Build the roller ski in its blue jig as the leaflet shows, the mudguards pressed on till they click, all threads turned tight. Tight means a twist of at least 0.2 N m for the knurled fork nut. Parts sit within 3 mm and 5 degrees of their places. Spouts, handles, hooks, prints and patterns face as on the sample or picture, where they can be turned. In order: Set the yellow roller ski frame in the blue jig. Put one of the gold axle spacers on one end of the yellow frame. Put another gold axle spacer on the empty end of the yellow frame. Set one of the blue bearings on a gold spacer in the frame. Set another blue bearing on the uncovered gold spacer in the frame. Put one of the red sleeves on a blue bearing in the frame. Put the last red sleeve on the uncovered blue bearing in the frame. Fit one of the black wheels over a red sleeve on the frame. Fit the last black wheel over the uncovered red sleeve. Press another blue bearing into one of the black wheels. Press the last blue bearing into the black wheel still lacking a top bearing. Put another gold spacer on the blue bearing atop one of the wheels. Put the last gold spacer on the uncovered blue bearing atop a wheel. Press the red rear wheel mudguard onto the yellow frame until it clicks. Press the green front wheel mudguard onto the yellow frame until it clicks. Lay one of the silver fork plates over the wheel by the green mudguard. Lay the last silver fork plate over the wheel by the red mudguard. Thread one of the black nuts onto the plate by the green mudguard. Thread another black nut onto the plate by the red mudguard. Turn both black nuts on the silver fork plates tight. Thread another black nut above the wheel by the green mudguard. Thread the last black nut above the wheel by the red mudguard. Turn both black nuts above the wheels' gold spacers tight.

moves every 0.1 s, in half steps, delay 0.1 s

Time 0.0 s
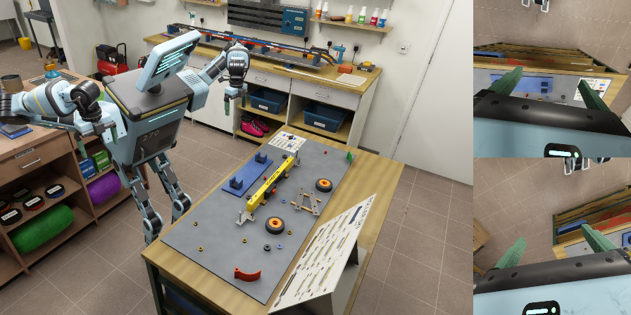C535 R389662485500600500566500575110e316631498 L510678597499600500566500575110e508626674

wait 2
L501500502
L507498506
L510496509498500499500
L513496512e492500516
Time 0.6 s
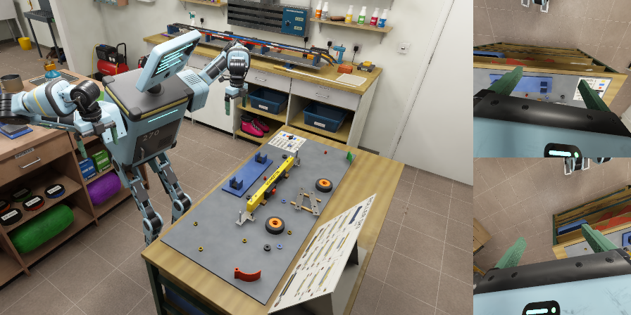C535 R388662485500600500566500575110e316631498 L511678598499600500566500575110e508627675

L516496517499498498500e489498520
L520494520497498497500e490504522
L522494525497498497500e489508526
L528496528496498499500e488508530
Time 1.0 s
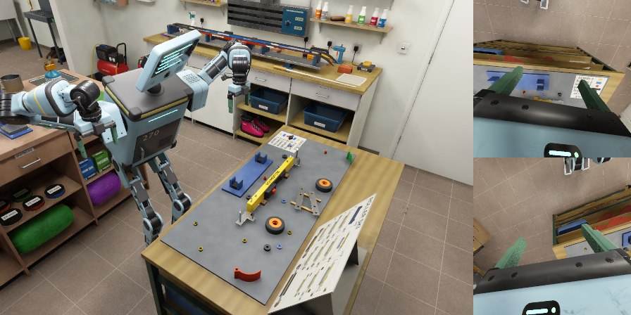C535 R388662485500600500566500575110e316631498 L515677602501600498565501576110e507627679

L529494530496498499500e487510532
L528496534494500498500e487514534
L530498537494500498500e486518538
L531498539494500498500e486520536
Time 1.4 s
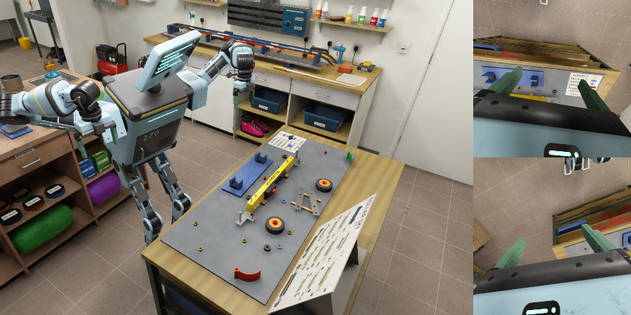C535 R388662485500600500566500575110e316631498 L522676610502600493565504576110e503631688

L531502541494500498500e486524538
L528504543494502500500e486528538
L528508543494504500500e488532536
L528512543492506500500e488536536
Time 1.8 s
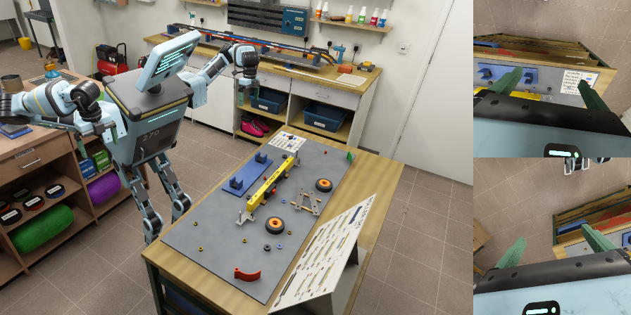C535 R389662485500600500566500575110e316631498 L528677618501599489566508575110e501636694

L527514540491506502500e491540535
L525520538491508502500e494544530
L522524533491510502500e497544526
L520526526491512502500e500546523
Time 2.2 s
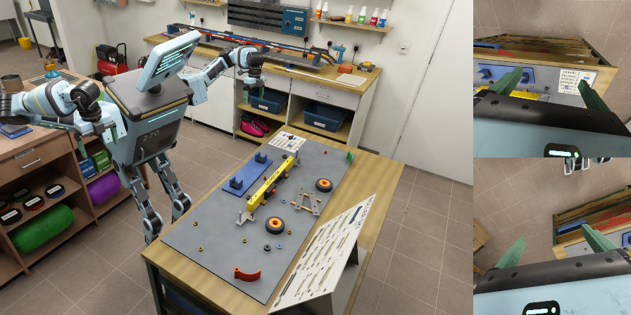C535 R389662485500600500566500575110e316631498 L534680626499598481570514570110e499645702

L519530522491514502500e504548516
L517536515491518502500
L516536508491520502500e511548505
L514534502491522502500e514548502
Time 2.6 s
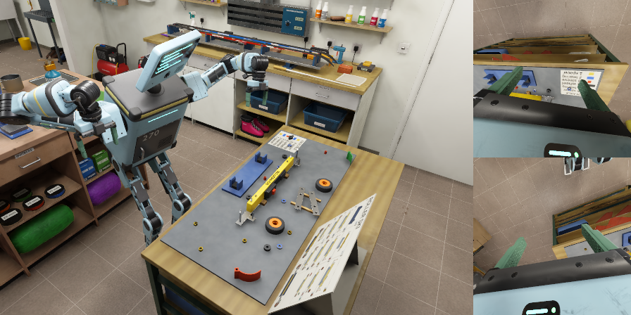C535 R389662485500600500566500575110e316631498 L538687630495597474578520560110e500656706

L512536495491524502500e518550496
L510536486494526500500e521548491
L508536479494528498500e527544484
L507532475494530498500e525536482
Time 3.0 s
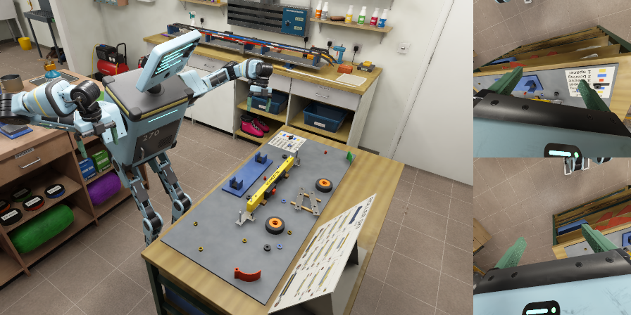C535 R389662485500600500566500575110e316631498 L540695628488595470587524542110e504667705

L506528470497530497500
L505528466497530495500
L505524464497532495500e530524471
L503518464500534494500e531518467
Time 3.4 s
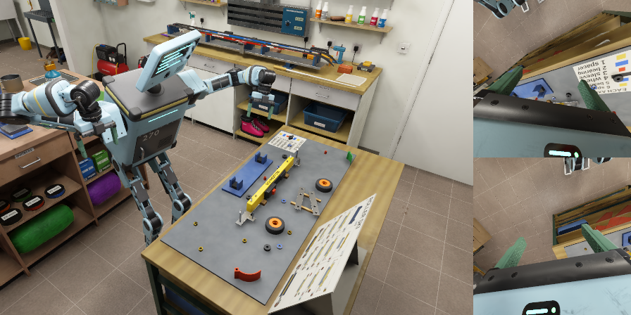C535 R389662485500600500566500575110e316631498 L541702621484594470595523520110e510674700

L504514462500534492500e530508466
L502512461502532492500e528500466
L503506464503530490500e528494464
L503504466505530489500e526490463
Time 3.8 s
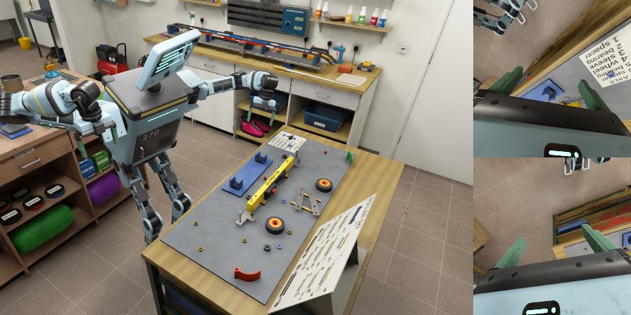C535 R389662485500600500566500575110e316630498 L542704612482595476598516492110e517676690

L502502469505530489500e521490468
L504498470505528489500e521484466
L505500474507526489500e519482466
L506496477507524489500e516480471
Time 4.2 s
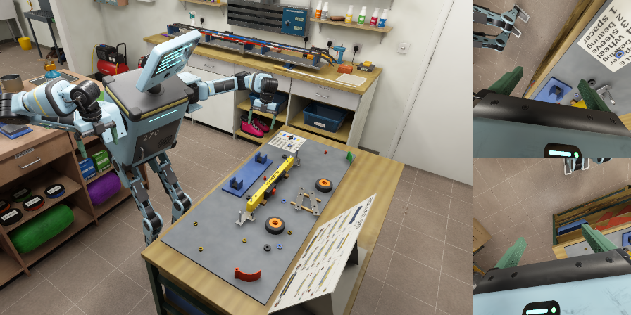C535 R389662485500600500566500575110e316631498 L543705606486598484595509471110e522673683

L507492481507524489500e513476473
L506494485509522490500e512476476
L506492487507518489500e510478478
L507492487506516491500e509482482
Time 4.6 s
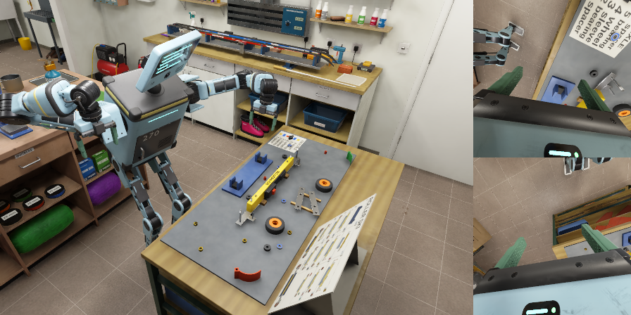C535 R389662485500600500566500575110e316631498 L544703602491599491590505457110e524669678

Re498500499 L507492489506514491500e505478483
L506492493506512491500e505480483
L505492495506512493500e504486485
L505492495505510495500e500482492
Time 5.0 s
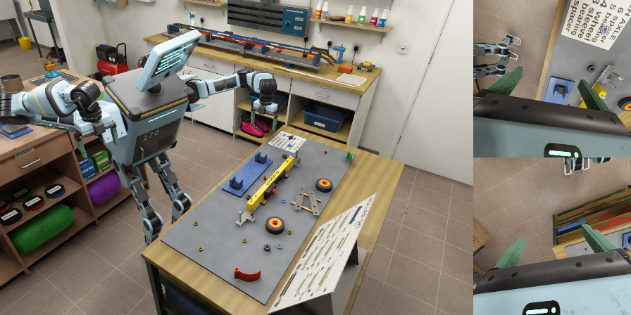C535 R389662485500600500566500575110e316631498 L545701600496600497585501448110e525665675

L505494497505506495500
L502494499503504495500
L502496499
L502500501500502500500
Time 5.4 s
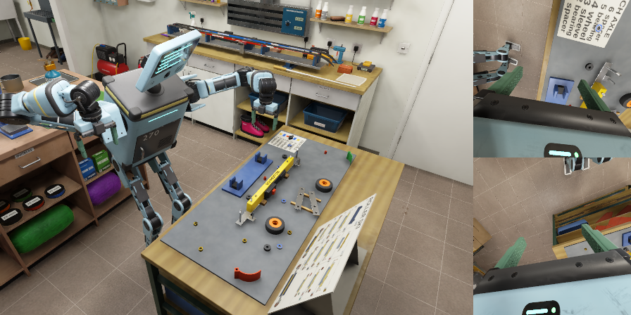C535 R388662485500600500566500575110e316631498 L546700600500600500583500444110e525662672

hold
L500500500
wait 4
R498498499500502500500
R498498499499504498500
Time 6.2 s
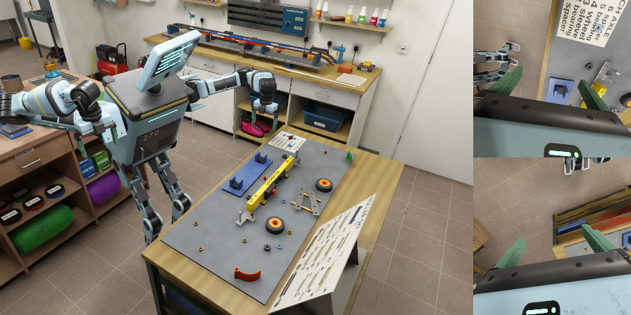C535 R388662485500600500567500574110e316631498 L546700600500600500582500443110e525662672

R497498497499506496500
R495496497497508495500
R495494497497510495500
R495494497497510495500
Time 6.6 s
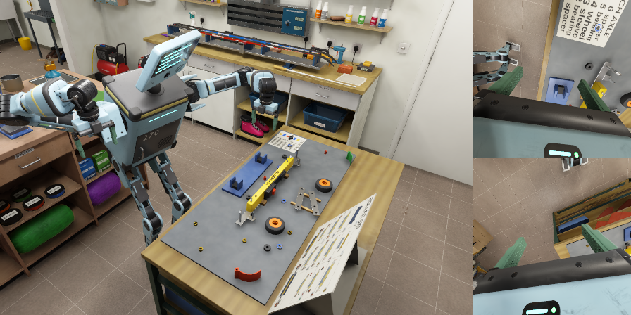C535 R387661484503600498571499570110e314632499 L546700600500600500582500443110e525662672

R493494496498512493500
R491494496496514493500e485508509
R491492494496514493500e485508510
R491492494496516491500e483512508
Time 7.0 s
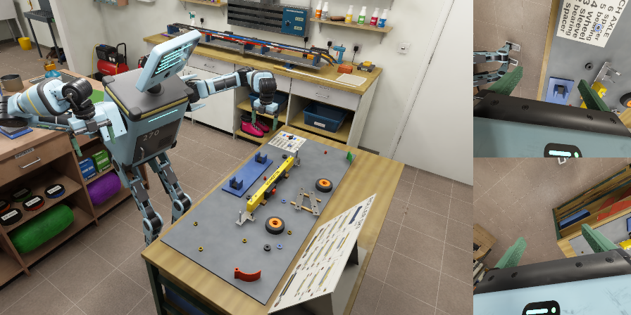C535 R386660483508600495578497563110e311635500 L546700600500600500582500443110e525662672

R491492496497518489500e481518508
R491490496497520487500e481518508
R489490493497520487500
R489490493497520487500
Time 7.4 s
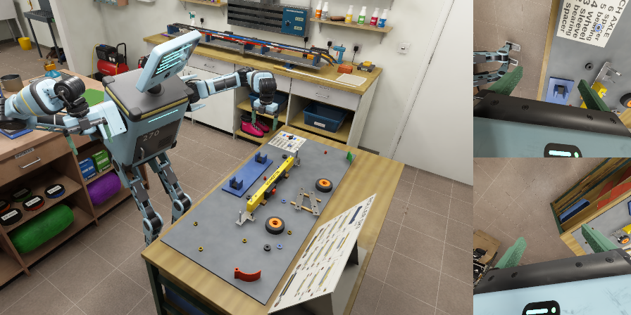C535 R384658482516598491585491552110e308638502 L546700600500600500583500443110e526662672

R489490493498522485500
R491490494498524485500
R491488494498524483500
R491488494499524481500
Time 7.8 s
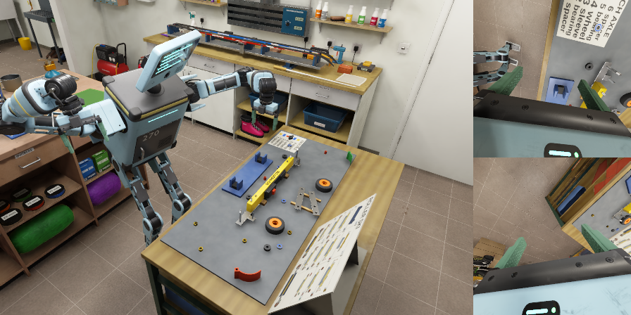C535 R381655480527595485591480535110e303645502 L546700600500600500583500443110e525662672

R491488494499524481500
R493488494499524479500
R495486495502524478500
R495486495502524478500e490530499
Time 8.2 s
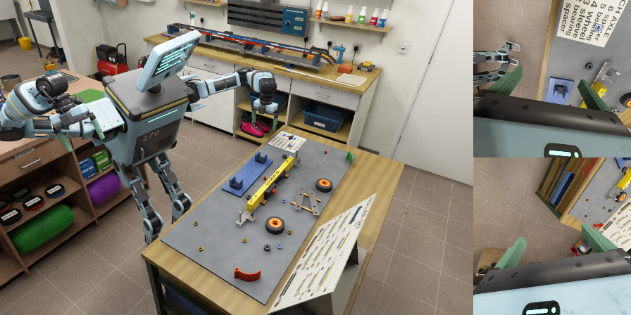C535 R380653479537591480592467520110e300650503 L546700600500600500583500443110e525662672

R497484495502524478500e493532494
R499484496504524478500e496532491
R499482496504524476500e499532489
R501480498505522474500e498532491
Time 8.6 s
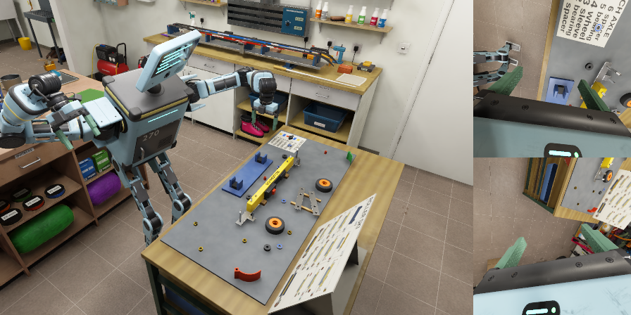C535 R379649478549583473586449500110e299659501 L546700600500600500583500443110e525662672

R502480499505522474500e501530490
R504478499505522474500e506528485
R506476502505520472500e508528484
R508474502507518473500e508526484
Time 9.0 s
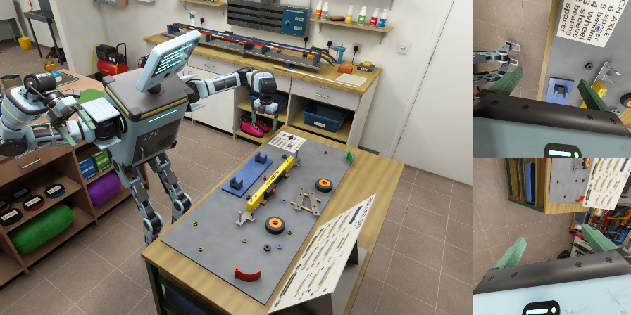C535 R379644478560572466572433484110e299666498 L546700600500600500583500443110e525662672

R507470504507518473500e511520482
R507468506508518471500e513520481
R508466508508516471500e515514481
R510466511508514471500e515512481
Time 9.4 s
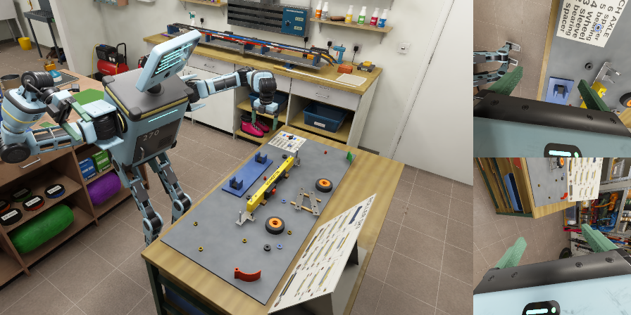C535 R381637479570560461553420471110e302670494 L546700600500600500583500443110e525662672

R509464513507514473500e515508481
R509460515507514473500e517500482
R508460517508512471500e517498482
R508458519508510471500e517498484
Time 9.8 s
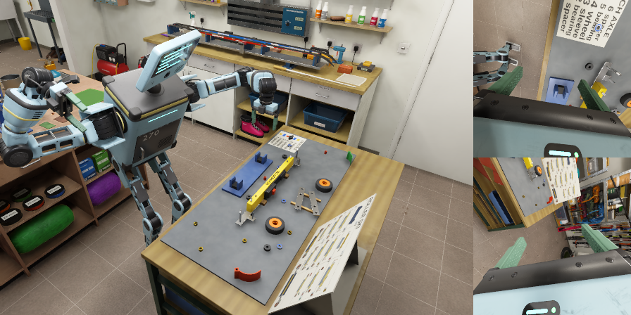C535 R383630482576548457534414463110e305670491 L546700600500600500583500443110e525662672

R505456522508510471500e515490483
R506456524507508473500
R507456527507506475500
R527468532509496488500e532472480
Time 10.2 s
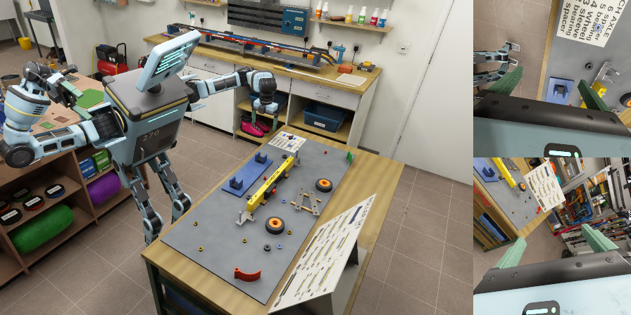C535 R384619487583532454510411456110e310668486 L546700600500600500583500443110e525662672

R562486533512480509500e549450472
R594502512503468530500
R614516491489464541500
R621530480482462543500
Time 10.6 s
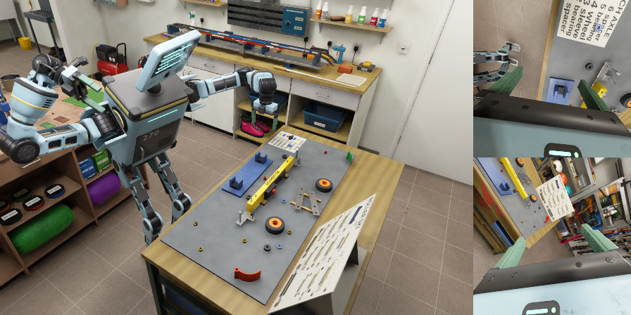C535 R400618491584545469529415456110e319659481 L546700600500600500583500443110e525662672

R620538484481460542500e588458472
R617546489481460541500e589464478
R613554495482462537500e590474480
R610562498485462535500e591480485
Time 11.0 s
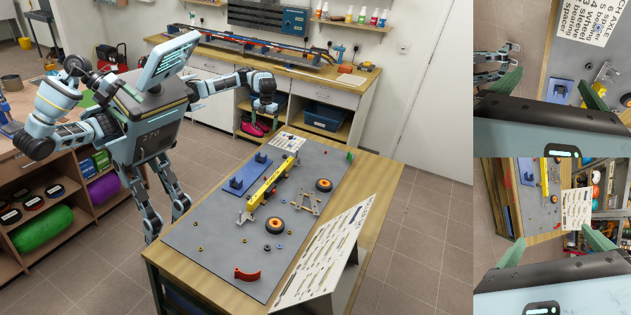C535 R426627487572568486565426482110e339650474 L546700600500600500582500443110e525662672

R602566504485464533500e589484490
R595572508486464531500e588490494
R590576511486462529500e587494498
R583578514488464528500e584498502
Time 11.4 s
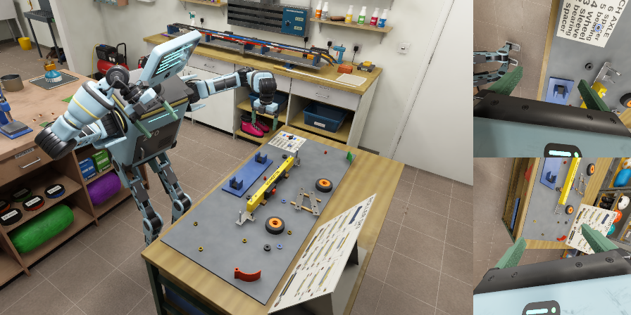C535 R451645488553585497584448515110e365646471 L546700600500600500583500443110e525662672

R576580518488466528500e583502505
R569578520490466524500e577506508
R562580523490466524500e574508511
R554576523490468522500e569508514
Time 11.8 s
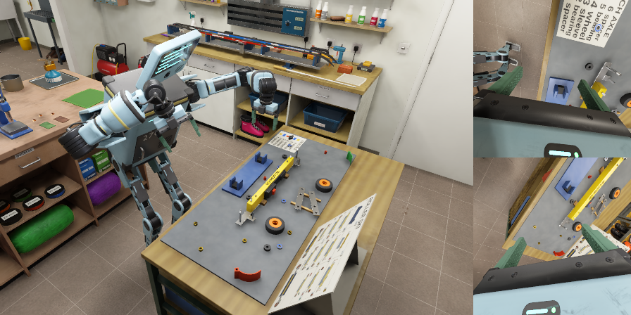C535 R467662493535594502585468541110e382647473 L546700600500600500583500443110e525662672

R548574523492470521500e564512515
R541568523493472519500e558514515
R536568522493472517500e554514516
R532562521494474515500e547512517
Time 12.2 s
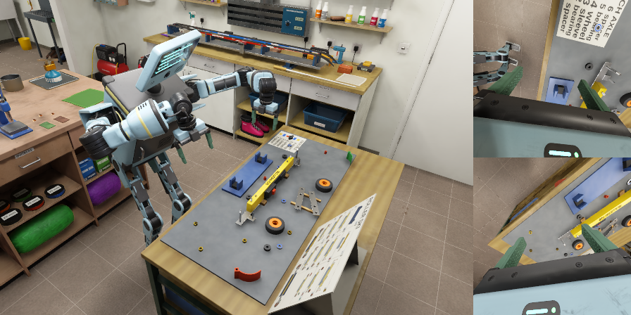C535 R476676497521598503579481559110e393649476 L546700600500600500583500443110e525662672

R527558522494476515500e547512519
R524552521494478513500e543514518
R518548517497480512500e535512515
R514542516497482510500
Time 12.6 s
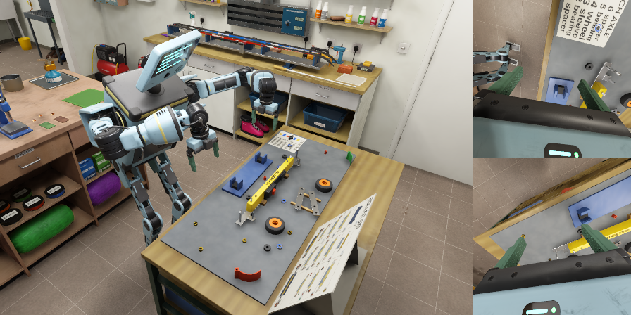C535 R482690502508600502567493574110e405652480 L546700600500600500583500443110e525662672

R512536516496484509500
R511532513496488507500
R510526511498490506500
R506522510498490506500
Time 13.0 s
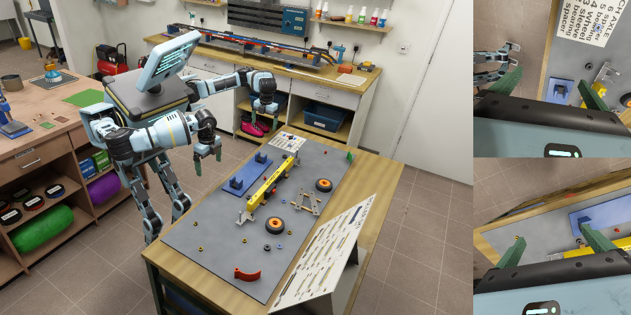C535 R485698505502600501559498581110e411655483 L546700600500600500583500443110e525662672

R504514507499494504500
R503508505499496502500
R502504501
hold
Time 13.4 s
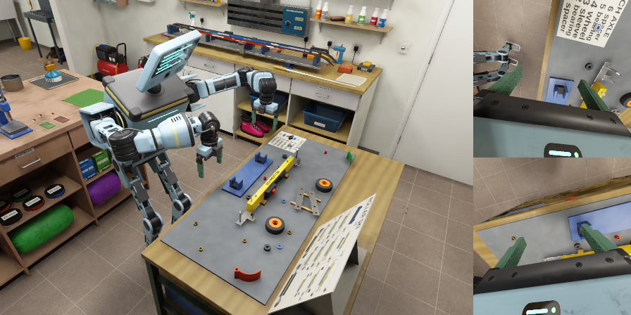C535 R485700506500600500556500583110e412656484 L546700600500600500582500443110e525662672

hold
R474490514500494500500e482486491 L498520499501500498460
R447482529500488500460 L498538499502502499460
R435484535500488500460 L498542499502502501460
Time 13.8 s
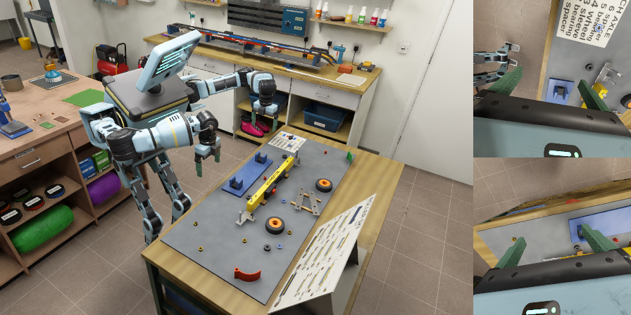C535 R482698508500600500553500585110e411655483 L546703600500600500582500443103e525662673

R440494530499488502460 L498538499500500500460
R464500517499492502460 L500524500500500500461
R488500507500498500460
R499500502502500501467
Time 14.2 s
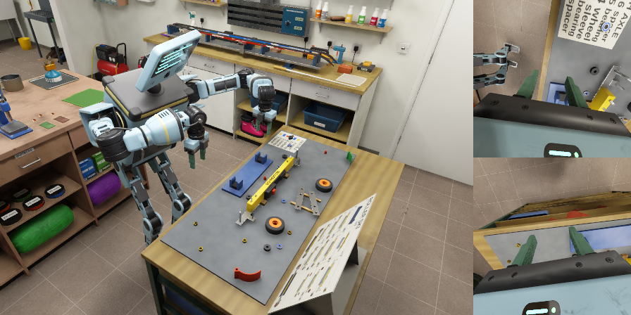C535 R472697514500600499547501588050e404654479 L546709600500600501582501443042e526665673

hold
hold
hold
B501499500
B505496500
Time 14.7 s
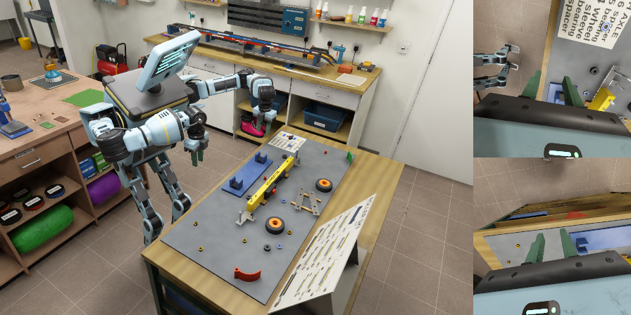C535 R472697514500600500547500588031e404654479 L546709600500600501582500443042e526665673

B510491501
B515485501
B520480501
B524476501
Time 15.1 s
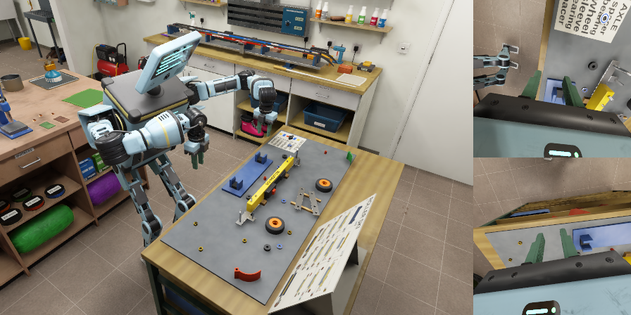C535 R473697507500600500547500588031e405654474 L547709593500600501582500443042e526665668

B528473502
B531470502
B533467502
B535465502
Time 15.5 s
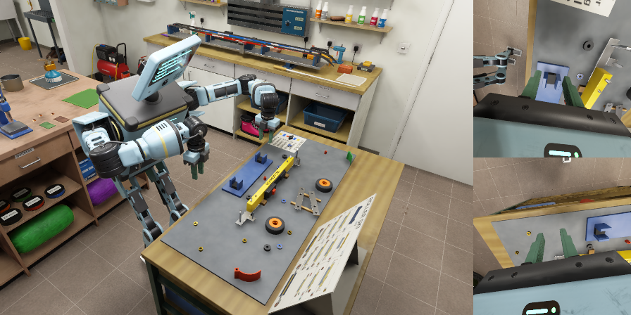C535 R474697490500600500546500589031e407654457 L548709576500600501582500443042e527665652

B537465502
B538464502
B538464502
B536465502
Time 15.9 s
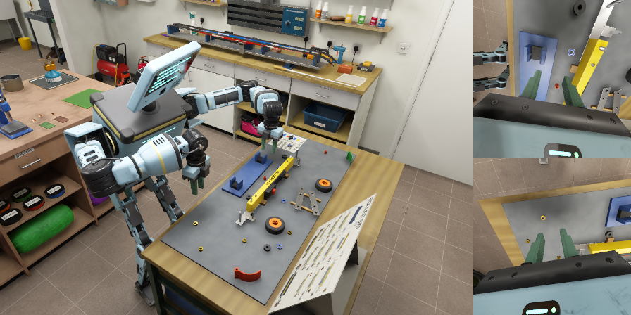C535 R477697464500600500546500589031e410654429 L550709552500600501583500444042e529665625

B534466502
B532468502
B530471502
B527475501
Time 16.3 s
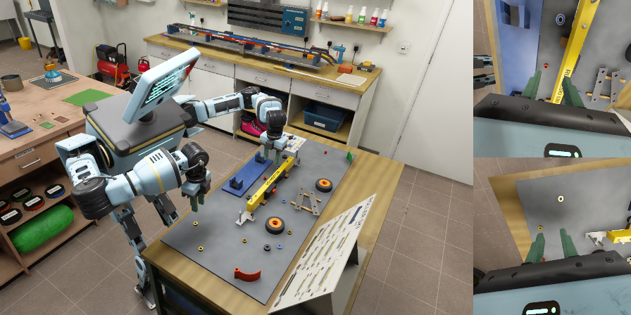C535 R479697445500600500545500589031e412654409 L552709532500600501583500444042e530665605

B522479501
B518482501
B513487501
B508492500
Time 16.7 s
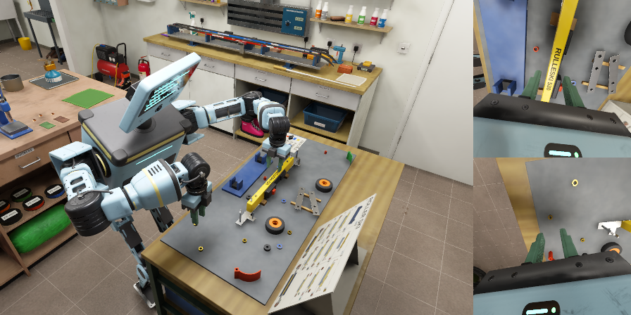C535 R481697434500600500545500589031e414654399 L553709522500600501583501445042e531665596

hold
hold
hold
hold
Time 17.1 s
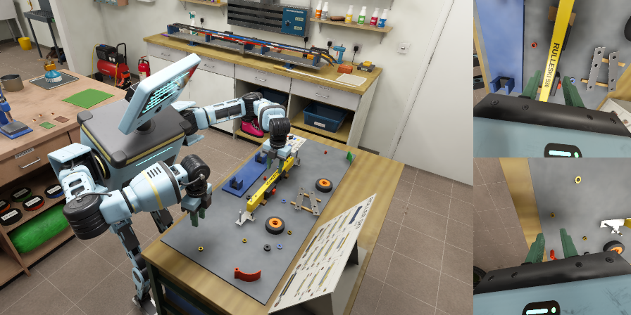C535 R481697432500600500545500589031e414654396 L553709520500600501583500445042e531665593

hold
L502516499
L504532501
L504536501
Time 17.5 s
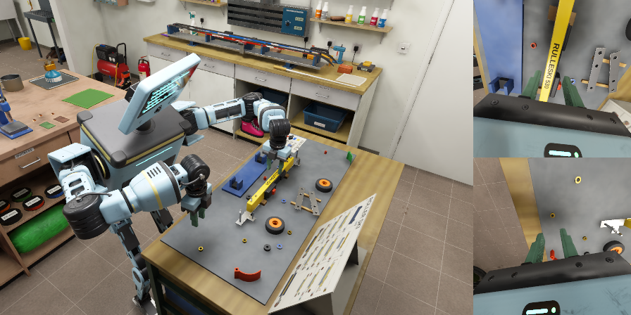C535 R481697432500600500545500589031e414654396 L553713520500600501583500445042e531666593

L502532501499498502500
L501518498
L500506500500500500500
hold
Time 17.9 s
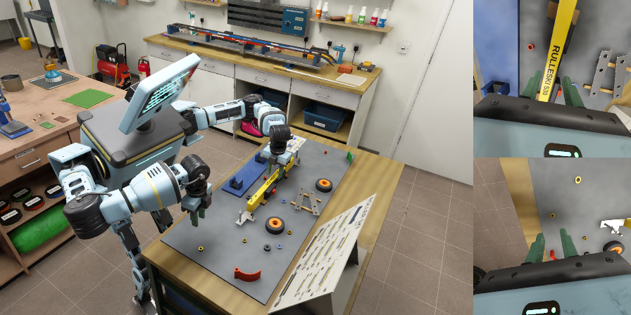C535 R481697432500600500545500589031e414654396 L554717520499600501584501445042e531668593

hold
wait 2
L498512501
L494524500
L496530501
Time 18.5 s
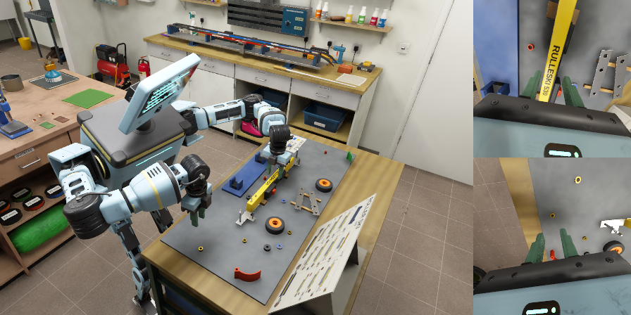C535 R481697432500600500545500589031e414654396 L553719520499600501584501445042e531669594

L500532500
L500534500
L500530500
L500520500
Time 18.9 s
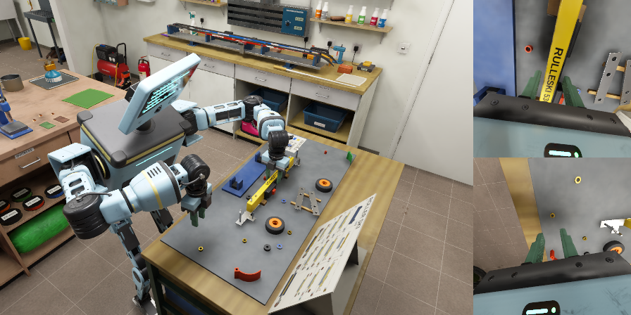C535 R481697432500600500545500589031e414654396 L553726520499600501584501445042e531671594

hold
hold
L500500500498500499460
L500500500498500499460
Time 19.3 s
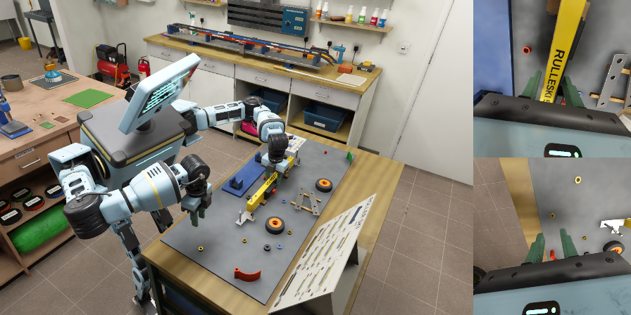C535 R481697432500600500545500589031e414654396 L553728520499600501584501445042e531671594

L500500500500500500463
hold
L498494499
R502500501 L495464503
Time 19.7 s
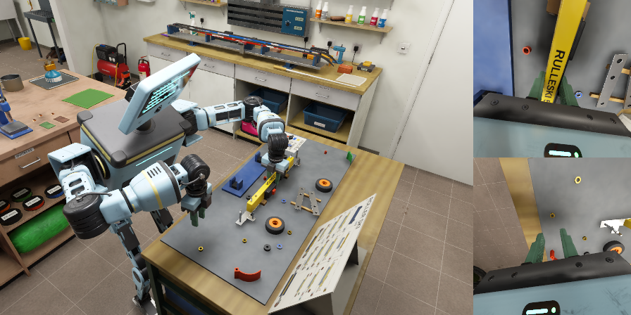C535 R481697432500600500545500589031e414654396 L553728520499600500584501445027e531671594

R501498502 L492428508e497474505
L476408519
L460412533
R500500500 L442438549500498500500
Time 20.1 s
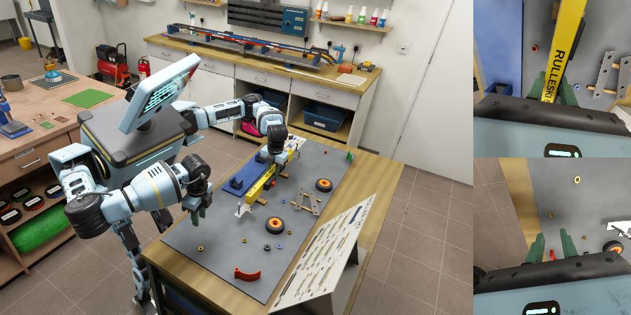C535 R481697433500600500545500589031e414654397 L549713523500600500584500445027e529667599

L430468560
L425492565500498500500
L425510563
L444530549499498502500
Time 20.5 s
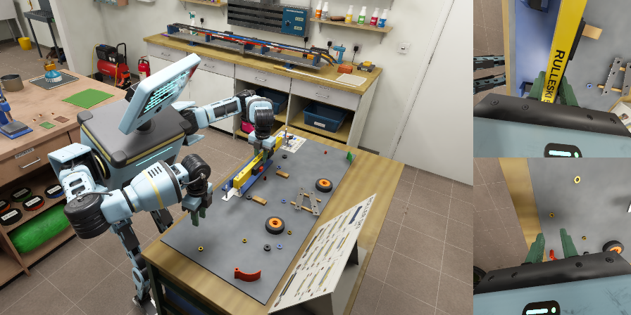C535 R481697433500600500545500589031e414654397 L536707535500600500584500446027e523669609

L465540530
L482526514
hold
L500498500
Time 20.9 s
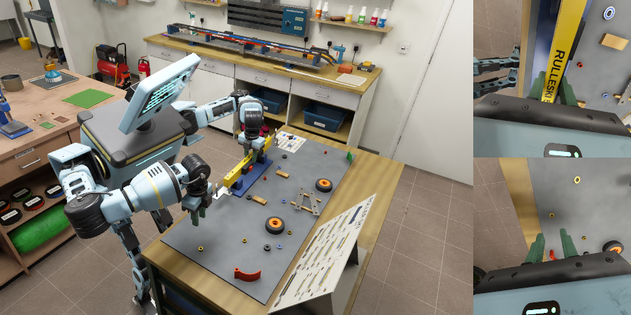C535 R481697433500600500545500589031e414654397 L528714542500600500585500447027e516673618

hold
hold
hold
L500504500
L500512500500498500500
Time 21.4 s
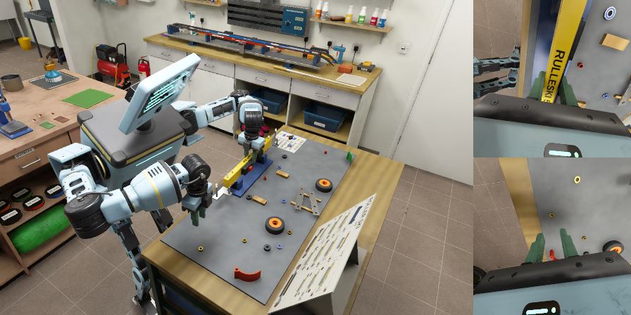C535 R481697433500600500545500589031e414654397 L528714542499600500585500447027e516673618

L500514500
L500514500
L498516499
L498520499
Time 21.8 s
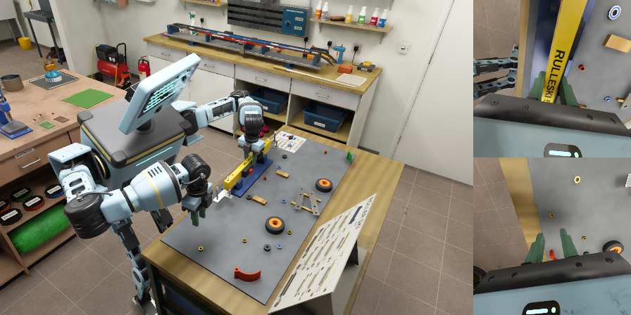C535 R481697433500600500545500589031e414654397 L528719542500600500585500448027e516674618

L498524499500500500500
L500526500
L500516500
hold
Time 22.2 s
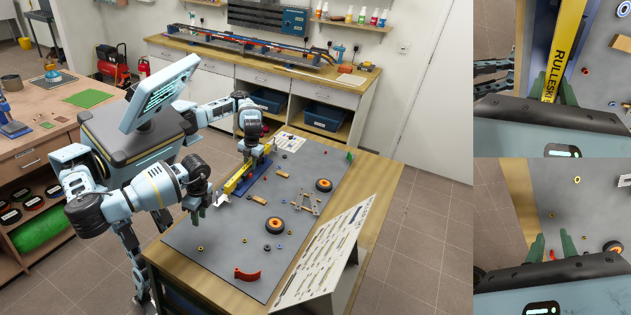C535 R481697433500600500545500589031e414654397 L528724542499600500585500448028e515675619

hold
L500502500500500500510
R500504500 L500496500502500501507
R501528498 L498468499
R499556496502502501500 L501438496500498500500
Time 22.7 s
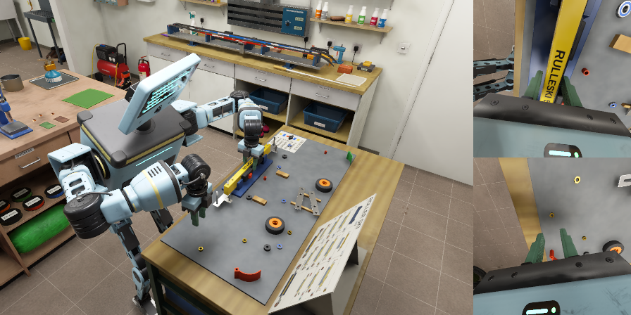C535 R481698433500600500545500589031e414655396 L528723542499600501585501448034e516674618

R499576498 L507424481500492500500
R501584498e500526492 L516426463500484500496e534468457
R501586498e500538492 L528454435500474500500e548462436
R500580500e502548492 L537484415500466500500e554468419
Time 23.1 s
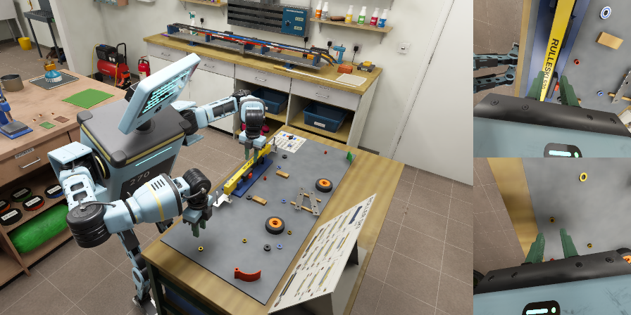C535 R481713432500600501546500589031e414661395 L529709538500600501588501453030e520670613

R498570499e502540494 L542500404500462500500e553472410
R500546500 L542500404500460500500
R500524500 L540500405500460500500
L540502405500460500500
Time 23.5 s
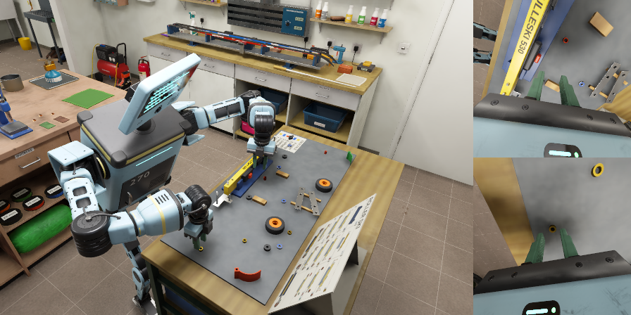C535 R481728432499600500546500589031e415670394 L539707515499600501599501483030e532663588

R500500500 L542502404499462498500
L542502404499462498500e516484407
L542500404498460499500e508480405
L542500404500460500500
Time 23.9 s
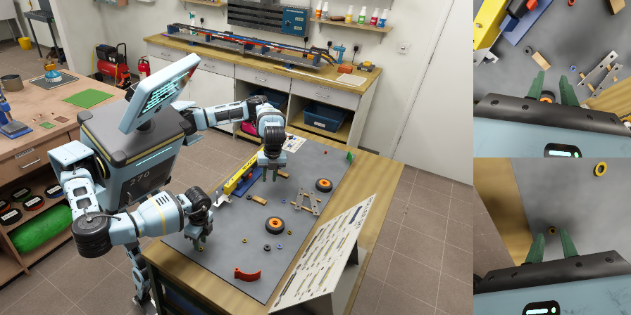C535 R481728432500600500546500589031e414669394 L546707497499600501600500509030e536660573

L542502404501460498500
L542498404499460498500
L544502404499462498500
L543502408501462498500
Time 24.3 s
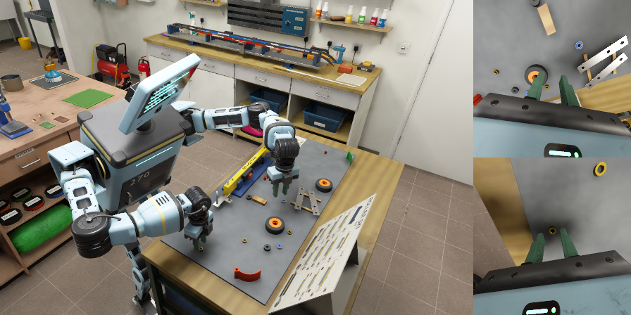C535 R481728432500600500546500589031e415670394 L555707475499600501592500539030e535659549

L536514418500466500500
L531526430498472499500
L523550452499480498500
L512578478e493534473
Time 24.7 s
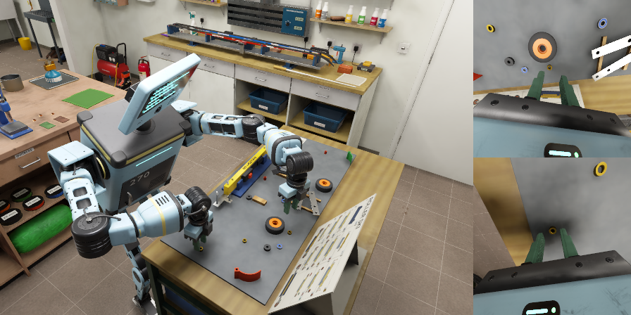C535 R481728432500600500546500589031e415670394 L563711455499600501578500562030e527664522

L507588498e506538500
L504574501e506536508
L502548501e503522503
L500520500
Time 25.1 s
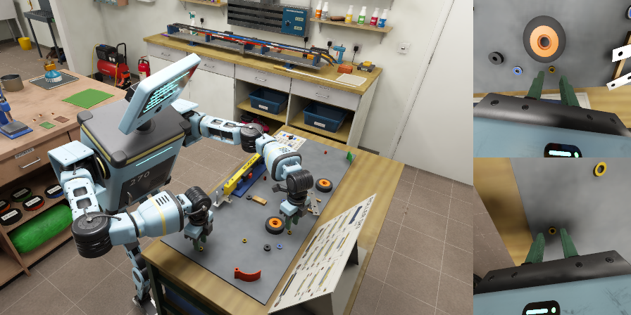C535 R481728432500600500546500589031e415669394 L564728454500600501577500564030e527670522

hold
hold
hold
hold
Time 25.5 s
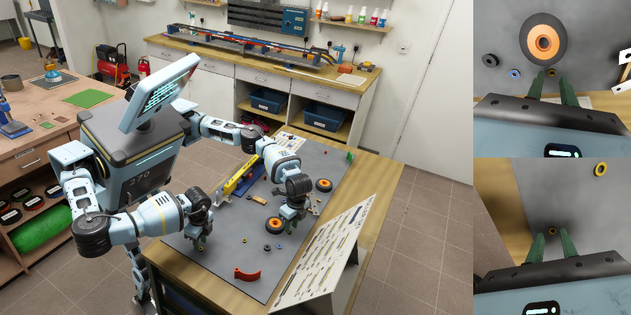C535 R481728432500600500546500589031e414669394 L564729454500600501577499564030e528671522

R500510500 L500510500
R500522500 L500522500
R502528501 L500526500
R502522501 L500522500
R500514500 L498516499
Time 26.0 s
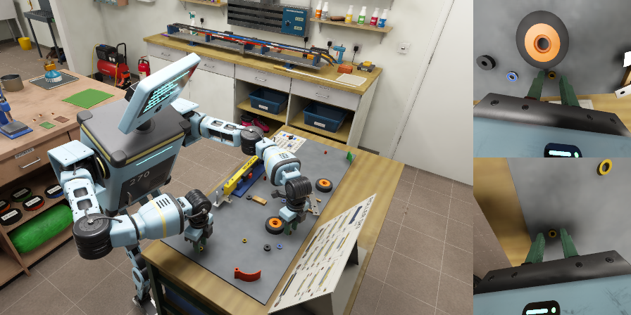C535 R481732432500600500546500589031e415672394 L564733454500600501577499564030e528673522

R500508500
R500502500 L500502500
hold
L500500500
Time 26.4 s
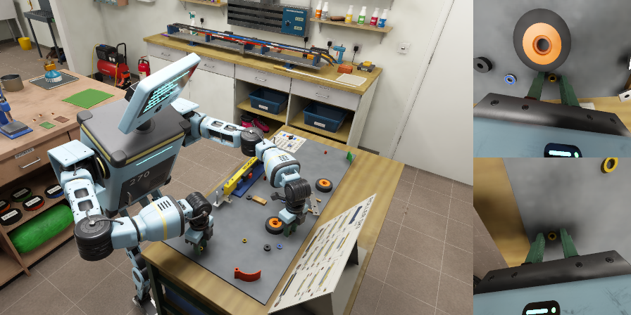C535 R481734432500600500546500589031e415673394 L564735454500600501577499564030e528674522

R500500500500500500469 L500500500500498500469
hold
hold
hold
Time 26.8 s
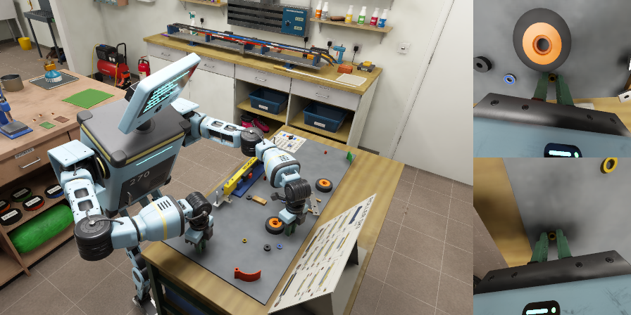C535 R481734432500600500546500589015e415673394 L564735454500600501576499564014e528674522

R500496500 L500494500
R498470499 L499466502
R496440499 L497434503
R487420494 L490414514
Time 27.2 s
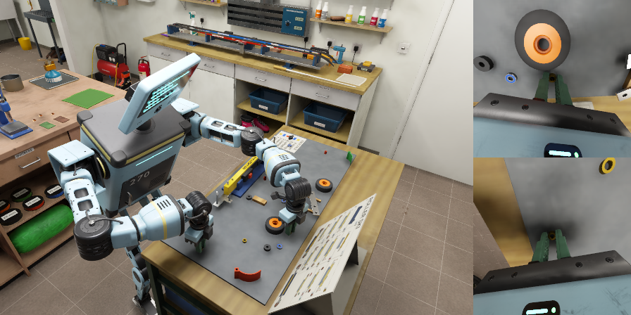C535 R481730432500600500546500589015e414670393 L564730454500600501577499564014e528670523

R474414489e473452491 L478410527e514448547
R456422480 L465422547e522448572
R437438473 L452442564e525458587
R424458467 L445464574499498502500
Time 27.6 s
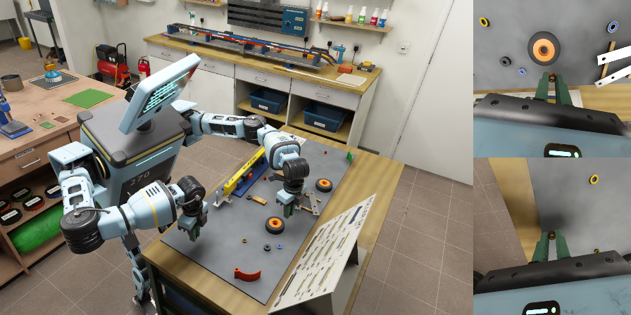C535 R474712429500600501546499589015e405661390 L558713462501600501576499564014e533660537

R417478464500502500500 L440482579
R411496462 L437498583501498502500
R411496460e447506488 L437498583e507496593
R413498461e407510484 L437500583501498502500e501498591
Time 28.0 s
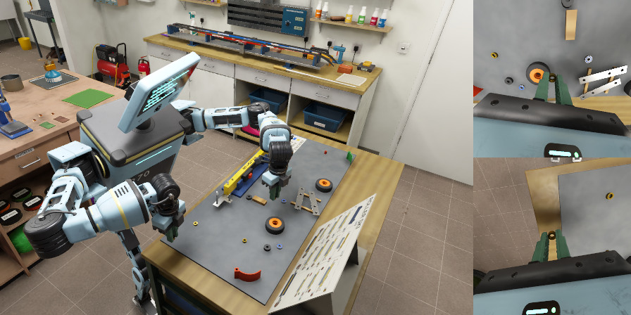C535 R455708421501600500547500588015e385661384 L545708480501600500576499565014e536658559

R415500463502502501500e401512490 L438502585e497500584
R432498470e419510495 L437496583499498502500
R450504478e443510497 L436502585501498502500
R474500489e471504499 L439502581502498501500
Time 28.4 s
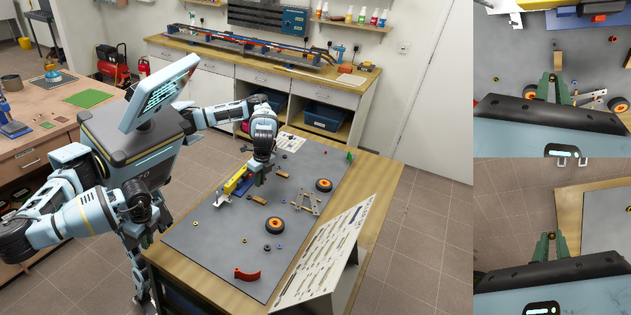C535 R439708414500600501548499588015e370663383 L533708496500600500575500566014e535658574

Re492500498 L442502580
L452502566
L464502549499498502500
L481500526
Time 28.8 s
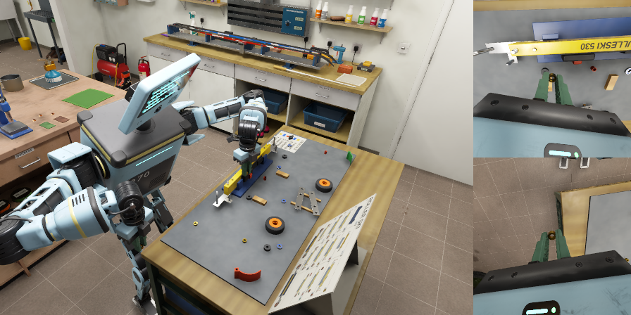C535 R436708413500600501547499588015e366664383 L521708513501600501574499567014e532660589

L494500509
hold
hold
B499502500
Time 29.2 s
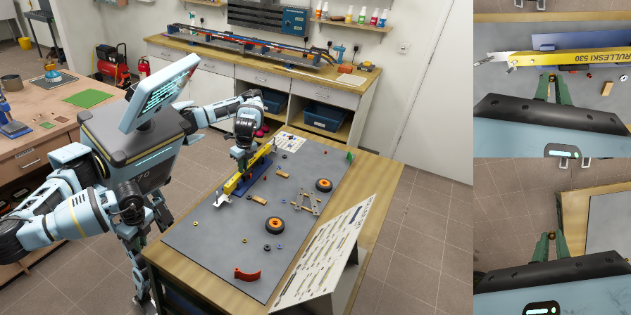C535 R436708413500600501547499588015e366664383 L519708516500600500574500568014e531661593

B499506501
B499512503
B498518505
B497524506
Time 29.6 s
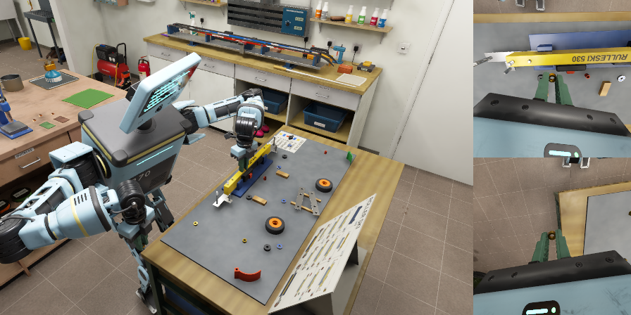C535 R439708416500600501547499588015e370664387 L520708520500600501573500568014e533661598

B497528506
B497531507
B497533507
B496534508
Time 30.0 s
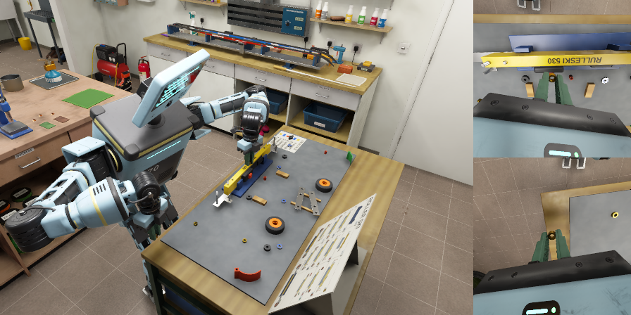C535 R447708426500600501545499589015e377664395 L527708531500600500572500569014e537661608

B496534508
B496533508
B497530507
B497526506
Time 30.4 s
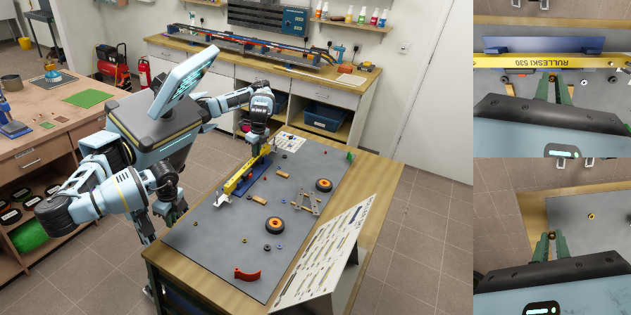C535 R459708441500600501543500590015e391664409 L536708549500600500570500571014e545661627

B498521504
B498515503
B499509502
hold
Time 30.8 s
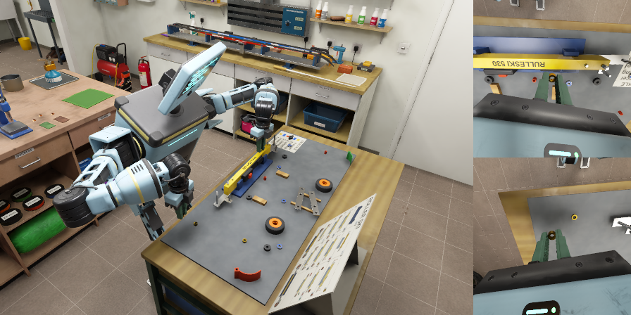C535 R465708449500600501542500591015e396664415 L541709558500600500569500572014e548661635

B500504501
B500509502
B499516504
B499522505
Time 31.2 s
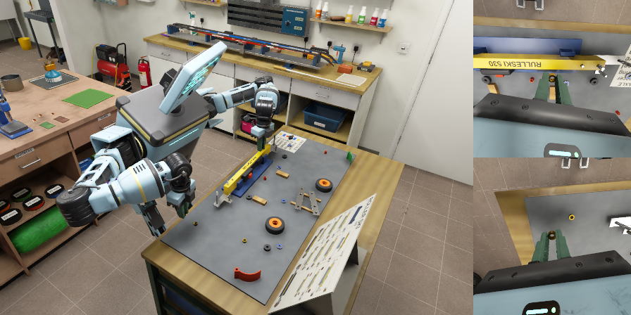C535 R466708450500600501542499591015e398664417 L541708559500600501569500572014e548661636

B499527506
B499530507
B498532508
B498534508
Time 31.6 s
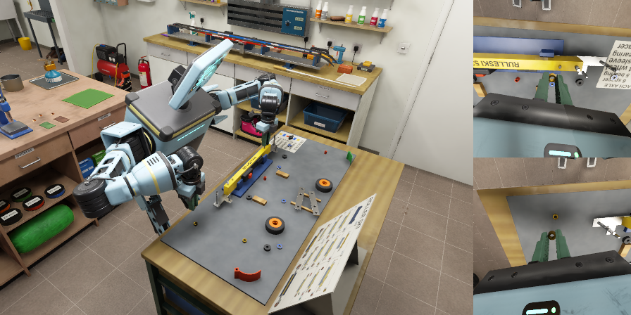C535 R474708461500600501540499592015e407664425 L548708571500600500568500574014e553661648

B499534508
B499533507
B499531507
B499528506
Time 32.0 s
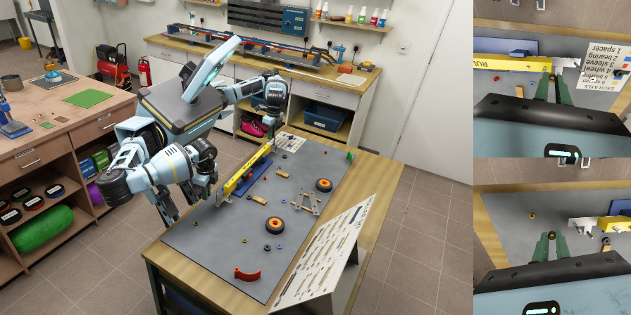C535 R485708475500600501538500593015e418664437 L556709587500600500566500575014e559661663

B499523506
B499518504
B499512503
B499506501
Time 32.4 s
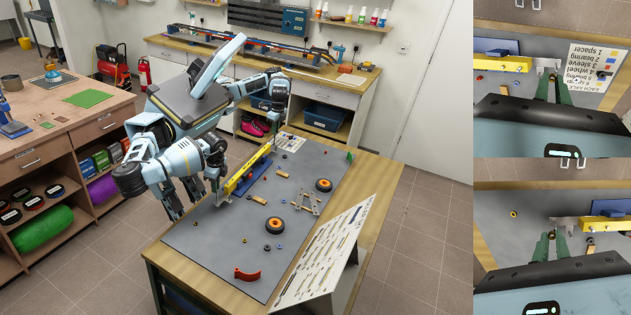C535 R493708485500600501536500593015e426664446 L561709598500600500565500576014e563661674

hold
hold
hold
hold
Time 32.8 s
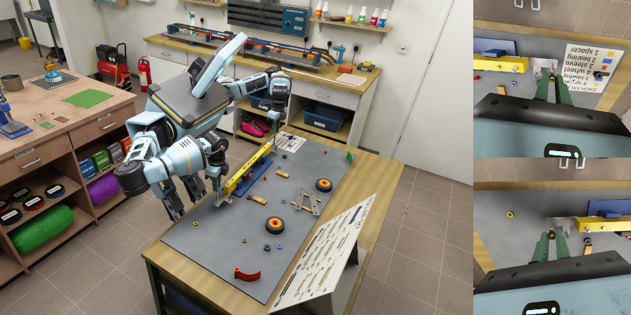C535 R493708486500600501536499593015e427664448 L562708599500600500564500576014e564661676

hold
hold
hold
R501506498 L500506500
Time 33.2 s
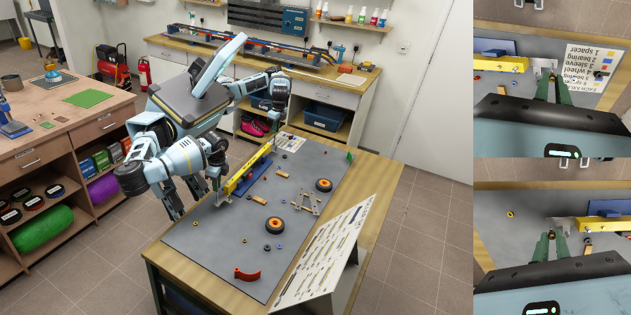C535 R493708486500600501536499593015e427664447 L562708599500600500564500576014e564661676

R501512496 L500514500
R501514496 L500516500
R501516498 L501514498
R500518500 L501518498
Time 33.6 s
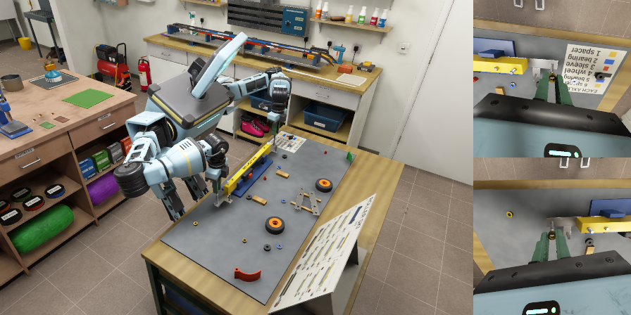C535 R493710485500600501536500593015e427665447 L562711599500600500564500576014e564662676

R500522500 L500522500
R500530500 L499530502
R500538500 L500538500
R500542500 L500542500
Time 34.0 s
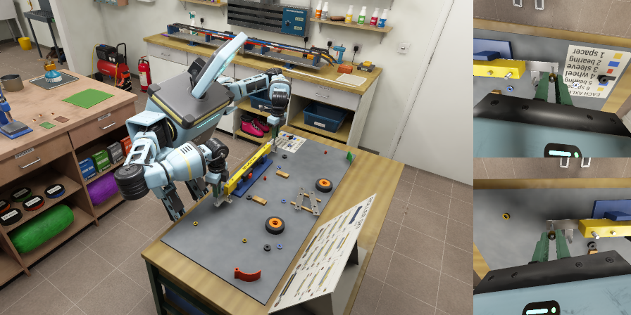C535 R493717485500600501536500593015e427668447 L562718599499600500564500576014e564665676

R500542500 L500542500
R500542500 L500540500
R500536500 L500536500
R500520500 L500522500
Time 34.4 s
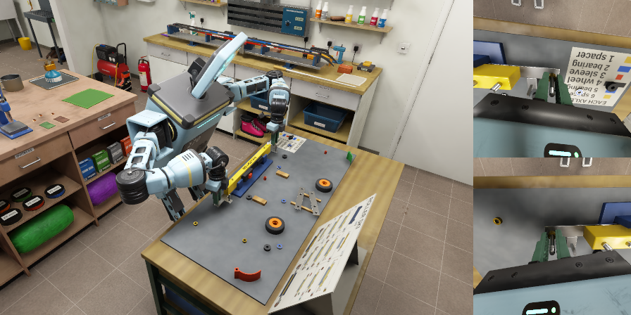C535 R493726485499600500536500593015e427672447 L562727599499600500564500576014e565668676

R500508500
hold
hold
R500500500500500500510 L500500500502500501510
R500500500500500500508 L500500500502500501509
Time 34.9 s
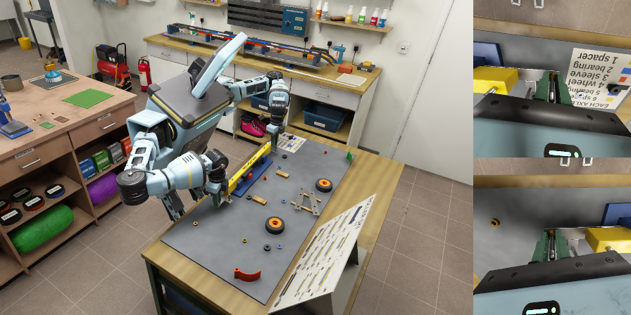C535 R493727485500600500536500593016e427673447 L562728599500600500564500576014e565669676

L500500500500500500500
hold
R500494500 L500496500
R500466500e501480502 L500472500
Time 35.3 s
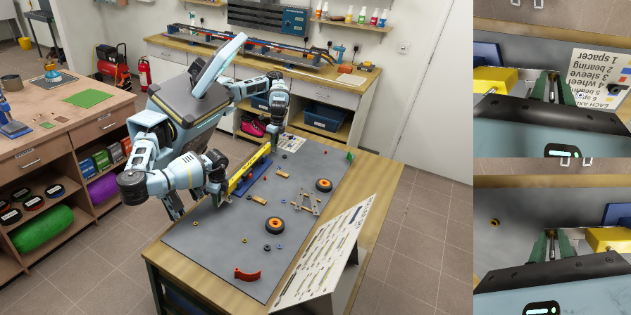C535 R493727485500600500536500593023e427672447 L562728599499600501564500576023e565669676

R502434499e503466503 L500442500
R510412501e512460503 L501420498e497466497
R521410506500500500514 L504416501
R555438510 L532434513500502500500
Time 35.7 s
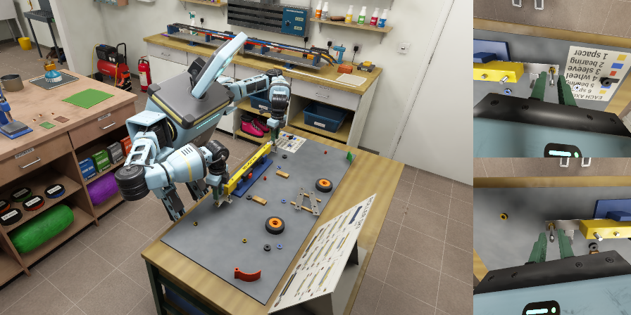C535 R494715485500600501536500593023e427667447 L562717599499600501564500576023e564664676

R589476515 L561464526500506500514
R606496520 L582486534502506501500
R608500520 L584500535502506501500
R606502520e598486538 L569524529500506500500
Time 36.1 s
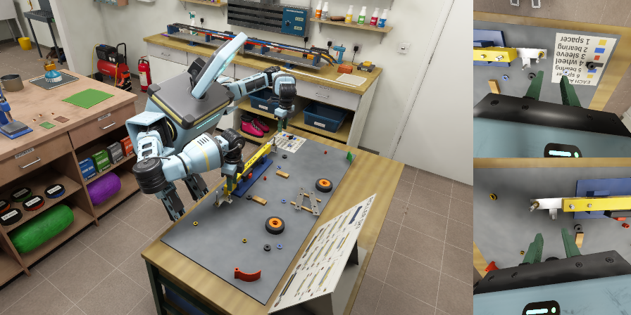C535 R514706489500600501536499593037e450662452 L576707604499600501567500574037e562664680

R605502517 L550548522
R605500517498498499500 L526572511
R609502518 L507584504e501518504
R607502518 L502574501
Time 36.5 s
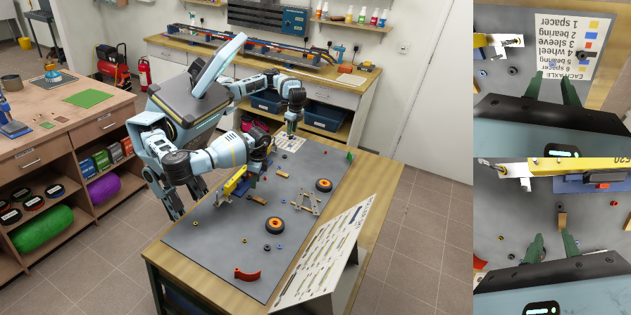C535 R537706493499600501535500594037e471660463 L585719608499600501569500573037e562668681

R605504517 L500554500
R601516518 L498528499
R589534515
R554566508e541528542 L500500500
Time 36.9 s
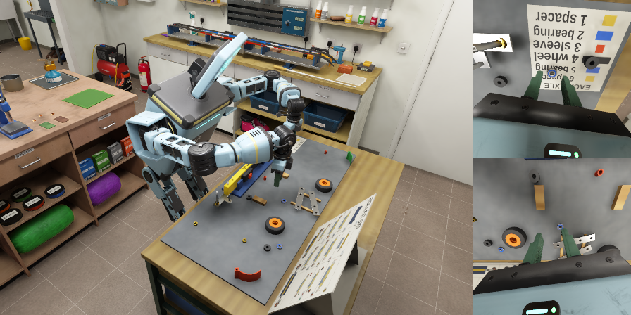C535 R560708497498600501535499594037e488663479 L585729608499600501569500573037e562670681

R520592501
R503588497
R499568498
R500536500
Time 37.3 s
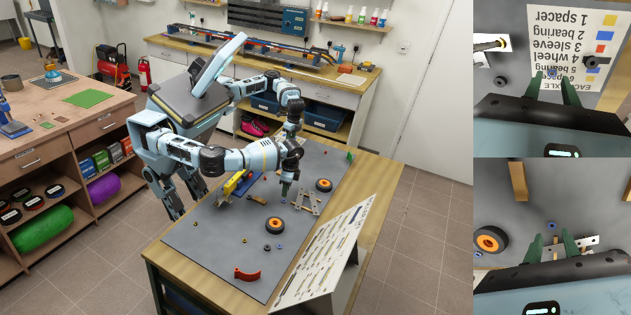C535 R564726497499600501535500594037e490671480 L585729608499600501569500573037e562670681

hold
hold
hold
hold
R500510500 L500512500
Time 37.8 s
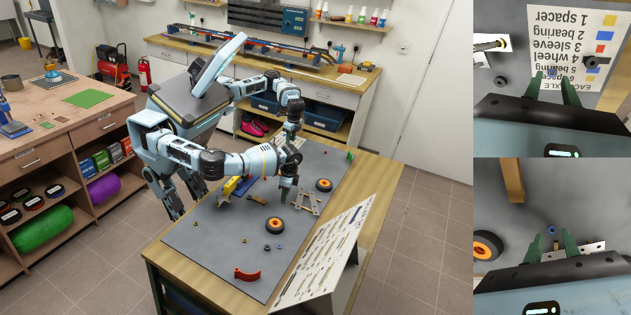C535 R564729497499600500535500594037e490672479 L585729608499600501569500573037e562670682

R500522500 L500524500
R501528498 L500528500
R501524498 L502522499
R498516499 L502514499
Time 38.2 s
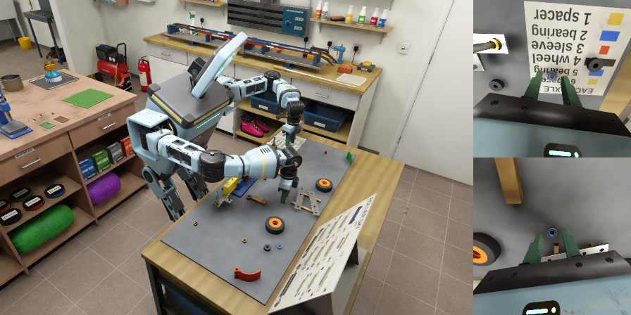C535 R564733497499600500535500594037e490675479 L585733608499600501569500573037e562671681

L500508500
R500502500
hold
hold
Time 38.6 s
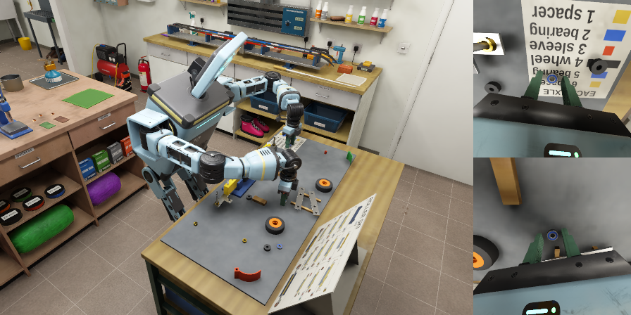C535 R564735497499600500535500594037e490675479 L585735608499600501569500573037e562671681

R500500500500500500463 L500500500500500500463
hold
hold
hold
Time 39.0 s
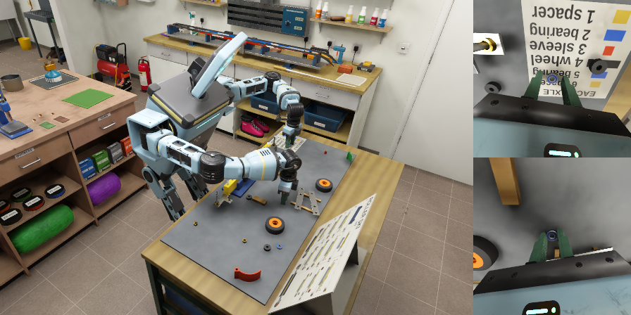C535 R564735497499600500535500594021e490675479 L585735608499600501569500573037e562671681

hold
hold
hold
hold
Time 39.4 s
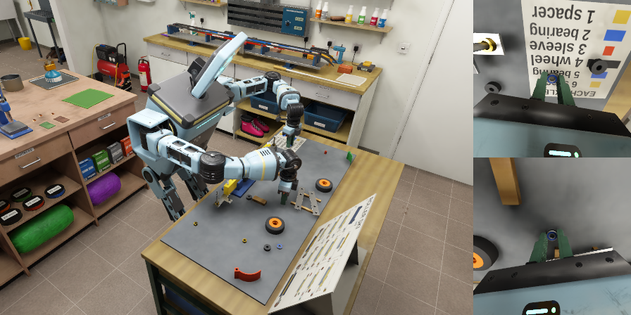C535 R564735497499600500535500594021e490675479 L585735608499600501569500573019e562672681

R500494500 L500494500
R500468500 L500472500
R496438499e493464494 L499444498
R484418498e485452486 L489424495
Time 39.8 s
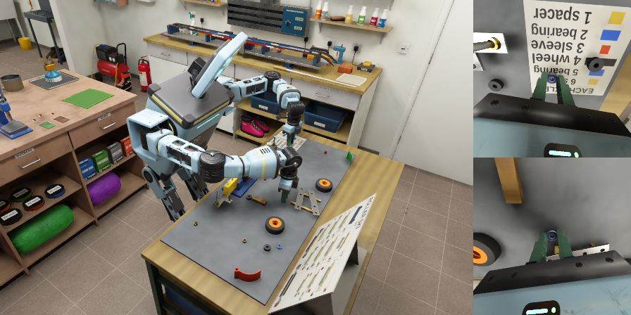C535 R564728497499600500535500594021e489672479 L585729608499600501569500573019e562670681

R470414494e473454476 L477418492
R451422491e458460462 L461424483500498500500
R431440488e445464450 L446438477
R415462484 L433456472502496501500
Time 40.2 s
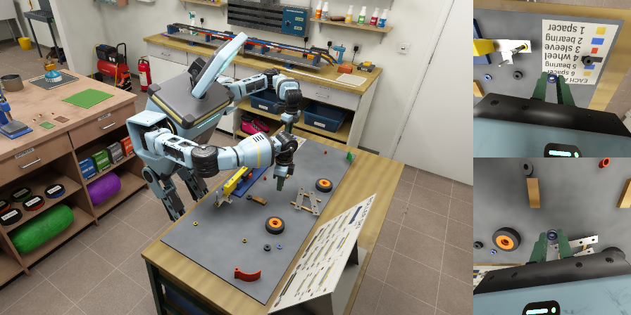C535 R554711495500600500535500594021e481662471 L577712605500600501568500573019e562665680

R407480484 L425472470501494502500
R403492483502502501500 L435486472499496502500
R401500482 L451496481
R401502482 L474500489
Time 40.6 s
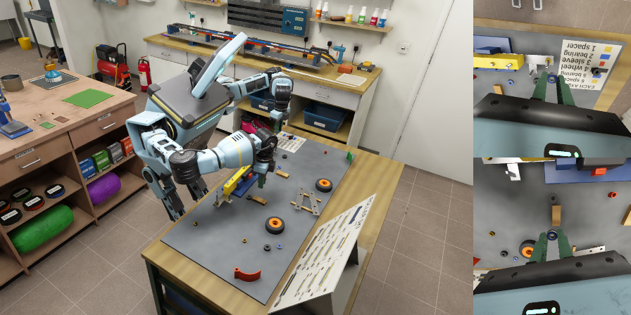C535 R533708492501600500536499593021e464662458 L563709599499600501566500575019e564662676

R403500483 L493500496500498500500
R403500483e416500465 L500502500e498490501
R403502485e413500471 L500502500500500500500e498492499
R403502485e410506474
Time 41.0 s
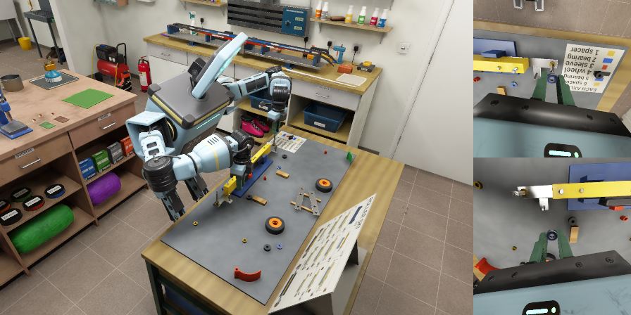C535 R511708488501600500536500593021e445662450 L562709599499600501565500576019e564661676

R407502484e412508481
R425500486
R445500490
R470502494
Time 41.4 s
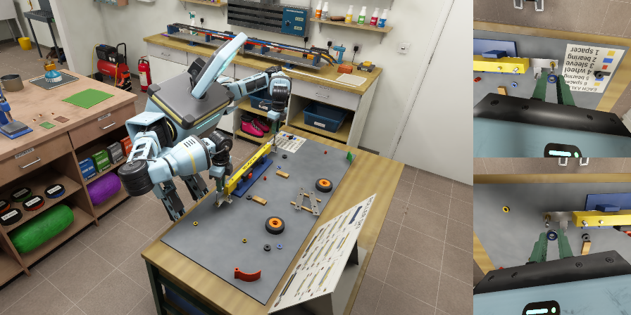C535 R495708485500600500536500593021e428664448 L562709599499600501565500576019e564661676

hold
hold
hold
R500508500 L499506502
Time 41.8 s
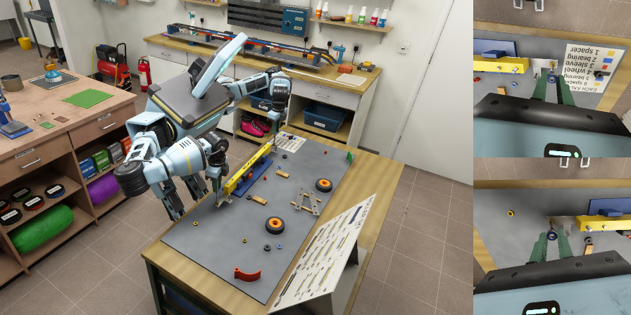C535 R493708485500600500536500593021e427664447 L562709599499600501565500576019e564661676

R500514500 L499512502
R500516500 L500516500498500499500
R500516500 L500518500
R500524500 L500524500
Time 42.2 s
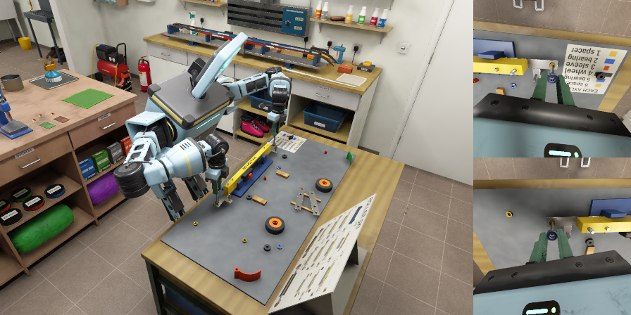C535 R493711485500600500536500593021e427665447 L562711599499600500565500576019e564662676

R500532500 L500532500
R500540500 L500540500
R500544500 L500542500
R500544500 L500544500
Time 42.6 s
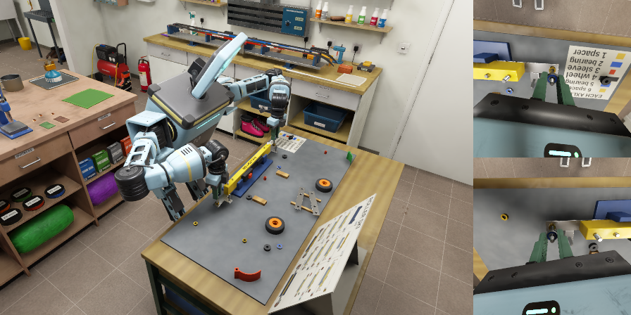C535 R493718485500600500536500593021e427668447 L562719599499600500565500576019e564665676

R500540500 L500540500
R500524500 L500524500
R500508500
hold
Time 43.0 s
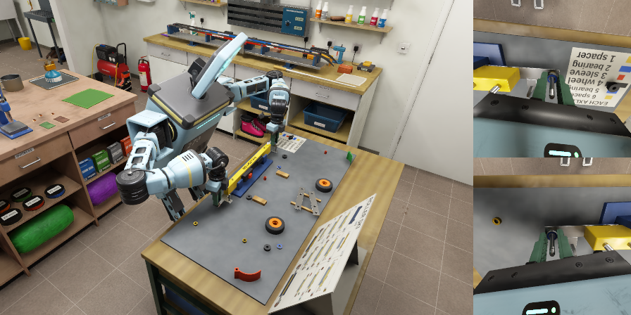C535 R493725485500600500536500593021e427672447 L562726599499600500565500576019e565668677

hold
R500500500499502502510 L500500500500500500510
R500500500499502502508
R502500501500500500500
hold
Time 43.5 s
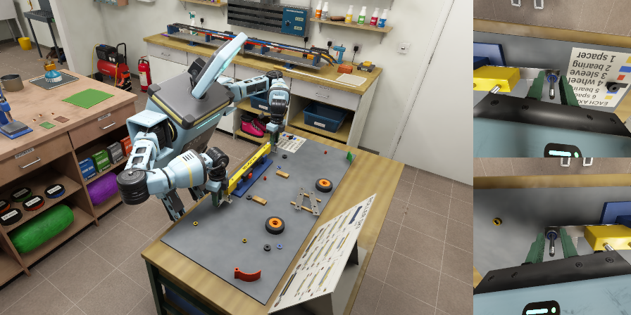C535 R493725485499600500537501593030e427672447 L562726599499600500565500576029e565668677

R500492500 L500492500
R500464500e499476502 L500464500
R502434501 L502436501
R510416511 L511418499
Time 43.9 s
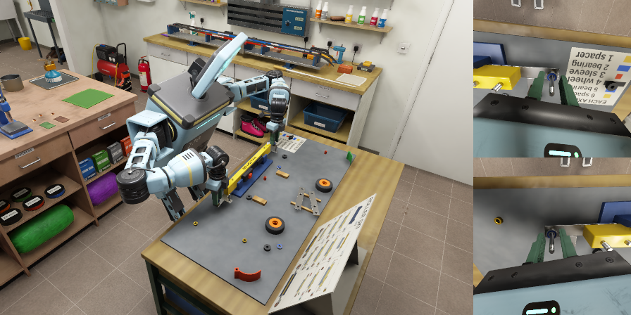C535 R494722485499600500537500593029e427670447 L562723599499600500565500576029e565667677

R524420525 L528420497
R550450544500502500500 L562448494502502501500e503476488
R571484562 L591482493
R577500570499504502500e604482528 L601498492500502500500
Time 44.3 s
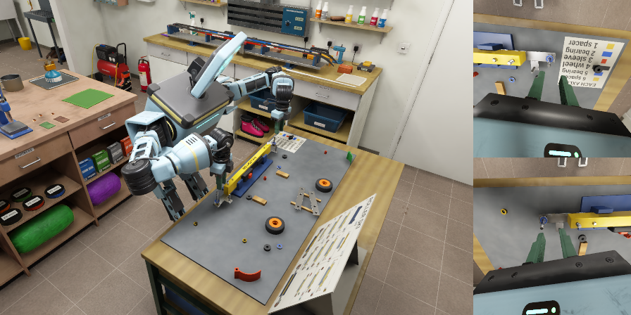C535 R501706492500600500537500593029e442662450 L571707598499600501566500575029e565661674

R578500572e602478537 L604500490
R576500574501502498500e596484542 L603502492501502498500
R576500572501502498500e593490547 L601502492
R576502572500504500500e589492555 L604502490501502498500
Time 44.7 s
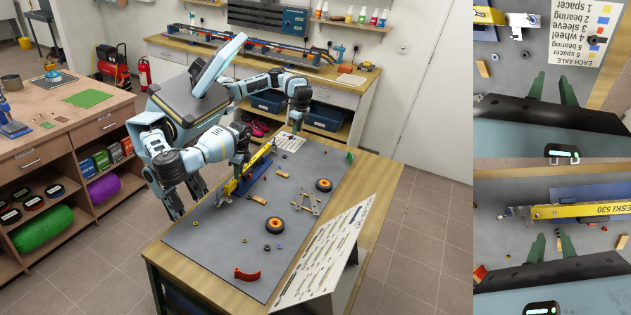C535 R519706508499600500539500592029e464658459 L594707596499600501567500574029e569661666

R576502572e584492559 L604502490
R578500572501502498500e580492567 L603502492501502498500
R577502570501502498500 L601506492501502498500
R573514567501504498500 L596518490501502498500
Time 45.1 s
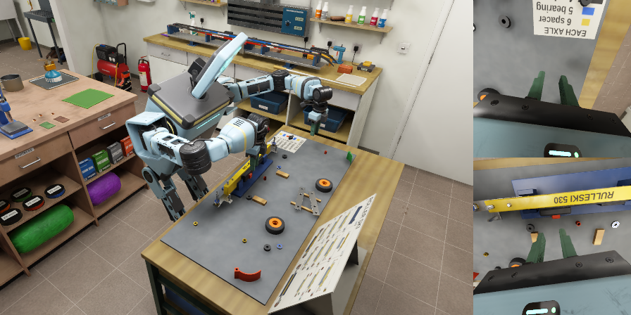C535 R536706524499600500541500591029e482657474 L617707594499600501568500573029e572660653

R563534558 L583538493
R536564534 L549568496
R513588512e514540508 L517588498
R500582500 L502580499
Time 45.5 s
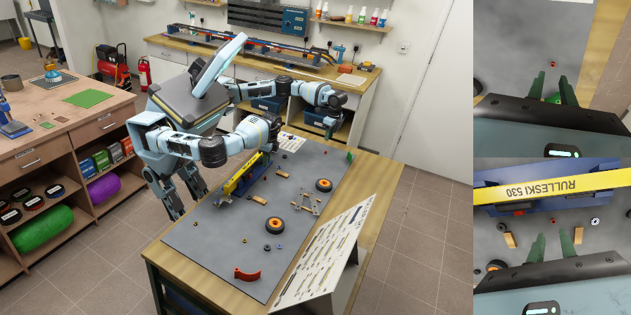C535 R547714534499600500543500590029e491661482 L630715592499600501569500573029e575664645

R499560498 L500558500
R499532498500500500500 L500532500
R500508500
hold
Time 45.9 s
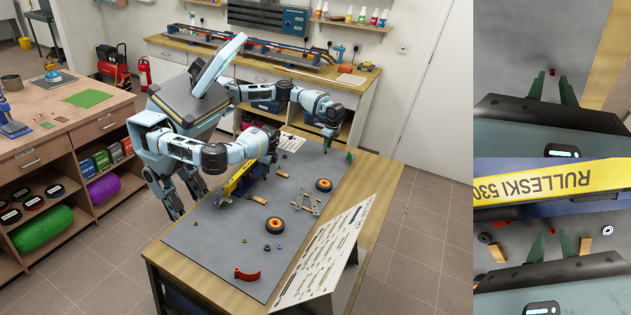C535 R547727534499600500543500590029e491667482 L631728592499600501569500573029e575670645

hold
R500512500 L500512500e500498500
R498524499 L500524500
R498528499 L499528502
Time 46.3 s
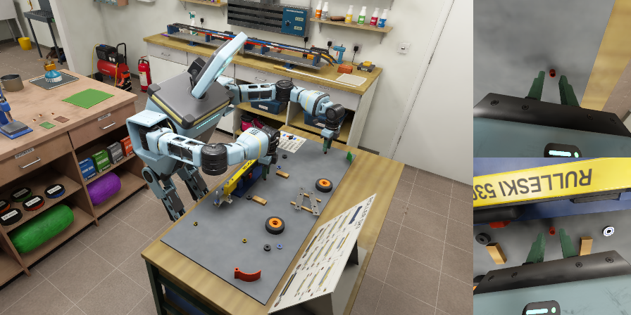C535 R547729534499600500543500590029e491668482 L630730592500600501569500573029e575670645

R500524500 L499526502
R500516500 L499518502498500501500
R500506500 L500508500
L501500498500500500500
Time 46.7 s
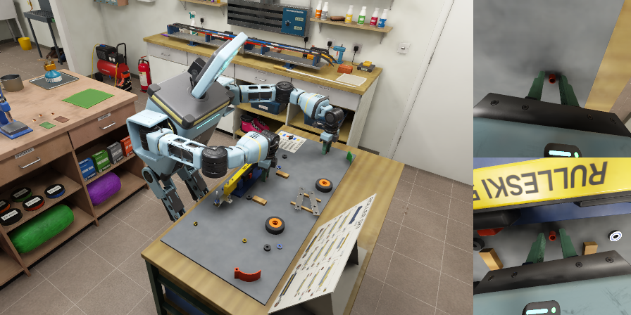C535 R547734534499600500543500590029e492671482 L630734592499600500569501573029e575673646

hold
R500500500 L500500500
R500500500500500500471 L499500502500500500471
hold
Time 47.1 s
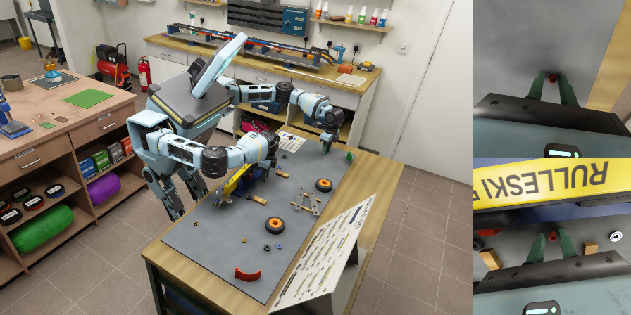C535 R547734534499600500543500590027e491671482 L630734592499600500569500573029e575673645

L500500500
hold
R500494500 L500494500
R500468500 L498466499
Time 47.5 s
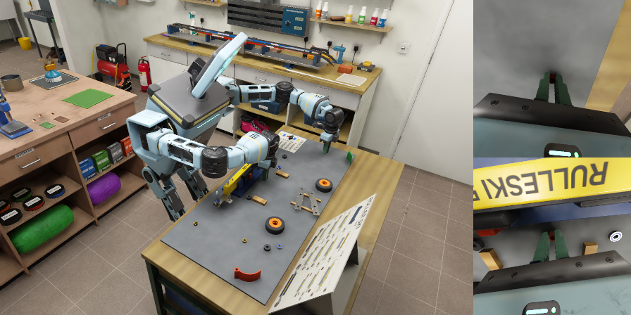C535 R547733534499600500543500590011e491671482 L630734592499600500569500573011e575672646

R497438497 L496432501
R488418491e485454488 L481410501
R478414480e476450479 L460408502e491456527
R462424465e462458463 L436422506e486460546
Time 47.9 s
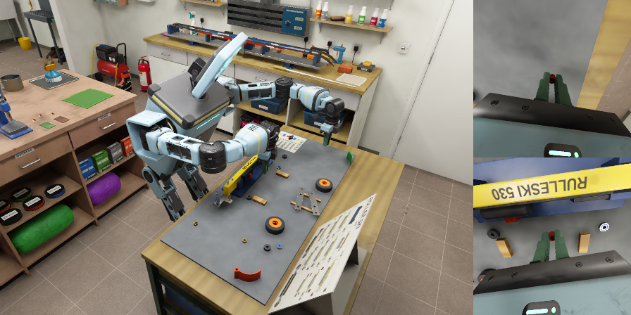C535 R545719533499600500543500590011e490665481 L628719592499600500569500573011e575667647

R447438451e449468449 L416444507500498500500e484474560
R437462440502502501500e439482441 L402470509e481490563
R432480437 L396486510499498502500e480494559
R429492434 L392498511
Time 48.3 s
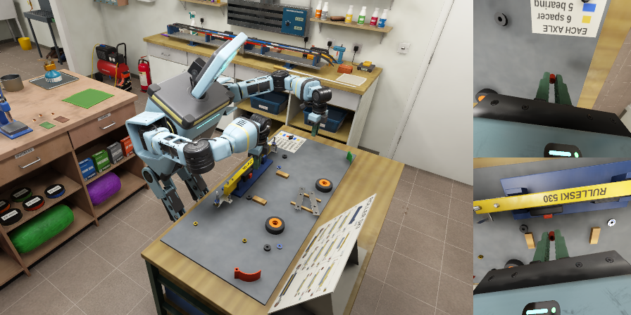C535 R531707520500600501543499590011e475657467 L606708595500600500568500573011e570661663

R429496434 L390500508501498502500
R427502433499502502500 L392502509501498502500
R427502431 L392500509499498502500
R427500431 L392502509
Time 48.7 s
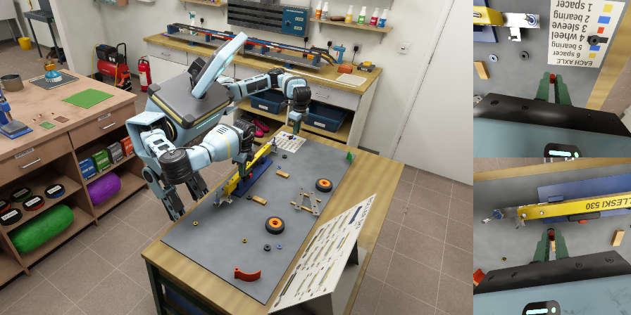C535 R517707507500600501544499590011e461659458 L585708597500600501567499574011e567662670

R429500434e406506465 L395502507499498502500e488498524
R429500434 L411502508e490492516
R432500437500502500500 L434502505501498502500
R443500448 L464500503
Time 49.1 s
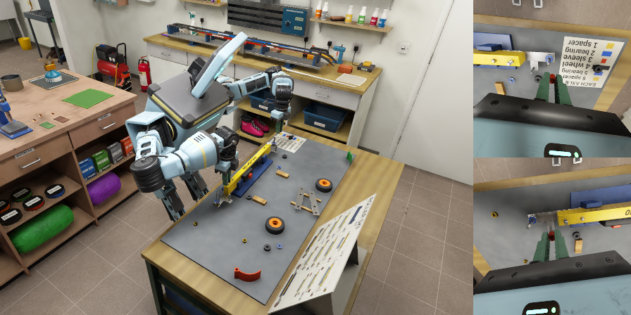C535 R501707492500600501544499590011e440661450 L565708599500600500566500575011e564661676

R459500460
R478500480
hold
hold
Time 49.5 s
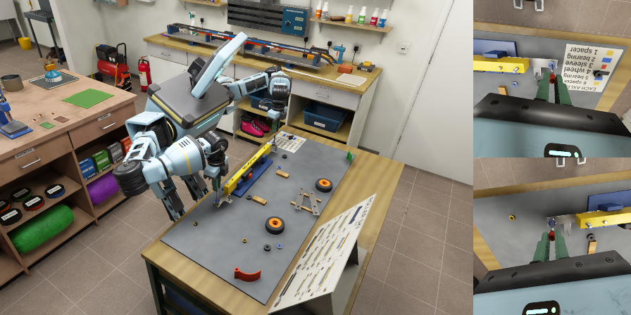C535 R493707485500600501545499589011e427664448 L562708599499600501566500575011e564661676

hold
R501506498 L501508498
R502514499498500501500 L499514498
R502516499 L500516500
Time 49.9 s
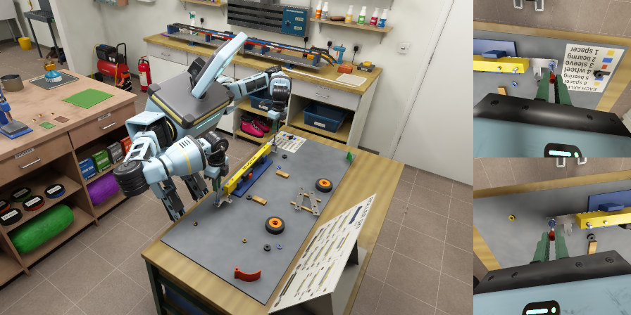C535 R493709485499600500545500589011e427664447 L562709599499600501566500575011e564662676

R502516501 L500516500
R500520500 L500520500
R498526499 L500524500
R500534500 L500534500
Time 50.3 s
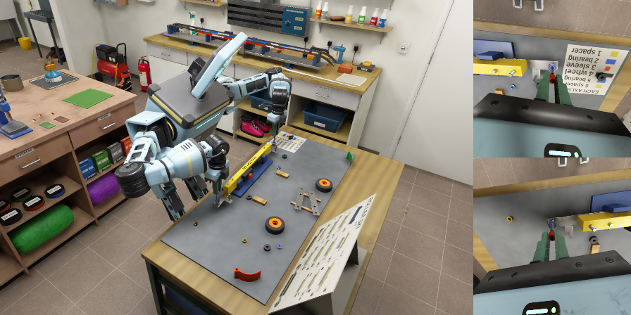C535 R493713485499600500545501589011e427666447 L562714599499600501566500575011e564663676

R500540500 L500542500
R500542500 L500544500
R500538500 L500538500
R500522500e500502500 L500522500
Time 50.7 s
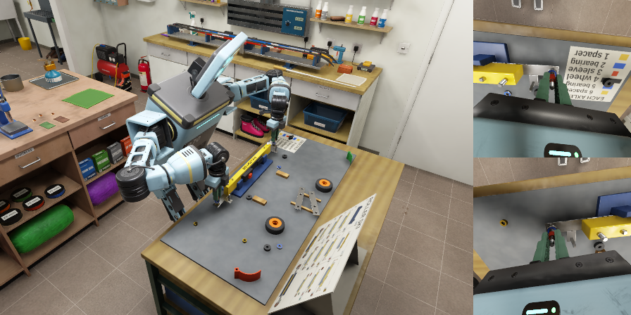C535 R493721485499600500545501589011e427669447 L562722599499600501566500575011e565666676

R500506500 L500508500
hold
hold
R500500500500500500510 L500502500500500500510
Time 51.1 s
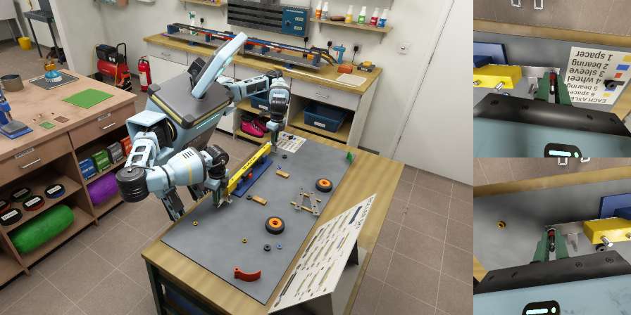C535 R493723485499600499545501589011e427669447 L562723599499600501566500575011e565667676

R500500500500500500508 L500502500500500500508
hold
hold
R502494499 L500494500
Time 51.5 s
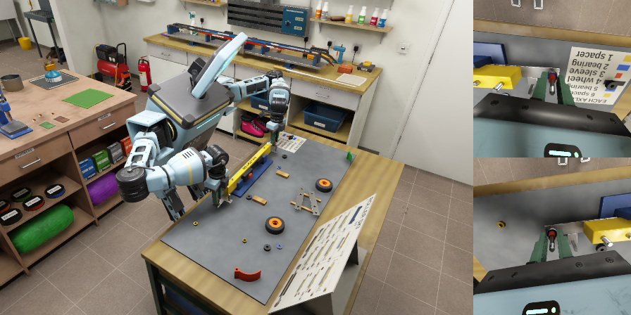C535 R493723485499600499545501589019e427669447 L562724599499600501566500575019e565667676

R514468493 L500470500
R530444487500500500540 L502442501
R558450478500500500540 L511426499e497470495
R583470466500500500540 L525426498499498502540e497468495
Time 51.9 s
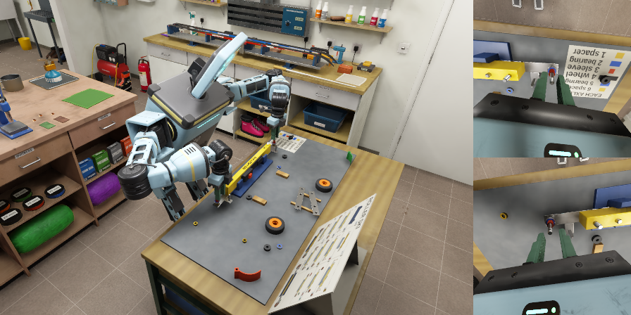C535 R498715483499600500545501589035e429667447 L562715599500600501566500575019e565665676

R594490459500498500540 L555454496499498502540e501480490
R596500457500498500534e570494516 L584486495500496500540
R598502458 L596500496500494500540
R600500458 L599500495500496500536
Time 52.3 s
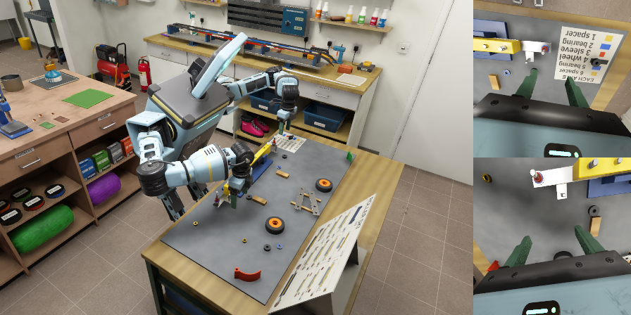C535 R518712474499600501544500590091e444665450 L576707598499600500564501577062e565661674

R598504458 L597504494501496498500
R599502456499498498500 L599500493501496498500
R594516459e576504541 L599502495501496498500
R586532463e573510544 L599502495501494498500
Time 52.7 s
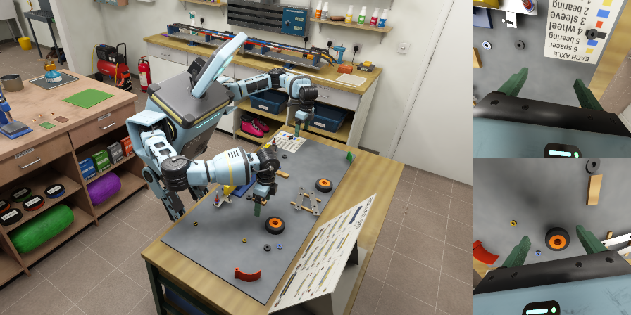C535 R542714463499600501544499590090e466665459 L600707596499600500561500579091e569661666

R560548475499500498500e551522532 L597502494
R531560485e527528515 L599500495501496498500
R510542492 L597500494501494498500
L592504495
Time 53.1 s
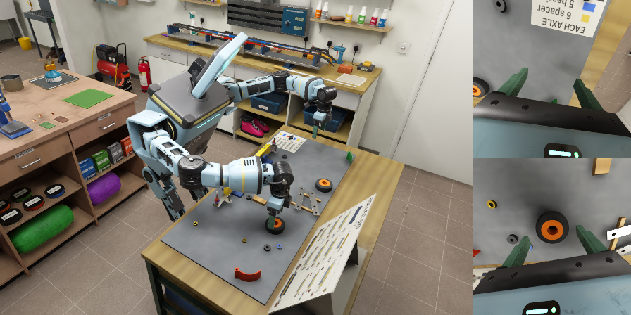C535 R550724460499600501544499590090e473669464 L619707595499600501558500581091e572661657

L573510497499496498500
L552516497
R500500500 L527514499
hold
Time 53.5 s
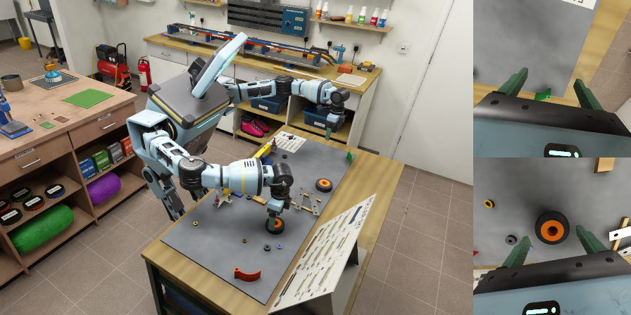C535 R550724460499600501544499590090e474670464 L634709594499600500556501583091e574662644

L500500500
hold
R500504500
R500518500
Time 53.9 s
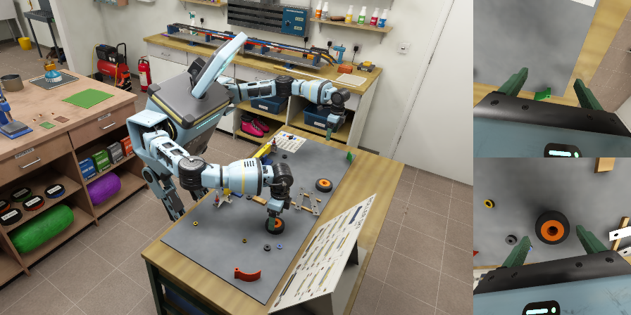C535 R550724460500600501544499590090e474670464 L634709594499600500556500583091e574662643

R499532502
R499538502
R498536501
R498522499
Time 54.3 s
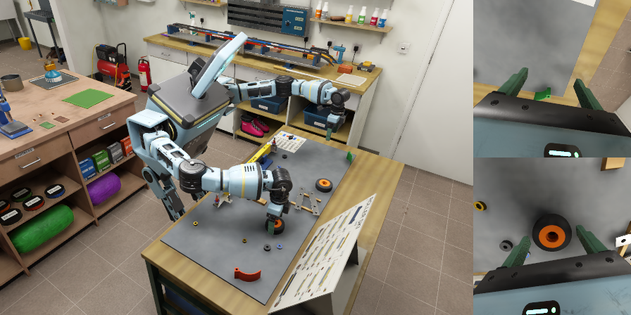C535 R550731460499600501544500590090e474673463 L634709594500600500556500583091e574662643

R500510500
hold
R500500500
R500500500500500500460
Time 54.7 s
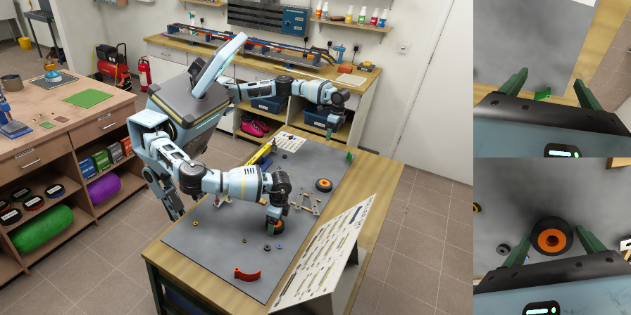C535 R550733460500600501544500590090e474675463 L634709594500600500556500583091e574662643

R500500500500500500460
R500500500500500500460
R500500500500500500460
R500494500500500500490 L502500501500498500500
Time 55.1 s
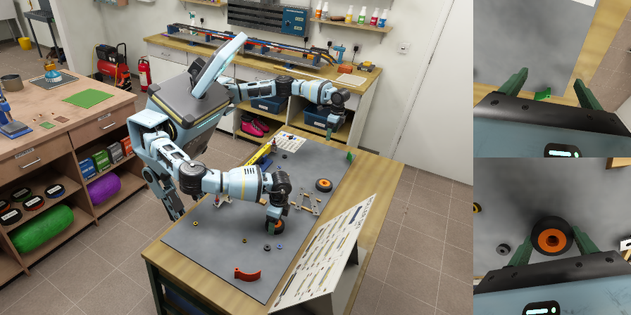C535 R550733460499600501544500590075e473675463 L634709594500600500556500583091e574662643

R500466500500500500490 L502500499502490501500
R497432503500500500490 L502498499502482501500
R487410511e487452494 L500498500500486500500
R472406521e476450488 L499498502500494500500
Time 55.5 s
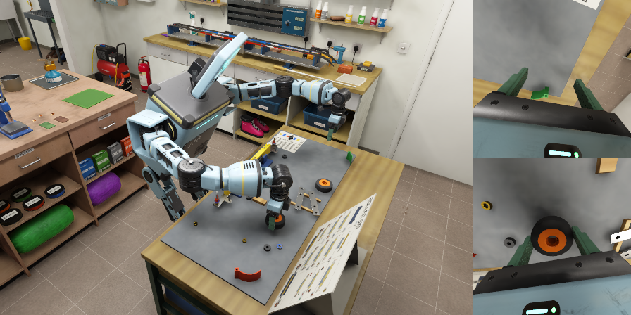C535 R549721461500600501543500590075e472669463 L634709594499600501548500588091e574662642

R453420537500502500500e458456479
R437442552
R426462559502504501500
R421486566501504502500
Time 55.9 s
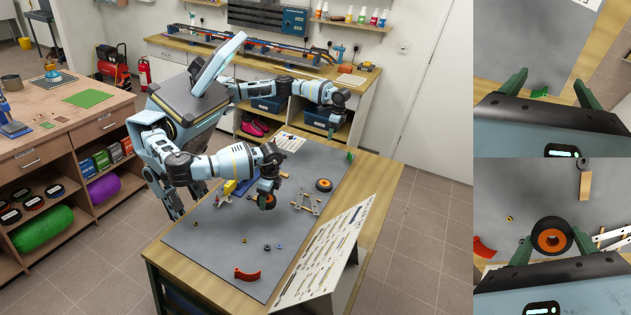C535 R537707471500600500545500589075e461662457 L634709594499600501548500588091e574662642

R418496567501504502500
R418498567e450494478
R418500567502504501500e455492484 Le499498502
R418500567e460494485
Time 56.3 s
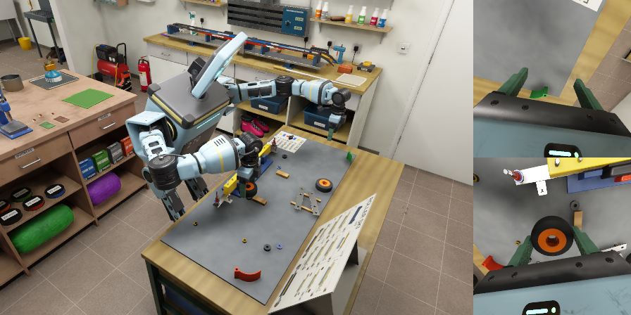C535 R519706486500600500547500588075e451661453 L634710594499600501548499588091e574662642

R418498567500504500500 L501496498
R421502566501504502500
R434500555
R452500541502502501500
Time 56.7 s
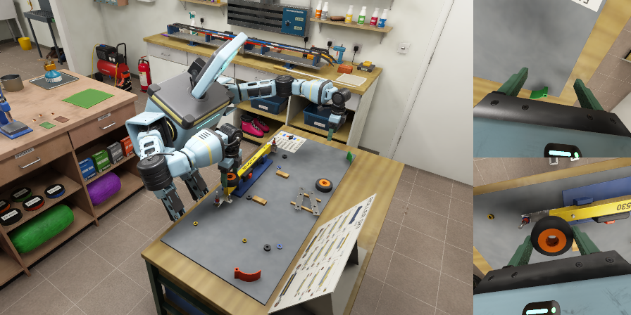C535 R504706499500600500549500587075e445660451 L634709594499600501548500588091e574662642

R475500522
hold
hold
R500500500
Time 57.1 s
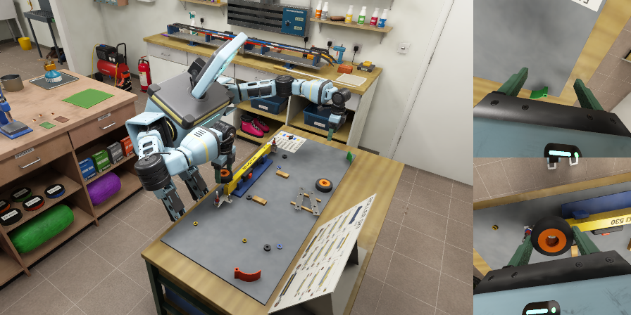C535 R500706503500600500550500587075e444660451 L634709594499600501548500588091e574662642

hold
B500496495
B501489487
B502482479
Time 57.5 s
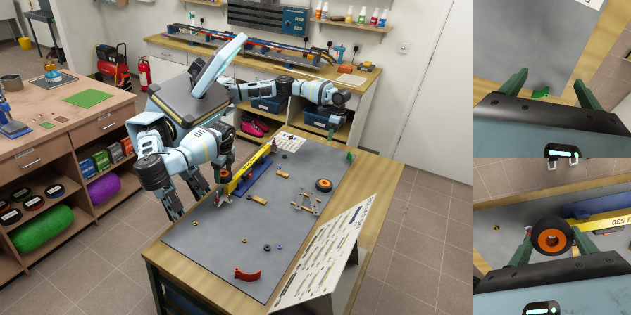C535 R499706502500600500551500586075e443660450 L634709592499600501549500587091e574662641

B502476472
B502472466
B503469463
B503468462
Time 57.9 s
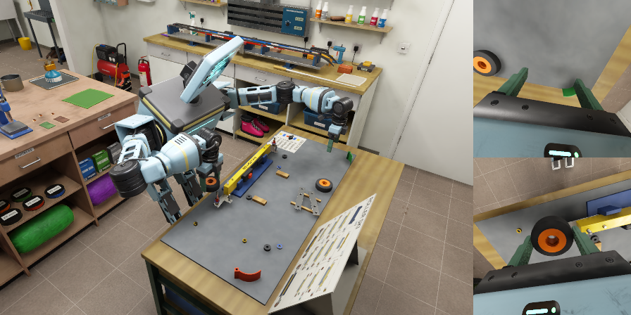C535 R482706485500600500560500580075e420660440 L626709560499600501558500582091e572662614

B502469463
B502471465
B502475471
B501482478
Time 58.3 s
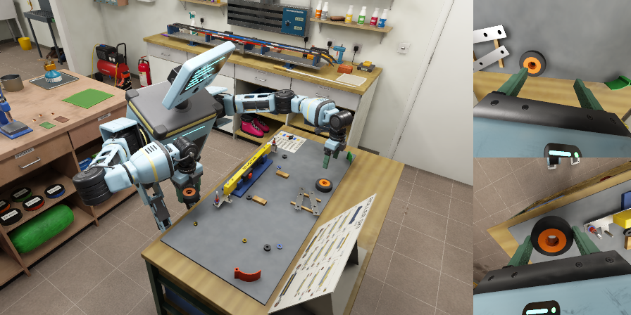C535 R464706470500600501568499574075e398660432 L615709529500600501566499575091e568662589

B501489486
hold
hold
hold
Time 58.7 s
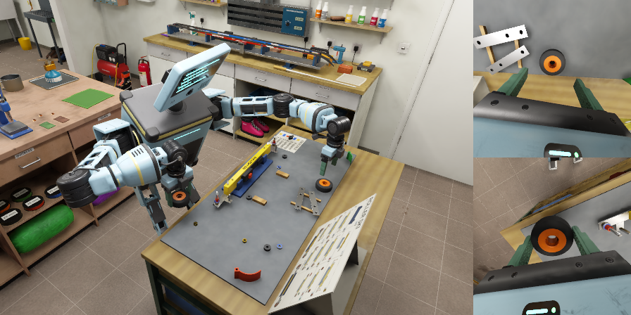C535 R460706467500600501570499572075e392660430 L612709523500600501568499573091e566662583

hold
hold
hold
hold
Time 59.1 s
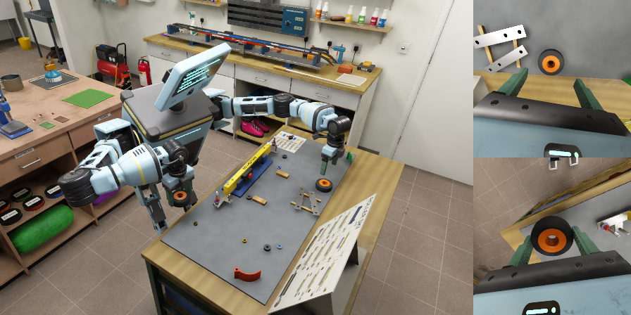C535 R460706467500600501570500572075e393660431 L613709523500600501568500573091e566662584

hold
L499532498
L497562495
L499572498
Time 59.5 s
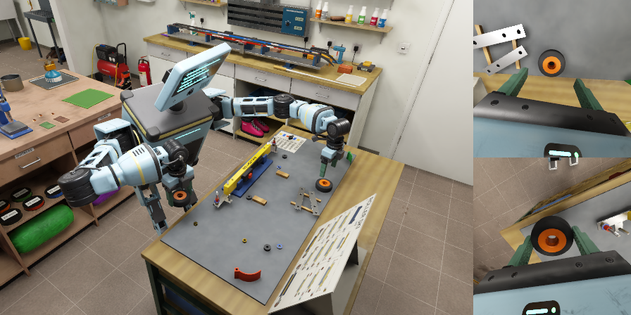C535 R460706467500600500570500572075e393660431 L612714523500600501568499573091e567663584

L500562500
L499538502
hold
L500500500
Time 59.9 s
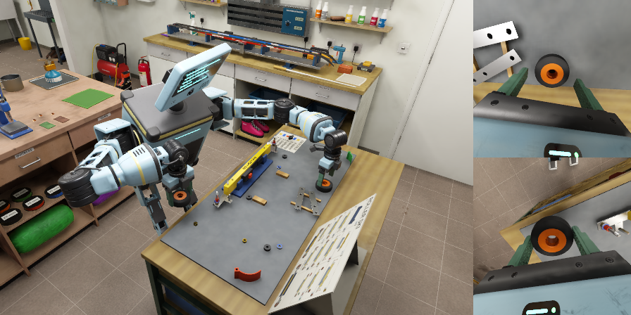C535 R460706467500600501570500572075e393660431 L612724523499600501568500573091e567669585

hold
L500504500
L501516498
L501532498
L500540500498502499500
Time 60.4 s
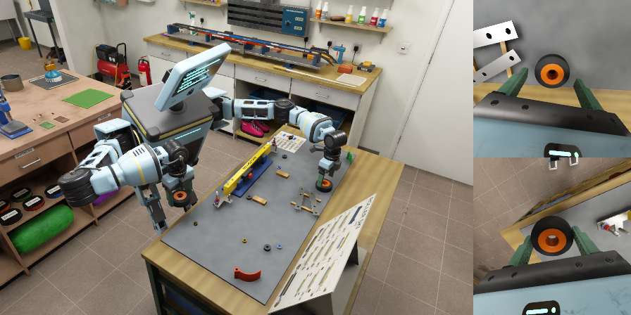C535 R460706467500600500570500572075e393660431 L612726522499600501568500573091e567670585

L500536500e500508506
L500522500
L501508498
hold
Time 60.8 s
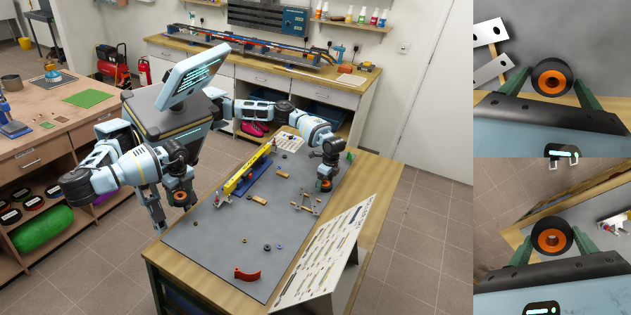C535 R460706467500600500570500572075e393660431 L612733522500600500568500573091e568672585

hold
L500498500500500500460
L500498500500500500460
L500500500500500500460
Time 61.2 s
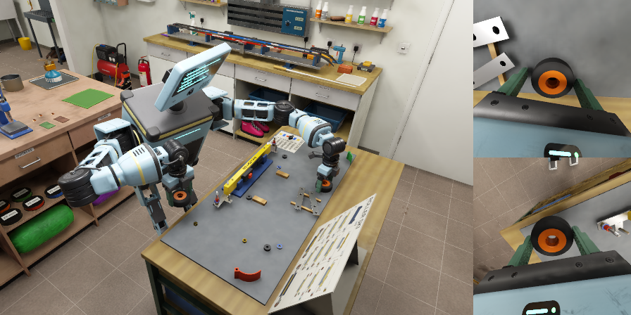C535 R460706467500600501570500572075e393660431 L612734522500600500569500573089e568672585

L500500500500500500460
L499496502500500500490
R501500502 L498468501500500500490
R502500507500498500500 L495434503500500500490
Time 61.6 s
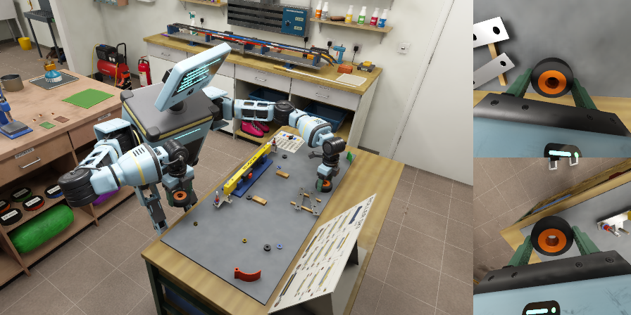C535 R460706467500600501570500572075e393660431 L612733522500600500569500573074e568672585

L483412508
L471408517500504500500
L451420528500506500500
L433440536500508500500e500472570
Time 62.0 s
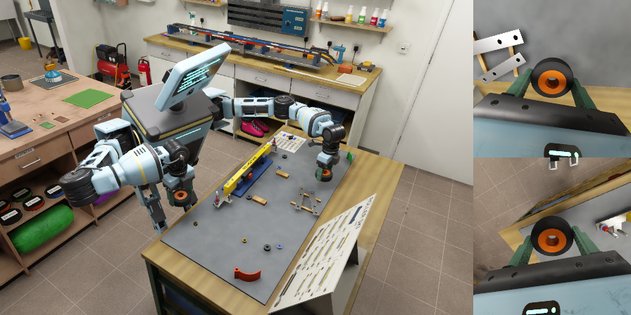C535 R460706468500600501569500572075e394660431 L609716524500600500569500572074e568665590

L418464545501510502500e495482575
L411482549501512502500e494494577
L408496550499512502500e493504575
L408498550499510502500
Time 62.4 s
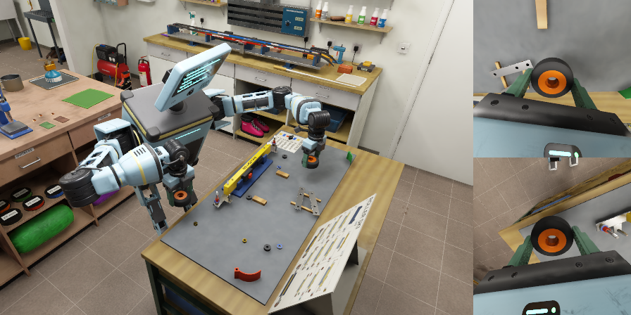C535 R460706468500600501569500572075e393660431 L590707535500600500575499566074e567662611

L408500550501510502500
L411500547501512502500
L426500538499510502500
L445502529499506502500
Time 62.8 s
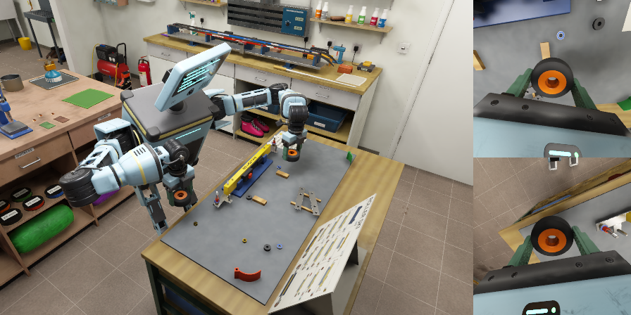C535 R460706468500600501569500572075e393660431 L570707546500600500580500559074e564664623

L471502515501504502500
L490502506
L498500499
hold
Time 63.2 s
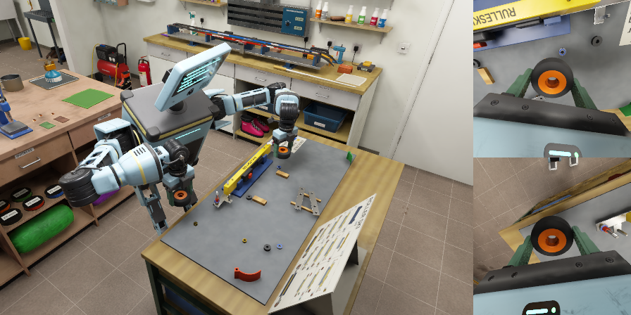C535 R460706468500600501569500572075e393660431 L565707549499600501582500557074e564665625

B500500501
B500500509
B500500524
B500500540
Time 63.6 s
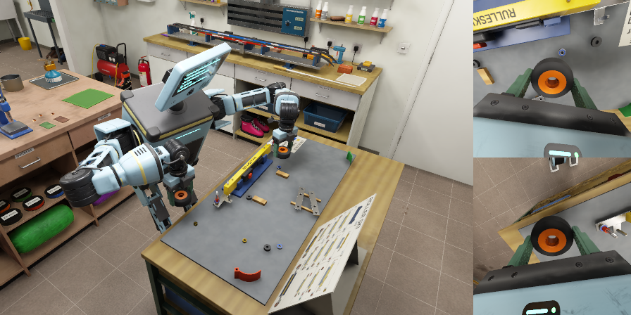C535 R462706469500600501568500574075e398660429 L565707551499600501581500559074e562665629

B500499554
B500499562
B501499566
B501499564
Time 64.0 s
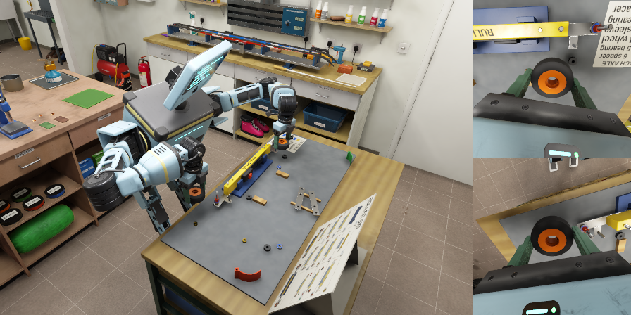C535 R476706474500600501556500583075e416660427 L566707571499600500571500570074e552665646

B500499558
B500499549
B500500534
B500500517
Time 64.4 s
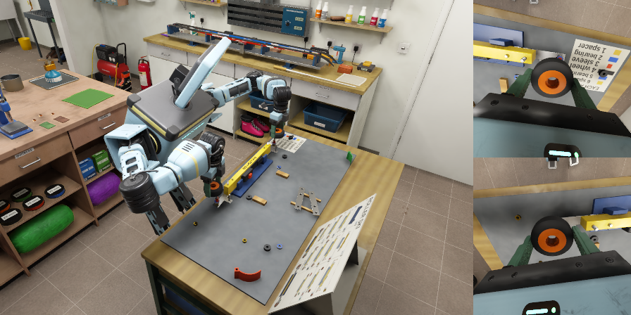C535 R492706485500600500539500592075e444660426 L562707597499600500557501582074e533665669

hold
hold
hold
hold
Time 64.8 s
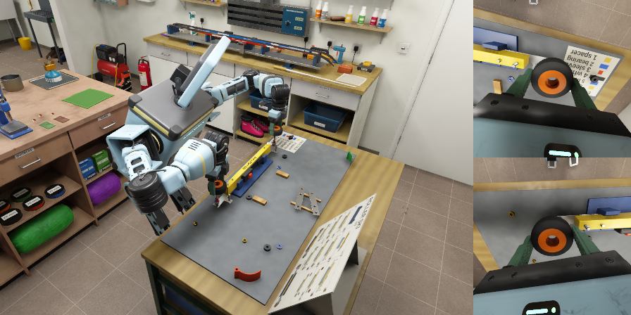C535 R494706486500600501538500593075e445660426 L562707599499600500555500583074e533665669

R500500500
R500506500 L500506500
R499512498 L501512498
R499514498 L501514498
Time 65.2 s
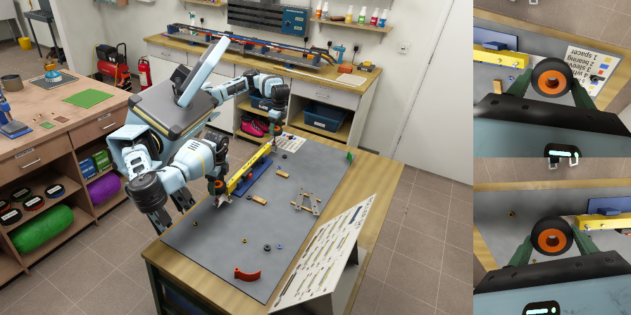C535 R494707486500600500538500593075e445660426 L562708599499600500555500583074e533665669

R500514500 L501514498
R500520500 L500520500
R500526500 L499526502
R500534500 L499534502
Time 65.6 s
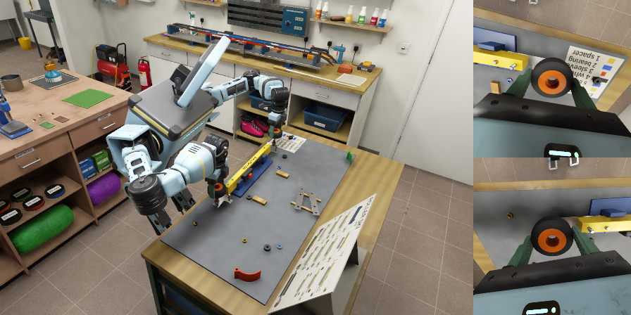C535 R494712485500600500538500593075e445663426 L562712599499600500555500583074e533667670

R500540500 L500540500
R500540500 L500540500
R500536500 L500536500
R500526500 L500526500
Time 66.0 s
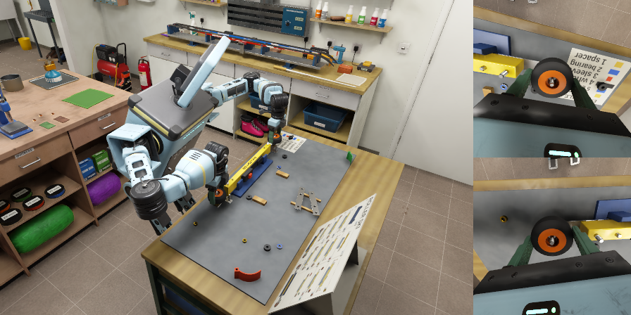C535 R494719485500600500538500593075e445667425 L562720599499600500555501583074e533669670

R500514500 L500514500
R500510500 L500510500
R500514500 L500514500
R500518500 L500518500
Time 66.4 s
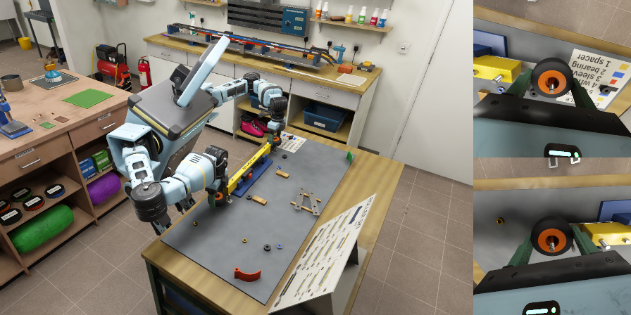C535 R494722485500600500538500592075e446669425 L562723599500600500555500583074e533670670

R500520500 L500520500
R500522500 L500524500
R500524500 L500524500
L500524500
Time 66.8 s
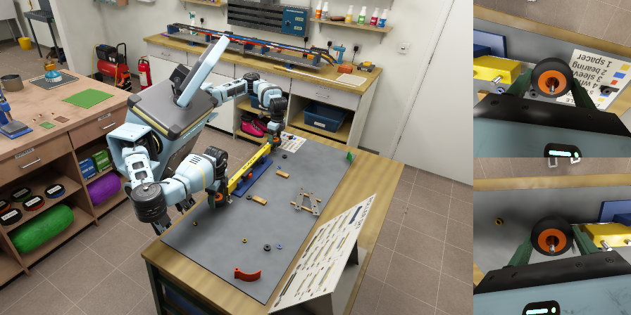C535 R494724485501600500538500592075e446669425 L562724599500600500555500583074e533670670

hold
hold
R500510500 L499510502500500500500
R499502502500500500510e498492499 L499502502500500500510
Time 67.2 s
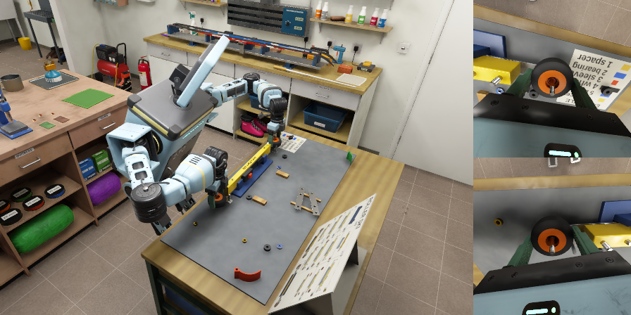C535 R494724485500600500538500592075e446669425 L562724599500600500555500583074e533670671

R499500502501500498508 L499500502500500500509
R500498500 L500498500
hold
R500494500 L499494498
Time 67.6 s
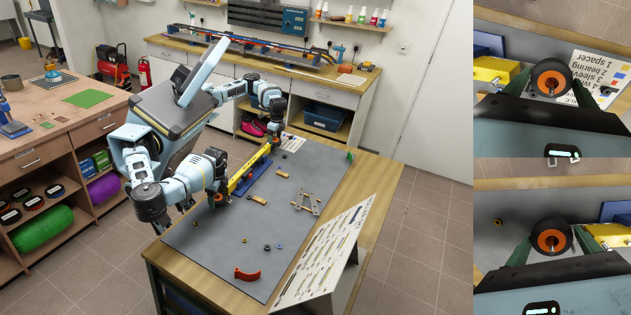C535 R494724486501600500538499592083e445668425 L562724599501600500555500583083e532671671

R502470499 L501468498
R507446496e500488500 L502440494e504474493
R529446477e501476504 L503426474500504500500
R553464456499502502460e505476505 L503430449501508502460
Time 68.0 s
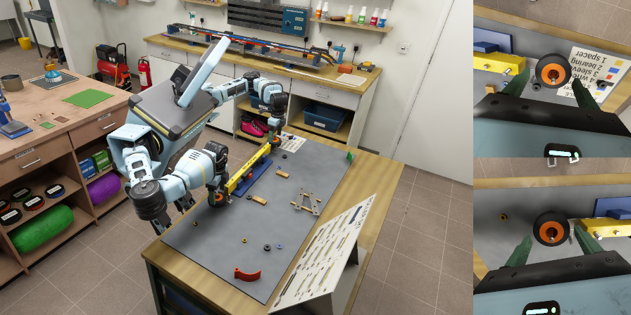C535 R495716485501600500538499593083e445667425 L562715598501600500556500583083e533668670

R571480444499502502460 L506454421501510502460
R576496439500502500460 L508482405502512501460
R578500438500502500469 L510494399500514500468
R576502439 L508504401500514500500
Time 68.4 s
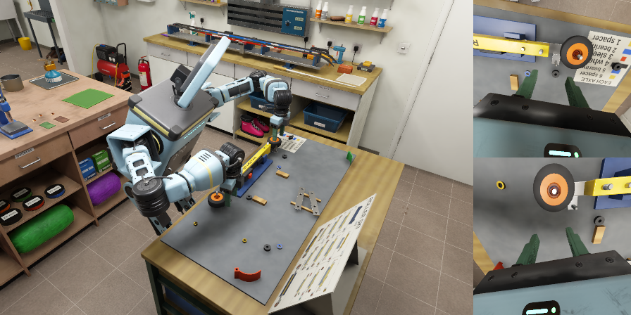C535 R512712470500600501540499592039e449665427 L564707577500600501564500577040e544660651

R575502441e527500513 L506522406500512500500
R576500439498502499500e531498516 L507542417500512500500
R578500438e539500523 L506568448e518522455
R578502440498502499500e545502526 L502586476498504499500e509532482
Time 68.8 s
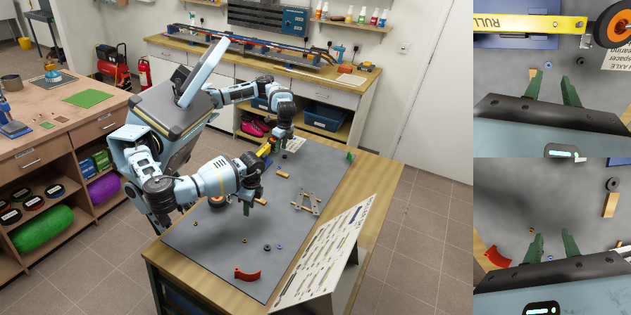C535 R528713456499600501540499591037e456665431 L565716560499600502570500572037e550662635

R577500442e546502531 L502578492e505532497
R575504441498502499500e554502539 L498562499e504528501
R573502443e557500544 L500530500e500514500
R568504446e559502553 L500510500e501506502
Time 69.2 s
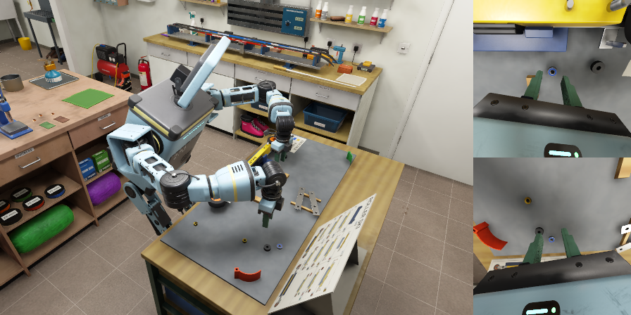C535 R542713445499600501542499591037e465665437 L565728559499600501570500571037e551667634

R552528458500502500500 Le499500502
R536562474 L499500502
R518574486
R508566494
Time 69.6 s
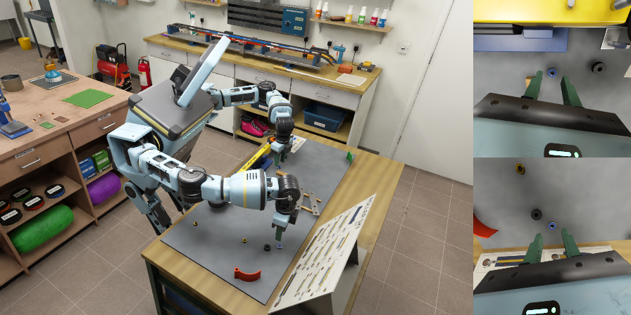C535 R552723437498600502542499591037e477671447 L565729559499600500570500571037e551668635

R502540499499500498500
R499516502
hold
hold
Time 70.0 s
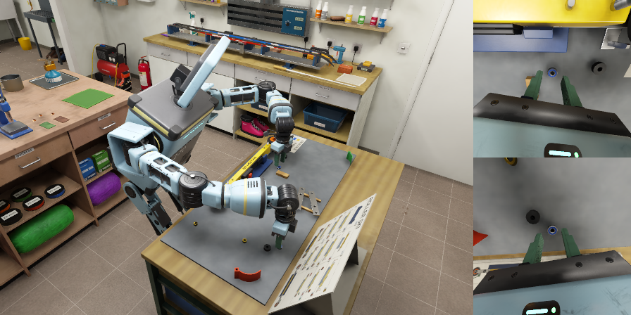C535 R552729437499600501543499590037e476673446 L565729559499600500570500571037e551668635

R500502500 L500502500
R500512500 L500512500
R500524500 L500522500
R500528500 L500526500502500501500
R502524501 L501524498
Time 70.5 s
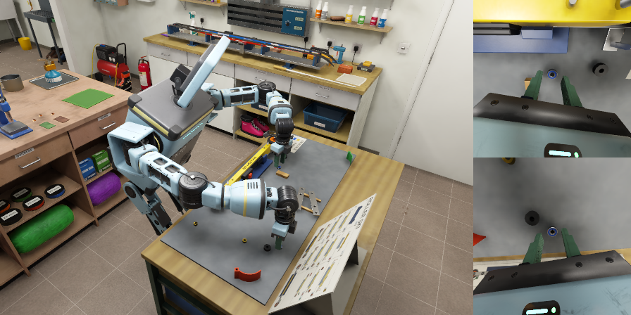C535 R552732437499600501543500590037e476676446 L565732559499600501570500571037e551670634

R502514501 L501516498
R500506500 L502508501
hold
hold
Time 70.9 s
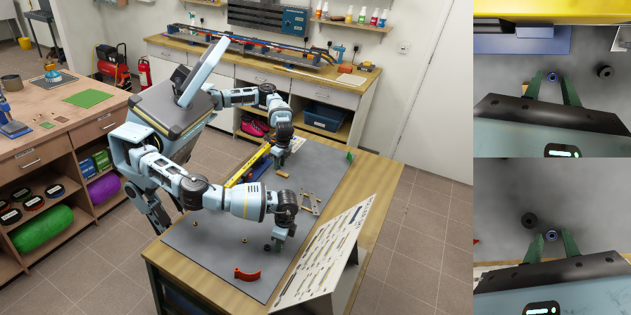C535 R552735437499600501543499591037e476677447 L565735559499600501570500571037e551671634

R500500500500500500463 L500500500500500500463
hold
hold
hold
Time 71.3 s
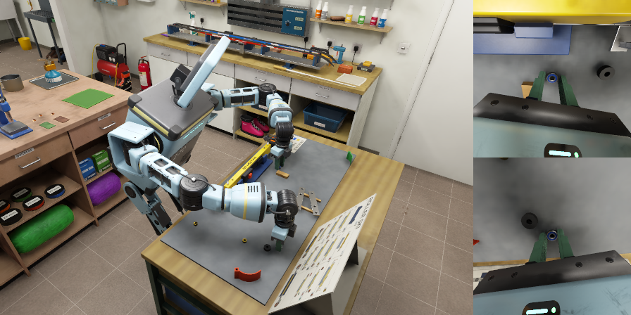C535 R552735437499600501543499590020e476677446 L565735559499600501570500571020e551671634

R500496500 L500494500
R500468500 L499468502
R497434503 L499438504
R485412510e487452486 L498418514e493460517
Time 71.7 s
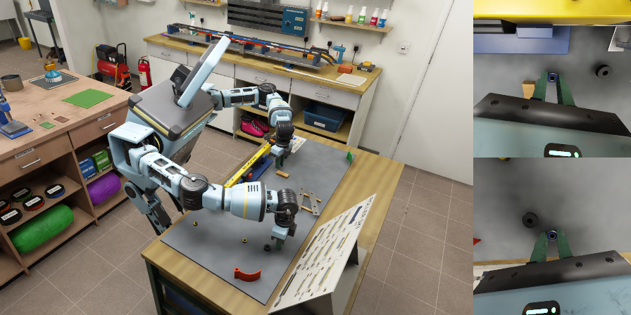C535 R552732437499600501543499590020e476675446 L565732559499600501570500571019e551670634

R472410521e475448477 L496414530e488458528
R453422535e460456465 L494422552e483468549
R439440550499498502500 L493438573e477482564
R427466557 L491462589
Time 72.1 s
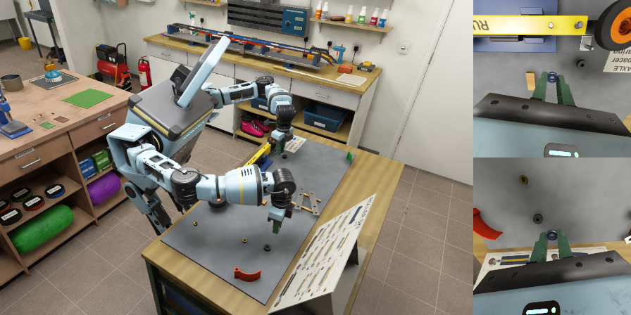C535 R545712443500600500542500591020e467663439 L564713567500600501570500571019e547661645

R422484562502498501500 L492482595
R417496565 L493494597
R417498565 L492496593
R419502565501498502500e461498477 L494500579
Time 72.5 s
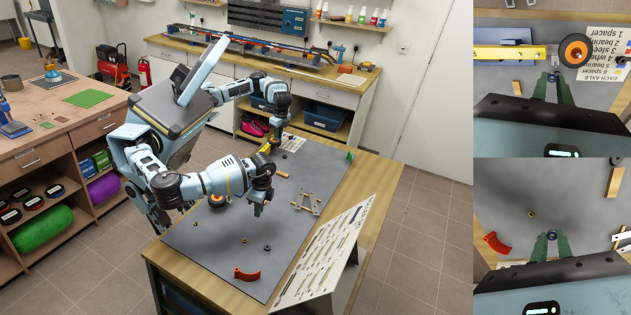C535 R528708457500600500541500591020e455663431 L563709588499600501570500571019e538664663

R419502565e463492482 L495500557e466506543
R419502565 L498500531
R419500565502498501500
R419502563
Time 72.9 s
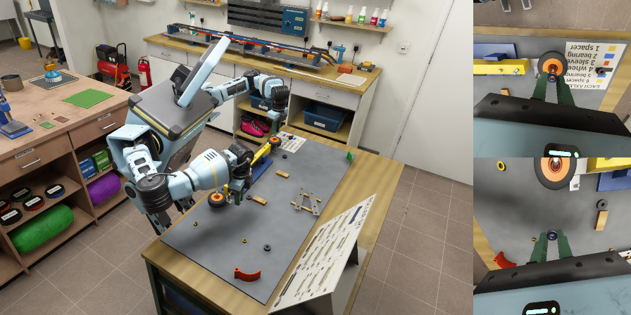C535 R513708469500600500540501592020e449662428 L562708599499600501570500571019e533665669

R424500563
R434500553 L500500500
R452500539e496490499
R475502522501498502500
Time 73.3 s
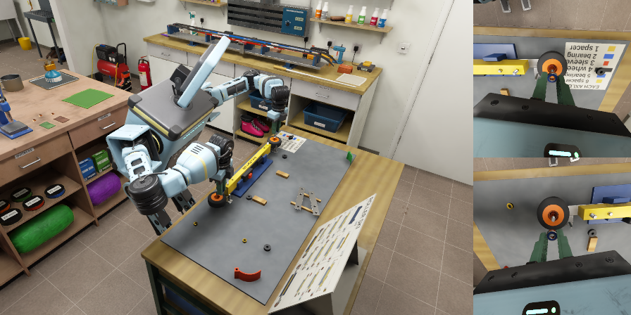C535 R497707482500600500539500592020e445662426 L562709599499600501570500571019e533665669

hold
R500502500
hold
R500500500
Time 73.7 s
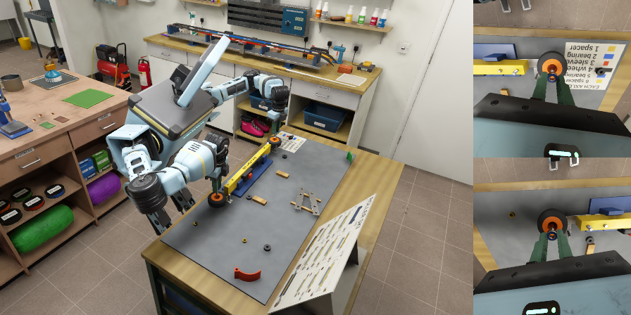C535 R494708485499600500539500592020e445661426 L562709599499600501570500571019e533665669

R499506502501500498500 L500506500
R499512502 L500512500498500501500
R500514500 L500516500
R500514500 L500516500
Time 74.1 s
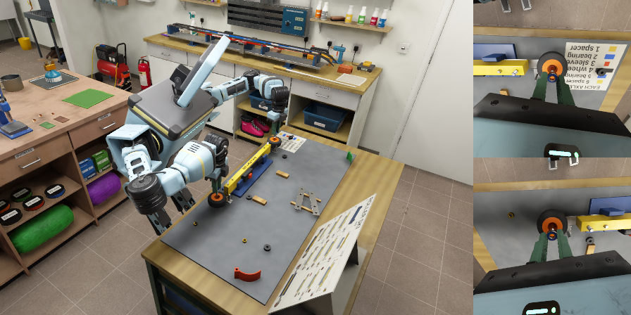C535 R494709485500600500539500592020e445661426 L562710599499600501570500571019e533665669

R500520500 L500518500
R500524500 L500522500
R500530500 L500530500
R500532500499500498510 L500534500500500500510
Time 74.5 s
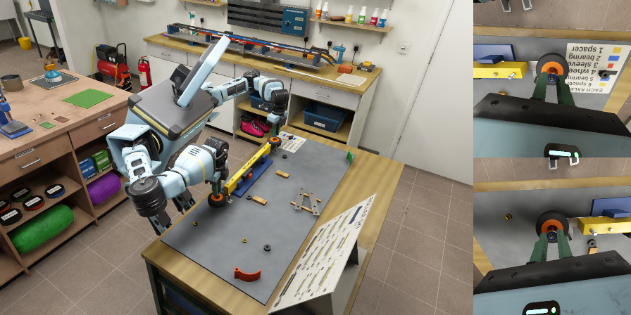C535 R494713485500600500539500592019e445664426 L562714599499600500570501571019e533667670

R500522500500500500506 L500522500500500500507
R500506500500500500500
L500500500
hold
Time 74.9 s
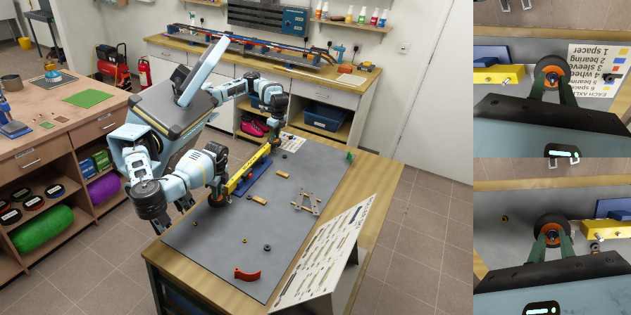C535 R494718485500600500539500592025e445666425 L562719599498600500570501571026e533668670

R500492500 L500492500
R500484500 L500484500
R500486500 L500486500
R500494500500500500487 L500494500500500500486
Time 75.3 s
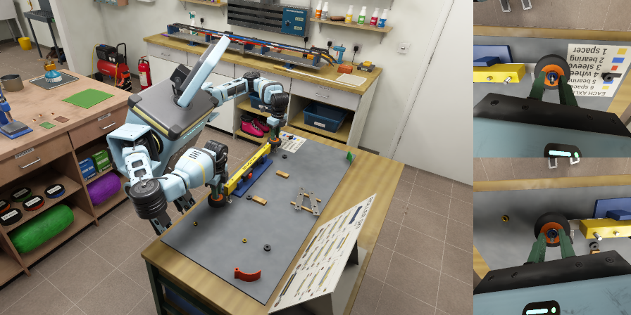C535 R494716485500600500539500592025e445665426 L562717599499600500570501571026e533668670

R500500500 L500500500
R502504501 L500504500
R500510500 L500510500
R500512500 L500512500
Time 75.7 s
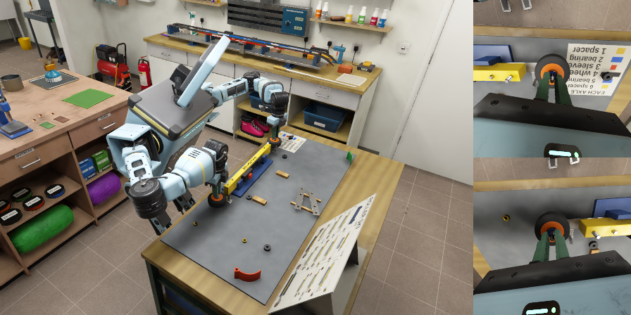C535 R494716485500600500539500592012e445665426 L562717599499600500570501571012e533668670

R500512500 L500512500
R500512500 L498514499
R500516500 L499520502
R500522500 L499524502
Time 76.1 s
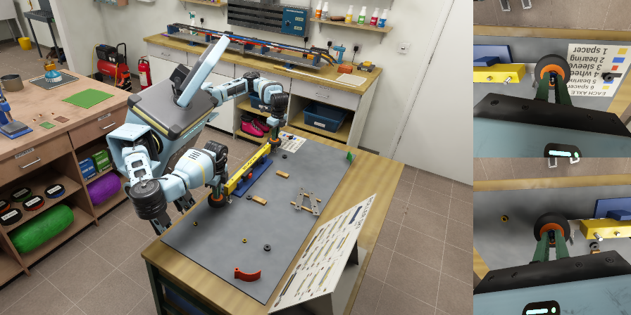C535 R494717485501600500539500592012e445666425 L562718599499600500570501571012e533668670

R500524500 L500528500
R500528500 L500532500
R500528500 L499530502
hold
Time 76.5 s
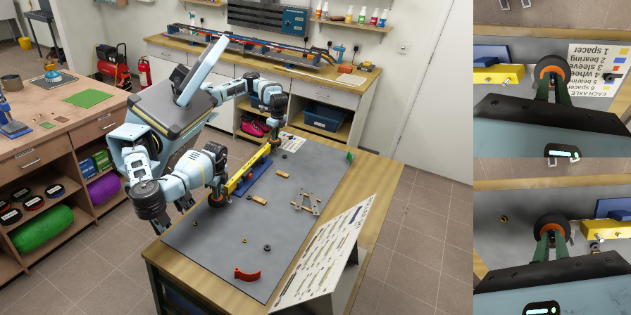C535 R494718485502600500539500592012e445667425 L562719599500600500570500571012e533669670

hold
R500512500500500500500e498500499 L500512500499500502500
R500496500e496492499 L500496500
R500470500e496478501 L500466500
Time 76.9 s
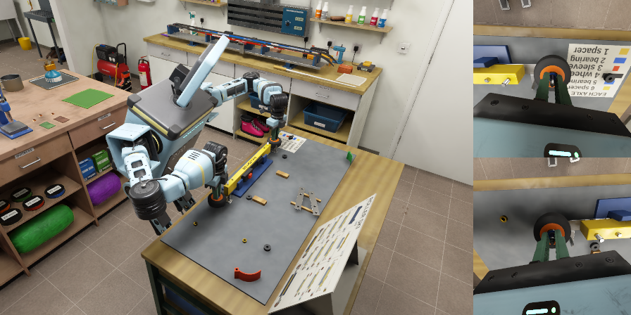C535 R494718485502600499539500592012e445666425 L562719599500600500570500571012e533669670

R501440498501500498500 L497434497
R508428486 L483426479
R521432466500500500518 L470436455500500500519e518464470
R538458444 L458462431e528466456
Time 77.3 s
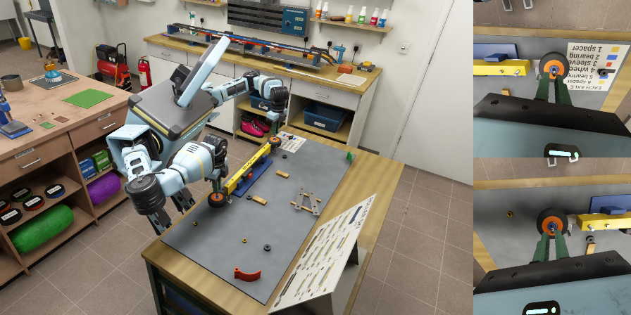C535 R495705483502600500539499592013e443659426 L559706596499600499570501571012e535663667

R550486426 L447486418500498500500e533472445
R554502419499498502500 L442500412e536476435
R554502419 L440502412500498500500e536476427
R552500419 L442502412e534476420
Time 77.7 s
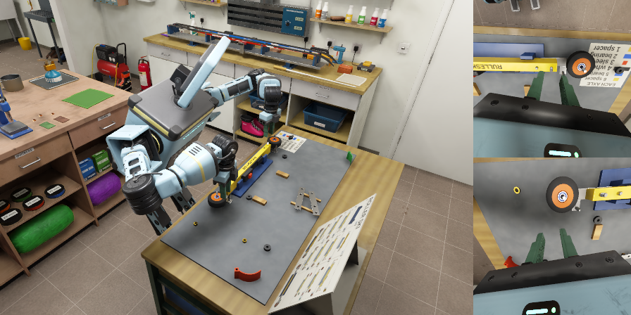C535 R504702469501600500538499592030e442661425 L549703580500600500569500572031e541659657

R552502419500498500500 L442500412499498502500e531478415
R554504419 L442500412499496502500e525478412
R553512425 L442502412e519476404
R540540444498500501500 L442500412500498500500e514478400
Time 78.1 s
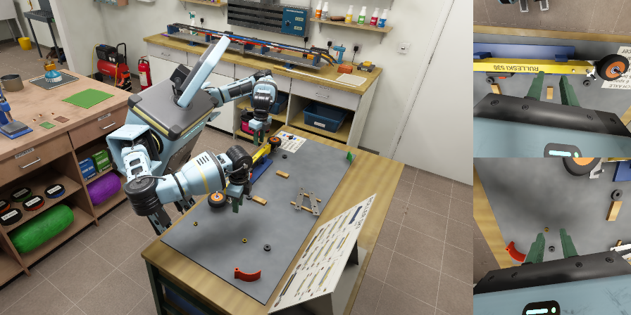C535 R515702451500600501537499593030e444662425 L536703561499600500568500573031e547653638

R523570467 L442500412e506478398
R510592484 L442502412500498500500
R503588495501500498500 L442498412
R499576502 L442500412499498502500
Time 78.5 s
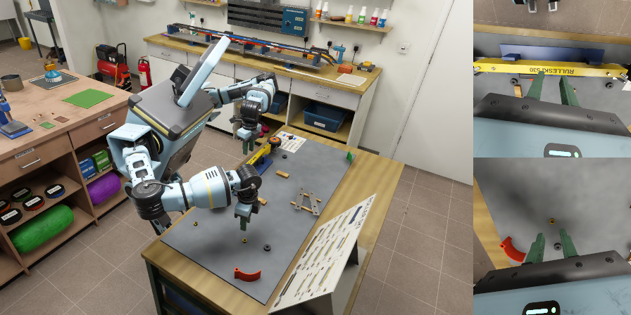C535 R521716442499600500537500593030e446668426 L523703542500600501567500574031e549648615

R499556502 L440502412499498502500e479488399
R500528500 L442502414e472486404
L445506417498498499500
R500500500 L459524437
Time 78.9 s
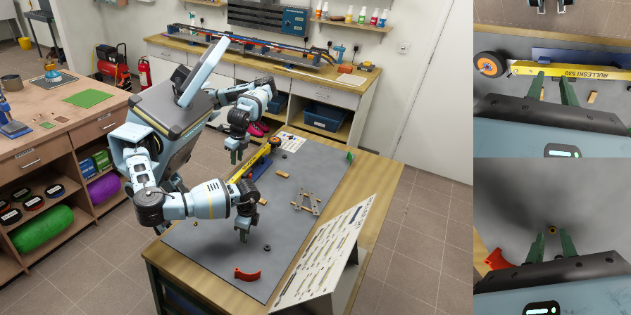C535 R521728442500600500537500593030e446673425 L509703520499600501566500575031e542646587

L475540462
L491528485
L499510496
hold
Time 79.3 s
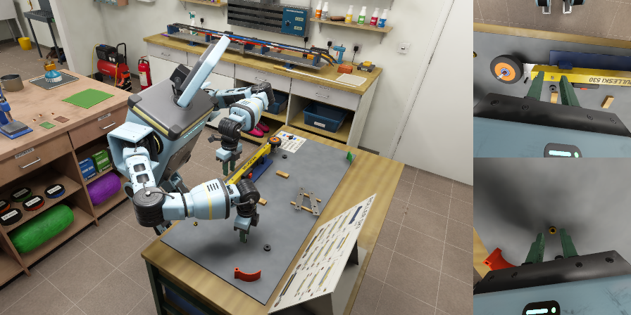C535 R521728442500600500537500593030e446673425 L504709513499600501565500576031e540648581

hold
R500512500
R500524500
R500528500
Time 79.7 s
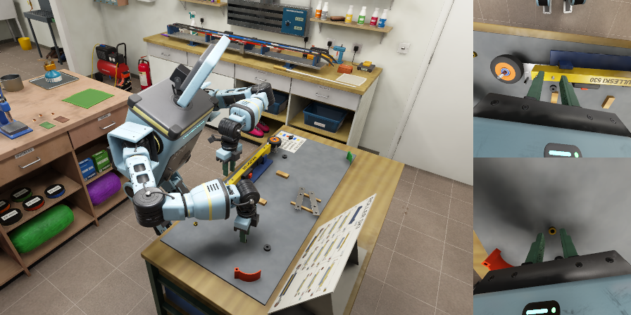C535 R521731442500600500537500593030e446674425 L504709513499600500565500576031e541649581

R500524500
R500516500
R500508500499500502500
hold
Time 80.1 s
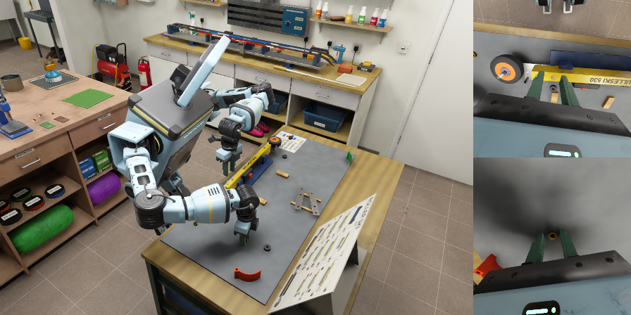C535 R521734442499600500537500593030e446676425 L504709513499600500565500576031e541649581

hold
R499500502500500500469
hold
hold
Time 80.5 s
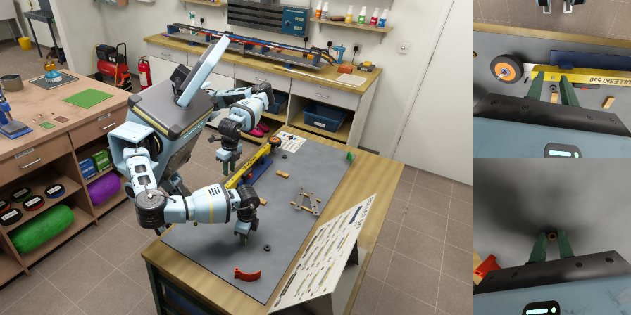C535 R521734442499600500537500593014e446676425 L504709513499600500565500576031e541649581

hold
R500494500
R500468500e498480499
R498438501e496468499 L500502500502500501500
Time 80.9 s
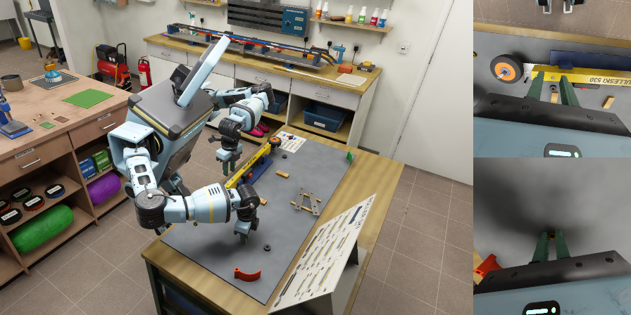C535 R521732442499600500537500593014e446674425 L504709513499600500565500576031e541649581

R486416507e488464497
R471412515e483464495
R454422527500502500500e469466492
R436440537
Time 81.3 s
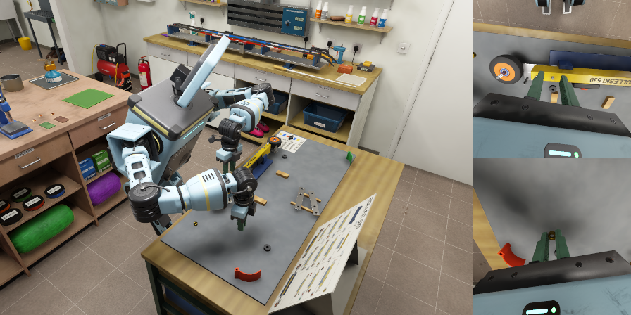C535 R516715445500600500537500593014e444668425 L504709513499600501565500576031e540649581

R425462542500502500500
R420484545
R430494539501502502500
R447498529501502502500
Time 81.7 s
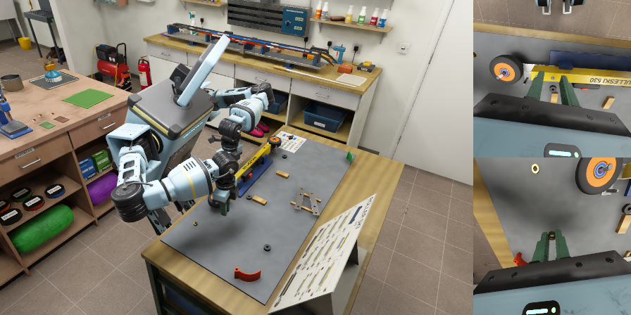C535 R500708454500600499538500592014e433665422 L504709513499600501565500576031e540649581

R473502516
R492502506
hold
hold
hold
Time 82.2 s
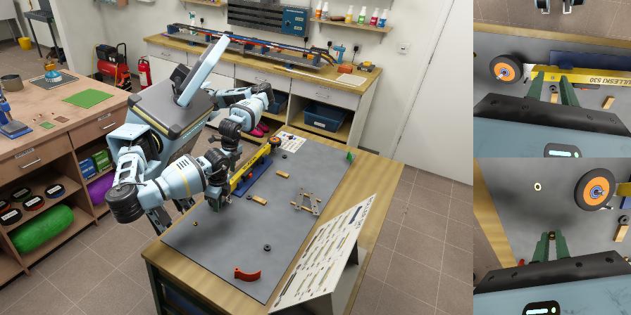C535 R495708457499600500539500592014e429666421 L504709513499600501565500576031e540648581

B500497500
B499493500
B498488500
B498483500
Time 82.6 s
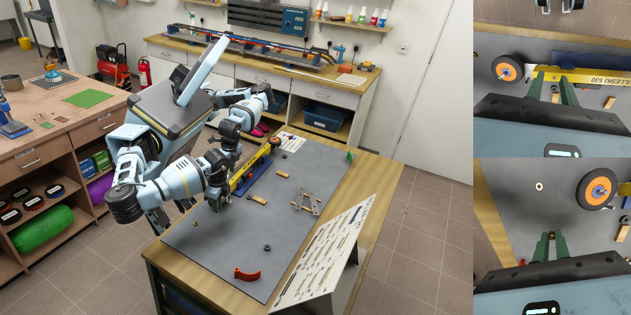C535 R494708455499600500539501592014e428666419 L502709511499600501565500576031e539648578

B498479500
B497475501
B497472501
B497469500
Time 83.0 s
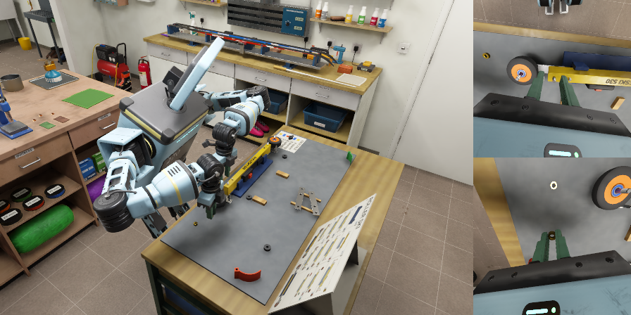C535 R488708446499600500539500592014e422666410 L497709502499600501565500576031e533649570

B496467500
B496465501
B496464501
B496463501
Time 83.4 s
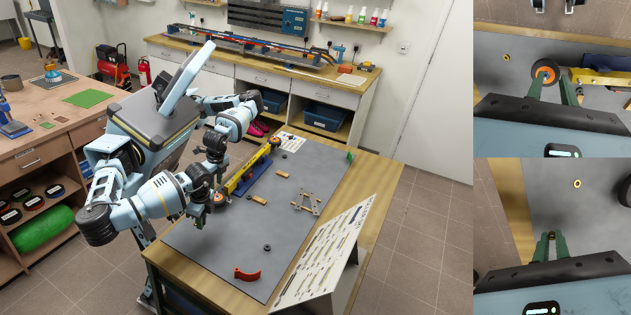C535 R481708435499600500539500592014e416666400 L490709490499600501565500576031e527649560

L500500500 B496464500
B496465500
B496467501
B496469501
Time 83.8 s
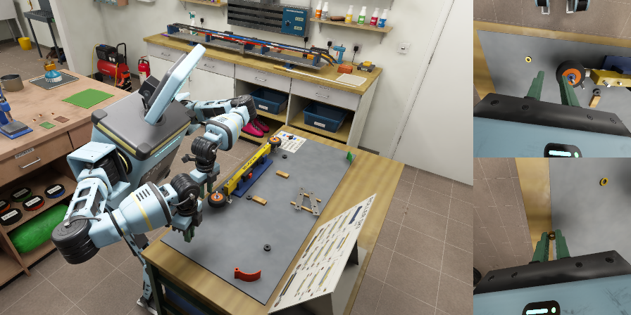C535 R473708421499600500539500592014e408666386 L481709477499600501565500576031e518648547

B497472500
B497476500
B498480501
B498484501
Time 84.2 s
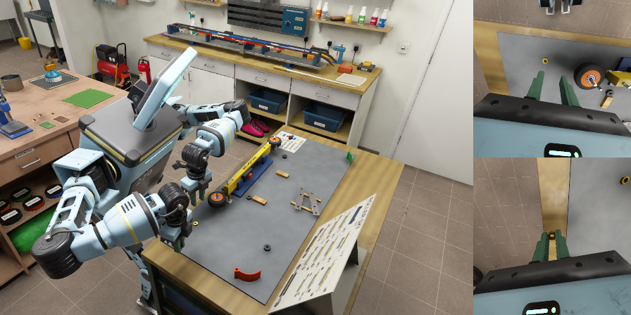C535 R466708410499600500539500592014e400666374 L474709466499600501565500576031e511648534

B499488500
B499493500
hold
hold
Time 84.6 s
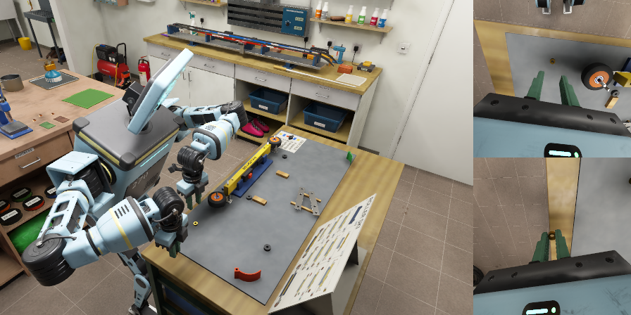C535 R464708407499600500538500592014e398666371 L472709463499600501565500576031e509648531

L501522504
L499548502
L500566500
L500570500
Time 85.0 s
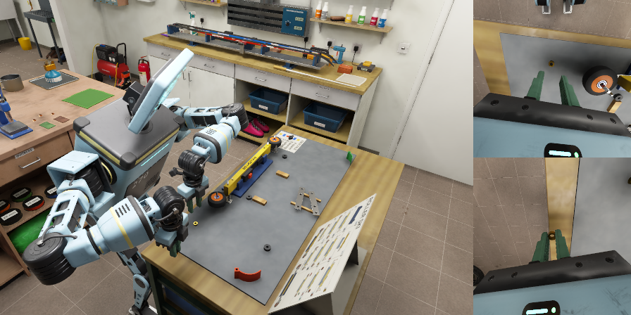C535 R464708408499600500538500592014e399666371 L473718464499600501565500576031e510653531

L499562502
L499550502e502518494
L500528500e501506498
Le500500500
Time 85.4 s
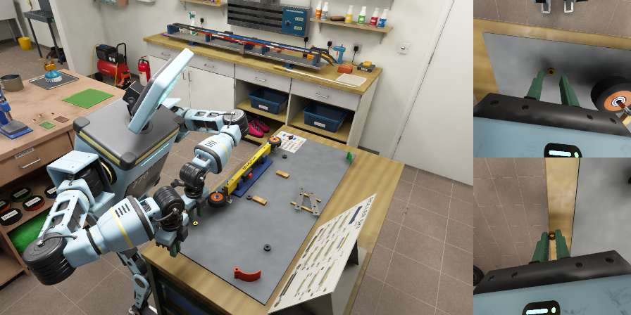C535 R465708408499600500538500592014e399665371 L472729464499600501565500576031e511658530

L500502500
L500500500
L500502500
L501510498
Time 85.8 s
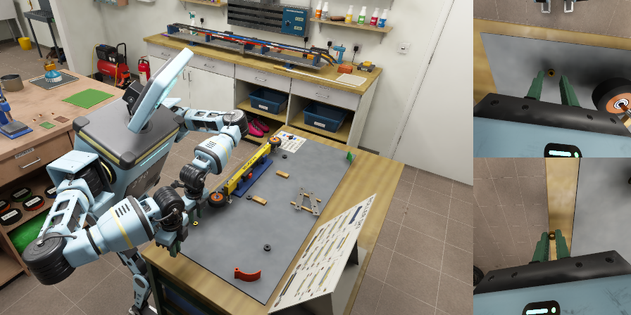C535 R464708408499600500538500592014e399665371 L472729464499600501565500576031e511658530

L499522498499500498500
L499526498
L499524498
L500516500
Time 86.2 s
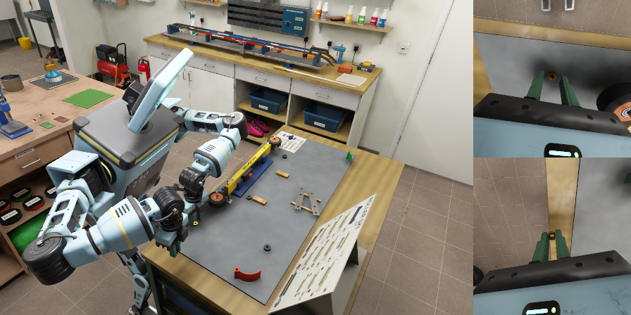C535 R464708408499600500538500592014e398665371 L472733464500600500565500576031e510660529

L500508500
hold
hold
L500500500500500500469
hold
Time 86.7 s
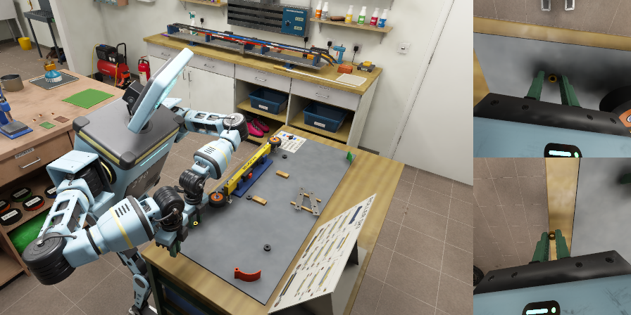C535 R464708408499600500538500592014e398665371 L472735463500600500565500576031e510661528

hold
hold
L500494500
L501466502
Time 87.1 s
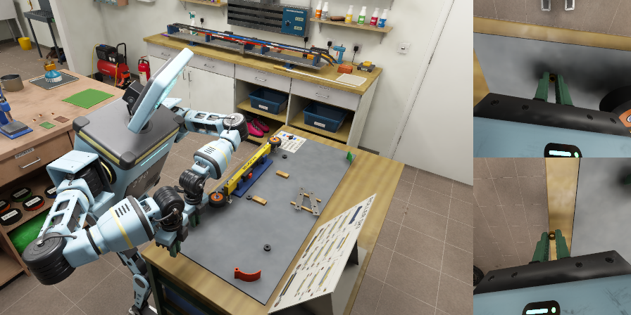C535 R464708408499600500538500592014e398665371 L472735464500600500565500576014e510661528

R503500505 L503432505
R511500530 L510412517
R522500559 L519410532
R530500582 L534424552e514458566
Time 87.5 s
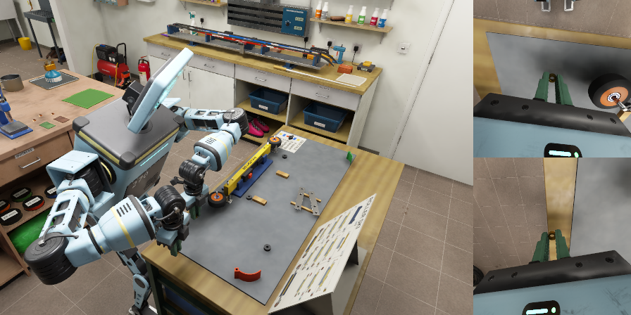C535 R466708412499600500539500592014e404665372 L474720466500600500565500576014e512653535

R533500594 L546444570e518470581
R534500598 L553466582e521486594
R536498598 L556484587e521500603
R537500597 L559496590e516508605
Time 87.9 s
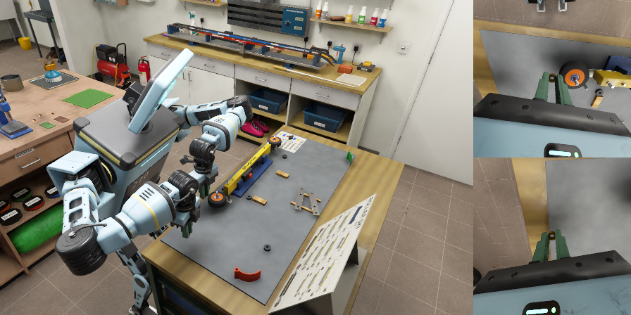C535 R473708430499600500538501592014e418663377 L483709479500600500565500576014e515649549

R535500596 L559500590e509514606
R534500598 L557502590e502516604
R535500596 L558502588e494516602
R535500594 L558498588e487516604
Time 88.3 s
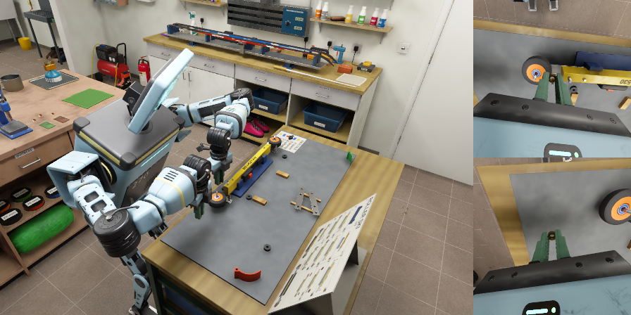C535 R482708454499600500538501592014e441660394 L497709501500600500565500576014e517652579

R535500596 L557500590e480518600
R535500596 L557500590
R532502591e548490577 L557502590
R528498576 L560498588
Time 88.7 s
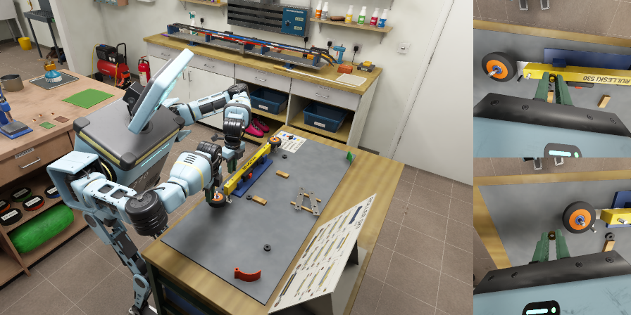C535 R489708473499600500538501592014e451659407 L509709518500600500565500576014e513656596

R521500555 L558500588
R511502530 L556502587
L558500588
L559500590500502500500
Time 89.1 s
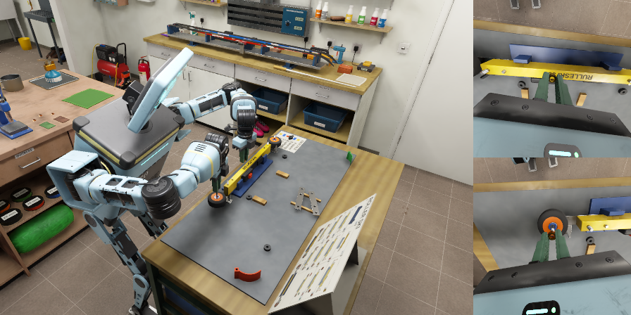C535 R494708486499600500538500592014e457657418 L523709540500600500565500576014e503663616

L559500590
L557500590
L558500588
L558500588
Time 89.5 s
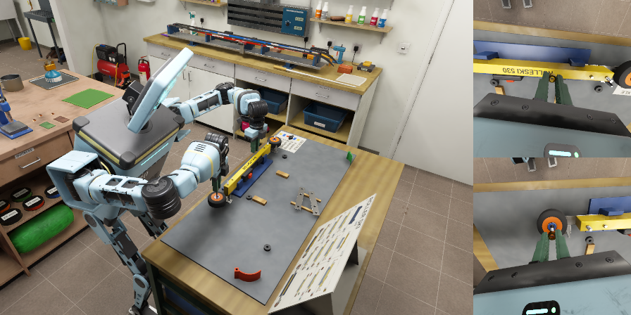C535 R494708486499600500538500592014e457657418 L535709557499600500565501576014e497666624

L558500588
L559500590
L560500588
L558500588
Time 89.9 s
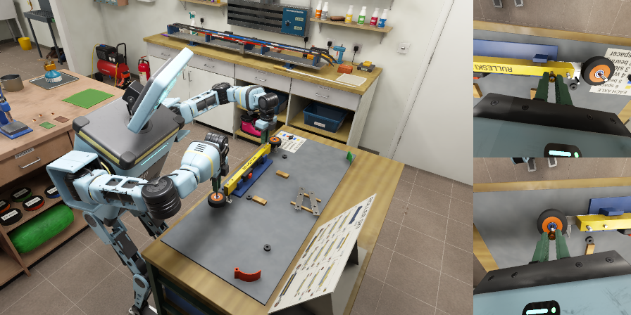C535 R494708486499600500538500592014e457657418 L548709577499600500566501576014e493669629

Re502500501 L556500585e498494501
L548500570
R500500500 L534498550
L518500525
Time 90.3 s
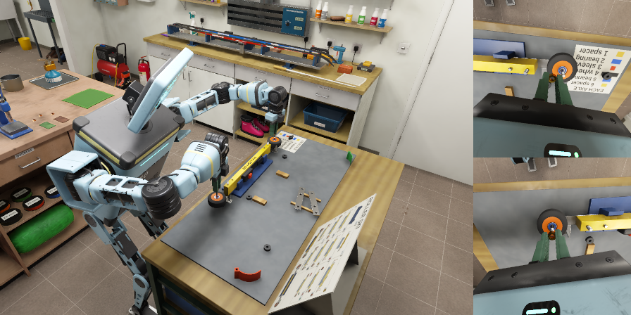C535 R494708486499600500538500592014e457657418 L561709596499600499565501576014e492668629

L506500508
hold
hold
hold
hold
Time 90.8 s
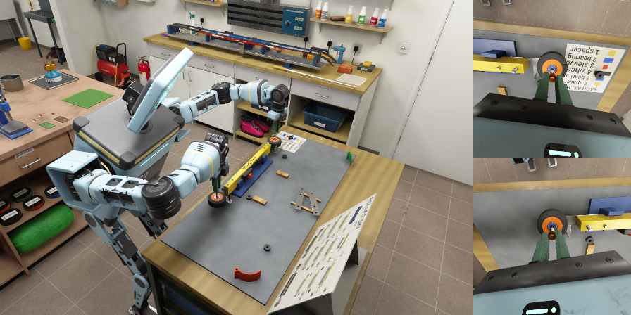C535 R494708486499600500538500592014e457658418 L562709598499600500565500576014e493668629

L501498498
hold
L501500498
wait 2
R500506500 L500506500
R500512500 L499512502
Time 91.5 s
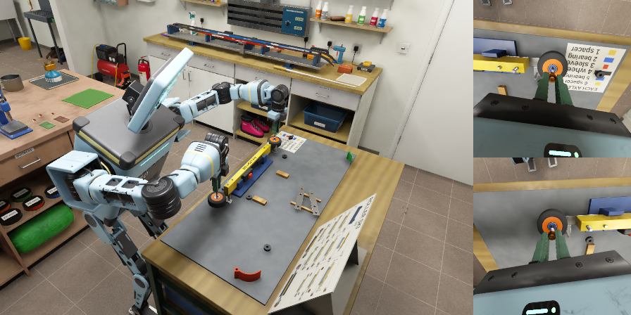C535 R494708486499600500538500592014e457658418 L562709598499600500565500576014e493668629

R500514500502502499500 L499514502
R500514500 L499514502
R500518500500500500500 L498518499
R500522500 L500522500
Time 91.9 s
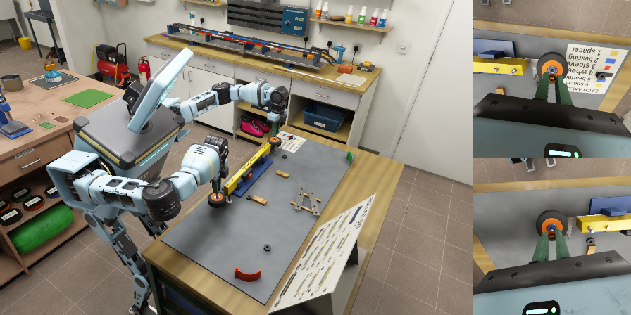C535 R494711486500600501539499592014e458660417 L562712598499600500565500576014e492669629

R500528500 L500528500
R500532500 L500530500
R500520500 L500520500
R500506500
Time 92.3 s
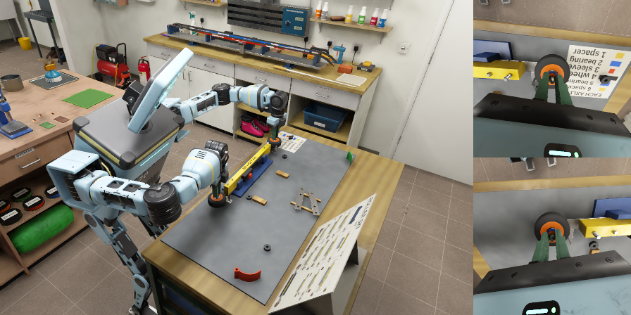C535 R494717486500600501539499592014e458663417 L562718598499600500565500576014e492670630

hold
hold
R500500500500500500510 L500502500500500500510
R500500500500500500509 L500502500500500500509
hold
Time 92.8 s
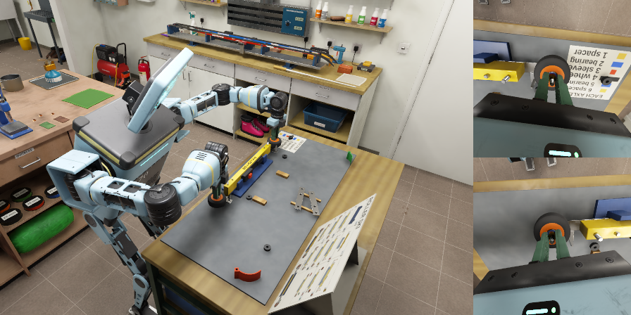C535 R494717486500600501539499592018e458663417 L562718598499600500565500576020e492670630

hold
R501482498 L500482500
R501450498 L499450498
R503444474500494500506 L497444472500510500506
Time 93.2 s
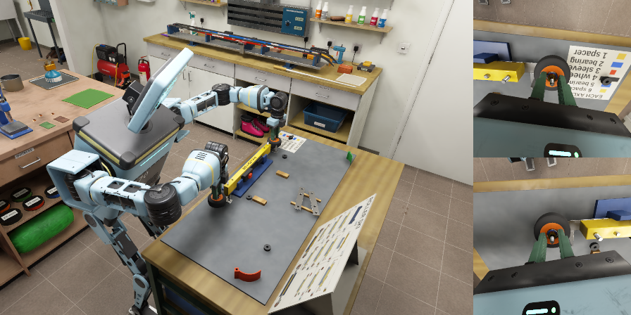C535 R494715485500600501539499592023e458661417 L562716598499600500565501576023e492670629

R508468432500484500500e473484454 L495466433502528501500
R514490400500478500500e481494462 L493488403502540501500e528482472
R516498393500476500500 L493496393500542500500
R513500394500476500500 L492498397500542500500
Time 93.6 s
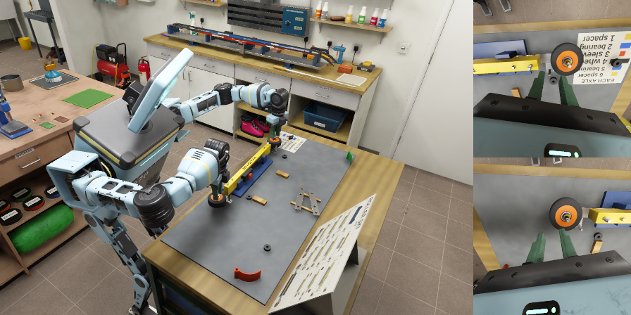C535 R496708470499600500527500596029e450660405 L561709583500600501581500559029e498666623

R513502396500478500500 L490502398500542500500
R515500396500478500500 L490500396500542500500
R515500396500476500500e479508472 L490502396500542500500e537484448
R515500394500476500500e463506461 L491500394500544500500e536482443
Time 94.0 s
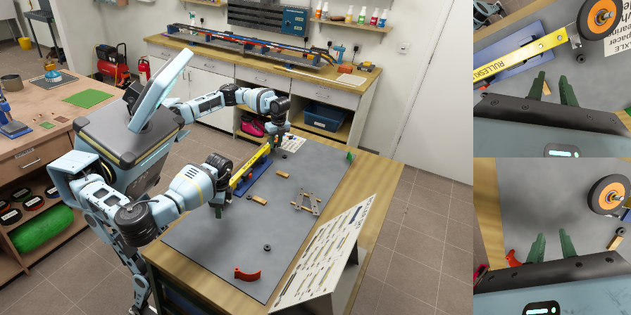C535 R498708446499600501510499599029e441663394 L558709560500600501595500531029e506664613

R514500392500476500500e460504463 L493498395498544499500e536486435
R513500394498476499500e463504468 L492500397499542502500e536488435
R515500396498476499500e471504476 L492500397500542500500
R515500396498476499500e473508478 L492502397500542500500
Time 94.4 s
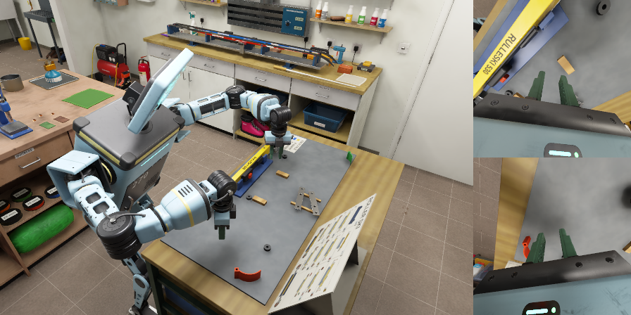C535 R501708423499600501491499600029e433664386 L556709537499600501600501498029e513661598

R515500396500478500500e479502484 L490500396498542499500
R515502394500478500500 L490500396498542499500
R515498396499476498500 L492500399500542500500
R515500396498476499500 L492502399500542500500
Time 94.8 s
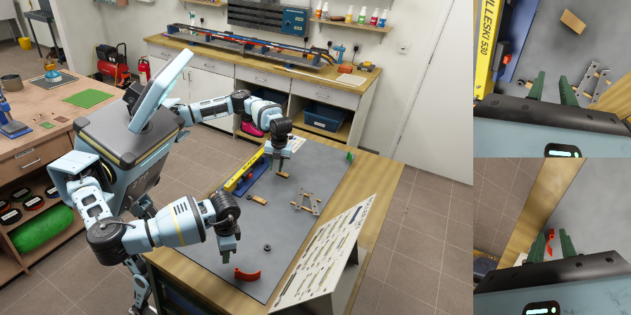C535 R504709402499600501477498597029e430664384 L554709517500600501595501470029e518660584

R515500394498476499500 L492500397500542500500
R515500396498476499500 L492500397500542500500e503498402
R514500398500476500500e521494516 L492498397498542499500e495494401
R514500408498478499500 L490498396498542499500
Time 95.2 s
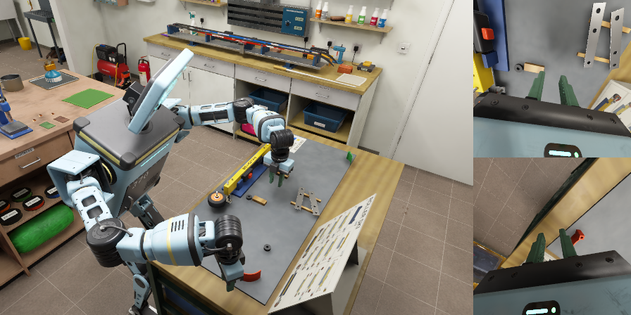C535 R506709376499600502457498590029e432665385 L552710491499600501578502437029e519660558

R513496427498482499500 L492498397501542498500
R508504453498488499500 L493504409501538498500
R505500481 L495500426498530499500
R501498498498500499500 L496500453498518499500
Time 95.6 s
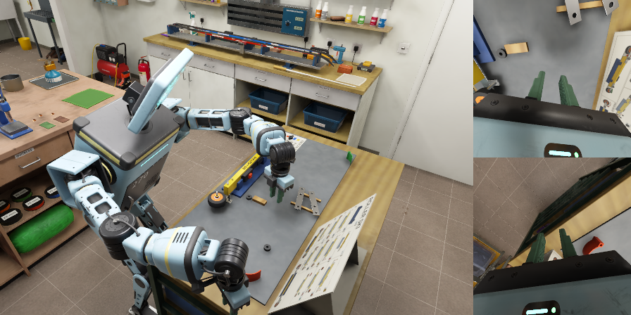C535 R508709363499600502448498585029e437665389 L550709472500600501558501419029e516661540

L497500481
hold
R502500501 L501500502500500500500
hold
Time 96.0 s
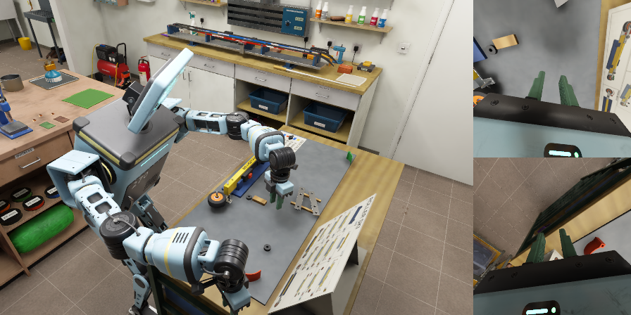C535 R508709363499600501448499585029e437665389 L549709466500600501551501414029e513662533

hold
hold
B500500499
B500500492
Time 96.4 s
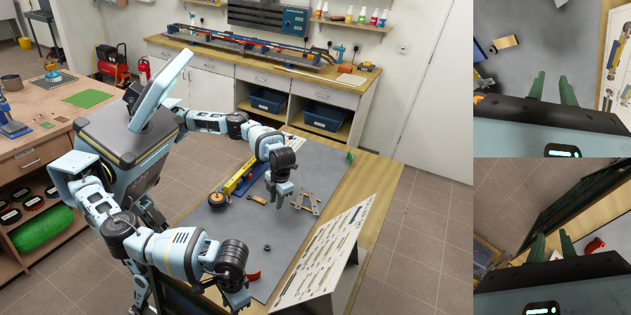C535 R508709363499600501448499585029e437664389 L549709466500600501551501414029e513662533

B500502479
B500505464
B499507451
B499508441
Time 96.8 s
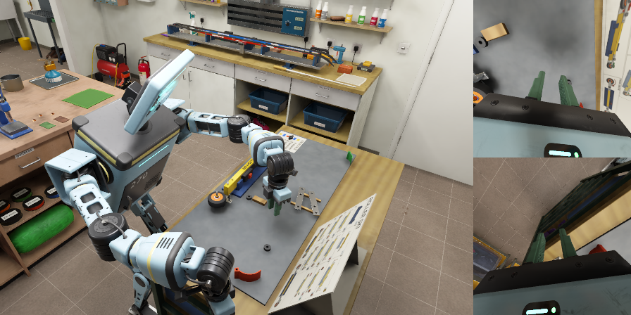C535 R493709354499600501457499590029e425664388 L544709452500600501542501409029e515661523

L500500500 B499508434
B500509429
B500509428
B500509431
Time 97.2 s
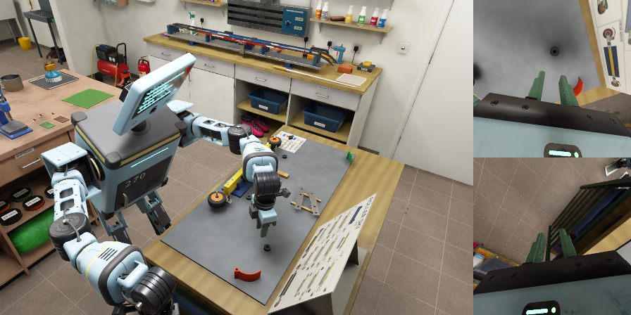C535 R462709342500600501474499597029e405664387 L531709429500600501525501403029e515662507

B499508438
B499507447
B500506458
B500504472
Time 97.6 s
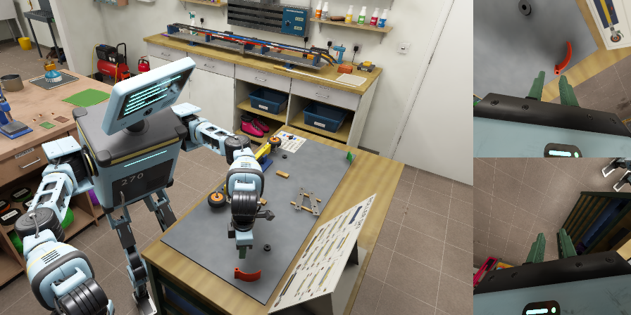C535 R431709336500600501492499600029e382665391 L514709409500600501507501400029e513662487

B500501487
hold
hold
hold
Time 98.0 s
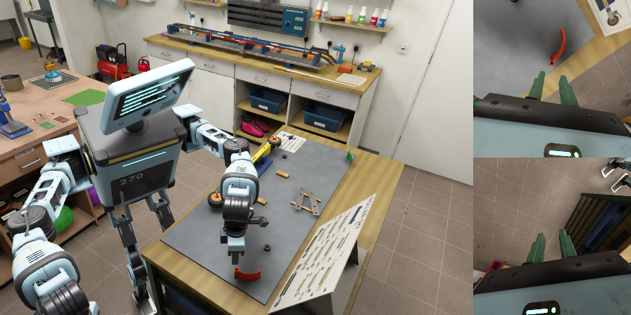C535 R425709335500600501496499600029e376665393 L511709406500600501503501400029e512662482

hold
hold
hold
L501524502
L503550503
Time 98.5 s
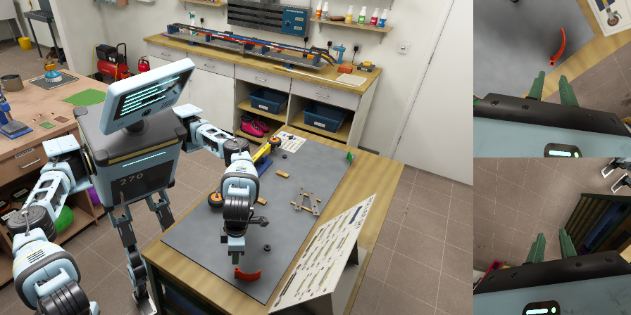C535 R425709335500600501496499600029e376665393 L511709406500600501503501400029e512662482

L501558502
L500548500
L500528500
L500510500
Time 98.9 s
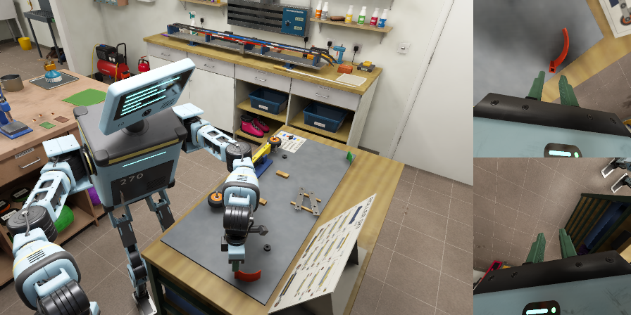C535 R425709335500600501496499600029e376665393 L511720406500600501503501400029e514667483

hold
hold
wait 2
L502498501
hold
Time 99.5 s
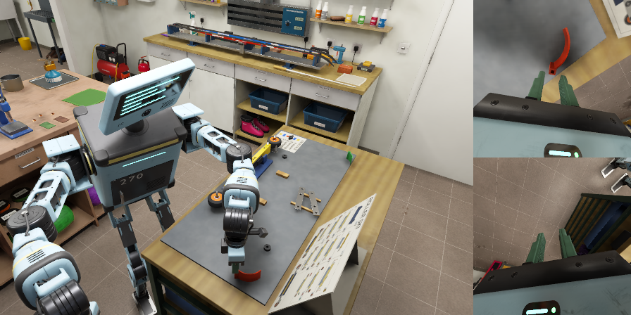C535 R425709335500600501496499600029e376664393 L511722406500600501503501400029e514668483

hold
hold
L499514502
L499530502
L500534500
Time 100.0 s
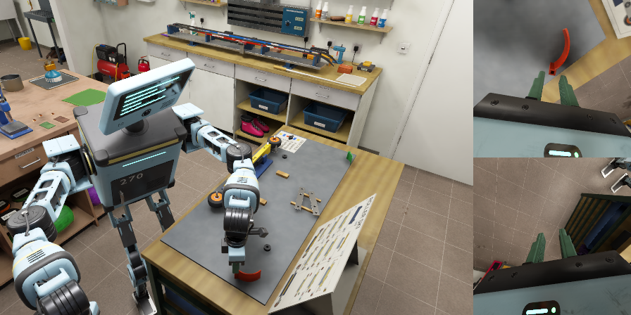C535 R425709335500600501496499600029e376665393 L511724406500600501503501400029e515670483

L498530499
L498520499
L500508500
hold
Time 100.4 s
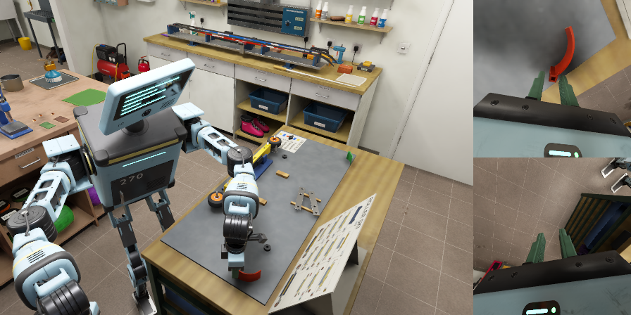C535 R425709335500600501496499600029e376664393 L511729406500600501503501400029e515672483

L500502500499500502471
L500500500
hold
hold
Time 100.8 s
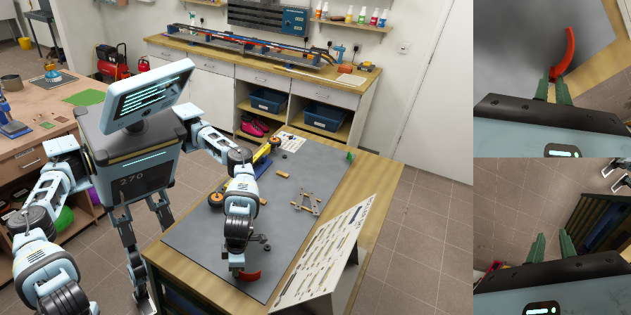C535 R425709335500600501496499600029e376664393 L511729406499600501503501400013e515672483

R496500501 L500494500
R481500501 L499468502e500476500
R464500503500498500500 L497438503500498500500
R460500504 L487416511501496498500
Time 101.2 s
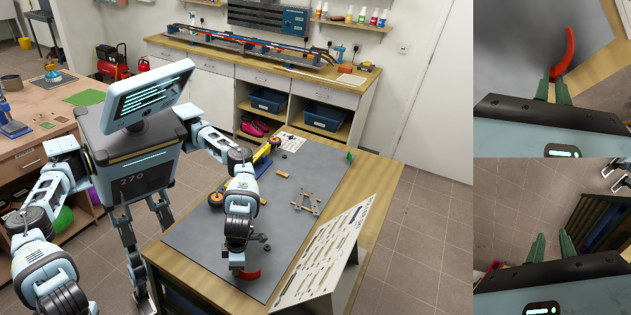C535 R422709336500600501495499600029e370665392 L511724407499600501504501400013e515668484

R464500503 L476412521500494500500
R481500503 L462422535500490500500
L447440550500484500500e528458536
L434462561502482501500
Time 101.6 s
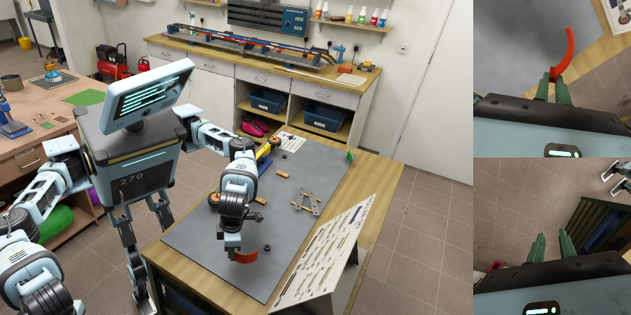C535 R416709336500600501494499600029e364665392 L504707413500600500510500400013e519659489

L429480566502482501500
L426492569501480502500
L426500569501478502500e520488526
L426502567502480501500e513486522
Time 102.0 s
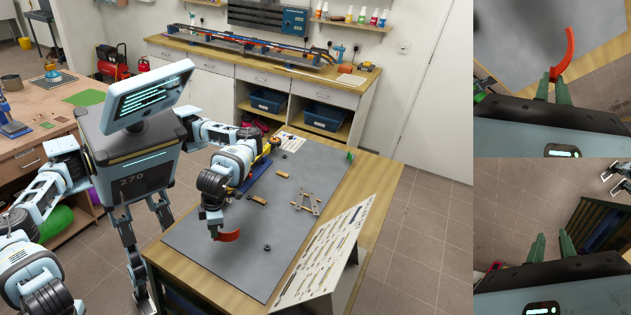C535 R416709336500600501495499600029e365665392 L491702425500600500522500403013e524656495

L427500566502482501500e509486519
L440502555501484502500
L456502540501488502500
L476500521500492500500
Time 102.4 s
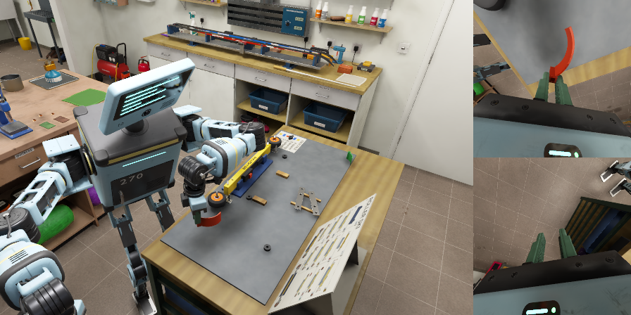C535 R416709336500600501495499600029e365665392 L476703441500600501537501407013e526653499

L492502506
hold
hold
L500500500
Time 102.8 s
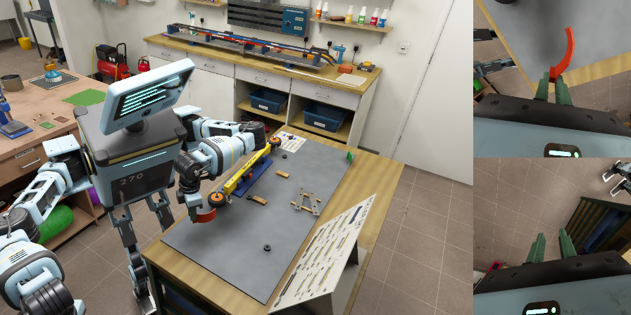C535 R416709336500600501495499600029e365665392 L474703442500600501539501408013e526653499

hold
B500502502
B498507508
B496514516
B494521523
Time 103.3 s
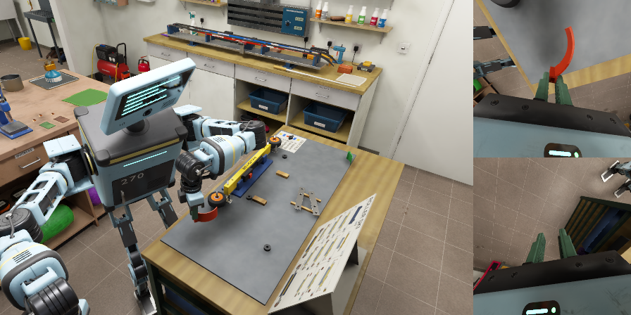C535 R420709338500600501493499600029e367665392 L476703445500600501541501409013e527653501

B492526528
B491530533
B491532535
B491532535
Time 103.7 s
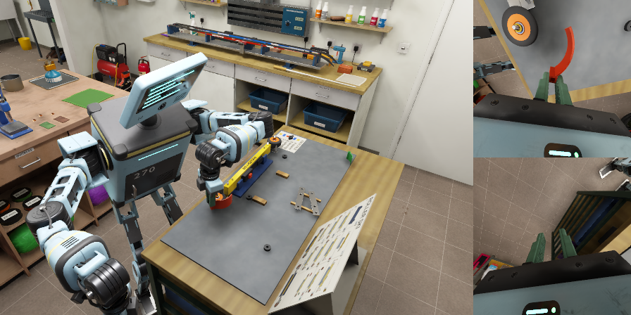C535 R449709353500600501482499598029e391665401 L493703465500600501550501413013e538653528

B492529532
B493526528
B494520522
B496514516
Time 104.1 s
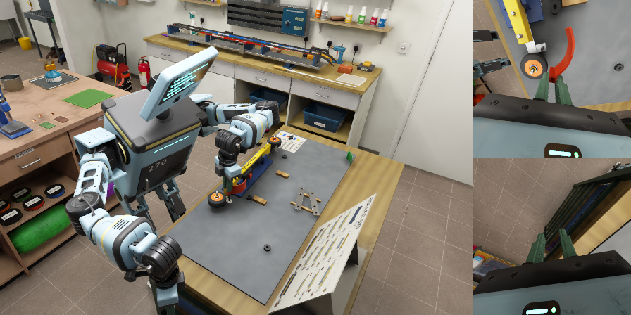C535 R471709367499600501474499597029e409665410 L505703483500600501557501418013e544653549

B498507508
B499504504
B500507508
B500514516
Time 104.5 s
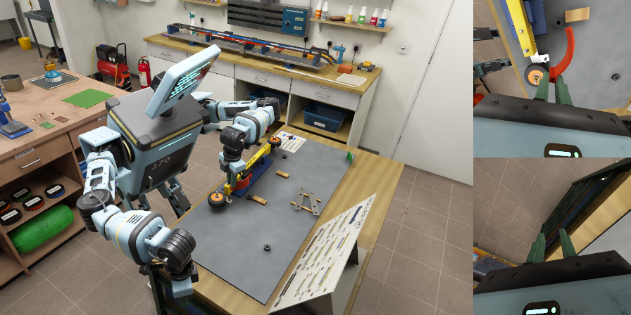C535 R475709370499600501472499596029e412665412 L507703486500600501559501419013e545653553

B499522524
B498528530
B498532533
B498533534
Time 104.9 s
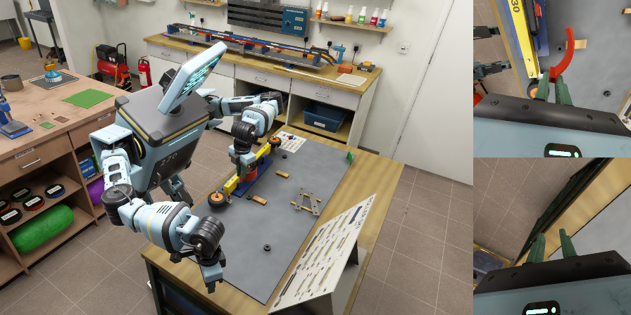C535 R499709386499600501463499593029e432665422 L520703505500600501566501425013e552653575

B498532534
B498530532
B498526528
B499521523
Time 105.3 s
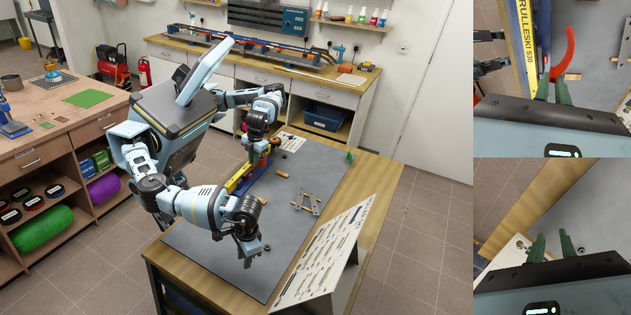C535 R522709405499600501455499589029e453665435 L532703526500600500573501432013e557653598

B499514516
B500507508
B500504504
B501507508
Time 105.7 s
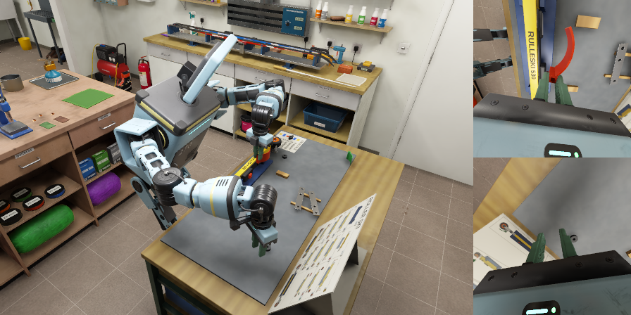C535 R530709412499600501452499588029e459665439 L535703533500600500575501434013e558653606

B503514515
B504521523
B505527528
B505531532
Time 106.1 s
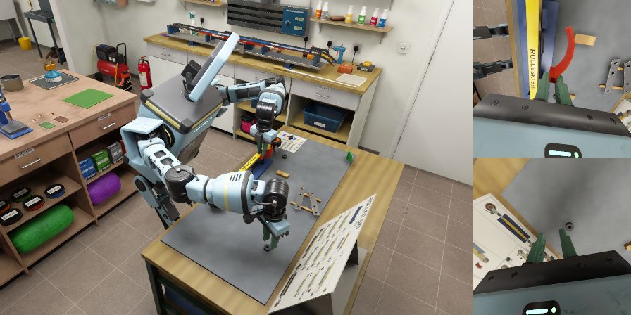C535 R545709425499600501446499584029e473665448 L543703546500600501579501439013e561653621

B505533534
B505532535
B505530533
B504527529
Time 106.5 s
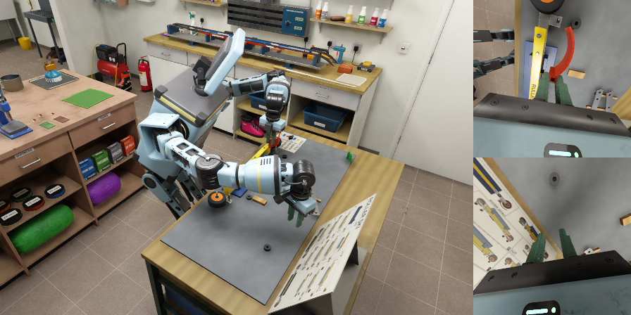C535 R569709449499600501438499578029e495665464 L554703569500600500585501448013e563653645

B504522523
B503515516
B501508508
B501503504
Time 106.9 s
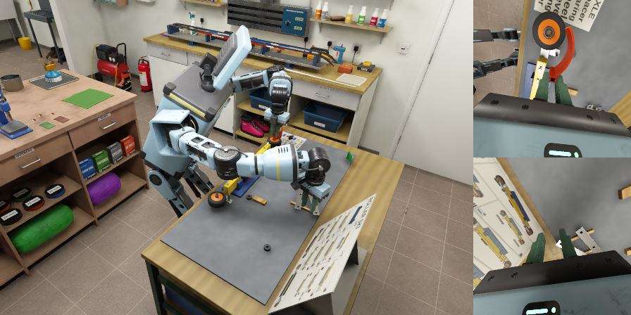C535 R580709463499600500434499575029e505665473 L559703581499600500588501452013e564653658

B503506508
B506514517
B509522525
B511528531
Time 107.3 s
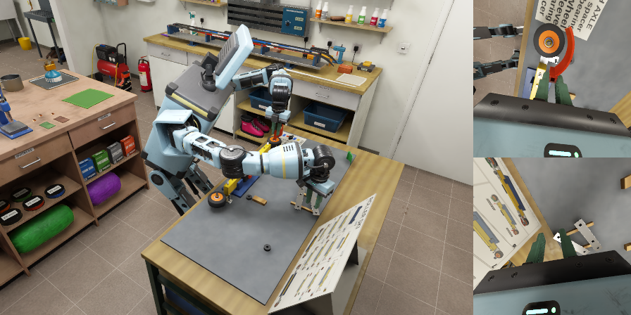C535 R589709472499600501430499572029e514665480 L563703590500600501590501457013e565653667

B513531535
B513532537
B513531536
B512529533
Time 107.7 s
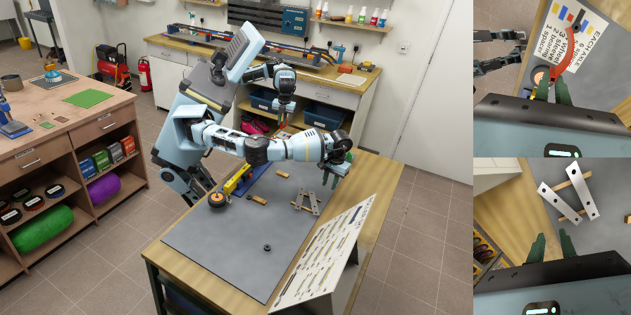C535 R612709501499600500423499563029e536665500 L572703615499600500594501467013e566653692

B510525528
B507518521
B504511513
B502504506
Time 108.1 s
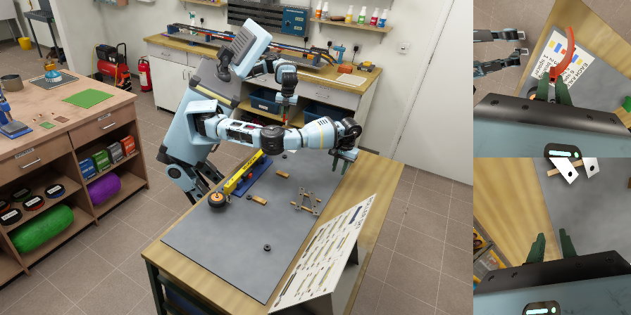C535 R624709520499600500419499558029e548665513 L577703631499600500596501473013e565653707

B504505507
B509512516
B515521527
B519527535
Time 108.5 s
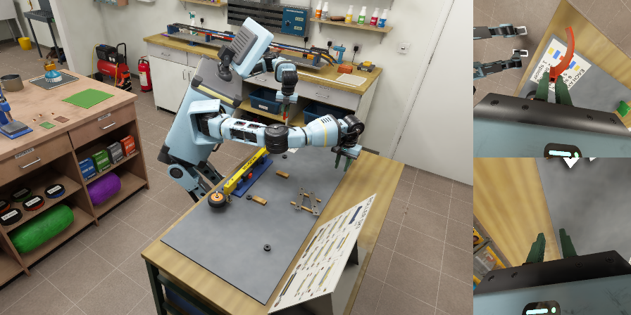C535 R632709531499600501416499554029e557665522 L579702639500600501597500478013e565653716

B522531539
B522532541
B520530539
B518526534
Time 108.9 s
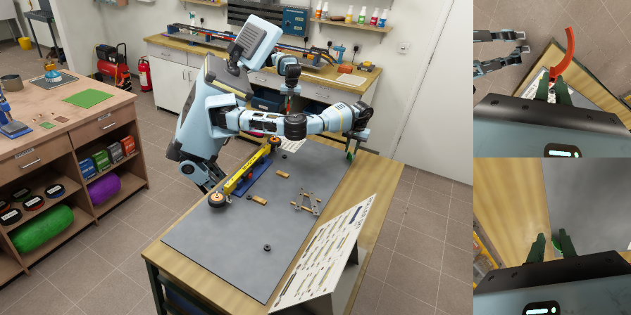C535 R652709566499600500410499543029e579665547 L587703667499600500599501490013e563653740

B514520526
B509512516
B503504506
R498498493502500501500
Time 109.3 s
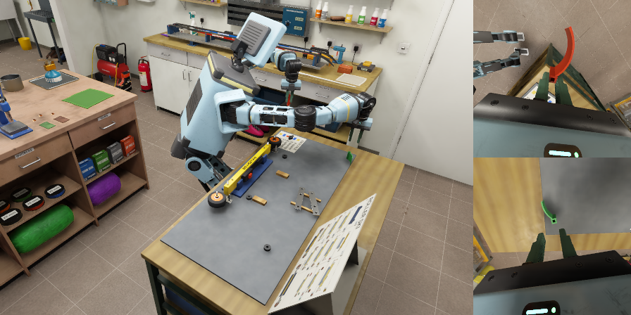C535 R660709582499600500408499538029e587665559 L589703680499600500600501495013e561653751

hold
R500500500
hold
hold
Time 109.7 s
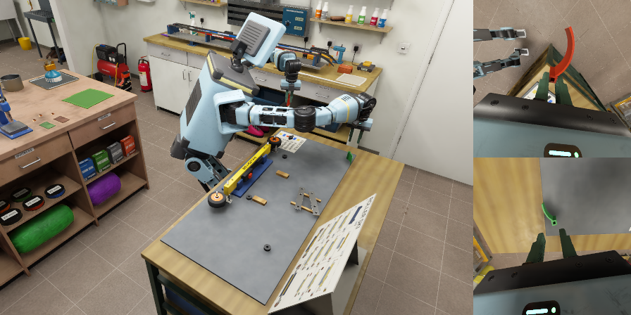C535 R659709581498600501408498539029e587665559 L589703679499600500600501495013e561653750

hold
R498504499
R495524505
R491546510
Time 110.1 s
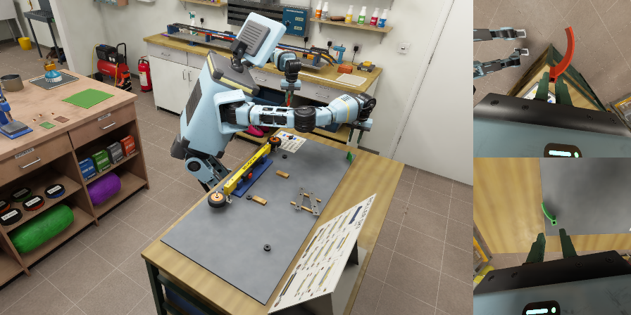C535 R659711581499600500408498539029e587666558 L589703679499600500600501495013e561653751

R494556507
R499550504
R499530502
R500510500
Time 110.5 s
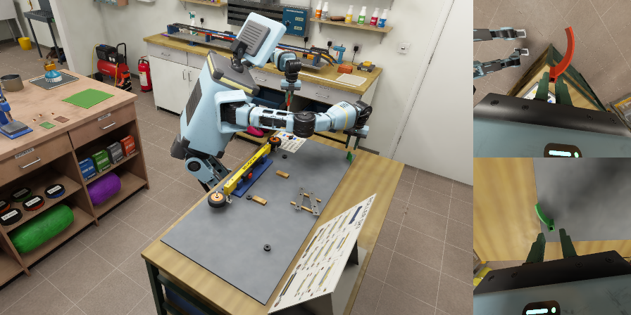C535 R658721582498600500408498539029e587671556 L589703679499600500600501495013e561653751

hold
hold
R501514498
R501528498
R500532500501498498500
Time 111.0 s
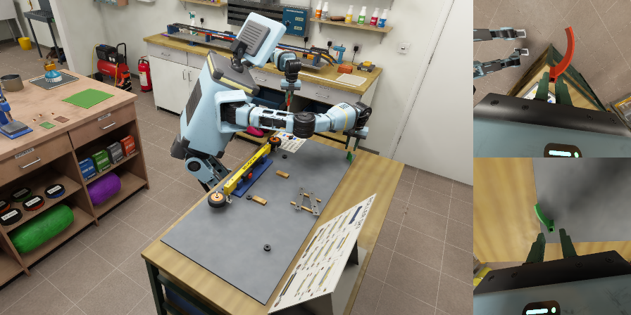C535 R658723582498600500408498539029e587673556 L589703679499600500600501495013e561653751

R500528500
R500518500
R502508501
hold
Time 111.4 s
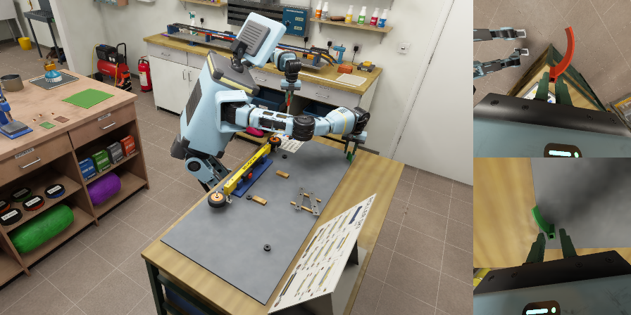C535 R658728582499600500407499538029e586675555 L589703679499600500600501495013e561653751

R500502500
R498502499500500500471
hold
hold
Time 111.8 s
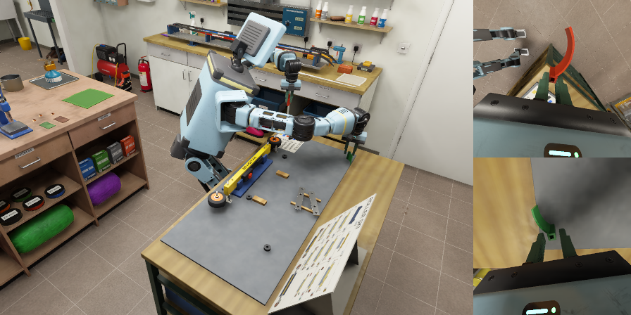C535 R658729582499600500407499538023e586675555 L589703679499600500600501495013e561653751

hold
R500494500
R500466500 L501500502
R496436501e502464501 L502500507499500502500
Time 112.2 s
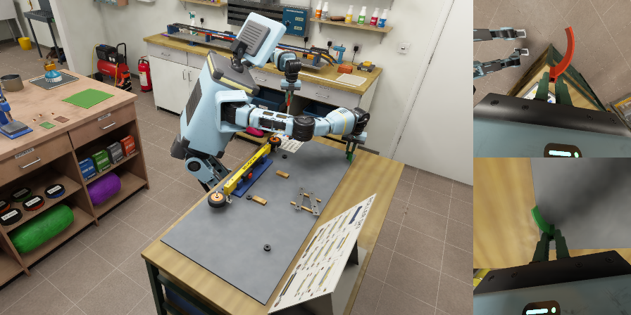C535 R658727582499600500407499538013e586674555 L589703679499600500600501495013e561653751

R484416500500498500500
R469410494500496500500 L501500502
R445422490499494502500
R425440486499490502500
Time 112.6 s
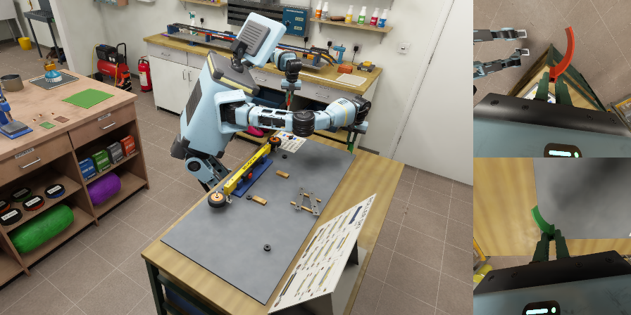C535 R655711582500600501407500536013e584667552 L589703680498600500600502495013e560653751

R411464485500488500500
R403482485500488500500e447498426
R399496484501488502500e442502429
R399500484501488502500e439504434
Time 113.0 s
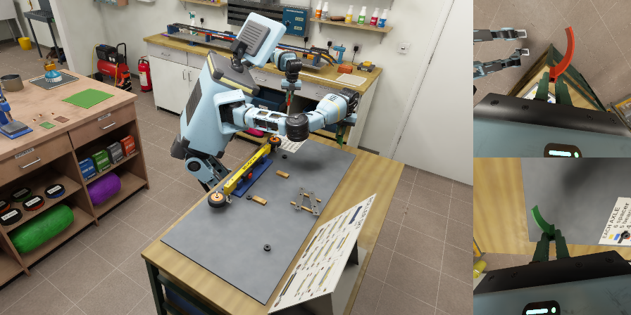C535 R634702578501600500404501527013e571665533 L589703680498600500600502495013e561654751

R399502482499486502500
R397500483499486502500
R397504483501488504500
R399500484501488502500 L500498500
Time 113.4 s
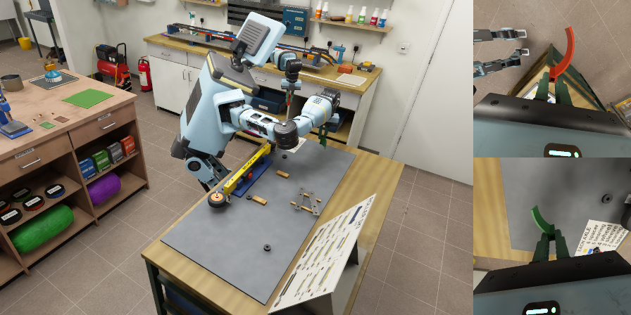C535 R614702575500600500402501519013e561667524 L589703680498600500600502495013e560653751

R401502484499486502500
R403502485499488502500
R419500487501490502500
R440500491501492502500
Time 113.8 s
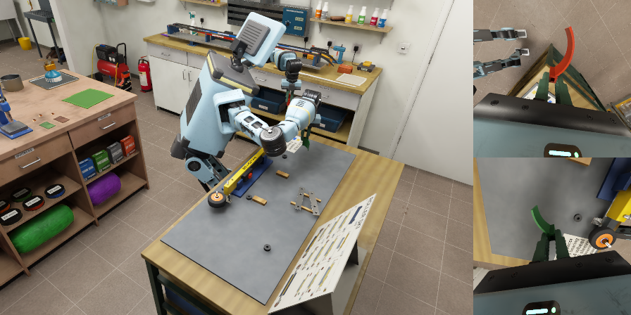C535 R590702572500600500400500509013e543669513 L589703680498600500600502495013e560653751

R468502496
R490502499500498500500
hold
hold
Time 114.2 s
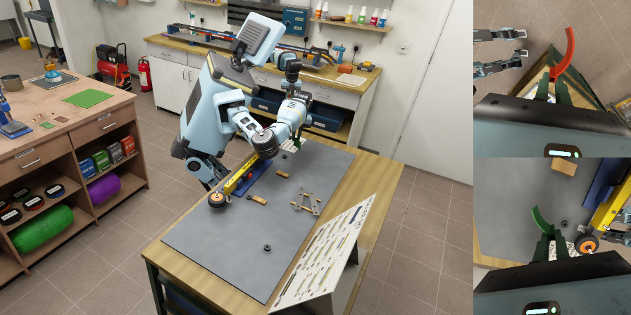C535 R584702571500600500400500506013e540670512 L589703680498600500600502495013e560653751

B499499499
B496495492
B491488479
B484481464
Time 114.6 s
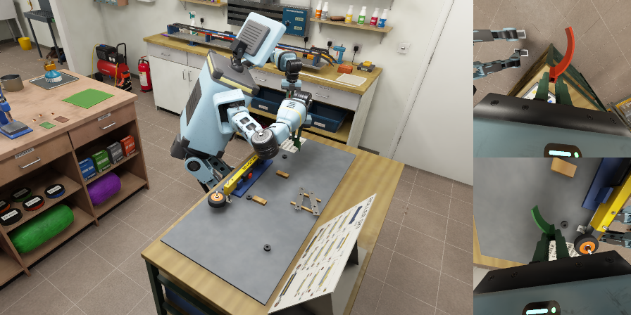C535 R582702568500600500400500507013e535670508 L589703677498600500600502493013e562653746

B479475454
B477471449
B477472449
B480476455
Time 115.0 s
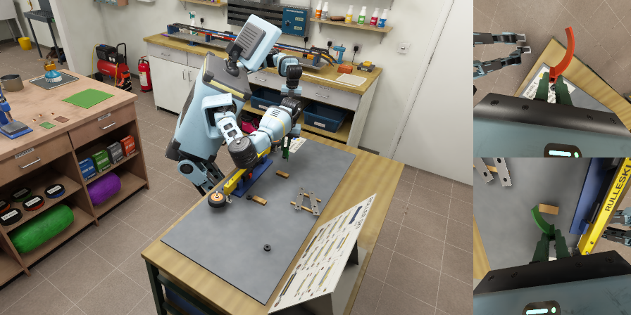C535 R565702545500600500402500519013e514670494 L585703653498600500598502481013e566653727

B484481466
B491489480
B497495491
B498494490
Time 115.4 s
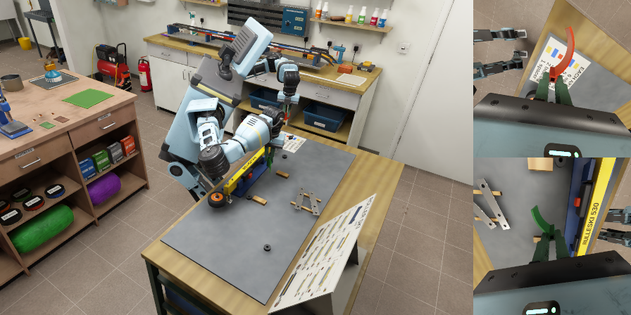C535 R547702527500600501405500530013e491670482 L579702632499600501596501471013e569653709

B495487480
B491479468
B487473459
B485470454
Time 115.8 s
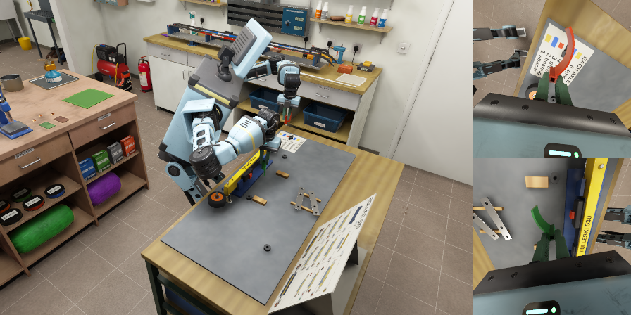C535 R537702516500600500407500537013e473670472 L576703618498600500593502464013e571653691

B486470453
B487473456
B489477463
B492483474
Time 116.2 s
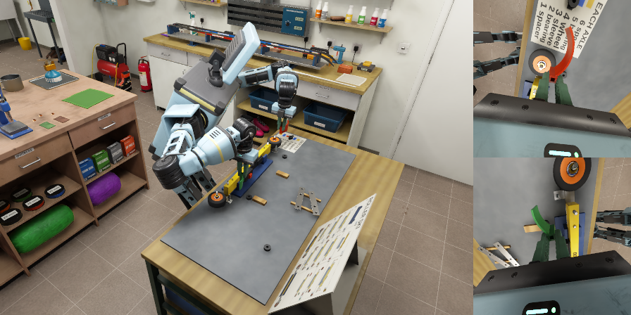C535 R516702498500600500412500548013e451670464 L567703594499600501588502453013e572653671

B496491486
hold
hold
hold
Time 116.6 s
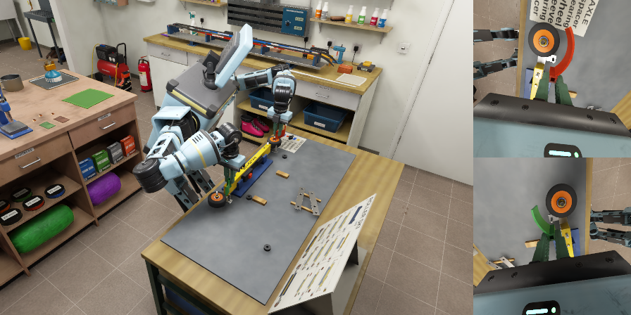C535 R506702491500600500415500553013e440670461 L563703584499600501585502448013e571653661

hold
hold
hold
hold
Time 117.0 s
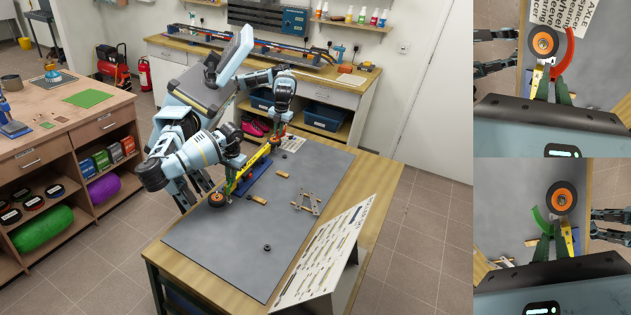C535 R506702491500600500415500553013e440670461 L563703585499600501585502448013e571653661

R500516500 L500516500
R500532500 L501532498
R500536500 L501536498
R500530500 L500532500
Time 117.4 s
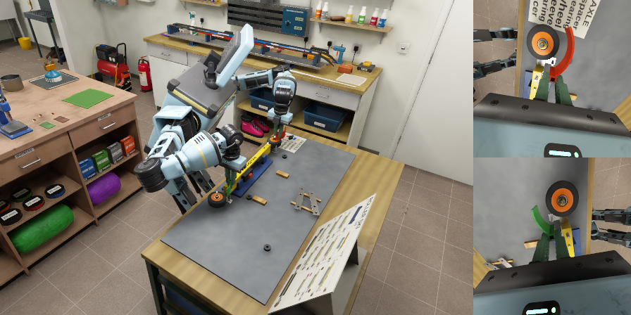C535 R507706491500600500415500553013e439671461 L563707584499600501585502448013e572656661

R500516500 L500518500
R500504500
L500500500
hold
R500502500 L499502502
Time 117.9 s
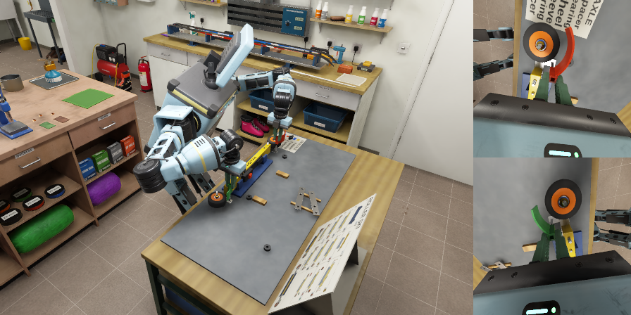C535 R507709491500600500415500553013e438672461 L563710584499600501585501448013e572657661

R498508499499502502500 L498508501500502500500
R499514498 L498514499
R499516498 L500516500
R498518499 L500516500
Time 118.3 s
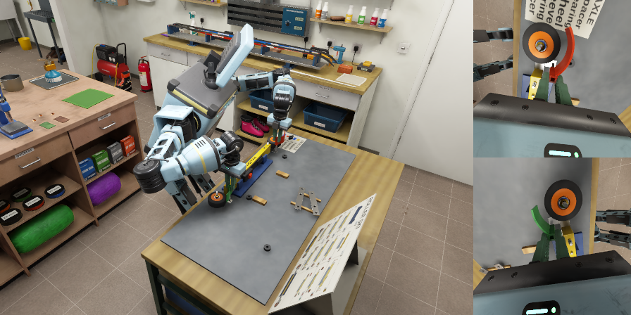C535 R506712491499600500415499553013e438672461 L562713585499600501585502447013e573659661

R500520500 L500520500
R500524500 L500526500
R500530500 L500532500
R500532500 L500532500e502512501
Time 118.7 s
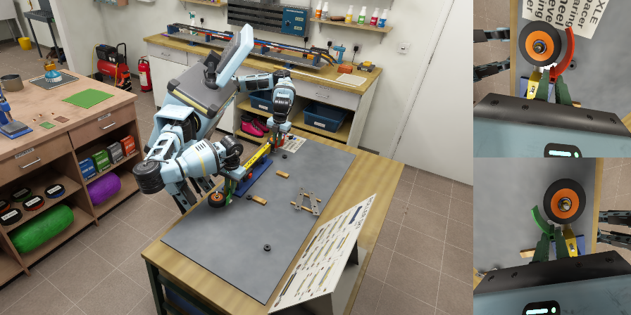C535 R506717491499600500415499553013e437673461 L562718585499600501585502447013e573662661

R500526500 L500526500e501508502
R500518500 L500516500e501508502
R500514500 L500512500e501508502
R500518500 L500516500e501508502
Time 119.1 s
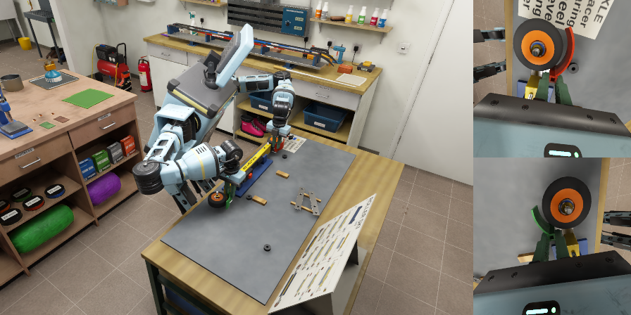C535 R506721490499600500415499553013e436673461 L562722584499600500585501447013e573663661

R500522500 L500522500e501508502
R500526500 L499526502
R500528500 L499530502
R498532499 L499532502
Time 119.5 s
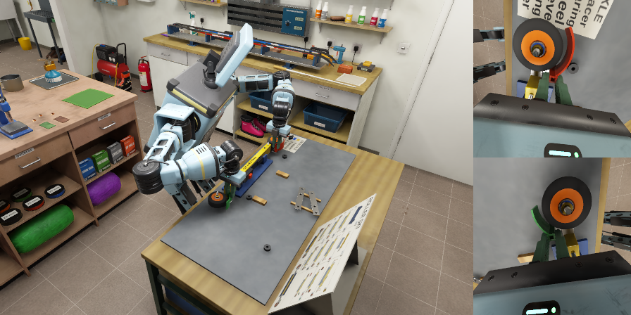C535 R506721490499600500416499553013e437673461 L562722584499600500585501447013e573663661

L499532502
L499530502500500500500
R498524499 L499522502
R498516499 L499514502
R498506499 L499506502
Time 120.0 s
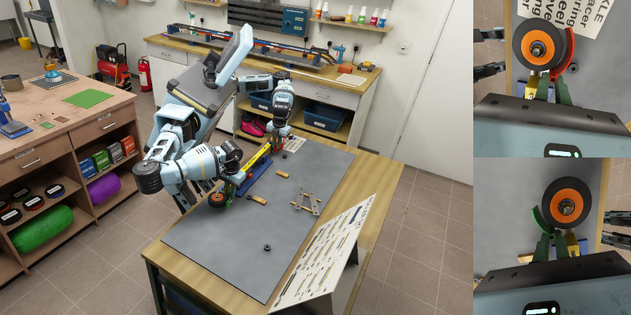C535 R506721490499600500416499553013e436674461 L562722584499600500585501447013e573663661

R498500499 L499498502
R500498500 L499496502
R500496500 L499494502
hold
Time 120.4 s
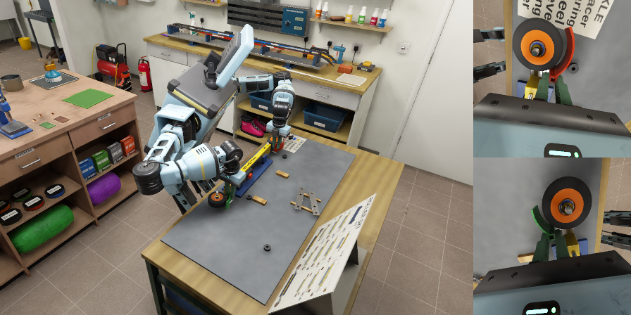C535 R506721491499600500416499553013e436674461 L562722584499600500585501447013e573663661

hold
hold
hold
R498498499 L500500500
R498500499499500502510 L500500500499500502510
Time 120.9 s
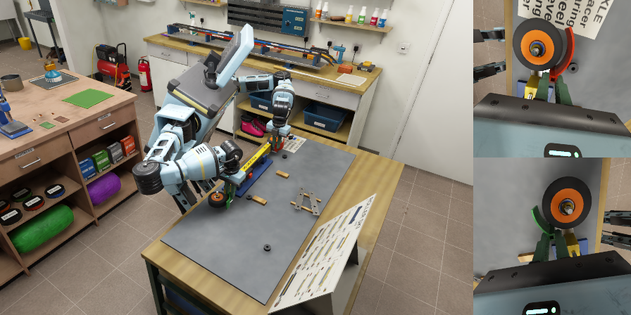C535 R506721490500600500415500553013e436674461 L562722584499600500585501447013e573663661

R498500501500500500505 L499500502499500502505
R499500502
hold
R500496500 L500498500
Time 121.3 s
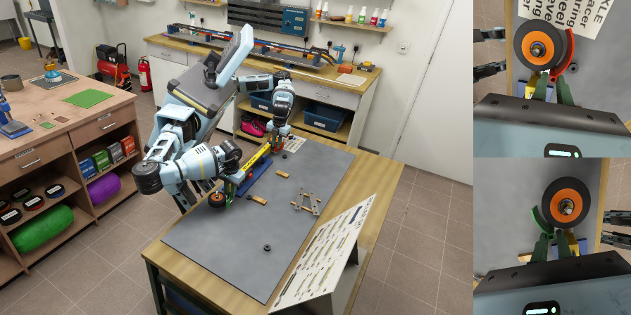C535 R506721491500600500415500553018e436673461 L562722585499600500585501447018e573663662

R500468500 L500470500
R504440499499502502500 L502442499500496500500
R525434500499520502500 L511442497500476500500e493460496
R547444502500540500523 L524458496502452501523e494468492
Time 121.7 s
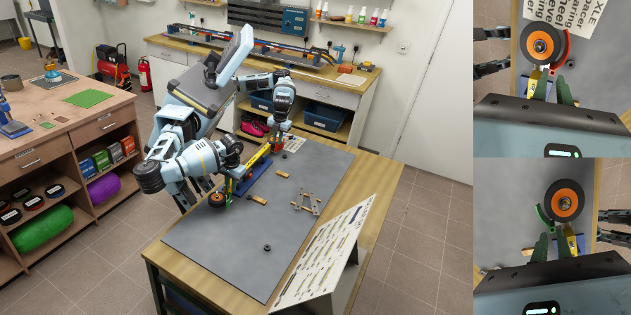C535 R507712491499600500417499556018e437672461 L563713584499600500587501450018e573660662

R568468501500556500500 L533478494502438501500e497482497
R580490502500566500500e581484501 L535494493500434500500
R582500503500570500500 L536500491500432500500
R582502503500570500500 L535500493500432500500
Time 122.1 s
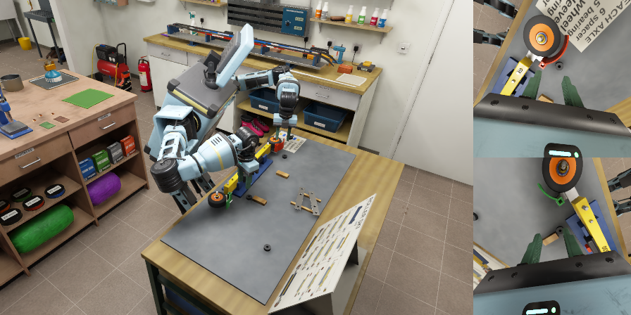C535 R523706491499600500449499586041e453670460 L570709583499600500600501495041e572655661

R582504503500570500500 L535504495502432501500
R584500503498570499500 L535500493501432498500
R584502503498572499500e572490519 L535500493501432498500
R582502503501570498500e567488522 L535500493500432500500e497492489
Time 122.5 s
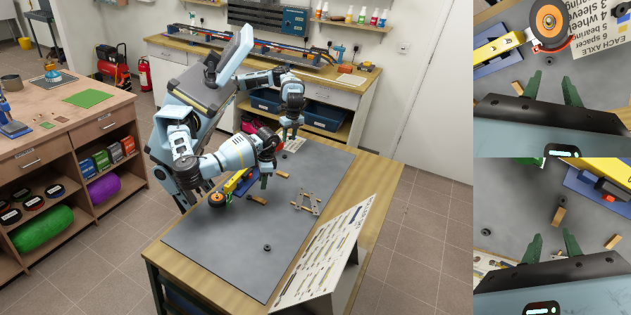C535 R541706492498600500500500600041e470668462 L578709581499600500589501546041e572655659

R581500501501570498500 L533500492500432500500e497492487
R582500501498570499500 L533498492500432500500e497492489
R584500503498570499500 L535500493500432500500
R584500503499570498500 L535502493500432500500
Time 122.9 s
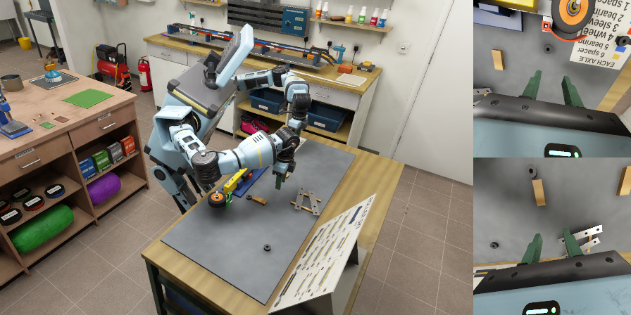C535 R561706492498600501557501582041e490666470 L586709579499600500548500588041e571653655

R582502503501570498500 L533502492500432500500
R582502501500570500500 L535500493500432500500
R582502503498570499500 L535500493500432500500e497496481
R582502503498570499500 L535502493500434500500e495492480
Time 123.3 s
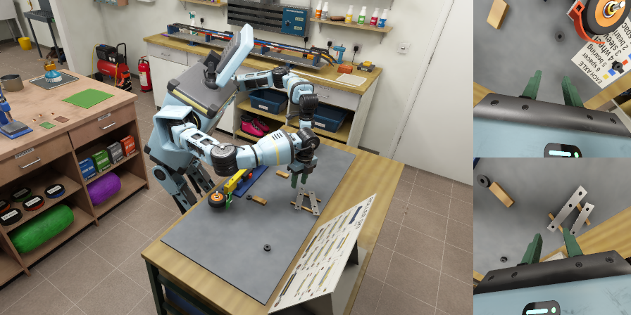C535 R577707492498600501588501547041e501665478 L593709578499600500505500600041e571653652

R576506501498566499500 L533498494501436498500
R570514502498560499500 L528500495500440500500
R551538501499544498500 L529500493500440500500
R527574501499522498500 L533502492500438500500
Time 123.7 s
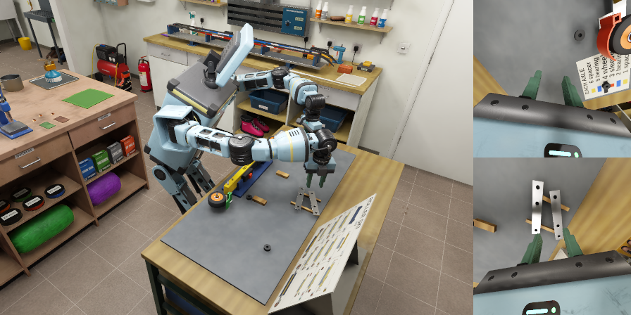C535 R594711493498600501600502498041e518666496 L601709576499600500452499588041e570653647

R509586498 L534500490500434500500
R503572497500502500500e499530496 L533500492500432500500e495498472
R501542498 L535500495501432498500
R500518500 L535498493501432498500
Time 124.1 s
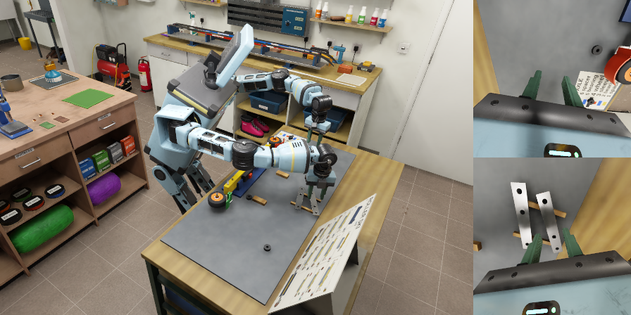C535 R595726493498600501600502494041e519672496 L607710574499600500419499558041e569654642

L535498493500432500500
L533502492500434500500
L524502494500452500500
L511502497500478500500
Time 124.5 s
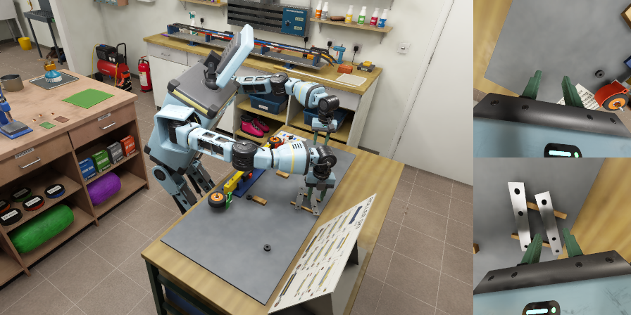C535 R595727493498600501600502494041e519673496 L615709573499600500400499509041e566657632

L502500501
hold
hold
R498508499
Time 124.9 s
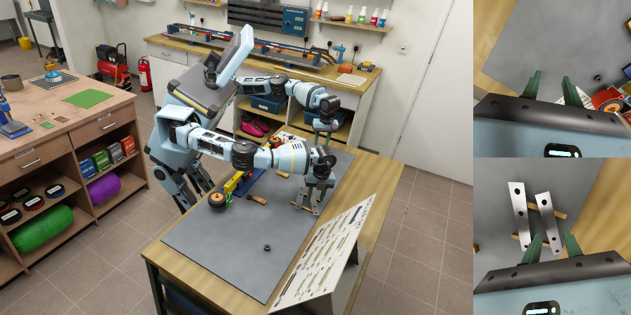C535 R595727493498600501600502494041e519673496 L615709573499600500400499507041e566657632

R498518499501498498500
R500526500
R500526500
R500520500
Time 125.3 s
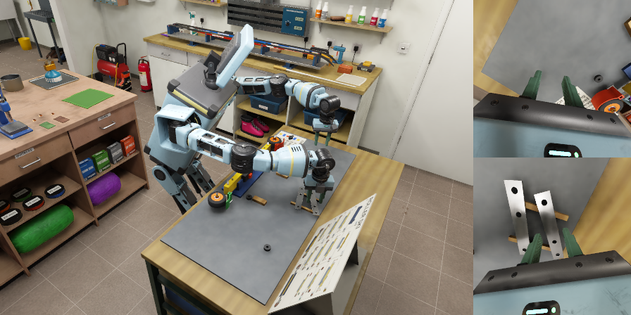C535 R595732493499600501600501495041e518675495 L615709573499600500400499507041e566657632

R500510500500500500460
hold
R500500500
hold
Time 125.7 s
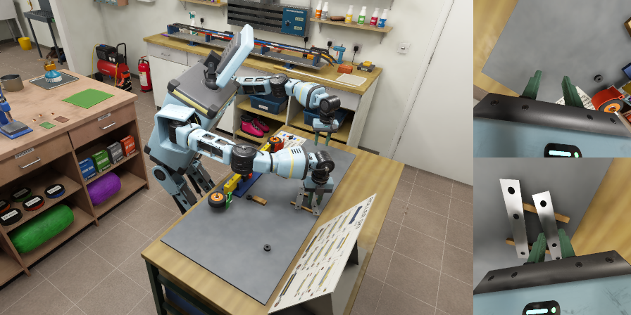C535 R595733493499600501600501495025e518676495 L615709573499600500400499507041e566657632

hold
R499478502
R497444503500496500500 L502498501502500499500
R489414510501484498500
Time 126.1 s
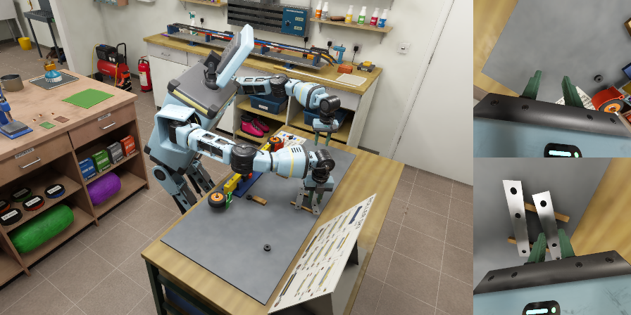C535 R595729493499600501600501496025e518675495 L616709573499600500400499507041e566657632

R478406519500470500500
R467420533500454500500e478454475 L500500500
R457446545499438502500e467472469
R450472547499430502500e469488467
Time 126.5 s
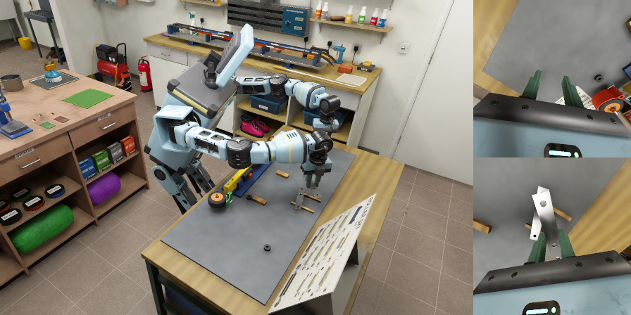C535 R588710500500600500595500530025e513665489 L616709573500600501400500507041e566657631

R450492549499430502500e471500470
R450496549502430501500e472502472
R449502551501428502500e475502477
R450502549499428502500
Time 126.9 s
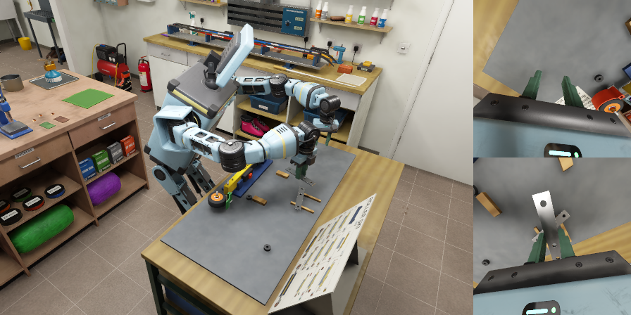C535 R579708509500600500571500571025e508665484 L616709573500600501400500507041e566657631

R450500549500428500500
R449500551502428501500
R450500549499428502500
R450502549499428502500
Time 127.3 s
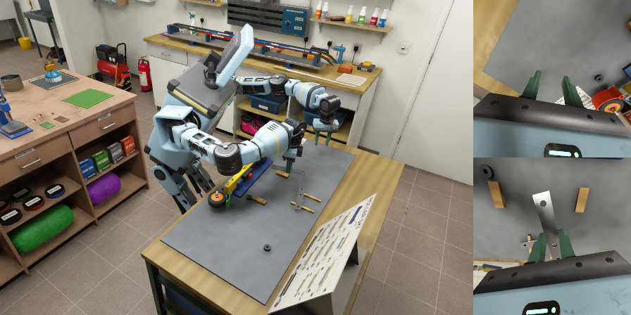C535 R568708520500600500523500597025e504666480 L616709573500600501400500507041e566657631

R452500549502428501500e493500494
R450500549502428501500e495496497
R450498549500430500500
R449498551500430500500
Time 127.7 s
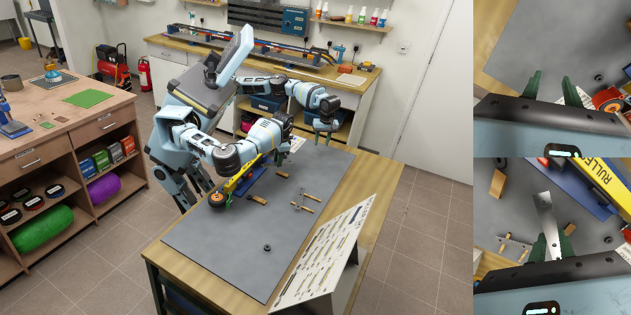C535 R556708533500600500462500592025e502666479 L616709573500600501400500507041e566657631

R450502549499430502500
R450500549499428502500
R452500549500428500500
R452500547500432500500e513498512
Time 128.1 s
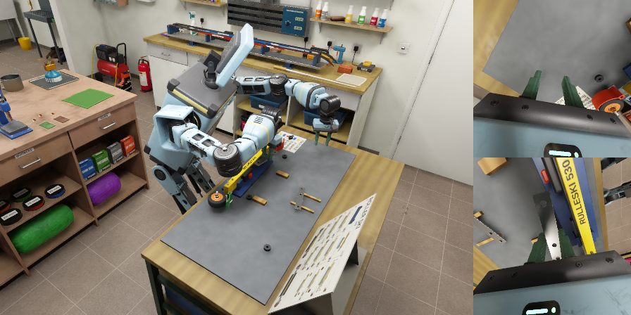C535 R545708544500600500419500558025e505668480 L616709573500600501400500507041e566657631

R458500543500440500500e511492511
R470500529500456500500e508494508
R488498513e507502506
Re503502503
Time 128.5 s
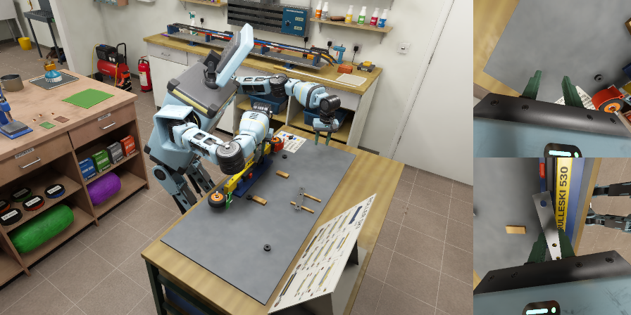C535 R539708551500600500405500530025e506666482 L616709573500600501400500507041e566656631

hold
R501500498500500500500
hold
R500500500
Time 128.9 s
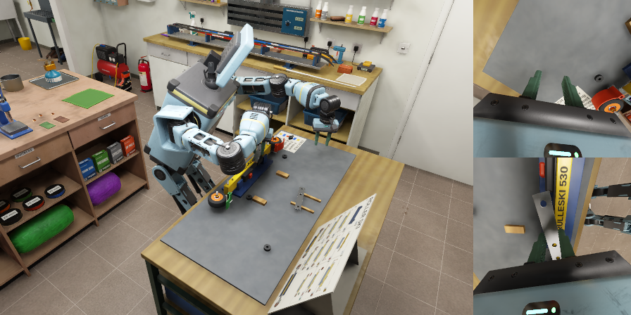C535 R539708551500600500405500530025e507667482 L616709573500600501400500507041e566657631

L500502500
hold
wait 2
B500498498
B499494494
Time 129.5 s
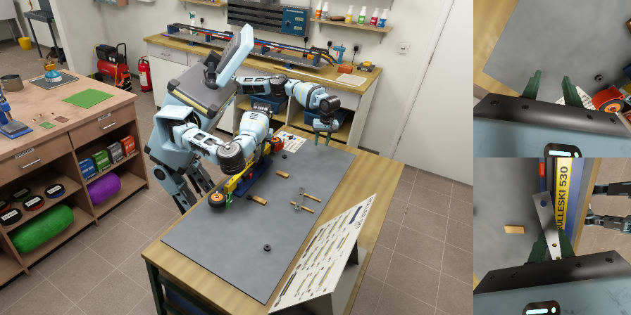C535 R539708551500600500405500530025e507667482 L616709573500600501400500507041e566657631

B499488489
B498481483
B497475479
B496471475
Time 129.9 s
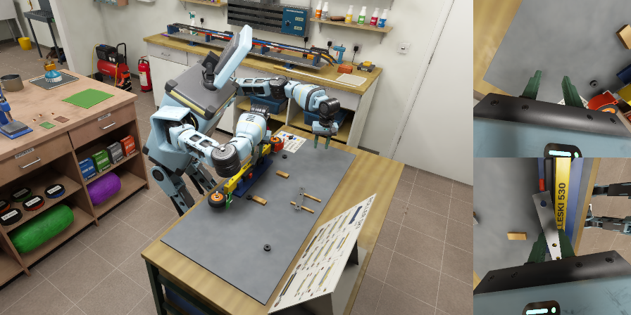C535 R534708542500600500406500534025e497667473 L612709561500600501401500511041e564657619

B496468471
B496467469
B496466469
L499500502 B496466470
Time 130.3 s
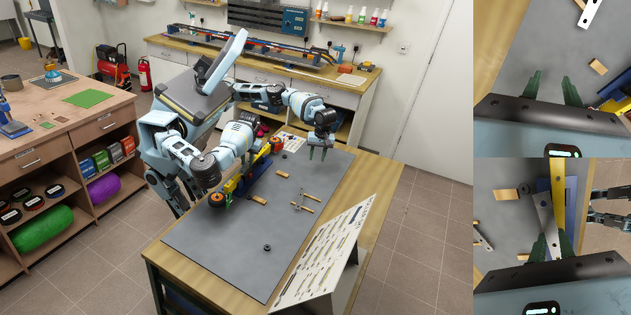C535 R523708525500600500409500541025e483667461 L602709538500600501402500519041e559657602

B496468471
B496471474
B496475477
B497480481
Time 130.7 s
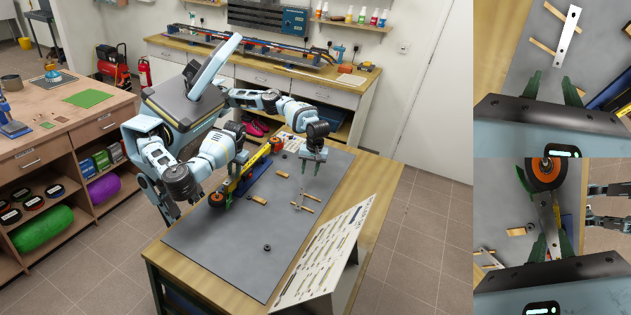C535 R507708504500600500413500550025e459667443 L587709510500600501404500528041e550657576

B498485486
B499491492
hold
hold
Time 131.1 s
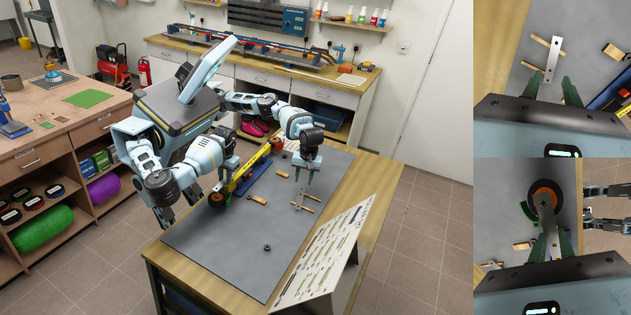C535 R501708497500600500415500553025e452667439 L580709500500600501405500532041e547657569

L503534503 B500500500
L503568503499500502500
L500582500
L501570498498498499500
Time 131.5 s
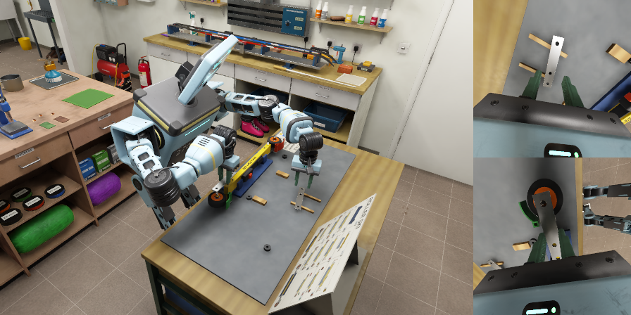C535 R501708498500600500415500553025e453667439 L581717501500600501405499532041e549661570

L502542501
hold
L498500499
L498500499
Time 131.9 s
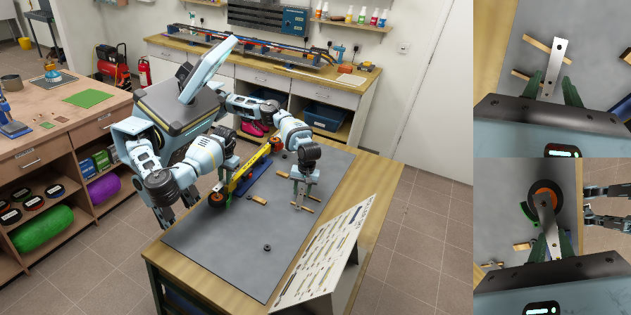C535 R501708498500600500415500553025e452667439 L581726500500600500405500531041e550665571

L500502500
L499512498
L497524497502502501500
L497530497
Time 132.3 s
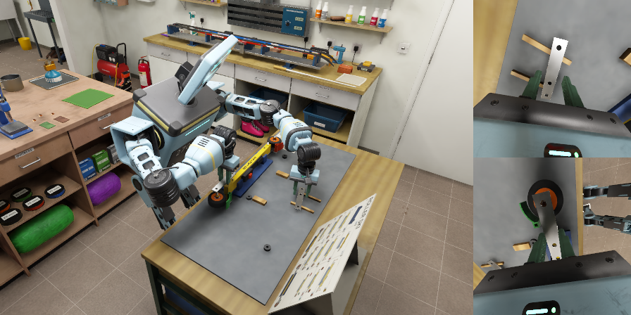C535 R501708498500600500415500553025e452667439 L581728500500600500405500531041e550666571

L500528500
L500518500
L500508500500500500460
hold
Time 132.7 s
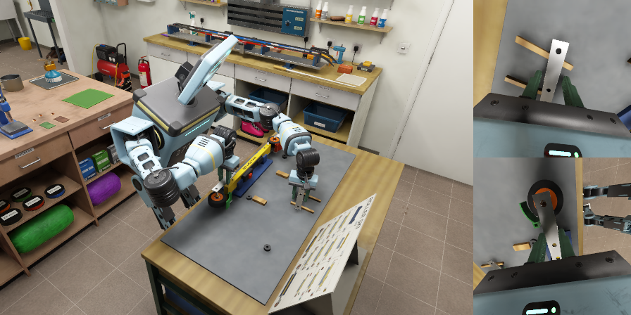C535 R501708498500600500415500553025e452667439 L580733500499600501405499532041e550669570

hold
hold
L500494500
R502500501 L499464502500502500500e499472504
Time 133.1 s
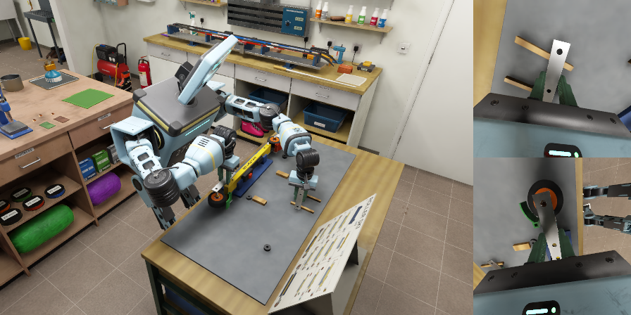C535 R501708498500600500415500553025e452667439 L580733500500600501405499532025e550669570

R502502501 L498430506500506500500
L495410519500520500500
L489412534499536502500
L487430550499552502500
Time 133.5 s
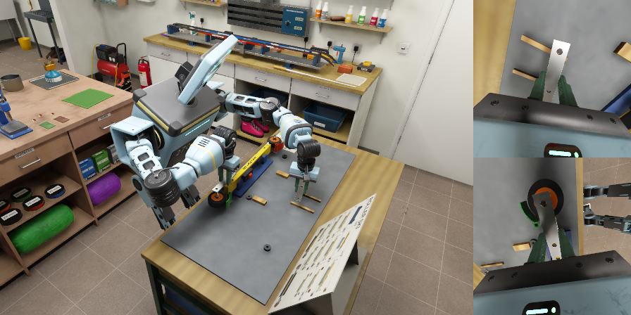C535 R501708498500600500415500553025e453667439 L579718503500600501409499542025e552658576

L484456560500564500500e530464574
L481478563500570500500e528476576
L479494563499570502500e524486573
L479502565501570502500
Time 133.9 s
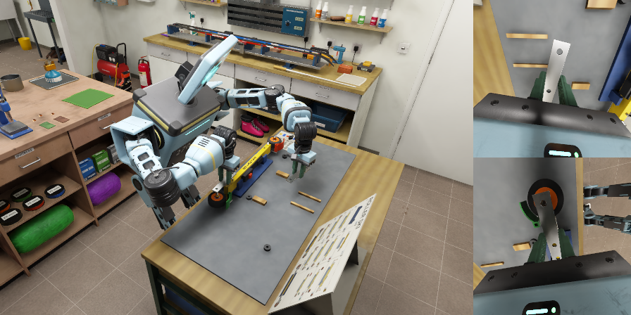C535 R501708498500600500415500553025e453667439 L577709514500600500434500575025e557653589

L481498563502570501500
L481500563500570500500
L481500563499572502500e511500569
L481502565501572502500
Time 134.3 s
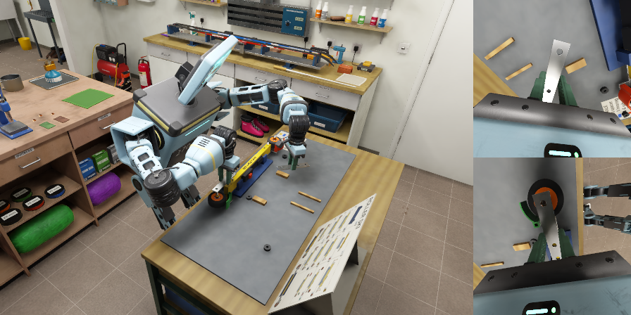C535 R501708498500600500415500553025e453667439 L572710530500600500489500599025e562653608

L481500563502570501500
L481500563500570500500
L479500563500570500500
L481500563500570500500e498508564
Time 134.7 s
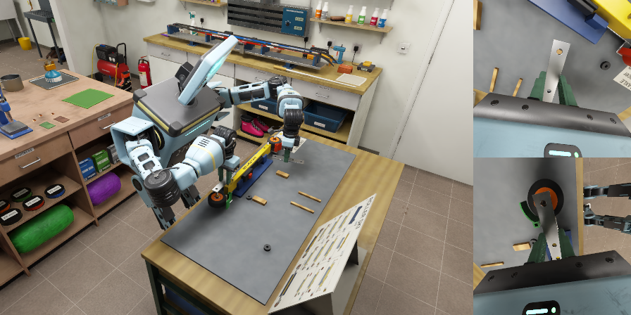C535 R501708498500600500415500553025e453667439 L568709542500600501537500593025e563654619

L481500563500570500500e494506561
L481500563501570502500e491506564
L481500563501572502500e491512560
L481498563500570500500e488514563
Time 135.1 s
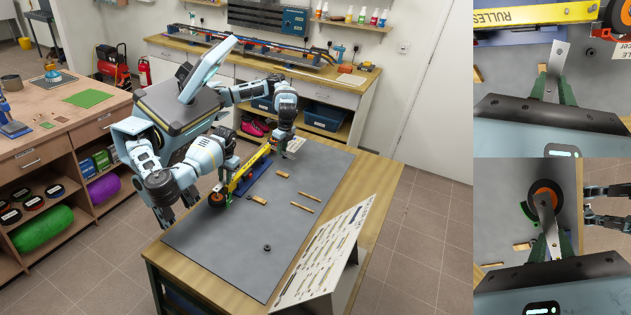C535 R501708498500600500415500553025e453667439 L564710556499600501579500561025e562656634

L479500563500570500500e484510562
L479500563500572500500
L481500563500570500500
L481498563500570500500
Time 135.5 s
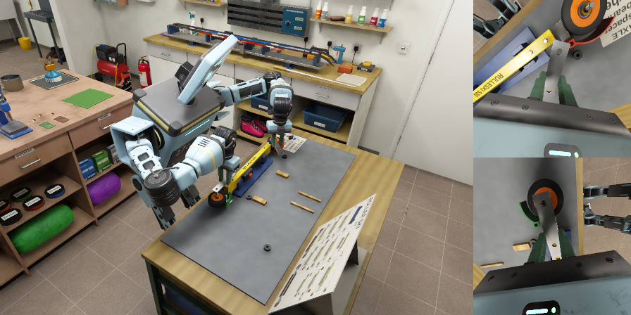C535 R501708498500600500415500553025e453667439 L559709572499600500600501505025e557660651

L481500563502570501500
L482500559502566501500
L485500550500556500500
L490500528499534502500
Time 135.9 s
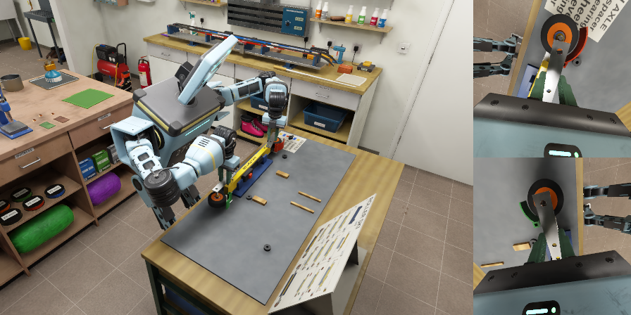C535 R501708498500600500415500553025e453667439 L556709586499600501590501455025e552664663

hold
hold
hold
L500500500
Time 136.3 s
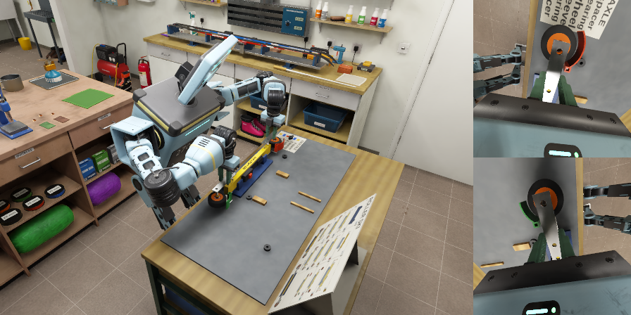C535 R501708498500600500415500553025e453667439 L555709588498600501585502447025e551665664

hold
R502502501 L501504502501500498500
R502508501499500502500 L501508502
R502514501 L501512502
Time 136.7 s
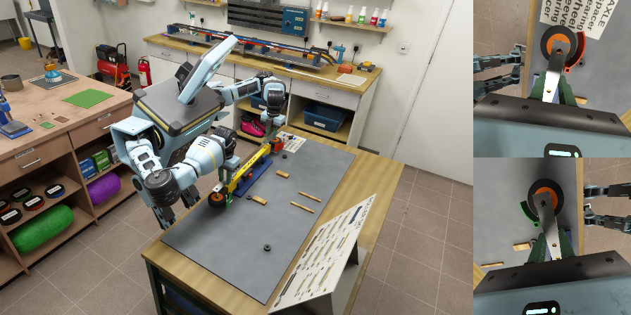C535 R501709498500600500415500553025e453667439 L555710588499600501585501447025e551665664

R502514501 L502514501
R500514500 L502514501
R498514499 L500516500501498498500
R500518500 L500518500e499500504
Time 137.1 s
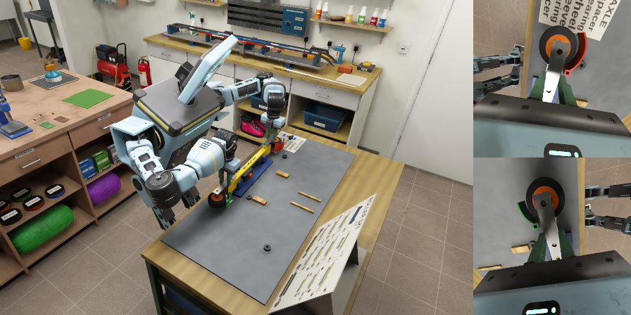C535 R501712498499600500415499553025e453669440 L555713588500600501585501447025e551666665

R500522500 L500522500e499502504
R500518500 L500518500e499504504
Le501502502
R500500500 L500500500
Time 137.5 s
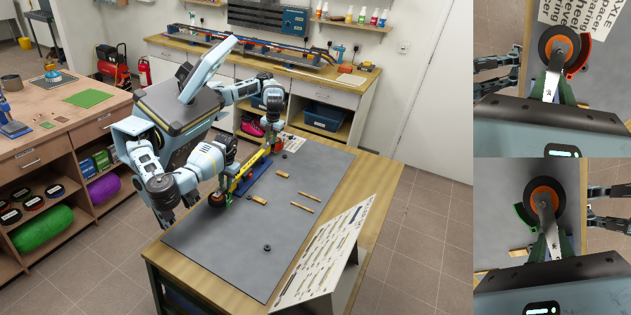C535 R501716498499600500415499553025e453671439 L555717588500600501585501448025e551666665

hold
hold
R500500500500500500510 L500500500500500500510
R500500500500500500508 L500500500500500500508
hold
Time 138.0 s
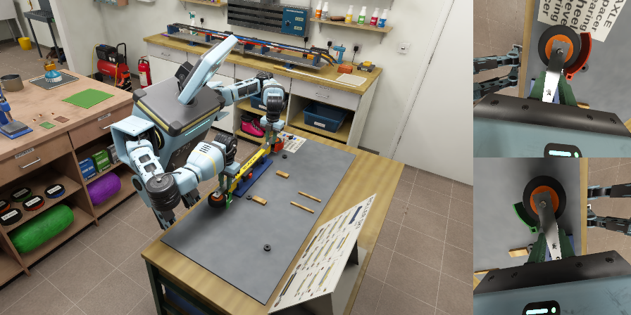C535 R501716498499600500415499553034e453671439 L555717588500600501585500448035e551666665

hold
R504482501500494500500 L504484499500494500500
R512450503500482500500 L509456496500480500500
R522444504500464500508 L516448494500462500508
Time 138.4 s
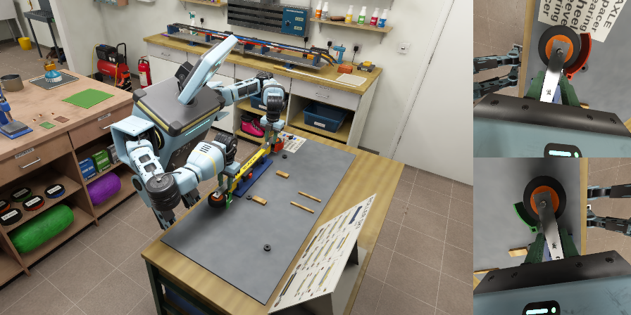C535 R502713498499600500413499550033e454669440 L556714588500600501587500451033e551665664

R532464504500446500500 L523462492500446500500
R540486504500434500500 L528480489499436502500
R544496505500430500500e528500518 L528492489499434502500e507488489
R542500505500430500500e526498519 L528498489500434500500e503488488
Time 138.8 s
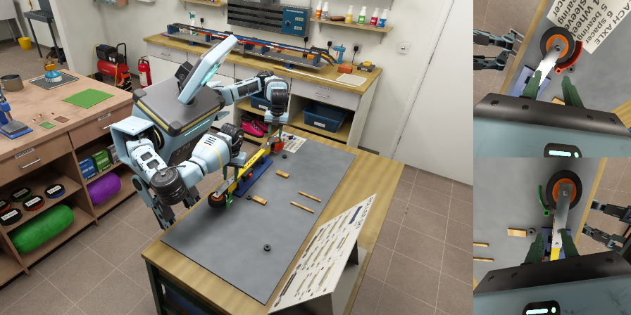C535 R509706499499600500400499510034e460667444 L561707586499600501600501491041e552662661

R540500506500430500500e521488516 L528498489501434498500
R540500506500428500500e520480518 L528500489500434500500
R542500505500428500500e522490518 L528502489500432500500
R542508505501430498500e524506519 L527508491500434500500
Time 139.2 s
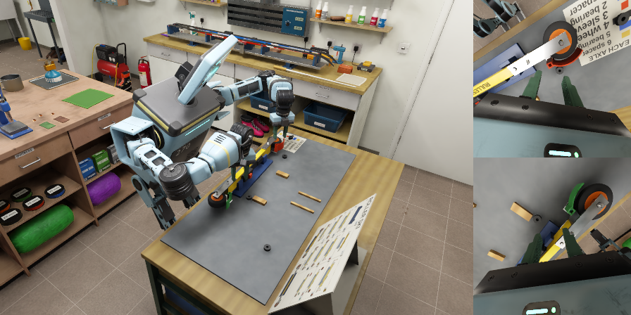C535 R518706500499600500410499457041e465665448 L567707583499600501591500541041e554661658

R542524505501430498500e524516519 L527520491500434500500
R534548505500444500500 L525540490498438499500
R520580503500466500500 L523570492500448500500
R508586500501484498500 L516584494500464500500
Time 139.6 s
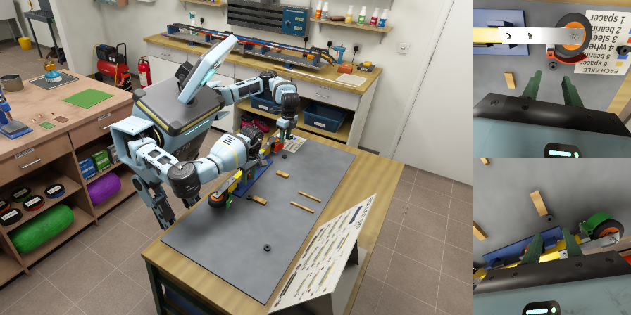C535 R526714501499600500438499422041e469671451 L573714581499600500562500579041e556663656

R502572501501494498500 L507580496500480500500
R500546500 L502556499
R500520500500500500500 L500524500498498499500
hold
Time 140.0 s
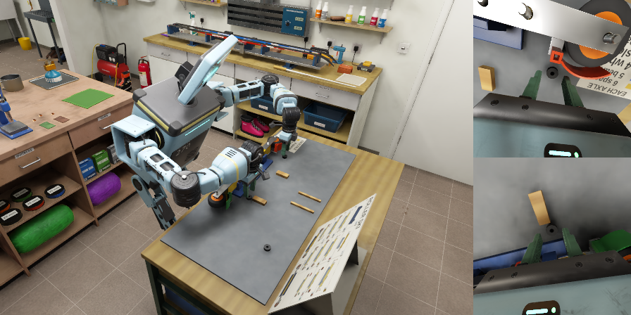C535 R527728501499600500442500419041e469678451 L574728580499600501551500586041e556668655

hold
hold
L500500500
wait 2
L501498498
hold
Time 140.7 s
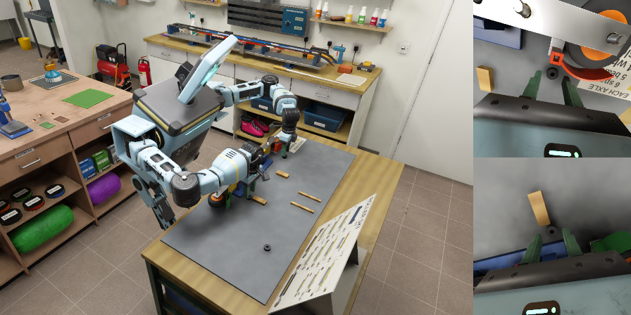C535 R527728501499600500442500419041e469677451 L574728581499600500550501586041e556668656

hold
hold
R500512500 L499512502
R500522500 L499524502502500499500
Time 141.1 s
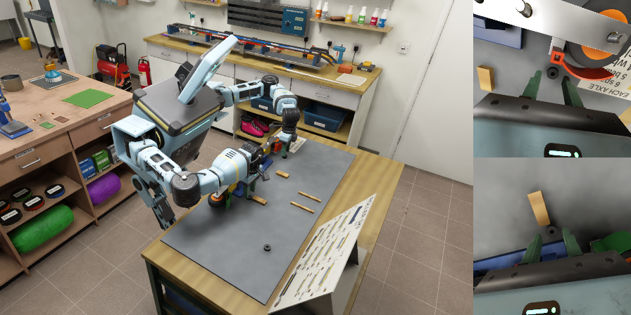C535 R527729501499600500442500419041e469678451 L574729580499600500550501586041e556668656

R500526500 L499526502
R500524500 L500522500e500498500
R498516499 L500516500
R500506500500500500460 L502506501500500500460
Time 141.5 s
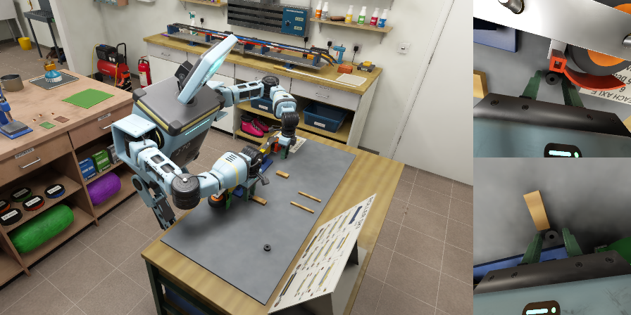C535 R527733501499600500442500419041e469680451 L574734581499600501550499586041e557669655

hold
L500500500
hold
R499494502 L500494500
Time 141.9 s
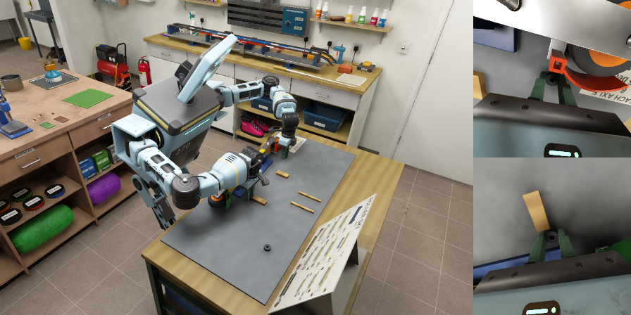C535 R527734501499600500441500419025e469680451 L574734581499600501550499586024e557669655

R499468502 L500466500
R498438499500498500500 L498436499500496500500
R492416500500488500500e499452496 L492414500500488500500
R483410502500476500500e494448492 L485406500500476500500e495468505
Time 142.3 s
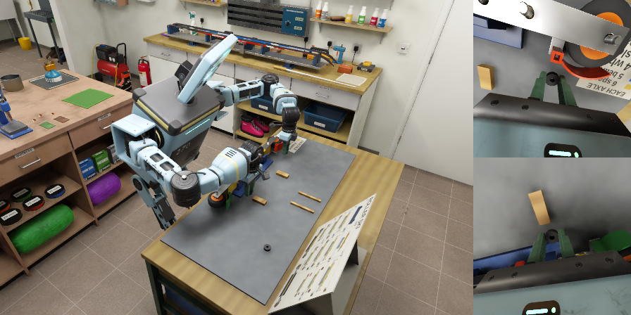C535 R527724501499600500443500418025e469677451 L574725581499600501548499588024e556667655

R468420502500460500500 L475418502500456500500e493468504
R458436501500444500500 L465438501500440500500e492474506
R452464500499436502500 L462468502502432501500
R450484501499434502500 L460488502500430500500
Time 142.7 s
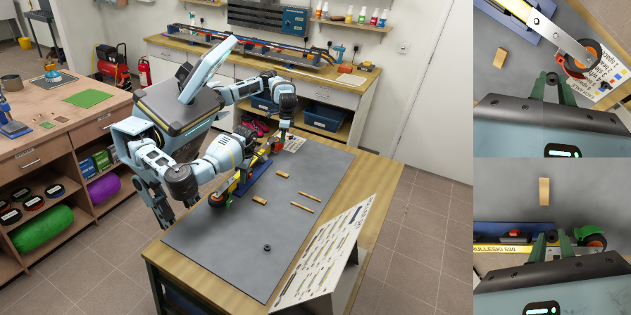C535 R518708502500600500481500402025e465667448 L567708581500600501507499600024e555660657

R452494502502434501500 L463496500500432500500
R451498504502434501500 L460498502499430502500
R454500502500436500500e479502486 L460500502500430500500e494492507
R458502501499442502500e481500487 L462500502500430500500e495490505
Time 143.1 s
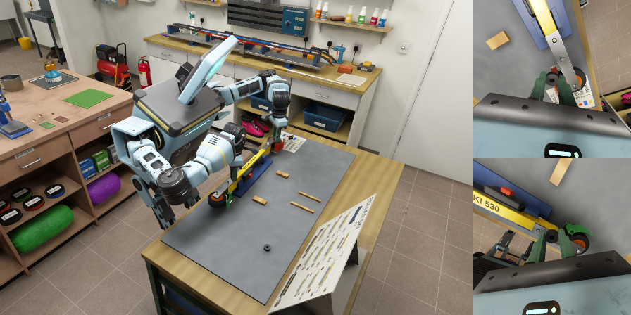C535 R507707502500600501531501405025e460669444 L558708582500600501456499590024e554659658

R475500502499464502500 L463500500500432500500e497492503
L465502501500438500500e498494501
R500500500 L479500501500460500500
hold
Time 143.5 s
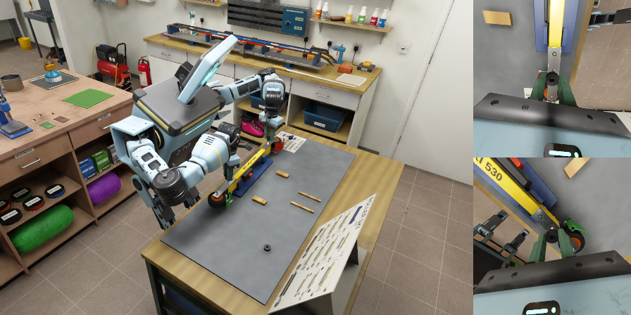C535 R504707502499600500545501411025e459669443 L551708582500600501422499563024e553658659

hold
hold
R502506501501500498500 L500508500
R502514501 L501516498498500501500
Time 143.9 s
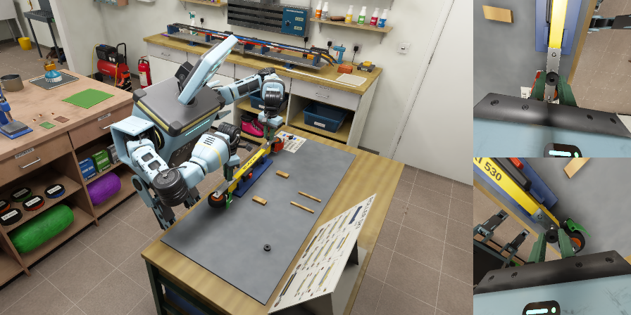C535 R504707502499600500545501411025e459669443 L552708582500600501422499562024e553658659

R500518500 L501518498
R500516500 L500516500
R500516500 L500516500
R500516500500508500500 L500516500500508500500
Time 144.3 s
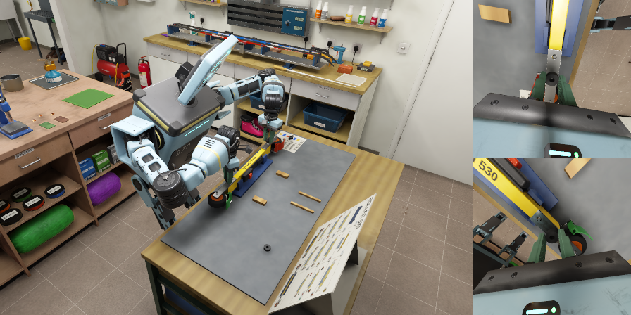C535 R504711502500600500545500411025e458671442 L551712582499600500422499562024e553660659

R500512500500548500500 L500510500500546500500
R500502500500588500500 L500504500500588500500
R502500501500608500500 L500502500500608500500e501500498
R502500499500612500500e497490497 L500502500500612500500
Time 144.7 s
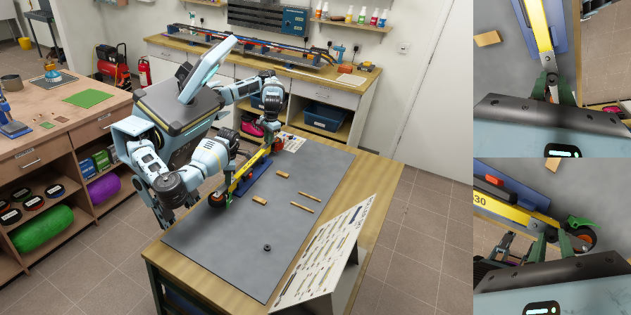C535 R504713502500600500501500400025e458672442 L551713582499600500457499590023e554661659

R502500499500610500500 L500502500498612499500
R501500498500612500500e496486499 L500502500498612499500
R501500498500612500500 L500502500500612500500
R501500498500612500500 L500502500500612500500
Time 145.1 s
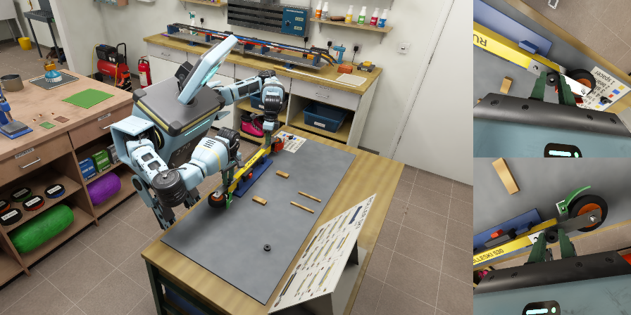C535 R504713502500600500426500433025e458669442 L551713582499600501539500592023e554661659

R501500498500612500500e498488499 L500502500498612499500
R501500498500610500500 L500502500498610499500e498502499
R501500498500612500500 L500502500500612500500
R501500498501612498500 L501502498500612500500
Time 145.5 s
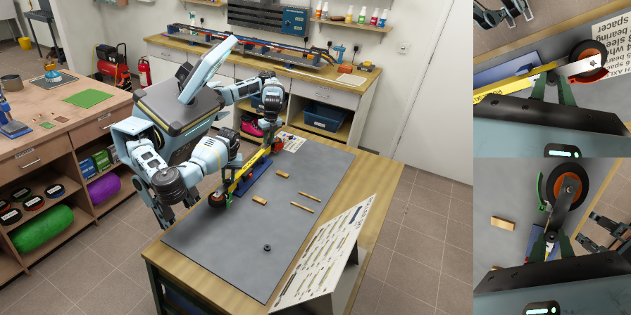C535 R504713502500600500402500520025e457667442 L552713582499600501597500522023e554663659

R499500498501612498500e494488498 L501502498498612499500
R499500498500612500500 L501502498498612499500
R498500499500612500500e496484499 L501502498500610500500e502500501
R498502499500612500500 L500502500500610500500
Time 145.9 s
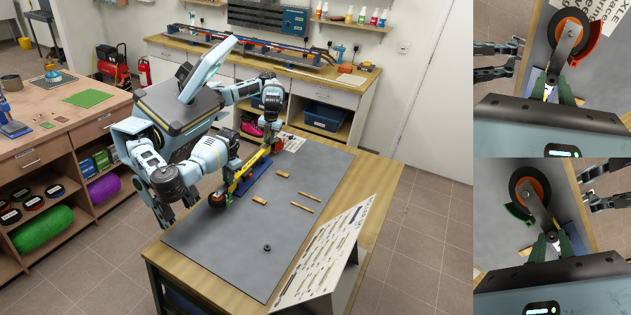C535 R504713502500600500451500587025e457664442 L552713582499600501581501442023e554664659

R498500499500612500500 L498502499498612499500
R498500499500612500500e498486501 L498502499500612500500
R498502499502610501500 L498502499500610500500
R498500499502612501500 L498502499499612502500e501504502
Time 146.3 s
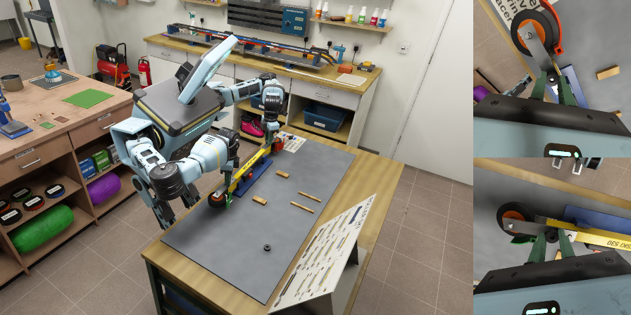C535 R504713502500600500533500594025e456661442 L552713582500600501511501401023e554665659

R500500500500612500500e498482501 L498502499499612502500
R500500500500612500500 L498502499498612499500
R500500500500612500500 L498502499498612499500e499502502
R500502500502610501500 L498502499499612502500
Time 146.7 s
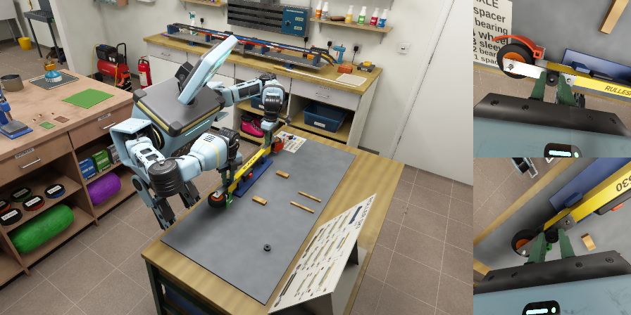C535 R504713502500600500592500538025e456658443 L552713582500600501433500426023e555666659

R500502500502610501500 L500502500499612502500
R500500500500604500500e497482503 L500502500498604499500e499504504
R499500502500564500500 L500502500500564500500
R500500500500524500500 L499502502499522502500
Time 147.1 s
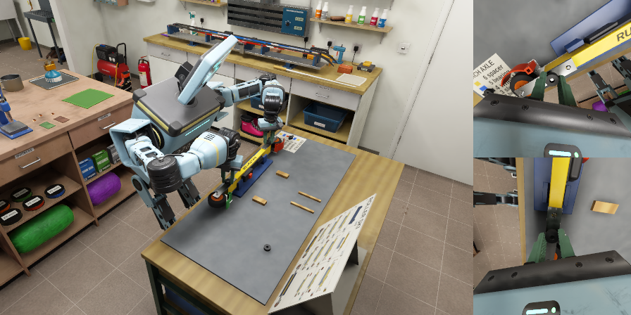C535 R504713502500600500596500470024e455655443 L552714582500600501401500486023e555666658

hold
R502500501 L499502502500500500500
hold
hold
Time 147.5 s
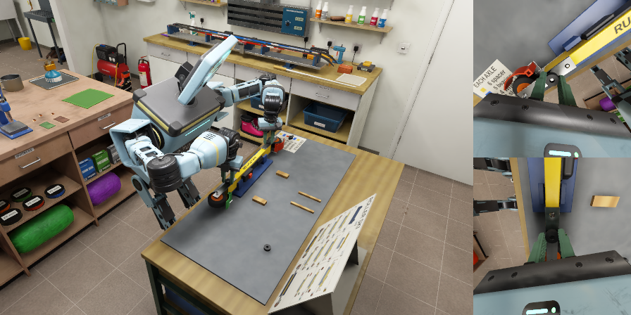C535 R504713502500600500595500469024e455655443 L552714582500600500401500488023e555666659

hold
R500500500500500500510 L500502500500498500511
hold
hold
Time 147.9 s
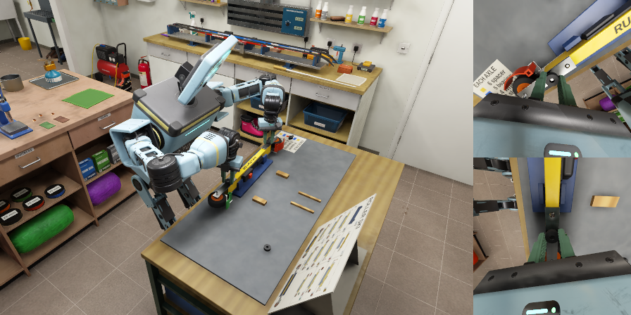C535 R504713502500600500595500469024e455655443 L551714582500600500401500488034e555666659

hold
hold
hold
hold
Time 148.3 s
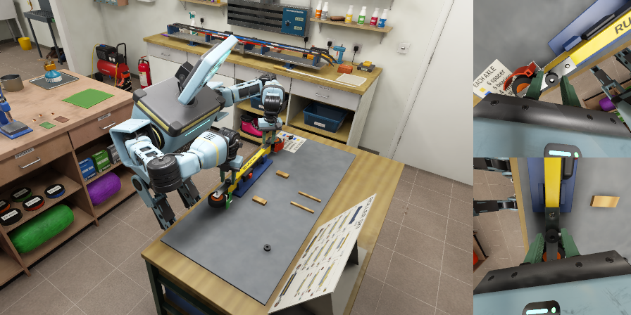C535 R504713502500600500595500469034e455655443 L551714582500600500401500488034e555666659

hold
R500500500500474500500 L500498500500474500500
R500498500500426500500 L499498502500426500500
R500498500500394500500e502512499 L499498502499394502500e498492501
R500500500500386500500 L500500500499386502500
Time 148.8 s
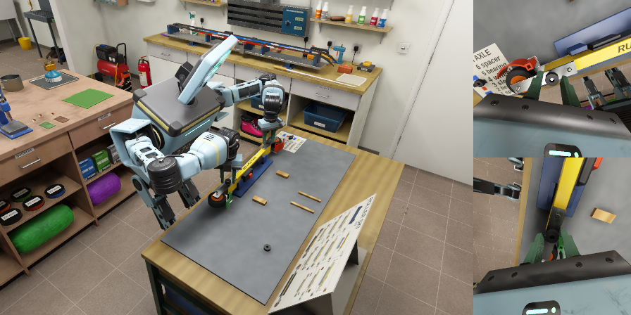C535 R504712502500600500599500515034e455657443 L551713582499600500417499444034e554666659

R500500500500382500500 L500500500502382501500
R500502500500384500500e502512499 L500502500502384501500
R501500498500384500500 L500500500500384500500e500494500
R500500500500382500500 L500500500500382500500
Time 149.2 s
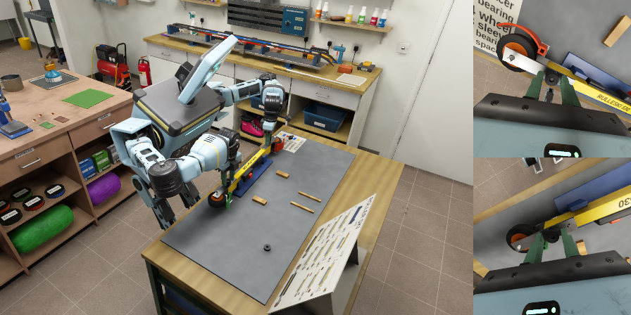C535 R504712502500600501551500586034e456660442 L551714582499600500491500400034e554665659

R500500500500382500500 L500498500500382500500e498494499
R500502500498384499500 L500500500500382500500
R502498501501384498500 L500500500500382500500e496494499
R499500502500384500500 L500502500501384502500
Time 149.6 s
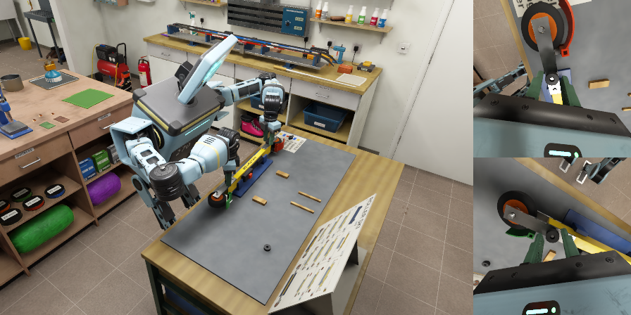C535 R504712502500600500475500597034e456663442 L551713582500600500564500424034e554664659

R500500500498384499500 L500500500499384502500
R500500500498384499500e502508501 L500500500500384500500e495492503
R500500500500382500500 L500500500502382501500
R500500500500384500500 L500498500502382501500
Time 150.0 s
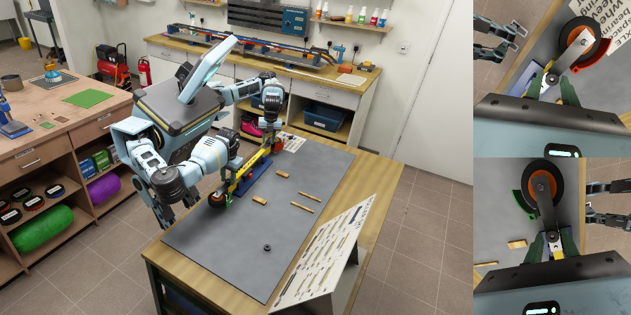C535 R504712502500600500410500543034e457666442 L552713582499600500600501501034e554663659

R500502500500382500500e502510501 L500500500500382500500e498496499
R500500500500382500500 L500500500500382500500
R500500500498384499500 L500500500500382500500
R500500500498384499500 L500500500500382500500e498492499
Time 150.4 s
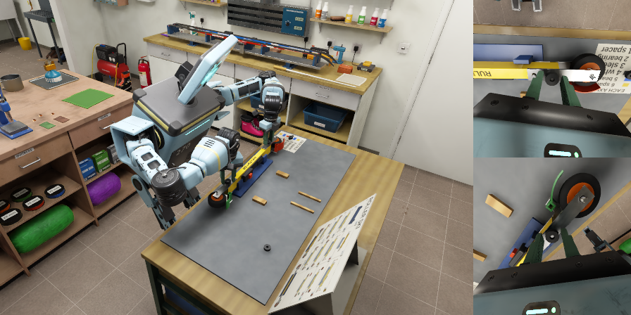C535 R504713502500600500415500447034e458669442 L551713582499600501552500586034e554662659

R500500500500384500500 L500500500500384500500
R500500500500384500500e502508501 L500500500499384502500
R500502500500384500500 L500500500499384502500
R500500500500382500500e500506500 L500500500500382500500e498492499
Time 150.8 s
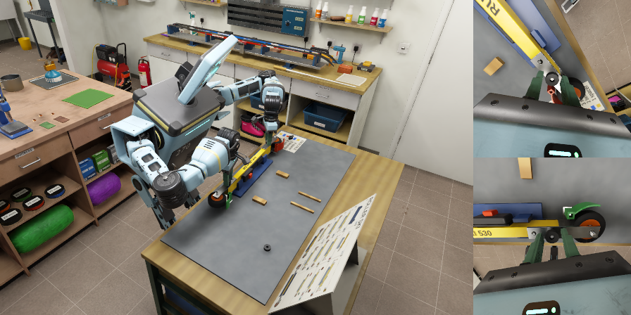C535 R504713502500600500476500403034e458671442 L552713582499600500477500597034e554661659

R500500500500382500500 L500500500502382501500
R500500500500384500500 L500500500502382501500
R500500500500410500465 L500502500500410500466
R500500500500456500500 L500500500500456500500
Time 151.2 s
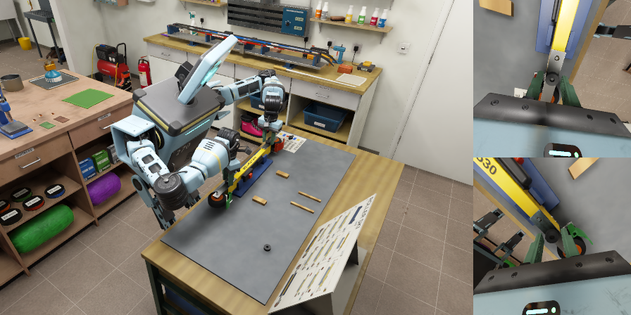C535 R504713502499600500558501419034e458673443 L552713582499600501411499546034e553660659

Le498490501
Re500494500
R500500500500526500500e493470496 L500500500500528500500
R500502500500574500500e491462496 L500500500500574500500
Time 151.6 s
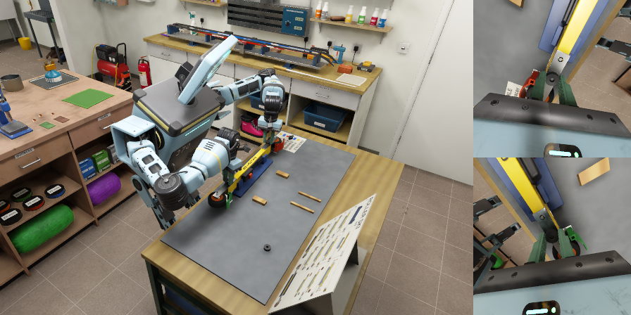C535 R504713502500600500565500424024e459673443 L552714582499600501408499539024e553659659

R500502500500606500500 L500500500500606500500
R500502500500616500500 L500500500500616500500
R500502500500618500500e498490499 L500500500500618500500
R500502500500618500500 L500500500498618499500
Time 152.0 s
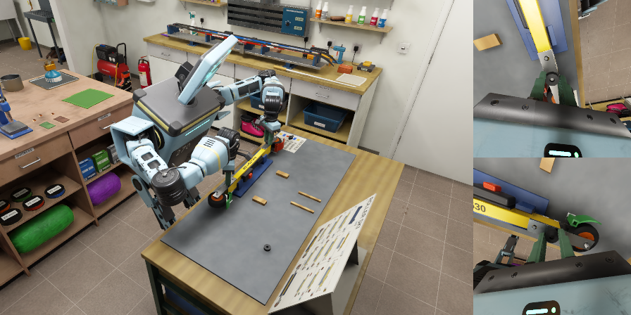C535 R504713502500600500482500402024e457667442 L552714582499600501472499596024e554661659

R500502500502620501500e494486498 L500500500498618499500e498504499
R500502500502618501500 L500500500500618500500
R500502500500618500500 L500500500500618500500
R500502500500618500500e496486499 L500500500498618499500e499502502
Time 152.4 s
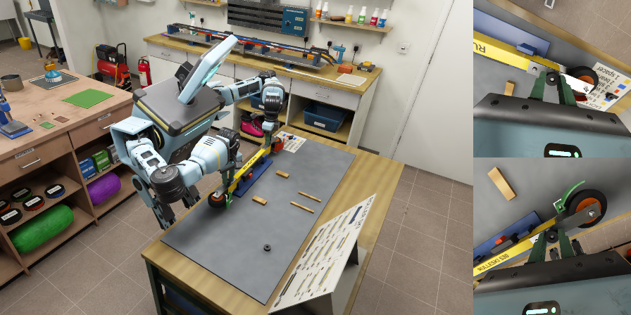C535 R504713502500600500412500453024e457665442 L551714582499600501557500582024e554662659

R500502500500618500500 L500500500498618499500
R500502500500618500500 L500500500498618499500
R500502500500618500500e498484501 L500500500500618500500
R500502500500618500500 L500500500500618500500e499502502
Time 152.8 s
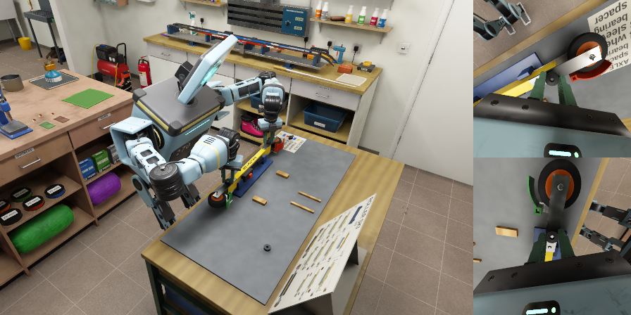C535 R504713502500600500408500539024e456661442 L551714582499600501600500507024e554663659

R500502500500618500500 L500500500500618500500
R500502500500616500500 L500500500500618500500
R500502500500618500500e498484501 L500500500500618500500e500502500
R500502500500618500500 L500500500500616500500
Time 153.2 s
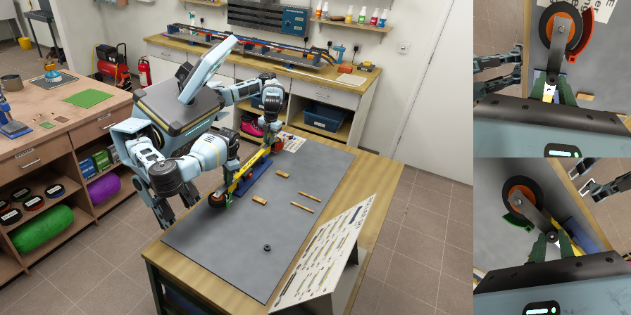C535 R504713502500600500462500593024e456659442 L551714582499600501575501434024e554664659

R500502500500618500500 L500500500500618500500
R500502500500618500500e497482503 L500500500500618500500e501504502
R500502500500616500500 L500500500498616499500
R500502500500616500500 L500500500498618499500e499500502
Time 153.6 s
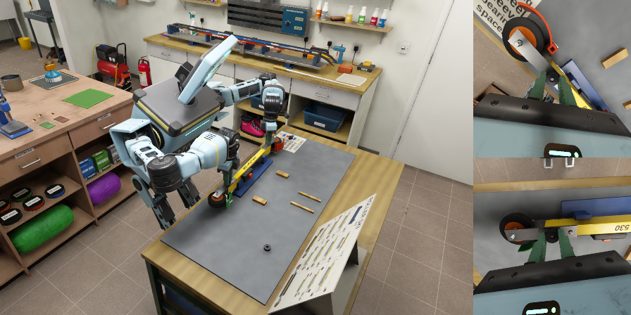C535 R504713502500600500558500582024e455654443 L551714582499600501486501401024e554665659

R500502500500618500500 L500500500500618500500
R500502500500618500500e495480503 L500500500498618499500
R501502498500618500500 L500500500498618499500e499504504
R500502500500618500500 L500500500500618500500
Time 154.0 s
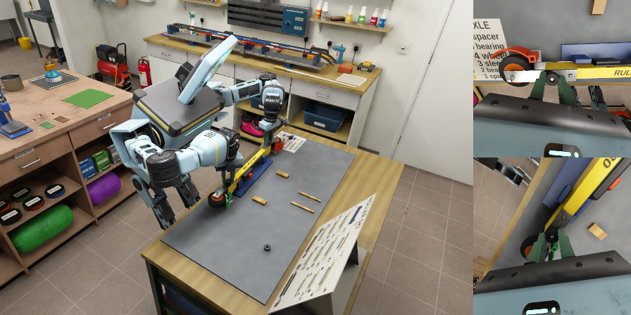C535 R504713503500600500598500517024e455651444 L551714582500600500420500440024e554666659

R499502498500592500500 L500500500500592500500
R498502499500544500500 L500500500499544502500
hold
L500500500500500500500
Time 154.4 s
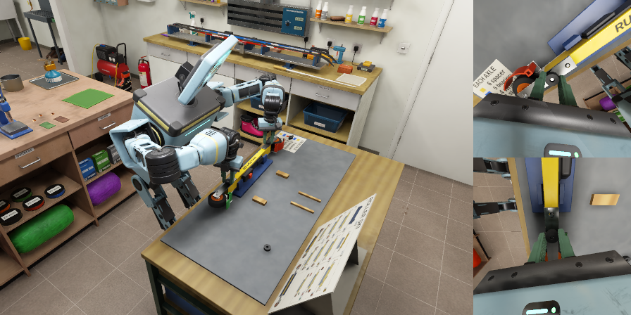C535 R505713503500600500594500465024e454648445 L551714582499600501401499489024e555667659

hold
hold
R500502500500500500510 L500500500500500500510
R500502500500492500500 L500500500500492500500
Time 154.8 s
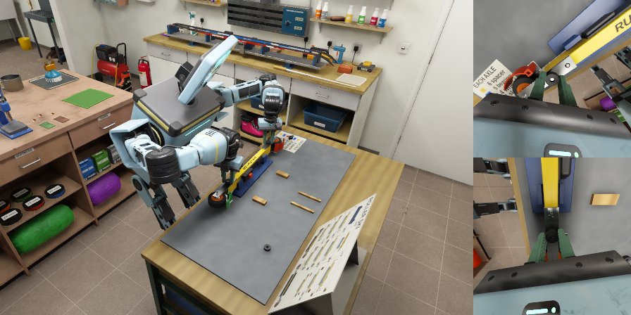C535 R505713503500600500594500465024e454648445 L551714582499600500401499489024e555667659

R500500500500450500500e501504498 L500500500500450500500
R500498500500406500500 L500500500500406500500
R500498500501386498500 L500500500500386500500e500490500
R501500498500384500500 L500500500499384502500
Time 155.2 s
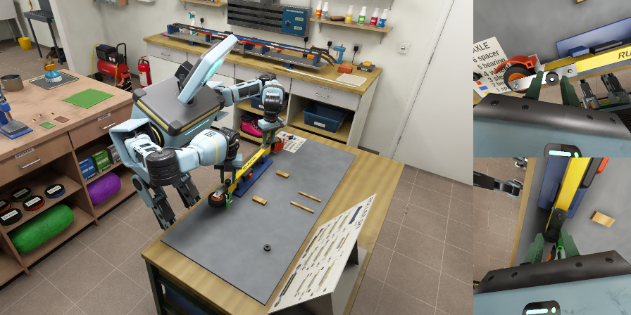C535 R504713503500600500597500523034e454651444 L551714582499600500424500435034e554665659

R500498500500382500500e503516497 L501498498500384500500
R500500500500382500500 L500500500500382500500
R500502500500382500500 L500500500500382500500
R500502500498384499500e506514500 L500502500501384502500
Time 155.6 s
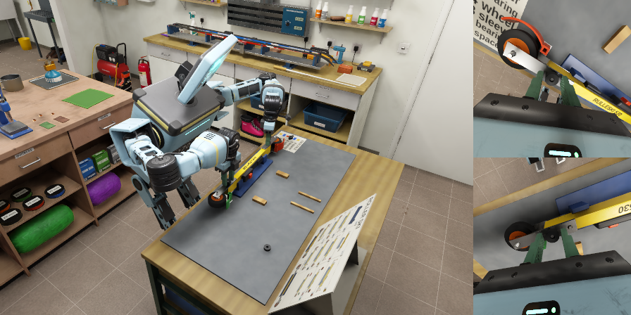C535 R504713502500600501543499590034e455656443 L551714582499600500502500400034e554665659

R500500500498384499500 L501500498502384501500e502494499
R500498500500382500500 L500500500500382500500
R500498500500384500500 L500498500500382500500e499492502
R500502500500384500500 L500502500502382501500
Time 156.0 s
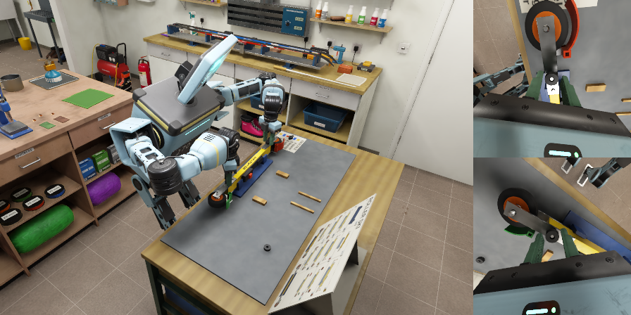C535 R504713502500600501468500595034e455658443 L551714582499600500572501430034e554664659

R500500500500382500500 L500500500500384500500
R500502500500382500500e502514499 L500500500500384500500e498494501
R500500500498384499500 L500500500500382500500
R500500500498384499500 L500500500499382502500
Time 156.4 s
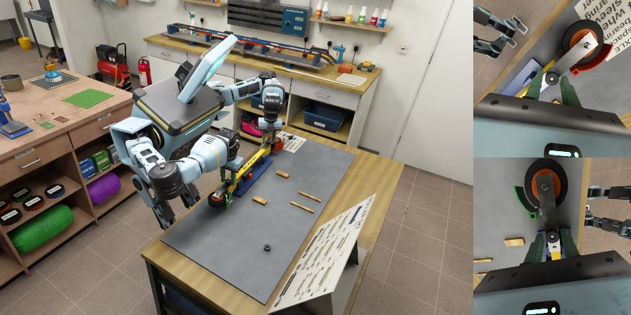C535 R504713502500600501406500535034e456661442 L552714582500600501599500512034e554663659

R502500501500382500500e504512501 L500500500499382502500e496490501
R500500500500384500500 L500500500502384501500
R500498500500384500500 L500498500502384501500
R500500500500384500500e502510501 L500500500500382500500
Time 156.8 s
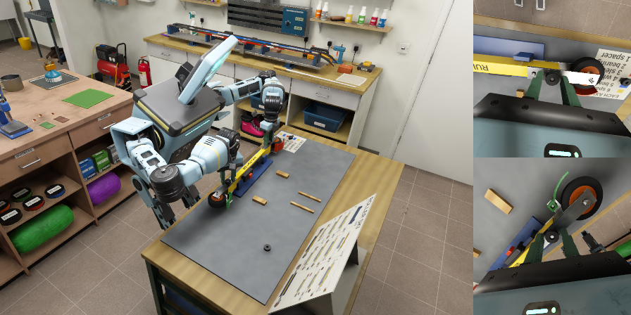C535 R504712502500600500420500440034e457665442 L551714582499600501543500590034e554662659

R500502500500384500500 L500500500500384500500
R500500500501384498500 L500500500500384500500
R500502500500384500500e502510501 L500502500500382500500e496492501
R500500500498382499500 L500500500500382500500
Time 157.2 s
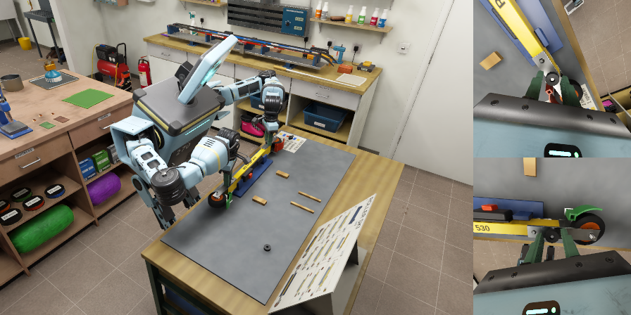C535 R504713502500600501485501401034e457667442 L551714582499600500467499595034e554661659

R500498500500382500500 L500498500500384500500
R500500500500392500466e500506500 L500500500500390500465
R500502500500434500500 L500500500500432500500
R500500500500476500500 L500500500500476500500
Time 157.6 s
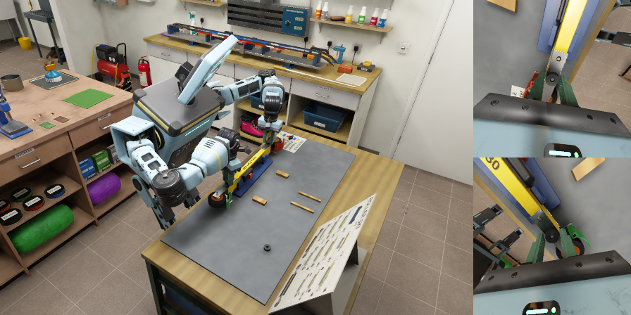C535 R504713502500600500564500423023e458669442 L552714582500600501408499538025e553660659

hold
R500500500500508500500 L500500500500508500500
R500502500500550500500 L500500500500550500500
R500502500500594500500 L500502500500594500500
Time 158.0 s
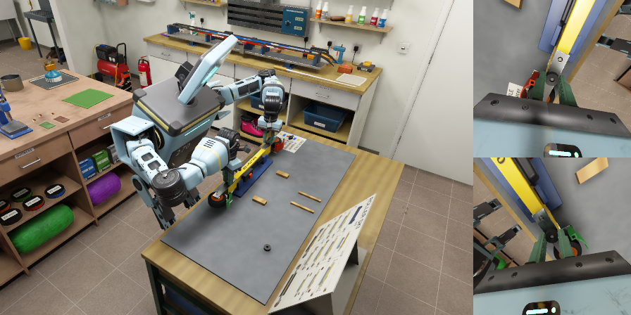C535 R504713502500600500552500415023e458669442 L552714582500600500414499551024e553660659

R500502500500614500500 L500502500500614500500e500502500
R500502500502618501500e496488499 L500502500500618500500
R500502500502616501500 L500502500500618500500
R500502500500618500500 L500502500500618500500
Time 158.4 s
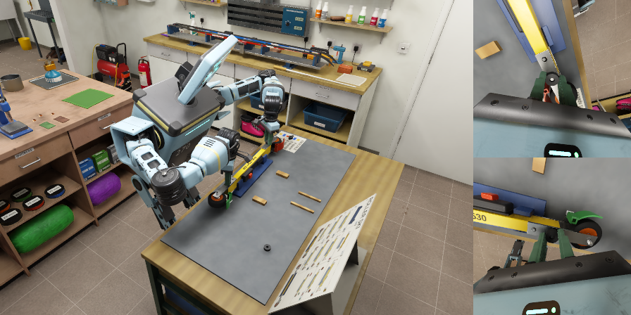C535 R504713502500600500468500405023e457667442 L551714582499600500484500599024e553661659

R500502500500618500500e498490499 L500502500500618500500
R500502500500618500500 L500502500500618500500
R500502500500618500500e496484499 L500502500500618500500e501500498
R500502500500618500500 L500502500500618500500
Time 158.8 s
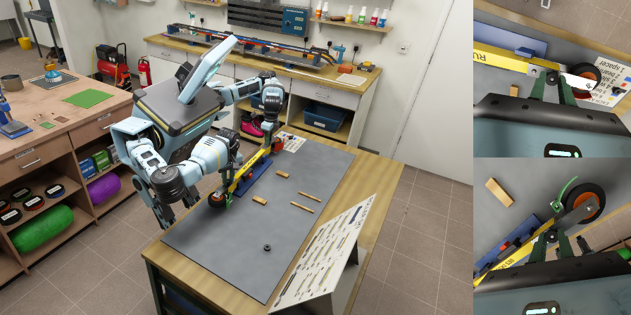C535 R504713502500600500411500455023e457665442 L551714582499600501558500581024e554662659

R500502500500618500500 L500502500498618499500
R500502500500616500500e496488499 L500502500500616500500
R500502500500616500500 L500502500500616500500
R500502500500618500500e498482501 L500502500500618500500e501502502
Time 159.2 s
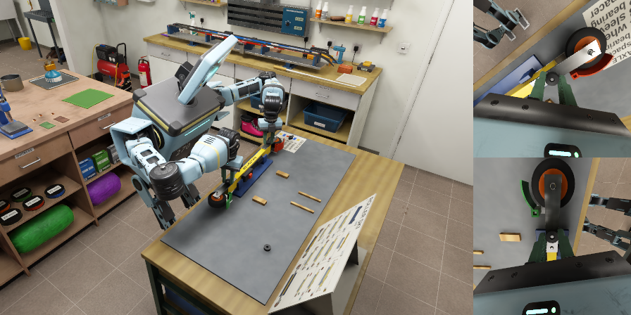C535 R504713502500600500414500551023e456661442 L551714582499600501600501495024e554663659

R500502500500618500500 L500502500500618500500
R500502500500616500500 L500502500500616500500
R500502500500616500500e496486499 L500502500500616500500e502502501
R500502500500618500500 L500502500498618499500
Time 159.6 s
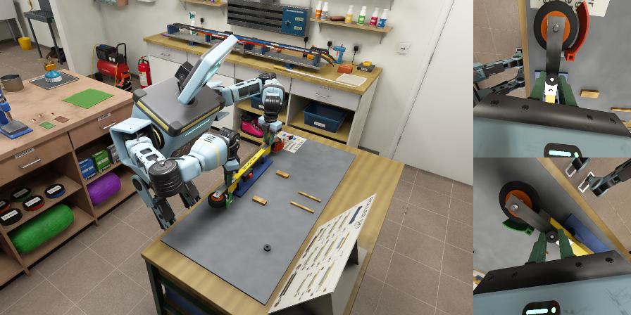C535 R504713502500600500485500599023e456658443 L551714582499600501559501419024e554664659

R500502500500620500500 L500502500498620499500
R500502500500618500500e495482503 L500502500500618500500e502502499
R500502500500618500500 L500502500500618500500
R500502500500618500500 L500502500498618499500
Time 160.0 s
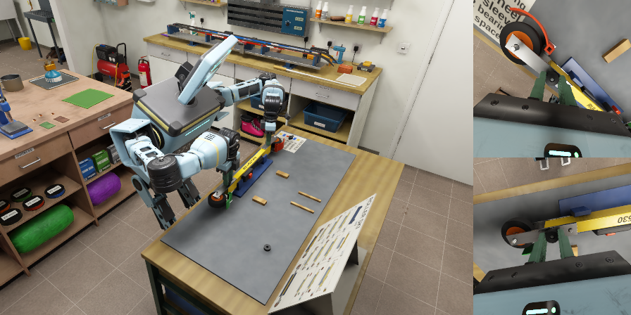C535 R504713502500600500569500573023e455654443 L551714582500600501474501404024e554665659

R500502500500616500500e497480503 L500502500498618499500e501504502
R500502500500618500500 L500502500500618500500
R500502500500618500500 L500502500499618502500
R500502500500610500500e497480505 L500502500499610502500e499504504
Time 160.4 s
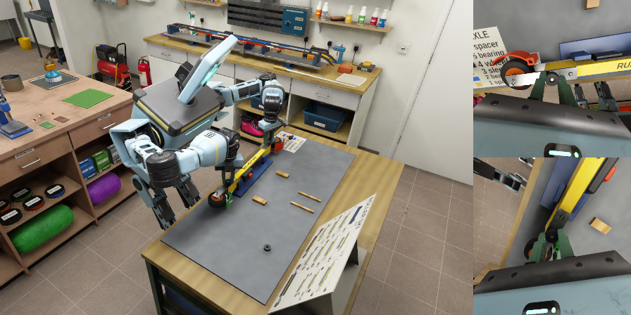C535 R505713502500600500600500492023e455651444 L551714582500600501408500460024e555666659

R500502500500568500500 L500502500500568500500
R500502500500524500500
hold
L500502500499500502500
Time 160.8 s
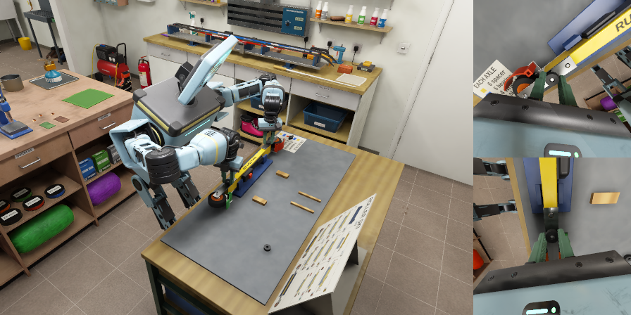C535 R505713503500600500593500463023e454648445 L551714582500600501401500489024e555666659

hold
hold
R500502500500498500511 L500502500500498500510
hold
hold
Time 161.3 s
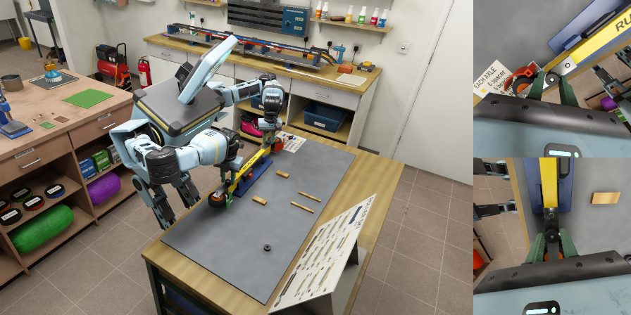C535 R504713502500600500593500463034e454649445 L551714582500600501401500490034e555666659

hold
R500498500500492500500 L500498500500492500500
R500498500500454500500 L500498500500454500500
R500498500500414500500 L500498500500414500500
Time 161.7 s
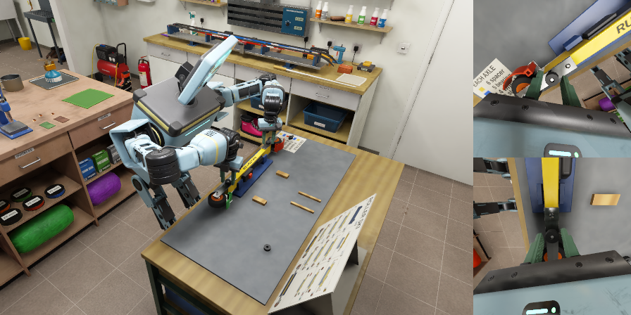C535 R504713503500600500595500470034e454649445 L551714582500600501402500482034e555666659

R500500500500396500500e502516494 L500500500499396502500e499490502
R500500500500390500500 L500500500500390500500
R500500500500390500500 L500500500500390500500
R500502500500392500500e501514496 L500502500500390500500
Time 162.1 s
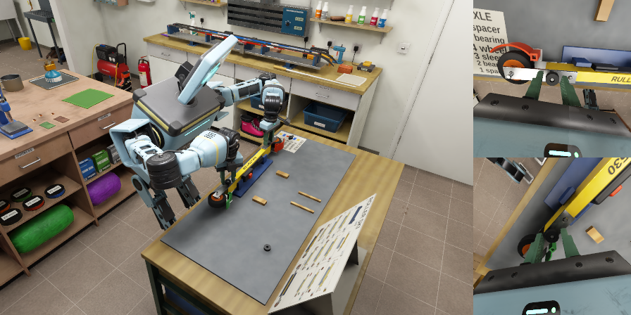C535 R504713503500600500589500546034e455652444 L551714582499600500443500418034e554665659

R500500500500390500500 L500500500500390500500
R500500500500390500500 L500498500500390500500e502494501
R500502500500392500500 L500500500501392502500
R500500500500390500500 L500500500499392502500
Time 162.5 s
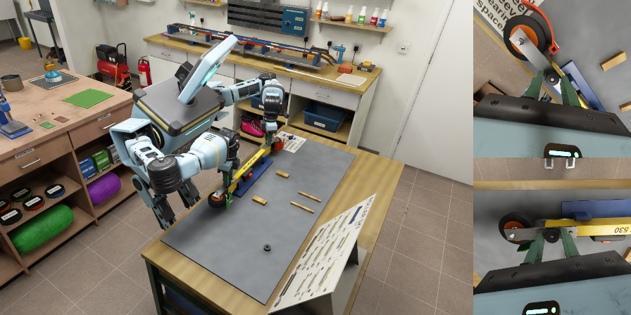C535 R504713502500600501526499596034e455656443 L552714582500600500522500402034e554665659

R500500500498390499500e503512497 L500502500500390500500e502494501
R500500500500392500500 L500500500502390501500
R500500500500390500500e501508498 L500498500502390501500
R501500498500392500500 L500500500500392500500
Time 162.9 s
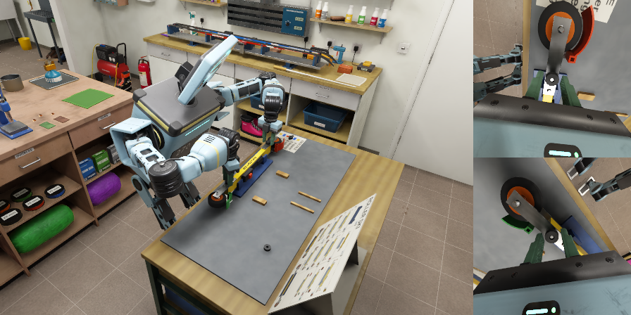C535 R504713502500600501446499584034e456660442 L551714582499600500587501451034e554664659

R500500500500392500500 L500500500500392500500e498492501
R499500502500390500500 L500500500500390500500
R500500500500390500500 L500500500500390500500
R500502500500390500500e502512499 L500502500499390502500e500496500
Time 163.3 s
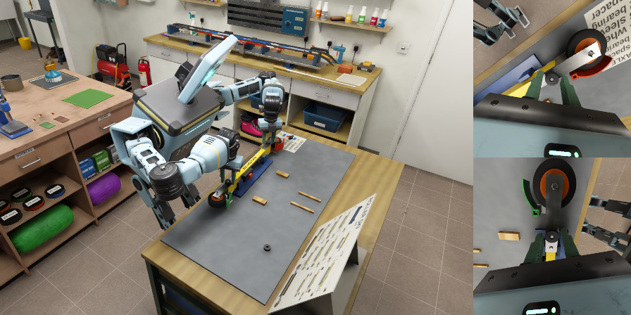C535 R504713502500600501402499518034e456662442 L551714582500600500595500531034e554663659

R500500500499392498500 L500500500499392502500
R500500500499392498500 L500500500500392500500
R500500500500390500500e502510501 L500500500502390501500e500496500
R500500500499390502500 L500500500502392501500
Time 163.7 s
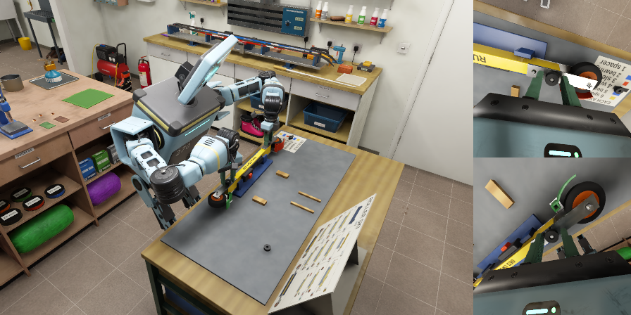C535 R504713502500600500421500439034e457665442 L551714582499600500542500591034e554662659

R500500500500392500500 L500500500500392500500e498492499
R500502500500392500500 L500500500500390500500
R500500500500392500500e502508501 L500500500500390500500
R500500500500392500500 L500500500500392500500
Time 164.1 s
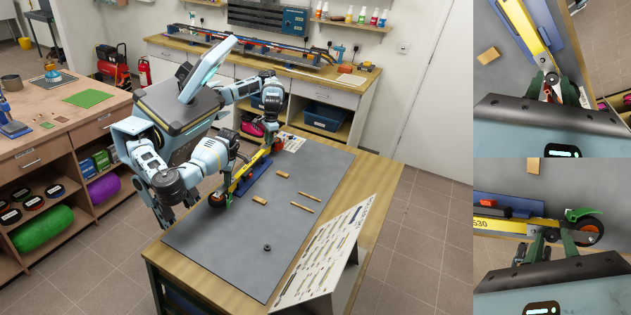C535 R504713502500600500501500400034e457668442 L551714582499600501452499587034e553661659

R500500500500390500500 L500500500500392500500e498492499
R500500500500398500466 L500500500500398500465
R500500500500438500500 L500500500500436500500
R500500500500478500500 L500500500
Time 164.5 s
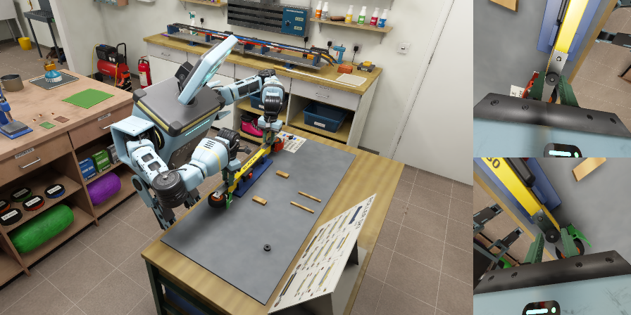C535 R504713502500600500564500423025e458670442 L552714582500600501407499537023e553660659

hold
R500500500500508500500 L500500500500508500500
R500502500500550500500e498490499 L500500500500550500500
R500502500500594500500 L500502500500594500500
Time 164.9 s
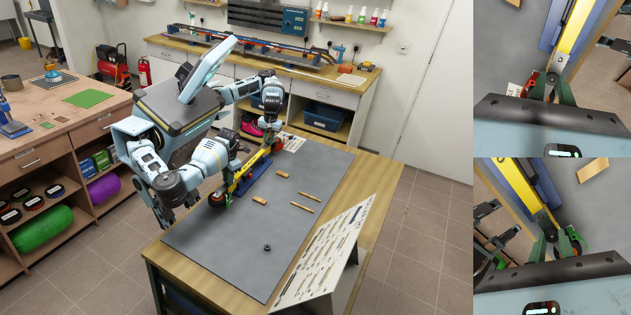C535 R504713502500600500559500420024e458671442 L552714582499600501410499543023e553660659

R500502500500614500500 L500502500500612500500e500500500
R500502500500616500500 L500502500500616500500
R500502500500618500500e496484499 L500502500500618500500
R500502500500618500500 L500502500500618500500
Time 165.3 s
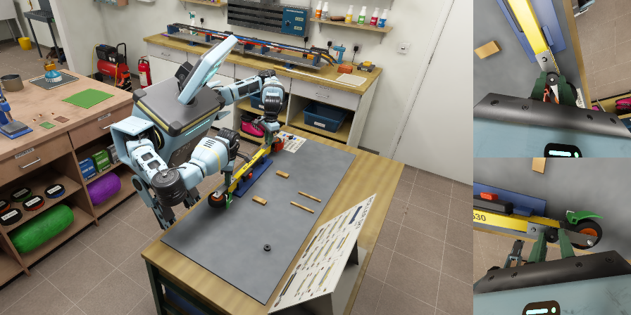C535 R504713502500600500479500402024e458668442 L552714582499600501473499596023e553661659

R500502500500618500500 L500502500500618500500
R500502500500616500500 L500502500500618500500
R500502500500618500500e496486499 L500502500498618499500e497502503
R500502500500618500500 L500502500498616499500
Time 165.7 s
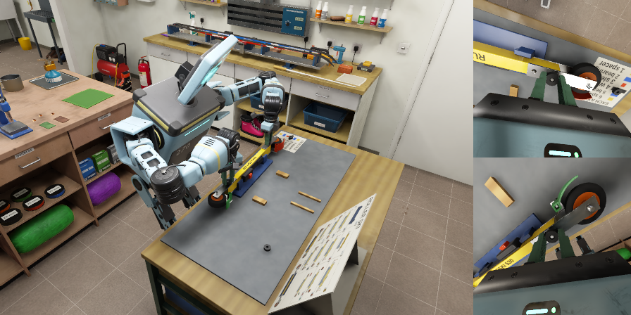C535 R504713502500600500406500465024e457665442 L552714582500600501567500575023e554662659

R500502500500618500500 L500502500500616500500
R501502498500616500500e496488499 L500502500500618500500
R500502500500616500500 L500502500500618500500e500502500
R500502500500618500500 L500502500500618500500
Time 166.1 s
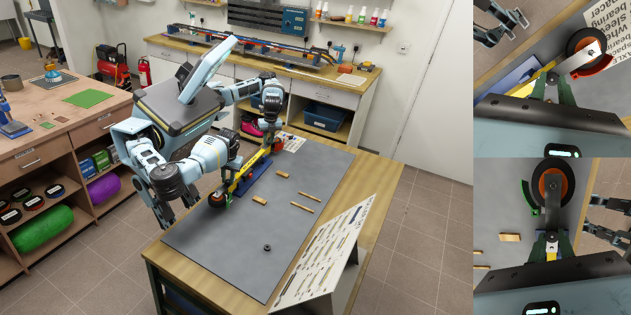C535 R504713502500600500414500551024e456662442 L551714582500600500600501495023e554663659

R500502500500618500500 L500502500500618500500
R500502500500618500500e498482501 L500502500500618500500e502502501
R500502500500618500500 L500502500500618500500
R500502500500616500500 L500502500500616500500
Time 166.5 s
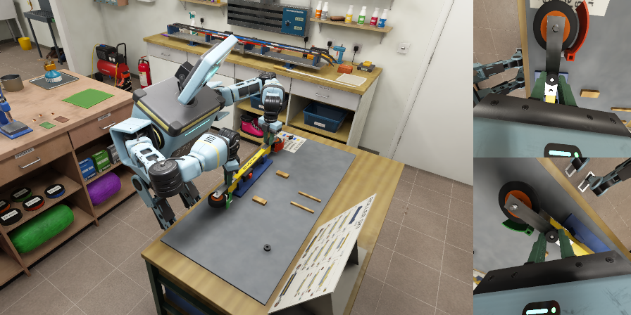C535 R504713502500600500486500599024e456658443 L551714582499600501559501419023e554664659

R500502500500616500500 L500502500500616500500e501506502
R500502500500618500500 L500502500498618499500
R500502500500618500500e495482503 L500502500498618499500e499500502
R500502500500618500500 L500502500500618500500
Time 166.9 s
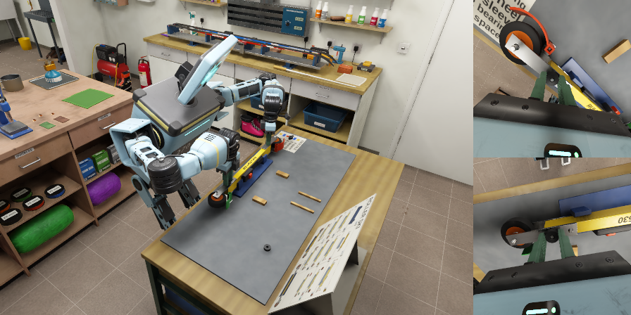C535 R504713502500600500560500580024e456656443 L551714582499600501485501401023e554665659

R500502500500616500500 L500502500500618500500
R500502500500618500500e495478503 L500502500498618501500
R500502500500618500500 L500502500498618501500
R500502500500610500500 L500502500500610500500
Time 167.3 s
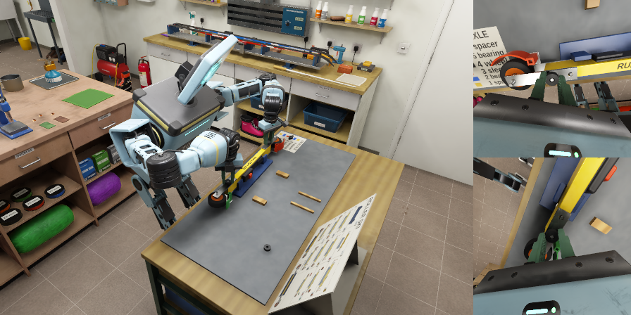C535 R504713502500600500600500493024e455651444 L551714582499600500409500459023e554666659

R500502500500568500500 L500502500500568500500
R500502500500524500500 L500502500500522500500
L500502500500504500500
hold
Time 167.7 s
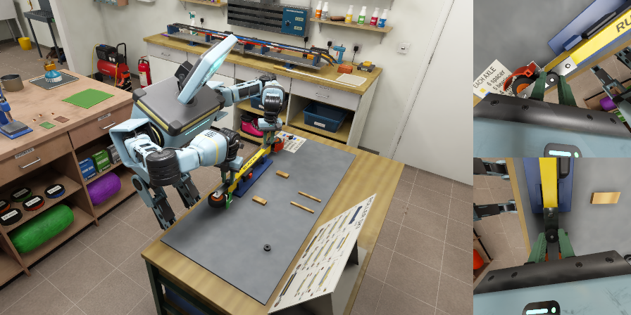C535 R504713502500600500593500462024e454650444 L551714582499600501401499489023e555667659

hold
R500502500500498500510 L500502500500498500511
hold
hold
hold
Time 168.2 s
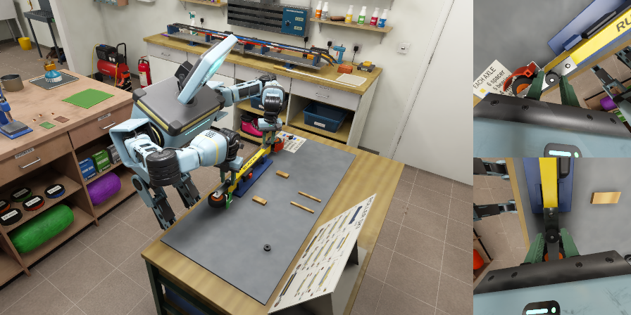C535 R504713502500600500593500463034e455650444 L551715582499600501401499489034e555667659

R500500500500492500500 L500498500500492500500e499492502
R500498500500450500500e499504498 L500498500500452500500e498490501
R500498500500406500500 L500498500500408500500
R502498501501388498500 L500498500500386500500
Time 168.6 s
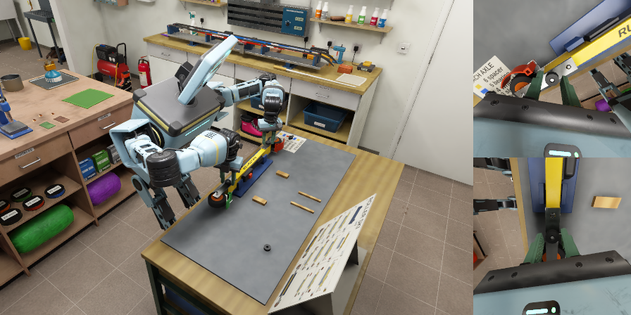C535 R504714502500600500598500478034e455651444 L551714582499600501403500474034e554666659

R500500500500384500500e501516496 L500502500500382500500e499492504
R500500500500384500500 L500502500500384500500
R500500500500382500500 L500498500500384500500
R500500500500384500500e503514497 L500498500499384502500
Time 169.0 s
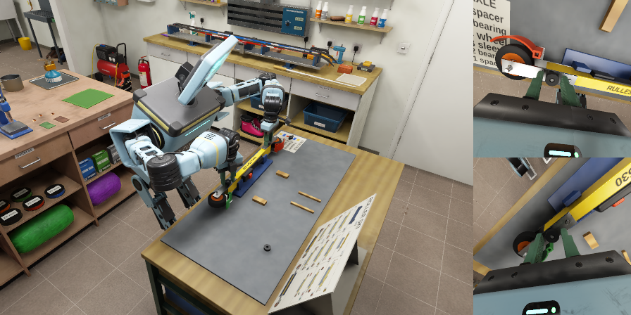C535 R504713502500600501573499569034e455656443 L551714582500600500468500405034e554665659

R500500500500384500500 L501500498499384502500
R500500500500384500500 L500502500502382501500e501496498
R500502500498384499500 L500502500502382501500
R500500500498382499500e502512499 L500500500500384500500e496492501
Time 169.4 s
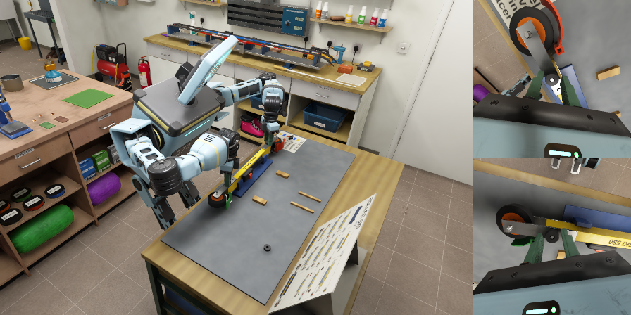C535 R504713502500600501505499600034e455658442 L551714582499600500543501410034e554665659

R500500500500384500500 L500500500500384500500
R500500500500384500500 L500500500500384500500
R500502500500384500500e502512499 L500500500501384502500e501494498
R500500500500384500500 L500500500501384502500
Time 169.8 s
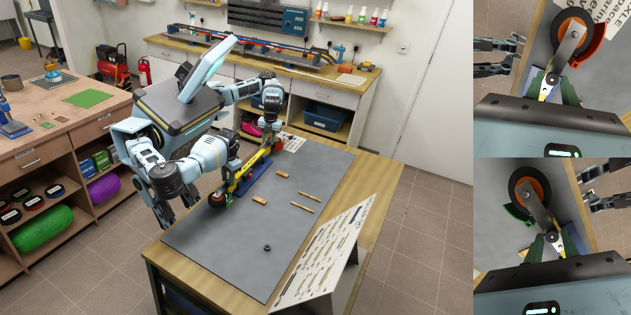C535 R504713502500600501426500567034e456662442 L551714582500600500597500476034e554664659

R500500500500384500500 L500500500500384500500
R500500500498384499500e504510501 L500500500500384500500
R500500500498384499500 L500500500500384500500
R500500500500384500500 L500500500500384500500e498492499
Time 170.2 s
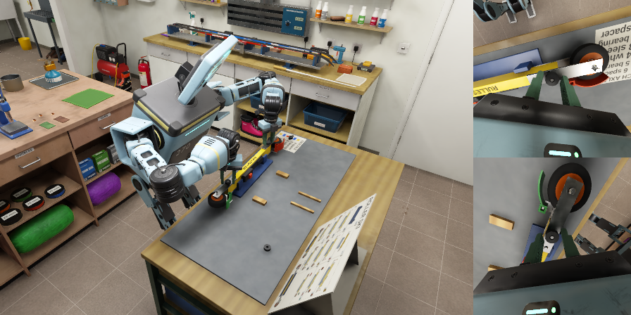C535 R504713502500600500401500485034e457664442 L551714582499600500580501560034e554663659

R500502500500384500500 L500500500502384501500
R500500500500384500500e502508501 L500500500502384501500
R500500500500384500500 L500500500500384500500
R502500501500386500500 L500500500500384500500e498492499
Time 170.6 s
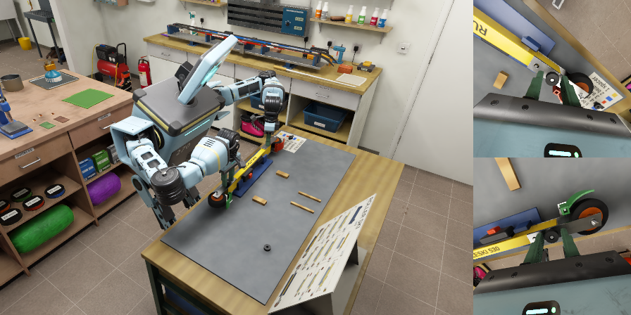C535 R504713502500600500459500409034e457668442 L551714582499600501494499600034e554662659

R500500500500384500500 L500500500500384500500
R500500500500382500500e502508501 L500500500500384500500
R500500500500392500465 L500500500500392500466
R500500500500432500500 L500500500500432500500
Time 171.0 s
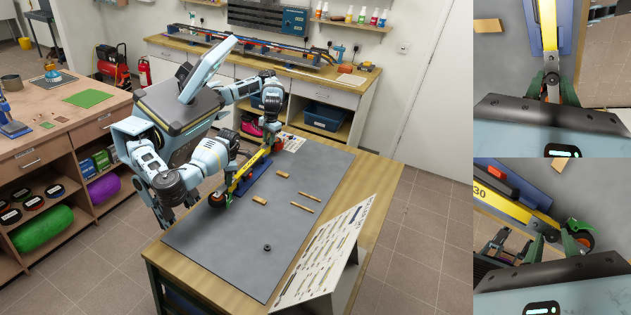C535 R504713502500600500544500410034e458670442 L551714582499600501419499559034e553661659

L500500500500476500500
R500500500500496500500
R500500500500508500500 L500500500500508500500
R500502500500548500500 L500502500500548500500e499498502
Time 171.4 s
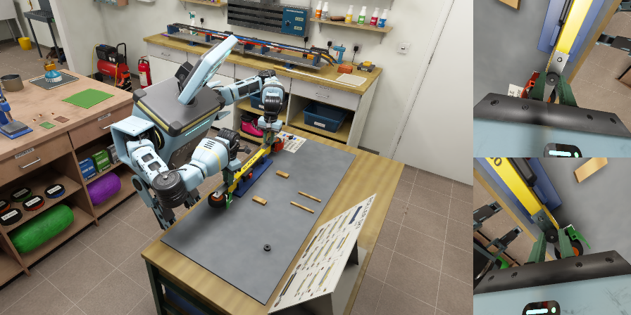C535 R504713502500600500560500420024e458670442 L551714582499600501409499542024e553661659

R500502500500590500500 L500502500500590500500
R500502500500606500500e498488499 L500502500500608500500
R500502500500610500500 L500502500500612500500e499500502
R500502500500612500500 L500502500500612500500
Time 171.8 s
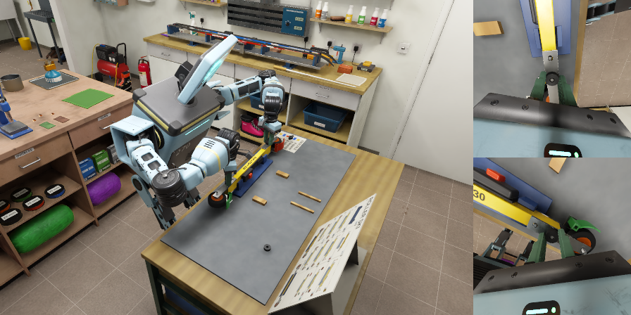C535 R504713502500600500499500400024e457668442 L551714582499600501454499589024e554661659

R500502500500612500500 L500502500500612500500
R500502500500610500500e495488497 L500502500498610499500
R500502500500612500500 L500502500498612499500
R500502500500612500500 L500502500500612500500e501502498
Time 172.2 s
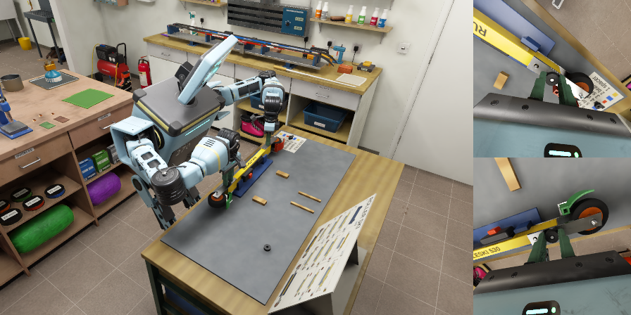C535 R504713502500600500431500427024e457666442 L551714582499600501527500596024e554662659

R500502500500612500500 L500502500500612500500
R500502500500612500500e496486499 L500502500500612500500
R500502500500612500500 L500502500500612500500
R500502500500612500500 L500502500500612500500e500502500
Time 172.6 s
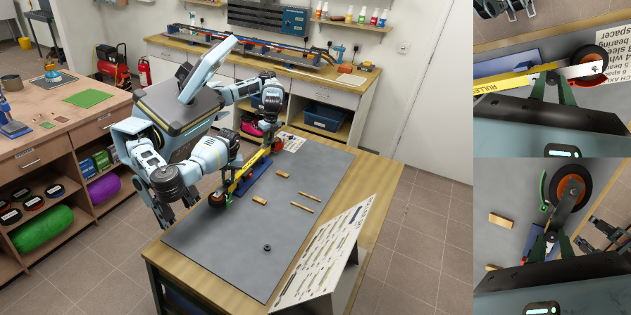C535 R504713502500600500400500503024e457664442 L551714582499600500590500544024e554663659

R500502500500610500500 L500502500500612500500
R500502500500610500500e496488499 L500502500500612500500
R500502500500612500500 L500502500500612500500
R500502500500612500500 L500502500498612499500e501504502
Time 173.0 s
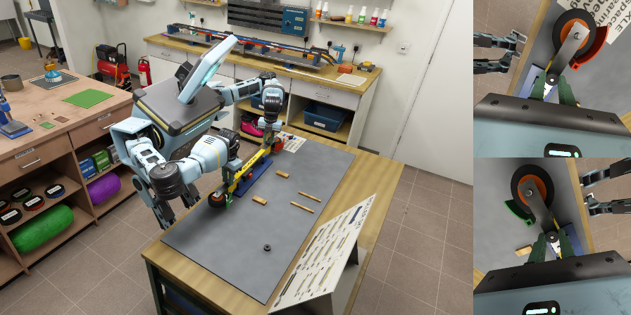C535 R504713502500600500445500583024e456661442 L551715582499600501588501452024e554664659

R500502500500612500500 L500502500500610500500
R500502500500614500500e498482501 L500502500500614500500e502498501
R500502500500612500500 L500502500500616500500
R502502501500612500500 L500502500500616500500
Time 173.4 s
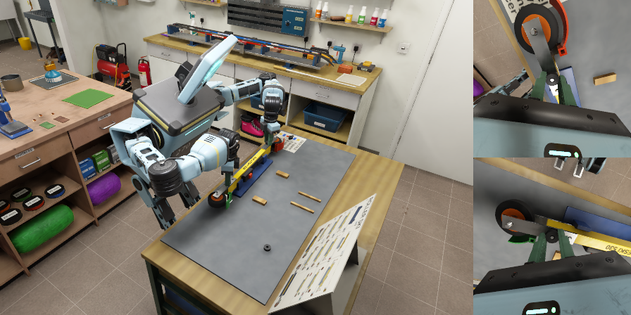C535 R504713502500600500524500597023e456657443 L552715582499600500524501403025e554664659

R502502499500616500500e498482506 L499500502500616500500
R501500498500616500500 L499500502498616499500
R500500500500614500500 L500500500498614499500e499500502
R499500502500614500500 L500500500500614500500
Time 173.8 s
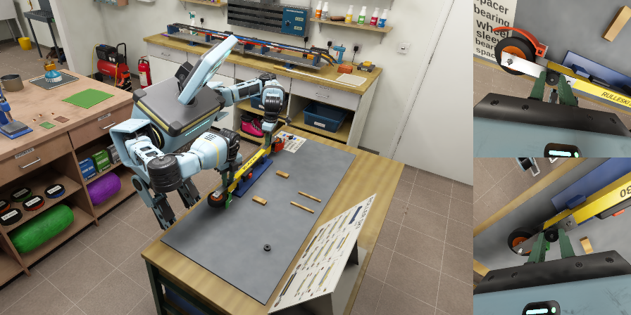C535 R504714502500600500589500546024e455654443 L551715582499600500442500418025e554666659

R502500501501606498500 L500500500500606500500
R502500501501568498500 L501500498498568499500
R502500501500526500500 L499500498500526500500
L499500498500508500500
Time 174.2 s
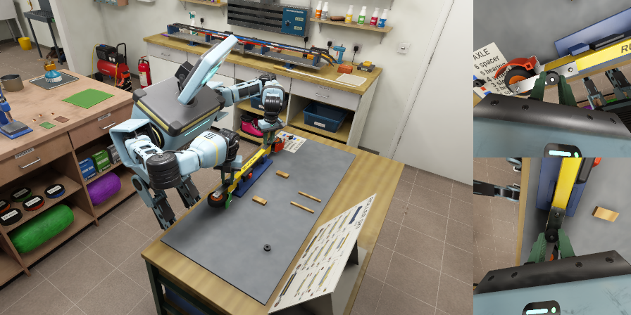C535 R504714502500600500599500488024e455652444 L552715582499600500407500464024e554666659

hold
R504500501501504498500 L499500498500508500500
R504500501501524498500e498490501 L499500498500528500500
R504500499500542500500 L499500498498546501500e499496504
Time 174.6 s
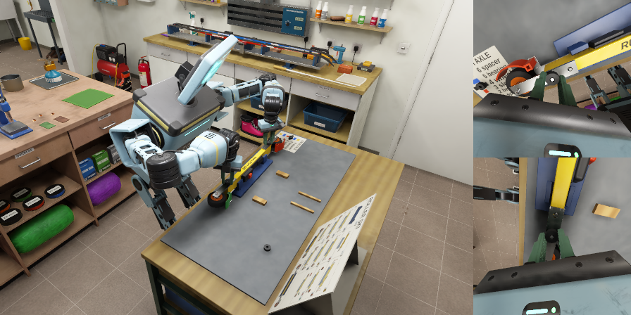C535 R504714502500600500598500482023e455651444 L552715582500600501405500469024e555667659

R502500499500532500500 L498500499498536501500
hold
hold
R502500499501504498511 L499500498500502500510
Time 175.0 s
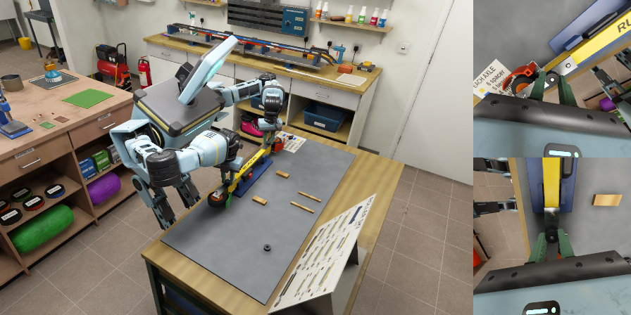C535 R504714503500600500594500466023e455651444 L552715582499600500401499488024e554666659

hold
hold
L500500500
R502494501 L501496502500498500500
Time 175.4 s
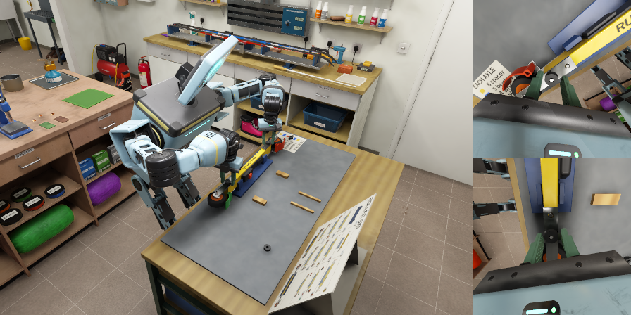C535 R504714502500600501594500465034e454651444 L551715582499600500401500489035e554666659

R504470493500492500500 L505470505500490500500
R508450484500480500507 L510448511500478500506
R519460468500460500500 L517462523502456501500
R527484453500440500500 L526486534502436501500
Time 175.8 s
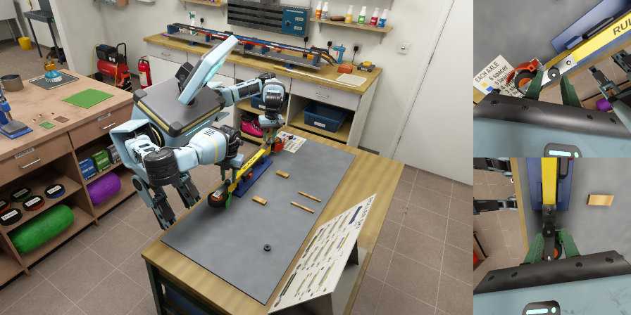C535 R505708501500600501596500471035e453649444 L553709583500600500402500481040e554664660

R531498446500432500500e490516489 L532498537499430502500
R531500444498430499500 L532500537500428500500
R531500446498430499500 L530500537500428500500
R531502444500430500500 L530502537500428500500
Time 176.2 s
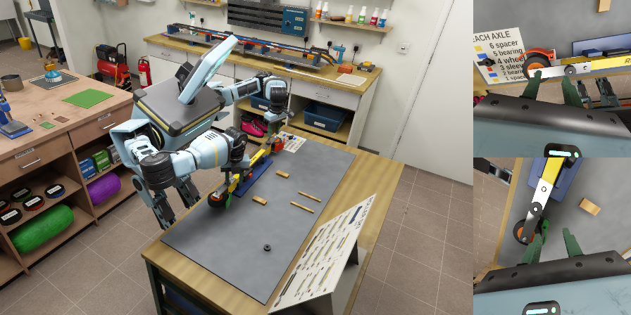C535 R511706489500600501598500519041e451652441 L559707591499600500424499435041e550665666

R531500444500430500500 L530500537502430501500
R531500446498430499500e501510498 L530500537502430501500
R531500446498430499500e502508499 L530500537500428500500
R531500446498430499500e504508499 L530500537500428500500
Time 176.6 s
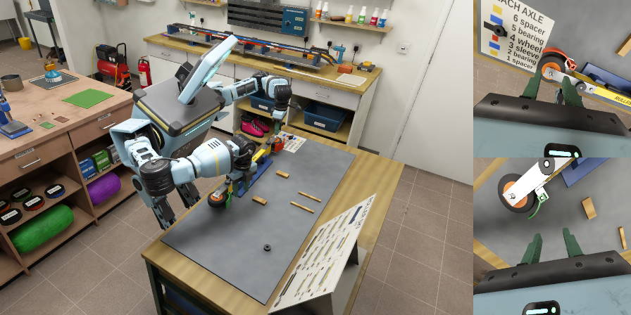C535 R518706477500600501575500566041e450656440 L566707599499600500469500405041e546668672

R531500446500430500500 L530500537502428501500e481502518
R531500446500430500500 L530500537502428501500e483500516
R531500446500430500500 L532500537501430498500e485502517
R531502446498430499500 L530502537500430500500
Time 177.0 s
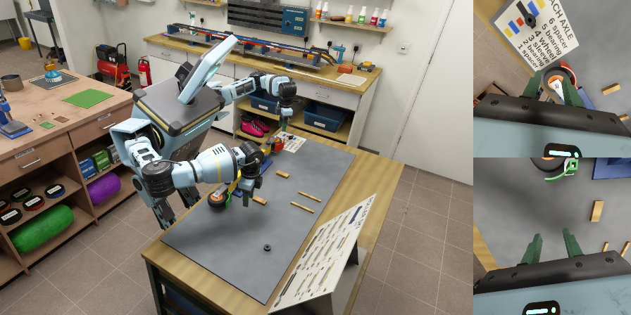C535 R525706463499600501525499597041e452659441 L573707608499600500530500405041e541669677

R531500444499430498500 L529500539500428500500
R531502446500430500500 L530500537502428501500
R531500444500430500500 L532500537502428501500
R531500444498430499500 L532500537500428500500
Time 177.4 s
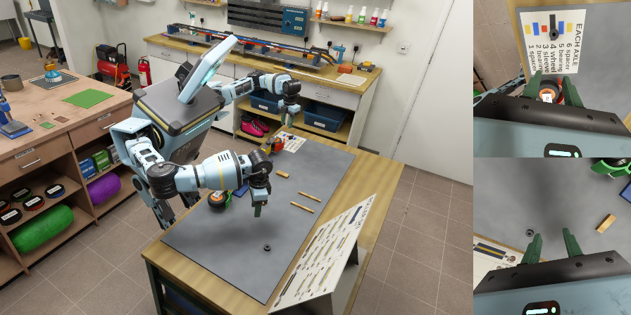C535 R531706453499600501479498598041e455660442 L579707615499600500571501430041e539670679

R531500446498430499500 L530500537500430500500
R530502448499430498500 L528502536500430500500
R530516450499434498500e532504519 L528514536502430501500
R527536453500440500500e527512522 L527530532502436501500
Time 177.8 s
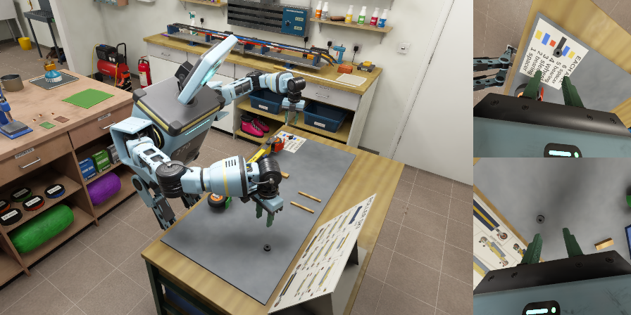C535 R537707441499600501433499574041e461662445 L586707623499600500597501476041e538671680

R516564471500462500500 L518562519500460500500
R506584491 L506586508501486498500
R501584498498498499500 L499584502
R500560500 L500562500
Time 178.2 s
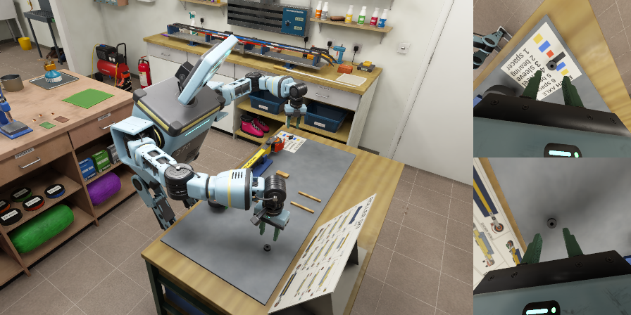C535 R541722434499600502414498552041e465671447 L589722628499600501600501508041e535674682

R499530502 L500534500498500499500
hold
R498500499 L498500499500500500500
hold
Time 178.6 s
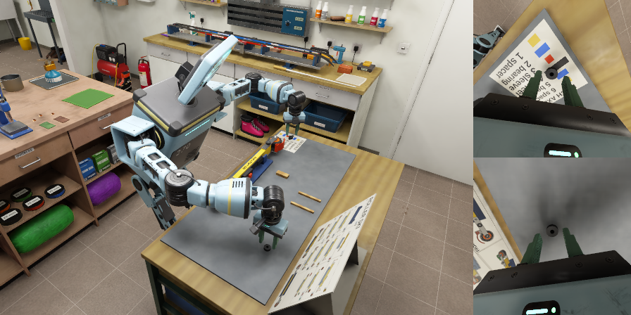C535 R541728434500600501414499552041e465673447 L589729628499600500600501508041e535674683

hold
hold
R502510501 L502510501
R502522501 L500520500
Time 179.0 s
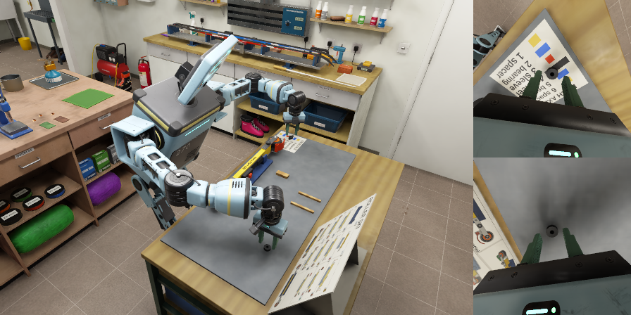C535 R540728434500600501414499552041e465673447 L589728628499600500600501508041e535674683

R502526501 L500526500
R502522501499500502500 L500522500
R502516501 L500514500
R500508500500500500460 L500506500500500500460
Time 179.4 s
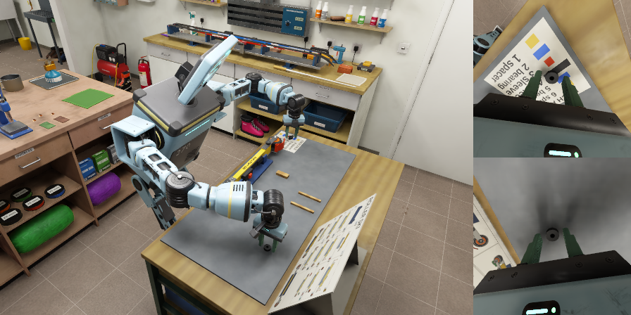C535 R541733434499600501414499552041e466675448 L589733628499600500600501508041e535675683

R500502500500500500460 L500502500
R500500500500500500460
hold
R500494500 L500494500
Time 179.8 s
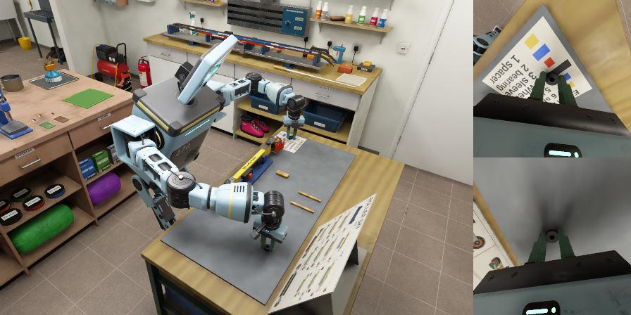C535 R541734434499600501414498552023e466676448 L589734628499600500600501508024e535675683

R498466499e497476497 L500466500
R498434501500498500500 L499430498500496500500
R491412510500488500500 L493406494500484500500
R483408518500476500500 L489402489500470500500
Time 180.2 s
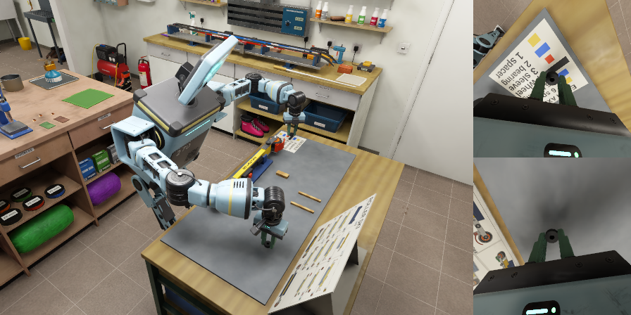C535 R540724435499600501413498550023e465669447 L589724627499600500599501511024e535674682

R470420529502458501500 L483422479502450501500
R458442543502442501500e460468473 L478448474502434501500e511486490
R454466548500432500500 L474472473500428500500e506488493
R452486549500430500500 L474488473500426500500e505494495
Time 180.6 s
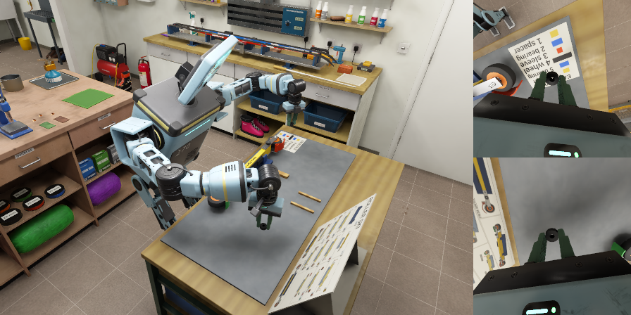C535 R535709441499600501403499523024e459663444 L586709623500600501590500544023e537672681

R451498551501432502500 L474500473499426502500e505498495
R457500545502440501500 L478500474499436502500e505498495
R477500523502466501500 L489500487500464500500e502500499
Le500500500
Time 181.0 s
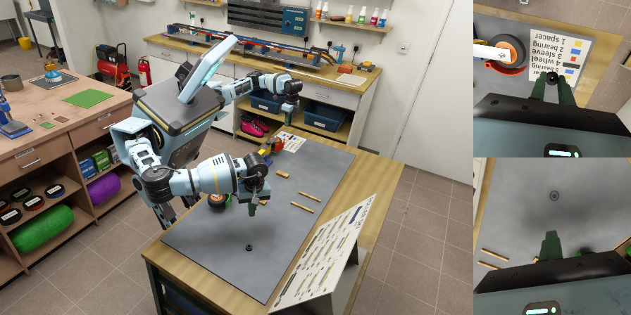C535 R524707452500600501405500470000e449663438 L580708617499600501553500585023e538671680

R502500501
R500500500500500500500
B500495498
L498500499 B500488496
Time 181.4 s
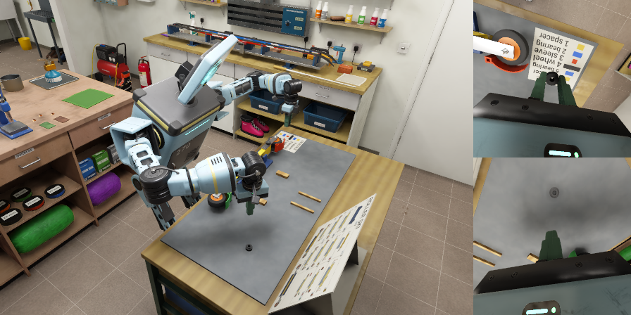C535 R524707452499600501405499468000e449662438 L580708617499600501551500586023e538671679

B500480493
B500474491
B499471490
B499470491
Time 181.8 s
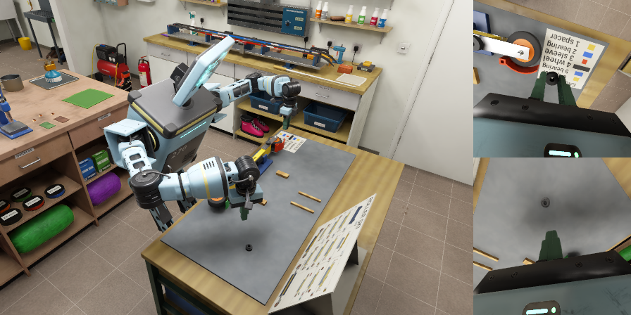C535 R516707442499600501404499470000e439662429 L576708606499600501553500585023e535671668

B500474492
B500480493
B500487495
hold
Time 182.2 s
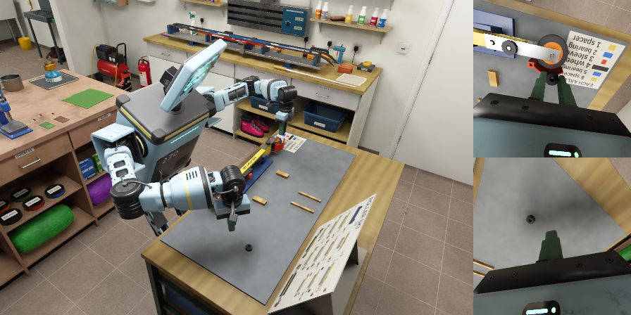C535 R507707431499600501404500473000e431662421 L570708593500600501556499583023e532671658

hold
hold
hold
hold
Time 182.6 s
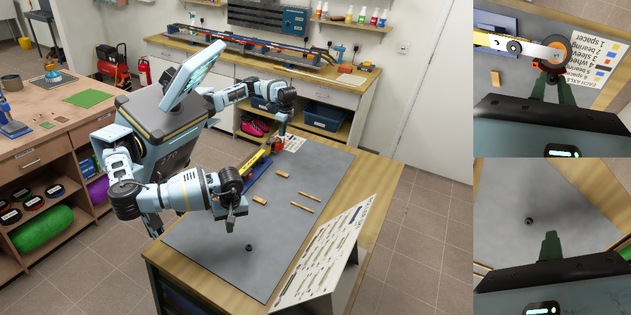C535 R507707431499600501404499473000e431662421 L570708594499600501556500583023e532671658

hold
hold
hold
R528504505500488500540 L480500472500494500500
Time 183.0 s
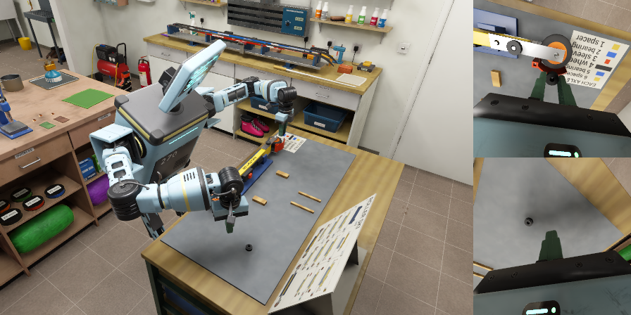C535 R506707431499600501404499473000e431662421 L570708593500600501556500583023e532671658

R553510510500476500540 L459500444500486500500
R565526513500472500539 L450500425500482500500
R565542513500474500500 L443500417500480500500
R551558511500478500500 L440500414499480502500
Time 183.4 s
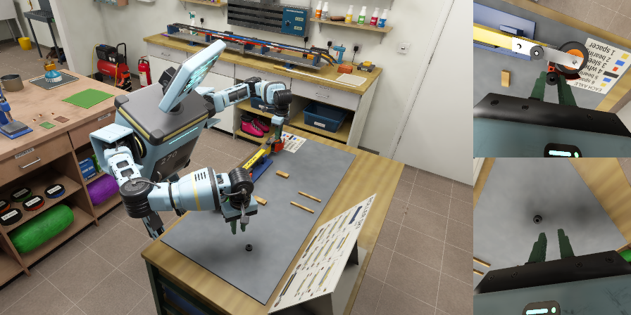C535 R518711433499600501410499457038e444665427 L561708581500600501546499589023e538669651

R535568507499484498500 L436500413499480502500e542482441
R518566503499492498500 L438500413500480500500e542476435
R508556502 L438498413498480499500e538476425
R502532501 L440498414498480499500e536478418
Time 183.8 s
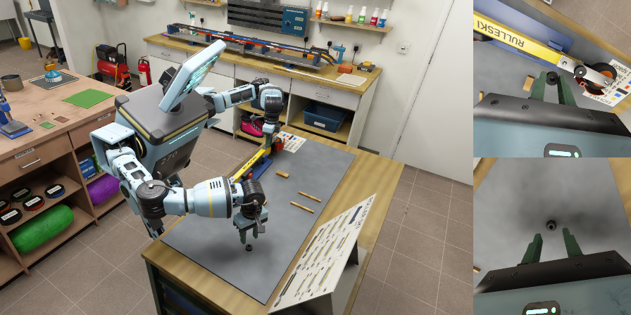C535 R524724435499600501414499449040e448671430 L549708564500600502534499594023e545665640

R500510500500500500500 L440500414499478502500e534478410
L438500413499478502500e530478402
L438500413500480500500e523480398
L439500411498480499500e517482397
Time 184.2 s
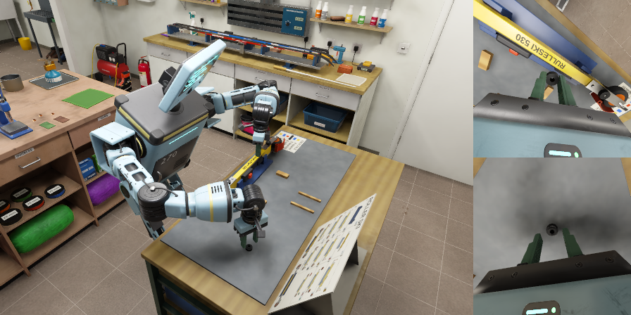C535 R524728435499600501414499448040e448673430 L535708545500600502519499598023e552660620

L439500411498478499500e509482395
L438500413499480502500e501480393
L440500414499480502500e491482394
L440500414498480499500e486486397
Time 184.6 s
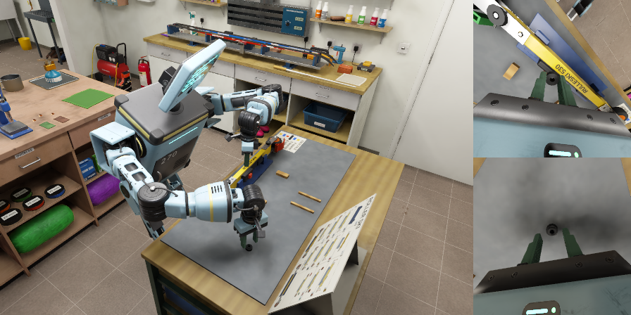C535 R524728435499600501414500448040e448673430 L521708526500600502503498600023e554656596

L440500414498480499500e477484399
L438498413498480499500
L440500414500480500500
L440500414498480499500
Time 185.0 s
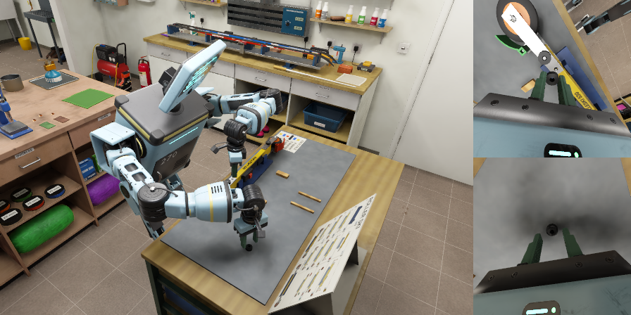C535 R524728435499600501414499448040e448673430 L506708505500600501486499599023e546652567

L441500418498480499500
L450500431498484499500
L464500449500488500500
L482500473
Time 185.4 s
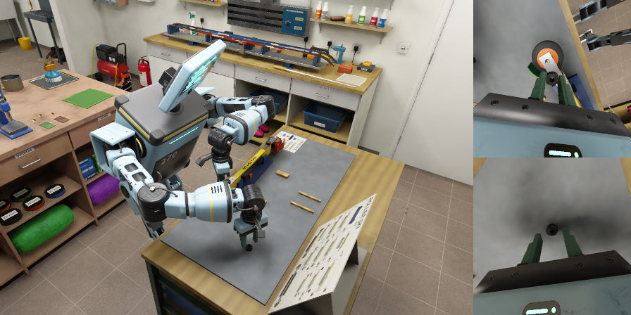C535 R524728434499600501414500448040e448673430 L494708489500600501473499596023e537652551

L496498493498498501500
hold
L502500501500500500500
hold
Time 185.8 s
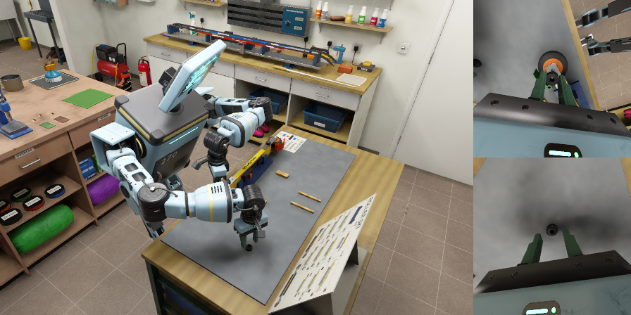C535 R524728435499600501414500448040e448673430 L492708487500600500470500596023e536652550

hold
R500512500 L498508501
R500524500 L497514503e500500500
R500528500 L498516501
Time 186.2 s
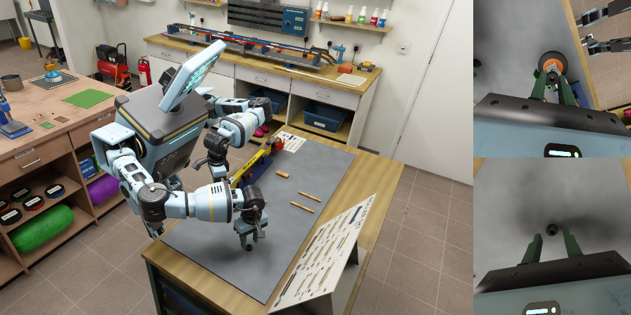C535 R524729435499600501414500448040e448673430 L492709487500600501471499596023e536652550

R500526500 L500516500
R500518500 L500518500
R500506500500500500460 L500516500500508500500
R500500500 L500508500500546500500
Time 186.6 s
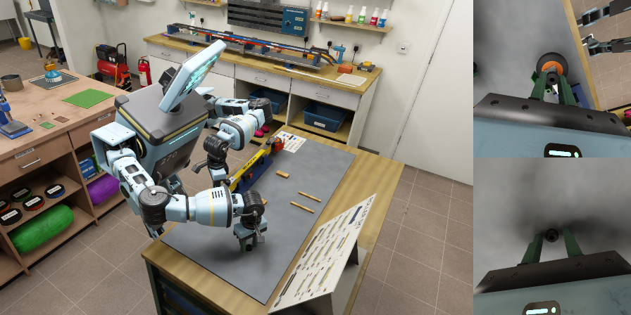C535 R524734435499600501414499448040e448676430 L492712487500600501471499596023e537653550

L498504499500588500500
L500504500502606501500e504518499
Re500492500 L500504500501612502500
L500504500502612501500
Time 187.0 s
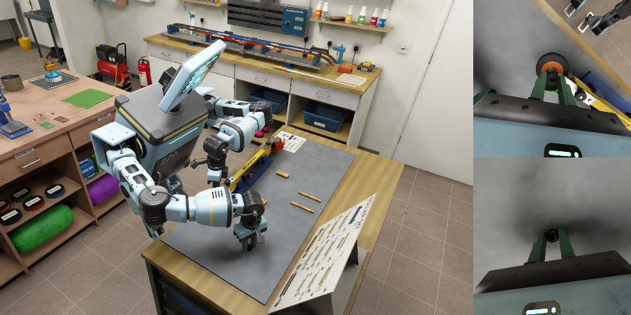C535 R524734435499600501414499448024e448676430 L492713487500600500535500594023e537657549

L500504500500612500500
L500504500500612500500e502516499
R500496500 L500504500500612500500
R500474500 L500504500500612500500e501510498
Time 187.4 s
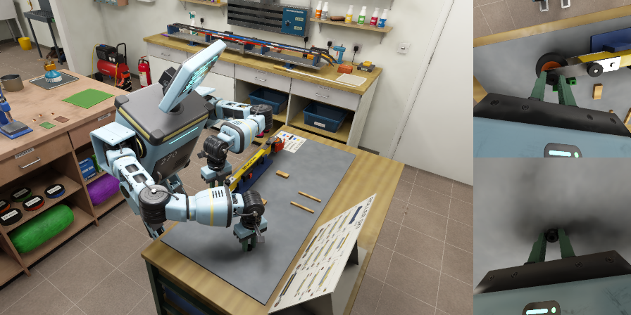C535 R524734435499600501414499448024e448675430 L492713487500600500589500546023e538660549

R501448498 L500504500500612500500
R498436499503498497500 L500504500500612500500
R496436501507498496500 L500504500500612500500
R492434500515496490500 L500504500500612500500e501510498
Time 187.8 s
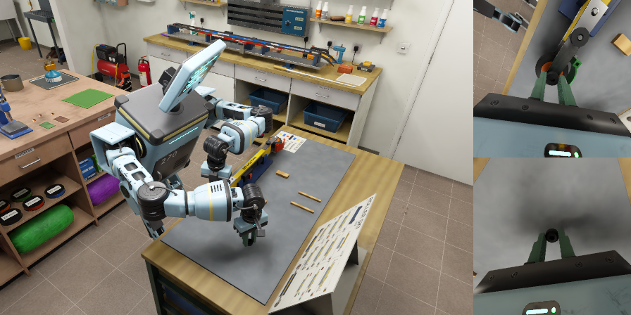C535 R524725435500600501415501448024e447671429 L492713487500600500594500465023e538663549

R485436500525492482500 L500504500500612500500
R475442500537488470500 L500504500500612500500
R471444499545486464500e415518455 L500504500500610500500e500512500
R467442500548486459500e411528460 L500504500500612500500
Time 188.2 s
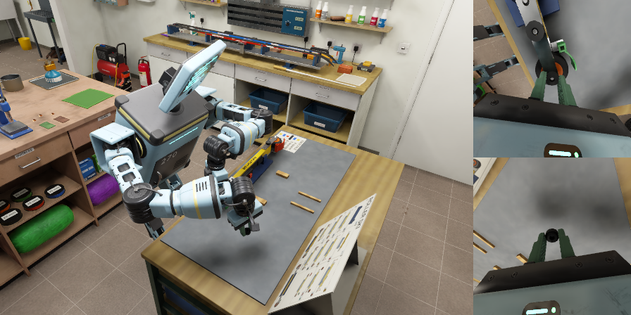C535 R520710435517595524421528445024e432671421 L492713487500600500526500403023e538666548

R468440502549486457500e419534468 L500504500500612500500
R468442498547486456500e426538476 L500504500500612500500
R468440498547488456500e430542484 L500504500500612500500
R466436497545490454500e433542488 L500504500500612500500
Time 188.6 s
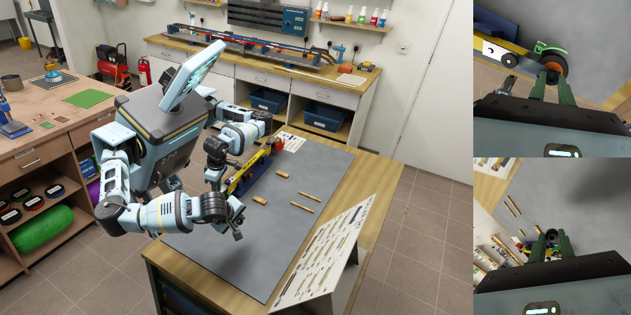C535 R513696434542571557443569455024e415679415 L492713487500600501445500416023e538667548

R464436497544490452500e439544494 L500504500500610500500
R464434495544492452500e450554501 L500504500500612500500
R465434493544494452500e465568507 L500504500500614500500
R467440493541496455500e478574513 L500504500499612502500
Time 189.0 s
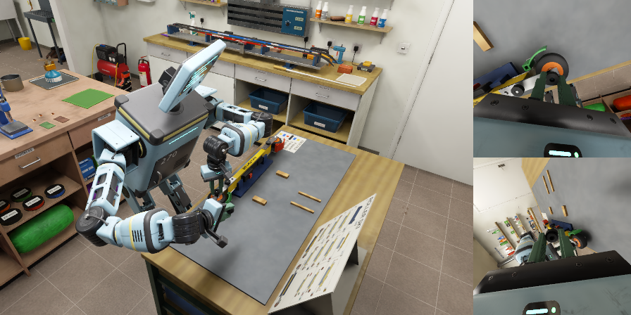C535 R505682433557530577477595480024e404690415 L492713487500600501401500485023e538669548

R469448492535498462500e487572517 L500504500500604500500
R481468495521498476500 L500504500500564500500
R494490498508498492500 L500504500499524502500
hold
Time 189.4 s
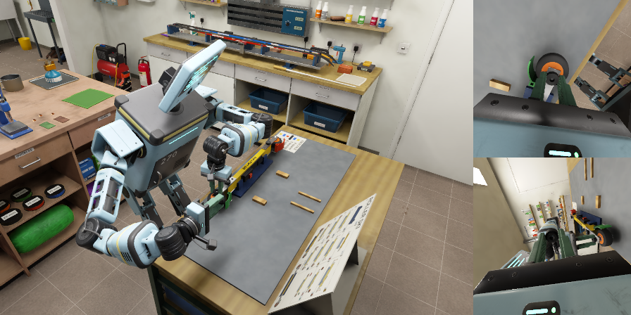C535 R499672432559500580501600500024e402700418 L492713487500600501410500543023e538670548

hold
hold
hold
L500502500500500500512
Re505510503 L500496500
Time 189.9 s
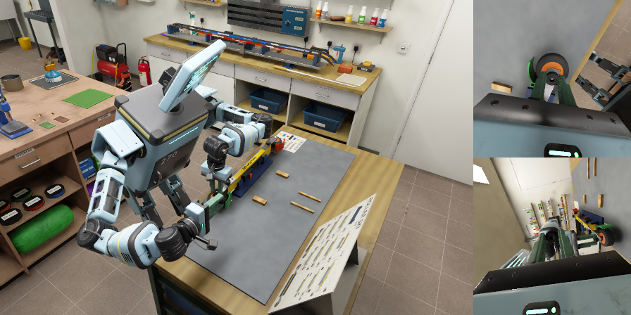C535 R499673432559500581500600500024e402700418 L492713487500600500410500544027e538670548

L500474500
L502450501499498502500
L507442504494484507500
L514448508487468511505
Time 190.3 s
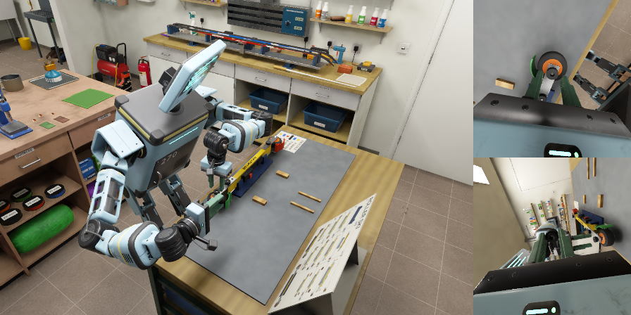C535 R499673432559500581500600500024e403701418 L492706487499600500409499542035e538667548

L522462510483454518500
R503500505 L528474512481444524500e539508562
R512498526e511516507 L527480513482440528500
R521496547e525532515 L527478513484440531500
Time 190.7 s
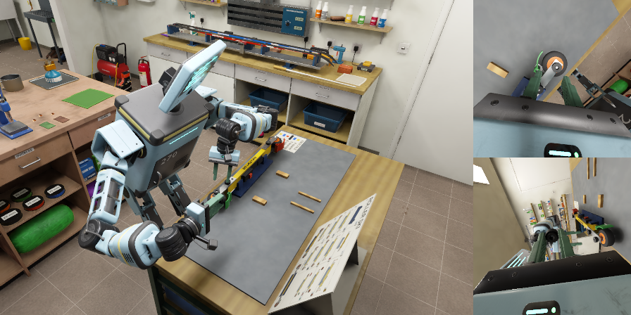C535 R500672434559500581500600500024e404703419 L498698489485597482401485501040e547667561

R526496557e528534518 L529478514485442533500
R528498559 L530480512486444538500
R526496559 L528478512489444541500
R526496559 L529478514491446543500
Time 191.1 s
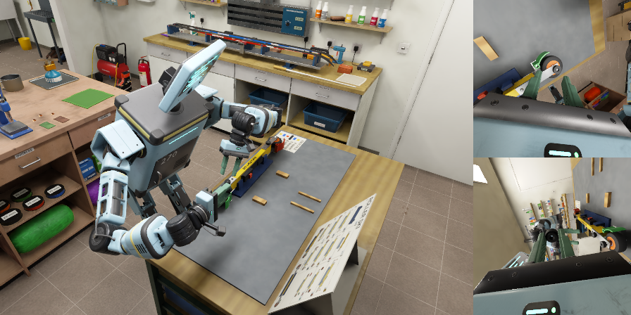C535 R506672445559500581500600500024e408707421 L504694492473590465414461467040e552671573

R526496559 L529476514494448546500
R526496559e519502505 L529478514495450548500
R526496557e520500503 L529476514497454549500
R526496559e523502506 L529476516499456551500
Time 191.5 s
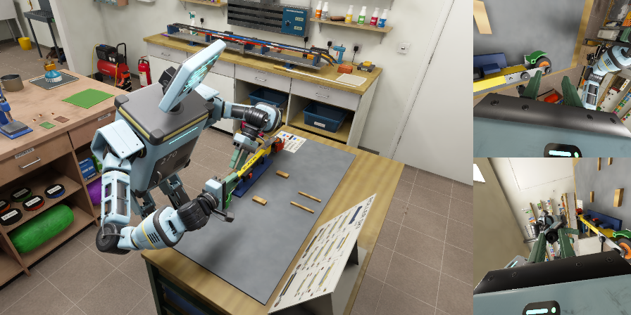C535 R512671458559500581500600500024e413709422 L510688495461576448452435442040e555679588

R526498559e525502507 L529476514500458554500
R526496559e527500507 L529474514501462558500
R526496557e529502508 L529476516503464559500
R526494559e531498508 L531474516503466561500
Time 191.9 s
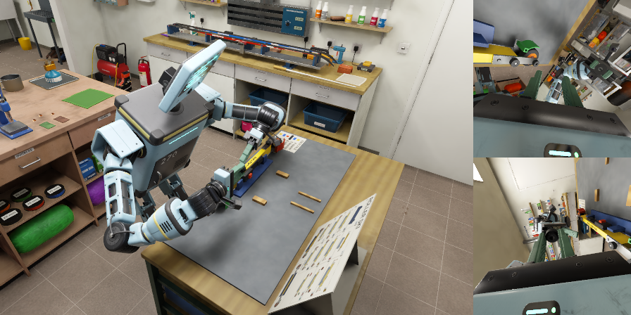C535 R518670471559500581500600500024e419709424 L517683498450557435502426433040e555685600

R526496559e530496510 L531474516504472563500
R526496559e532496511 L531472516506474564500
R526496559e534496511 L531474516508478564500
R526498559e534494511 L531474516507482566500
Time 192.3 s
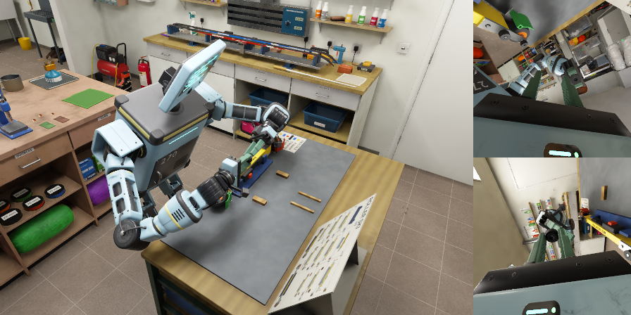C535 R525669486559500581500600500024e428708427 L524676502443532424555446436040e553692613

R526496559e536492514 L533472517507484566500
R526496557e536492514 L533474517509488567500
R523496554e534490513 L532474519509492567500
R521498547e528492512 L529476516508496562500
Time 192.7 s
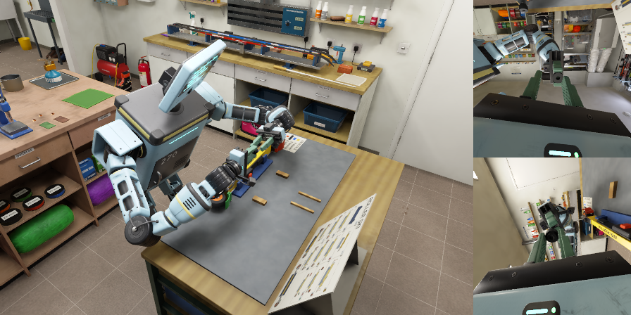C535 R531668497559500581500600500024e435706429 L531671505441511420577481440040e551695618

R512498526 L518484511505498536500
R502500507 L505494503501500513500
hold
hold
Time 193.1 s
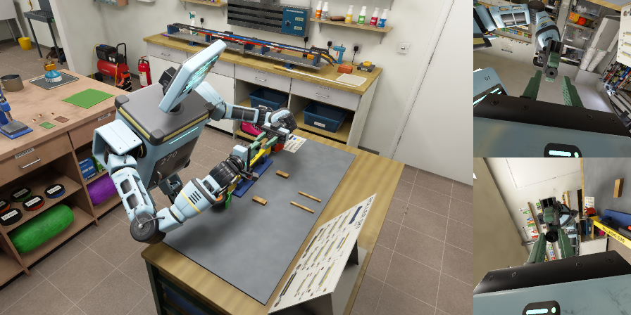C535 R533668502559501580500600500024e439705431 L534668507440500420580502440040e549698620

L492502492
L484504483
L481502478
L485500479e506494487
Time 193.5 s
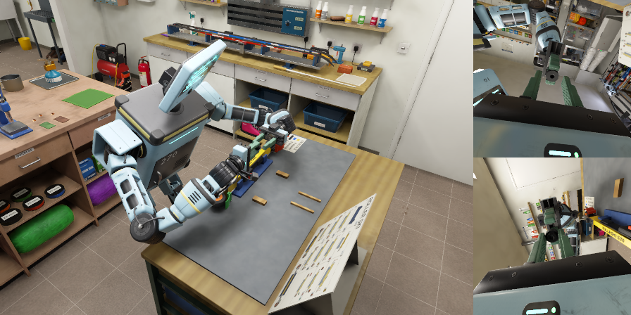C535 R533668502559501580499600500024e439705431 L531668504440500420580501440040e550699618

L491500487
L497500495
L499500498
hold
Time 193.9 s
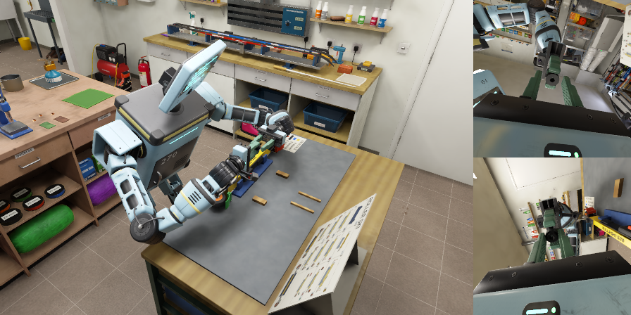C535 R533668502559501580499600500024e439705431 L530668502440500420580501440040e550698617

hold
L500500500500500500460
hold
hold
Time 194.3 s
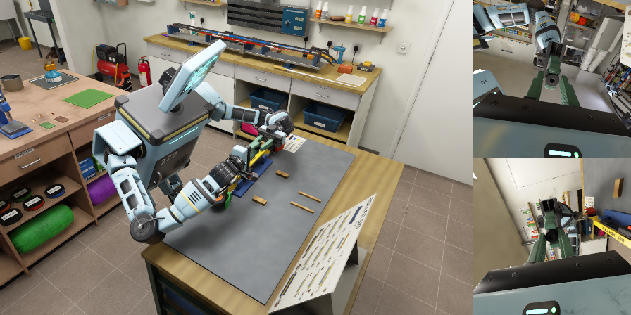C535 R533668502559501580499600500024e439705431 L530668502440500420580501440026e550698616

hold
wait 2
R502500499501502498513
hold
R500500500500500500500
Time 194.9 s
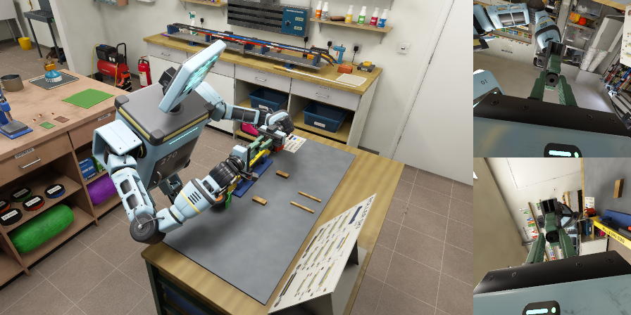C535 R533668501560500580500600500037e439705431 L530668502440500420580501440024e551698616

hold
R494500492 L509500513
R485502479498500499500 L524500535
R474510474484500500500 L532504550513498507500
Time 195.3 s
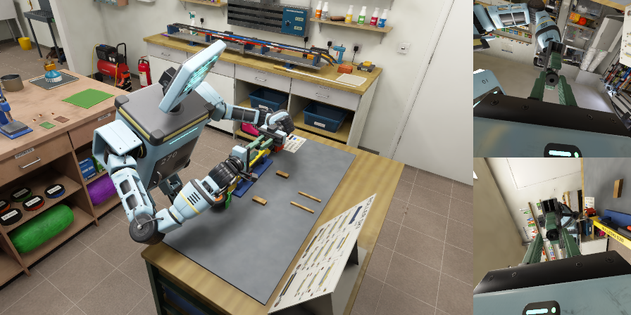C535 R532668500560500580500600500037e438706430 L531668504440500420580501440024e550698617

R466526481460498502500 L528514557534498521500
R462538486444494502500e478436465 L520518557550496530500e493448556
R460542487437490502500 L515522554559494534500e493442552
R458544487435488504500 L515524554563490537500
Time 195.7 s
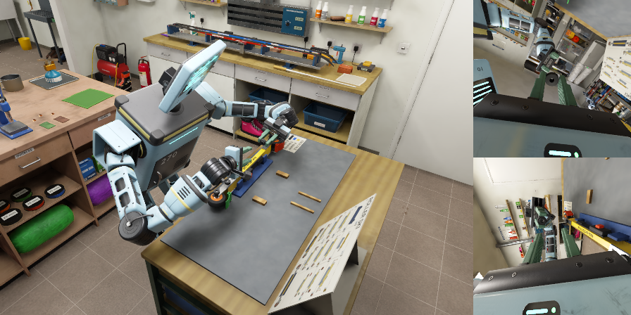C535 R523675496556531577500593462037e432694423 L538672518442516420578537450024e548689631

R458544487434486505500 L515524554561486537500
R458542485436482508500 L517524554561482537500
R457542484438476508500 L516524556561478535500
R457542482439474511500 L517524554559476534500
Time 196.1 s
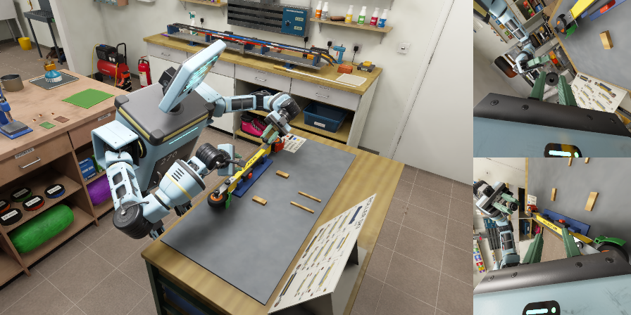C535 R515683493546564562502569428037e432684421 L541677528444534424569570481024e546683638

R455538482443472514500e521444508 L515522554559472534500
R455536482444470516500e522446510 L516522556558468532500
R455536482446468517500e527454515 L516522556556466529500
R455536482447466519500e530460518 L516522556554462529500
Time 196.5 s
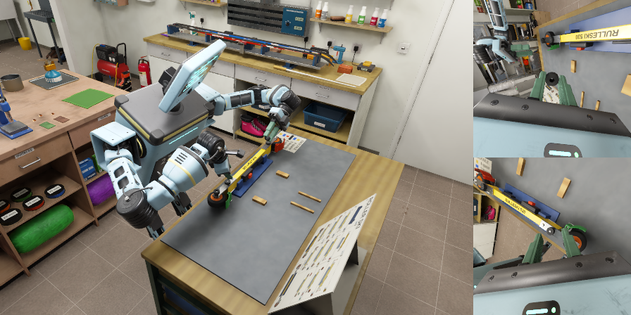C535 R505692490526589536516533407037e436673422 L544682541450554432549582529024e542677644

R454534480448464524500 L517522554555458527500
R459536483457468524500 L516522556554456524500
R470538488468476519500 L516520556552454522500
R482542491480486511500 L516522556550450522500
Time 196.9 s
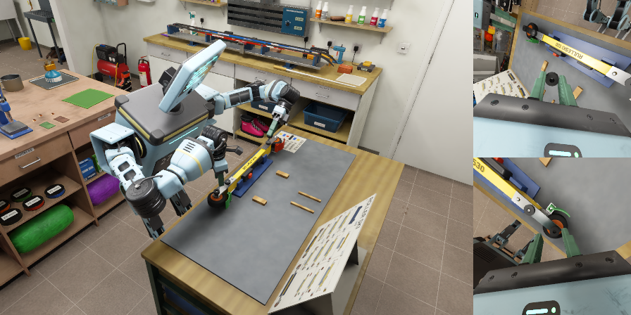C535 R495700486504600507537505407037e443666427 L548687553458571444517567572024e539674649

R491540496492494506500 L516522556547448519500
R496530499497498503500 L518520557545446516500
R499514502 L518520557546444514500
L518520558543442511500
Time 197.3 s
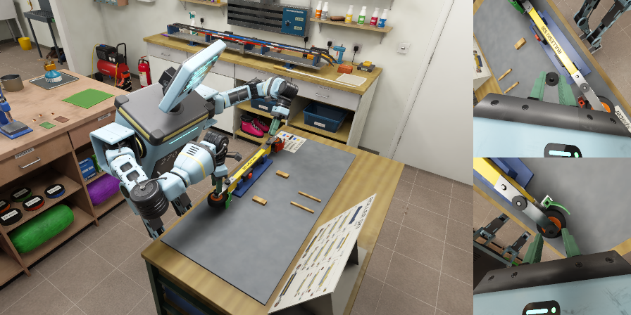C535 R493707485500600500541500409037e445668428 L553692567470586460471532590024e536672653

L518520558541440509500
R500500500 L518518558540440506500
L518518557537438501500
L518518557535436499500
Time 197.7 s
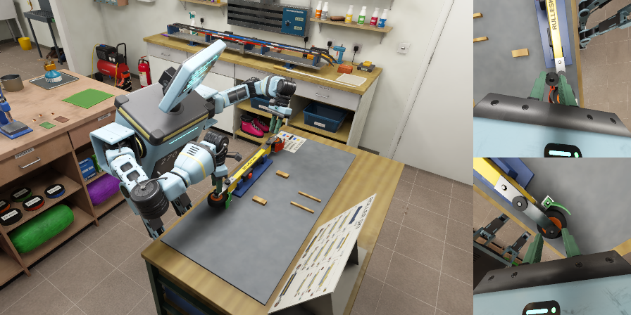C535 R494707485500600500541500409037e445669428 L557696580482595476432505573024e533672657

L518518558534434497500
L518518558531434494500
L518518558527434491500
L516528550523444492500
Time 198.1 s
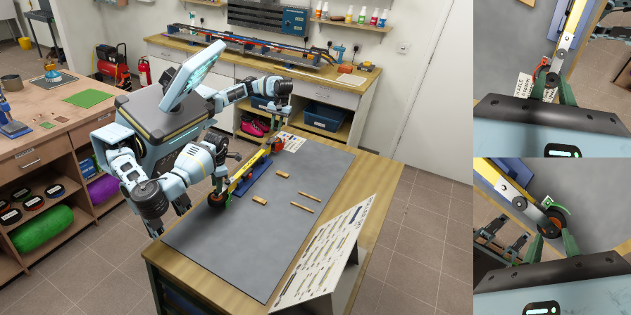C535 R494707485500600500541500409037e445669428 L561700591493599491407497537024e530672660

L511546536517460492500
L505544520510478494500
L502522507
L500504500500498500500
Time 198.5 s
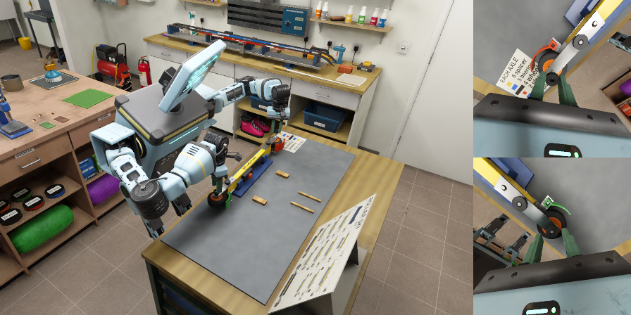C535 R494707485500600500541500409037e445669428 L563708598499600501401499511024e526672663

hold
hold
R500508500 L500508500
R498516499 L498514499
R498518499 L498516501
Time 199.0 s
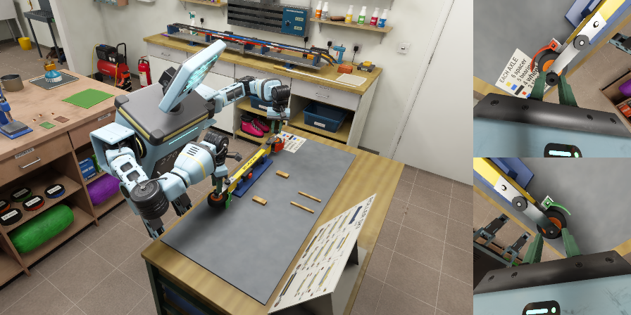C535 R493708485500600500541500409037e445670428 L563709598499600500401499511024e526672663

R498516499 L500516500
R498516501 L500516500
R500516500500500500462 L500516500
R500510500 L500510500
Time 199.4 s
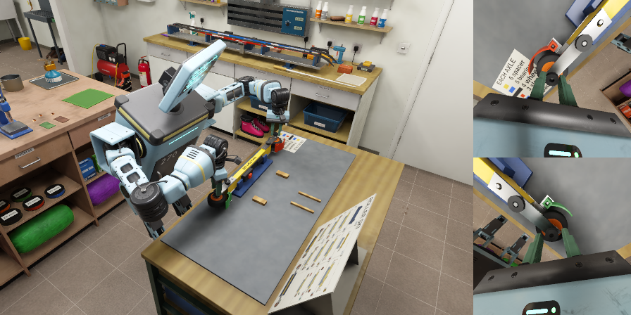C535 R493712485500600500541500409037e445671427 L563712598499600500401499511024e525672664

R500504500
hold
R500502500499508502500 L500502500500508500500
R500502500501546502500e497492497 L500502500500546500500
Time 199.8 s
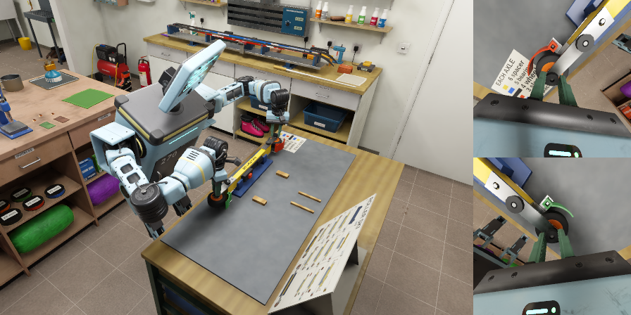C535 R493713485500600500541500409024e445672427 L562713598500600500401499511024e525672664

R502502501500588500500 L500502500500588500500
R502502501500608500500 L500502500500610500500
R502502499500612500500 L500502500500614500500
R502502499500612500500e495488497 L500502500500614500500
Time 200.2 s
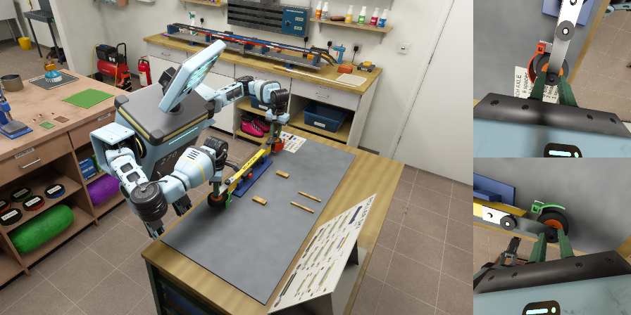C535 R493713486499600500476500403023e445670427 L562713598500600500428500570024e524672664

R501502498500612500500 L500502500500612500500
R501502498500612500500 L500502500500612500500
R501502498500612500500e498492499 L500502500500612500500
R501502498500610500500 L500502500500612500500
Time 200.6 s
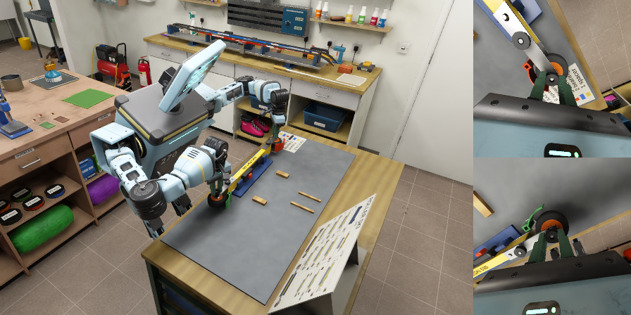C535 R493713486500600501417500444023e444668427 L562713598499600500495500600024e524672664

R501502498500610500500e496486499 L502502501500612500500
R501502498500612500500 L502502501500612500500
R501502498500614500500 L502502501498612499500
R501502498500612500500 L502502501498612499500
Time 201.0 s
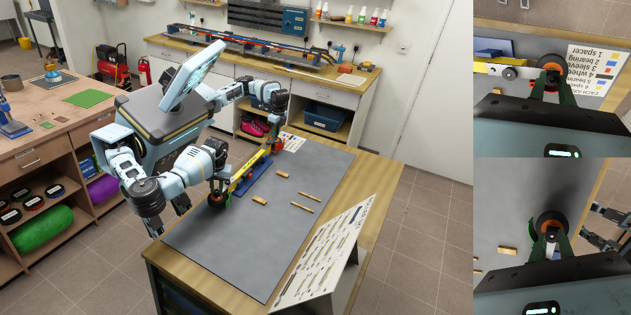C535 R493713486500600500403500525023e444666427 L562713599499600500571501570024e524672664

R499502498500610500500e498486501 L502502501498612499500
R499502498500612500500 L502502501500612500500e500504500
R499502498499612502500 L502502501501612498500
R498502499499612502500e496486499 L502502501500612500500
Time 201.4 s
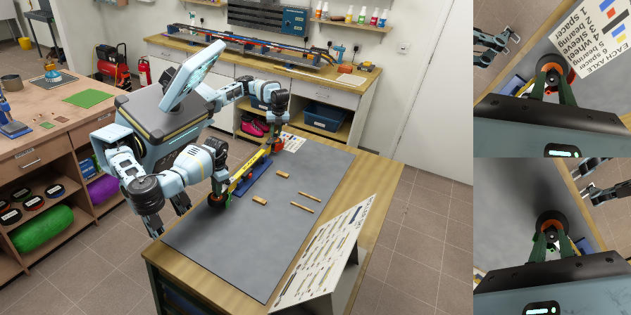C535 R493713486500600501464499593023e443663427 L562713599499600500598501482024e524672664

R498502499500612500500 L502502501500612500500
R498502499500610500500 L502502501499610498500
R500502500499610502500e499486502 L502502499498612499500
R500502500499612502500 L502502499500612500500
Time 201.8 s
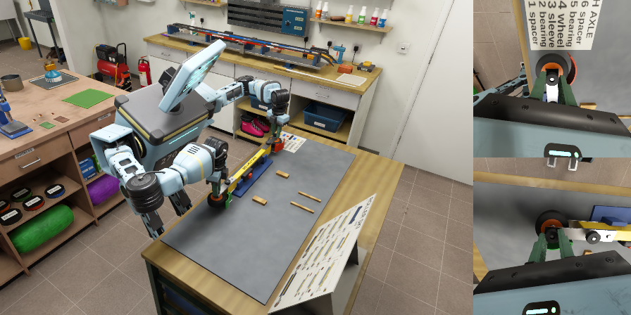C535 R493713486500600500537500593023e443661427 L563713599499600500561501420024e524672664

R500502500500612500500 L501502498498612499500
R500502500500612500500e496484501 L501502498498612499500
R500502500500612500500 L501502498498612499500e500502500
R500502500500610500500e497480503 L501502498498612499500
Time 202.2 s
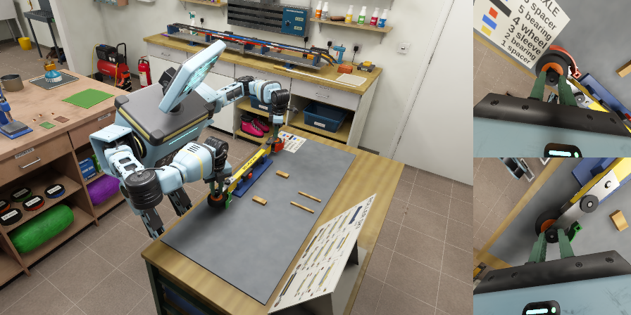C535 R493713486500600500597500524023e442657428 L563713598499600500470500405024e525672664

R500502500500604500500 L501502498498604499500
R500502500500564500500 L501502498498566499500
R500502500500522500500
hold
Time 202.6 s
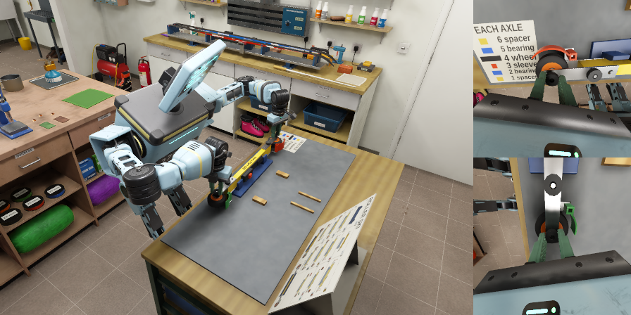C535 R493713486500600500594500466023e442654428 L563713598499600501422500438024e525672664

hold
R500502500500500500511 L500502500498500499510
R500500500500492500500 L500500500498492499500
R502500501500452500500 L500500500499454502500
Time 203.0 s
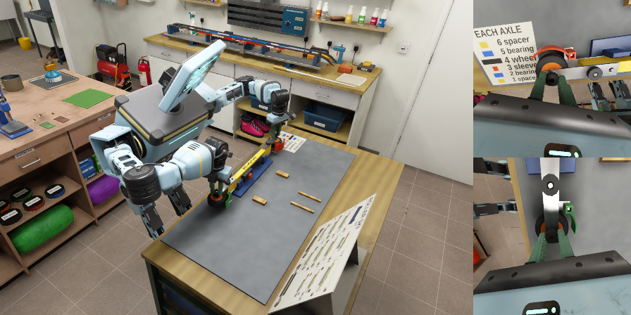C535 R493713486500600500594500465031e442654428 L563714598499600500421500439031e524672664

R502498501500412500500 L500498500499412502500
R500500500500396500500 L500498500500394500500
R500500500500392500500e502512499 L499500502500392500500
R500500500500392500500 L500500500500392500500
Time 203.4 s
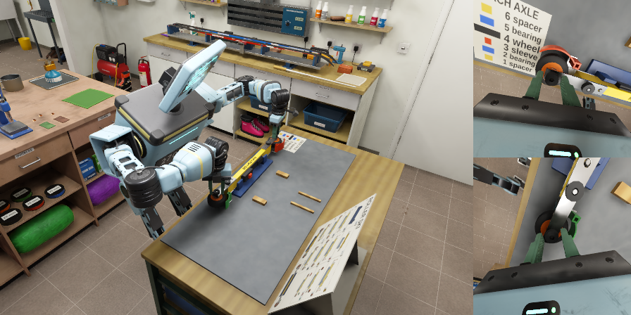C535 R493713486500600500598500518034e442657428 L563713598499600500464500407034e525671664

R500498500500392500500 L500500500500390500500
R500500500500392500500e499512496 L500500500500390500500
R500502500500392500500 L500500500499392502500
R500500500500392500500 L500500500499392502500
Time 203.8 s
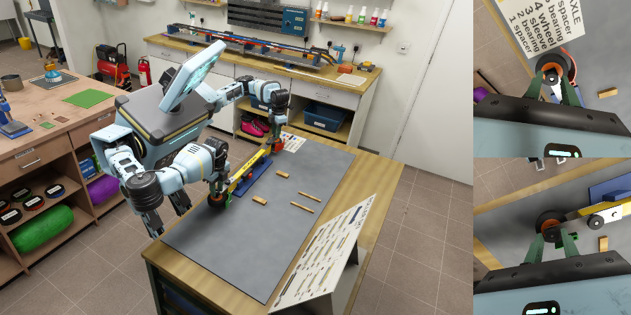C535 R493713485500600500553500585034e443660427 L563713598500600500545500411034e524671664

R500500500500394500500 L500500500502392501500
R500500500500392500500e502508501 L500500500502390501500
R500500500500390500500 L498500499499390502500
R500500500500392500500 L500500500499392502500
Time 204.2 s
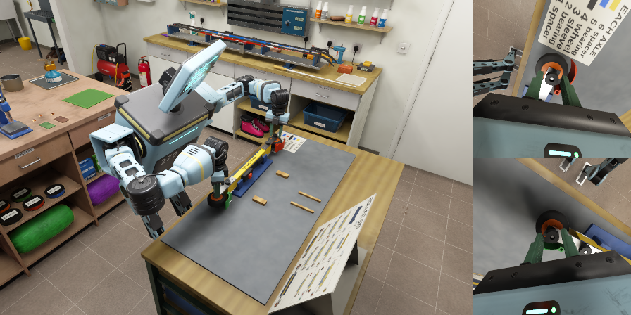C535 R493713485500600501464499593034e443663427 L563713598499600500599501483034e524671664

R500502500500392500500 L500502500500392500500
R500500500500394500500e502506501 L500500500500392500500
R500500500500392500500 L500500500500390500500
R500500500500390500500 L500500500501390502500
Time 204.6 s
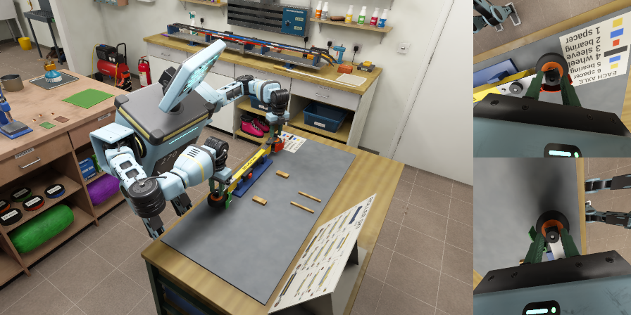C535 R493713485499600501412499547034e444666427 L562713598499600500585501552034e524671665

R500500500500392500500 L500500500499392502500
R500500500501392498500e500504500 L500500500500390500500
R500500500501392498500 L500500500500390500500
R500500500500392500500 L500500500500390500500
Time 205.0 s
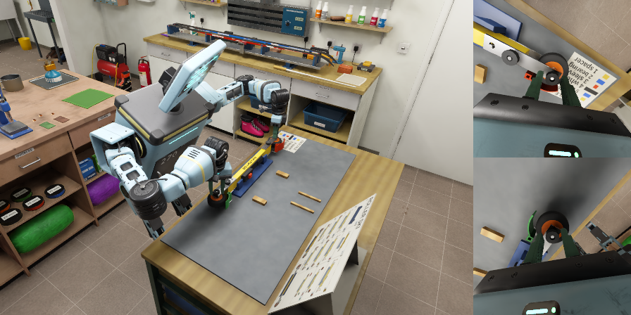C535 R493713485500600501409500458034e444668427 L562713598499600500508500600034e524671664

R500500500500392500500 L500500500499390502500
R500500500500390500500e502506501 L500500500499390502500
R500500500500392500500 L500500500502392501500
R500500500500392500500 L500500500502392501500
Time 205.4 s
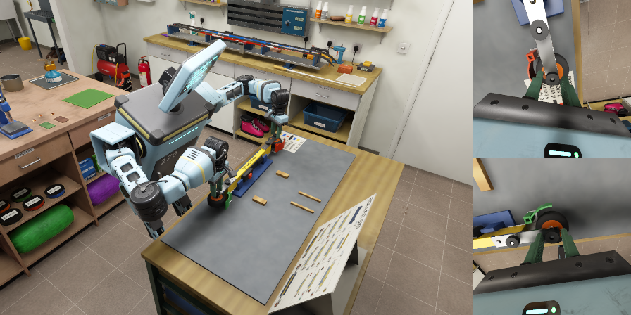C535 R493713485499600501470500405034e445670427 L563713598499600500432499573034e524671664

R500500500500392500500 L500500500500392500500
R500502500501392498500e501504502 L500500500500392500500
R500500500501400498466 L500500500500398500465
R500500500500438500500 L500500500500436500500
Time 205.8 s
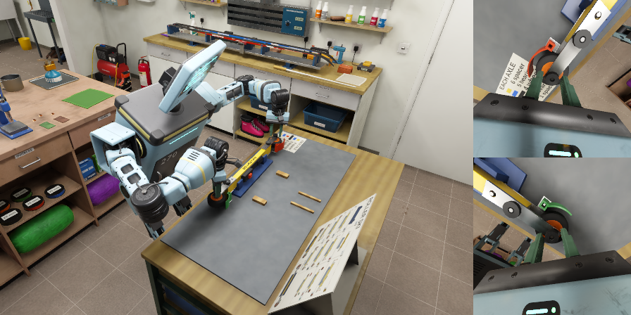C535 R493713485500600500549501413034e445672427 L562713598499600500400499500034e524671664

hold
hold
R500500500500500500500
hold
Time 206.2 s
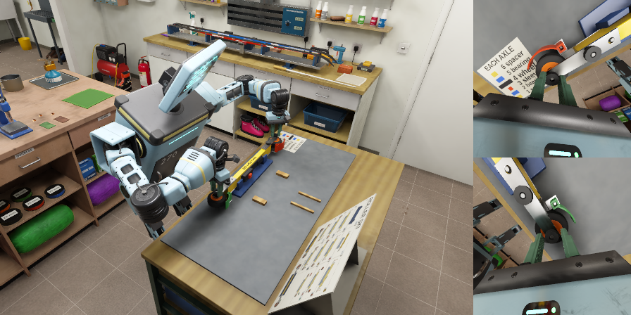C535 R493713485499600500563501423032e445673428 L562713598499600500402499482024e524671664

hold
hold
R500500500500508500500e498490499 L500500500500508500500
R500500500500548500500e492468498 L500502500500546500500e504506501
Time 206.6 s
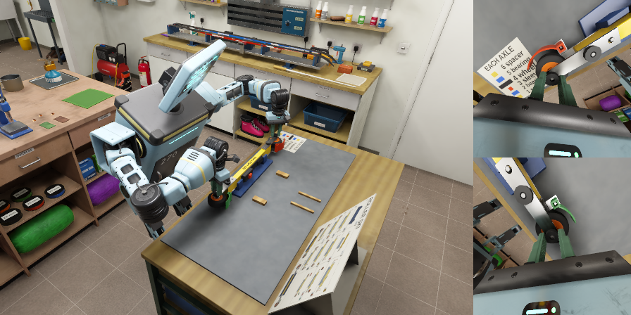C535 R493713485499600500563501422024e445672427 L562713598499600500402499483024e524670664

R500502500500590500500 L500502500500588500500
R500502500500608500500e496480499 L500502500500608500500
R500502500500612500500 L500502500500612500500
R500502500499612502500 L500502500498614499500
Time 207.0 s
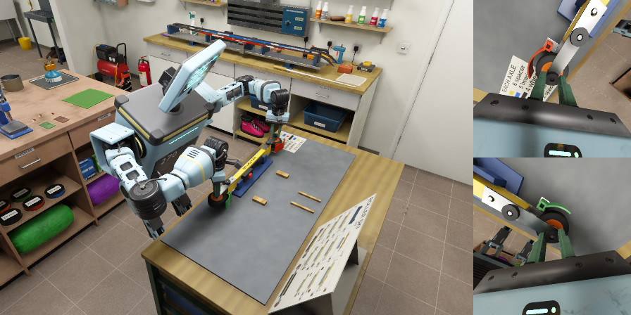C535 R493713486500600500502500400024e444666427 L562713598499600500411499546024e524671664

R500502500500612500500e498490499 L500502500498614499500
R500502500500610500500 L500502500500610500500
R500502500500612500500 L500502500500612500500
R500502500500612500500e496488499 L500502500498612499500
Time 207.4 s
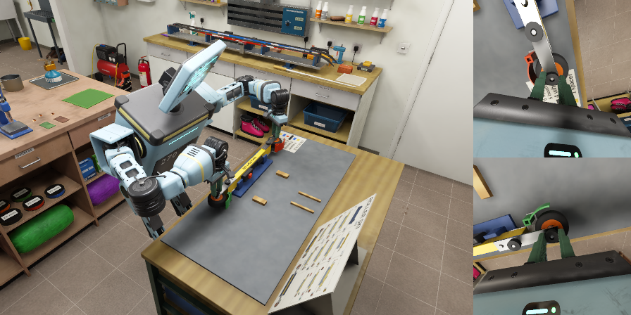C535 R493713486500600500434500425024e444665427 L562713598499600500466499594024e524671664

R500502500500612500500 L500502500498612499500
R500502500499612502500e496484499 L500502500498612499500
R500502500499612502500 L501502498500612500500
R500502500500612500500 L500502500500612500500
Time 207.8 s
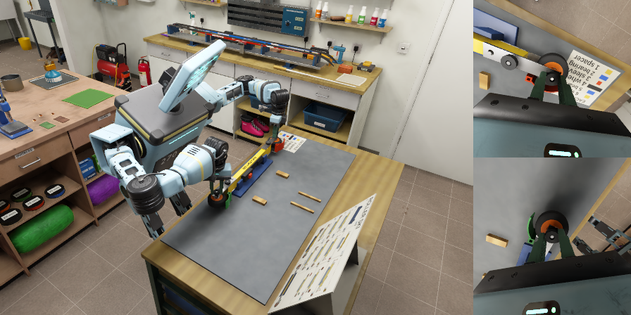C535 R493713486500600500400500500024e443662427 L562713598499600500548501588024e524671664

R500502500500610500500e498486501 L500502500498610499500
R500502500499612502500 L500502500498610499500
R500502500500612500500 L500502500500612500500
R498502499500612500500e496482501 L501502498500612500500
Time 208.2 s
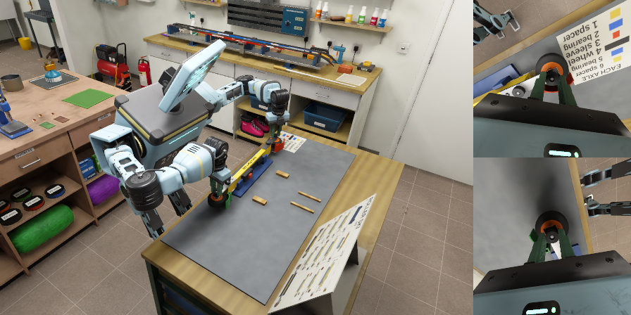C535 R493713486500600500442500582024e443659428 L562714598499600500599501511024e524671664

R499502498499612502500 L501502498500612500500
R500502500499612502500 L500502500499612498500
R500502500500612500500e496484501 L500502500498612499500
R501502498500612500500 L500502500500614500500
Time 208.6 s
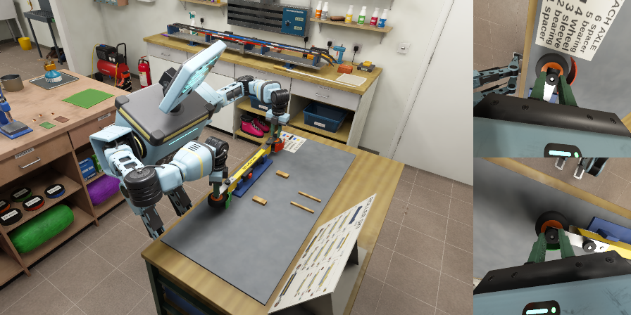C535 R493713486499600500513500599024e442656428 L562714598499600500581501441024e524671664

R499502498500612500500 L500502500500612500500
R499502498500612500500e495482503 L500502500498610499500
R499502498499612502500 L500502500498612499500
R499502498499612502500e497478505 L500502500499612498500
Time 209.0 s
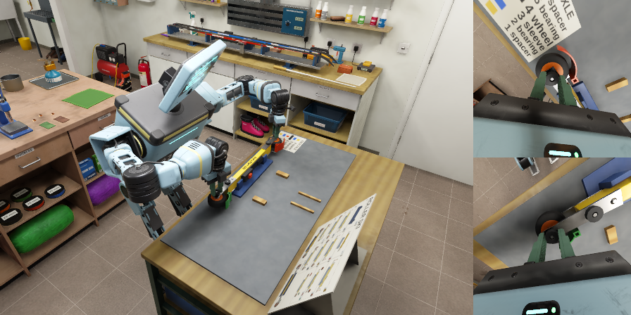C535 R493713486500600501583500556024e441652429 L562714598499600500509500400024e524671664

R499502498500612500500 L500502500498612499500
R499502498499610502500 L500502500500610500500
R499502498499578502500 L500502500500578500500
R499502498498532501500 L500502500500534500500
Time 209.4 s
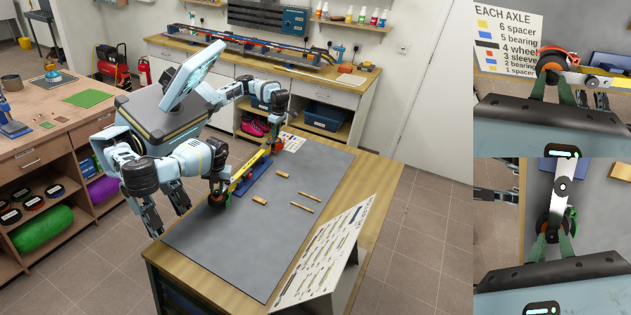C535 R494713486500600501595500468024e441647430 L562714598499600500426499432024e524671664

hold
R499502498500500500500
R499502498500500500500
R499502498499500502510 L500502500500498500510
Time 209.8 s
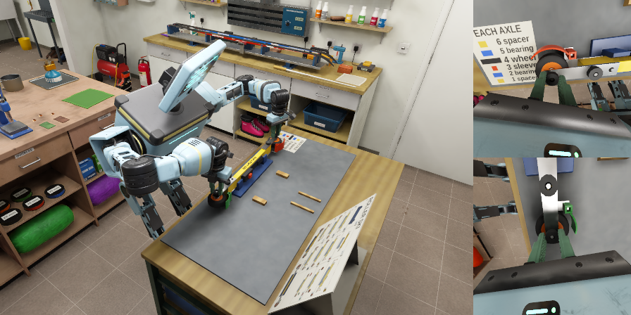C535 R494713486500600501592500461024e441647430 L562714598499600500421499439024e524671664

hold
R500502500498498499500
R502498501498466499500 L500498500500466500500
R501498502500422500500 L500498500500422500500
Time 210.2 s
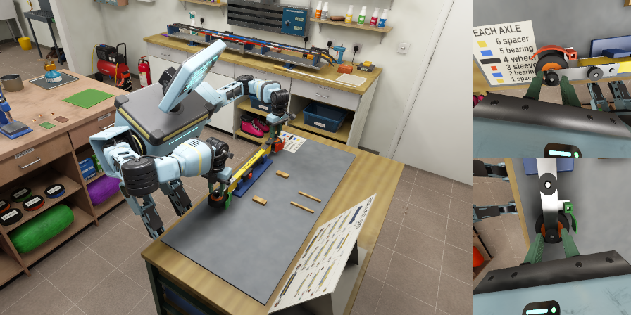C535 R493713485500600501592500461034e441647430 L562714598499600500421499438034e524671665

R500498500502398501500e502518494 L500498500500398500500
R500500500500392500500 L500500500502392501500
R500500500501392498500 L500500500501390502500
R500502500500390500500e503518497 L500502500499390502500
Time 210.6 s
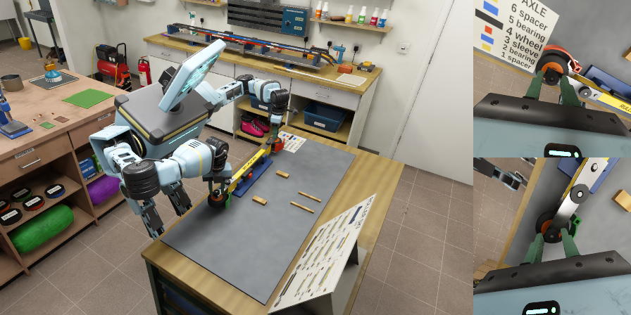C535 R493713486500600500592500538034e442652429 L562714598499600500489500401034e524670664

R501500498500392500500 L500500500500392500500
R500500500500390500500 L500500500500390500500
R500500500500392500500e504514499 L500498500500390500500
R500500500500392500500 L500500500502392501500
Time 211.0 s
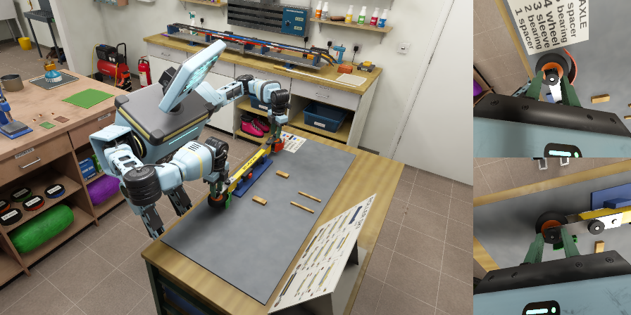C535 R493713485500600501534500594034e442656428 L562714598499600499566500425034e524670665

R499500502500392500500 L500500500501390502500
R500500500500392500500e502512499 L501500498499390502500
R500500500500392500500 L500500500500392500500
R500500500500392500500 L500500500500392500500
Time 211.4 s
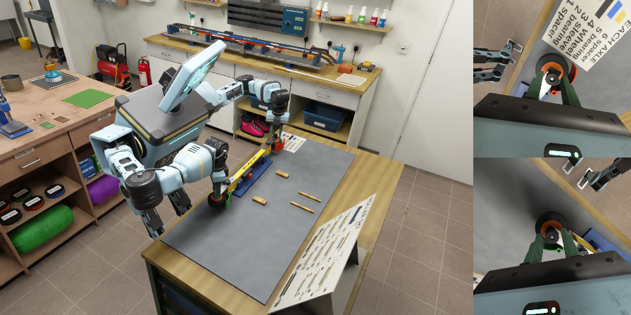C535 R493713486500600501455499589034e443659428 L562714598499600499600501498034e524670665

R500500500500392500500e499512496 L500500500500390500500
R500500500500392500500 L500502500501390502500
R500500500500392500500 L500500500501392502500
R500502500500392500500e501510498 L500500500500392500500
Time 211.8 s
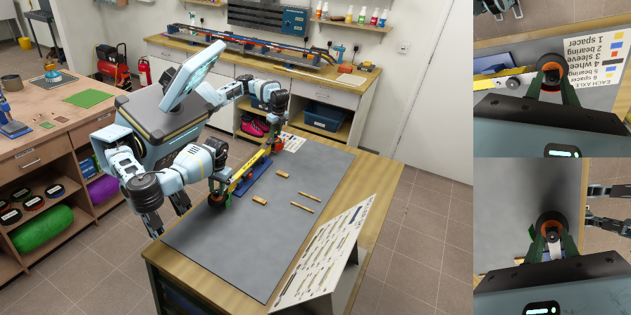C535 R493713485499600500404499527034e443663427 L562714598499600500569501573034e524670664

R500500500501390498500 L500500500500390500500
R500500500500390500500 L500500500500390500500
R500500500500392500500e501512498 L500500500500392500500
R500500500500392500500 L500500500499390502500
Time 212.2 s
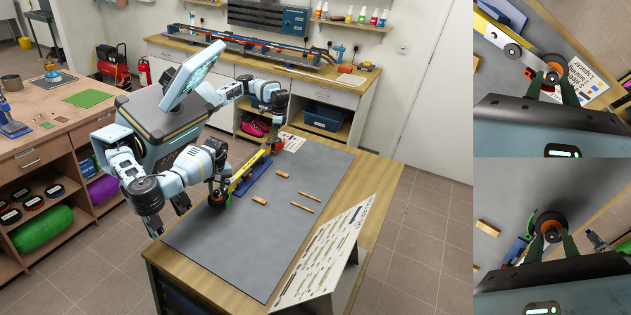C535 R493713485499600500410500457034e443664427 L562714598499600500504500600034e524670664

R500500500500392500500 L500500500499390502500
R500502500500390500500e502508501 L500500500500390500500
R500500500500390500500 L500500500502390501500
R500500500500392500500 L500500500502392501500
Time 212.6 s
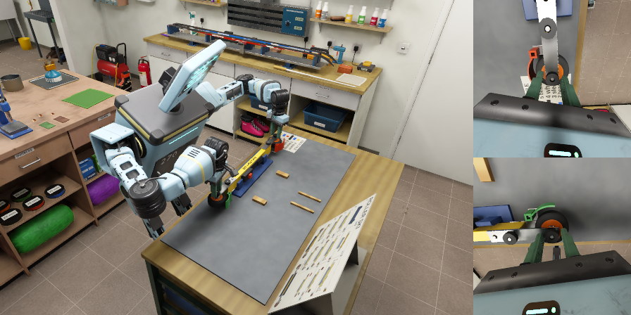C535 R493713485499600500471500404034e444667427 L562714598499600500428500570034e524670665

R500500500500392500500 L500502500500392500500
R500500500500394500465e500506500 L500500500500392500466e499504502
R500500500502426501500 L500500500500424500500
R500500500502468501500 L500500500500468500500
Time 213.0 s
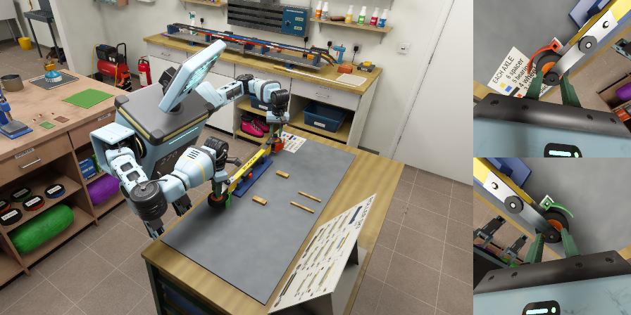C535 R493713485499600500550500413031e444669427 L562714598499600500400499495028e524670664

L500500500
R500500500500502500500 L500500500500502500500
R500500500500534500500 L500500500500534500500
R500502500500580500500 L500502500500580500500
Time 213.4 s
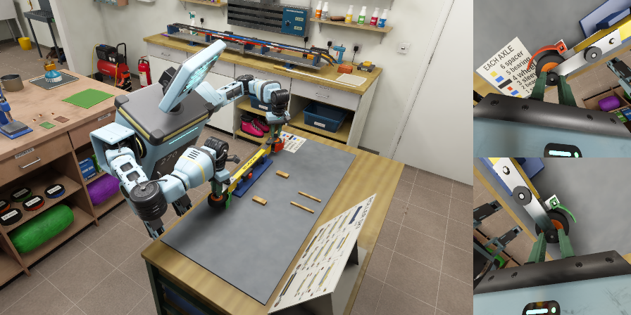C535 R493713485499600500558501419024e444669427 L562714598499600500401499484023e524670664

R500502500500606500500e498490499 L500502500500604500500
R500502500500610500500 L500502500500610500500
R500502500500612500500 L500502500498612499500
R500502500500610500500e496486499 L500502500498612499500
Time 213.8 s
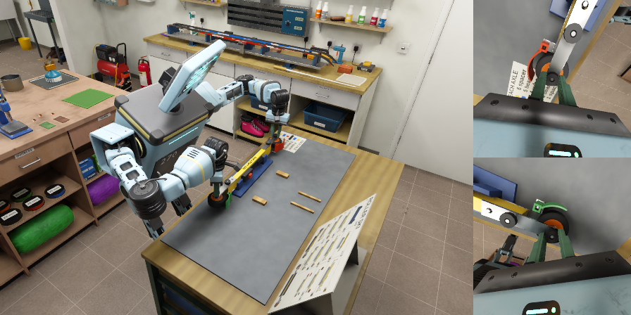C535 R493713485499600500495500400024e444668427 L562714598499600500413499549023e524670664

R500502500500612500500 L502502501500612500500
R501502498500612500500 L502502501500612500500
R501502498500612500500e496488499 L502502501498612499500
R501502498500612500500 L500502500498612499500
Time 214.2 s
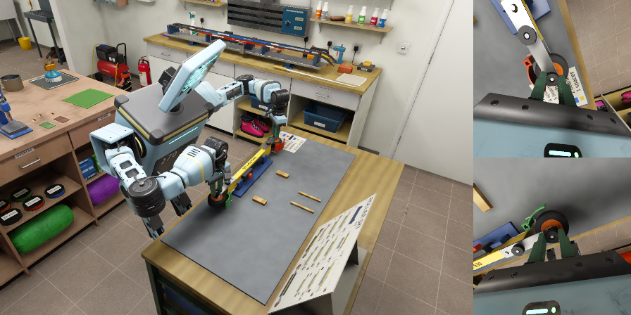C535 R493713486500600501416500446024e443664427 L562714598499600500490500600023e524670664

R501502498500612500500 L500502500498612499500
R501502498499612502500e499486502 L500502500498612499500
R501502498499612502500 L501502498498612499500
R501502498500612500500 L501502498498612499500
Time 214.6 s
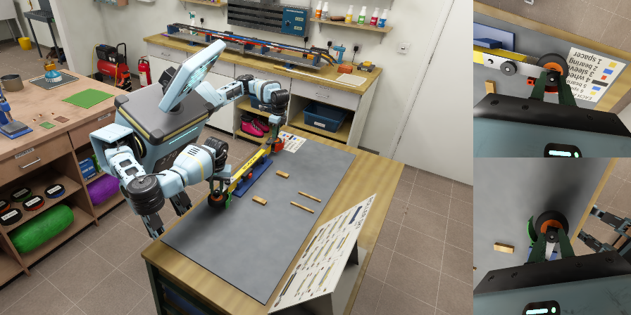C535 R493713486500600501401500517024e443662427 L562714598499600500560501580023e524670664

R501502498500612500500e498486501 L501502498498612499500
R501502498499612502500 L501502498498612499500
R500502500499612502500 L501502498498612499500
R498502499500614500500e499484504 L501502498498614499500
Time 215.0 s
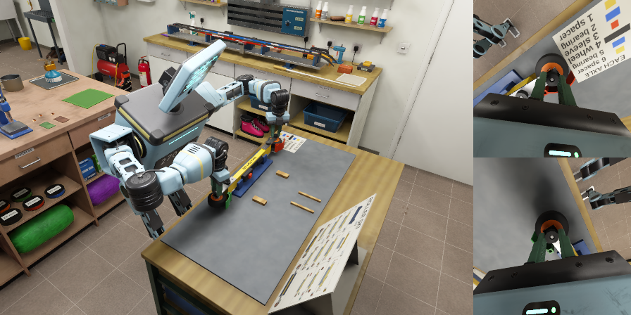C535 R494713486500600500457500590024e443659428 L562714599499600500600501497023e524670664

R498502499500616500500 L501502498498616499500
R500502500499616502500 L500502500498614499500
R500502500500614500500e499482504 L500502500498614499500
R500502500500612500500 L500502500498614499500
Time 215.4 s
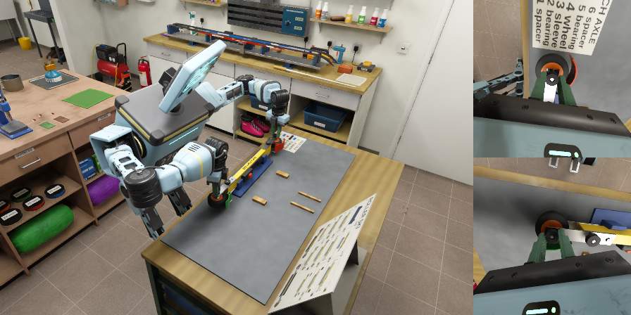C535 R493713486500600500542500591024e442655428 L562714598499600500562501422023e524670664

R500502500500612500500e498480506 L501502498498612499500
R500502500500612500500 L501502498498610499500
R500502500500610500500 L500502500498612499500
R500502500500612500500e495480503 L500502500498612499500
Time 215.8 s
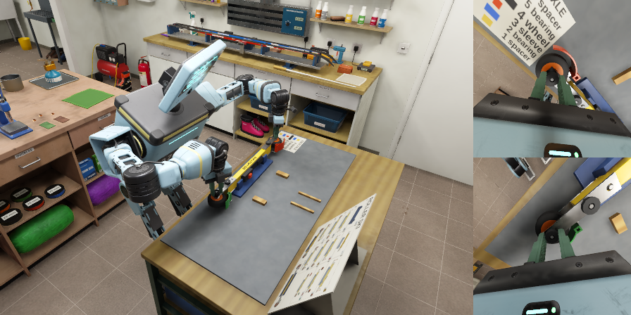C535 R493713486500600500592500538024e442652429 L562714598499600500493500400023e524670664

R500502500500612500500 L500502500498612499500e502504501
R500502500500588500500 L500502500498588499500
R500502500500542500500 L500502500498542499500
hold
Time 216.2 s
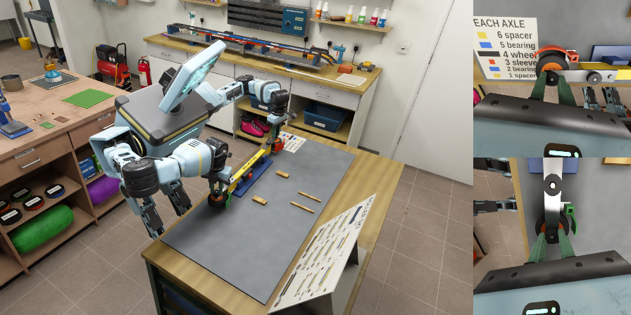C535 R493713486500600500592500460024e441648430 L562714598499600500423499436023e524670664

hold
R500502500500498500510 L500502500499500502511
hold
hold
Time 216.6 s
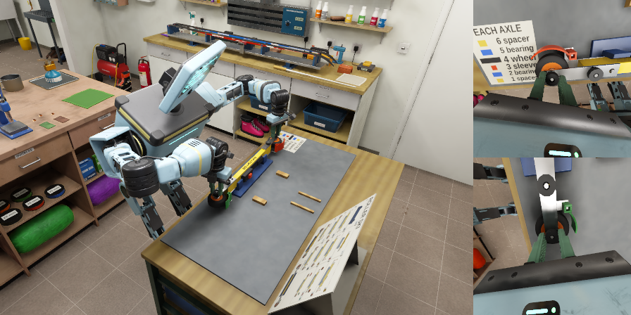C535 R493713486500600500591500458024e441648430 L562714598499600500422499438032e524671664

hold
hold
hold
hold
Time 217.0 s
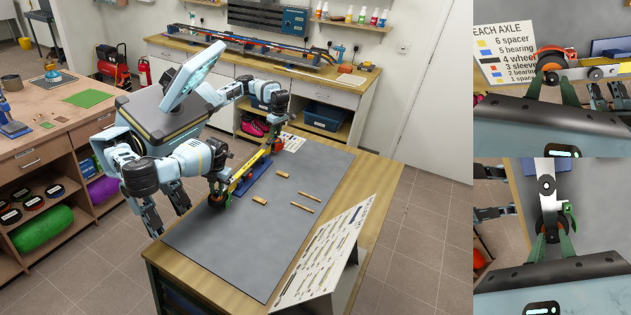C535 R493713486500600500591500459034e441649430 L562714598498600500422499438034e524671664

R502498501500500500500
R500498500500492500500 L500500500500492500500
R500498500500454500500e501504498 L500500500500454500500
R500500500500414500500 L500498500500412500500
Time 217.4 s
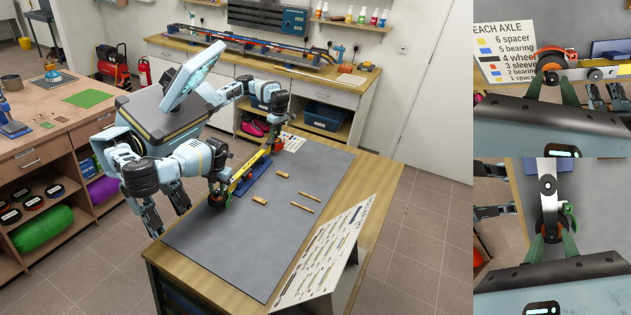C535 R493713486500600500594500465034e441649430 L562714598498600500427499432034e524671664

R500500500500396500500 L500498500502394501500
R500502500500390500500e505520497 L500502500502392501500
R500500500500390500500 L500500500500392500500e502504501
R500500500500392500500e501514496 L500500500500392500500
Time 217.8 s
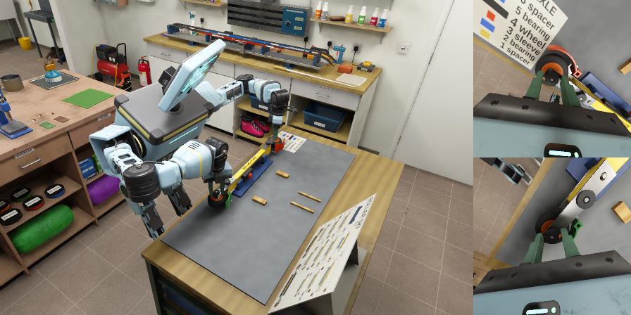C535 R493713486500600500591500542034e442652429 L562714598499600500497500400034e524670664

R500500500500390500500 L500500500500392500500
R502498501500390500500 L500498500500392500500
R500502500500390500500e502512499 L500500500499390502500
R500502500500392500500 L500502500499390502500
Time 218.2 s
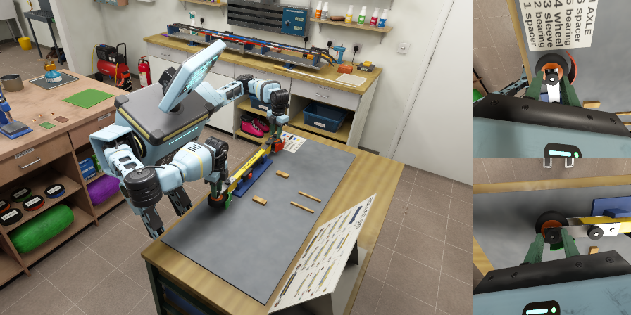C535 R493713486500600500530500595034e442656428 L562714598499600500571500430034e524670665

R500500500500392500500 L500502500501392502500
R500500500500390500500 L500500500502392501500
R500500500500390500500e502512499 L500500500500390500500
R498500499500392500500 L500500500500392500500
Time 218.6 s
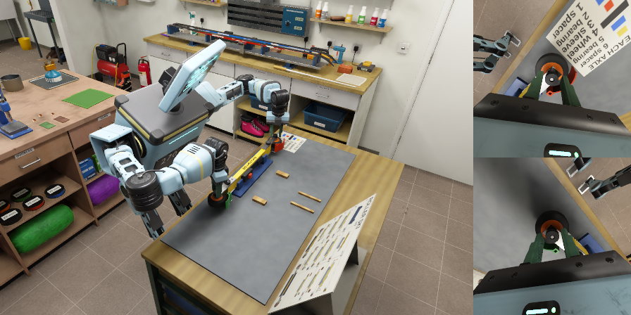C535 R493713485500600501441499581034e443660427 L562714598499600500599501516034e524670665

R500500500500392500500 L500500500499392502500
R500500500500392500500e501510498 L500500500499392502500
R500500500500390500500 L500500500502390501500
R500500500500390500500 L500500500502390501500
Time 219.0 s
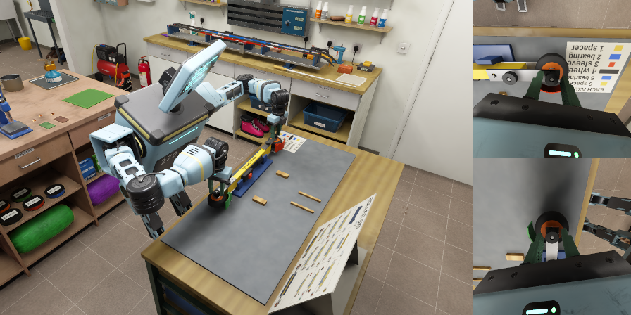C535 R493713485499600501401499511034e443663427 L562714599499600500556501583034e524670665

R500502500500392500500e501510498 L500500500500392500500
R500500500500392500500 L500500500500392500500
R500500500501392498500 L500500500499392502500
R500500500501390498500e499510498 L500500500499390502500
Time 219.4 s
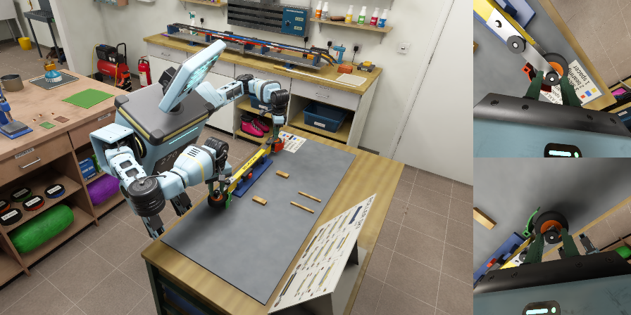C535 R493713485499600500418500443034e443665427 L562714598499600500487500599034e524670665

R500500500500390500500 L500500500500390500500
R500500500500390500500 L500500500500392500500e502506501
R500500500500390500500e502510501 L500500500500390500500
R500500500500392500500 L501500498500392500500
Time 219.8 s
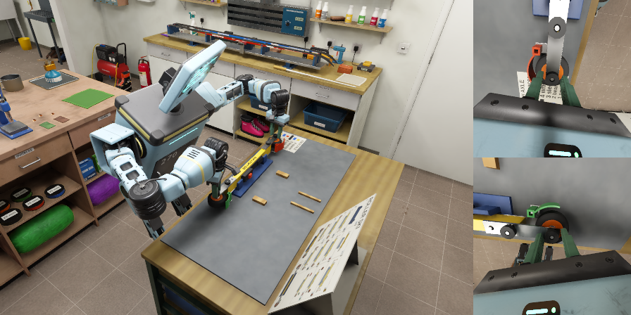C535 R493714485499600501498501400034e444668427 L562714598499600499412499548034e524670665

R502500501500392500500 L500500500502392501500
R500504500500398500465e502508501 L500502500501398502466
R500498500501436498500 L500500500500438500500
L500500500500478500500
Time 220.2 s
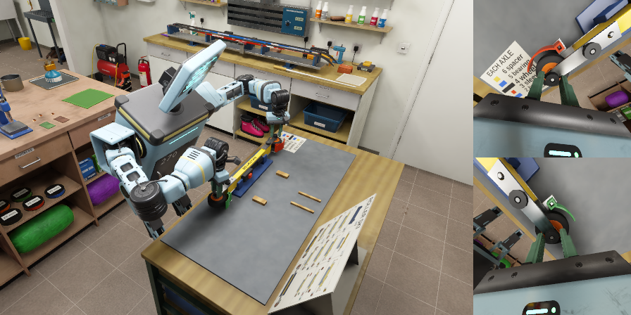C535 R493714485499600500559501419024e444669427 L562714598498600500401498485025e524670664

hold
R500500500500508500500 L500500500500508500500
R500500500500548500500 L500500500498548499500
R500500500500590500500 L500500500498590499500
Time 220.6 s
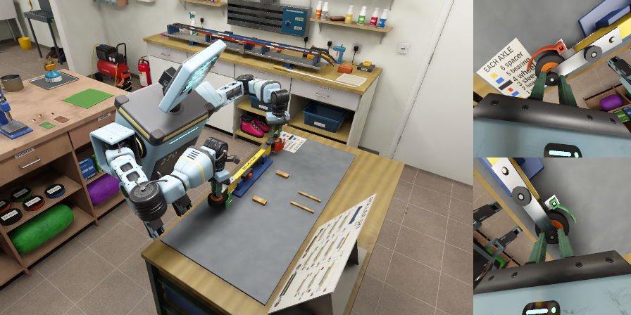C535 R493714486500600500557500418023e444669427 L562714598499600500401499488024e524670664

R500500500500608500500e498488499 L500502500500608500500
R501500498500610500500 L500502500501612498500
R501500498500612500500 L500502500499612498500
R500500500499612502500e498488499 L500502500498612499500
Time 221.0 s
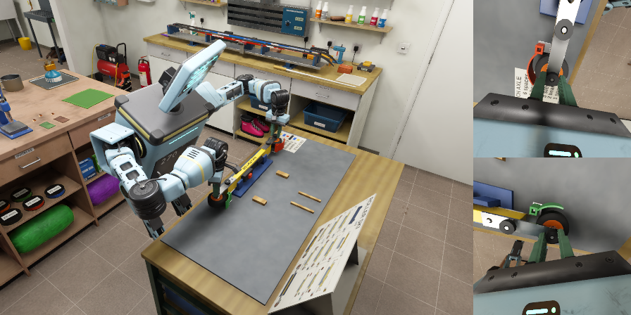C535 R493714486500600500470500405023e444668427 L562714598499600500430499571024e524670665

R500500500500612500500 L500502500500612500500e502504501
R500500500500612500500 L500502500501612498500
R500500500500614500500e498490499 L500502500499612498500
R500500500500612500500 L500502500498612499500
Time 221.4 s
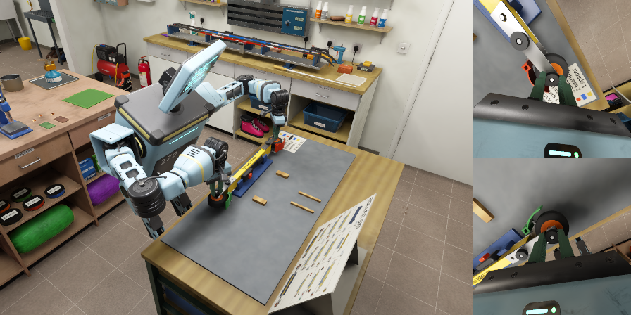C535 R493714486500600500413500451023e444666427 L562714598499600500497500600024e524670664

R500500500502612501500e494484498 L500502500498612499500
R501500498502612501500 L500500500498612499500
R500500500499612502500 L500500500498612499500
R500500500499612502500e499486502 L500500500500612500500
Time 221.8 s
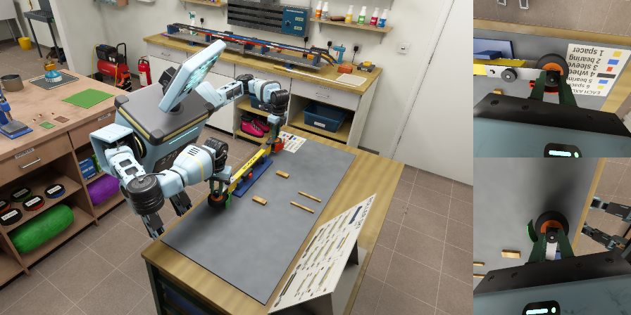C535 R493714486500600500409500542023e443662427 L562714598499600500579501561024e524670665

R500500500500614500500 L500500500500612500500
R500500500500614500500 L500500500498612499500e504506499
R500500500500616500500e498484501 L500500500498612499500
R500500500500618500500 L500500500500614500500
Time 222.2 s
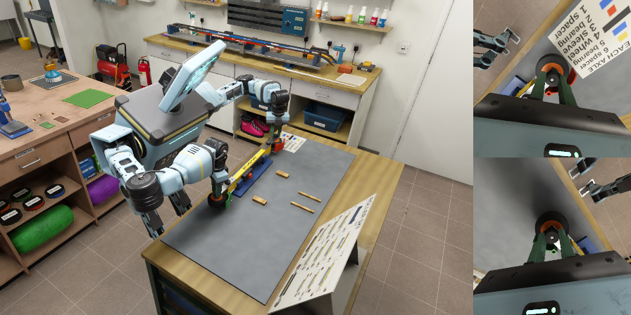C535 R493714486500600500472500596024e443659428 L562714598499600500598501480024e524670665

R500500500500618500500 L500502500501616498500
R501500498502618501500e497482503 L500502500499616498500
R500500500500616500500 L500500500498614499500
R500500500500614500500 L500500500500612500500
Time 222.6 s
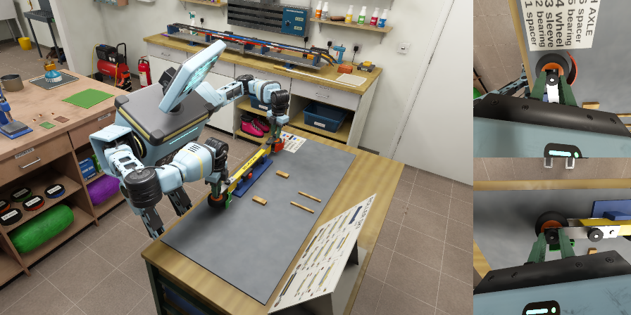C535 R493714486500600501546500589024e442657428 L562714598499600500556501417024e524670665

R500500500500614500500e497482503 L500500500499610498500
R500500500500616500500 L500500500499612498500
R500500500500614500500 L500502500498612499500
R500500500500616500500e497478505 L500500500500614500500
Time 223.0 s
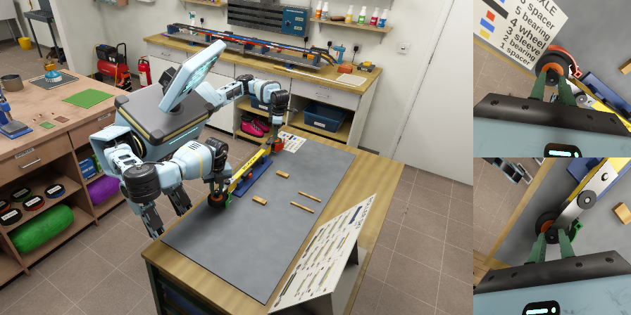C535 R493714486500600500597500524024e442653429 L562714598499600500476500403024e524670665

R500500500500614500500 L500500500498610499500
R500500500500576500500 L500500500498572499500
L500500500500528500500
R500500500500506500500
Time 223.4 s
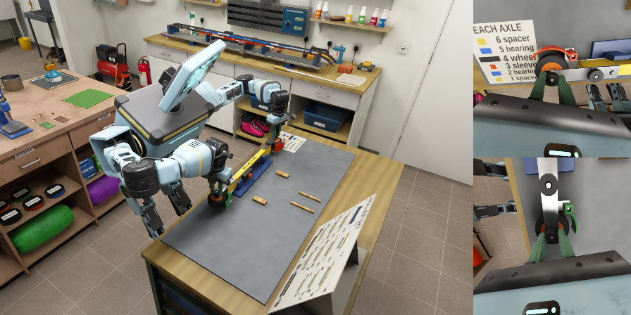C535 R493714486500600500592500460024e441649430 L562714598499600500422499437024e524670665

hold
hold
R500500500500498500510 L500500500500500500510
hold
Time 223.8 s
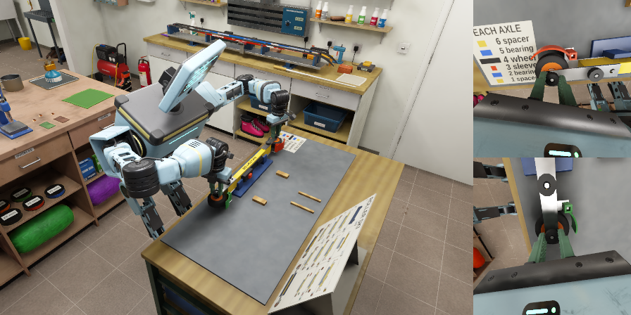C535 R493714486500600500591500459024e441649430 L562714598499600500422499438025e524670665

hold
hold
R500500500500498500500 L500500500500494500500
R500498500500474500500 L500500500500456500500
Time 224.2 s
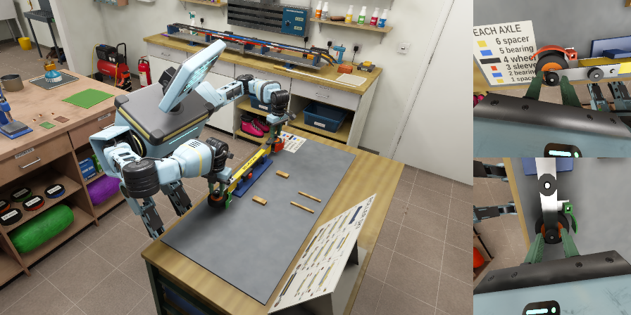C535 R493714486500600500592500460034e441649430 L562714598499600500422499437034e524670665

R502498501500446500500 L500500500500414500500
R500500500500432500500 L500500500500392500500
R500500500500428500500e502510499 L500500500499388502500
R500500500500428500500 L500498500499388502500
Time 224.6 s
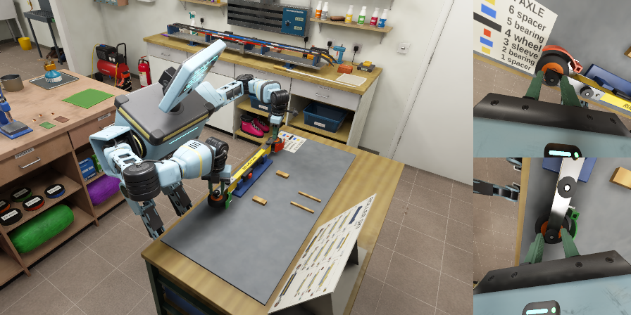C535 R493714486500600500600500507034e442652429 L562714598499600499486499401034e524670665

R500500500500430500500 L500500500502388501500e504506499
R500500500500430500500e502510499 L500500500502388501500
R500500500500430500500 L500500500500388500500
R500500500500430500500 L500500500500388500500e502502501
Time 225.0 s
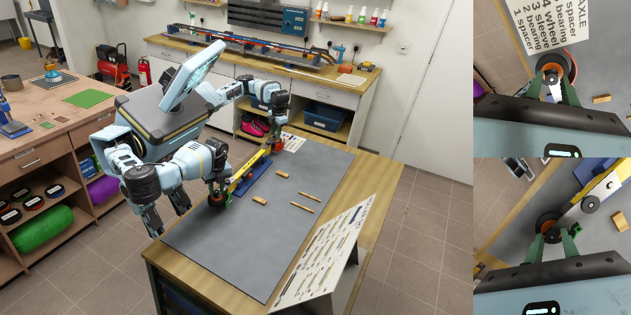C535 R494713486500600500582500557034e442654428 L562714598499600500565500424034e524669665

R500502500500430500500e501508498 L500502500499388502500
R500500500500430500500 L500498500499390502500
R500498500500430500500 L500498500502388501500
R500502500500430500500 L500502500502388501500
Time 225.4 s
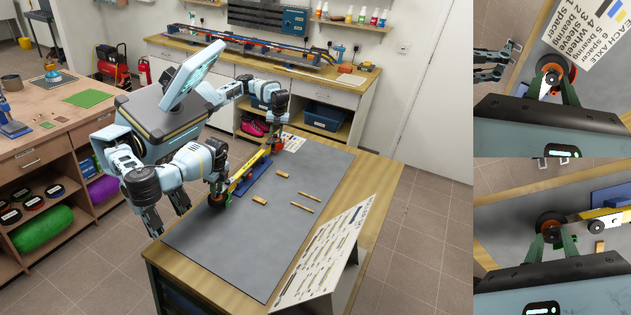C535 R493714486500600500548500588034e442655428 L562714598499600499599501488034e524670665

R500500500500430500500 L500500500500390500500
R500500500500430500500e501508498 L500500500500388500500
R500500500500430500500 L500500500499388502500
R500500500500428500500 L500500500499388502500
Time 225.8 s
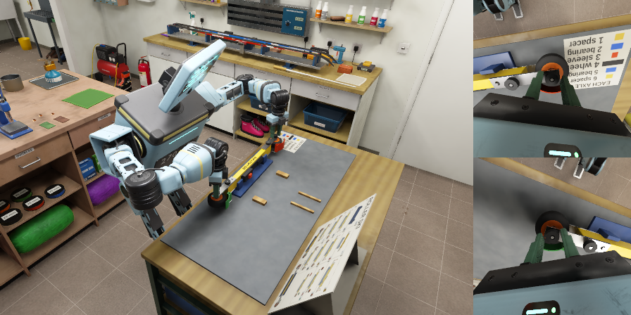C535 R493714485500600501497499600034e442658428 L562714598499600500575501566034e524670665

R500500500500428500500e502506501 L500500500500386500500
R500500500500430500500 L500500500500388500500
R500500500500430500500 L500500500499388502500e504506499
R500502500500430500500 L500500500499388502500
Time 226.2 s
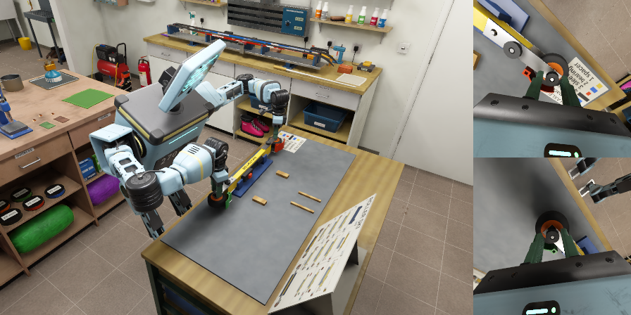C535 R493714485500600501440499580034e443661427 L562714598499600499488500599034e524670665

R500500500500430500500e502506501 L500500500502388501500
R500498500500430500500 L500500500502388501500
R500500500500430500500 L500500500500390500500
R500502500500430500500 L500500500500388500500
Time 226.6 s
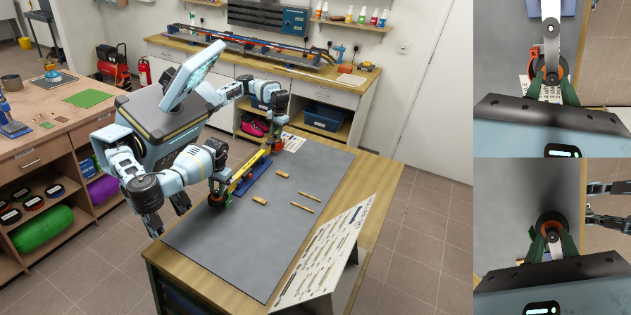C535 R493714485499600501410499544034e443662427 L562714598499600500424499565034e524670664

R500500500500430500500e500500500 L500500500500388500500
R500500500500430500466 L500500500499388502466
R500500500500448500500 L500500500499418502500
R500500500500476500500 L500500500500464500500
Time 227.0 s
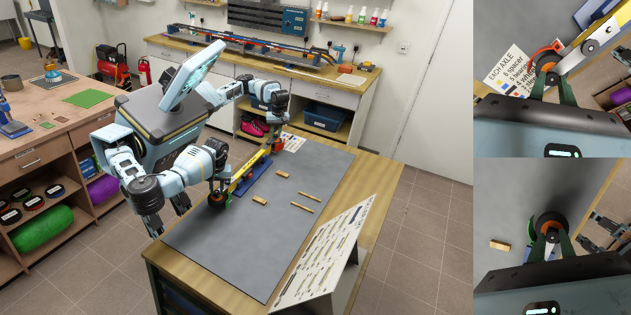C535 R493714485499600501400499494025e443663427 L562714598499600500401499489025e524670665

hold
hold
R500502500500520500500 L500502500500530500500
R500502500500546500500 L500502500500574500500
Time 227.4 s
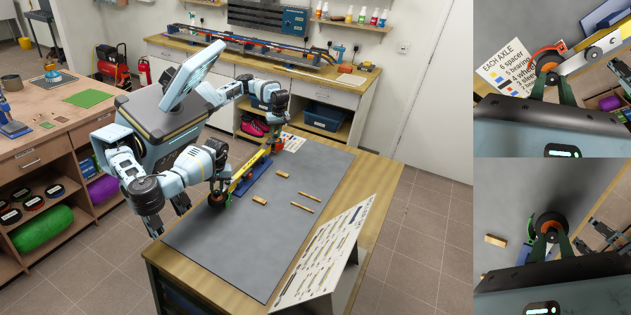C535 R493714485499600500401499490024e443664427 L562714598499600499401499484024e524670665

R500502500500564500500 L500502500500602500500
R500502500500570500500 L500502500501612498500
R500502500500568500500e499488502 L500502500501612498500
R500502500500566500500 L500502500498610499500
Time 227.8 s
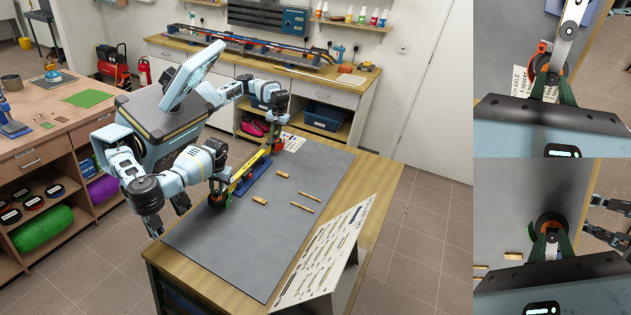C535 R493714485500600500409499541024e443662427 L562714598499600500424499565024e524670665

R500500500500566500500 L500502500498612499500
R500500500500568500500 L500502500498614499500
R500500500500572500500 L500502500499612498500
R502500501500570500500e499490502 L500502500499610498500
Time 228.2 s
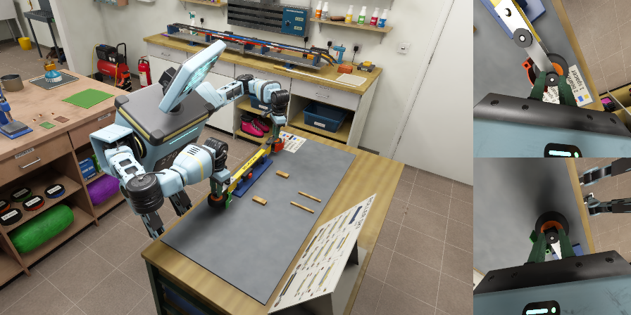C535 R493714486500600500434500575025e443661427 L562714598499600500488500599024e524670665

R502500501500568500500 L500502500498612499500e502504501
R502500501500568500500e499488502 L500502500500612500500
R500500500500568500500 L500502500498612499500
R500500500500566500500 L500502500498612499500
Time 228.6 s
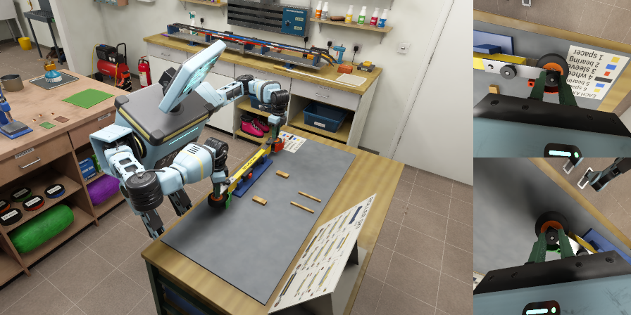C535 R493714486500600500479500598024e443659428 L562714598499600500566501575024e524670664

R501500498500570500500 L500502500500612500500
R501500498500570500500e498488501 L500502500500612500500
R501500498500570500500 L500502500500612500500
R500500500500568500500 L500502500500612500500
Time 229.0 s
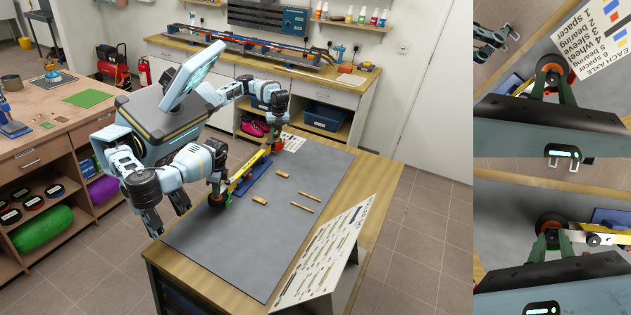C535 R493714486500600501535500594024e442657428 L562714598499600500599501489024e524670664

R500500500500568500500 L500502500498612499500
R500500500500566500500e498484501 L500502500498612499500
R501500498500570500500 L500502500499616498500
R500500500499570502500 L500502500499616498500
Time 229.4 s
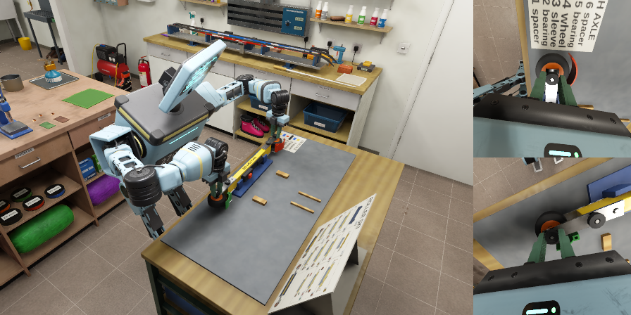C535 R493714486500600500571500570025e442655428 L562714598498600500565501424024e524670664

R500500500499570502500 L500502500500616500500
R500500500500570500500 L500502500500614500500
R500500500500568500500e498486499 L500502500498612499500e502504501
R500500500500566500500 L500502500498612499500
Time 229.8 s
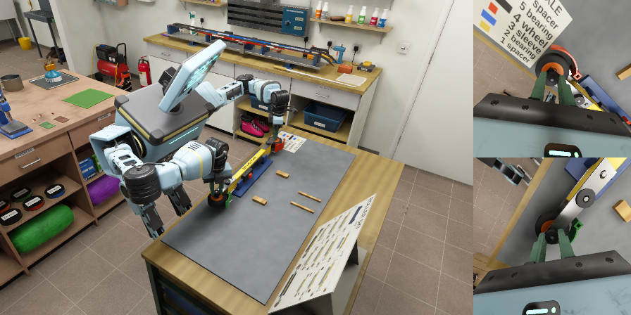C535 R493714486500600501598500520024e442653429 L562715598499600500475500403023e524670664

R500500500500570500500 L500502500498614499500
R500500500500558500500 L500500500498594499500
R500500500500530500500 L500500500498548499500
L500500500500514500500
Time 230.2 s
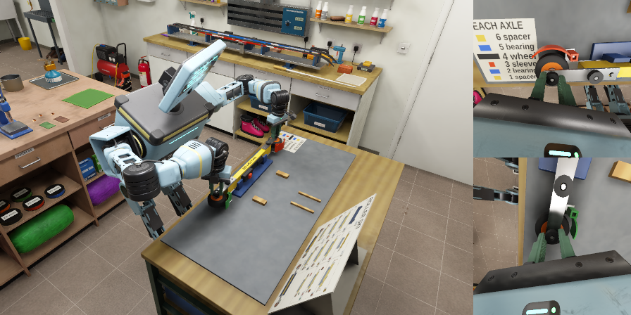C535 R493714486500600501598500482025e441651429 L562715598499600500423499436023e524670665

hold
hold
L501500498500502500511
hold
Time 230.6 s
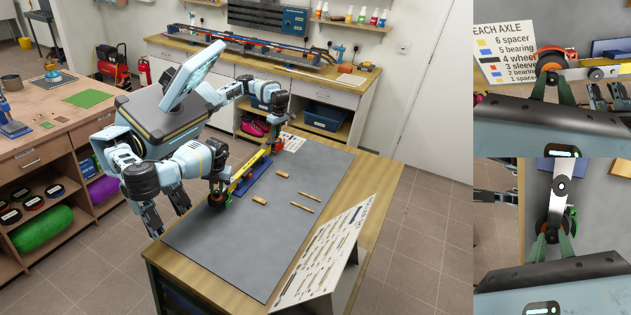C535 R493714486500600501598500482025e441651429 L562715598499600500422499437028e524670665

hold
hold
L499500502500480500500
L499500502500436500500
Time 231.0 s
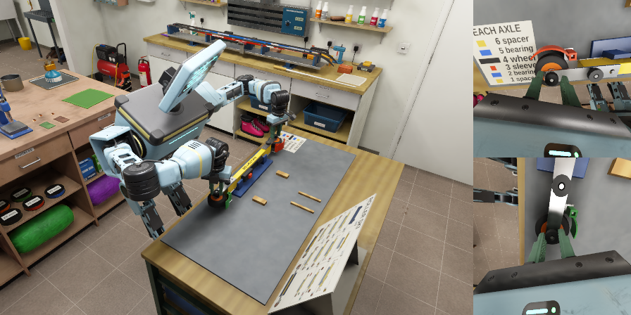C535 R493714486500600501598500482025e441651429 L562715598499600500426499433034e524670664

L500500500500404500500
L500500500500392500500
L500500500500392500500
L500500500499392502500
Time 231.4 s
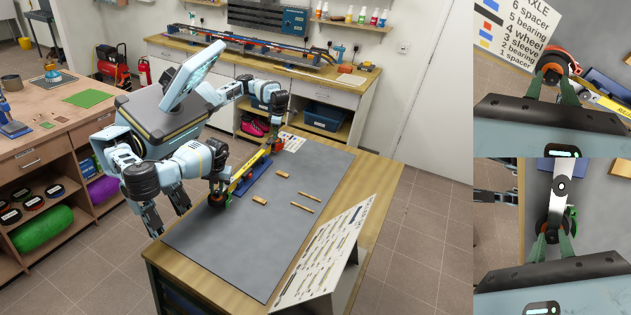C535 R493714486500600501598500482025e441651429 L562715598499600500484499401034e524670665

L500500500501394502500
L500500500502392501500
L500500500500390500500
L500500500500390500500
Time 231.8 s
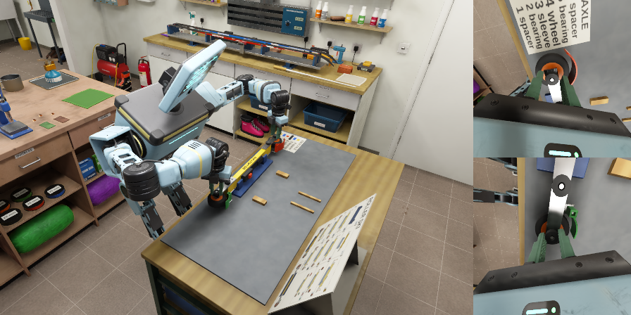C535 R493714486500600501598500482025e441651429 L562715598499600500569500428034e524670665

L500500500500392500500
L500500500499392502500
L500500500499392502500
L500500500501392502500e504508499
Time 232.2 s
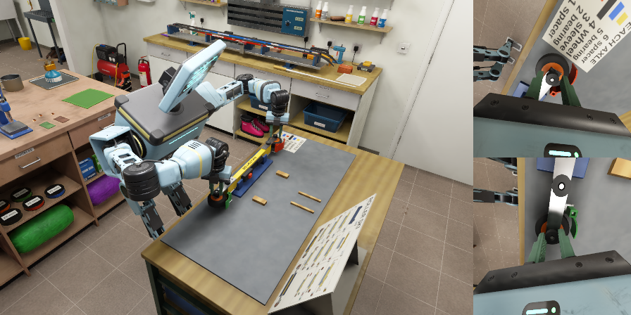C535 R493714486500600501598500482025e441651429 L562715598499600499600501502034e524669665

Re499494502 L500500500502392501500
L500500500500392500500
L500500500500412500466
L500500500500456500500
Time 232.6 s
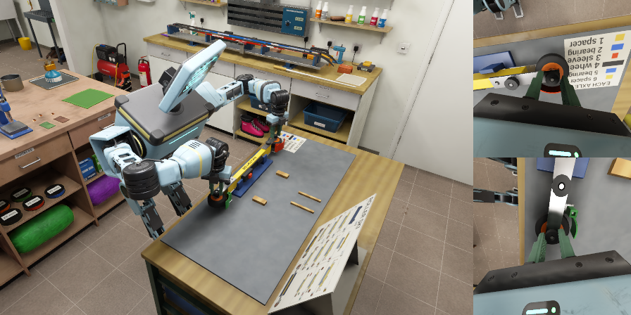C535 R493714486500600501598500482025e441650429 L562715598499600500571501570026e524670665

L500500500500488500500
L500500500
L500500500500522500500
L500500500500568500500
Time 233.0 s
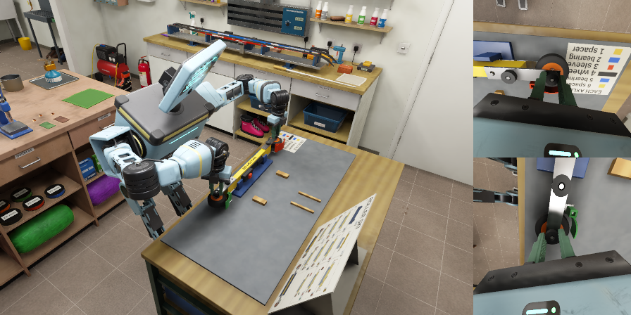C535 R493714486500600501598500482025e441650429 L562715598499600500572501569023e524670665

L500502500500602500500
L500502500500616500500
L500502500500618500500
L500502500498618499500e502504501
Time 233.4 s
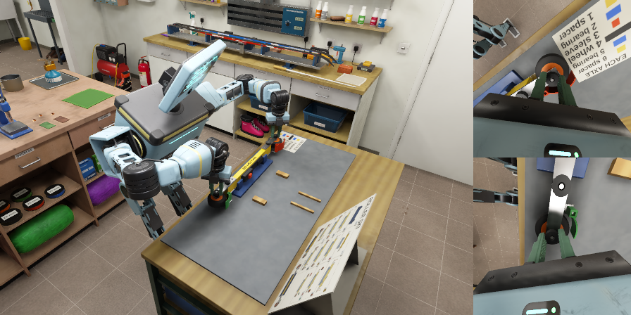C535 R493714486500600501598500482025e441650429 L562715598499600500600501495023e524670665

L500502500498618499500
L500502500500620500500
L500502500501618498500
L500500500501620498500
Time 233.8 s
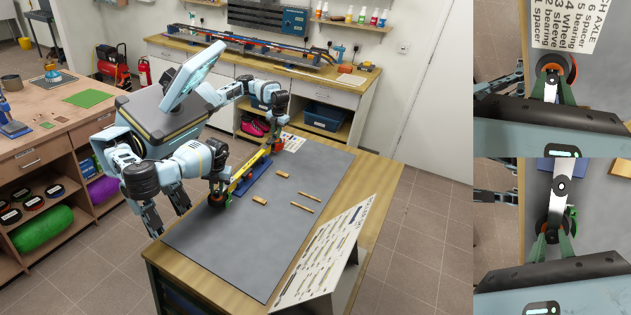C535 R493714486500600501598500482025e441651429 L562715598499600500568501427023e524670665

L500500500500620500500
L500500500498620499500
L500500500498620499500
L500500500500618500500
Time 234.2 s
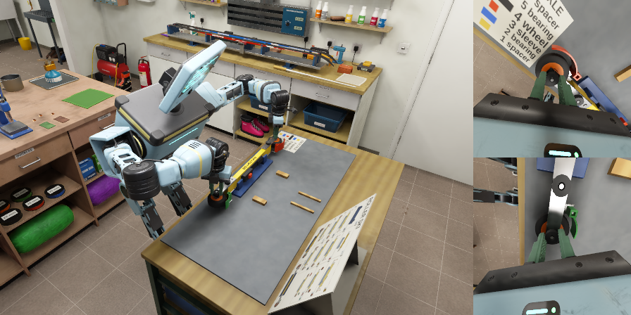C535 R493714486500600501598500482025e441651429 L562715598499600500476499403025e524670665

L500500500500596500500
L500500500498552499500
hold
L500500500500502500500
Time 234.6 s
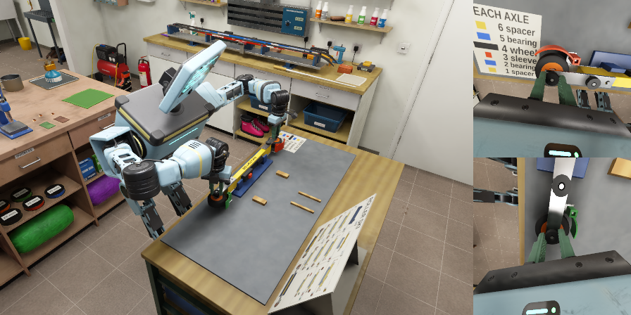C535 R493714486500600501598500482025e441651429 L562715598499600499437499422024e524670665

hold
hold
R500500500500526500500 L500500500500524500500
R500500500500548500500 L500500500500546500500
R500500500500536500500 L500500500500534500500
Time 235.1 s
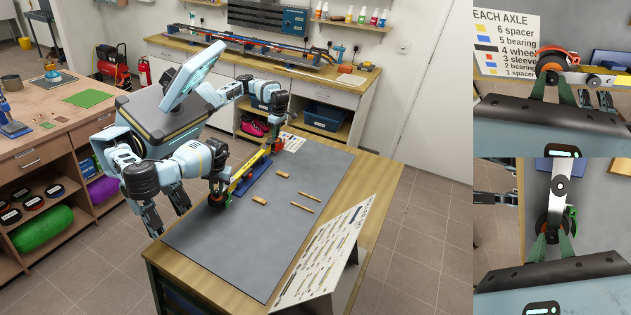C535 R493714486500600501595500470025e441650429 L562715598499600500428499431023e524670665

hold
hold
R500500500500500500511 L500500500500504500512
hold
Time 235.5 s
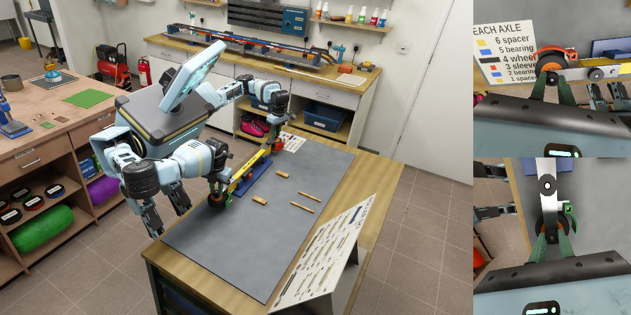C535 R493714486500600501592500460024e441650429 L562715598499600500422499437023e524670665

hold
hold
R501494498500498500500 L500496500500498500500
R501466496500492500500 L504466501500492500500
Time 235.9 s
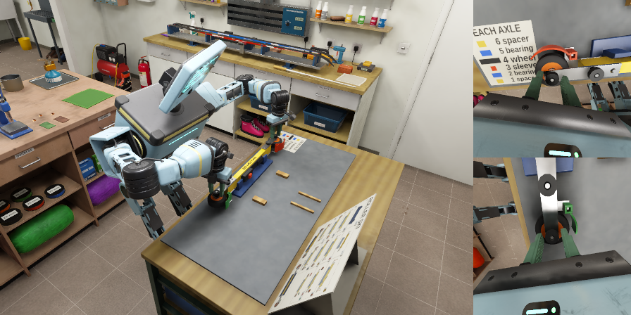C535 R493714486500600501592500460035e441650429 L562715598499600500421499438035e524670664

R501438490500484500500 L511436505500484500500
R498432477500464500500 L522434510500464500500
R497446464500446500535e472488488 L532448513500444500535
R496468460500436500500 L537468516500434500500
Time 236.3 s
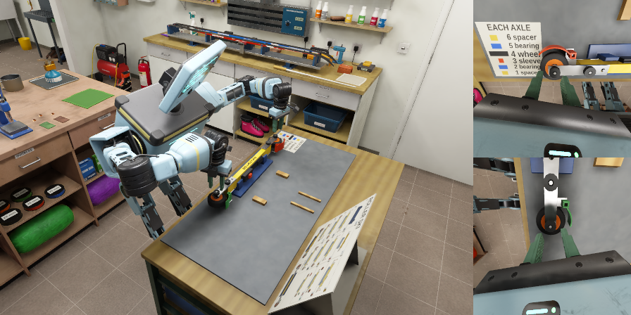C535 R493703483500600501597500474035e438647429 L565704600499600499431499427035e527672663

R497484458500434500500 L539486517502434501500
R497496458500434500500 L537496516502434501500
R498500462500440500500 L533498515500440500500
R498500477500464500500 L520500509500464500500
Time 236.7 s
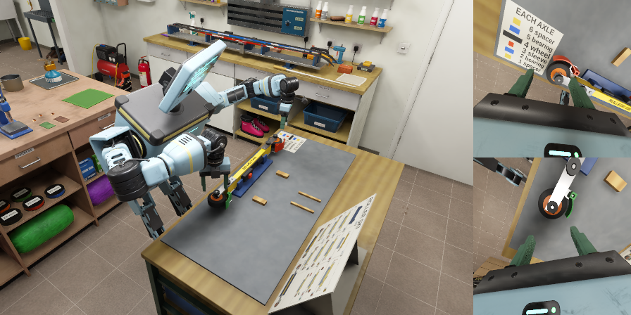C535 R492698473500600501596500528070e431650424 L574699603499600500481499402070e531675659

R500500494498488499500 L507500504500488500500
hold
hold
hold
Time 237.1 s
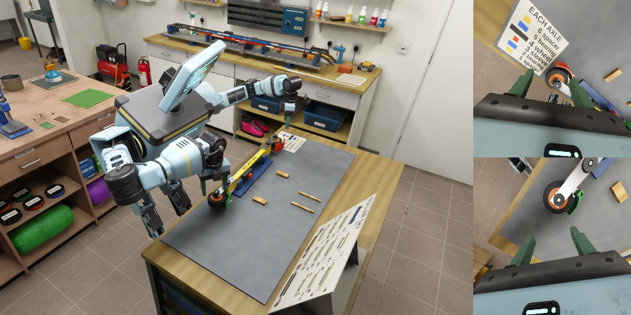C535 R492698471500600501592500539070e431650424 L576699604499600499492499400070e531675659

hold
hold
hold
hold
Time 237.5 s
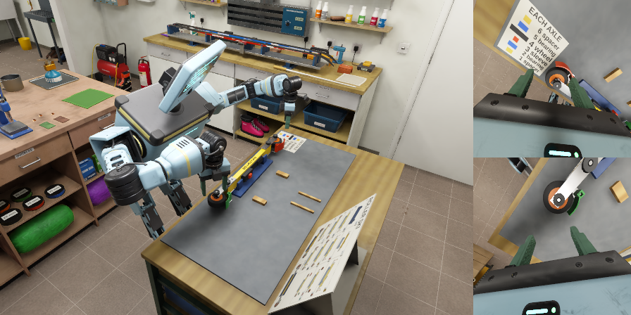C535 R492698471500600500592500538070e431650424 L576699604499600499491499400070e531675659

hold
hold
hold
hold
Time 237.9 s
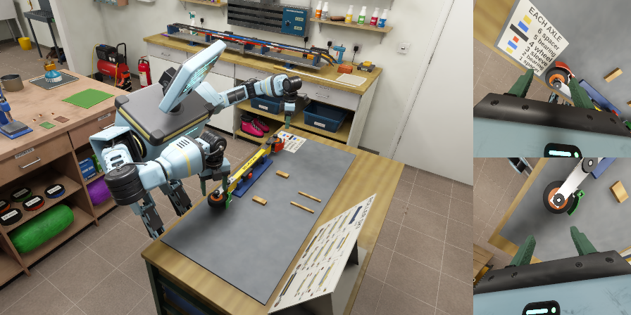C535 R492698471500600500592500538070e431650424 L576699604499600499491499400070e531675659

done
